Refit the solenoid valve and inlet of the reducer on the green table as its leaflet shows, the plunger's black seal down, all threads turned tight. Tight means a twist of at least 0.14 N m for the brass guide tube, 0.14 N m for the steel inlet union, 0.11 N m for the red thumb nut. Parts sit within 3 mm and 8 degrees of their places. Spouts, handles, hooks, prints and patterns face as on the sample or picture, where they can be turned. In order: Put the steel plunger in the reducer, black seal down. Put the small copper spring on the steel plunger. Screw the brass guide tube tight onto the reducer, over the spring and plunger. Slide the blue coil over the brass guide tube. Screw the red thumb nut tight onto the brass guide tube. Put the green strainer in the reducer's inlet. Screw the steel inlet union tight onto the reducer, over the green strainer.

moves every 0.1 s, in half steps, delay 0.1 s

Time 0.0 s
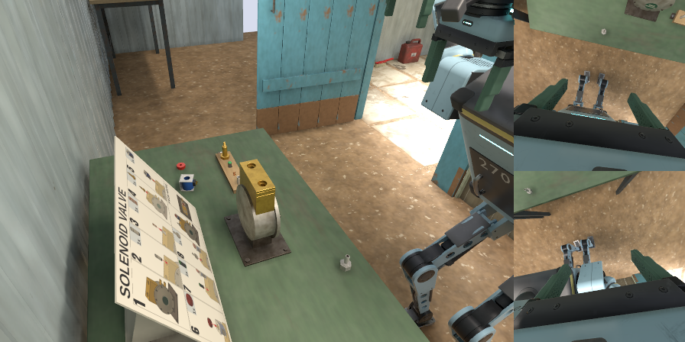C537 R592553473500600500467501594110e632537525 L585562386500600500467500594110e632544337

hold
B503498502
B511494508
B521488516
B531482524
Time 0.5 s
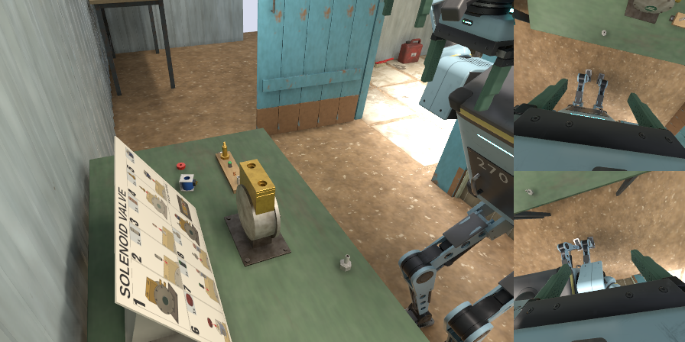C537 R587552472500600500465500593110e625537525 L582562384499600500464500593110e629544337

B540477531
B548474536
B553472540
B556470542
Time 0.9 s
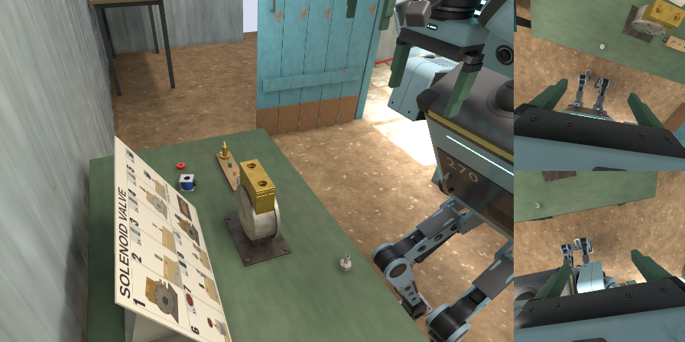C537 R559553464500600500455501589110e592537521 L563562377500600499455500589110e616544335

B557469543
B556470542
B552472540
B546475536
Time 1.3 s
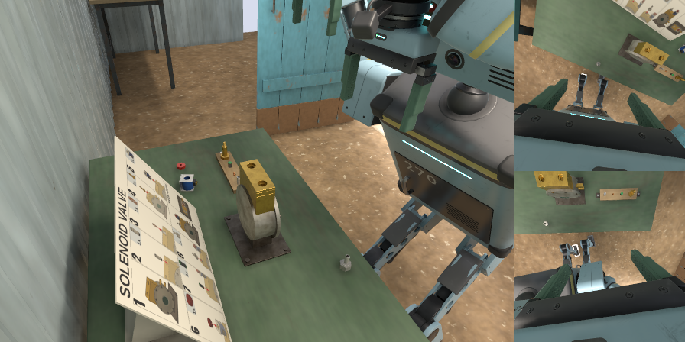C537 R526553451501600500444501583110e552537512 L542562365500600500444500583110e600544330

B539479531
B531483523
B521488516
B510494508
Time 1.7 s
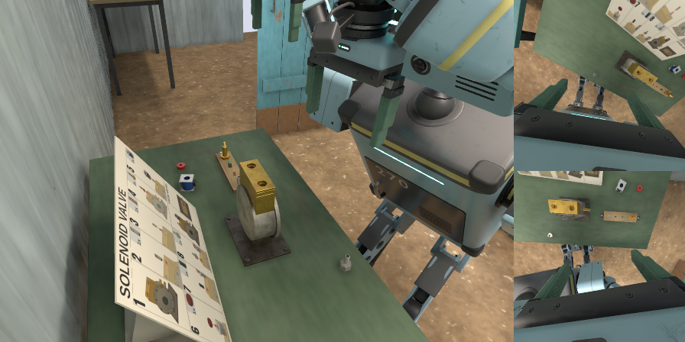C537 R508553441501600500438501578110e530537504 L530563356500600500437500578110e591544326

hold
hold
hold
hold
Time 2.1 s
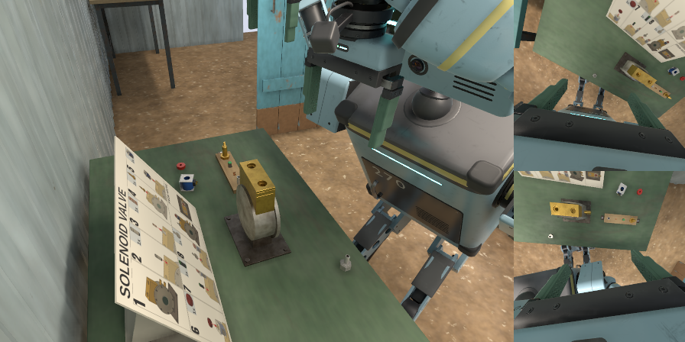C537 R509553441500600500437500578110e529537503 L531562356500600499437500578110e591544326

hold
hold
hold
hold
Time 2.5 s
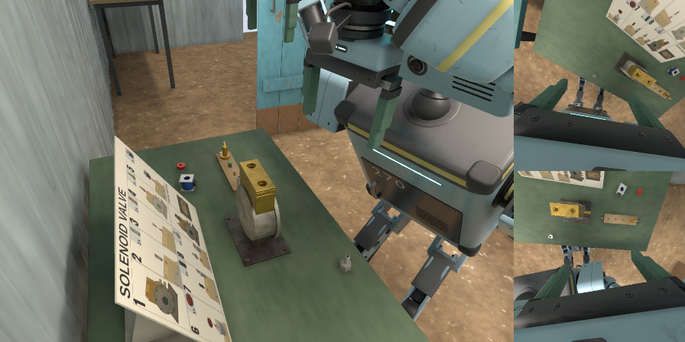C537 R509553441501600500437501578110e529537503 L531562356500600499437500578110e591544326

Re506496501
R500502500e505492503 L500502500e502496496
R500502500e502490505 L500502500e502492492
Re498488508 Le502488490
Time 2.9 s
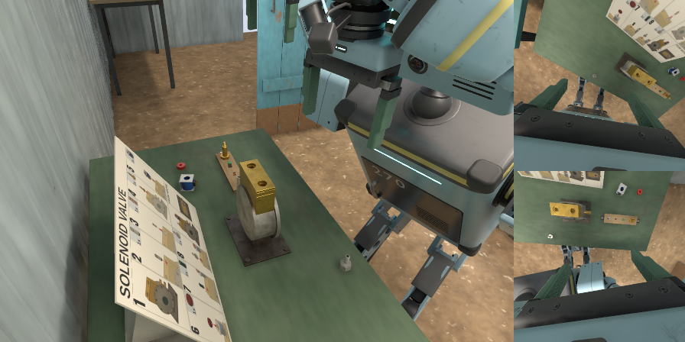C537 R509553441501600500437501578110e530535504 L531562356500600499437500578110e591543325

Re498484510 Le502486490
Re498482510 Le503484488
Re497480512 Le504482486
R500502500e496478514 Le504478486
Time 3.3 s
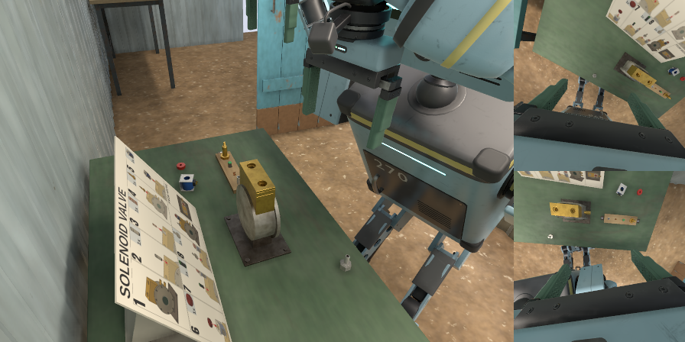C537 R509553441501600500437501578110e529531506 L531562356500600499437500578110e592539323

Re496476514 Le504476486
Re496474514 L498502499e504476486
Re496472514 Le504476486
Re496472514 Le506474487
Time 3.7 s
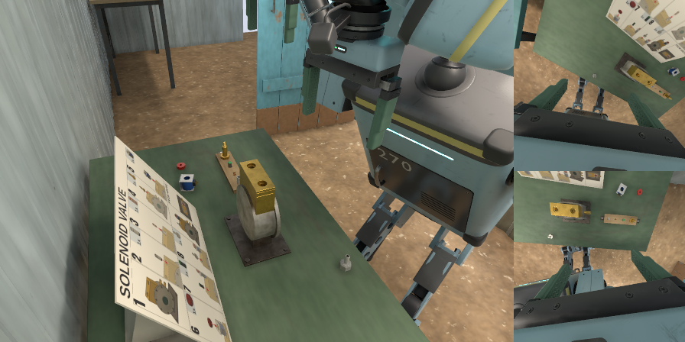C537 R509553441501600500437501578110e529526509 L530563356500600499437500578110e593534320

Re495470511 Le505474489
Re497470512 Le505474489
Re497470512 Le504474491
Re497468512 Le504474491
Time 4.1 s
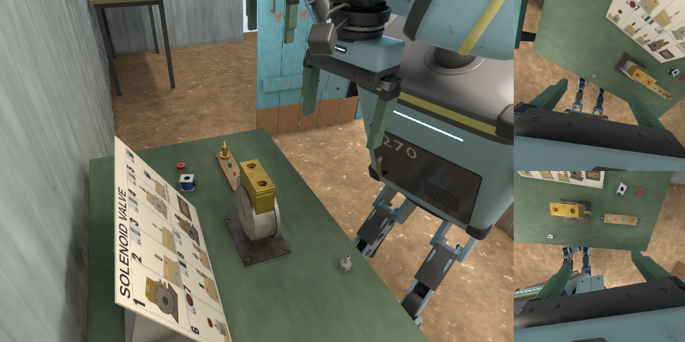C537 R508553441501600500437501578110e528519512 L531563356500600499437500578110e594528318

R499500502e498466510 Le505472494
Re498464510 Le506470496
Re498466508 L500500500e505472498
Re499470506 Le505476498
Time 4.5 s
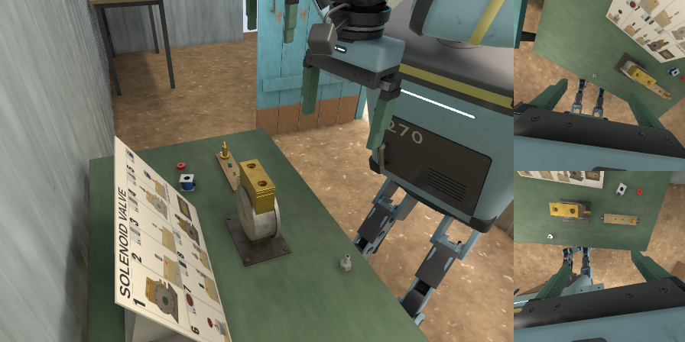C537 R508553441501600500438501578110e527511514 L531562356500600499437500578110e595522317

R500500500e498476504 L500500500e504482500
Re501480503 Le504484500
R502498501 L500496500
R502496501e501490503 Le502492501
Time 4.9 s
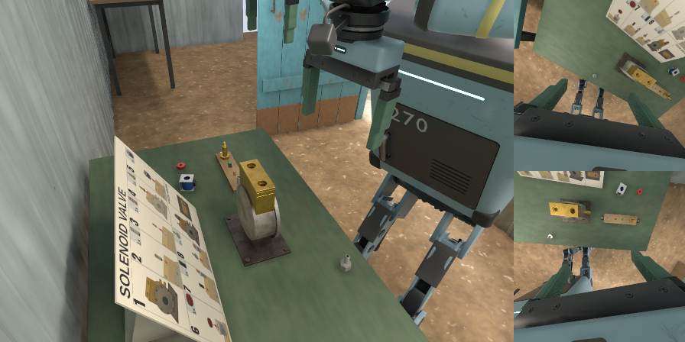C537 R508553441501600500438501578110e527507514 L530562356500600500437500578110e596519317

hold
hold
R500502500
hold
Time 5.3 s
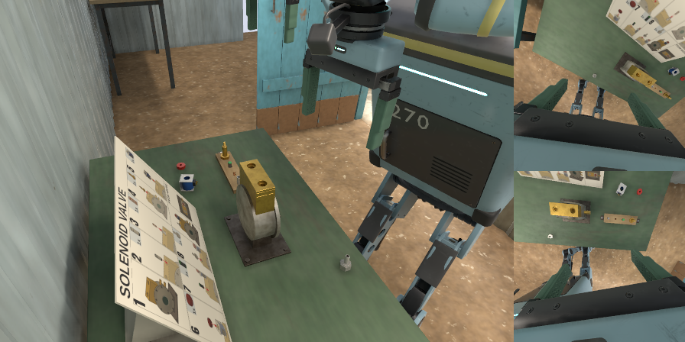C537 R509553441501600500438501578110e527506514 L530563356500600500437500578110e596518317

hold
R495518502500500500460 L518492486
R487544505500502500460 L535486468
R479574508500506500460 L558480448
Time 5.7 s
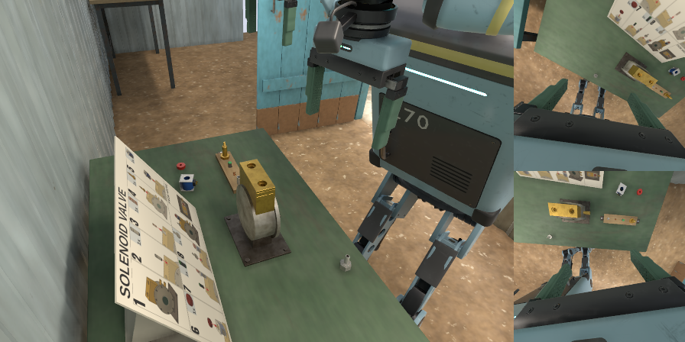C537 R507558441501600500438501578093e525508515 L534561353500600499437500578110e599518314

R473598510500508500460 L574480433e580496447
R471614510499510502460 L576490434e582504448
R471620510499512502462e467536504 L564502444e570512456
R471624510500512500500e466532497 L541516464e545514470
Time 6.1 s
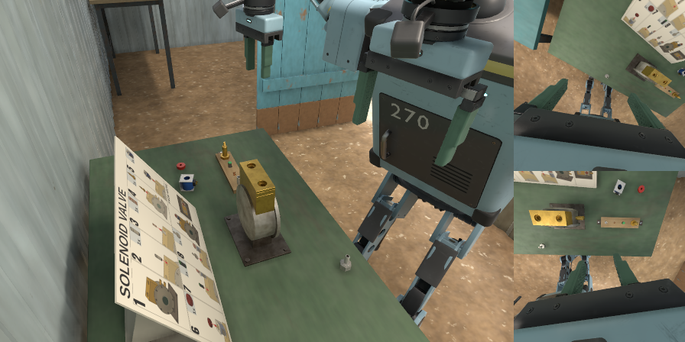C537 R501582443501600500444501583035e518517517 L550559339500600500437500578110e615519303

R472624509499514502500 L519520483500500500500
R473624510501514503500 L505518494
R474622508501514503500
R479624508500514500500
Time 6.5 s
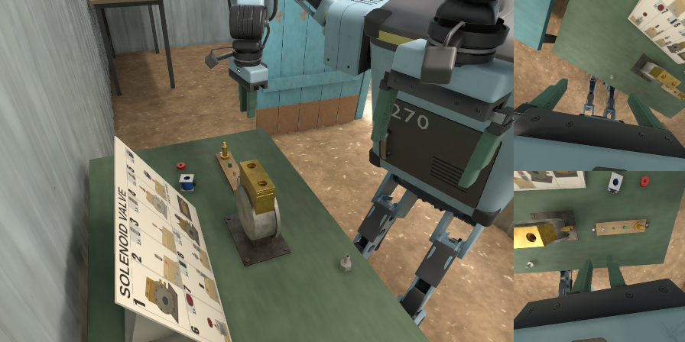C537 R495609445500600500454500589026e509524514 L552562337500600500437500578110e619521301

R481624507500512500500
R482624505499512502500
R485620504499510502500
R490604502499508502500
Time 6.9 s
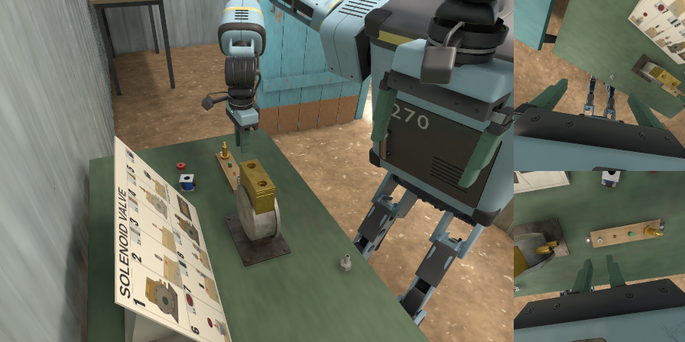C537 R491636446500600500462500592026e498534506 L552562337500600500437500578110e619521301

R496586500
R498560499
R498538499498502499500
R500518500
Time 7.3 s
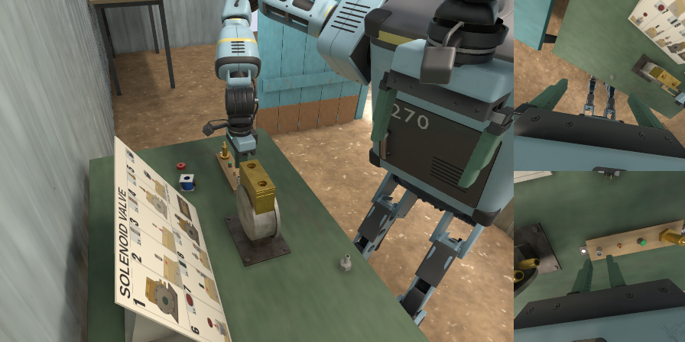C537 R490651446500600500464500593026e492541500 L552562337500600500437500578110e619521301

hold
hold
hold
R494514499
R490528498
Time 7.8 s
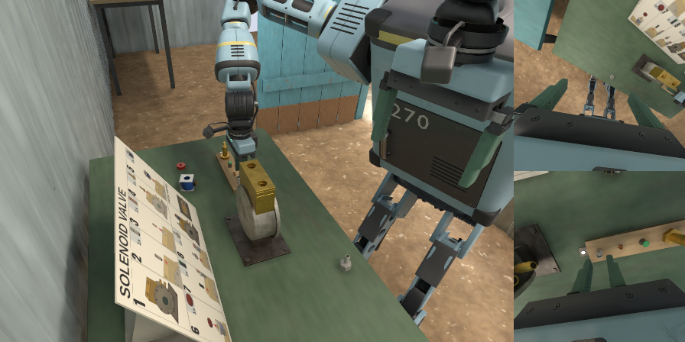C537 R490652446500600500465500594026e492542499 L552562337500600500437500578110e618521301

R493530497
R496524498
R500514500
hold
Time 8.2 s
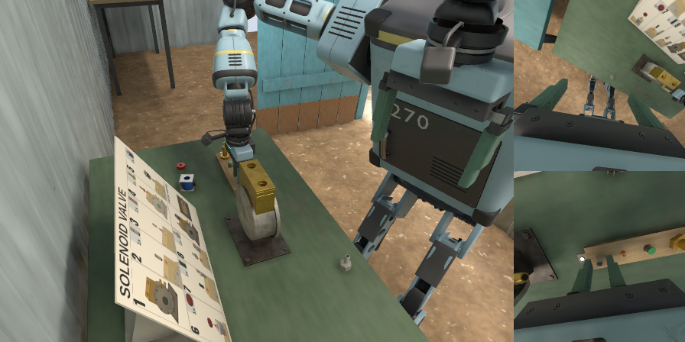C537 R489658446500600500465500594026e490545496 L552562337500600500437500578110e618521301

hold
R500500500500500500483
hold
hold
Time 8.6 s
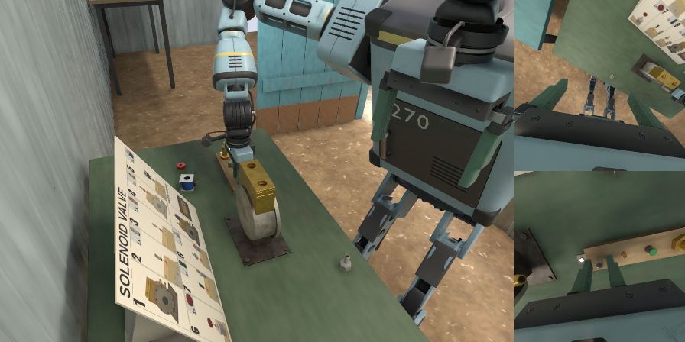C537 R489658446500600500465500594012e490545496 L552562337500600500437500578110e619521301

hold
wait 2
R500478500
R500452500
R501424494
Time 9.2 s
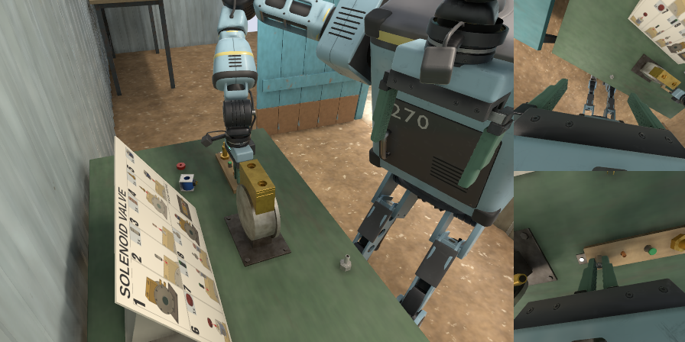C537 R489655446500600500465500594011e491542498 L552562337500600500437500578110e618521301

R503400484
R506388468502500501500
R512388452
R516392439
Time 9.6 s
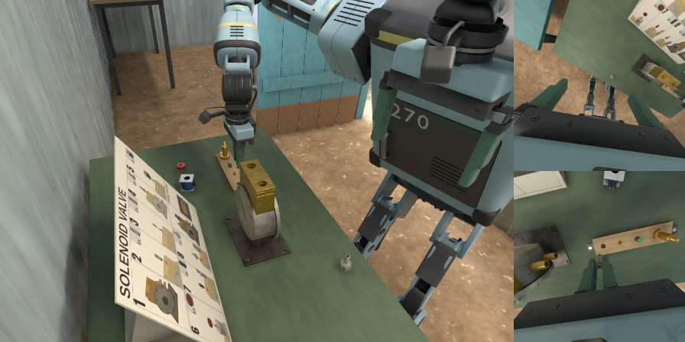C537 R490633441500600500464500593011e497530501 L552562337500600500437500578110e619521301

R517398431500500500500
R519404423
R521412415
R522426411e503462433
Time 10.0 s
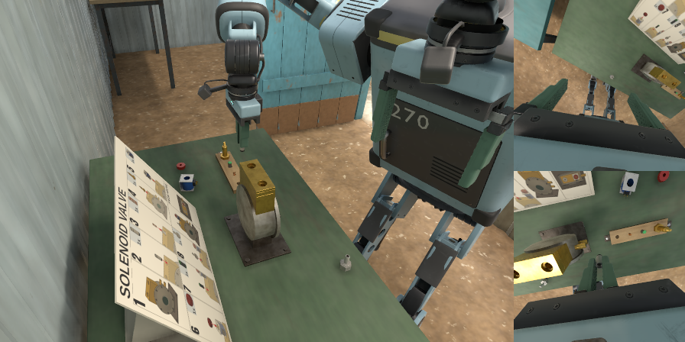C537 R494611425499600500464500593011e500518490 L552562337500600500437500578110e618521301

R522444415e490490442
R518476433e479512450
R512502451e477522460
R506522474e478528476
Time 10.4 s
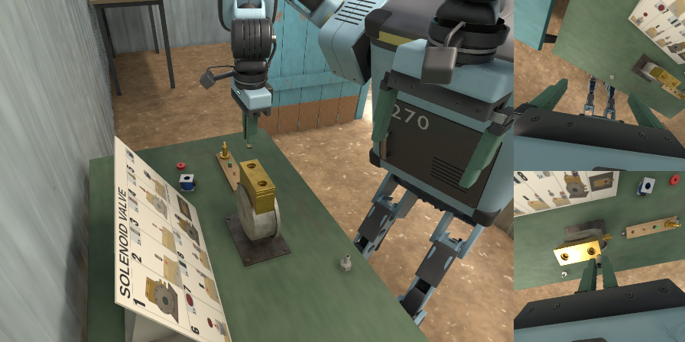C537 R498601409499600501464499593011e496518478 L552562337500600500437500578110e619521301

R502528492498500499500e484526492
R500518500e494512499 L500498500
hold
hold
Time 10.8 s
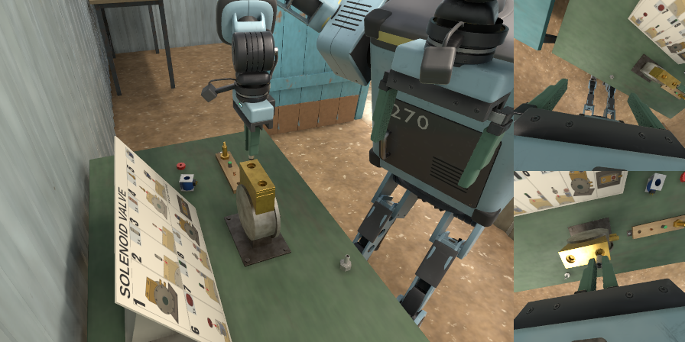C537 R499606407500600500464500593011e494521477 L552562337500600500437500578110e618521301

hold
hold
R499506502
R499510502
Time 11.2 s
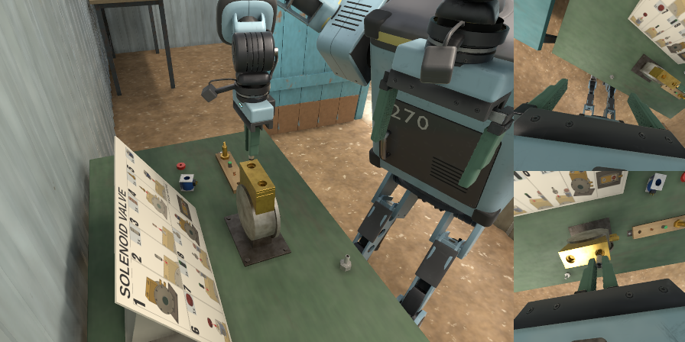C537 R499606407500600500464500593011e494521477 L552562337500600500437500578110e618521301

R499510502
R500510500
R500510500
R500510500
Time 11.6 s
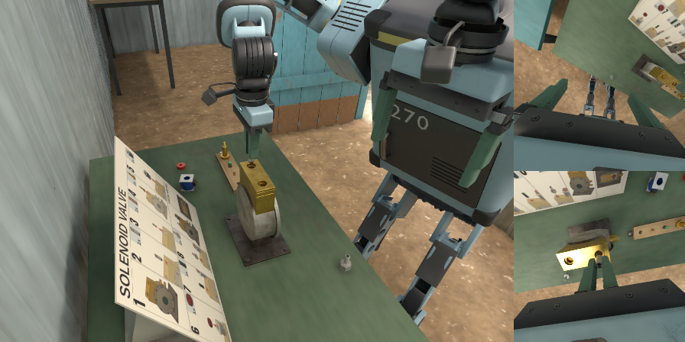C537 R499608407500600500464500593011e494522477 L552562337500600500437500578110e618521301

R500510500
R500510500
R500510500
R500510500
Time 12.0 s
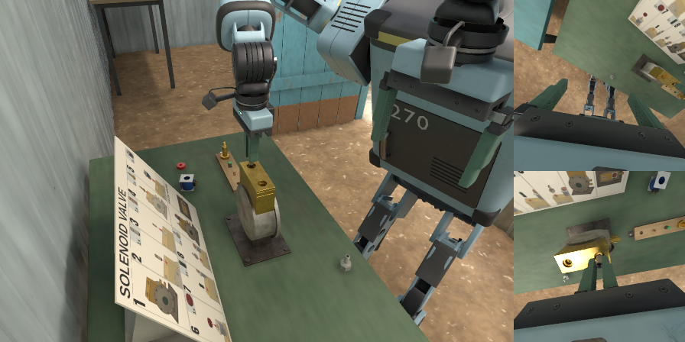C537 R499610407500600500465500593011e493523476 L552562337500600500437500578110e618521301

R500508500e494512499
R500508500e492516503
R500510500e492516503
R500510500e492516503
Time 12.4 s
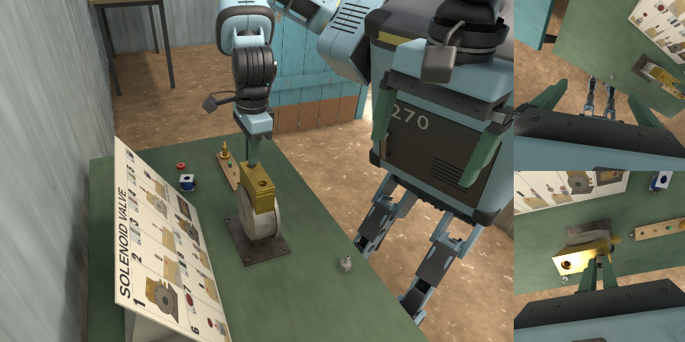C537 R499613407500600500464500593011e492526476 L552562337500600500437500578110e618521301

R500508500e494514499
R500510500e496506498
hold
hold
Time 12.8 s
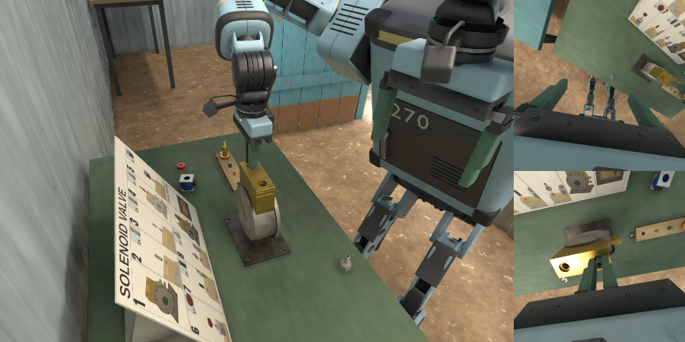C537 R499614407500600500465500593011e491527476 L552562337500600500437500578110e619521301

R500502500500500500514
hold
hold
hold
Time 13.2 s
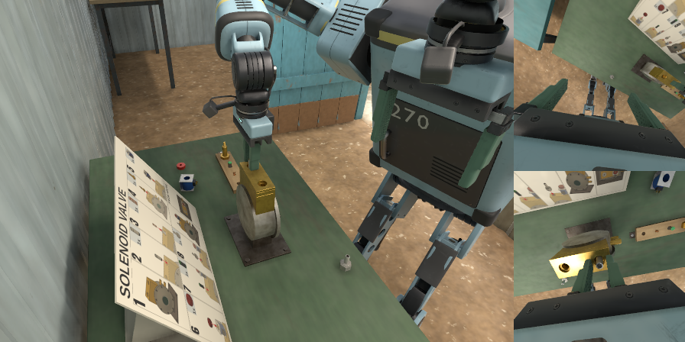C537 R499614407500600500465500594025e491527476 L552562337500600500437500578110e618521301

R500496500
R500480500
R499462502
R495450515
R491452533500500500496
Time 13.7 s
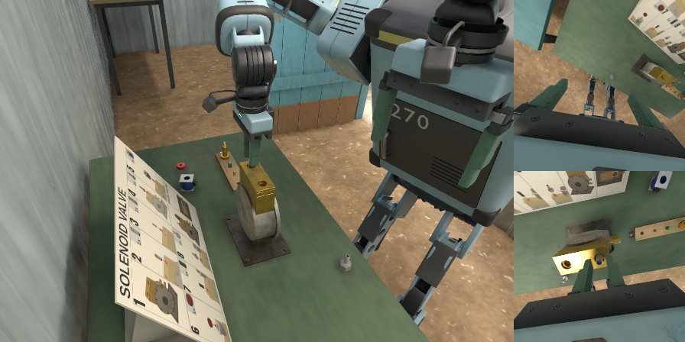C537 R498609408499600500464500593025e492525480 L552562337500600500437500578110e619521301

R483480563
R473516589
R471546599
R472562597502502501500e514574597
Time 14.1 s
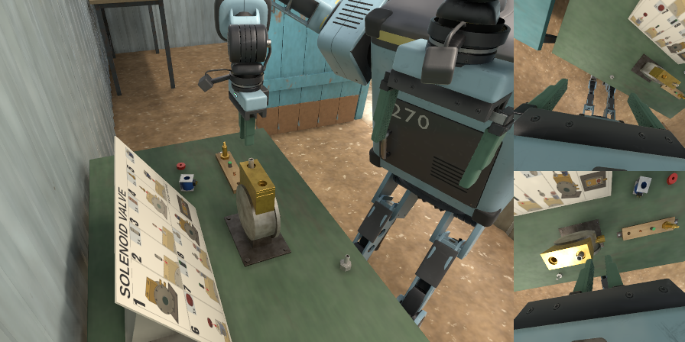C537 R494607423500600499464500593021e495532499 L552562337500600500437500578110e619521301

R474572592e518584588
R477578586
R479584581
R480590575
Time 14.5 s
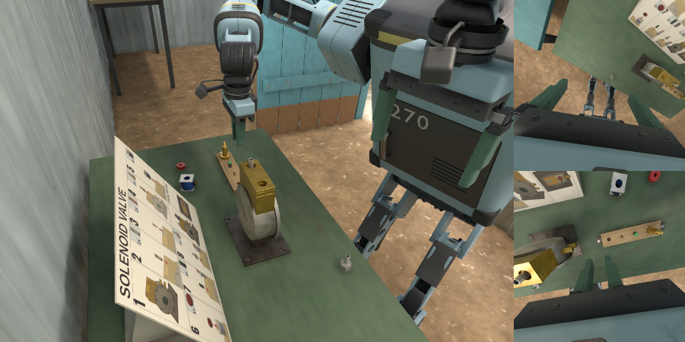C537 R489624442500600500465500594021e501551517 L552562337500600500437500578110e619521301

R483596565
R486596553
R490586535
R496572518
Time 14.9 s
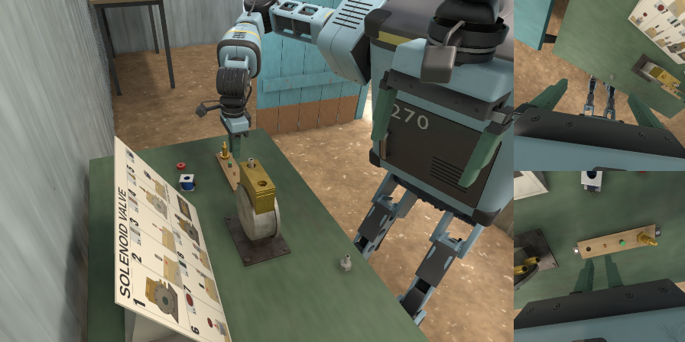C537 R486644455500600500465500594021e505561523 L552562337500600500437500578110e619521301

R497552505
R499534502
R500516500500500500500
hold
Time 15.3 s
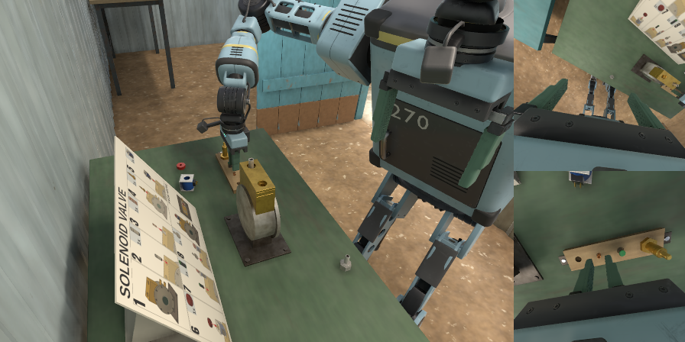C537 R485655457500600500465500594021e501558519 L552562336500600500437500578110e618521301

hold
hold
hold
R499512497
R499526497
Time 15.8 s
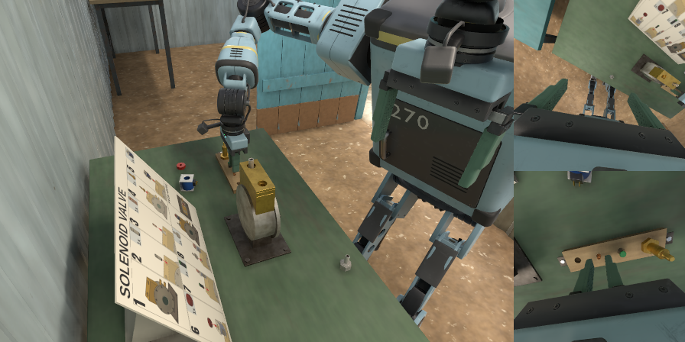C537 R485655456500600500465500594021e500557518 L552562337500600500437500578110e618521301

R500528500e488500483
R500520500
R502510501
hold
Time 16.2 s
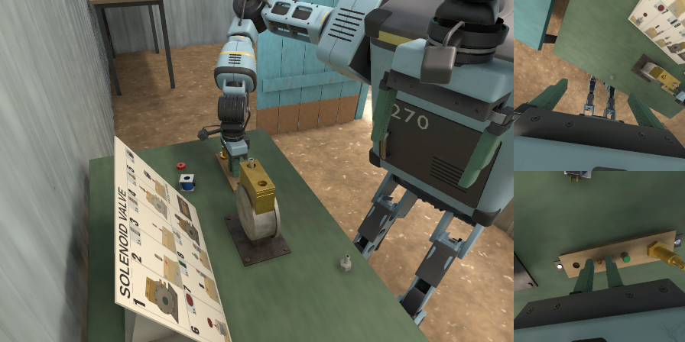C537 R485660456500600500465500594021e498557515 L552562337500600500437500578110e618521301

hold
R498500499500500500486
hold
R500500500
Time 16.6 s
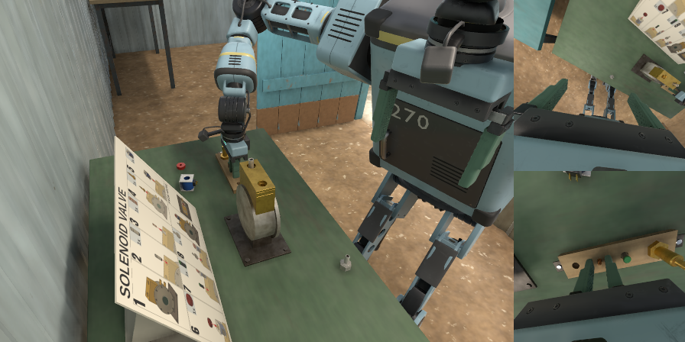C537 R485660456500600500465500594008e498557515 L552562337500600500437500578110e618521301

hold
hold
hold
R500480500
R499458497
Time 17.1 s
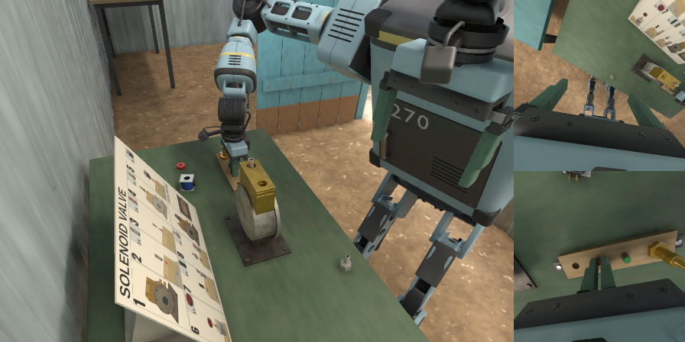C537 R485659456500600500465500594007e499557516 L552562337500600500437500578110e618521301

R501430494
R504406486
R508396469
R513394453
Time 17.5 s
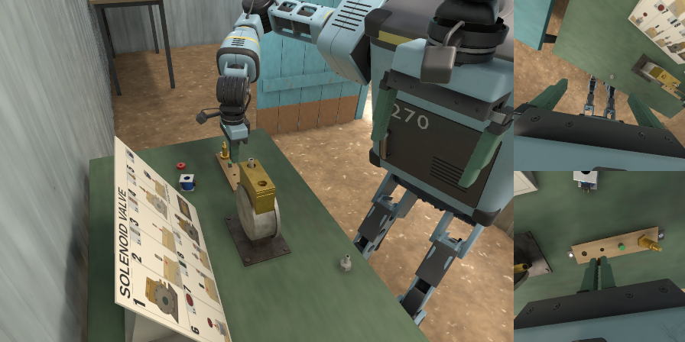C537 R486640453500600499465500594007e504558523 L552562337500600500437500578110e618521301

R516398439e474440461
R518404429
R522410420
R524416416
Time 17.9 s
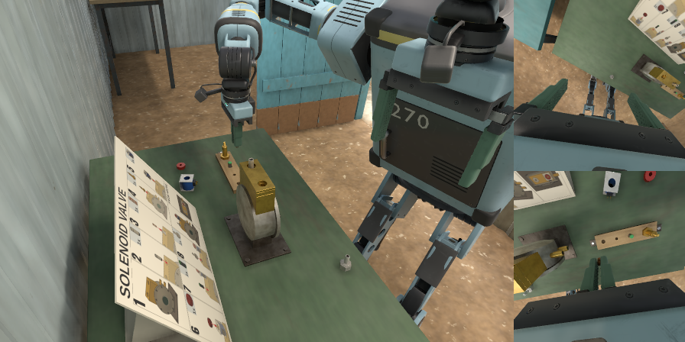C537 R490618438499600500465499594007e498542511 L552562337500600500437500578110e619521301

R524422412
R526428408
R526440408498500499500
R525458414
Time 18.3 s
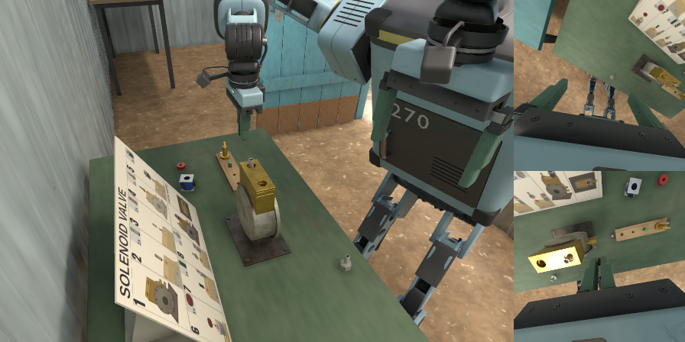C537 R496603418499600501465499594007e495525491 L552562337500600500437500578110e618521301

R520484430
R515508450
R506522474
R501524494
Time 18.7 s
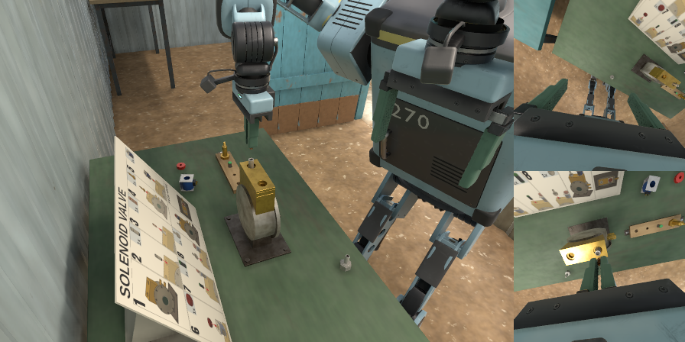C537 R499603407500600501465499594007e494521478 L552562336500600500437500578110e619521301

R499516502
hold
R500502500
hold
hold
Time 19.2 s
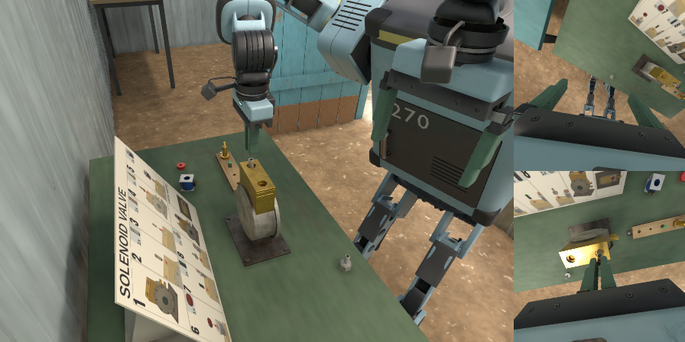C537 R499605407500600500465500594007e494522478 L552562337500600500437500578110e619521301

R499504502
R499508502
R500510500
R500510500
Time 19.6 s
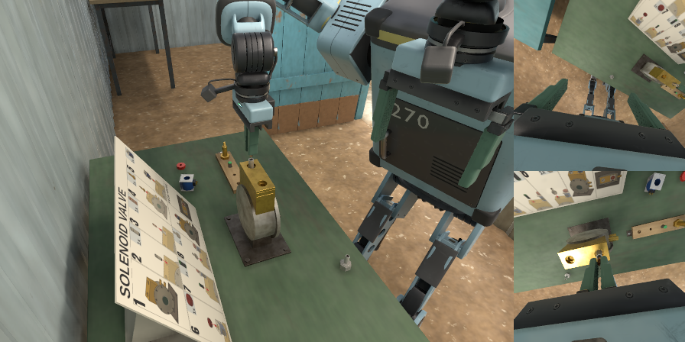C537 R499606407500600500465500594007e493523478 L552562337500600500437500578110e619521301

R500510500
R500510500
R500510500
R500508500
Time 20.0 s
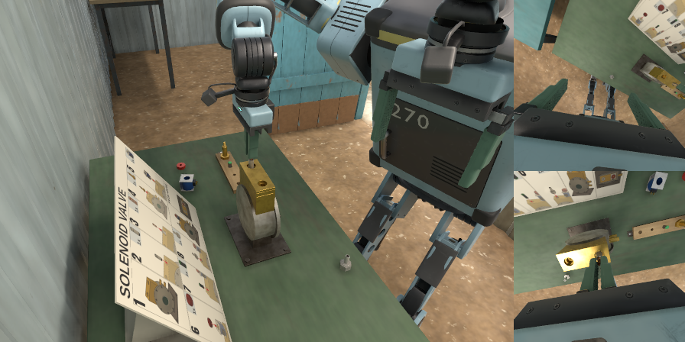C537 R499608407500600500465500594007e493523477 L552562337500600500437500578110e619521301

R500508500
R500508500
R500506500
R500500500
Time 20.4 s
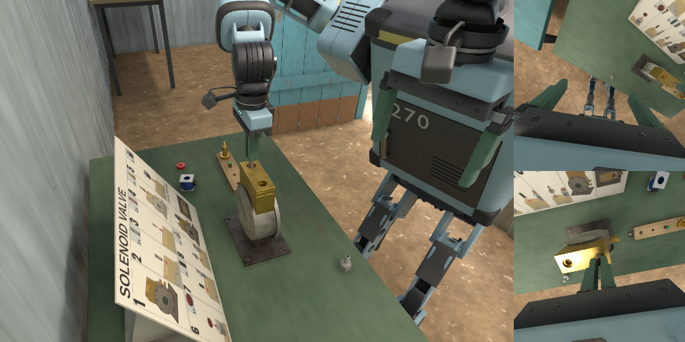C537 R499610407500600500465500594007e493524477 L552562337500600500437500578110e619521301

hold
hold
hold
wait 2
R500500500500500500515
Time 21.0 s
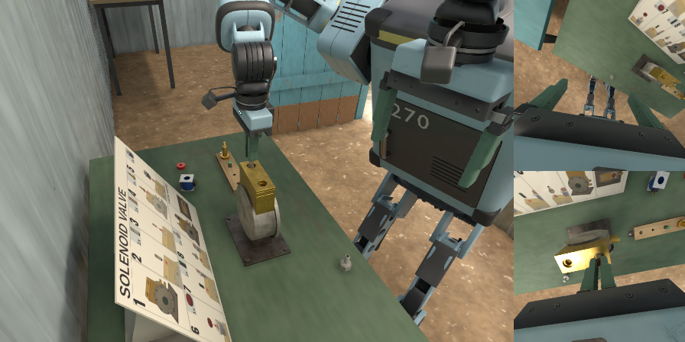C537 R499610407500600500465500594007e493524477 L552562337500600500437500578110e619521301

hold
hold
hold
hold
R500488500
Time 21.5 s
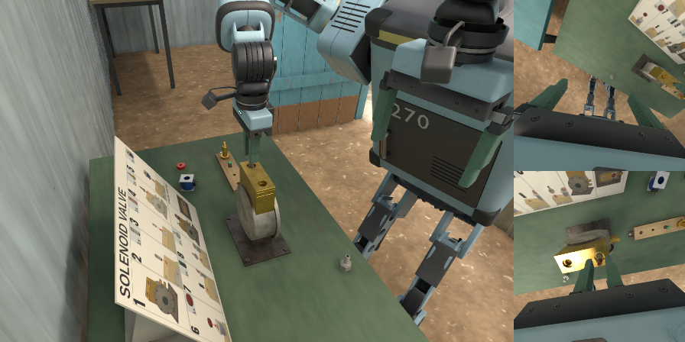C537 R499610407500600500465500594022e493524477 L552562337500600500437500578110e619521301

R500472500500500500508
R494464517500502500500
R486466544500506500500
R476478575500512500500
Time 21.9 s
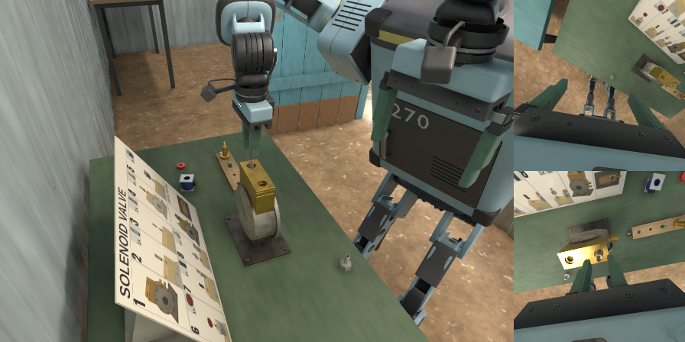C537 R498604410500600500466500594030e495522484 L552562336500600500437500578110e619521301

R469494598500516500500
R466510610500518500500
R465520612500520500500e526582618
R466528610502522501500e531602612
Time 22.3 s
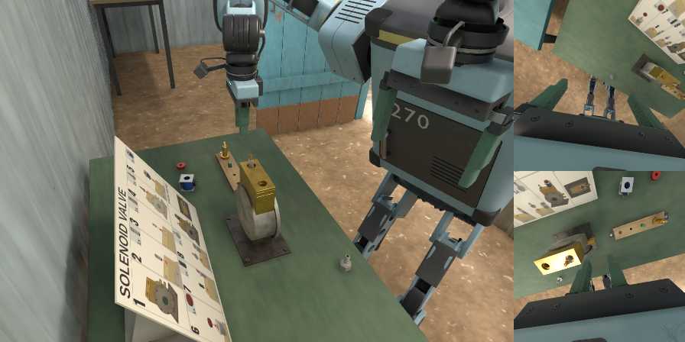C537 R491603431500600499478501597030e500535509 L552562337500600500437500578110e619520301

R467532606502522501500e539622600
R469538603503522499500
R471544595503522499500e548652562
R472552593502522501500e557642543
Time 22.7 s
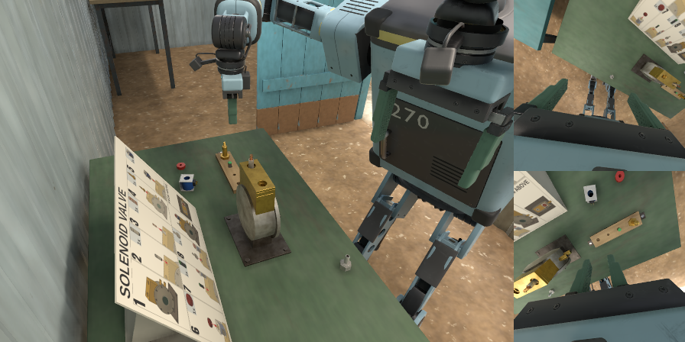C537 R485611453501600499493501600030e509565528 L552562337500600500437500578110e619521301

R471560595504522502500
R472570591504520502500e567590527
R476580579502518501500e562550527
R482582562502516501500
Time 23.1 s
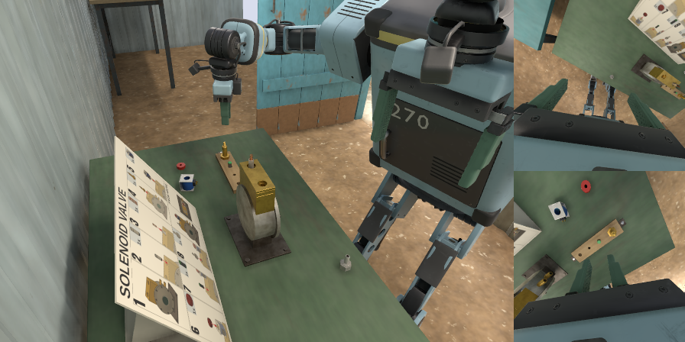C537 R479625472500600499509501600030e524586535 L552562337500600500437500578110e619521301

R488576539502512501500
R493564519502506501500
R498546508
R500528504
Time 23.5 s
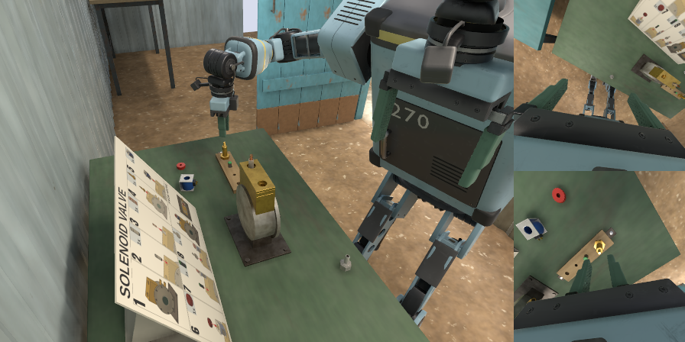C537 R477640479500600500516500599030e528589536 L552562337500600500437500578110e619521301

R499512502
hold
hold
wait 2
R499512497
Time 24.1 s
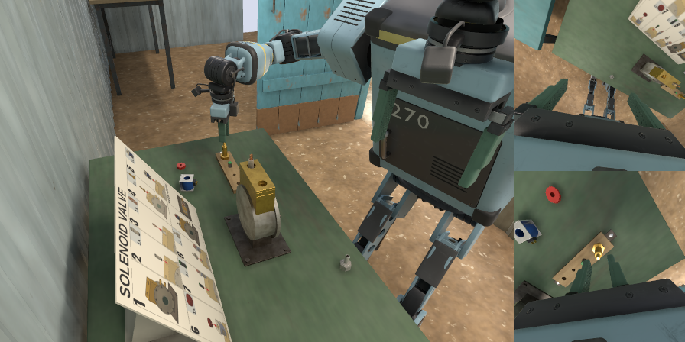C537 R477643479500600500516500599030e529589536 L552562337500600500437500578110e619521301

R499526497
R498538499
R498546499
R500548500
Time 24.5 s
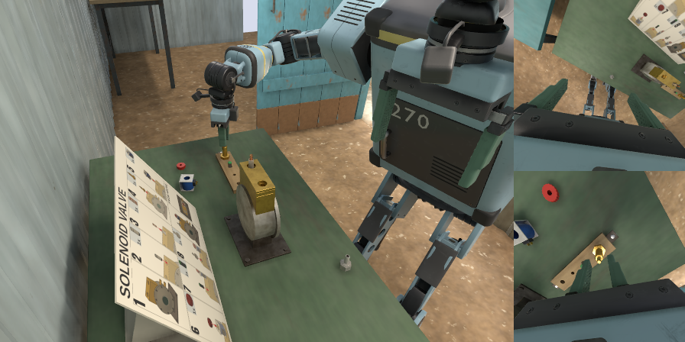C537 R476649479500600500516500599030e528590536 L552562337500600500437500578110e619521301

R502542501
R502530501
R500520500
hold
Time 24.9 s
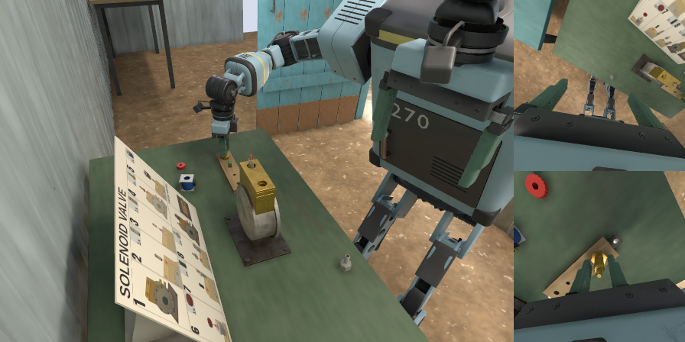C537 R477657479500600500516500599030e528590535 L552562337500600500437500578110e619521301

R500504500
hold
R500500500500500500481
hold
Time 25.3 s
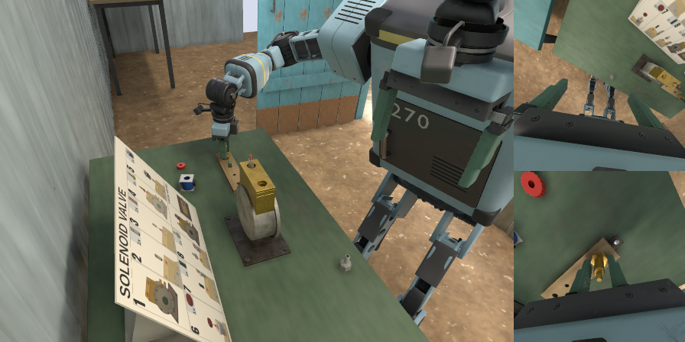C537 R476658479500600500516500599029e528590535 L552562337500600500437500578110e619521301

hold
hold
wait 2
R500478500
R501454498
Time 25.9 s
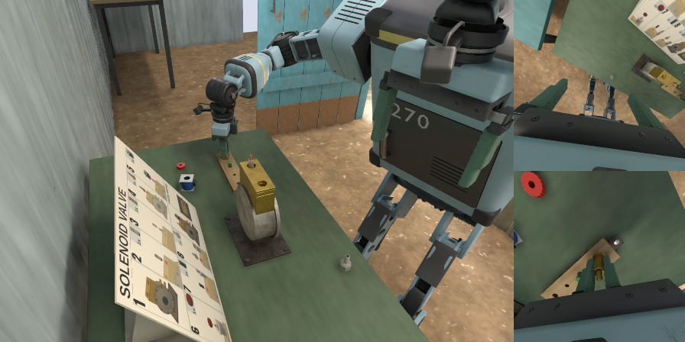C537 R476658479500600500516500599016e528590535 L552562337500600500437500578110e619521301

R504426486500494500500
R509404471500486500500
R514396451501480498500
R519400432501476498500
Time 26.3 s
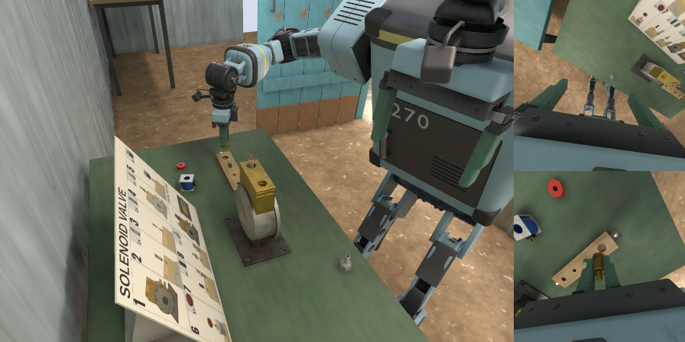C537 R478640475500600500509500600016e524585535 L552562337500600500437500578110e619521301

R522408420500472500500
R526414413500468500500
R528420407499466497500
R531426402499466497500
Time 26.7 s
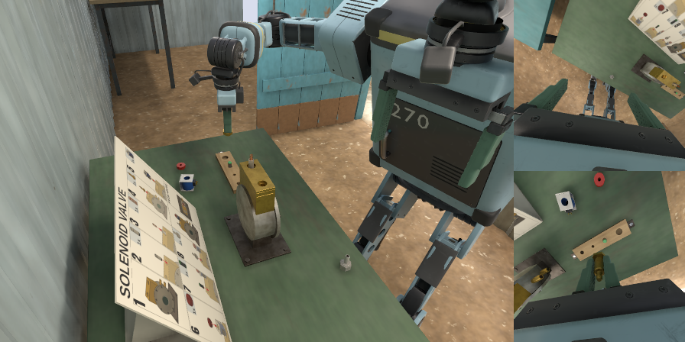C537 R483620457499600501487499599016e508563527 L552562337500600500437500578110e618521301

R533432398498466499500
R533434394498466499500e457374404
R533440392498466499500e466394398
R533446389498468499500
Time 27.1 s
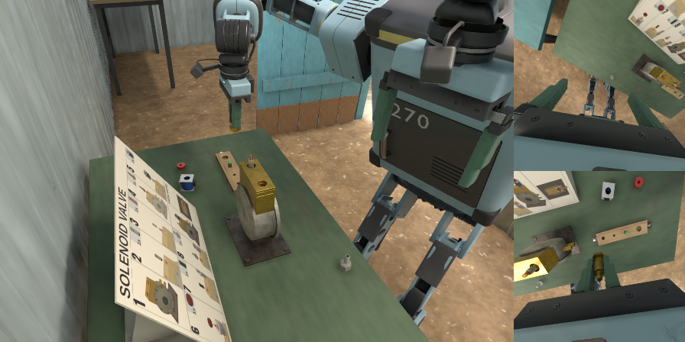C537 R490605436500600501462499592016e498534507 L552562337500600500437500578110e619520301

R533454389496472498500
R533468394496478498500
R528488414498484499500
R518508438498488499500
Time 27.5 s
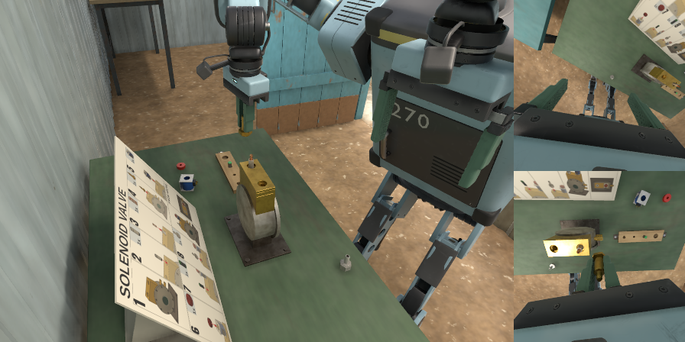C537 R497596413500600501445499583016e496521485 L552562336500600500437500578110e619520301

R509522467
R502528487
R498518499
hold
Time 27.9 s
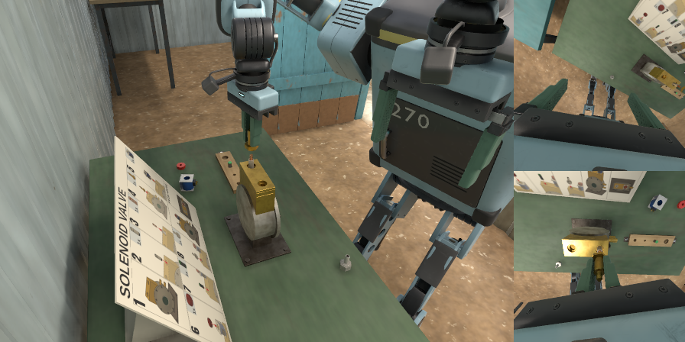C537 R499601407500600500442500581016e494521479 L552562337500600500437500578110e619520301

R500500500
hold
hold
R499504502
R499508502
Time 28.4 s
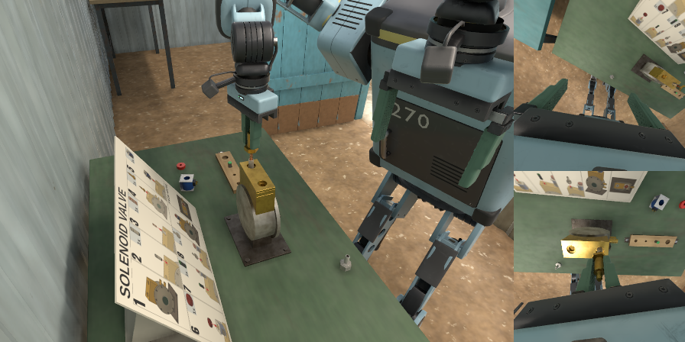C537 R499601407500600500442500581016e494521479 L552562337500600500437500578110e619520301

R500512500
R500512500
R500510500
R500510500
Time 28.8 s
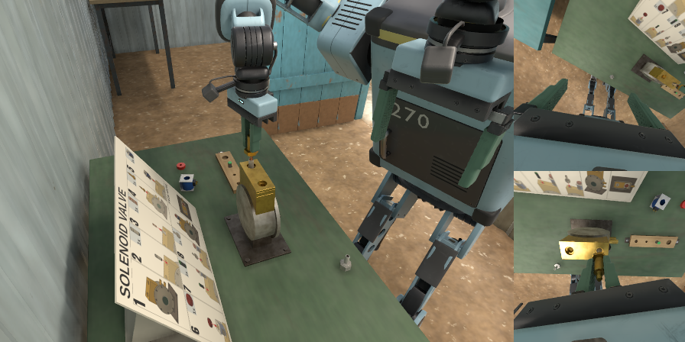C537 R499604407500600500442500581016e494522479 L552562337500600500437500578110e619520301

R502512501
R500512500
R500510500
R500510500
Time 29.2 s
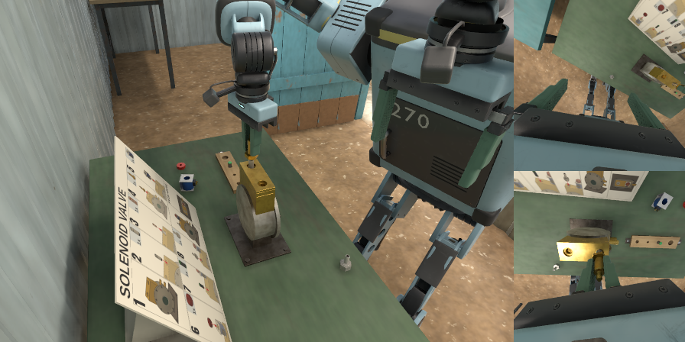C537 R499606407500600500442500581016e493523478 L552562337500600500437500578110e619520301

R500510500
R500510500
R500510500
R500512500
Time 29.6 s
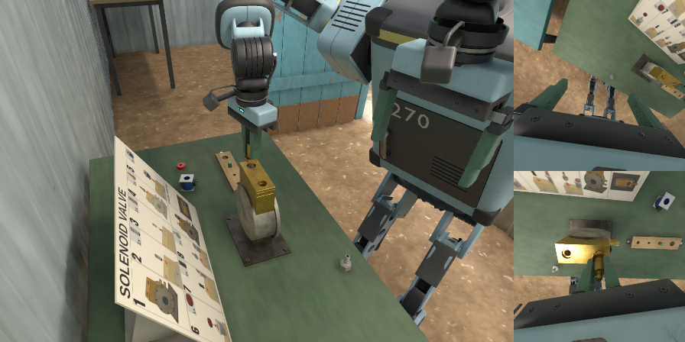C537 R499608407500600500442500581016e493524477 L552562337500600500437500578110e619520301

R500512500
R500510500
R500510500
R500510500
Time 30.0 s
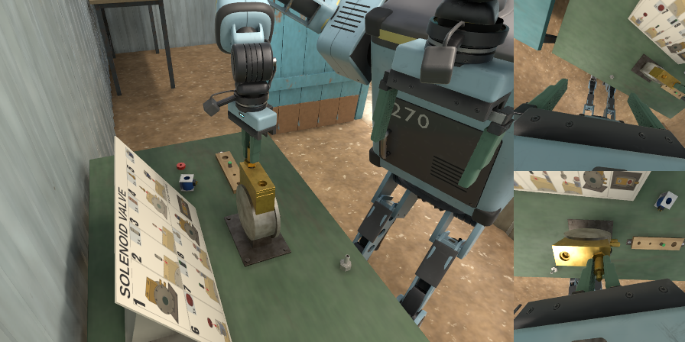C537 R499611407500600500442500582016e492524476 L552562337500600500437500578110e619520301

R500500500
hold
hold
hold
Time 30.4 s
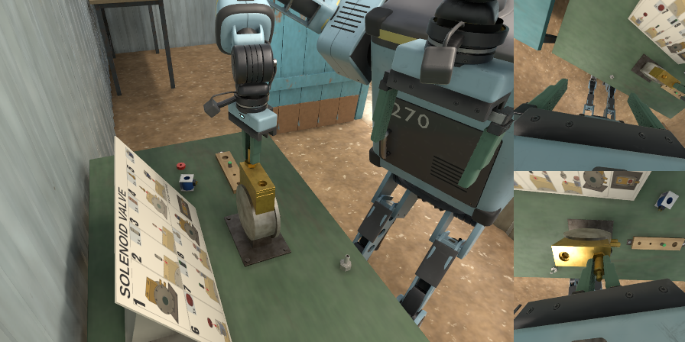C537 R499611407500600500442500582016e492524476 L552562337500600500437500578110e619520301

hold
hold
R500500500500528500500
R500500500500560500500e500500500
R500500500500584500500e496508503
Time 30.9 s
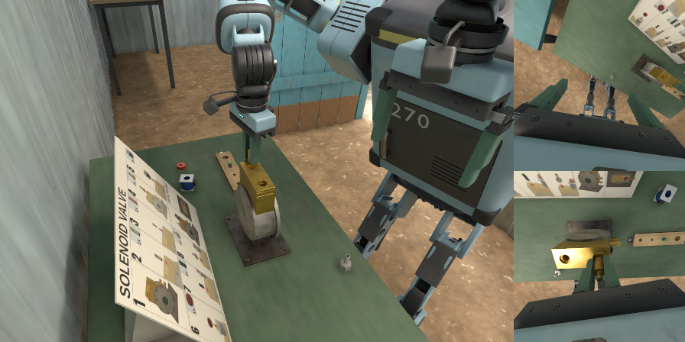C537 R499611407500600500461500592016e492524476 L552562337500600500437500578110e619520301

R500502500500598500500
R500502500500606500500
R500502500500610500500
R500502500500610500500e509482491
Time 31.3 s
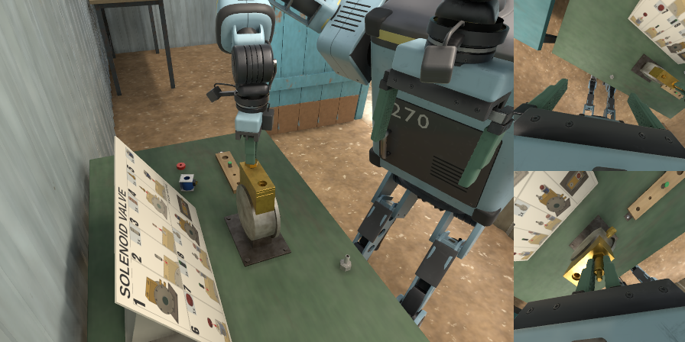C537 R499611407500600500537500593016e494521475 L552562337500600500437500578110e619520301

R500502500500610500500
R500502500500610500500
R500502500500610500500
R500502500500608500500
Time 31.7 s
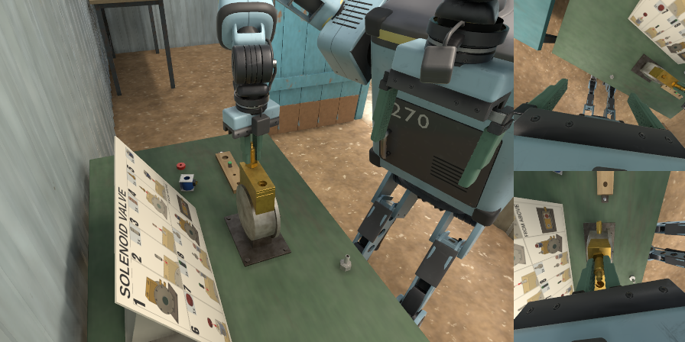C537 R499611407500600500593500536016e496517472 L552562337500600500437500578110e619520301

R500502500499604502500e503496499
R500502500499600502500
R500502500500600500500e497502501
R500502500500600500500e497502501
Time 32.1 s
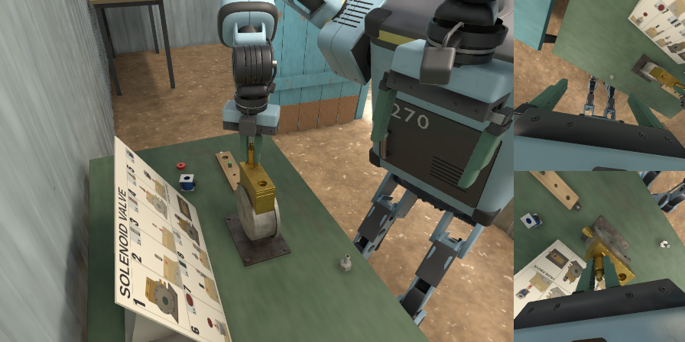C537 R499611407500600500592500460016e497515471 L552562337500600500437500578110e619520301

R500502500499600502500e496506505
R500502500499600502500
R500502500500600500500e499500502
R500502500500600500500e499500502
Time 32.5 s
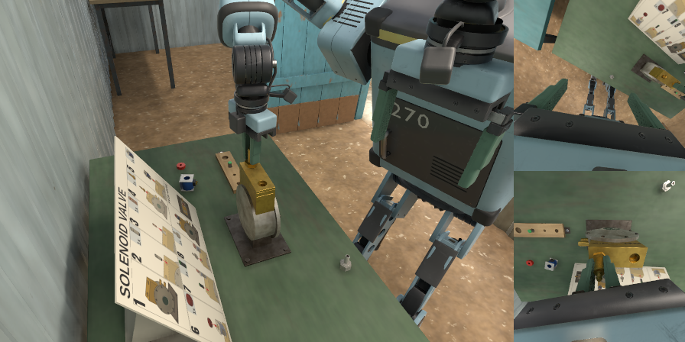C537 R499611407500600500540500408016e497516472 L552562337500600500437500578110e619520301

R500502500500602500500e499500502
R500502500500600500500e500500500
R500502500499600502500e500498500
R500502500499600502500e500500500
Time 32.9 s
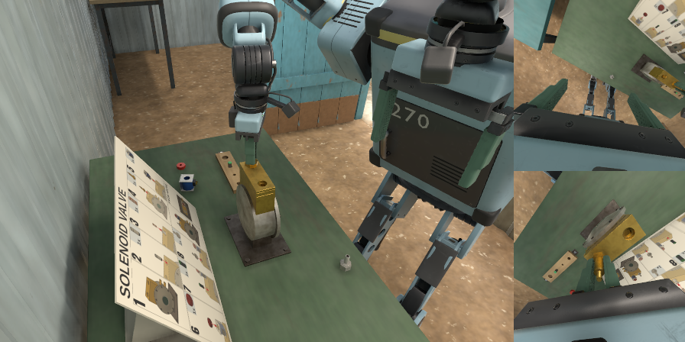C537 R499611407500600500466500406016e497515471 L552562337500600500437500578110e619520301

R500502500500592500500e493510506
R500502500500578500510e484528515
R500502500500526500509e475546526
R500502500500464500500e475546524
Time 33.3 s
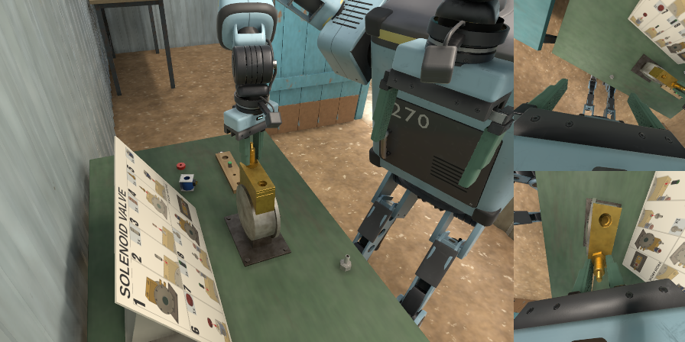C537 R499612407500600500425500433025e494521474 L552563336500600500437500578110e618521301

R500498500500422500500
R500500500500400500500
R500500500500392500500e491522509
R500500500500390500500
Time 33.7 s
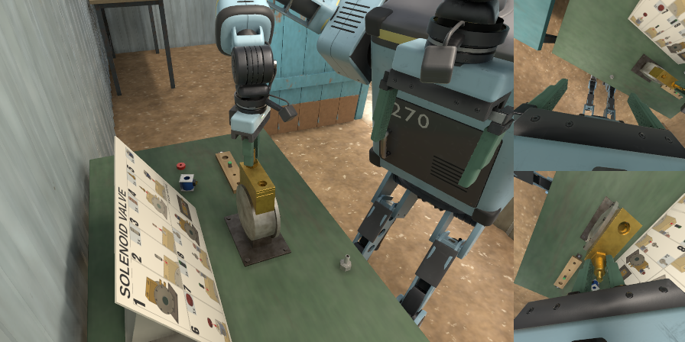C537 R499612407500600500485500401025e491526477 L552562337500600500437500578110e619520301

R500500500500390500500
R500500500500390500500e493518506
R500500500500390500500
R500500500500390500500
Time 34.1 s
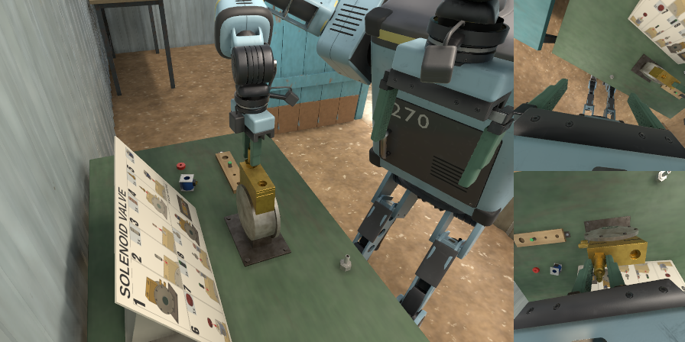C537 R499612407500600500563500422025e490530478 L552562337500600500437500578110e619520301

R501500498500390500500e494516504
R500500500500390500500
R500500500500388500500e496514505
R500500500500388500500
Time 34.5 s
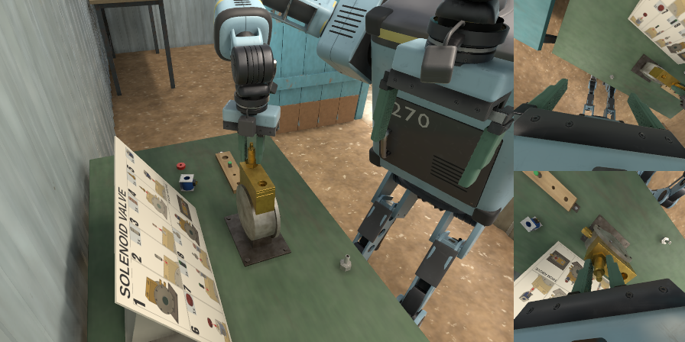C537 R499611407500600500600500495025e489533479 L552562337500600500437500578110e619520301

R500500500500390500500e496516500
R500498500500390500500
R500500500500390500500e496512503
R500502500500390500500
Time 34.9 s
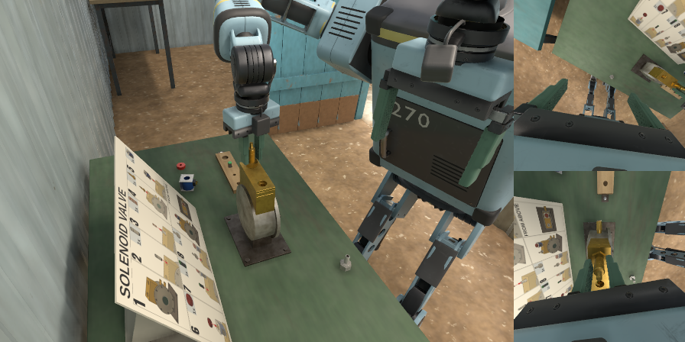C537 R499611407500600500571500570025e488536480 L552562337500600500437500578110e619520301

R500500500500390500500
R500498500500390500500
R500500500500390500500
R500500500500390500500
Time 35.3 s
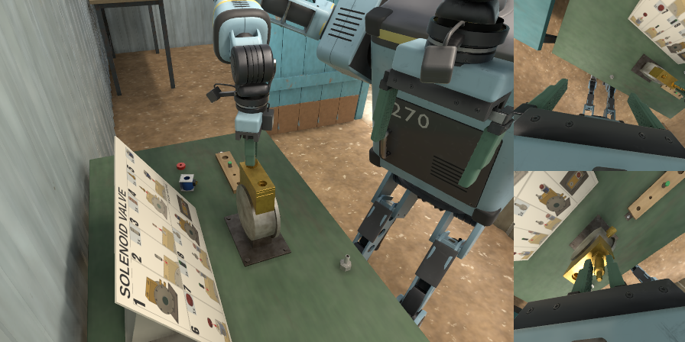C537 R499611407500600500496500600025e488536480 L552562337500600500437500578110e619520301

R500500500500388500500e497510501
R500500500500390500500
R500500500500400500500e496512503
R500500500500414500486
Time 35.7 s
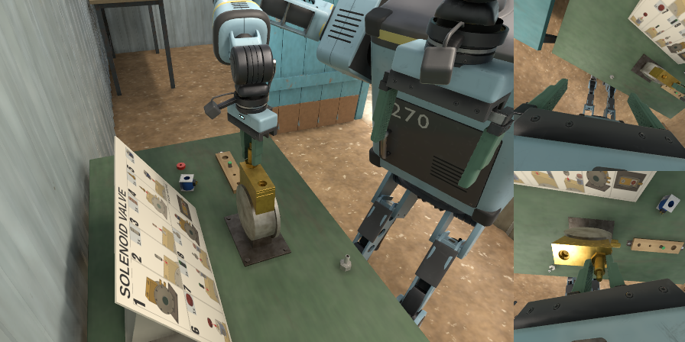C537 R499611407500600500425500566025e487539481 L552562337500600500437500578110e619520301

R500502500500466500500
R500500500500532500500
R501500498500578500500e501496498
R500500500500600500500
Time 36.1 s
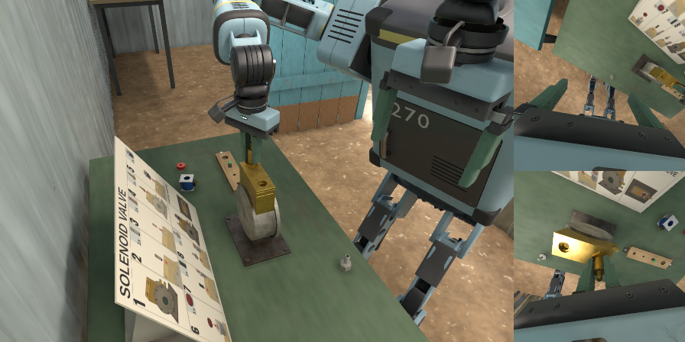C537 R499611407500600500433500574016e487538481 L552562337500600500437500578110e619520301

R500500500500610500500
R500500500500610500500e503492495
R500500500500610500500
R500500500500610500500
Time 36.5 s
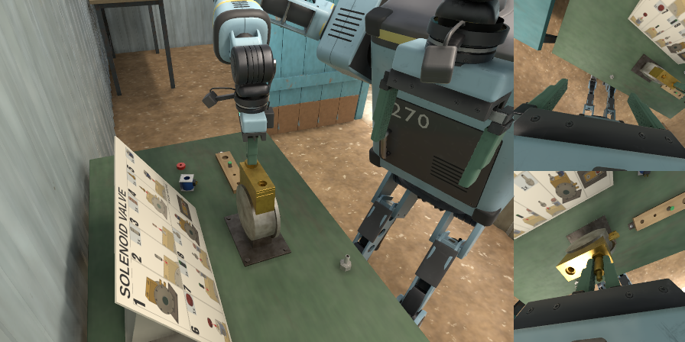C537 R499611407500600500509500600016e488536480 L552562337500600500437500578110e619520301

R500500500500612500500e503494495
R500500500500610500500
R500500500500610500500
R500500500500610500500
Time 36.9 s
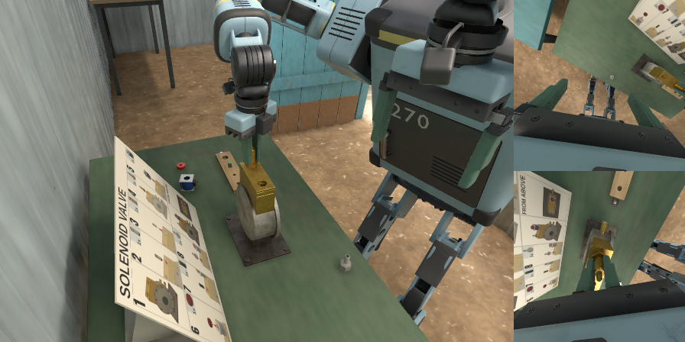C537 R499611407500600500580500560016e489534479 L552562337500600500437500578110e619521301

R500500500500612500500e504488497
R500500500500612500500
R500500500500610500500e504490497
R500500500500610500500
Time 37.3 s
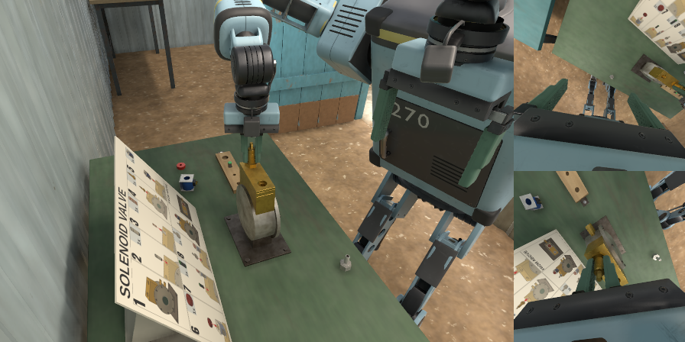C537 R499612407500600500598500481016e489531478 L552562337500600500437500578110e619520301

R500500500500610500500
R500500500500610500500e505486494
R500500500500610500500
R500500500500610500500
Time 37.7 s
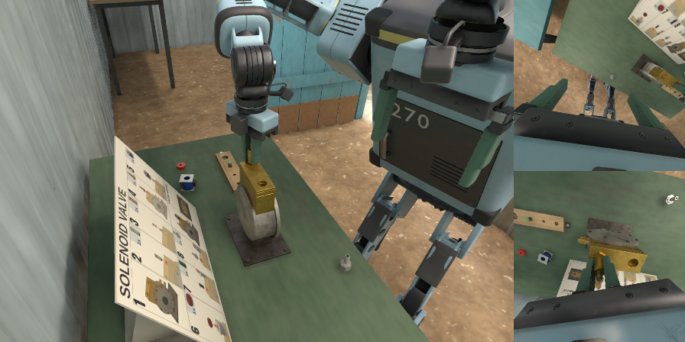C537 R499612407500600500552500415016e491527477 L552562337500600500437500578110e619520301

R500500500500610500500e507484494
R500500500500612500500
R500500500500612500500
R500500500500610500500e509482491
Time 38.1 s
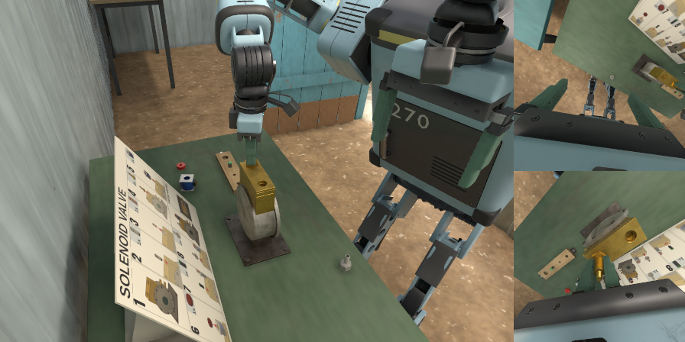C537 R499612407500600500471500404016e493523475 L552562337500600500437500578110e619520301

R500500500500600500500e499502502
R500500500500586500510e496508505
R500500500500558500509
R500500500500524500500
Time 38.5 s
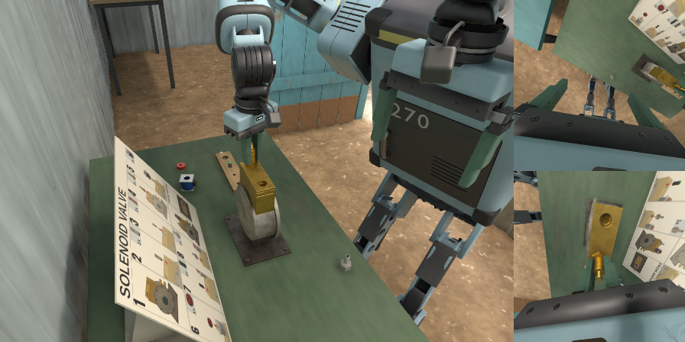C537 R499612407500600500421500439025e493523475 L552562337500600500437500578110e619520301

hold
hold
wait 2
R500500500500466500500
R500500500500432500500
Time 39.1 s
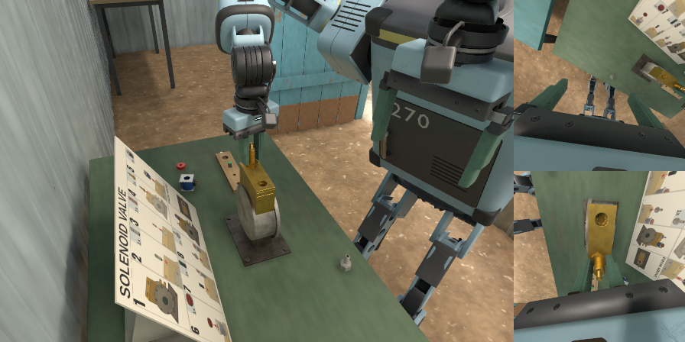C537 R499612407500600500426500433025e493523476 L552562337500600500437500578110e619520301

R500500500500410500500e491520509
R500500500500396500500
R500500500500390500500
R500498500500390500500e492518507
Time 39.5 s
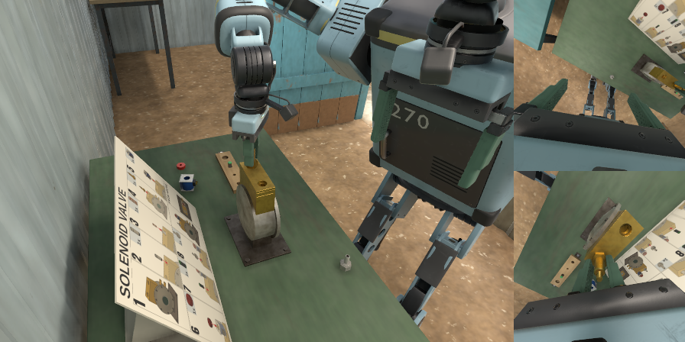C537 R499612407500600500491500400025e491527477 L552562337500600500437500578110e619521301

R500500500500390500500
R500502500500390500500
R500502500500390500500e493518506
R501500498500390500500
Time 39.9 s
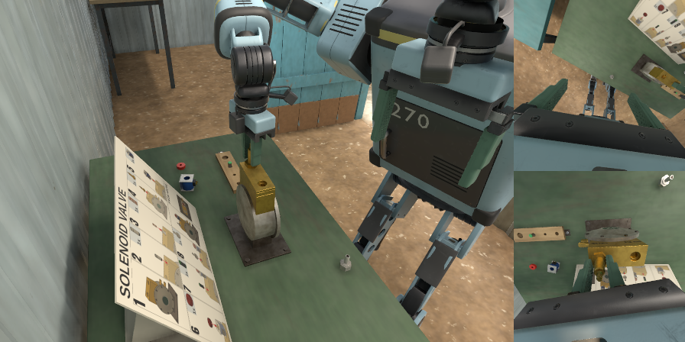C537 R499612407500600500568500426025e489531478 L552562337500600500437500578110e619520301

R500500500500390500500
R500500500500388500500e495516506
R500500500500390500500
R500500500500390500500
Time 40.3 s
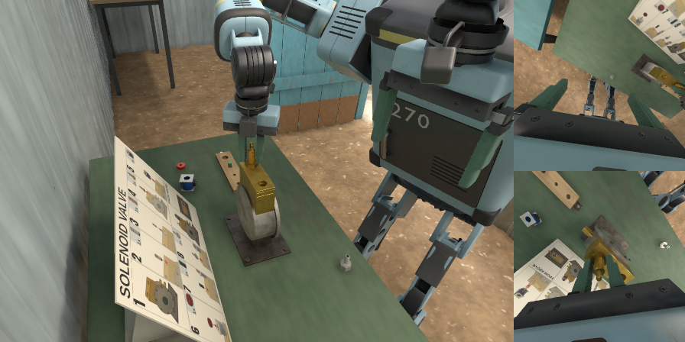C537 R499612407500600500600500501025e488534479 L552563337500600500437500578110e619521301

R500500500500390500500e496512503
R502500501500390500500
R500500500500390500500
R500500500500388500500e496512503
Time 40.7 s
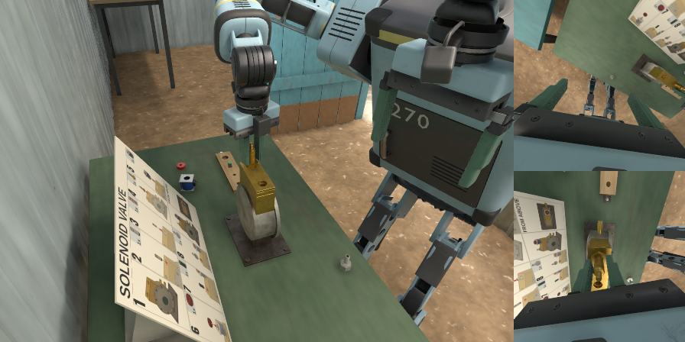C537 R499612407500600500567500574025e488535480 L552562337500600500437500578110e619520301

R500500500500388500500
R500500500500390500500e496514503
R500502500500390500500
R500502500502390501500
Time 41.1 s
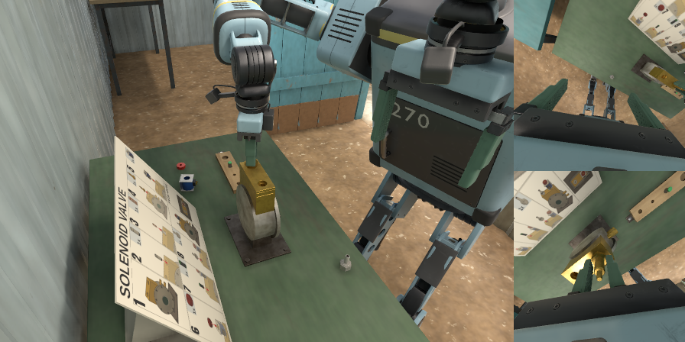C537 R499612407500600500490500599025e487538481 L552563337500600500437500578110e618521301

R500498500500390500500e498508499
R500500500500392500500
R500500500500402500500e497510501
R500500500502424501486
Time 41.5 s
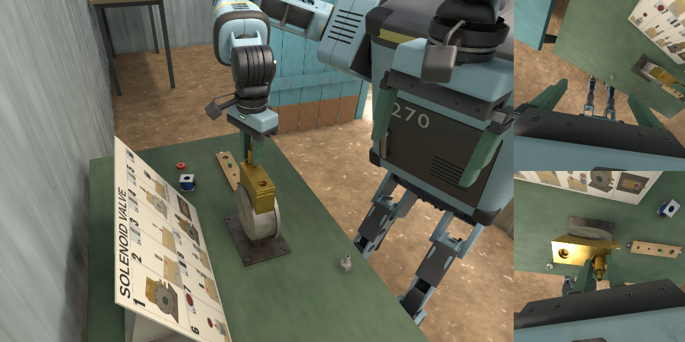C537 R499612407500600500422500562025e487540481 L552562337500600500437500578110e619520301

R500500500500486500500
R500500500500550500500
R501500498500588500500e500496500
R501500498500604500500
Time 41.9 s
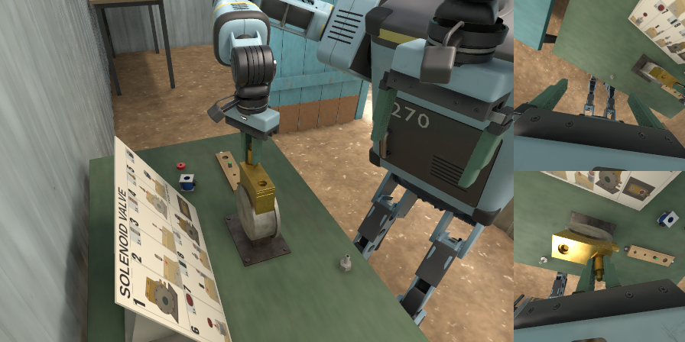C537 R499612407500600500438500578016e487539481 L552562337500600500437500578110e619520301

R501500498500610500500
R500500500500610500500e502492501
R500500500500610500500
R500500500500610500500e502492501
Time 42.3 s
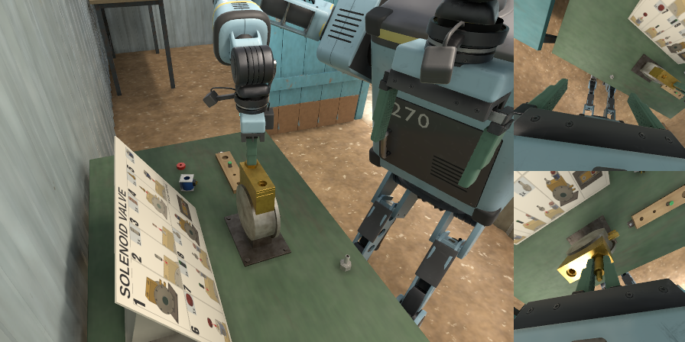C537 R499612407500600500515500599016e487537480 L552562337500600500437500578110e619520301

R500500500500610500500
R500500500500612500500e503490499
R500500500500612500500
R500500500500610500500e503490499
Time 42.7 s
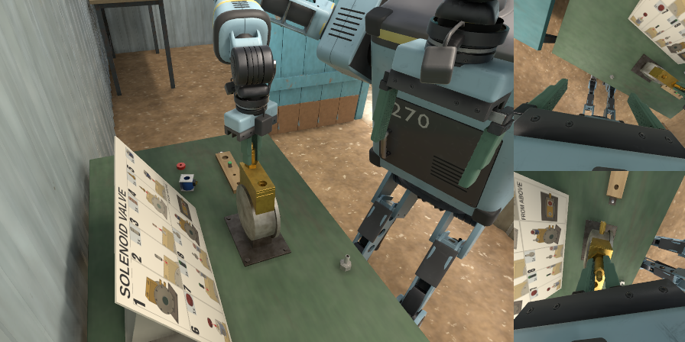C537 R499612407500600500584500555016e488535480 L552562337500600500437500578110e619520301

R500500500500610500500
R500500500500610500500e504490497
R500500500499610502500
R500500500499610502500e504490497
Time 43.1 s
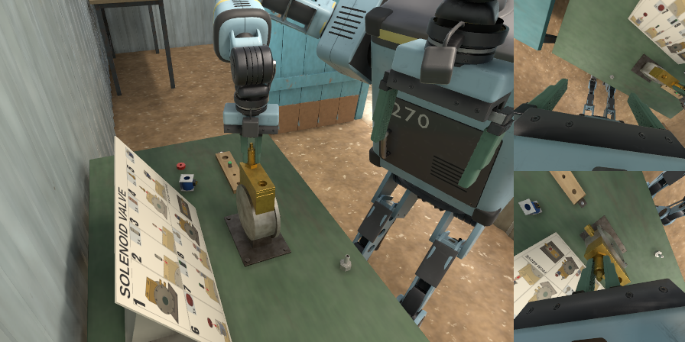C537 R499612407500600500597500475016e489533479 L552563337500600500437500578110e618521301

R500500500500610500500
R500500500500612500500
R500500500500612500500e504488495
R500500500500610500500
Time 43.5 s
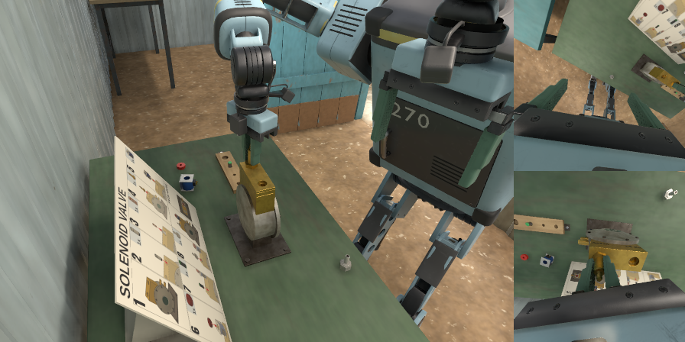C537 R499612407500600500546500411016e490530478 L552562337500600500437500578110e619520301

R500500500500610500500
R500500500500610500500e507484494
R500500500500610500500
R500500500500608500500e508482493
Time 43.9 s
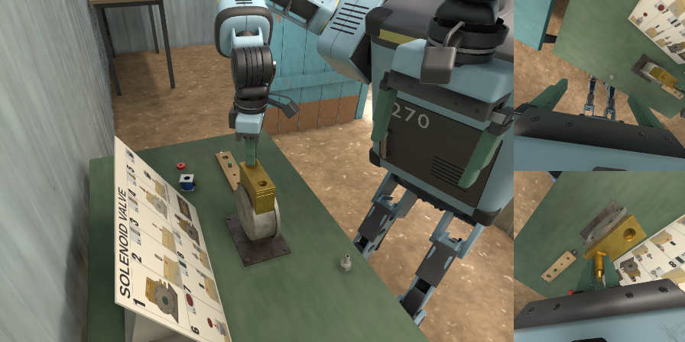C537 R499612407500600500466500406016e491526477 L552563337500600500437500578110e618521301

R500500500500598500500
R500500500500576500523e505490494
R500500500500514500500
R500500500500450500500
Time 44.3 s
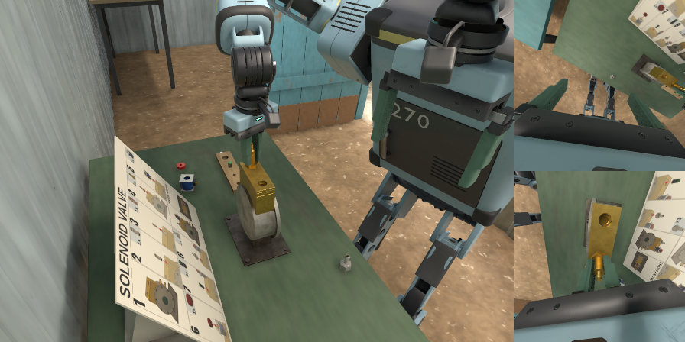C537 R499612407500600500427500432031e492524476 L552562337500600500437500578110e618521301

R500500500500412500500
R500502500500396500500e490520506
R500502500500390500500
R500502500500390500500e491520509
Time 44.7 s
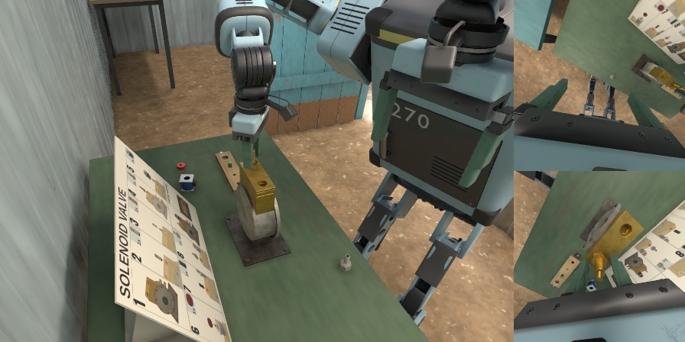C537 R499612407500600500491500400039e491527477 L552562337499600500437500578110e619520301

R500504500500390500500
R500502500499390502500
R500500500499390502500e495514506
R500502500500390500500
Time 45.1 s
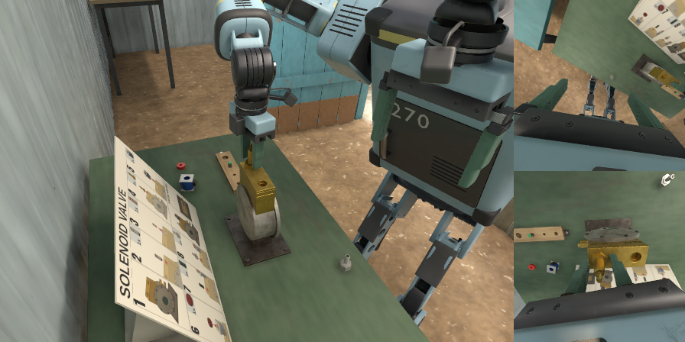C537 R499612407500600500568500426039e489531478 L552562337500600500437500578110e619520301

R500504500500390500500e494518504
R500502500500390500500
R500502500500388500500
R500502500500388500500e496512503
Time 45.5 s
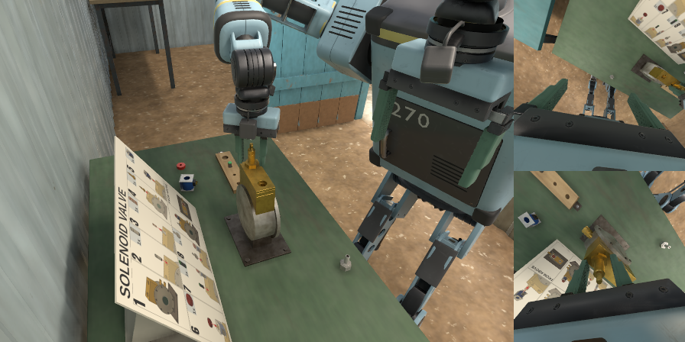C537 R499613407500600500600500501039e488534479 L552562337500600500437500578110e619520301

R500502500500390500500
R500502500500390500500e496518500
R501500498500390500500
R502502501500390500500
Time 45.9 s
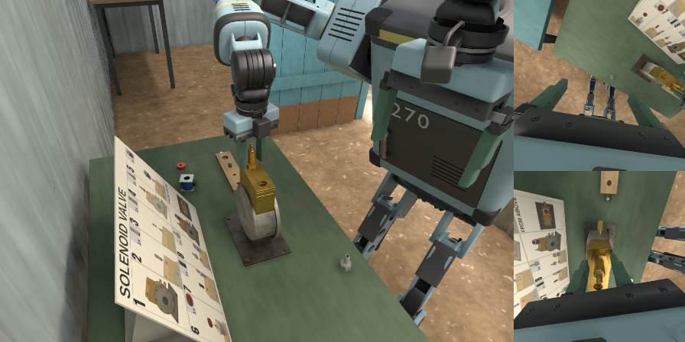C537 R499613407500600500567500575039e487537480 L552562337500600500437500578110e619521301

R500502500500390500500e496514505
R500504500502390501500
R500502500500390500500
R500502500500390500500e497510501
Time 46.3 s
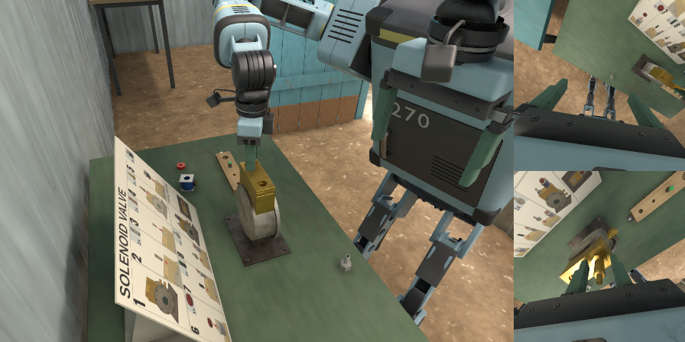C537 R499614407500600500490500599039e487539480 L552562337500600500437500578110e619520301

R500502500500390500500
R500502500500392500500
R500502500500402500500e497510501
R500502500500420500484
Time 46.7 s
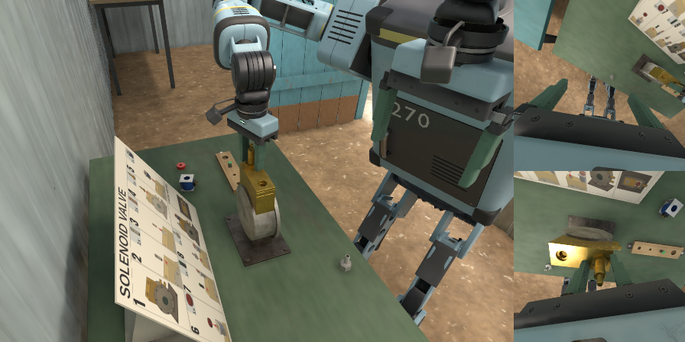C537 R499614407500600500422500562039e486541480 L552562337500600500437500578110e619520301

R500502500500454500500
R500498500500484500500
hold
hold
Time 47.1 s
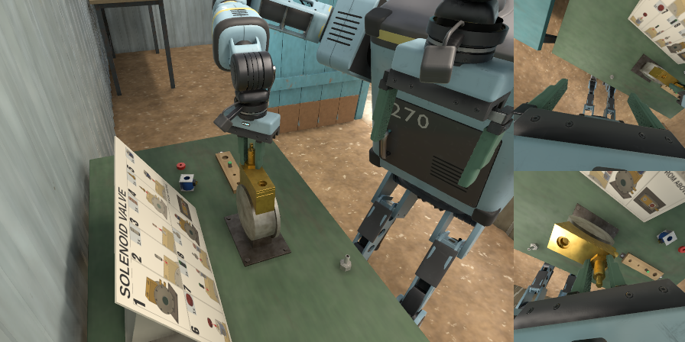C537 R499615407500600500411500545027e486541481 L552562337500600500437500578110e619520301

hold
R501498498500522500500
R501498498500546500500
R501498498500574500500e500498500
R501498498500598500500
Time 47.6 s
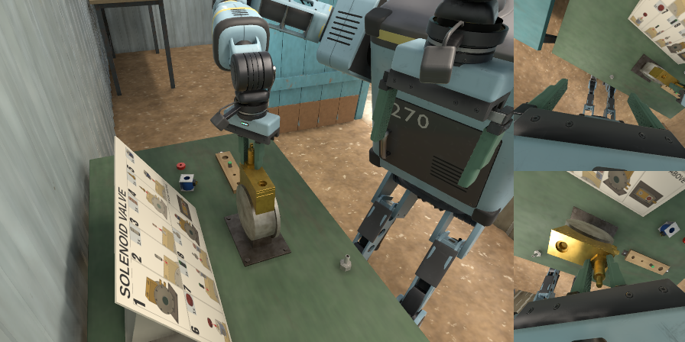C537 R499615407500600500424500565027e486541480 L552562337500600500437500578110e619520301

R500498500500608500500
R500498500500608500500e502492501
R500498500500610500500
R500498500500610500500e502496496
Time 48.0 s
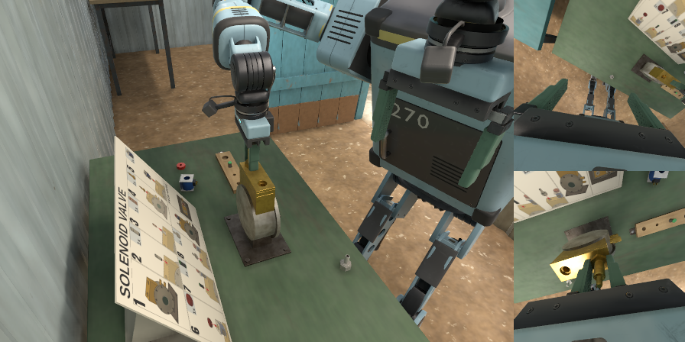C537 R499615407500600500493500600027e487539480 L552562337500600500437500578110e619520301

R500498500500610500500
R500498500499610502500
R500498500500610500500e503490499
R500498500500610500500
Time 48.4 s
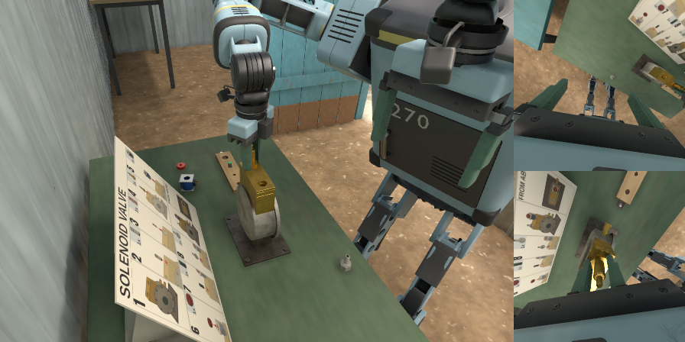C537 R499615407500600500569500572027e487537479 L552562337500600500437500578110e619520301

R500498500500610500500
R500498500500612500500e503492499
R500498500500610500500
R500498500500606500500
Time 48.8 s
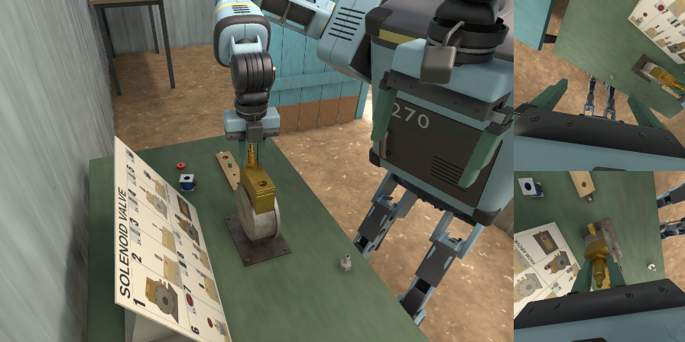C537 R499615407500600500600500497027e488535479 L552563337500600500437500578110e618521301

R500498500500586500500e503490499
R500498500500562500500
R500498500500552500500
R500498500500552500500
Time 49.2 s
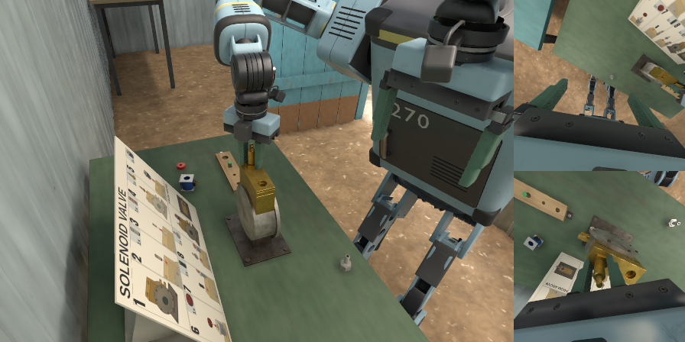C537 R499615407500600500581500442027e489533478 L552562337500600500437500578110e619520301

R500498500500552500500
R500498500500552500500e501498498
R500498500500552500500
R500498500500552500500
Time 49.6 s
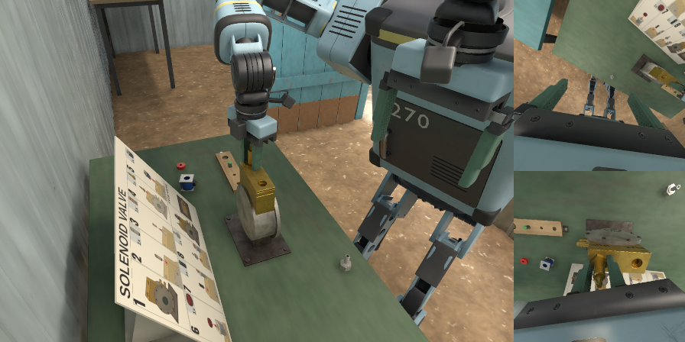C537 R499615407500600500553500415027e489532478 L552562337500600500437500578110e619520301

R500498500500552500500
R500498500500554500500
R500498500500554500500e502498496
R500500500500490500500
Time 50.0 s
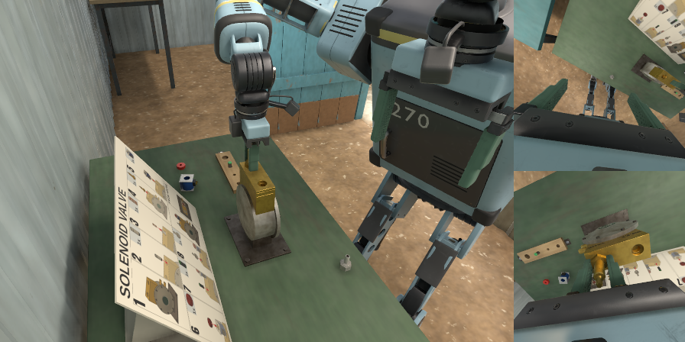C537 R499615407500600500516500401027e489530477 L552562337500600500437500578110e619520301

hold
hold
hold
hold
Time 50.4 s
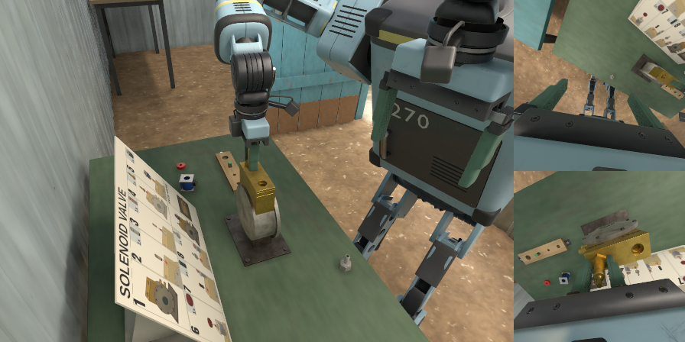C537 R499615407500600500524500403027e489531477 L552562337500600500437500578110e619520301

R500500500500516500500
R500500500500532500500
R500500500500530500500
R500500500500518500512
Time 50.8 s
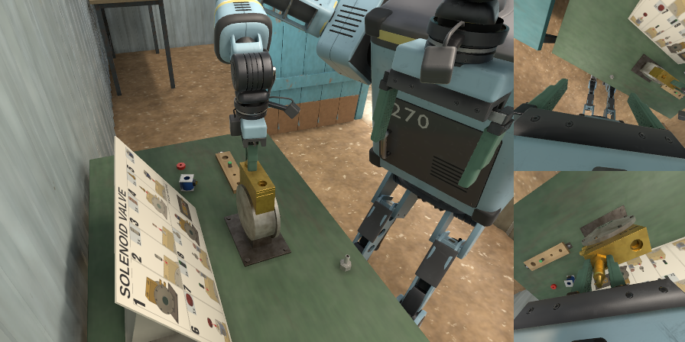C537 R499615407500600500509500400027e490530477 L552562337500600500437500578110e619520301

hold
R500500500500504500500
hold
R500496500
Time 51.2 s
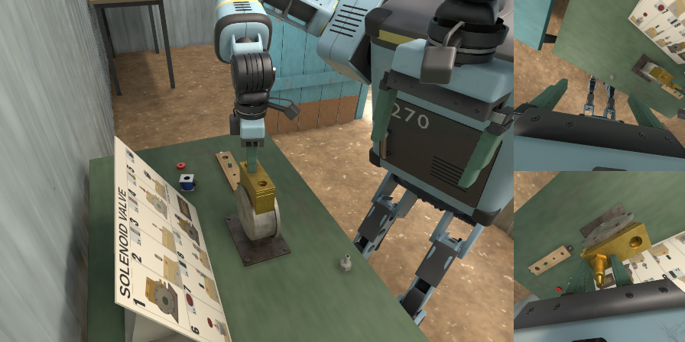C537 R499615407500600500505500400039e490530477 L552562337500600500437500578110e619521301

R500480500
R500458500
R500436500
R497420501
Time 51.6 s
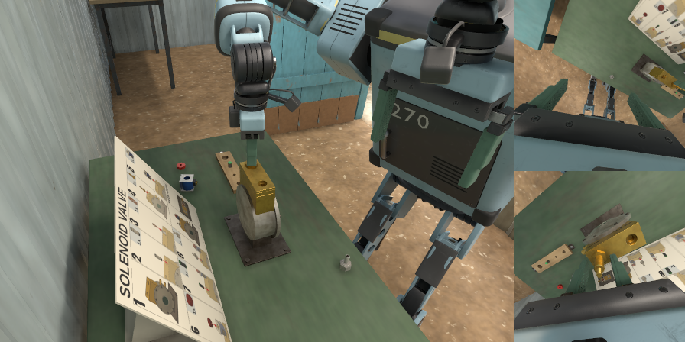C537 R499606407500600500505500400039e492526479 L552562337500600500437500578110e619520301

R484426510
R467444524500500500515e508500539
R440474547500502500500e502524556
R416500564e503534568
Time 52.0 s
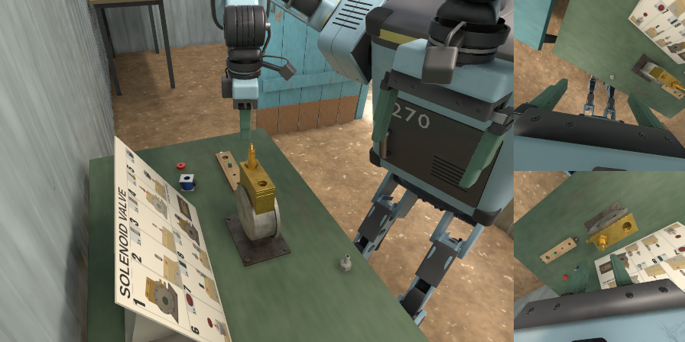C537 R491594413500600499504499400054e494526488 L552562336499600500437500578110e619520301

R407522571502502501500e502540561
R409536570e502542552
R413554567502502501500e499548544
R417566563e497550534
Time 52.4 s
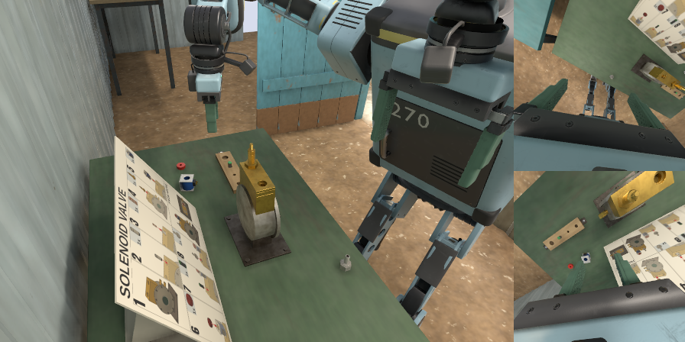C537 R472602428501600500503500400054e494535500 L552562337500600500437500578110e619520301

R426576558502502501500
R433588552
R442596543499502502500
R453604538499502502500
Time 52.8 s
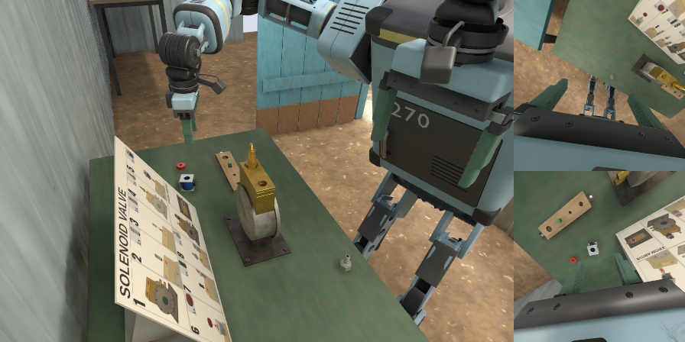C537 R457620439501600500502500400054e493544503 L552562337500600500437500578110e619520301

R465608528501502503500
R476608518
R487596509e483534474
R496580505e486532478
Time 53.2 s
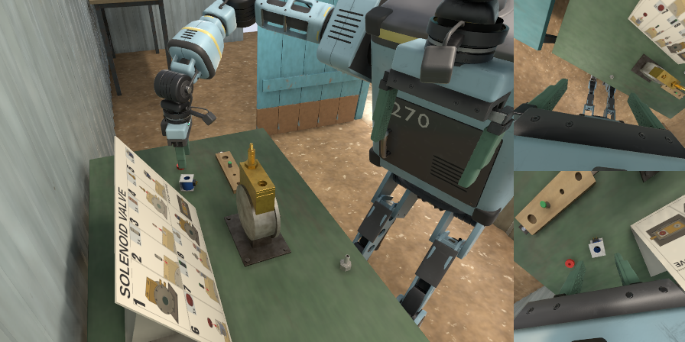C537 R451643444500600501501501400054e489551498 L552562337500600500437500578110e619520301

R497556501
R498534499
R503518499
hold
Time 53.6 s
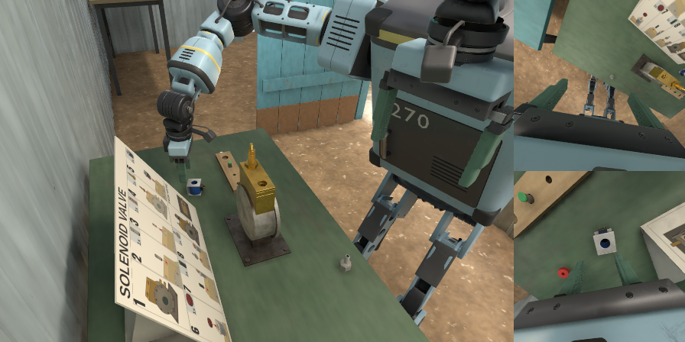C537 R451652444500600500500500400054e488554495 L552562337500600500437500578110e619520301

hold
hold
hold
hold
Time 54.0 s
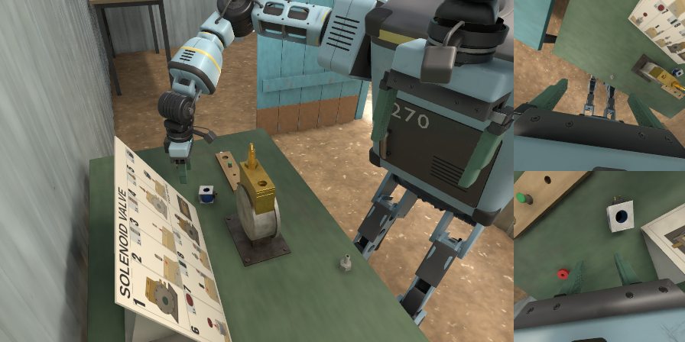C537 R451652444500600500500500400054e488554495 L552562337500600500437500578110e619520301

hold
R508484493
R521470483
R546470464498496499500
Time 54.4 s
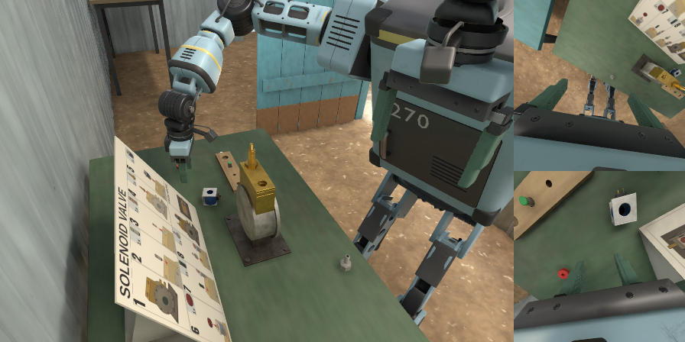C537 R453649442500600500500500400054e488552496 L552562337500600500437500578110e619520301

R569482448498492499500
R570500445500494500500e493492477
R559516455501496498500
R538526471501496498500
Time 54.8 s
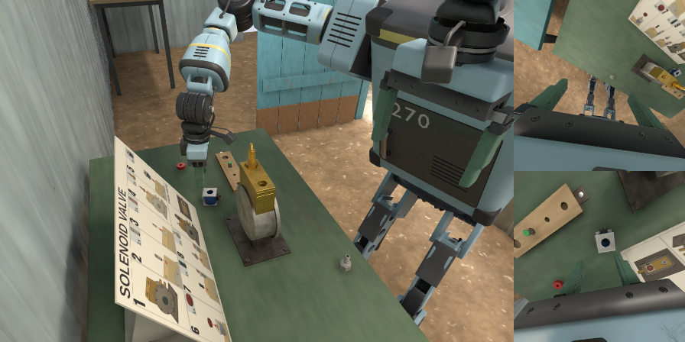C537 R467648432500600500505500400054e487550491 L552562337500600500437500578110e619520301

R519526487
R506516496
hold
hold
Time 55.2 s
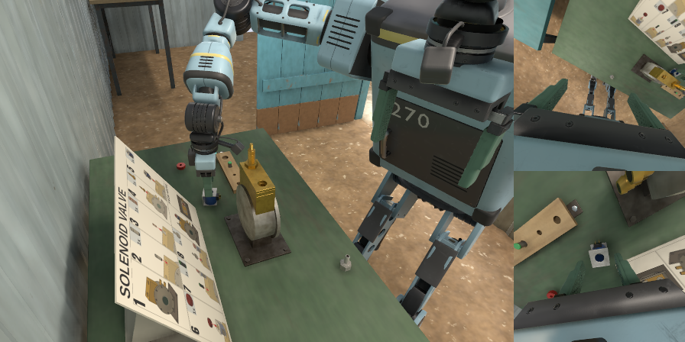C537 R469652430500600500506500400054e486551489 L552562337500600500437500578110e619520301

hold
R503514499500504500500
R503528499500510500500
R502538501500508500500
R500540500
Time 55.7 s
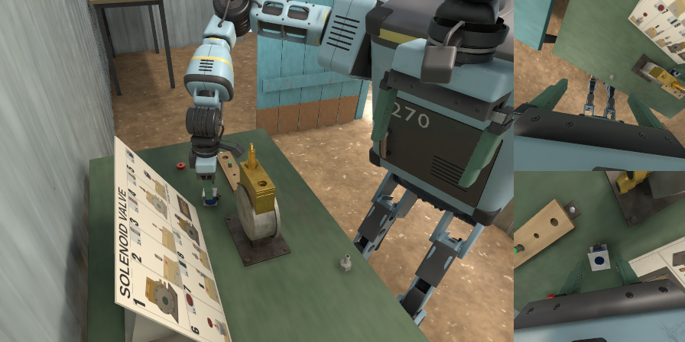C537 R470656430500600500501500400054e485553486 L552562337500600500437500578110e619520301

R500534500500502500500e494508480
R501524498e496498480
R500510500e498496486
R500502500
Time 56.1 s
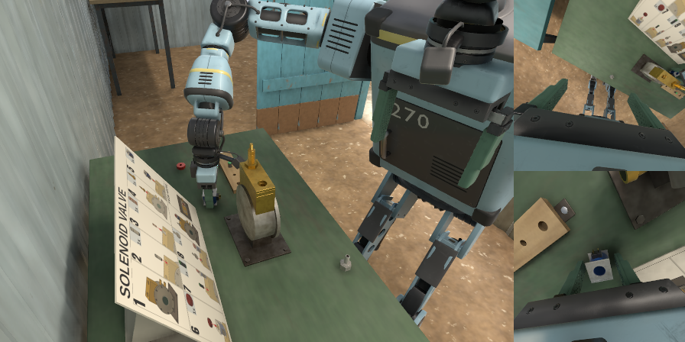C537 R470662430500600500500500400054e484554482 L552562337500600500437500578110e619520301

hold
R500500500500500500478
hold
hold
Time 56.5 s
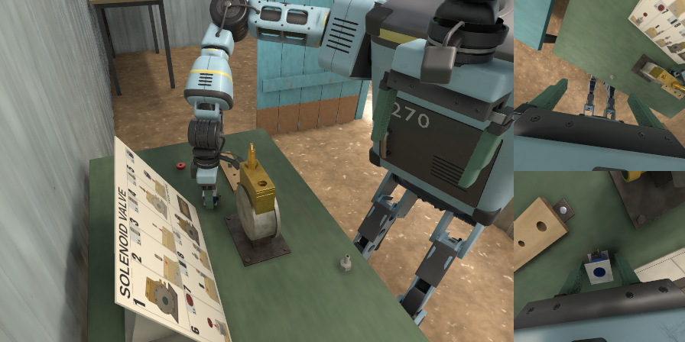C537 R470663430500600500500500400043e484554482 L552562337500600500437500578110e619520301

hold
hold
hold
R500478500
R500450500
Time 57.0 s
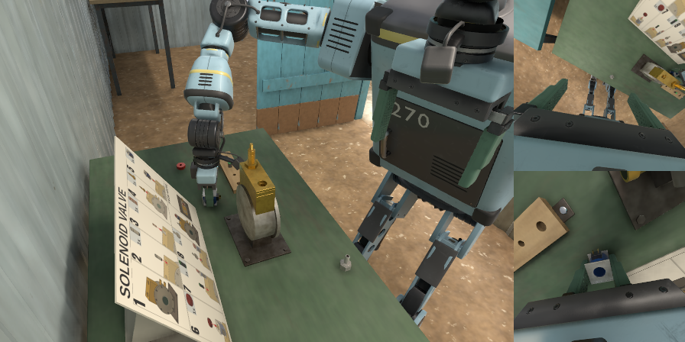C537 R470661430500600500500500400035e485553483 L552562337500600500437500578110e619520301

R500418500500496500500
R503394499500492500500
R504378495500488500500e521456545
R509374491500486500500
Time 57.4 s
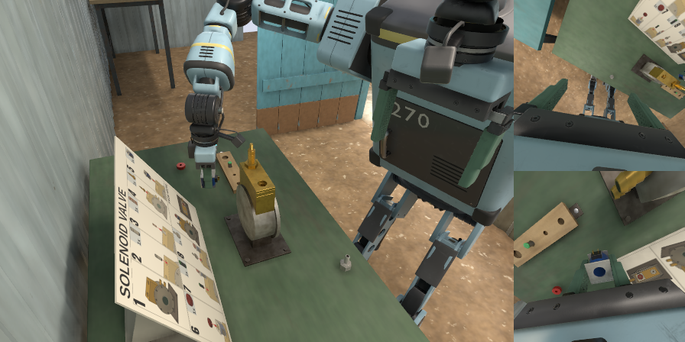C537 R470639429500600500506500400035e489544492 L552562337500600500437500578110e619520301

R512374488500486500500
R518376484501484498500
R525376479501482498500e519460511
R535378472500482500500e518458500
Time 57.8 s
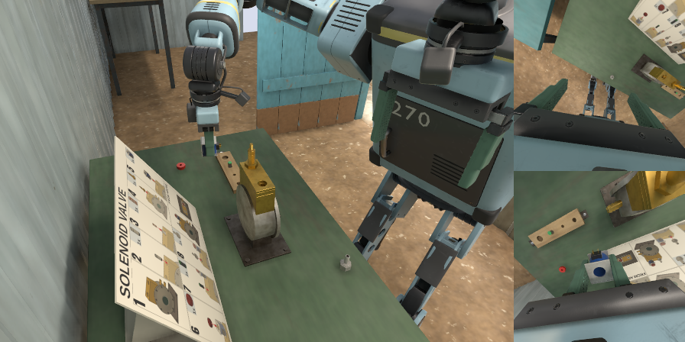C537 R474612426500600499518499402035e493534497 L552562337500600500437500578110e619520301

R546386464502484501500e515454487
R557394454500484500500
R572424441501486498500
R582456435501488498500
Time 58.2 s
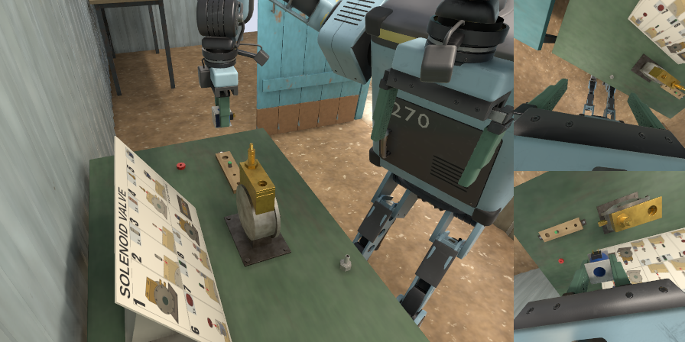C537 R487590417500600500530500404035e496523491 L552562337500600500437500578110e619520301

R571500443500490500500
R553534459498492499500
R527544480
R507536494
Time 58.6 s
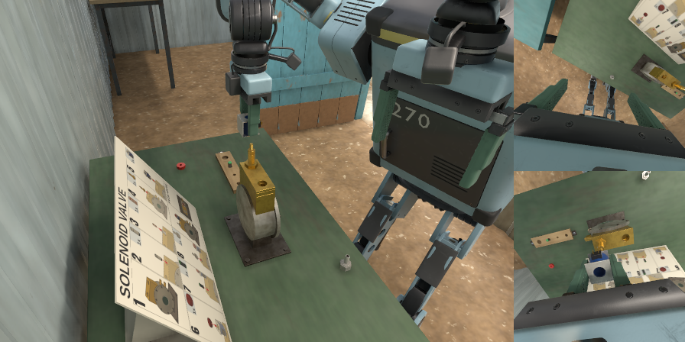C537 R499594407500600500535500406035e496519481 L552562336500600500437500578110e619520301

R500520500
hold
hold
hold
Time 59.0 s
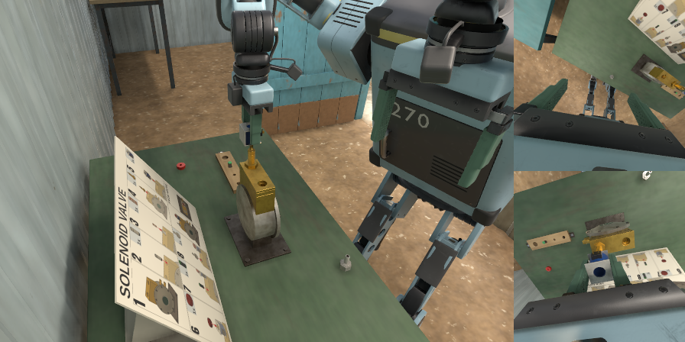C537 R499597407500600500535500406035e495519480 L552562337500600500437500578110e619520301

hold
R500504500e496508500
R500508500
R500512500
R500512500
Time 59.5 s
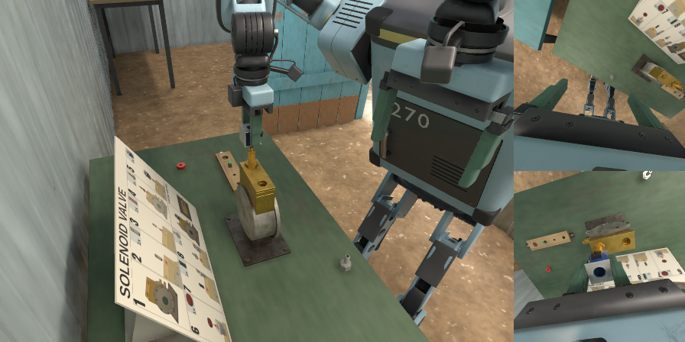C537 R499598407500600500535500406035e495521480 L552562337500600500437500578110e619520301

R502510501
R502508501
R500510500
R498510499
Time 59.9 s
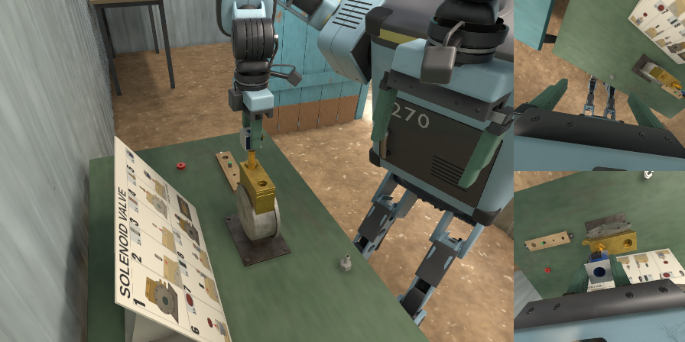C537 R499600407500600500535500406035e494521480 L552562337500600500437500578110e619520301

R500510500
R500510500
R500510500
R500510500
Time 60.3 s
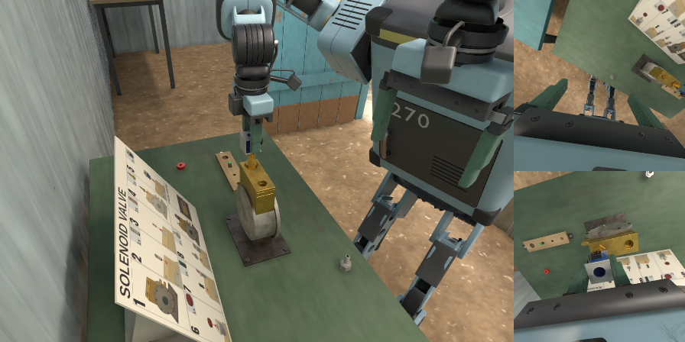C537 R499603407500600500535500406035e494522479 L552562337500600500437500578110e619520301

R500510500
R500510500
R500508500
R500508500
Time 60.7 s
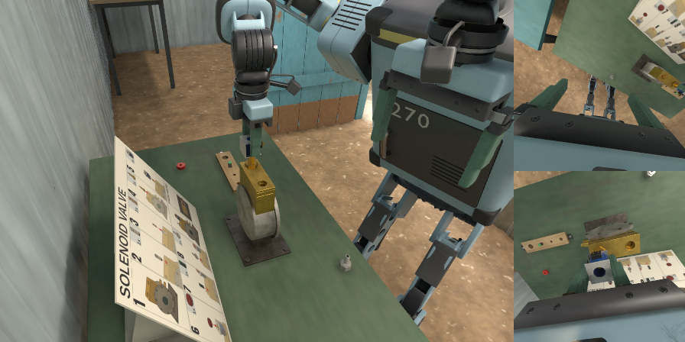C537 R499605407500600500535500406035e493523478 L552562337500600500437500578110e619520301

R500510500
R500510500
R500500500
hold
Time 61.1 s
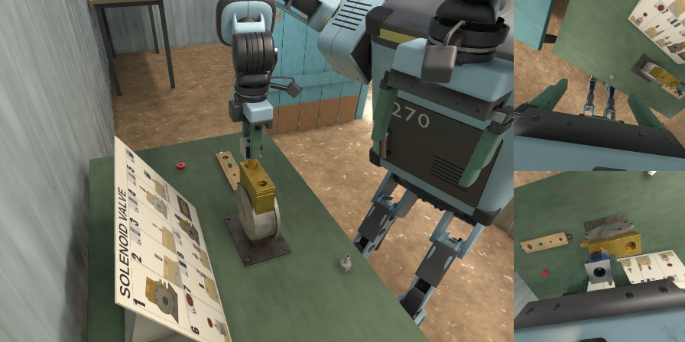C537 R499606407500600500535500406036e493523478 L552562337500600500437500578110e619520301

hold
hold
hold
hold
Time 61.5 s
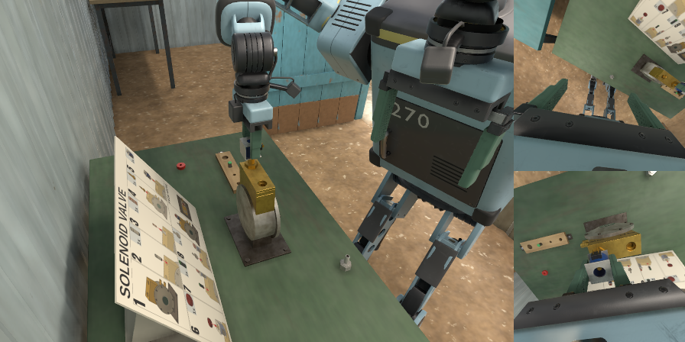C537 R499606407500600500535500406035e493523478 L552562337500600500437500578110e619520301

hold
R500498500
hold
R500502500
R500506500
R500510500
R500512500
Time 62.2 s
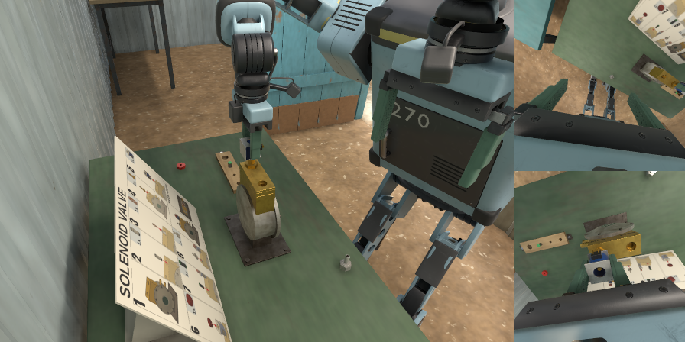C537 R499607407500600500535500406035e493523478 L552562337500600500437500578110e619520301

R499512502
R499510502
R500510500
R498512499
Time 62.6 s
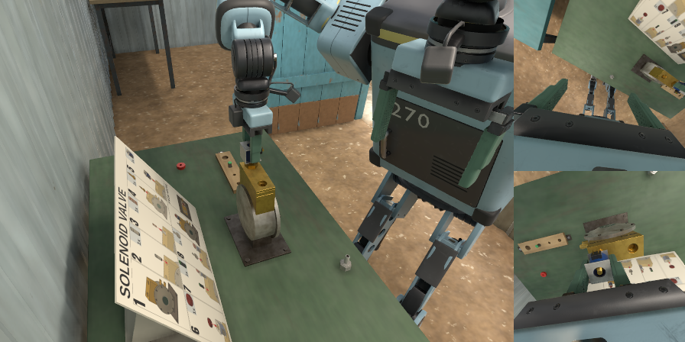C537 R499609407500600500535500406035e492524477 L552562337500600500437500578110e619520301

R500512500
R500510500
hold
hold
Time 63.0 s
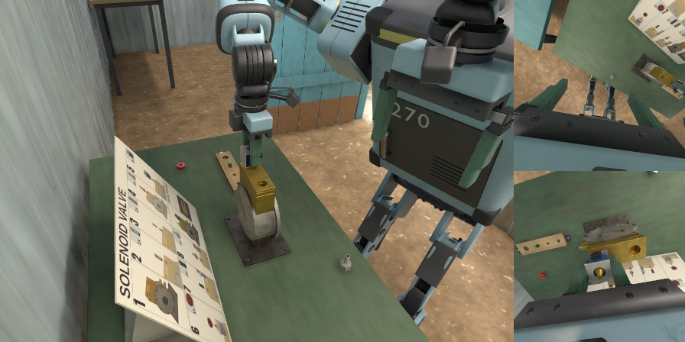C537 R499611407500600500535500406035e492524476 L552562337500600500437500578110e619520301

R500502500500498500518
hold
hold
hold
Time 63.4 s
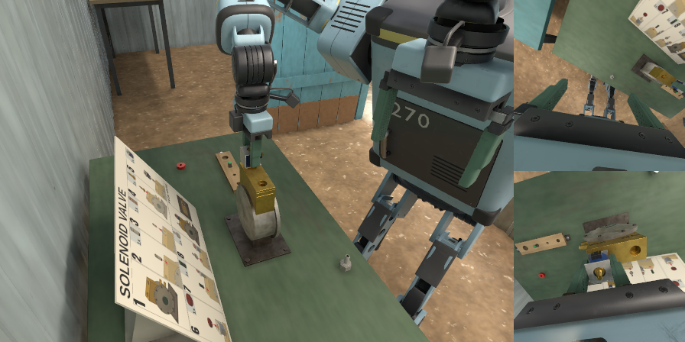C537 R499611407500600500536500407035e492524476 L552562337500600500437500578110e619520301

hold
hold
R500496500
R500482500
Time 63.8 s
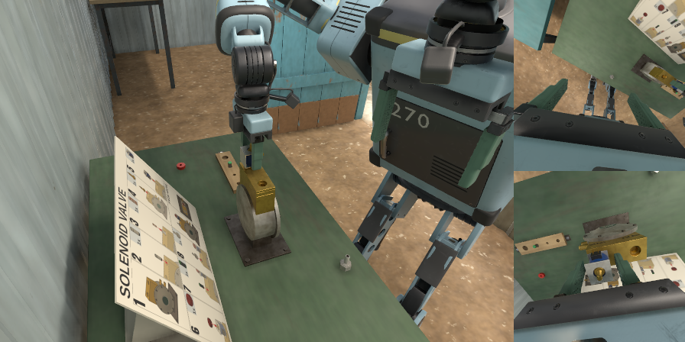C537 R499612407500600500536500407053e492524476 L552562337500600500437500578110e619520301

R498460499
R497432501
R496414505500496500488e518478528
R477424525500486500500e514494546
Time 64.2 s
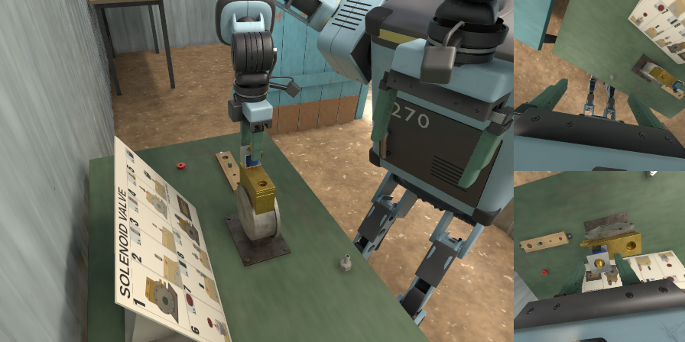C537 R498601408500600500536500407053e495520481 L552562337500600500437500578110e619520301

R455450547500476500500e508514562
R434486569502468501500e502536574
R422516580502460501500e499556577
R420538584503452499500
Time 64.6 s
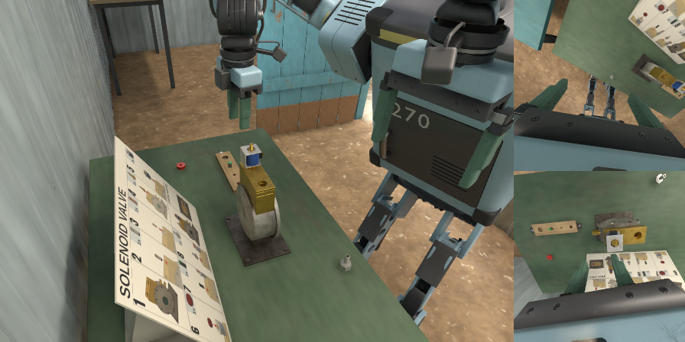C537 R488593419500600499554500416041e496527496 L552562337500600500437500578110e619520301

R423550583502448501500
R427560580502446501500
R430564578502442501500
R431568576502440501500
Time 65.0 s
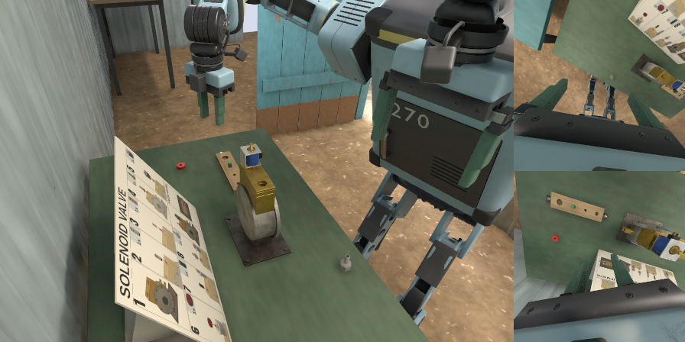C537 R471604437500600500582500443041e497541509 L552562337500600500437500578110e619520301

R433572572502440501500
R434578569500440500500
R437580568500442500500
R441584565502444501500
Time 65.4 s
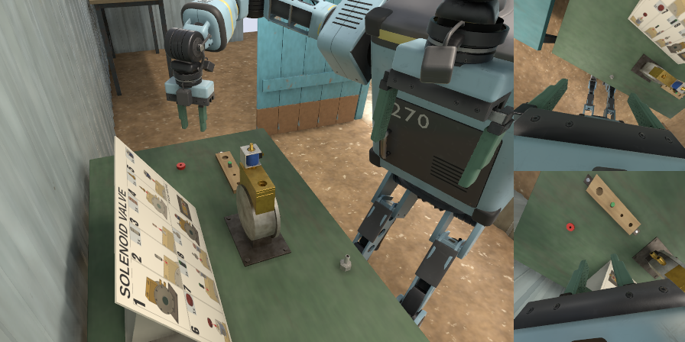C537 R457620452501600499599499485041e499549514 L552562337500600500437500578110e619520301

R443588559502448501500e491526496
R450594554500454500500
R458596547499458502500
R470586530499468502500
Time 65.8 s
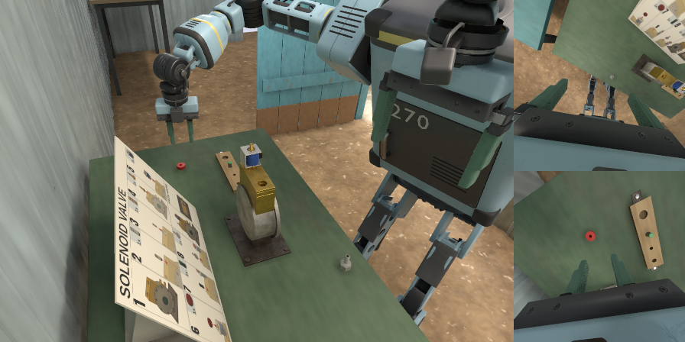C537 R445640465501600500598499521041e496554511 L552562337500600500437500578110e619521301

R483576516500478500500
R493556506502486501500
R497538501
R500520500499500502500
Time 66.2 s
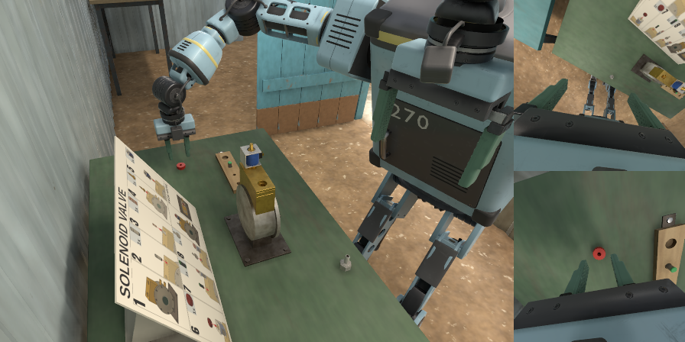C537 R442655468501600501593499536041e492557505 L552562337500600500437500578110e618521301

hold
hold
hold
R500514500
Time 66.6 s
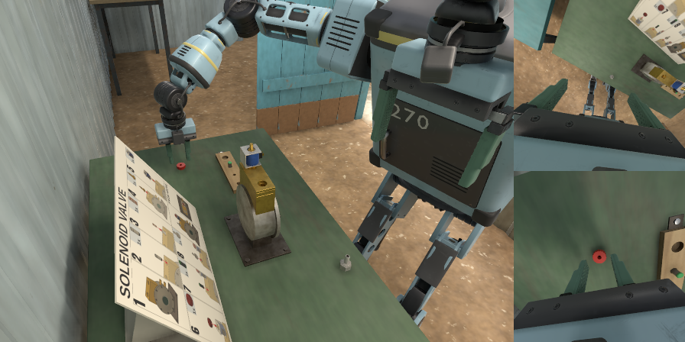C537 R442657468500600500594500535041e492557505 L552562337500600500437500578110e618521301

R499528502e490504480
R499530502
R500522500
R502516501
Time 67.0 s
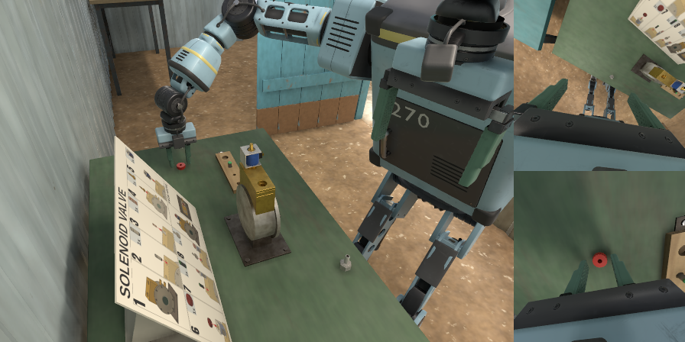C537 R442662469500600500594500535041e490559502 L552562337500600500437500578110e619520301

hold
hold
R500498500500500500482
hold
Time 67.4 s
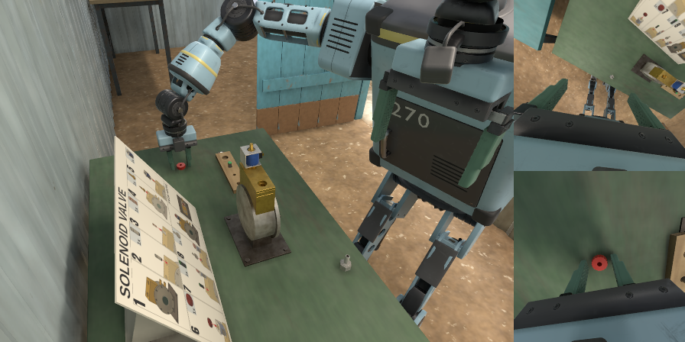C537 R442663469500600500594500535041e490559502 L552562337500600500437500578110e619520301

hold
hold
hold
hold
R500480500500498500500
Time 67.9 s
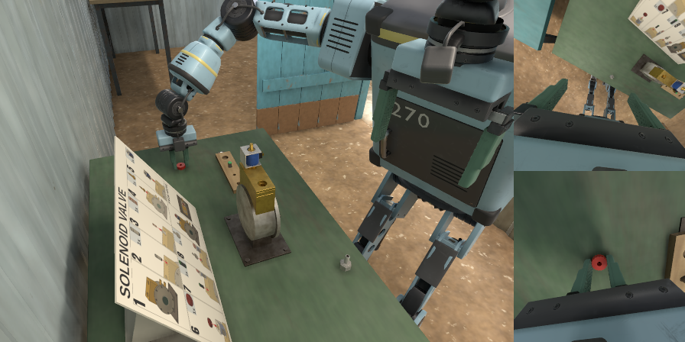C537 R442663469500600500594500535027e490559502 L552562337500600500437500578110e619520301

R501454498500496500500
R509424491500482500500
R518402480501468498500
R532394464501454498500
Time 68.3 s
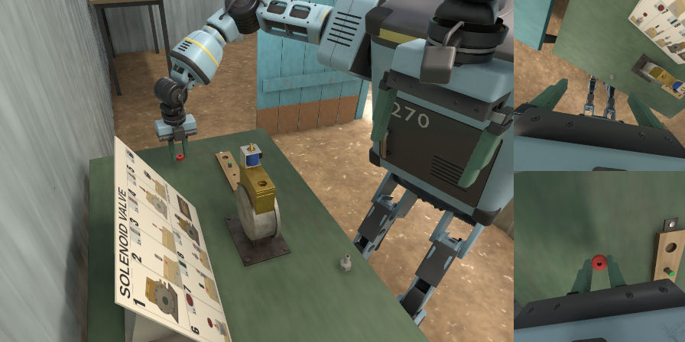C537 R444648466500600500588500547027e494553509 L552562337500600500437500578110e619520301

R545396453501444498500
R551402444501436498500e518486524
R556406438501430498500
R562412434501426498500
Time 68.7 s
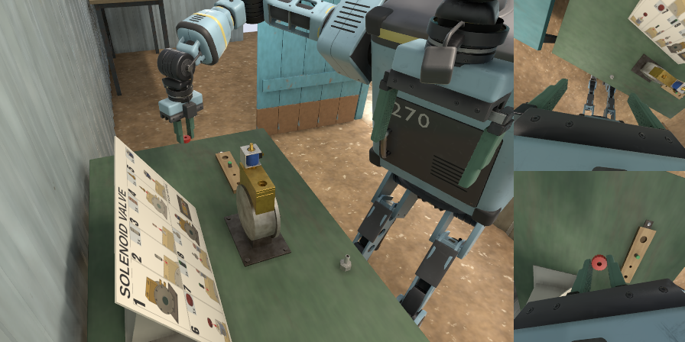C537 R454626455500600500557500582027e498549514 L552562337500600500437500578110e619520301

R564414431501422498500
R566420427501420498500
R569424424501420498500
R573428422499422497500
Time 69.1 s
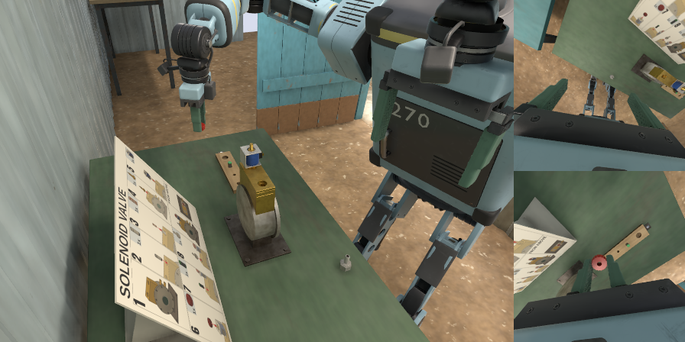C537 R469608439499600500500500600027e498540509 L552562337500600500437500578110e619520301

R573432422499424497500e491452454
R573436420501428498500e491450445
R577444417501432498500e491450436
R578454415498440499500
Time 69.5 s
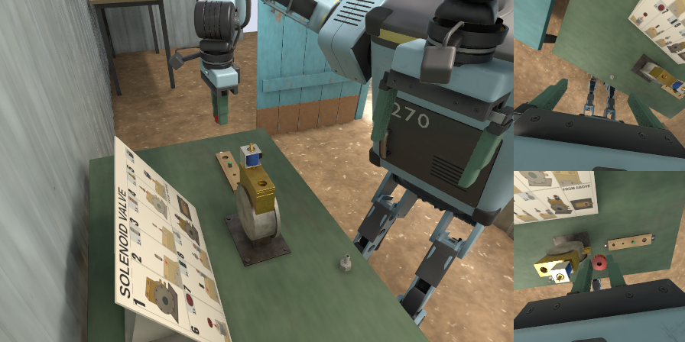C537 R485594422500600501447499585027e496529497 L552562337500600500437500578110e619520301

R573468420498450499500
R559498435499462497500
R543524456499474497500
R522534477498486499500
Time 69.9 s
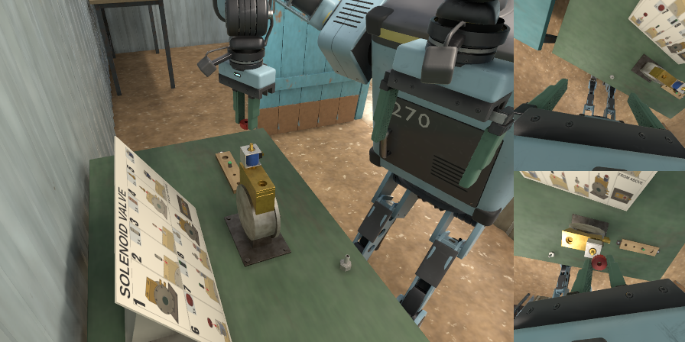C537 R498592408500600501424500565027e494522483 L552562336500600500437500578110e619520301

R506530492
R500518500
R499506502500500500500
hold
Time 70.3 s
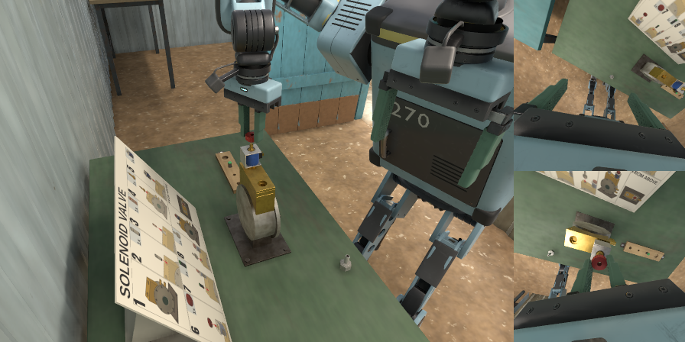C537 R499596407500600500423500563027e493523481 L552562337500600500437500578110e619520301

hold
R499502502
R497506501
R498510499
R498512499
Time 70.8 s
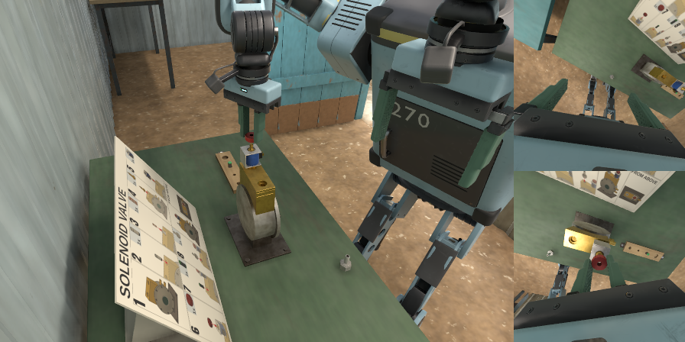C537 R499597407500600500423500563027e493524481 L552562337500600500437500578110e619520301

R500512500
R500510500
R500510500
R500512500
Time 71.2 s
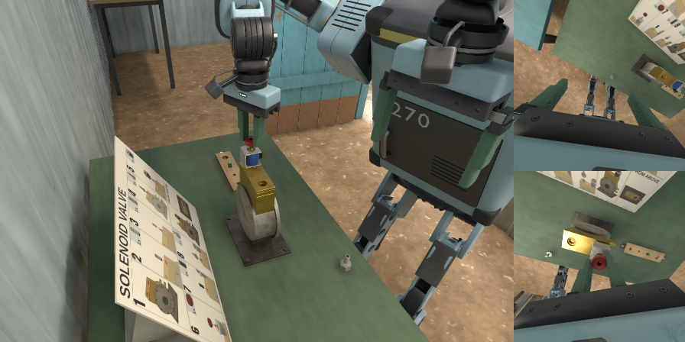C537 R499599407500600500423500564027e493524481 L552562337500600500437500578110e619520301

R500514500
R500510500
R500506500
hold
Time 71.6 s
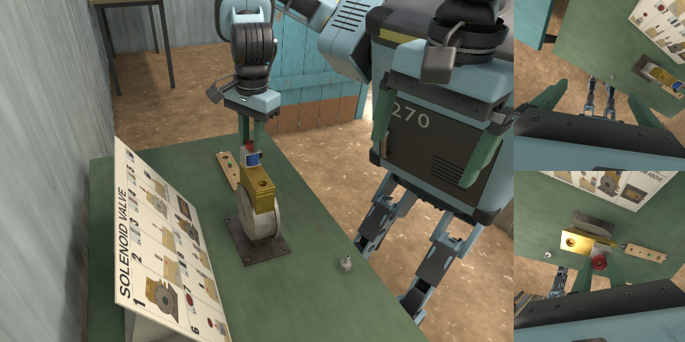C537 R499602407500600500423500563027e492525480 L552562337500600500437500578110e619520301

hold
R499506502500522500500
R499506502500548500500
R500506500500576500500e503494495
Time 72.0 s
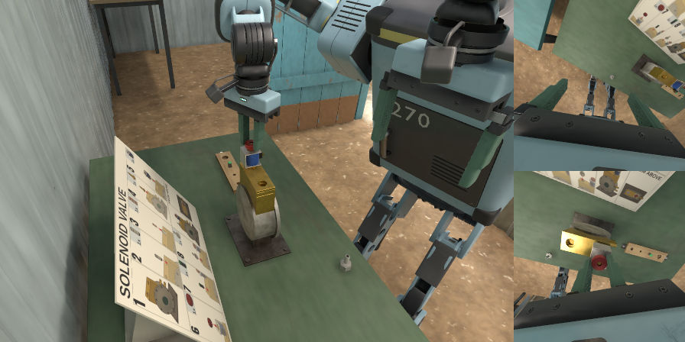C537 R499602407500600500430500572027e493524480 L552562337500600500437500578110e619520301

R498504499500598500500
R497504501500608500500
R497504501500612500500
R497504501500612500500
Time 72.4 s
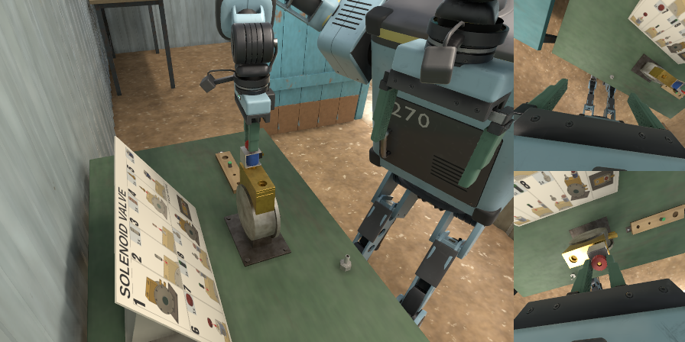C537 R499602407500600500495500600027e495520479 L552562337500600500437500578110e619520301

R498504499500612500500
R498504499500612500500
R498504499500612500500e513478491
R497504501499614502500
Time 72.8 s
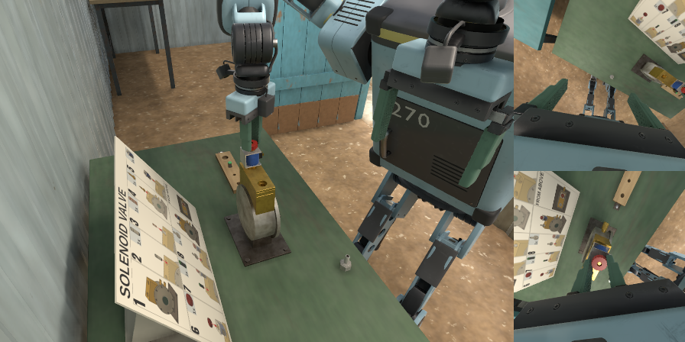C537 R499602407500600500571500571027e498515476 L552562337500600500437500578110e619520301

R497504501499612502500
R497504501499608502500
R497504501500604500500e508488493
R497504501500602500500e499500497
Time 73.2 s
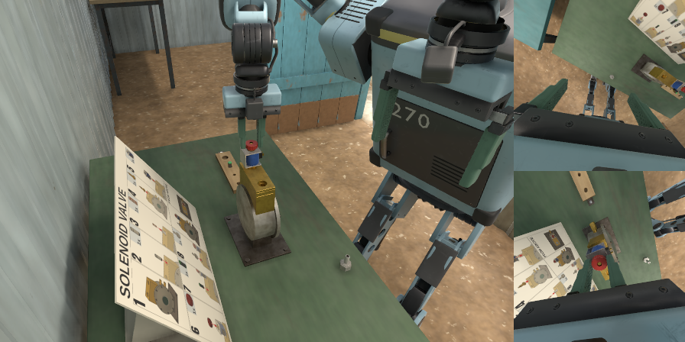C537 R499602407500600500600500497027e501510474 L552562337500600500437500578110e619520301

R497504501499602502500e498502499
R497504501499602502500e496506500
R497504501500602500500e499502497
R497504501500602500500e499502497
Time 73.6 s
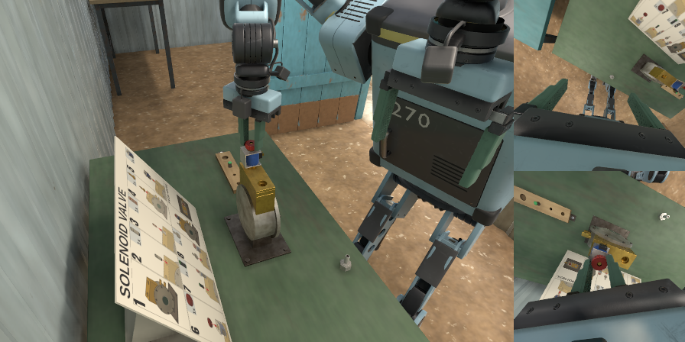C537 R499602407500600500570500429027e501510474 L552562337500600500437500578110e619520301

R497504501500602500500e502498496
R497504501500602500500e499502497
R497504501500602500500e502498496
R497504501500602500500e501500498
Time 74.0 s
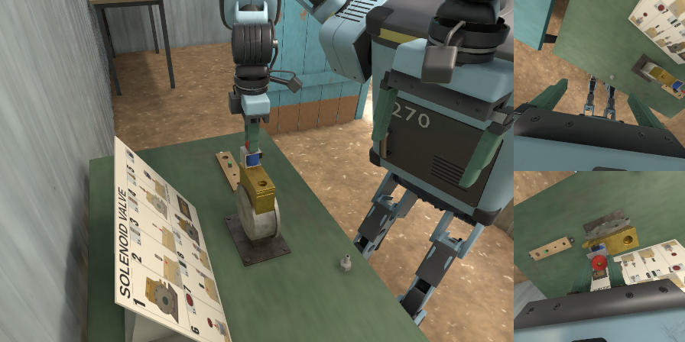C537 R499602407500600500502500400027e501510474 L552562337500600500437500578110e619520301

R497504501500602500500e496506500
R497504501500602500500e499502497
R497504501500586500500e499502497
R497504501500562500510e488516506
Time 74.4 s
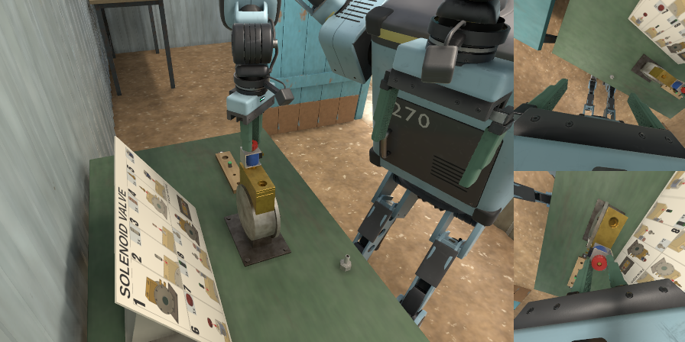C537 R499602407500600500434500425027e501510474 L552562337500600500437500578110e619520301

R497504501500516500508e474538518
R498504499500466500500e464558525
R500502500500426500500e470552521
R500498500500402500500
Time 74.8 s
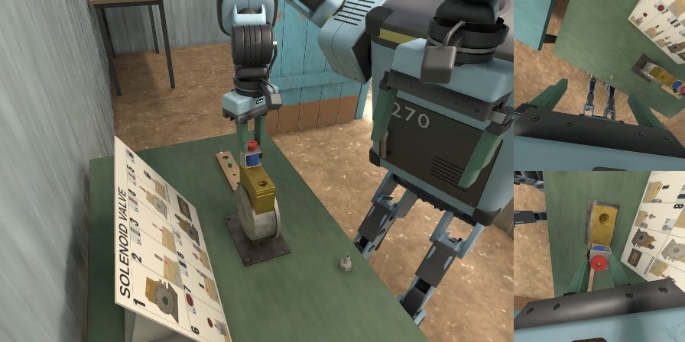C537 R499603407500600500436500423035e495520478 L552563337500600500437500578110e619521301

R500498500500392500500e487524509
R500500500500390500500
R500500500500390500500e490522506
R500502500500388500500
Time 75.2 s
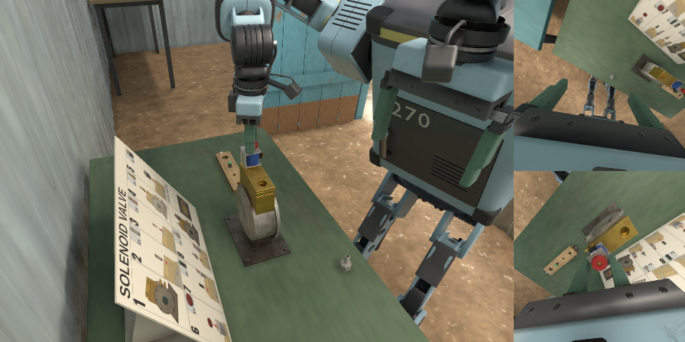C537 R498602407500600500511500401035e493525480 L552562337500600500437500578110e619520301

R500500500500390500500e491522505
R501498498500390500500
R500500500500390500500
R500500500500390500500e492518507
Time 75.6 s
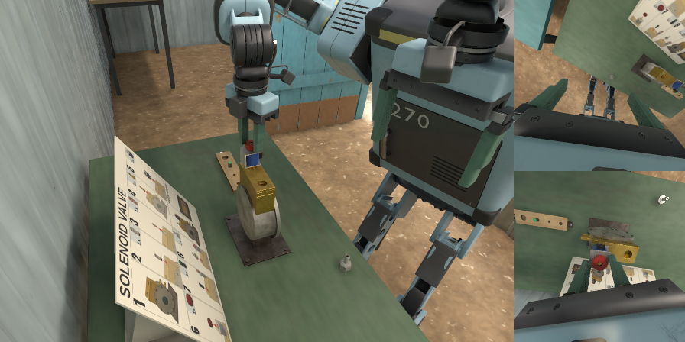C537 R499602407500600500581500442035e491528481 L552562337500600500437500578110e619520301

R500500500500390500500
R500500500500390500500
R500500500500390500500e495516502
R500500500500392500500
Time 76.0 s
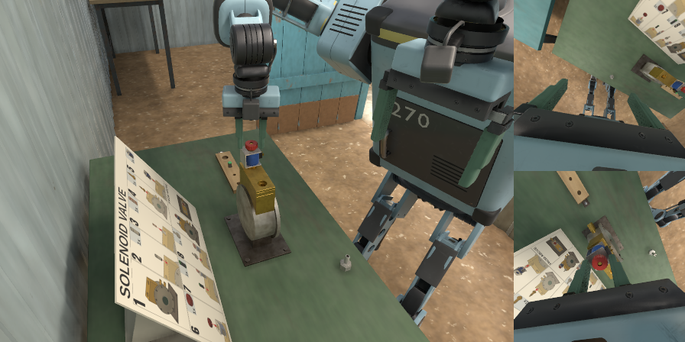C537 R498602407500600500598500521035e490532482 L552562337500600500437500578110e619520301

R500500500500394500500
R500498500500392500500
R500500500500390500500
R500500500500390500500
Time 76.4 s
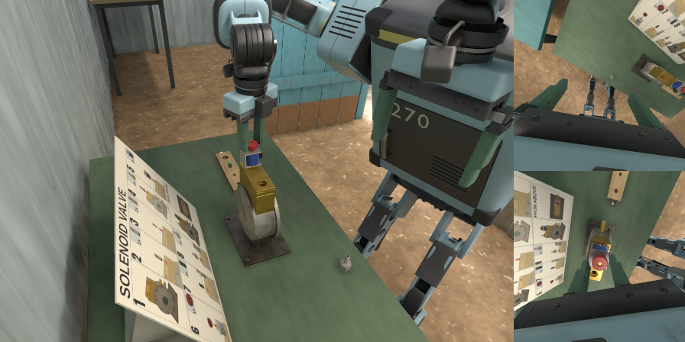C537 R498602407500600500552500586035e489533482 L552562337500600500437500578110e619520301

R500500500500390500500e495516502
R500500500500390500500
R500500500500390500500
R501498498500390500500e496514500
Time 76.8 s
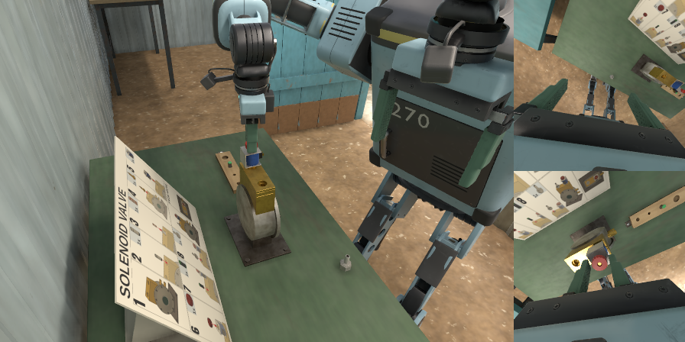C537 R498602407500600500471500596035e488536482 L552562337500600500437500578110e619520301

R500498500500402500500
R500500500500422500489
R500498500500472500500
R500500500502528501500
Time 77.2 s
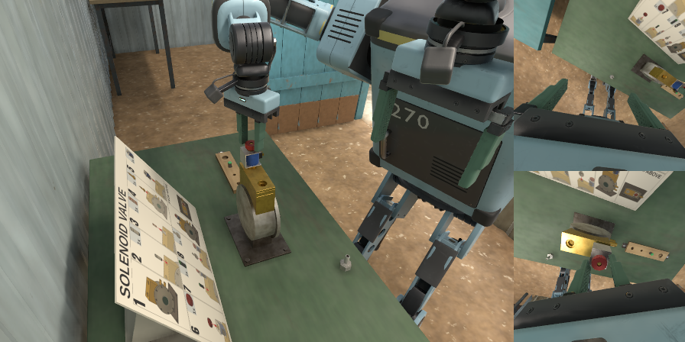C537 R498602407500600500420501560028e488538483 L552562337500600500437500578110e619520301

R500502500502572501500e500496500
R500502500500596500500
R500502500500608500500
R500502500500610500500e504488497
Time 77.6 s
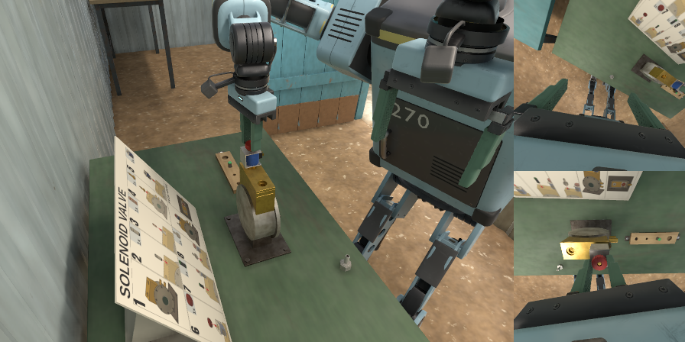C537 R498602407500600500464500593027e488535482 L552562337500600500437500578110e619520301

R500502500500610500500
R500502500500610500500e503492499
R500502500500610500500
R500502500500612500500
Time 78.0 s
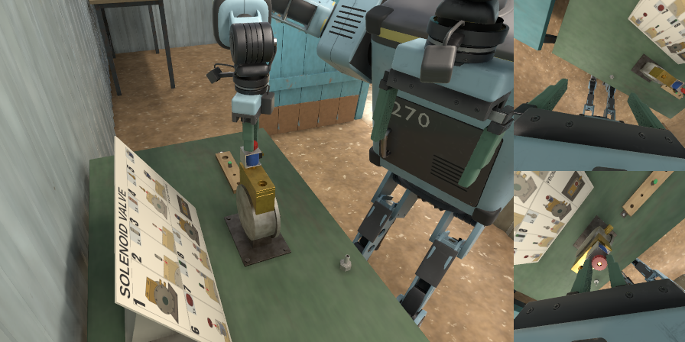C537 R498602407500600500545500589027e489533482 L552563337500600500437500578110e619521301

R501502498500612500500e504488497
R501502498500610500500
R499502497500610500500
R499502497500610500500
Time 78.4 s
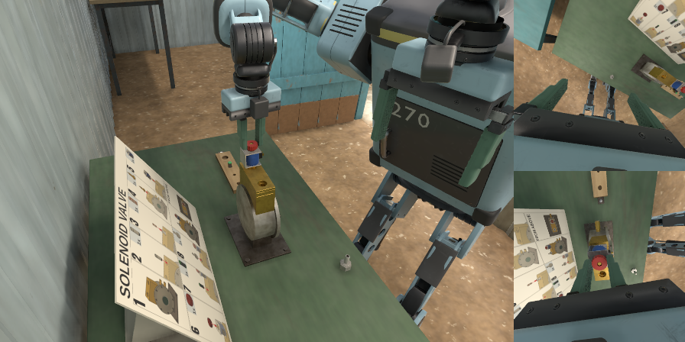C537 R499602407500600500596500526027e490530481 L552562337500600500437500578110e619520301

R499502497499610502500e505486498
R498502499499610502500
R498502499500612500500
R498502499500612500500e507484494
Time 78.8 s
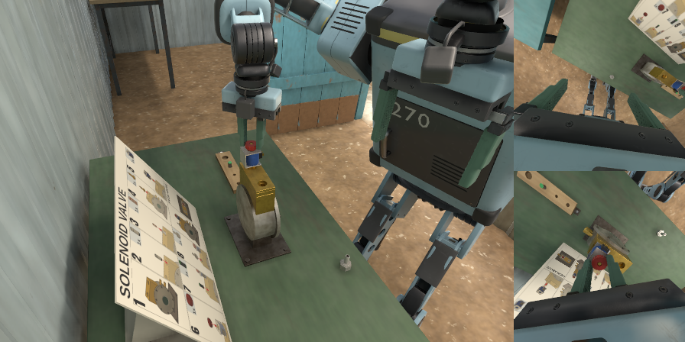C537 R499602407500600500584500446027e492526480 L552562337500600500437500578110e619520301

R496502498499610502500
R496502498499610502500
R496502498499610502500e510480494
R496500500500610500500
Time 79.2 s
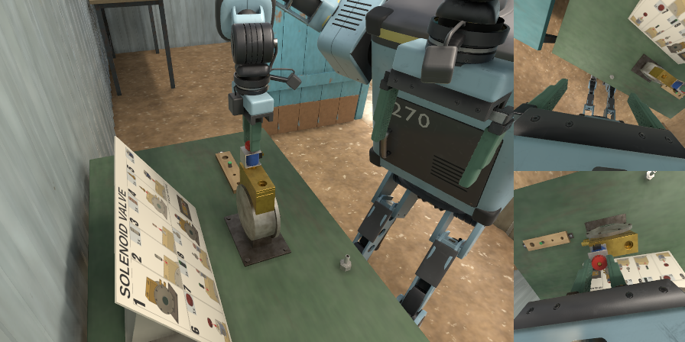C537 R499602407500600500517500401027e494521479 L552562337500600500437500578110e619520301

R496500500500610500500
R496500500499610502500e513478491
R497502501499598502500e503496499
R497502501500580500510e497504501
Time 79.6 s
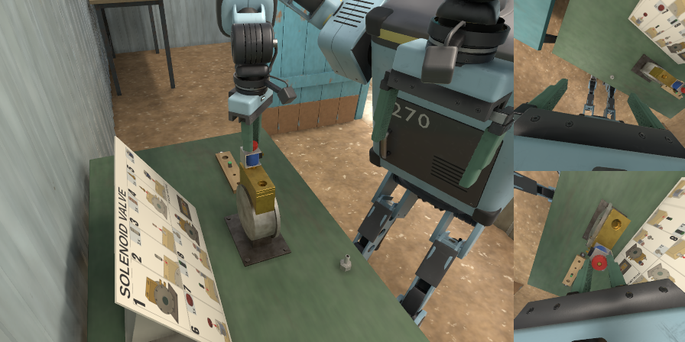C537 R499602407500600500440500420027e496518478 L552562337500600500437500578110e619520301

R497500501500550500508
R497500501500520500500
hold
hold
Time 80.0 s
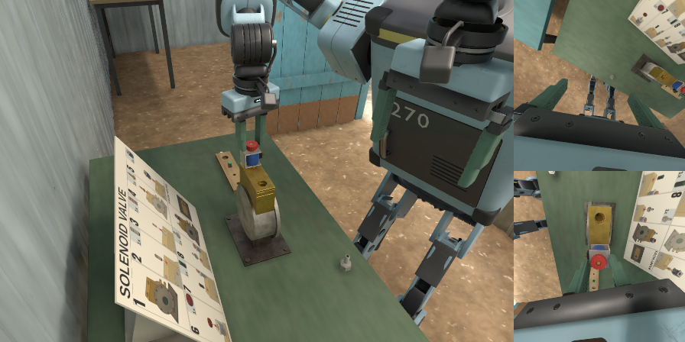C537 R498602407500600500418500443035e496518478 L552562337500600500437500578110e619520301

hold
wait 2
R500500500500472500500
R500500500500442500500e491516505
R500500500500416500500
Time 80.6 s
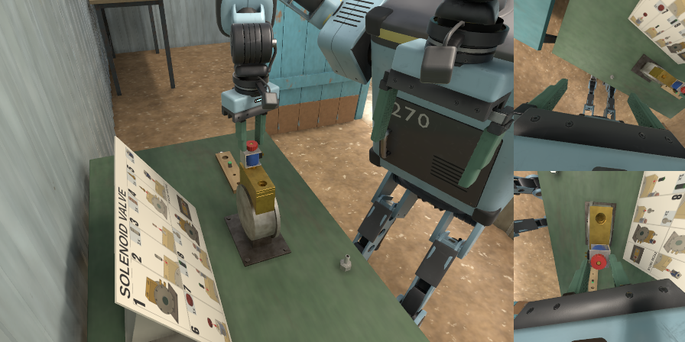C537 R499602407500600500428500431035e495519479 L552562337500600500437500578110e619520301

R500502500500398500500e488524507
R500502500500392500500
R500500500500390500500e489524504
R501498498500390500500
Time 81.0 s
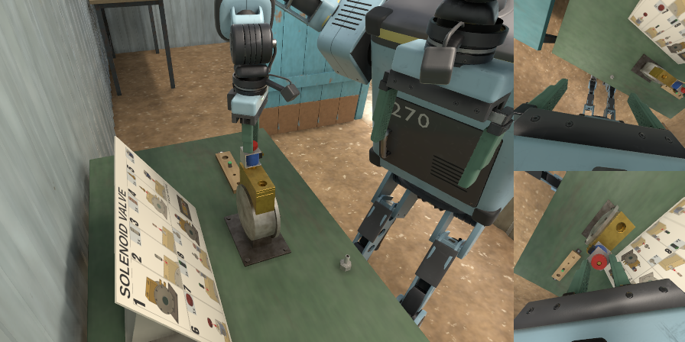C537 R498602407500600500495500400035e493524480 L552562337500600500437500578110e619520301

R500500500500390500500
R500500500499390502500e491520509
R502502501500390500500
R500502500500388500500
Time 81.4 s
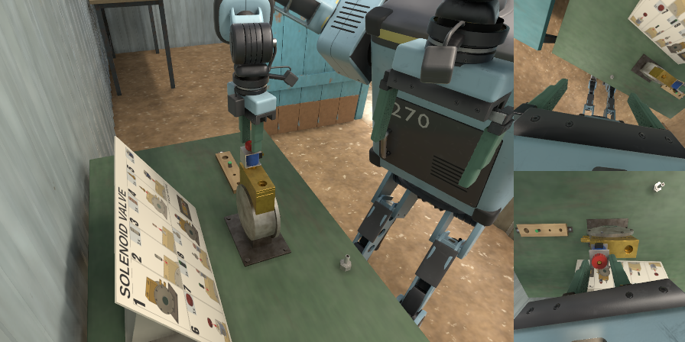C537 R499602407500600500570500429035e491528481 L552562337500600500437500578110e619520301

R498500499500388500500e494516504
R500500500500390500500
R500500500500390500500e493520501
R500498500500390500500
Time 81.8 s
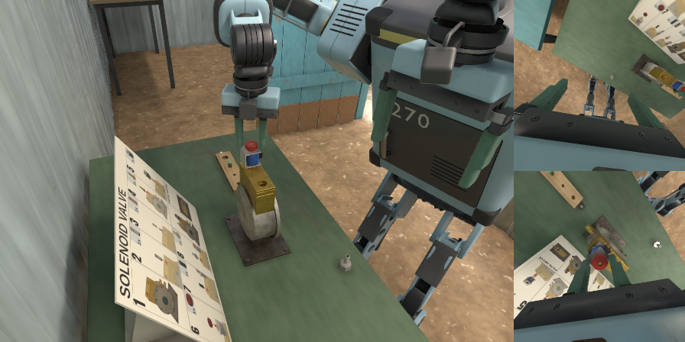C537 R498602407500600500600500505035e490532482 L552562337500600500437500578110e619520301

R500500500500390500500
R500502500500390500500e495516502
R503502499500390500500
R500500500500390500500
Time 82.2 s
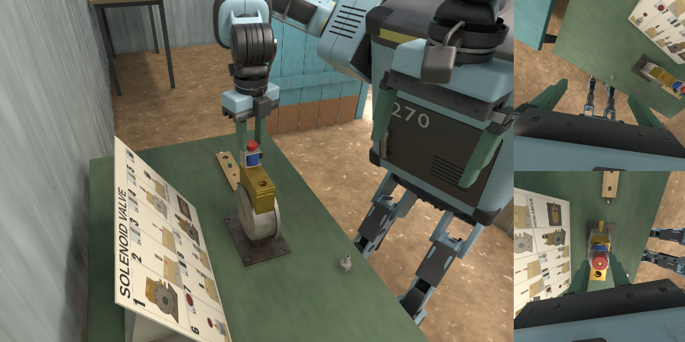C537 R498602407500600500564500577035e489535482 L552562337500600500437500578110e619520301

R500500500500390500500e496516500
R500500500500390500500
R500500500500390500500
R500498500500390500500e496512498
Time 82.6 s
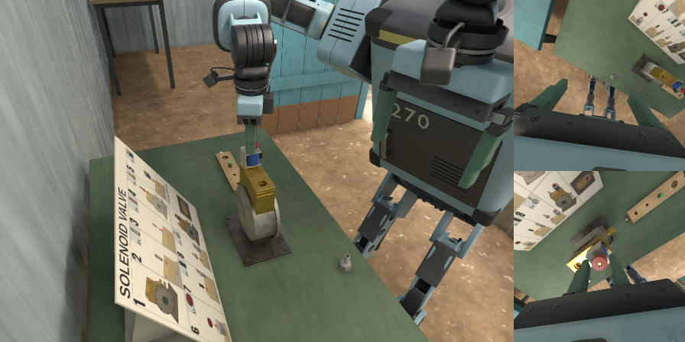C537 R498602407500600500486500599035e488537483 L552562337500600500437500578110e619521301

R500500500500392500500
R500500500500408500500
R500502500500434500488
R500500500500488500500
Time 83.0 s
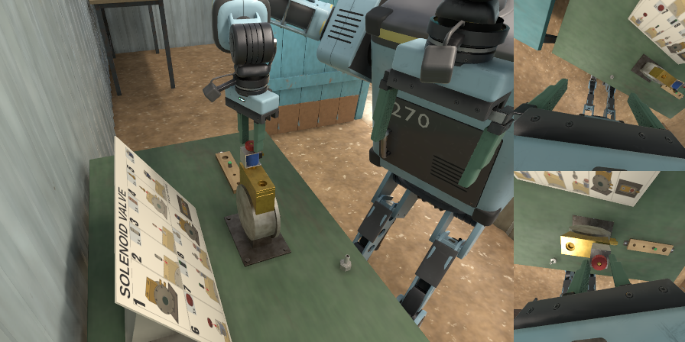C537 R498602407500600500423500564035e487539483 L552562337500600500437500578110e619520301

R500500500500542500500e500500500
R500500500500580500500
R500500500500602500500e502494496
R500500500500610500500
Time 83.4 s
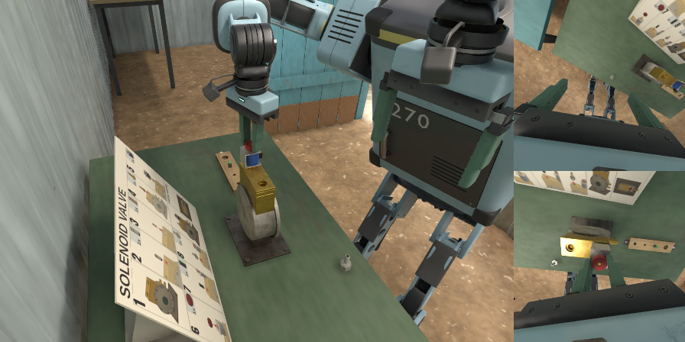C537 R499602407500600500451500587027e488538483 L552562337500600500437500578110e619520301

R500500500500610500500
R500500500500610500500e503492499
R500500500500610500500
R500500500500610500500
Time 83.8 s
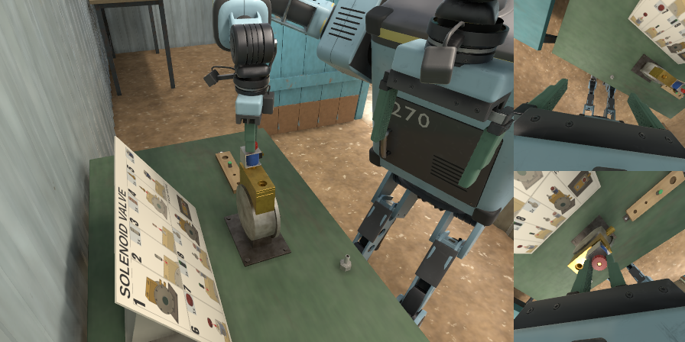C537 R499602407500600500532500595027e488535482 L552563337500600500437500578110e619521301

R500500500500610500500e504488497
R500500500500612500500
R500500500500612500500
R498500499500610500500e504490497
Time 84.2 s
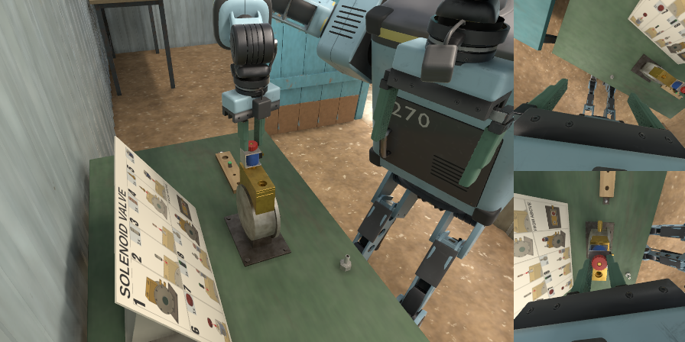C537 R499602407500600500592500540027e490532482 L552562337500600500437500578110e619520301

R498500499500610500500
R498500499500610500500
R498500499500610500500e505486498
R498500499499610502500
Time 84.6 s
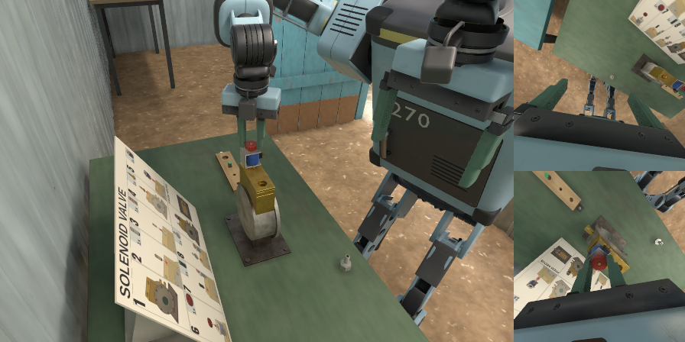C537 R499602407500600500591500459027e491529481 L552562337500600500437500578110e619520301

R498500499499610502500
R498500499500610500500e506484496
R498500499500612500500
R498500499500612500500
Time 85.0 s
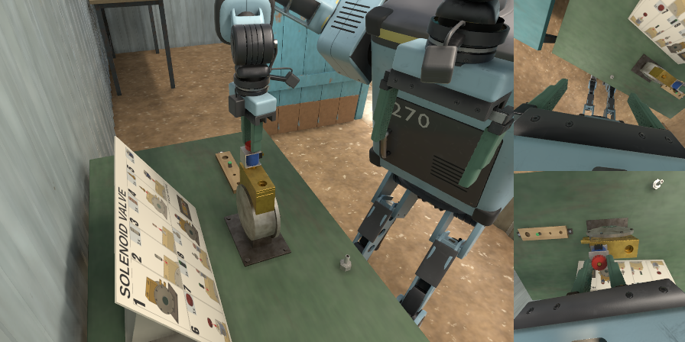C537 R499602407500600500531500405027e492525480 L552562337500600500437500578110e619520301

R498500499499610502500e509482495
R497500501499610502500
R497500501500608500500
R497500501500592500500e510482494
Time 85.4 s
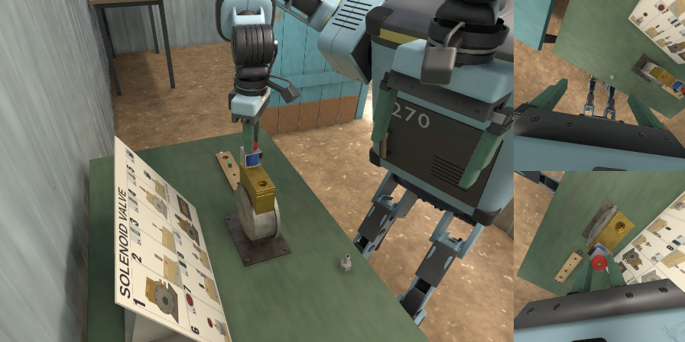C537 R499602407500600500450500413027e494521479 L552562337500600500437500578110e619520301

R497500501500566500510
R497500501500512500508
R497500501502458501500
R500500500500420500500e488522506
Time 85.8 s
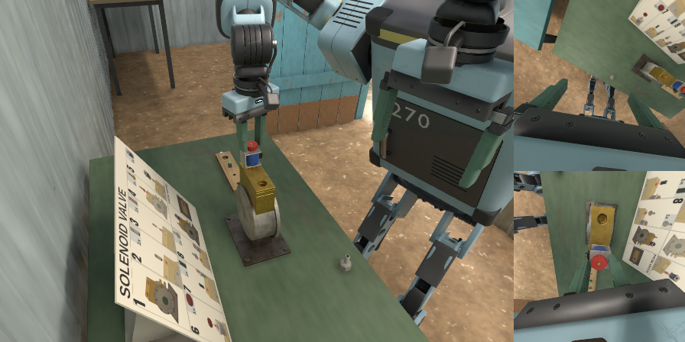C537 R498602407500600500428500431037e495520478 L552562337500600500437500578110e619520301

R501500498500398500500
R500500500500390500500
R500500500500390500500e490522506
R502500501500390500500
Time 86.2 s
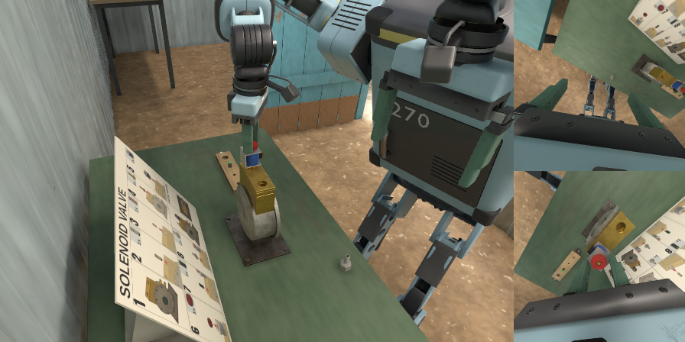C537 R498602407500600500495500400035e492525480 L552562337500600500437500578110e619520301

R502502501500390500500
R500500500500390500500e492518503
R500500500500388500500
R498500499500390500500
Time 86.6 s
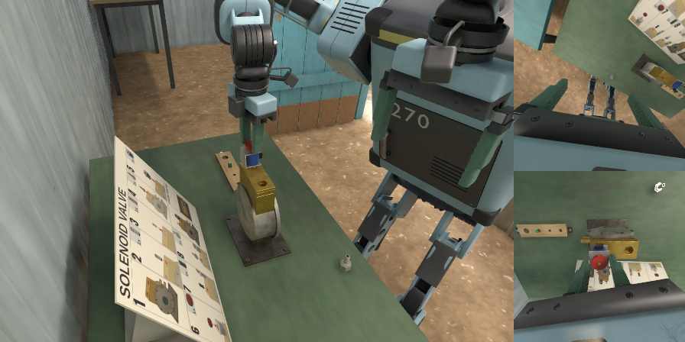C537 R499602407500600500570500429035e491528481 L552562337500600500437500578110e619520301

R500500500500390500500e493518506
R500500500500390500500
R500502500500390500500
R500500500500390500500e494516504
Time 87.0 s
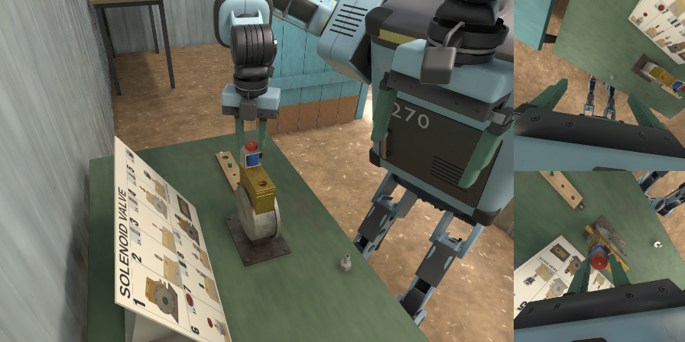C537 R498602407500600500600500504035e490531481 L552562337500600500437500578110e619520301

R500500500500390500500
R500500500500390500500e495516502
R500502500500390500500
R500500500500390500500
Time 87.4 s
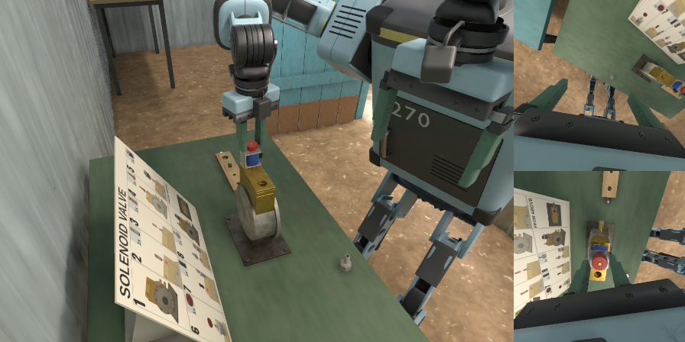C537 R498602407500600500564500577035e489535482 L552562337500600500437500578110e619520301

R500500500500388500500e496514498
R501500498500388500500
R500500500500390500500e496514498
R500498500500390500500
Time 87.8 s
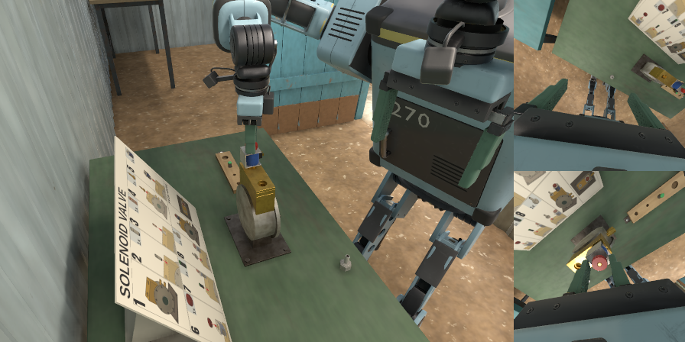C537 R498602407500600500486500599035e488537482 L552562337500600500437500578110e619520301

R502500501500392500500e497510501
R500500500500408500500
R500500500502430501485
R500502500502460501500e496510498
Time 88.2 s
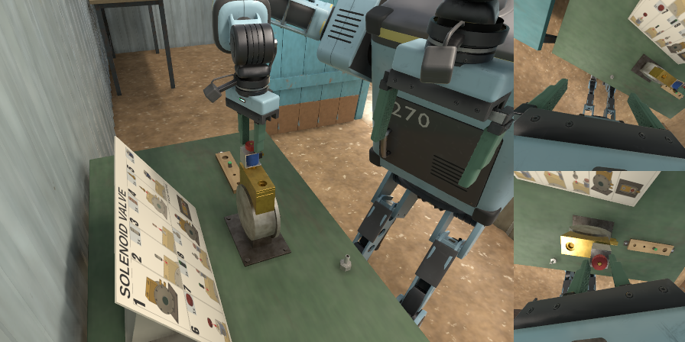C537 R498602407500600500423500564035e487539482 L552562337500600500437500578110e619520301

R500500500500486500500
hold
hold
hold
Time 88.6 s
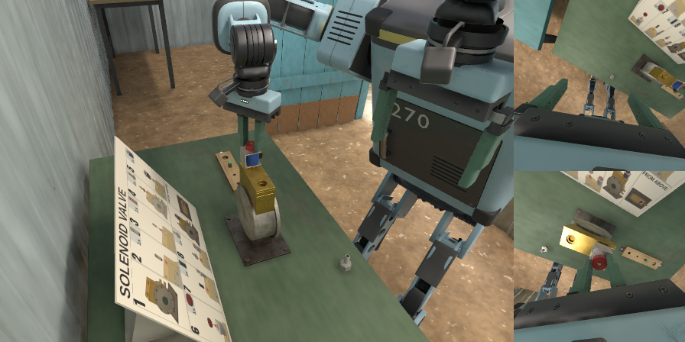C537 R499602407500600500416500554027e487540483 L552562337500600500437500578110e619520301

R500502500500500500504
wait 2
R500502500500522500500
R500502500500546500500
R500502500500572500500
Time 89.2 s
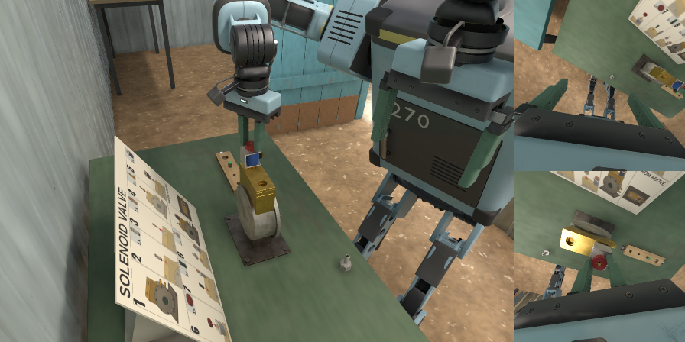C537 R499602407500600500426500567027e487539482 L552562337500600500437500578110e619520301

R500502500500594500500
R500502500500606500500e502492501
R500502500500608500500
R500502500498608499500
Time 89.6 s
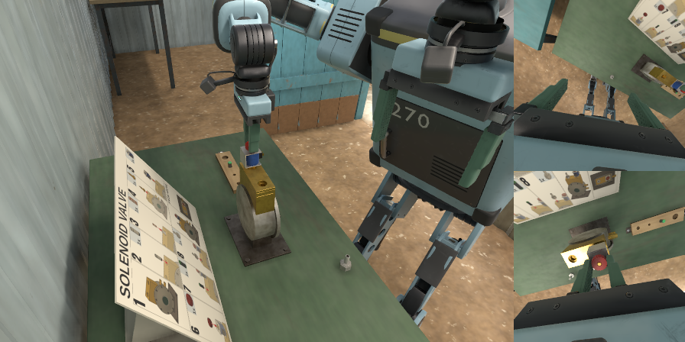C537 R499602407500600500492500600027e488537482 L552562337500600500437500578110e619520301

R500502500500606500500e502494501
R500502500500606500500
R500502500500602500500
R500502500500578500500
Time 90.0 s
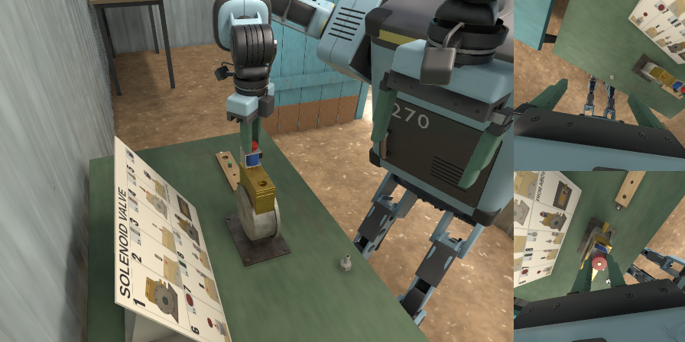C537 R499602407500600500565500576027e489534482 L552562337500600500437500578110e619520301

R500502500500550500500e500498500
R500502500500538500500
R498502499500536500500
R498502499500536500500
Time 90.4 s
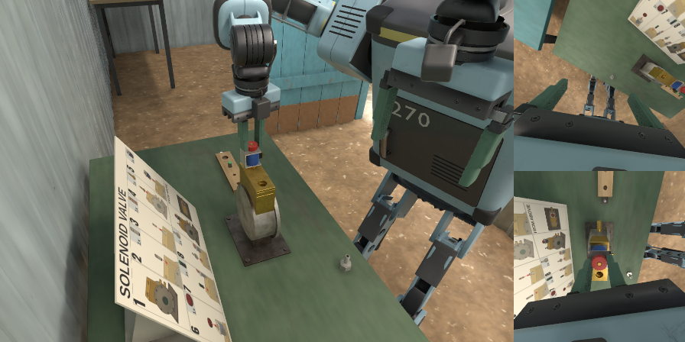C537 R499602407500600500587500550027e489533482 L552562337500600500437500578110e619520301

R498502499500540500500
R498502499500564500500e502496501
R498502499499592502500
R498502499499604502500
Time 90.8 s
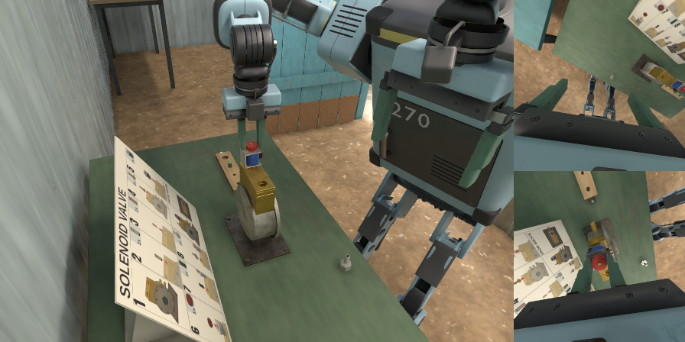C537 R499602407500600500600500503027e490532481 L552563337500600500437500578110e619521301

R498502499500602500500e504488495
R498502499500582500500
R498502499499560502500
R498500499500552500500
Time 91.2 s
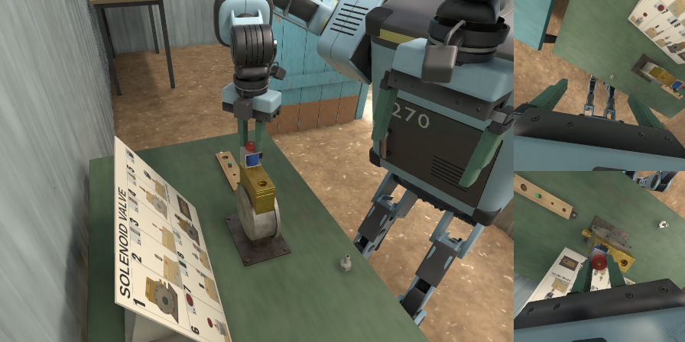C537 R499602407500600500583500444027e491529481 L552562337500600500437500578110e619520301

R498500499500552500500e502496496
R498500499499552502500
R498500499499552502500
R498500499500552500500
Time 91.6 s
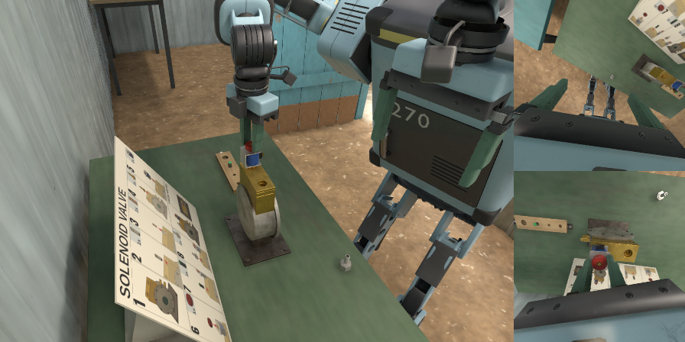C537 R499602407500600500555500416027e491527481 L552562337500600500437500578110e619520301

R498500499500552500500
R498500499500552500500e501498498
R498500499500552500500
R498500499500552500500
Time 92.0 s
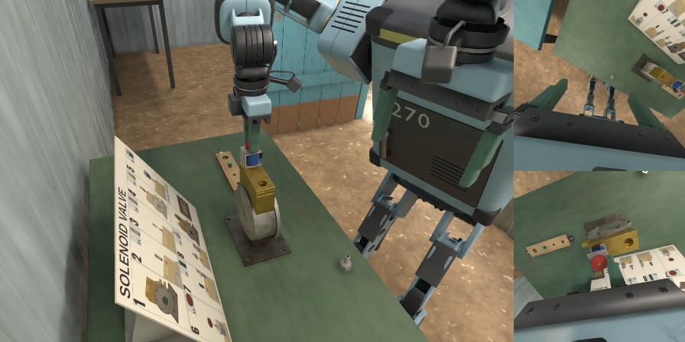C537 R499602407501600500519500402027e492526480 L552562337500600500437500578110e619520301

R498500499499550502500
R500500500500496500500
hold
hold
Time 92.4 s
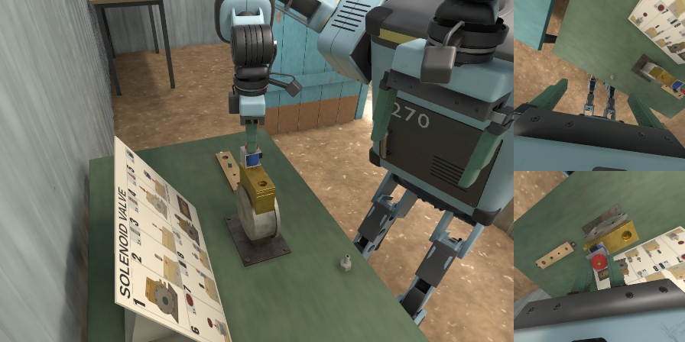C537 R499602407500600500510500401026e492525480 L552562337500600500437500578110e619520301

hold
hold
R502500501500510500500
R502500501500518500500
R502500501501516498500
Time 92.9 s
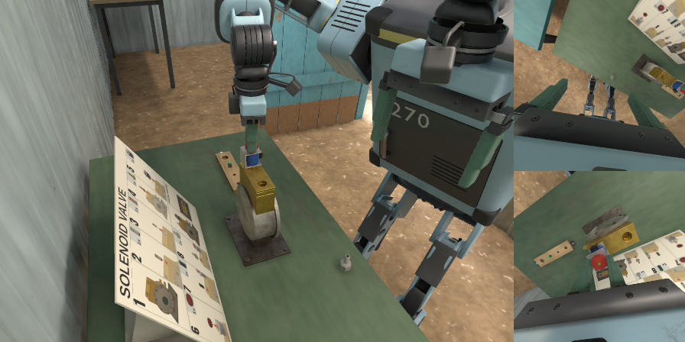C537 R499602407500600500506500400026e493524480 L552562337500600500437500578110e619520301

hold
R500500500500502500500
hold
R500500500500502500500
R500500500500512500500
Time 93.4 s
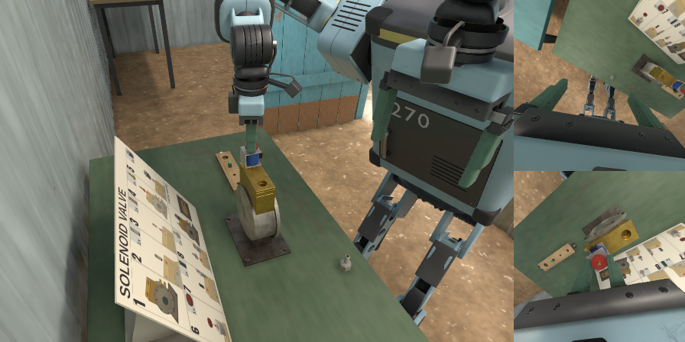C537 R499602407501600500501500400026e493524480 L552562337500600500437500578110e619520301

R500500500500520500500e500500500
R500500500500516500500
hold
hold
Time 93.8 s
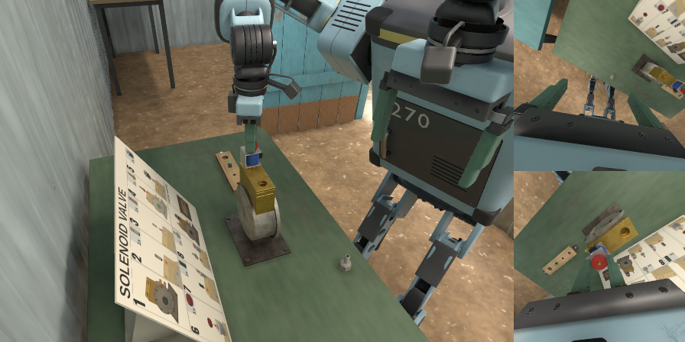C537 R499602407501600500491500400026e493524480 L552562337500600500437500578110e619520301

R500500500500500500510
R500500500500500500509
hold
hold
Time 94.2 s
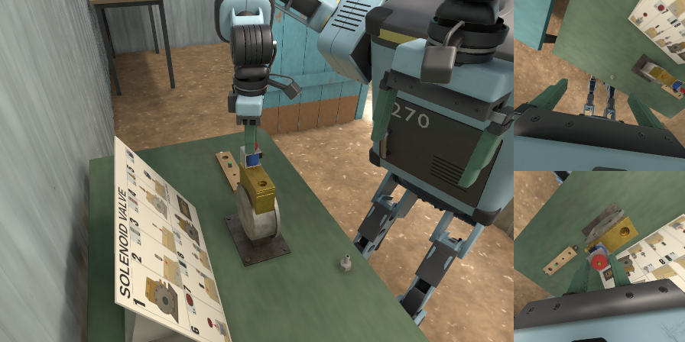C537 R499602407501600500491500400035e493524480 L552562337500600500437500578110e619520301

R500496500
R500480500500498500500
R499462502500494500491
R496448518500478500500
R487448541500458500500e507510554
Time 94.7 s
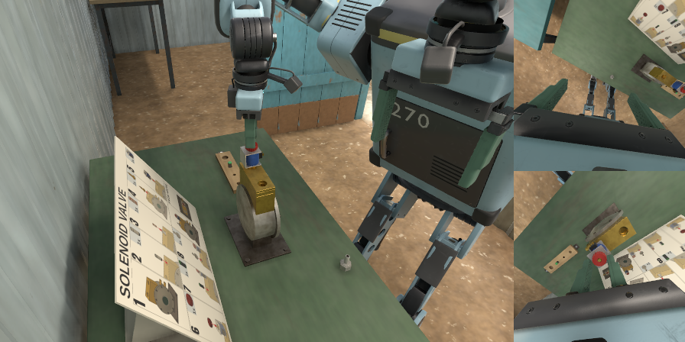C537 R498597408500600500495500400026e494522483 L552562337500600500437500578110e619520301

R479476568500440500500e503536577
R473512585500426500500e505556588
R473536585502420501500e506566585
R477544577502416501500
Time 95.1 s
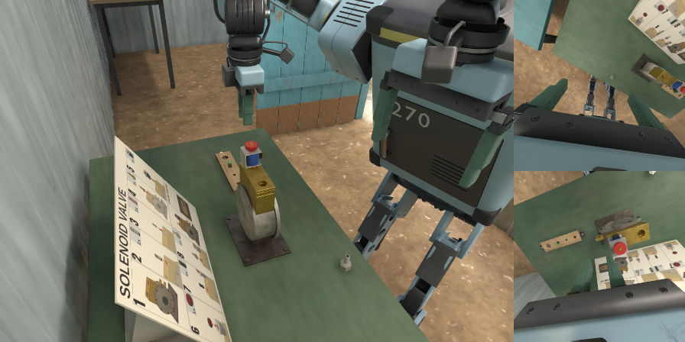C537 R494594423501600500542499409026e496533501 L552563337500600500437500578110e619520301

R478546569502414501500
R481548564500414500500
R483552560500416500500
R483554559502414501500
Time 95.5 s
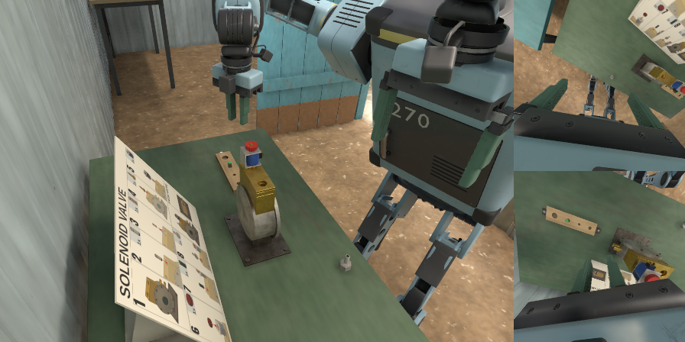C537 R490605438500600500588500453026e500547515 L552562337500600500437500578110e619520301

R483554554502414501500
R484556552502416501500
R484560552500414500500
R484564552501414498500
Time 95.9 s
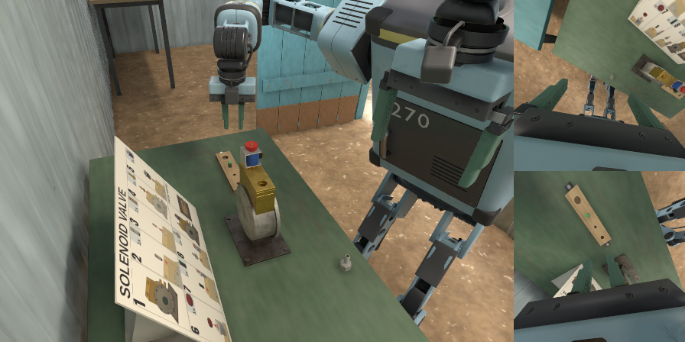C537 R486617450500600500599500515026e506559525 L552562337500600500437500578110e619520301

R485570550503414499500
R486574549502414501500
R487582547500416500500e528530524
R487590542500422500500
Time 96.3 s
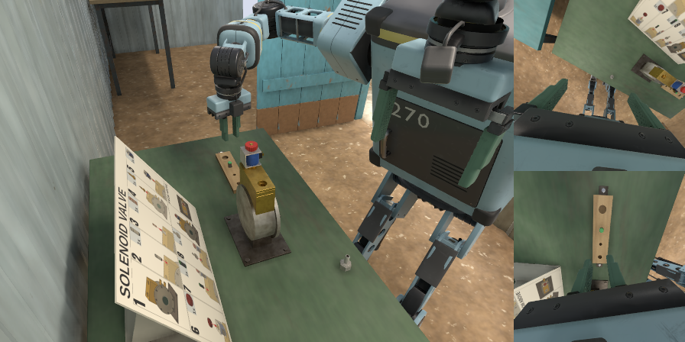C537 R483633460500600500570500571026e513569531 L552562337500600500437500578110e619520301

R492586531500436500500
R493572519500452500500
R497554507500474500500
R499536502
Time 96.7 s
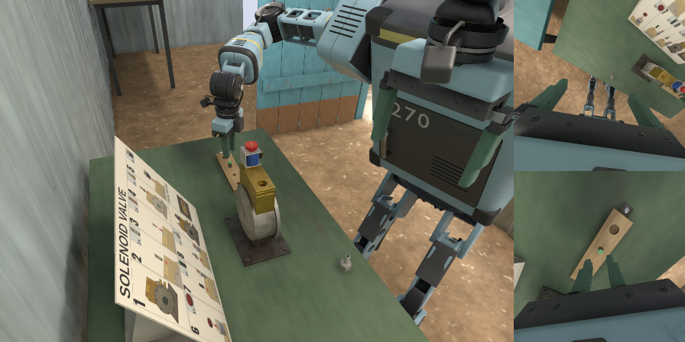C537 R481650466501600500534500594026e512568530 L552562337500600500437500578110e619520301

R502516501
hold
R500500500500500500500
hold
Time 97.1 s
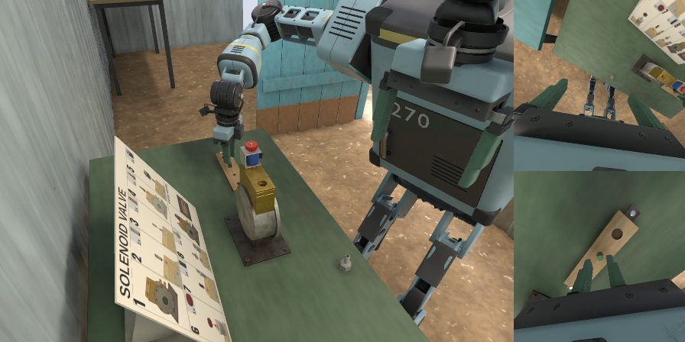C537 R481654466500600500533500594026e511567530 L552562337500600500437500578110e619520301

R500502500
R500510500
R501520503
R501524503
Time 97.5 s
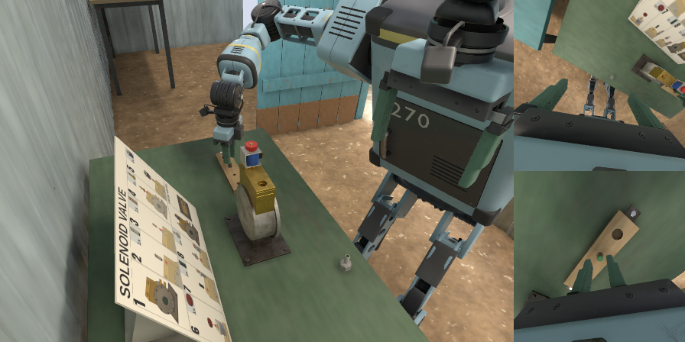C537 R481655466500600500533500594026e510567529 L552562337500600500437500578110e619520301

R500520500
hold
R500502500
R500500500500500500483
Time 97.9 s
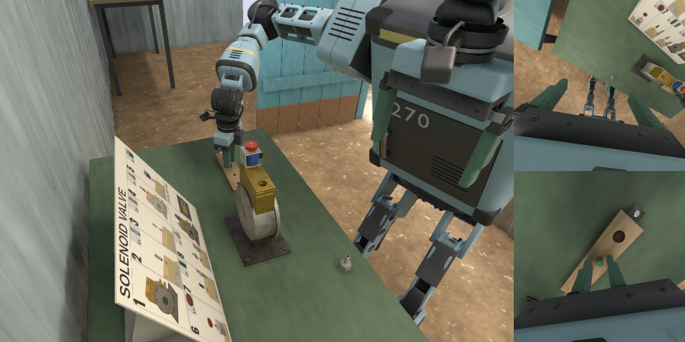C537 R481659466501600500533500594026e509566527 L552562337500600500437500578110e619520301

hold
hold
hold
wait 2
R500480500
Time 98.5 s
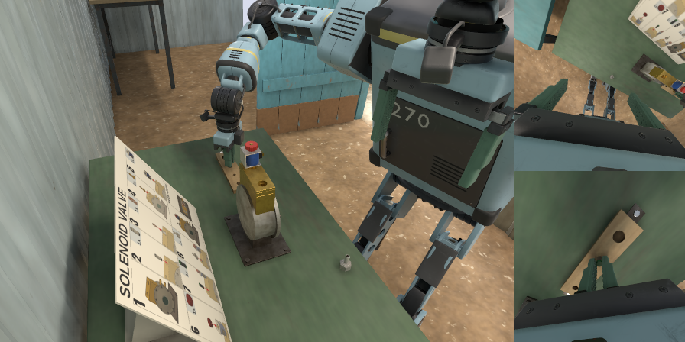C537 R481659467501600500533500594011e509565527 L552562337500600500437500578110e619520301

R501456498
R502428492499496502500
R505406485500492500500
R510394469500488500500
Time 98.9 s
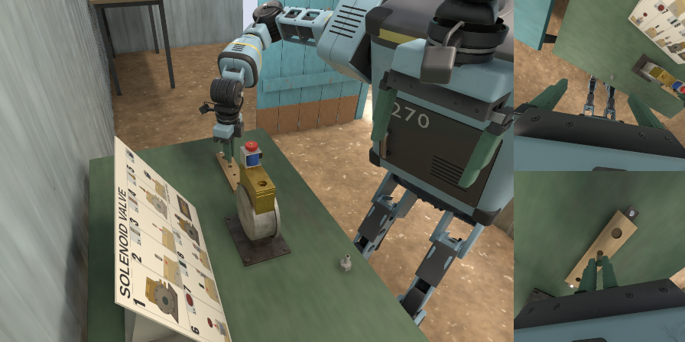C537 R481647465500600500531500595011e515570532 L552562337500600500437500578110e619520301

R513392453500484500500
R517394441501482498500
R520398434501480498500
R523404427500478500500
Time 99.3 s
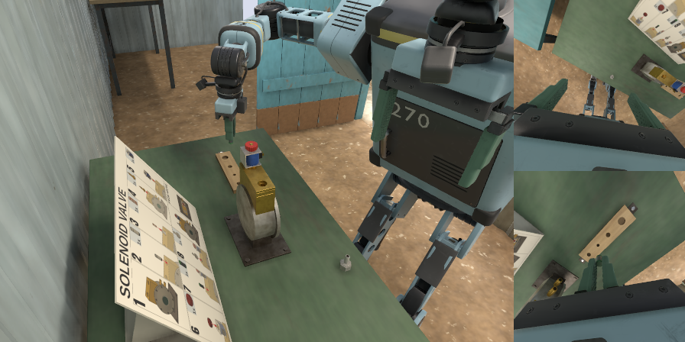C537 R484623455500600500519500598011e508562527 L552562337500600500437500578110e619520301

R524410421500478500500e449420438
R526414417501478498500e456414430
R528420414499476497500e463412423
R528424409498476499500e471414416
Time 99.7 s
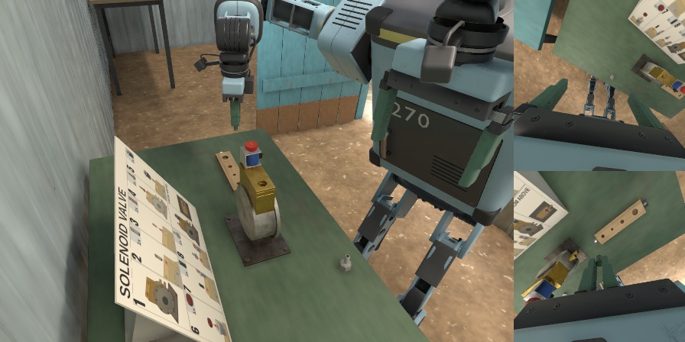C537 R490603438500600501502499600011e498543512 L552562337500600500437500578110e619520301

R530428404500476500500e476420411
R533436398500476500500
R534448395498476499500
R535470393498478499500
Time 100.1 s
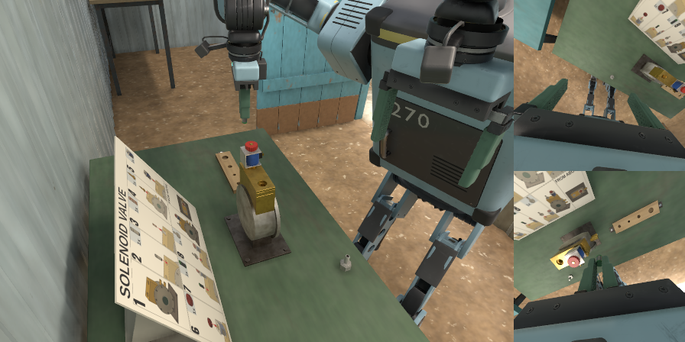C537 R497588417500600501483499599011e494526490 L552562337500600500437500578110e619520301

R536492391498480499500
R531532406498482499500
R523566427498484499500e486518414
R513580459500488500500e479538446
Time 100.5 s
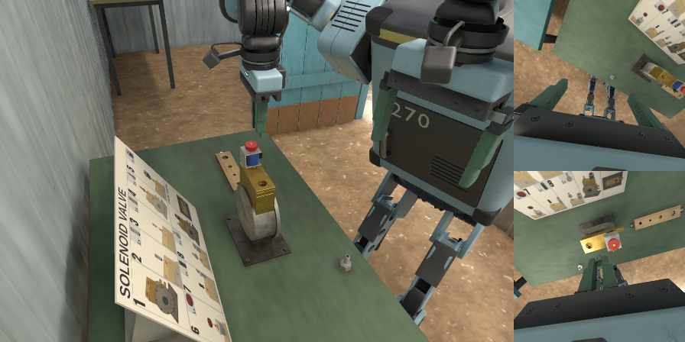C537 R504590395500600500469500595011e492523467 L552562336500600500437500578110e619520301

R503576484500492500500e475552473
R501558498e480544491
R500538500
R500520500
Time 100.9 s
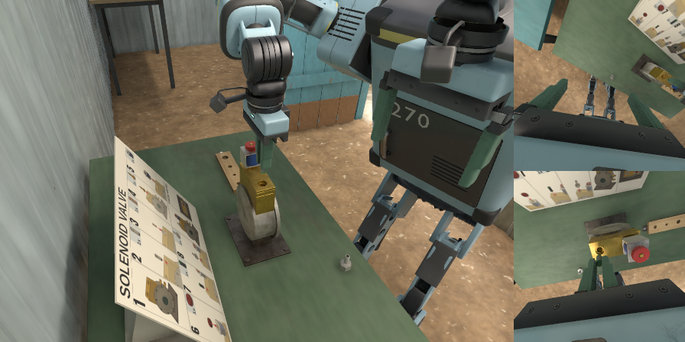C537 R505604391500600501464499593011e489531463 L552562337500600500437500578110e619520301

hold
hold
hold
R499500502
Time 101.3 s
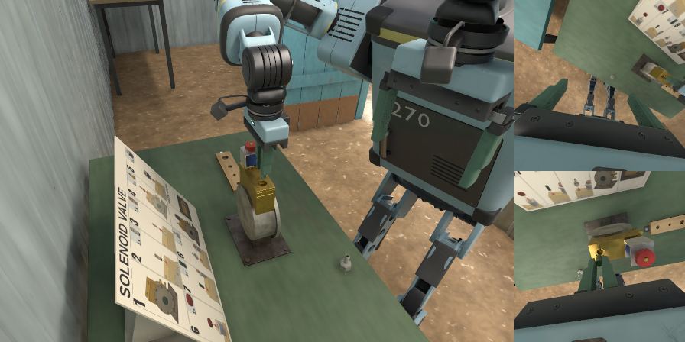C537 R505606391500600501464499593011e488531463 L552562337500600500437500578110e619520301

R497504501
R497508501
R497510501
R499512502
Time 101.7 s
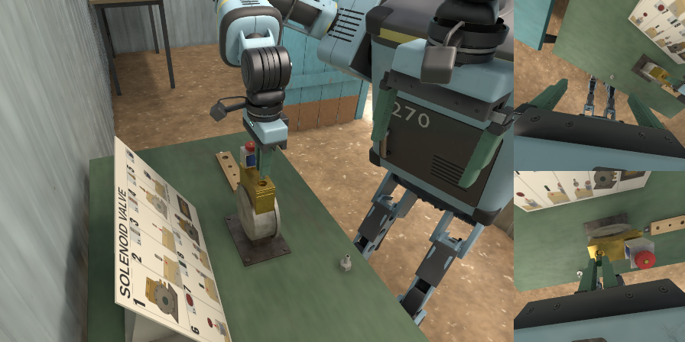C537 R504607391500600501464499593011e488532463 L552562337500600500437500578110e619520301

R500512500
R500510500
R500510500
R500512500
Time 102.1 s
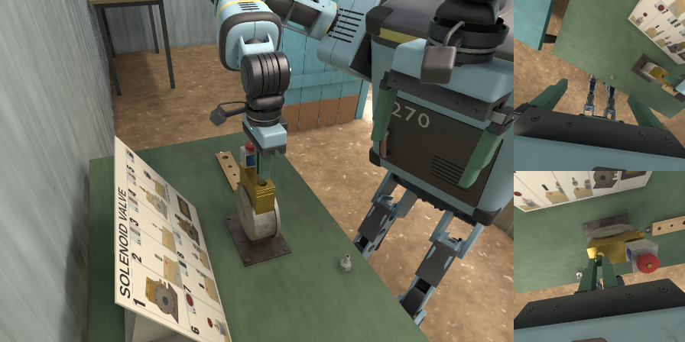C537 R504610391500600501465499594011e488533462 L552562337500600500437500578110e619520301

R500512500
R500510500
R500510500
R500512500
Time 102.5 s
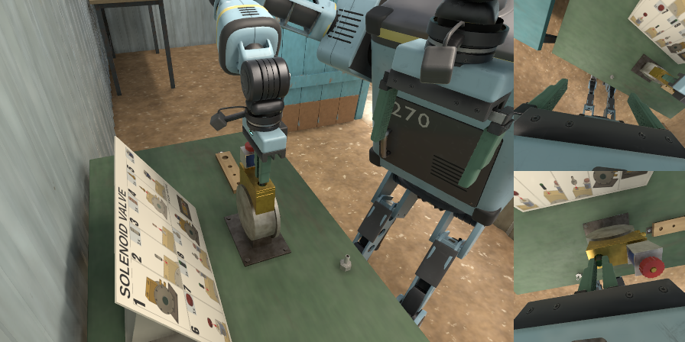C537 R504612391500600501465499593011e488534462 L552562337500600500437500578110e619520301

R500512500
R500510500
R500506500
hold
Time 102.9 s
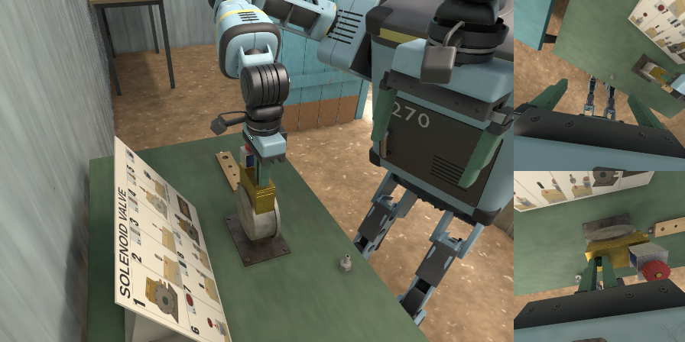C537 R504614391500600501465499594011e487534461 L552562337500600500437500578110e619520301

R500502500
hold
R500502500498500499515 L500502500500500500460
L500514509500498500460
R500500500500500500500 L501530521500494500460
R500484500 L500556538500490500460
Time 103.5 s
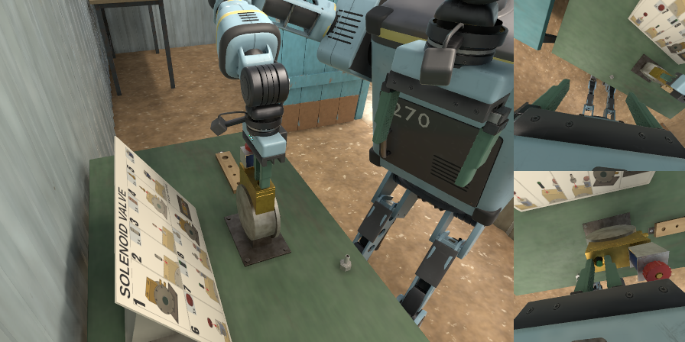C537 R504615391500600500465500593026e487535462 L552564338500600500436500577089e618521301

R499462502500500500540 L502580552500484500460
R496434514500500500540e506478529 L503598559500478500473e466518506
R491412529500500500540e510472549 L502606561500472500500e463516509
R485410555e513474575 L502608561500470500500e453522511
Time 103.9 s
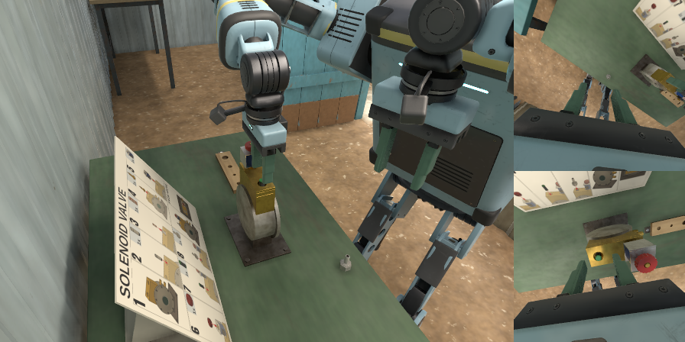C537 R504604393500600500464500593062e489530468 L553583349500600499426500568041e611525302

R476416584e516484598 L501608558502468501500e448528515
R471424608e519496613 L501610558502466501500e445532518
R470448614e521518614 L502614552500466500500e440538520
R467464613e526534614 L502614543500468500500e441546525
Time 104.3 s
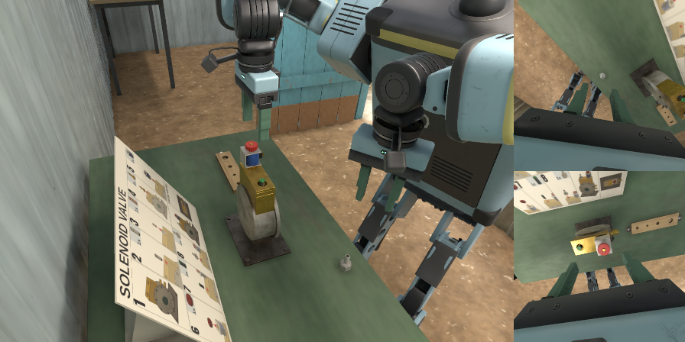C537 R499587412500600499464501593080e493530492 L553607362500600500412500548041e598532306

R468476615e529550611 L502618538502468501500e441554525
R468484620e534564607 L500614533502472501500
R467494621502502501500 L500614529500476500500
R467502621 L500602520499480502500
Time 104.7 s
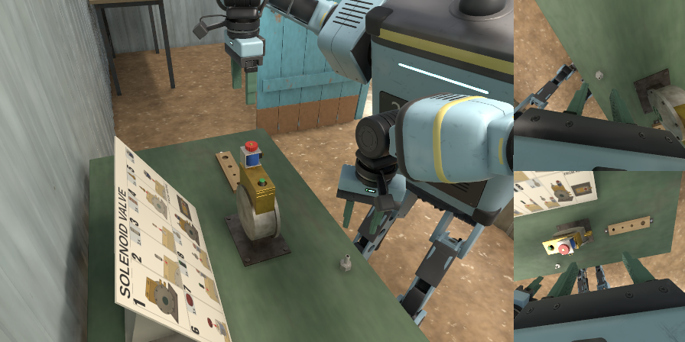C537 R492583437500600499464501593080e501543515 L553633370500600500404500527041e586545311

R469510616 L500586509499486502500
R474522601 L499562502500492500500
R479530581 L500540500
R486530553 L500520500
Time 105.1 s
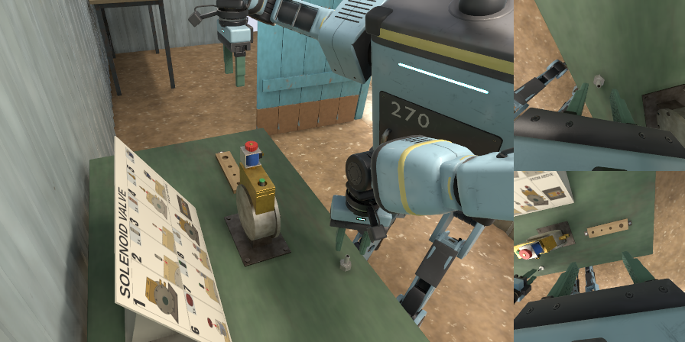C537 R487586460500600498464502593080e510561529 L553650372500600500402500518041e582555314

R492528527 L500506500
R497518512
R498508504
R500502500502500501500
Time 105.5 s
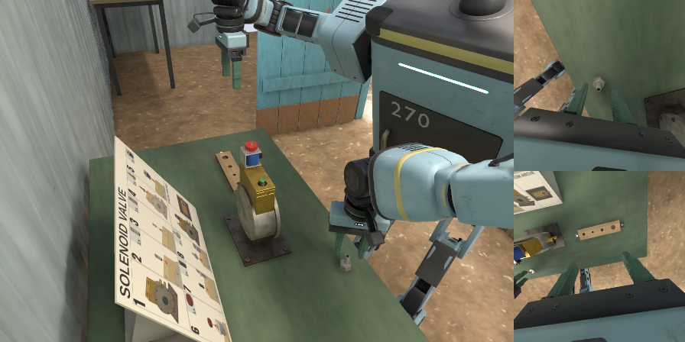C537 R485590465500600499464501593080e513566531 L553651372500600500402500518041e582556314

L500500500
R500500500 L500502500
L501512503500498500500
L502526505
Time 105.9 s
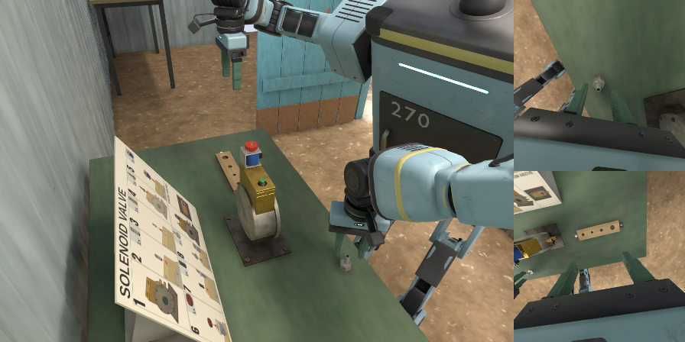C537 R485590465500600500464500593080e512565531 L553652372500600500402500518041e582556314

L502538505
L500544504
L499540502e491524509
L500528500e495514506
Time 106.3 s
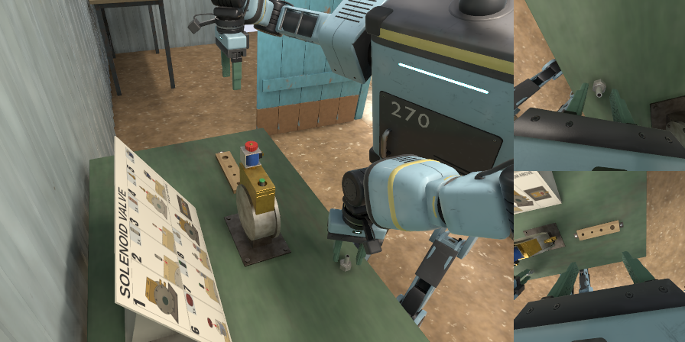C537 R485590465500600500464500593080e512565531 L554660373500600500402500517041e580562316

L500514500e499508502
Le500502500
hold
L500500500500500500480
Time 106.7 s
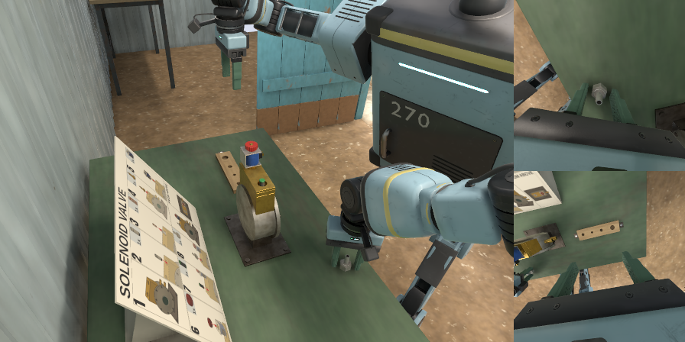C537 R485590465500600500464500593080e512565531 L554663373500600500402500517041e580564316

hold
hold
hold
hold
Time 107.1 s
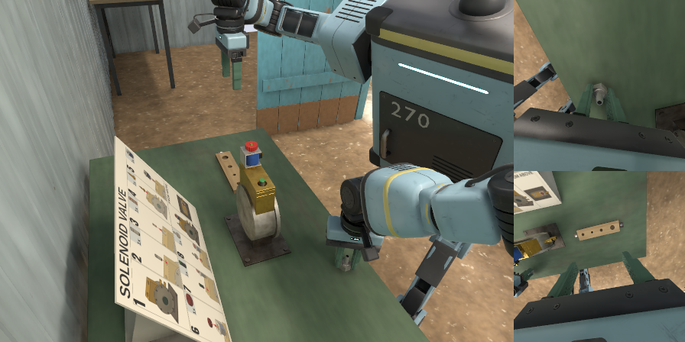C537 R485590465500600500464500593080e512565531 L554663373500600500402500517024e580564316

hold
Le505508494
Le515530483
Le525550476
L500500500e528558478
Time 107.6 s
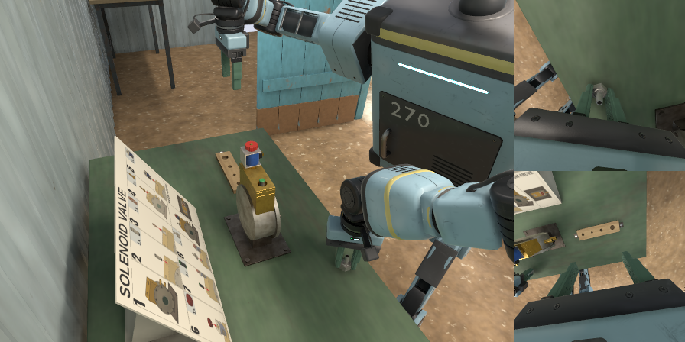C537 R485590465500600500464500593080e512566531 L554663373500600500402500517024e582570313

Le529558481
Le529558485
L500496500e527552489
L500478500502498501500e518522491
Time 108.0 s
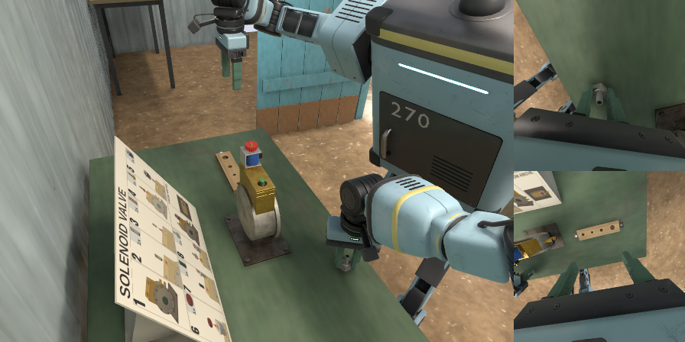C537 R485590465500600500464500593080e512565531 L554663373500600500402500517024e589582310

L498456499500492500500
L492424503500468500500
L483400508500440500500
L473398511500422500500
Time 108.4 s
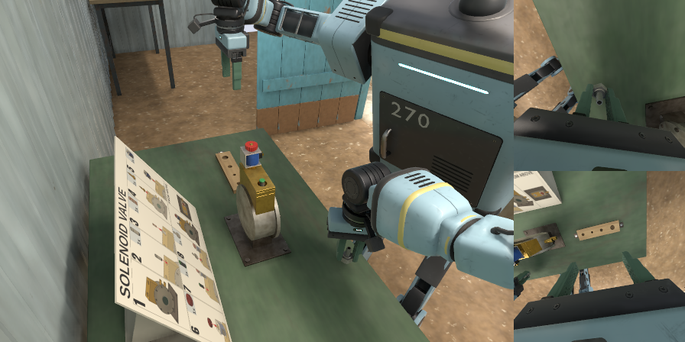C537 R485590465500600500464500593080e512565531 L552650373500600500400500500024e589576308

L463406513501414498500
L455416516501412498500
L452424517500410500500e470464526
L449432518500410500500e468464529
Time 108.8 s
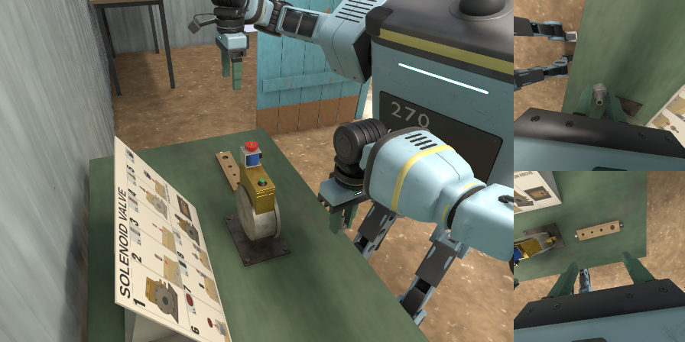C537 R485590465500600500464500593080e512565531 L544630376500600500420500439024e583569312

L447436519500410500500
L444442520500410500500
L439444522500410500500
L433446524500410500500
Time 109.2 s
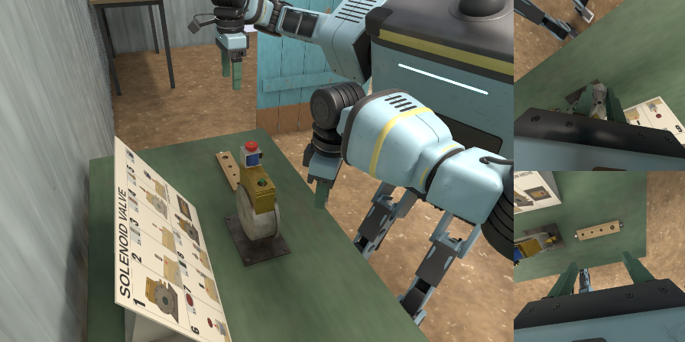C537 R485590465500600500464500593080e512566531 L532617380500600500477500403024e576562320

L428448526500412500500
L420452529500416500500
L417462530500420500500
L425484527499436502500
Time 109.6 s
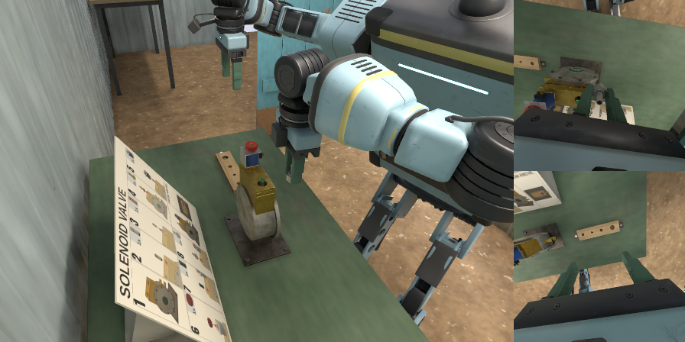C537 R485590465500600500464500593080e512565531 L515606386501600500541500409024e568556335

L442508519499456502500
L467524509499476502500
L488530503
L498520499502498501500
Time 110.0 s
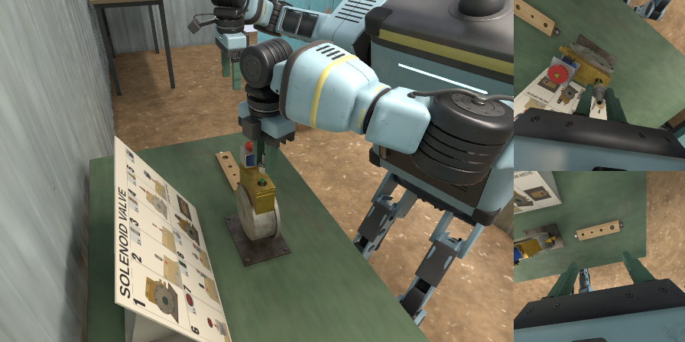C537 R485590465500600500464500593080e512566531 L505608390500600500565500424024e565558343

hold
L500500500500500500500
hold
hold
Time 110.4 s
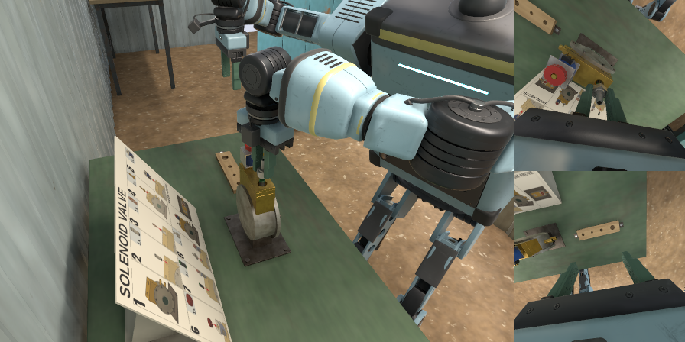C537 R485590465500600500464500593080e512566531 L505609390500600500566500425024e565558343

L500504500
L500510500
L500512500
L498510499
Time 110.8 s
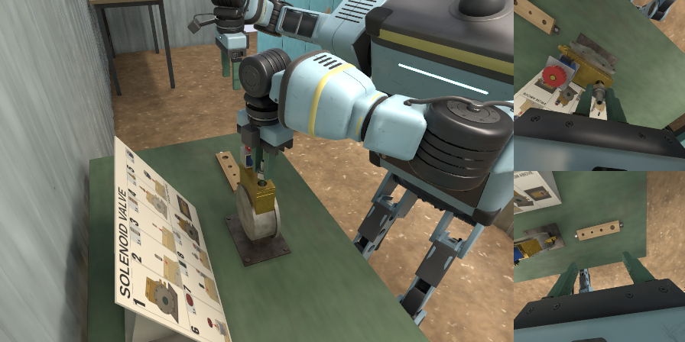C537 R485590465500600500464500593080e512566531 L505611390500600500566500425024e565559343

L498510499
L500510500
L500510500
L501510498
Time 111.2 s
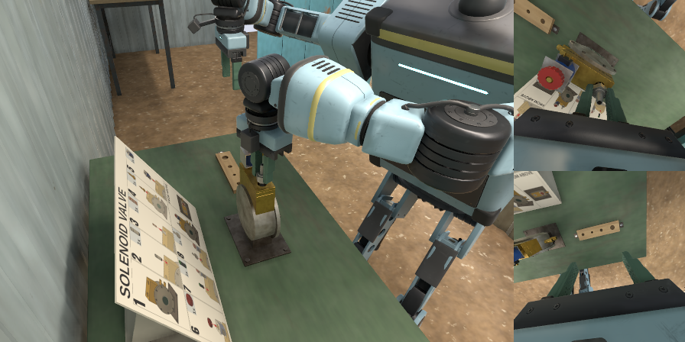C537 R485590465500600500464500593080e512566531 L505613390500600500566500424024e565560343

L501510498
L500508500
L501506498
hold
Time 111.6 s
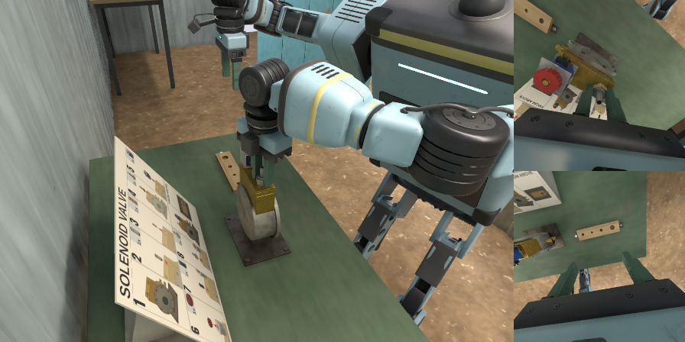C537 R485590465500600500464500593080e512566531 L505614390500600500565500424024e565561343

L500500500
hold
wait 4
L501500498500524500500
L501500498500550500500
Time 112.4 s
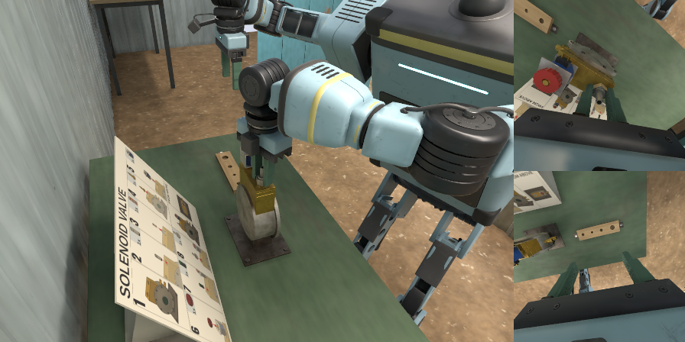C537 R485590465500600500464500593080e512566531 L505614390500600500560500420024e565561343

L501500498499578502500
L501502498499598502500
L501502498500608500500
L501502498500610500500
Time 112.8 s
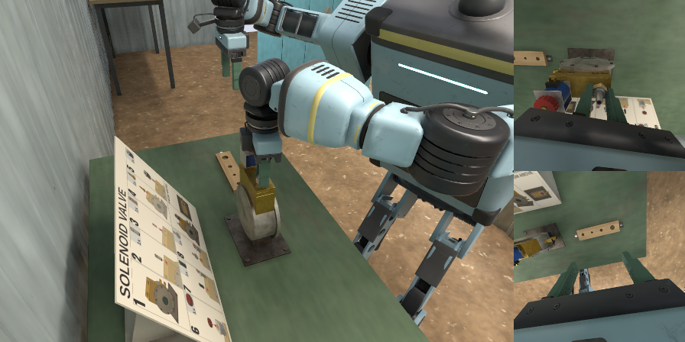C537 R485590465500600500464500593080e512566531 L505614390500600500496500400024e565561343

L501502498499610502500
L501502498499610502500
L501502498500610500500
L501502498500610500500
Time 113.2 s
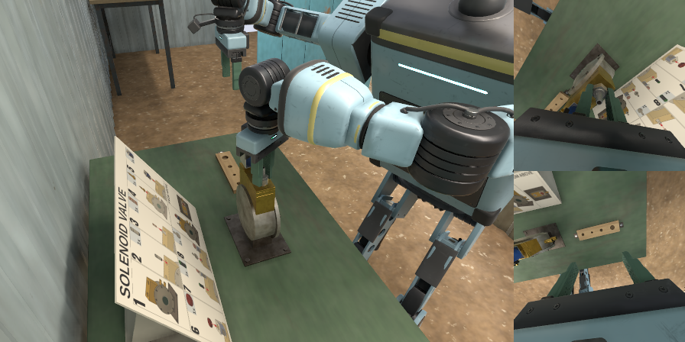C537 R485590465500600500464500593080e512566531 L505614390500600500423500436024e565561343

L501502498499612502500
L501502498499612502500
L501502498500610500500
L501502498500610500500
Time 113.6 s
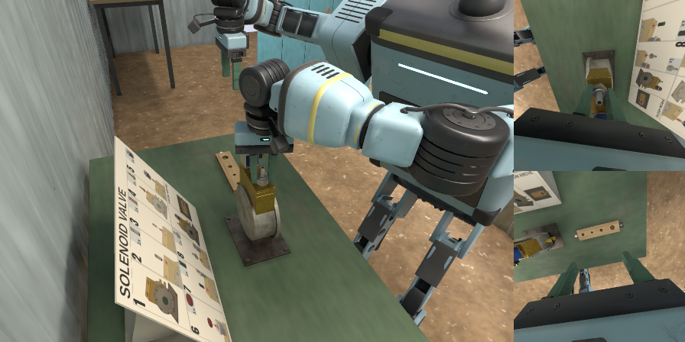C537 R485590465500600500464500593080e512566531 L505614390500600500401500514024e565561343

L501502498499610502500
L501502498499610502500
L501502498500610500500
L501502498500610500500
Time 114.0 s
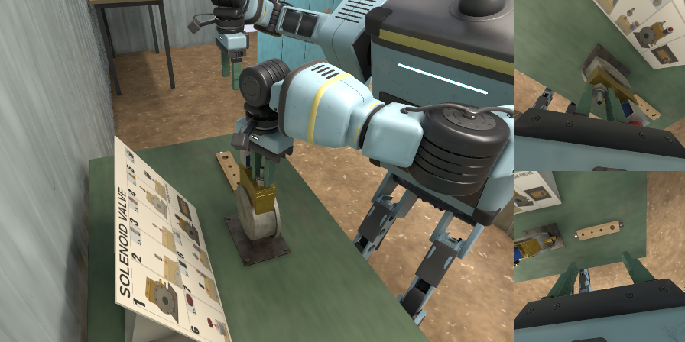C537 R485590465500600500464500593080e512566531 L505615390500600500444500583024e565561343

L501502498500610500500
L501502498500608500500
L501502498499588502500
L501502498499558502511
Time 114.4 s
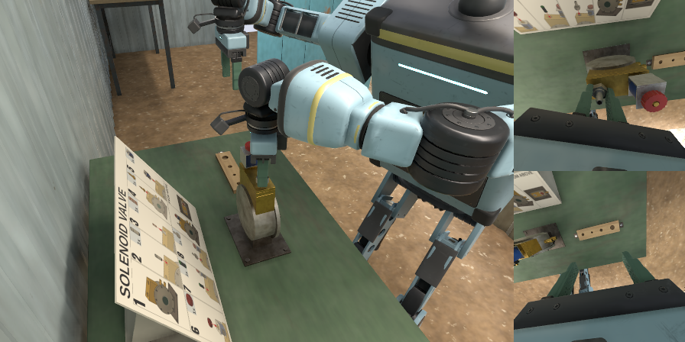C537 R485590465500600500464500593080e512566531 L505615390500600500516500599024e565561343

L501502498500498500500
L501502498501440498500
L500500500500408500500
L499498502500396500500
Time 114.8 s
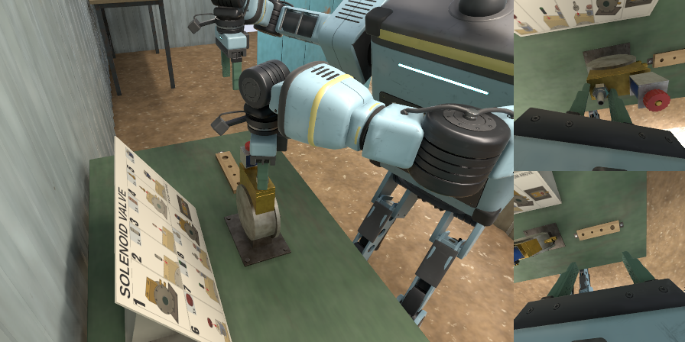C537 R485590465500600500464500593080e512566531 L505615389500600500486500599035e565561342

L499498502500390500500
L500500500501388498500
L500500500501390498500
L500500500500390500500
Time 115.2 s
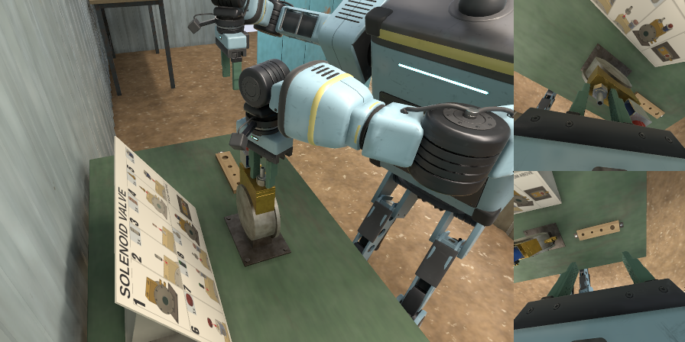C537 R485590465500600500464500593080e512566531 L505615389500600500417500556035e565561343

L500500500500390500500
L500500500500390500500
L500500500501390498500
L500500500501390498500
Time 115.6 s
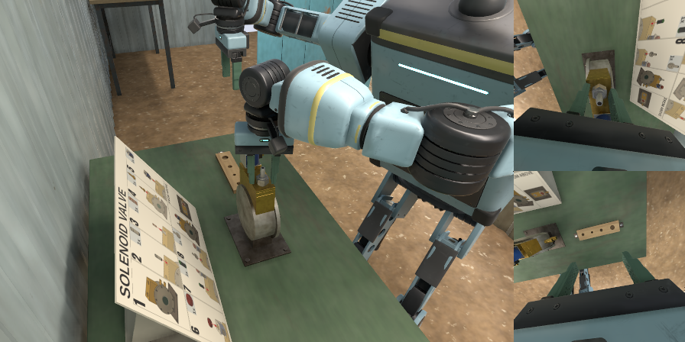C537 R485590465500600500464500593080e512566531 L505615389500600500403500477035e565561342

L500500500500390500500
L500500500500388500500
L500498500500388500500
L500500500501390498500
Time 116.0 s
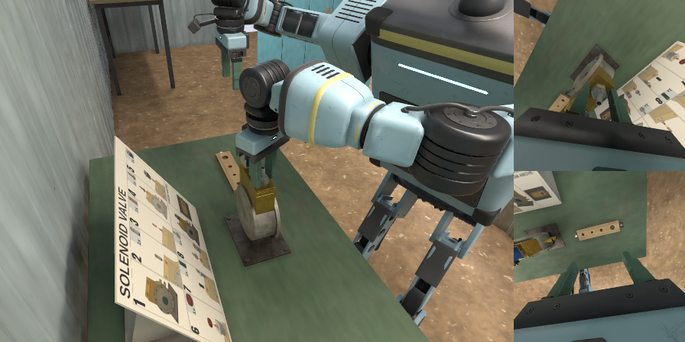C537 R485590465500600500464500593080e512566531 L505615389500600500452500412035e565560342

L500500500501390498500
L500500500501390498500
L500500500498390499500
L500500500498390499500
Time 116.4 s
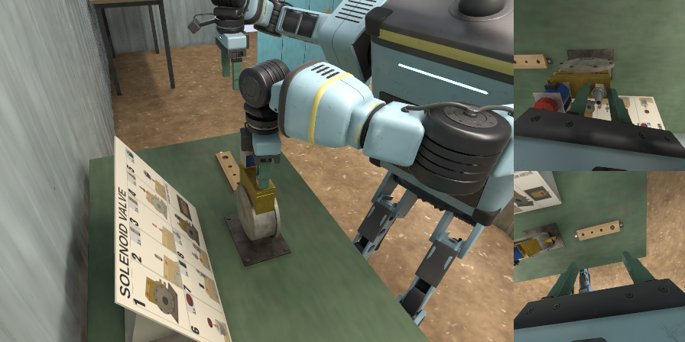C537 R485590465500600500464500593080e512566531 L505615389500600500533500405035e565560342

L500500500500390500500e500506500
L500500500501390498500
L500500500501388498500
L500500500500390500500
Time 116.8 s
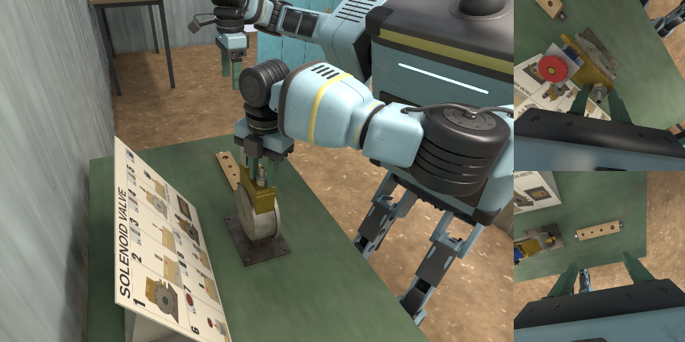C537 R485590465500600500464500593080e512565531 L505615389500600500592500461035e565561343

L500500500500400500500
L500500500500422500486
L500500500500486500500
L500500500500552500500
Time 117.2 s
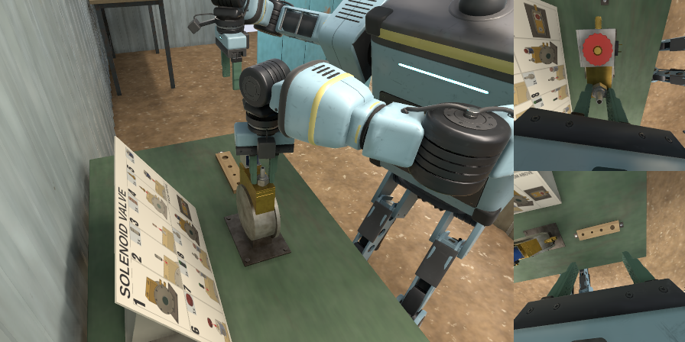C537 R485590465500600500464500593080e512565531 L505615389499600500600501508024e565561342

L500500500500590500500
L502500501500606500500
L502500501500610500500
L502500501500610500500
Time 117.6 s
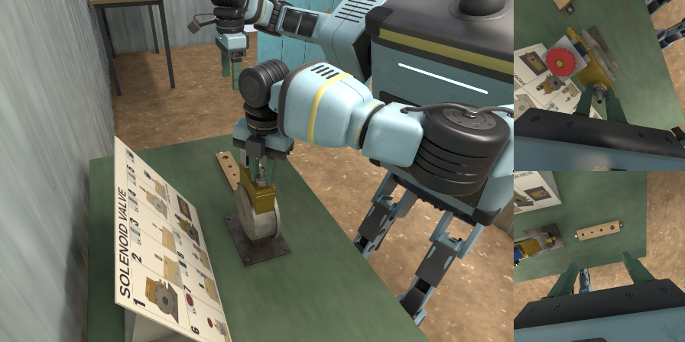C537 R485590465500600500464500593080e512565531 L504615389500600500579500439024e565561343

L502500501499610502500
L503500499499610502500
L503500499500612500500
L503500499500612500500
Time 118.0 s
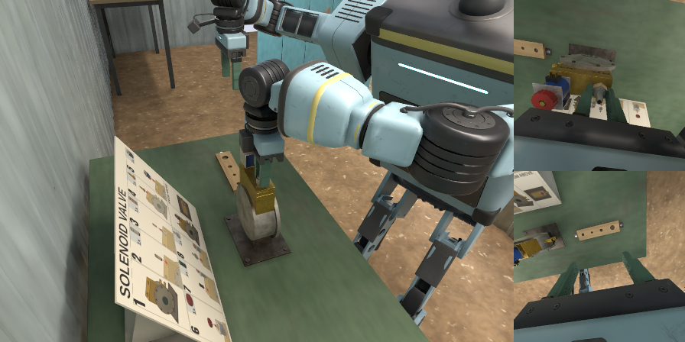C537 R485590465500600500464500593080e512565531 L504615390500600500507500400024e565561343

L503500499500610500500
L503500499500610500500
L503500499500610500500
L504500497500610500500
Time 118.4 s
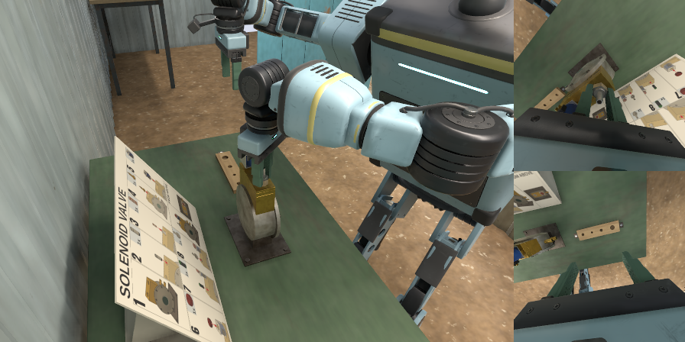C537 R485590465500600500464500593080e512565531 L504615390500600500431500427024e565561343

L504500497500610500500
L502500496499612502500
L502500496499612502500
L502500496500610500500
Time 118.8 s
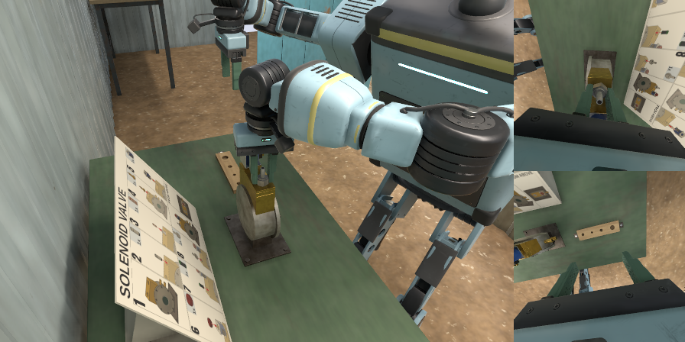C537 R485590465500600500464500593080e512565531 L505615390500600500400500503024e565561343

L502500496500610500500
L502500496499610502500
L499500497499610502500
L499500497499610502500
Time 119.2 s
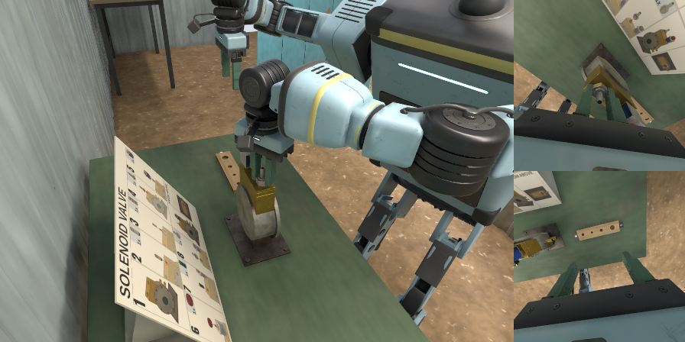C537 R485590465500600500464500593080e512565531 L505615390500600500435500576024e565561343

L499500497499610502500
L499500497499608502500
L499500497499600502500
L499500497499586502511
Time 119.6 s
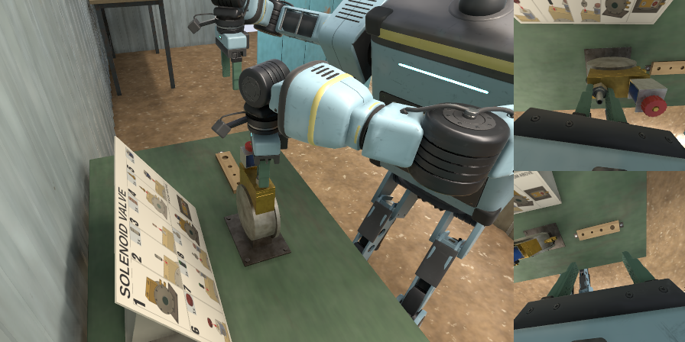C537 R485590465500600500464500593080e512565531 L505615390500600500509500600024e565561343

L498500499499552502500
hold
L502500501500502500500
hold
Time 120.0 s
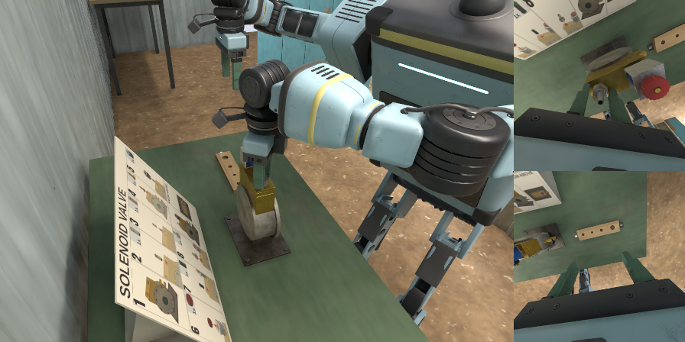C537 R485590465500600500464500593080e512565531 L505615389500600500531500595035e565561342

hold
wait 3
L500500500500464500500
L500500500500426500500
L500500500501406498500
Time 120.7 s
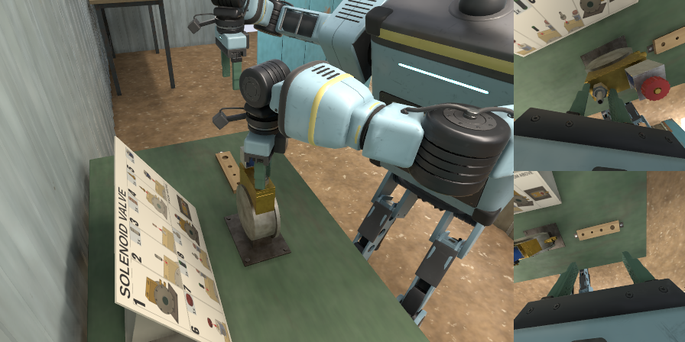C537 R485590465500600500464500593080e512565531 L505615389500600500513500599035e565561342

L500500500501396498500
L499500502500390500500
L500500500500390500500
L500500500500390500500
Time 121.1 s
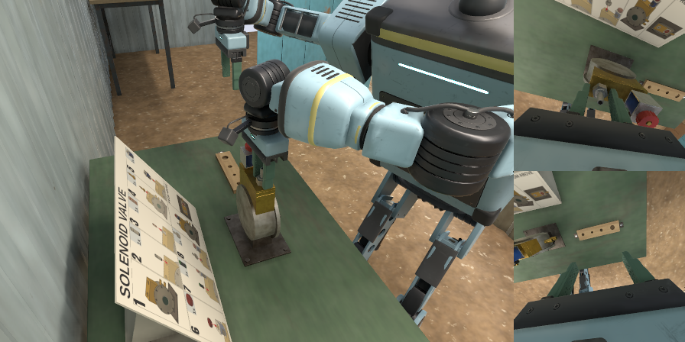C537 R485590465500600500464500593080e512565531 L505615390500600500439500579035e565561342

L500500500501390498500
L500500500501388498500
L500500500500390500500
L500500500500390500500
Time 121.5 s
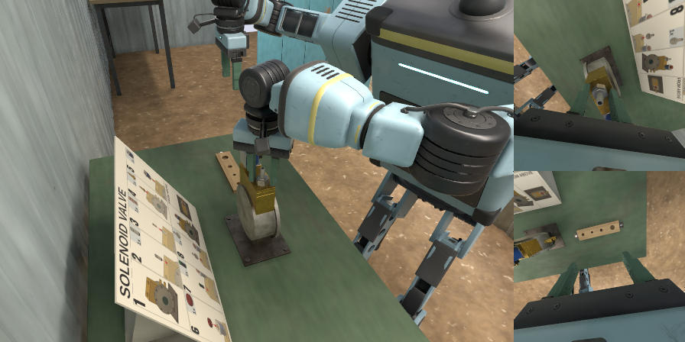C537 R485590465500600500464500593080e512565531 L505615389500600500400500508035e565561342

L500500500500390500500
L500500500501388498500
L500500500501390498500
L500500500500390500500
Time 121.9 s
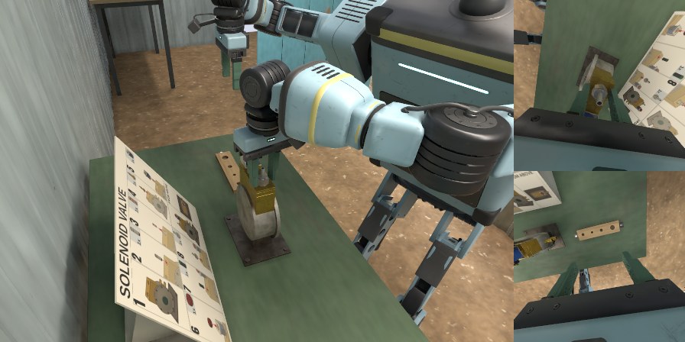C537 R485590465500600500464500593080e512565531 L505615389500600500427500431035e565561342

L500500500500390500500
L500500500501390498500
L500500500501390498500e499506502
L500500500499390497500
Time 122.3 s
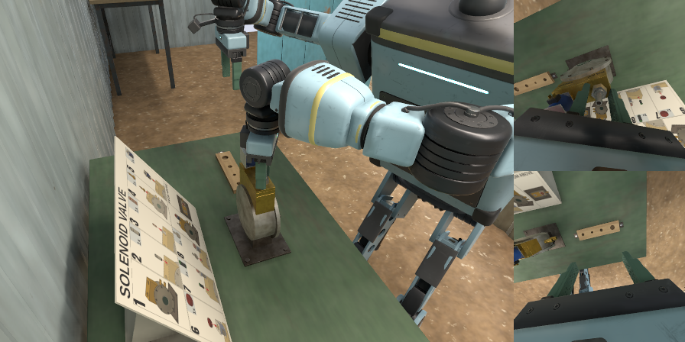C537 R485590465500600500464500593080e512565531 L505615389500600500502500400035e565561342

L500500500498390499500
L500500500500390500500
L500500500500390500500
L500500500501388498500
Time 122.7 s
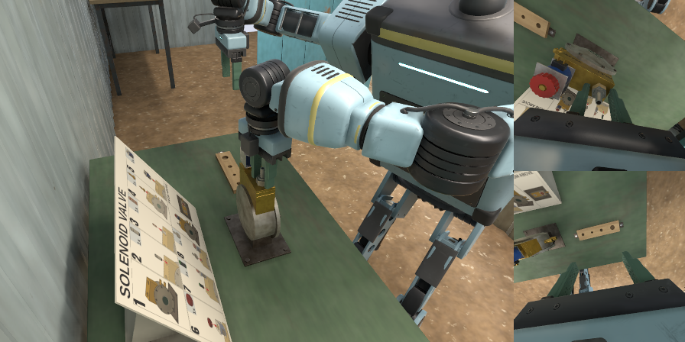C537 R485590465500600500464500593080e513565531 L505615389500600500575500434035e565561342

L500500500501390498500
L500500500500400500500
L500500500500422500486
L500500500500486500500
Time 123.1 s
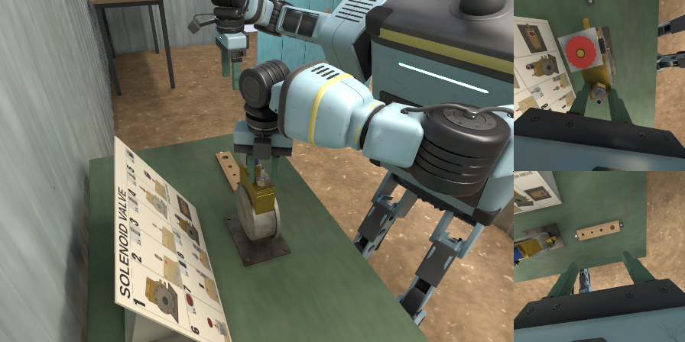C537 R485590465500600500464500593080e513565531 L505615389500600500600500505035e565561342

L500500500500552500500
L500500500500590500500
L500500500500606500500
L500500500499610502500
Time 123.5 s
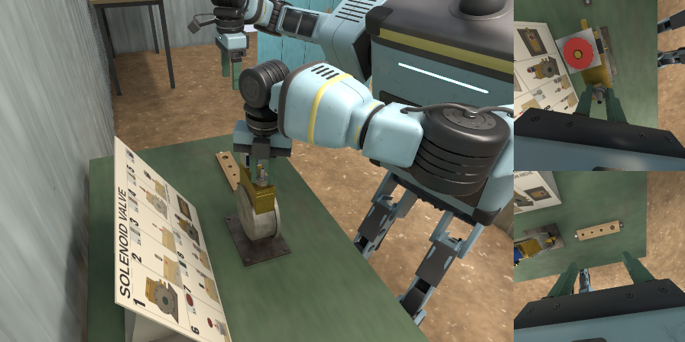C537 R485590465500600500464500593080e513565531 L504615390500600500594500466024e565561343

L502500501499610502500
L503500499500610500500
L503500499500612500500
L503500499500612500500
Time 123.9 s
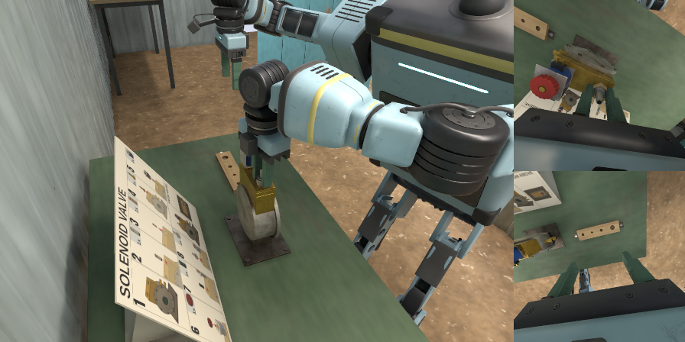C537 R485590465500600500464500593080e513565531 L504615390500600500538500407024e565561343

L503500499500612500500
L503500499499610502500
L503500499499610502500
L503500499500610500500
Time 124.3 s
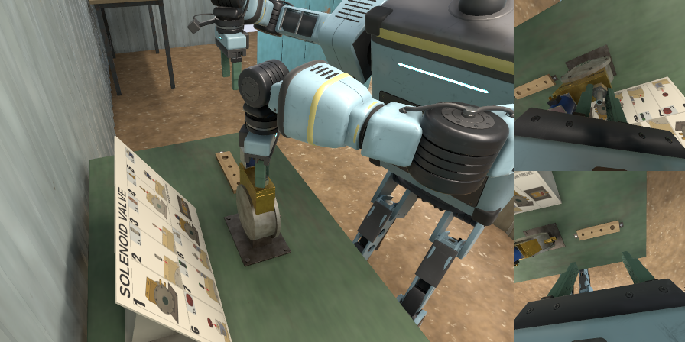C537 R485590465500600500464500593080e513565531 L504615390499600500457499410024e565561343

L501500498500610500500
L501500498500612500500
L501500498500612500500
L501500498500610500500
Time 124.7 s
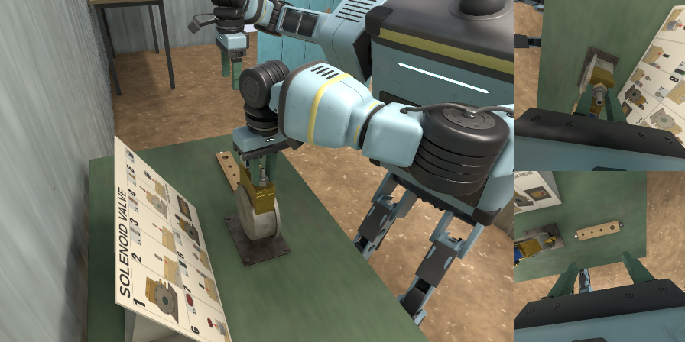C537 R485590465500600500464500593080e513565531 L505615390500600500404500472024e565561343

L501500498499610502500
L501500498499610502500
L501500498500610500500
L501500498500610500500
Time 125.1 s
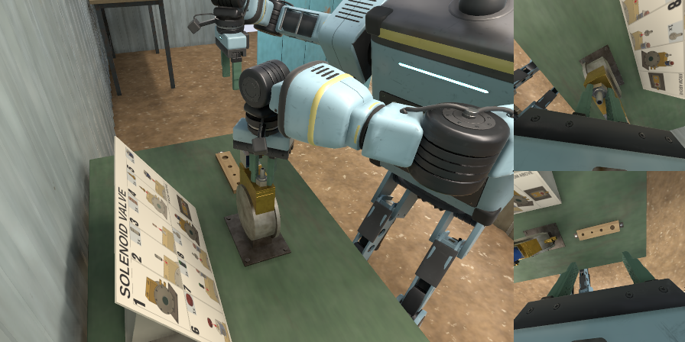C537 R485590465500600500464500593080e513565531 L505615390500600500415500552024e565561343

L501500498499610502500
L501500498499612502500
L501500498500610500500
L501500498500600500500
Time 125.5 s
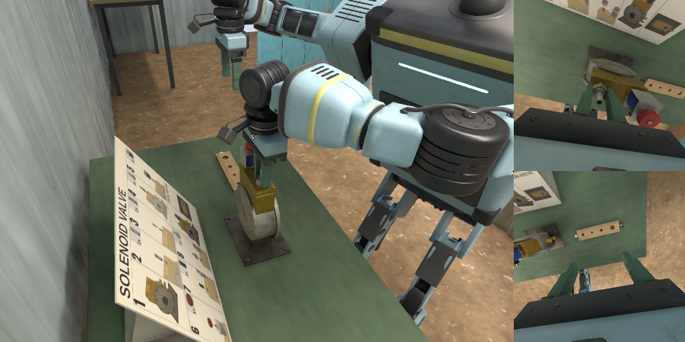C537 R485590465500600500464500593080e513565531 L505615390500600500481500598024e565561343

L501500498500578500511
L501500498500516500500
L500500500500448500500
L499500502500408500500
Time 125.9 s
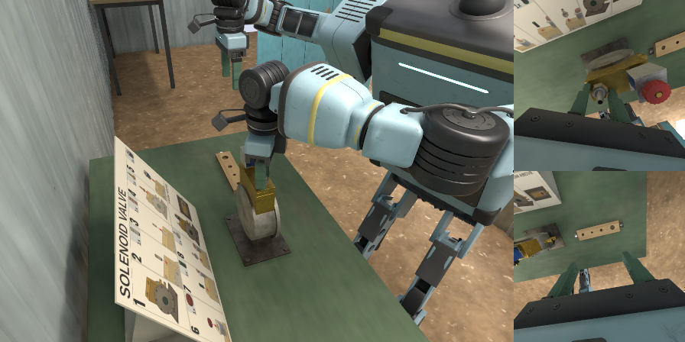C537 R485590465500600500464500593080e512565531 L505615389500600500513500599035e565561342

L499500502500394500500
L500500500500390500500
L500500500501390498500
L500498500501390498500
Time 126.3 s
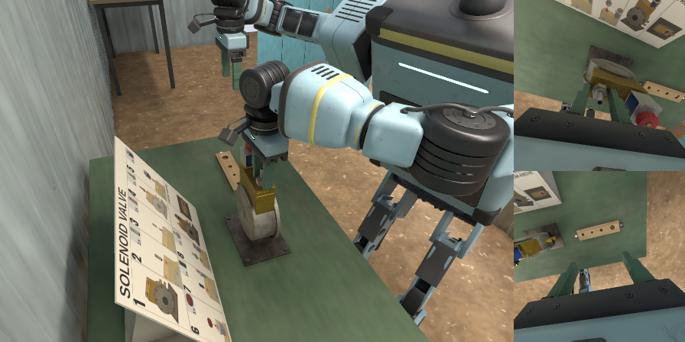C537 R485590465500600500464500593080e513565531 L505615389500600500439500579035e565561343

L500500500500390500500
L500500500500390500500
L500500500500390500500
L500500500501390498500
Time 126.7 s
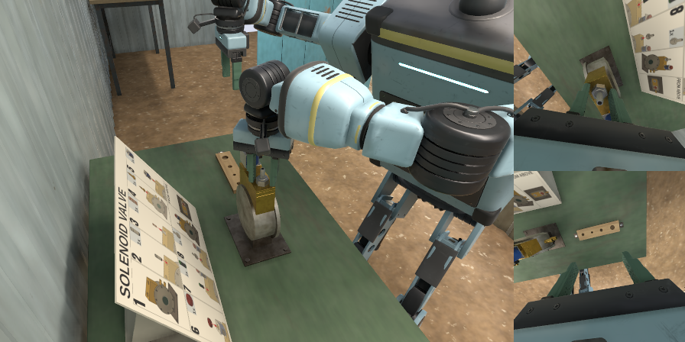C537 R485590465500600500464500593080e513565531 L505615390500600500400500508035e565561342

L500500500501390498500
L500500500500390500500
L500500500500388500500
L500500500501390498500
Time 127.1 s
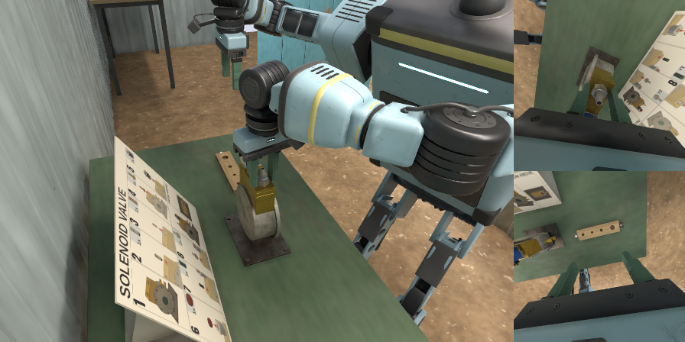C537 R485590465500600500464500593080e513565531 L505615390500600500427500432035e565561342

L500500500501390498500e500506500
L500500500498390499500
L500500500498390499500
L500500500500390500500
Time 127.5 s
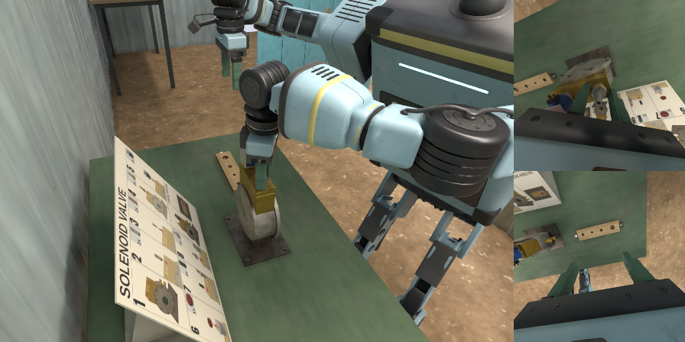C537 R485590465500600500464500593080e512565531 L505615389500600500502500400035e565561343

L500500500501390498500
L500500500501388498500
L500500500500388500500
L500500500500390500500
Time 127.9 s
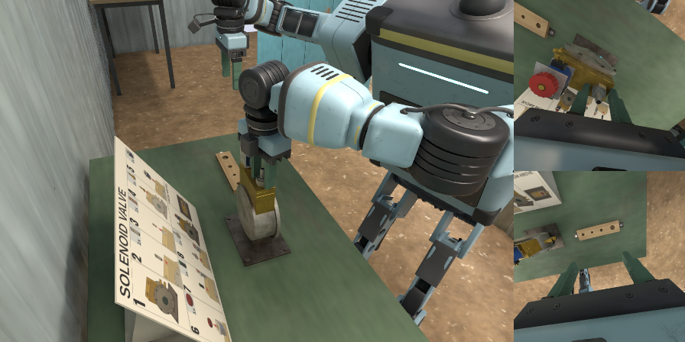C537 R485590465500600500464500593080e512565531 L505615390500600500575500434035e565561342

L500500500501392498500
L500500500501400498500
L500500500500414500485
L500500500500450500500
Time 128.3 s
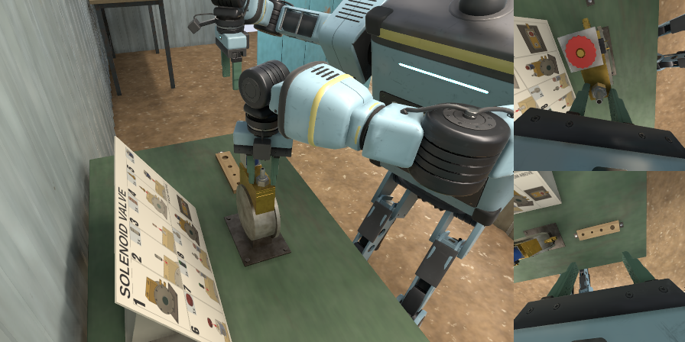C537 R485590465500600500464500593080e512565531 L505615390500600500600500506034e565561342

hold
L500500500500498500500
hold
hold
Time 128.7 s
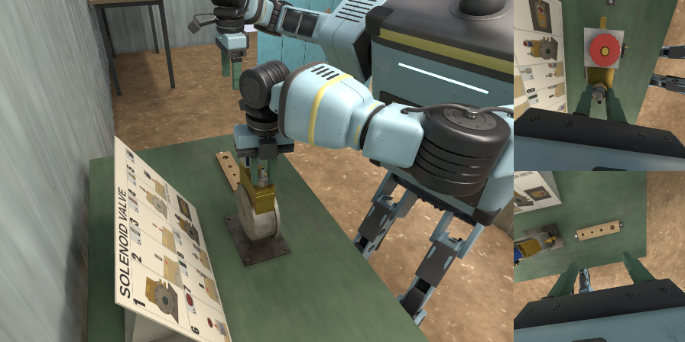C537 R485590465500600500464500593080e512565531 L505615389500600500598500520024e565561342

L500500500500520500500
L500500500500546500500
L500500500500576500500
L500500500500598500500
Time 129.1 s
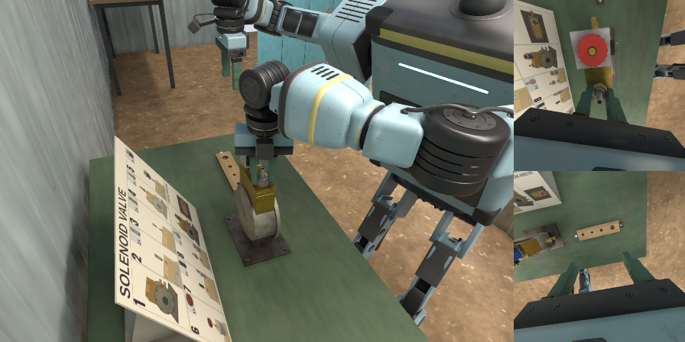C537 R485590465500600500464500593080e512565531 L505615389500600500599500487024e565561343

L500500500499606502500
L502500501499610502500
L502500501499610502500
L503500499500610500500
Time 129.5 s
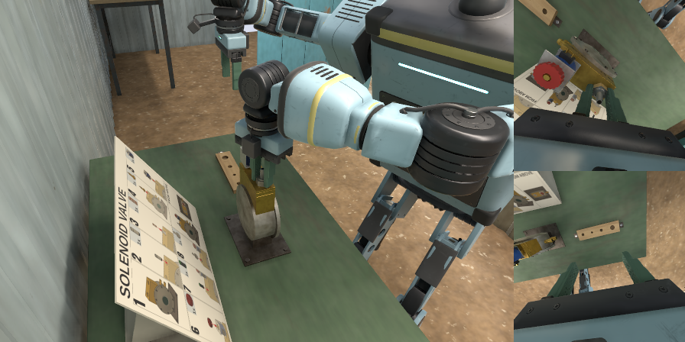C537 R485590465500600500464500593080e512565531 L504615390500600500559500419024e565561343

L503500499500610500500
L503500499500610500500
L503500499500612500500
L503500499502612501500
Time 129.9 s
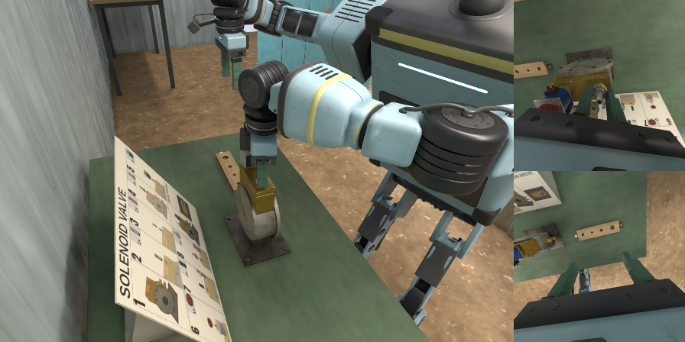C537 R485590465500600500464500593080e512565531 L504615390500600500480500402024e565561343

L503500499502610501500
L503500499499610502500
L501500498499610502500
L501500498500610500500
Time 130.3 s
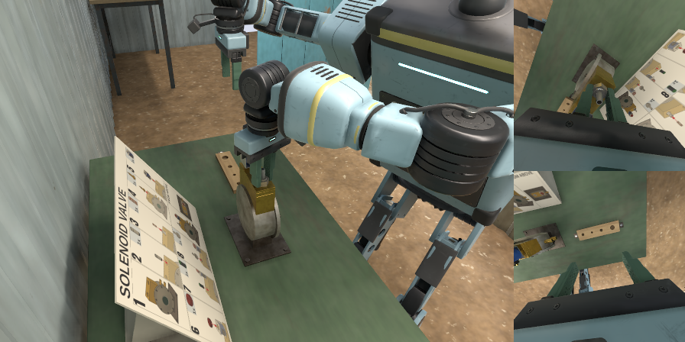C537 R485590465500600500464500593080e512565531 L504615390500600500414500449024e565561343

L501500498500610500500
L501500498499606502500
L501500498499586502500
L501500498500564500500
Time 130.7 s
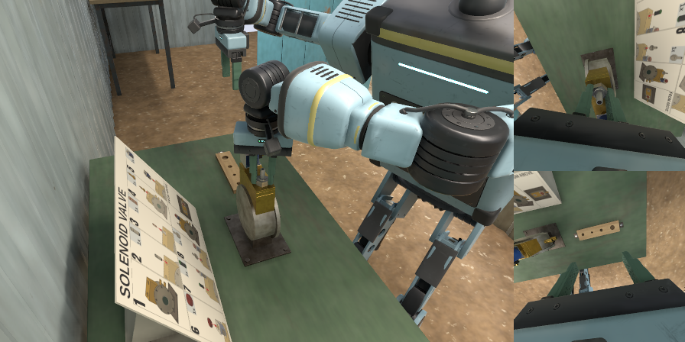C537 R485590465500600500464500593080e512565531 L505615390500600500402500522024e565561343

L501500498500554500500
L501500498500554500500
L501500498500554500500
L501500498499552502500
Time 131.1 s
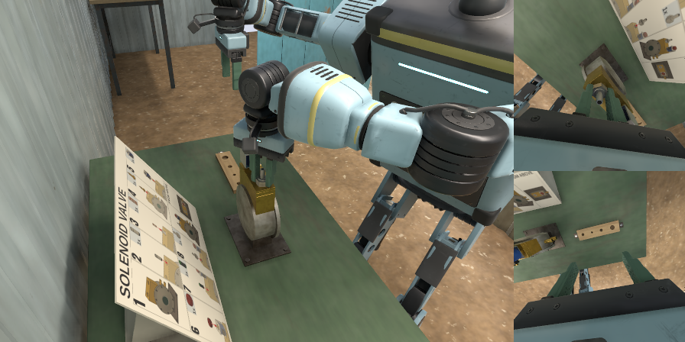C537 R485590465500600500464500593080e512565531 L505615390500600500419500559024e565561343

L501500498499540502500
L500500500500482500500
hold
hold
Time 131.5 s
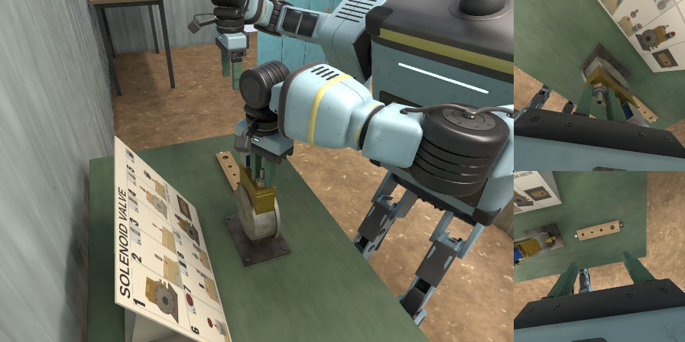C537 R485590465500600500464500593080e512565531 L505615390500600500421500561024e565561343

hold
hold
L500500500500518500500
L500500500500536500500
L500500500500532500500
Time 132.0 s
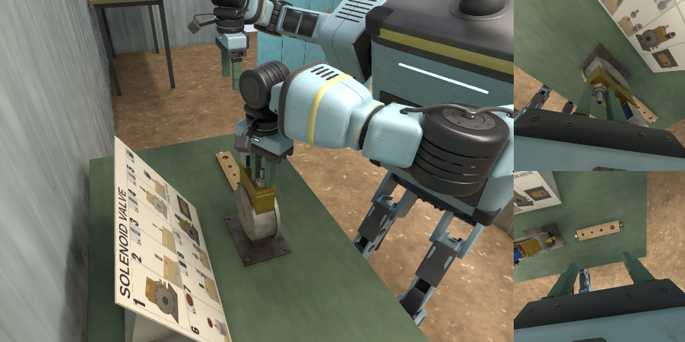C537 R485590465500600500464500593080e512565531 L505615390500600500429500570024e565561343

L500500500500520500511
hold
hold
hold
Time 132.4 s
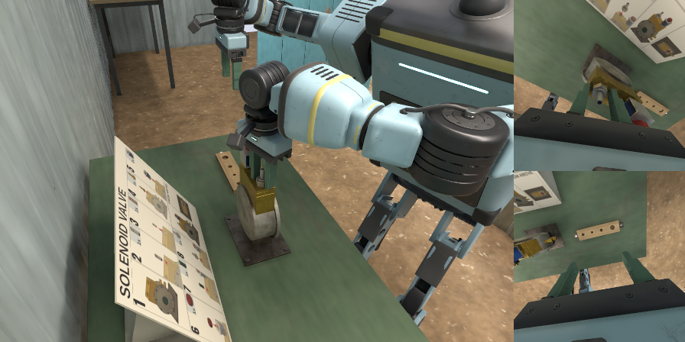C537 R485590465500600500464500593080e512565531 L505615390500600500435500576035e565561343

L500496500
L500480500
L503456499
L505424498
L514402493500500500540
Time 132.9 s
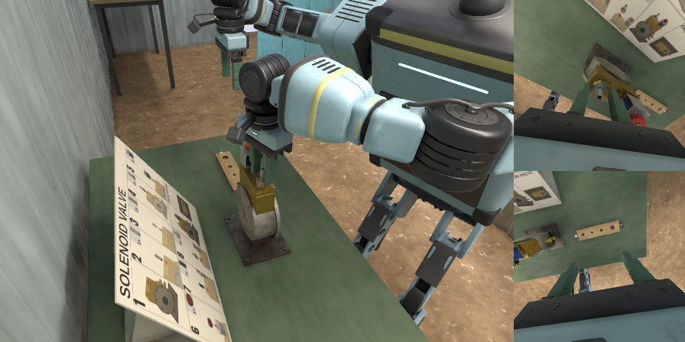C537 R485590465500600500464500593080e512565531 L505609390500600500435500576035e566556342

L536396484501502498540
L561402474501502498540
L581414465500500500540e542436434
L590432461498500499540e551440429
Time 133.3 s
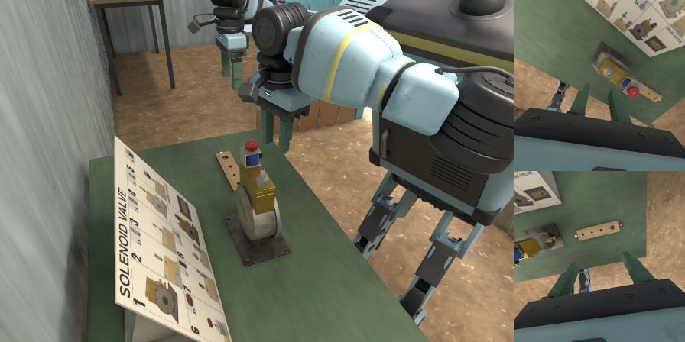C537 R485590465500600500464500593080e513565531 L514587386500600501436499577035e572543332

L586458463499500497540e550466433
L574484469501500498530
L547504480
L523518489
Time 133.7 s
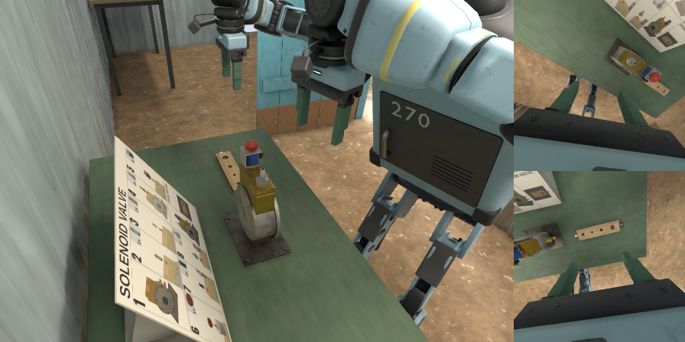C537 R485590465500600500464500593080e513565531 L532579378499600500436499577076e580539320

L509516495
hold
hold
hold
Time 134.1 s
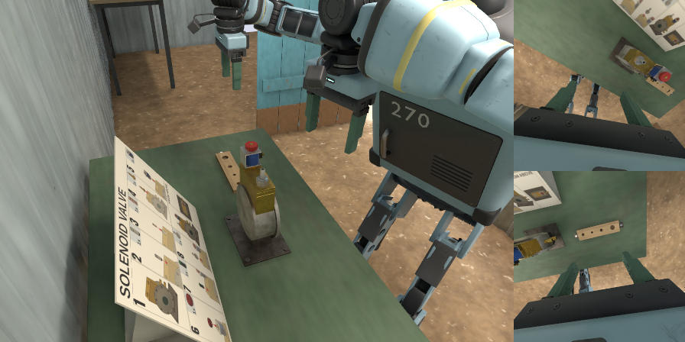C537 R485590465500600500464500593080e513565531 L533581377500600500436500577080e581540319

hold
hold
hold
hold
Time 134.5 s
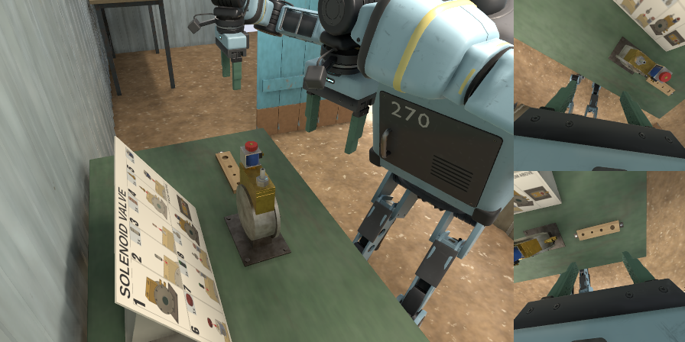C537 R485590465500600500464500593080e512565531 L533581377500600500436500577080e581540319

hold
hold
hold
hold
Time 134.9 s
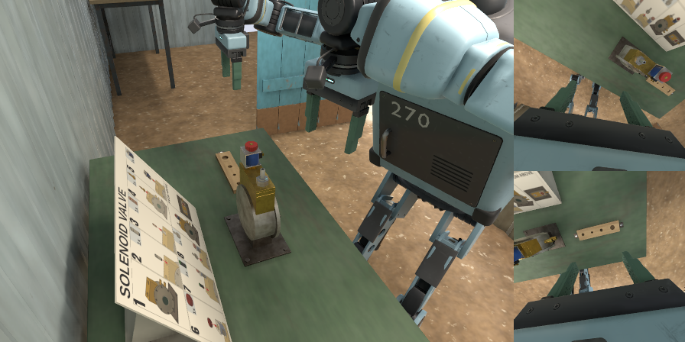C537 R485590465500600500464500593080e512565531 L533581377500600500436500577080e581540319

done
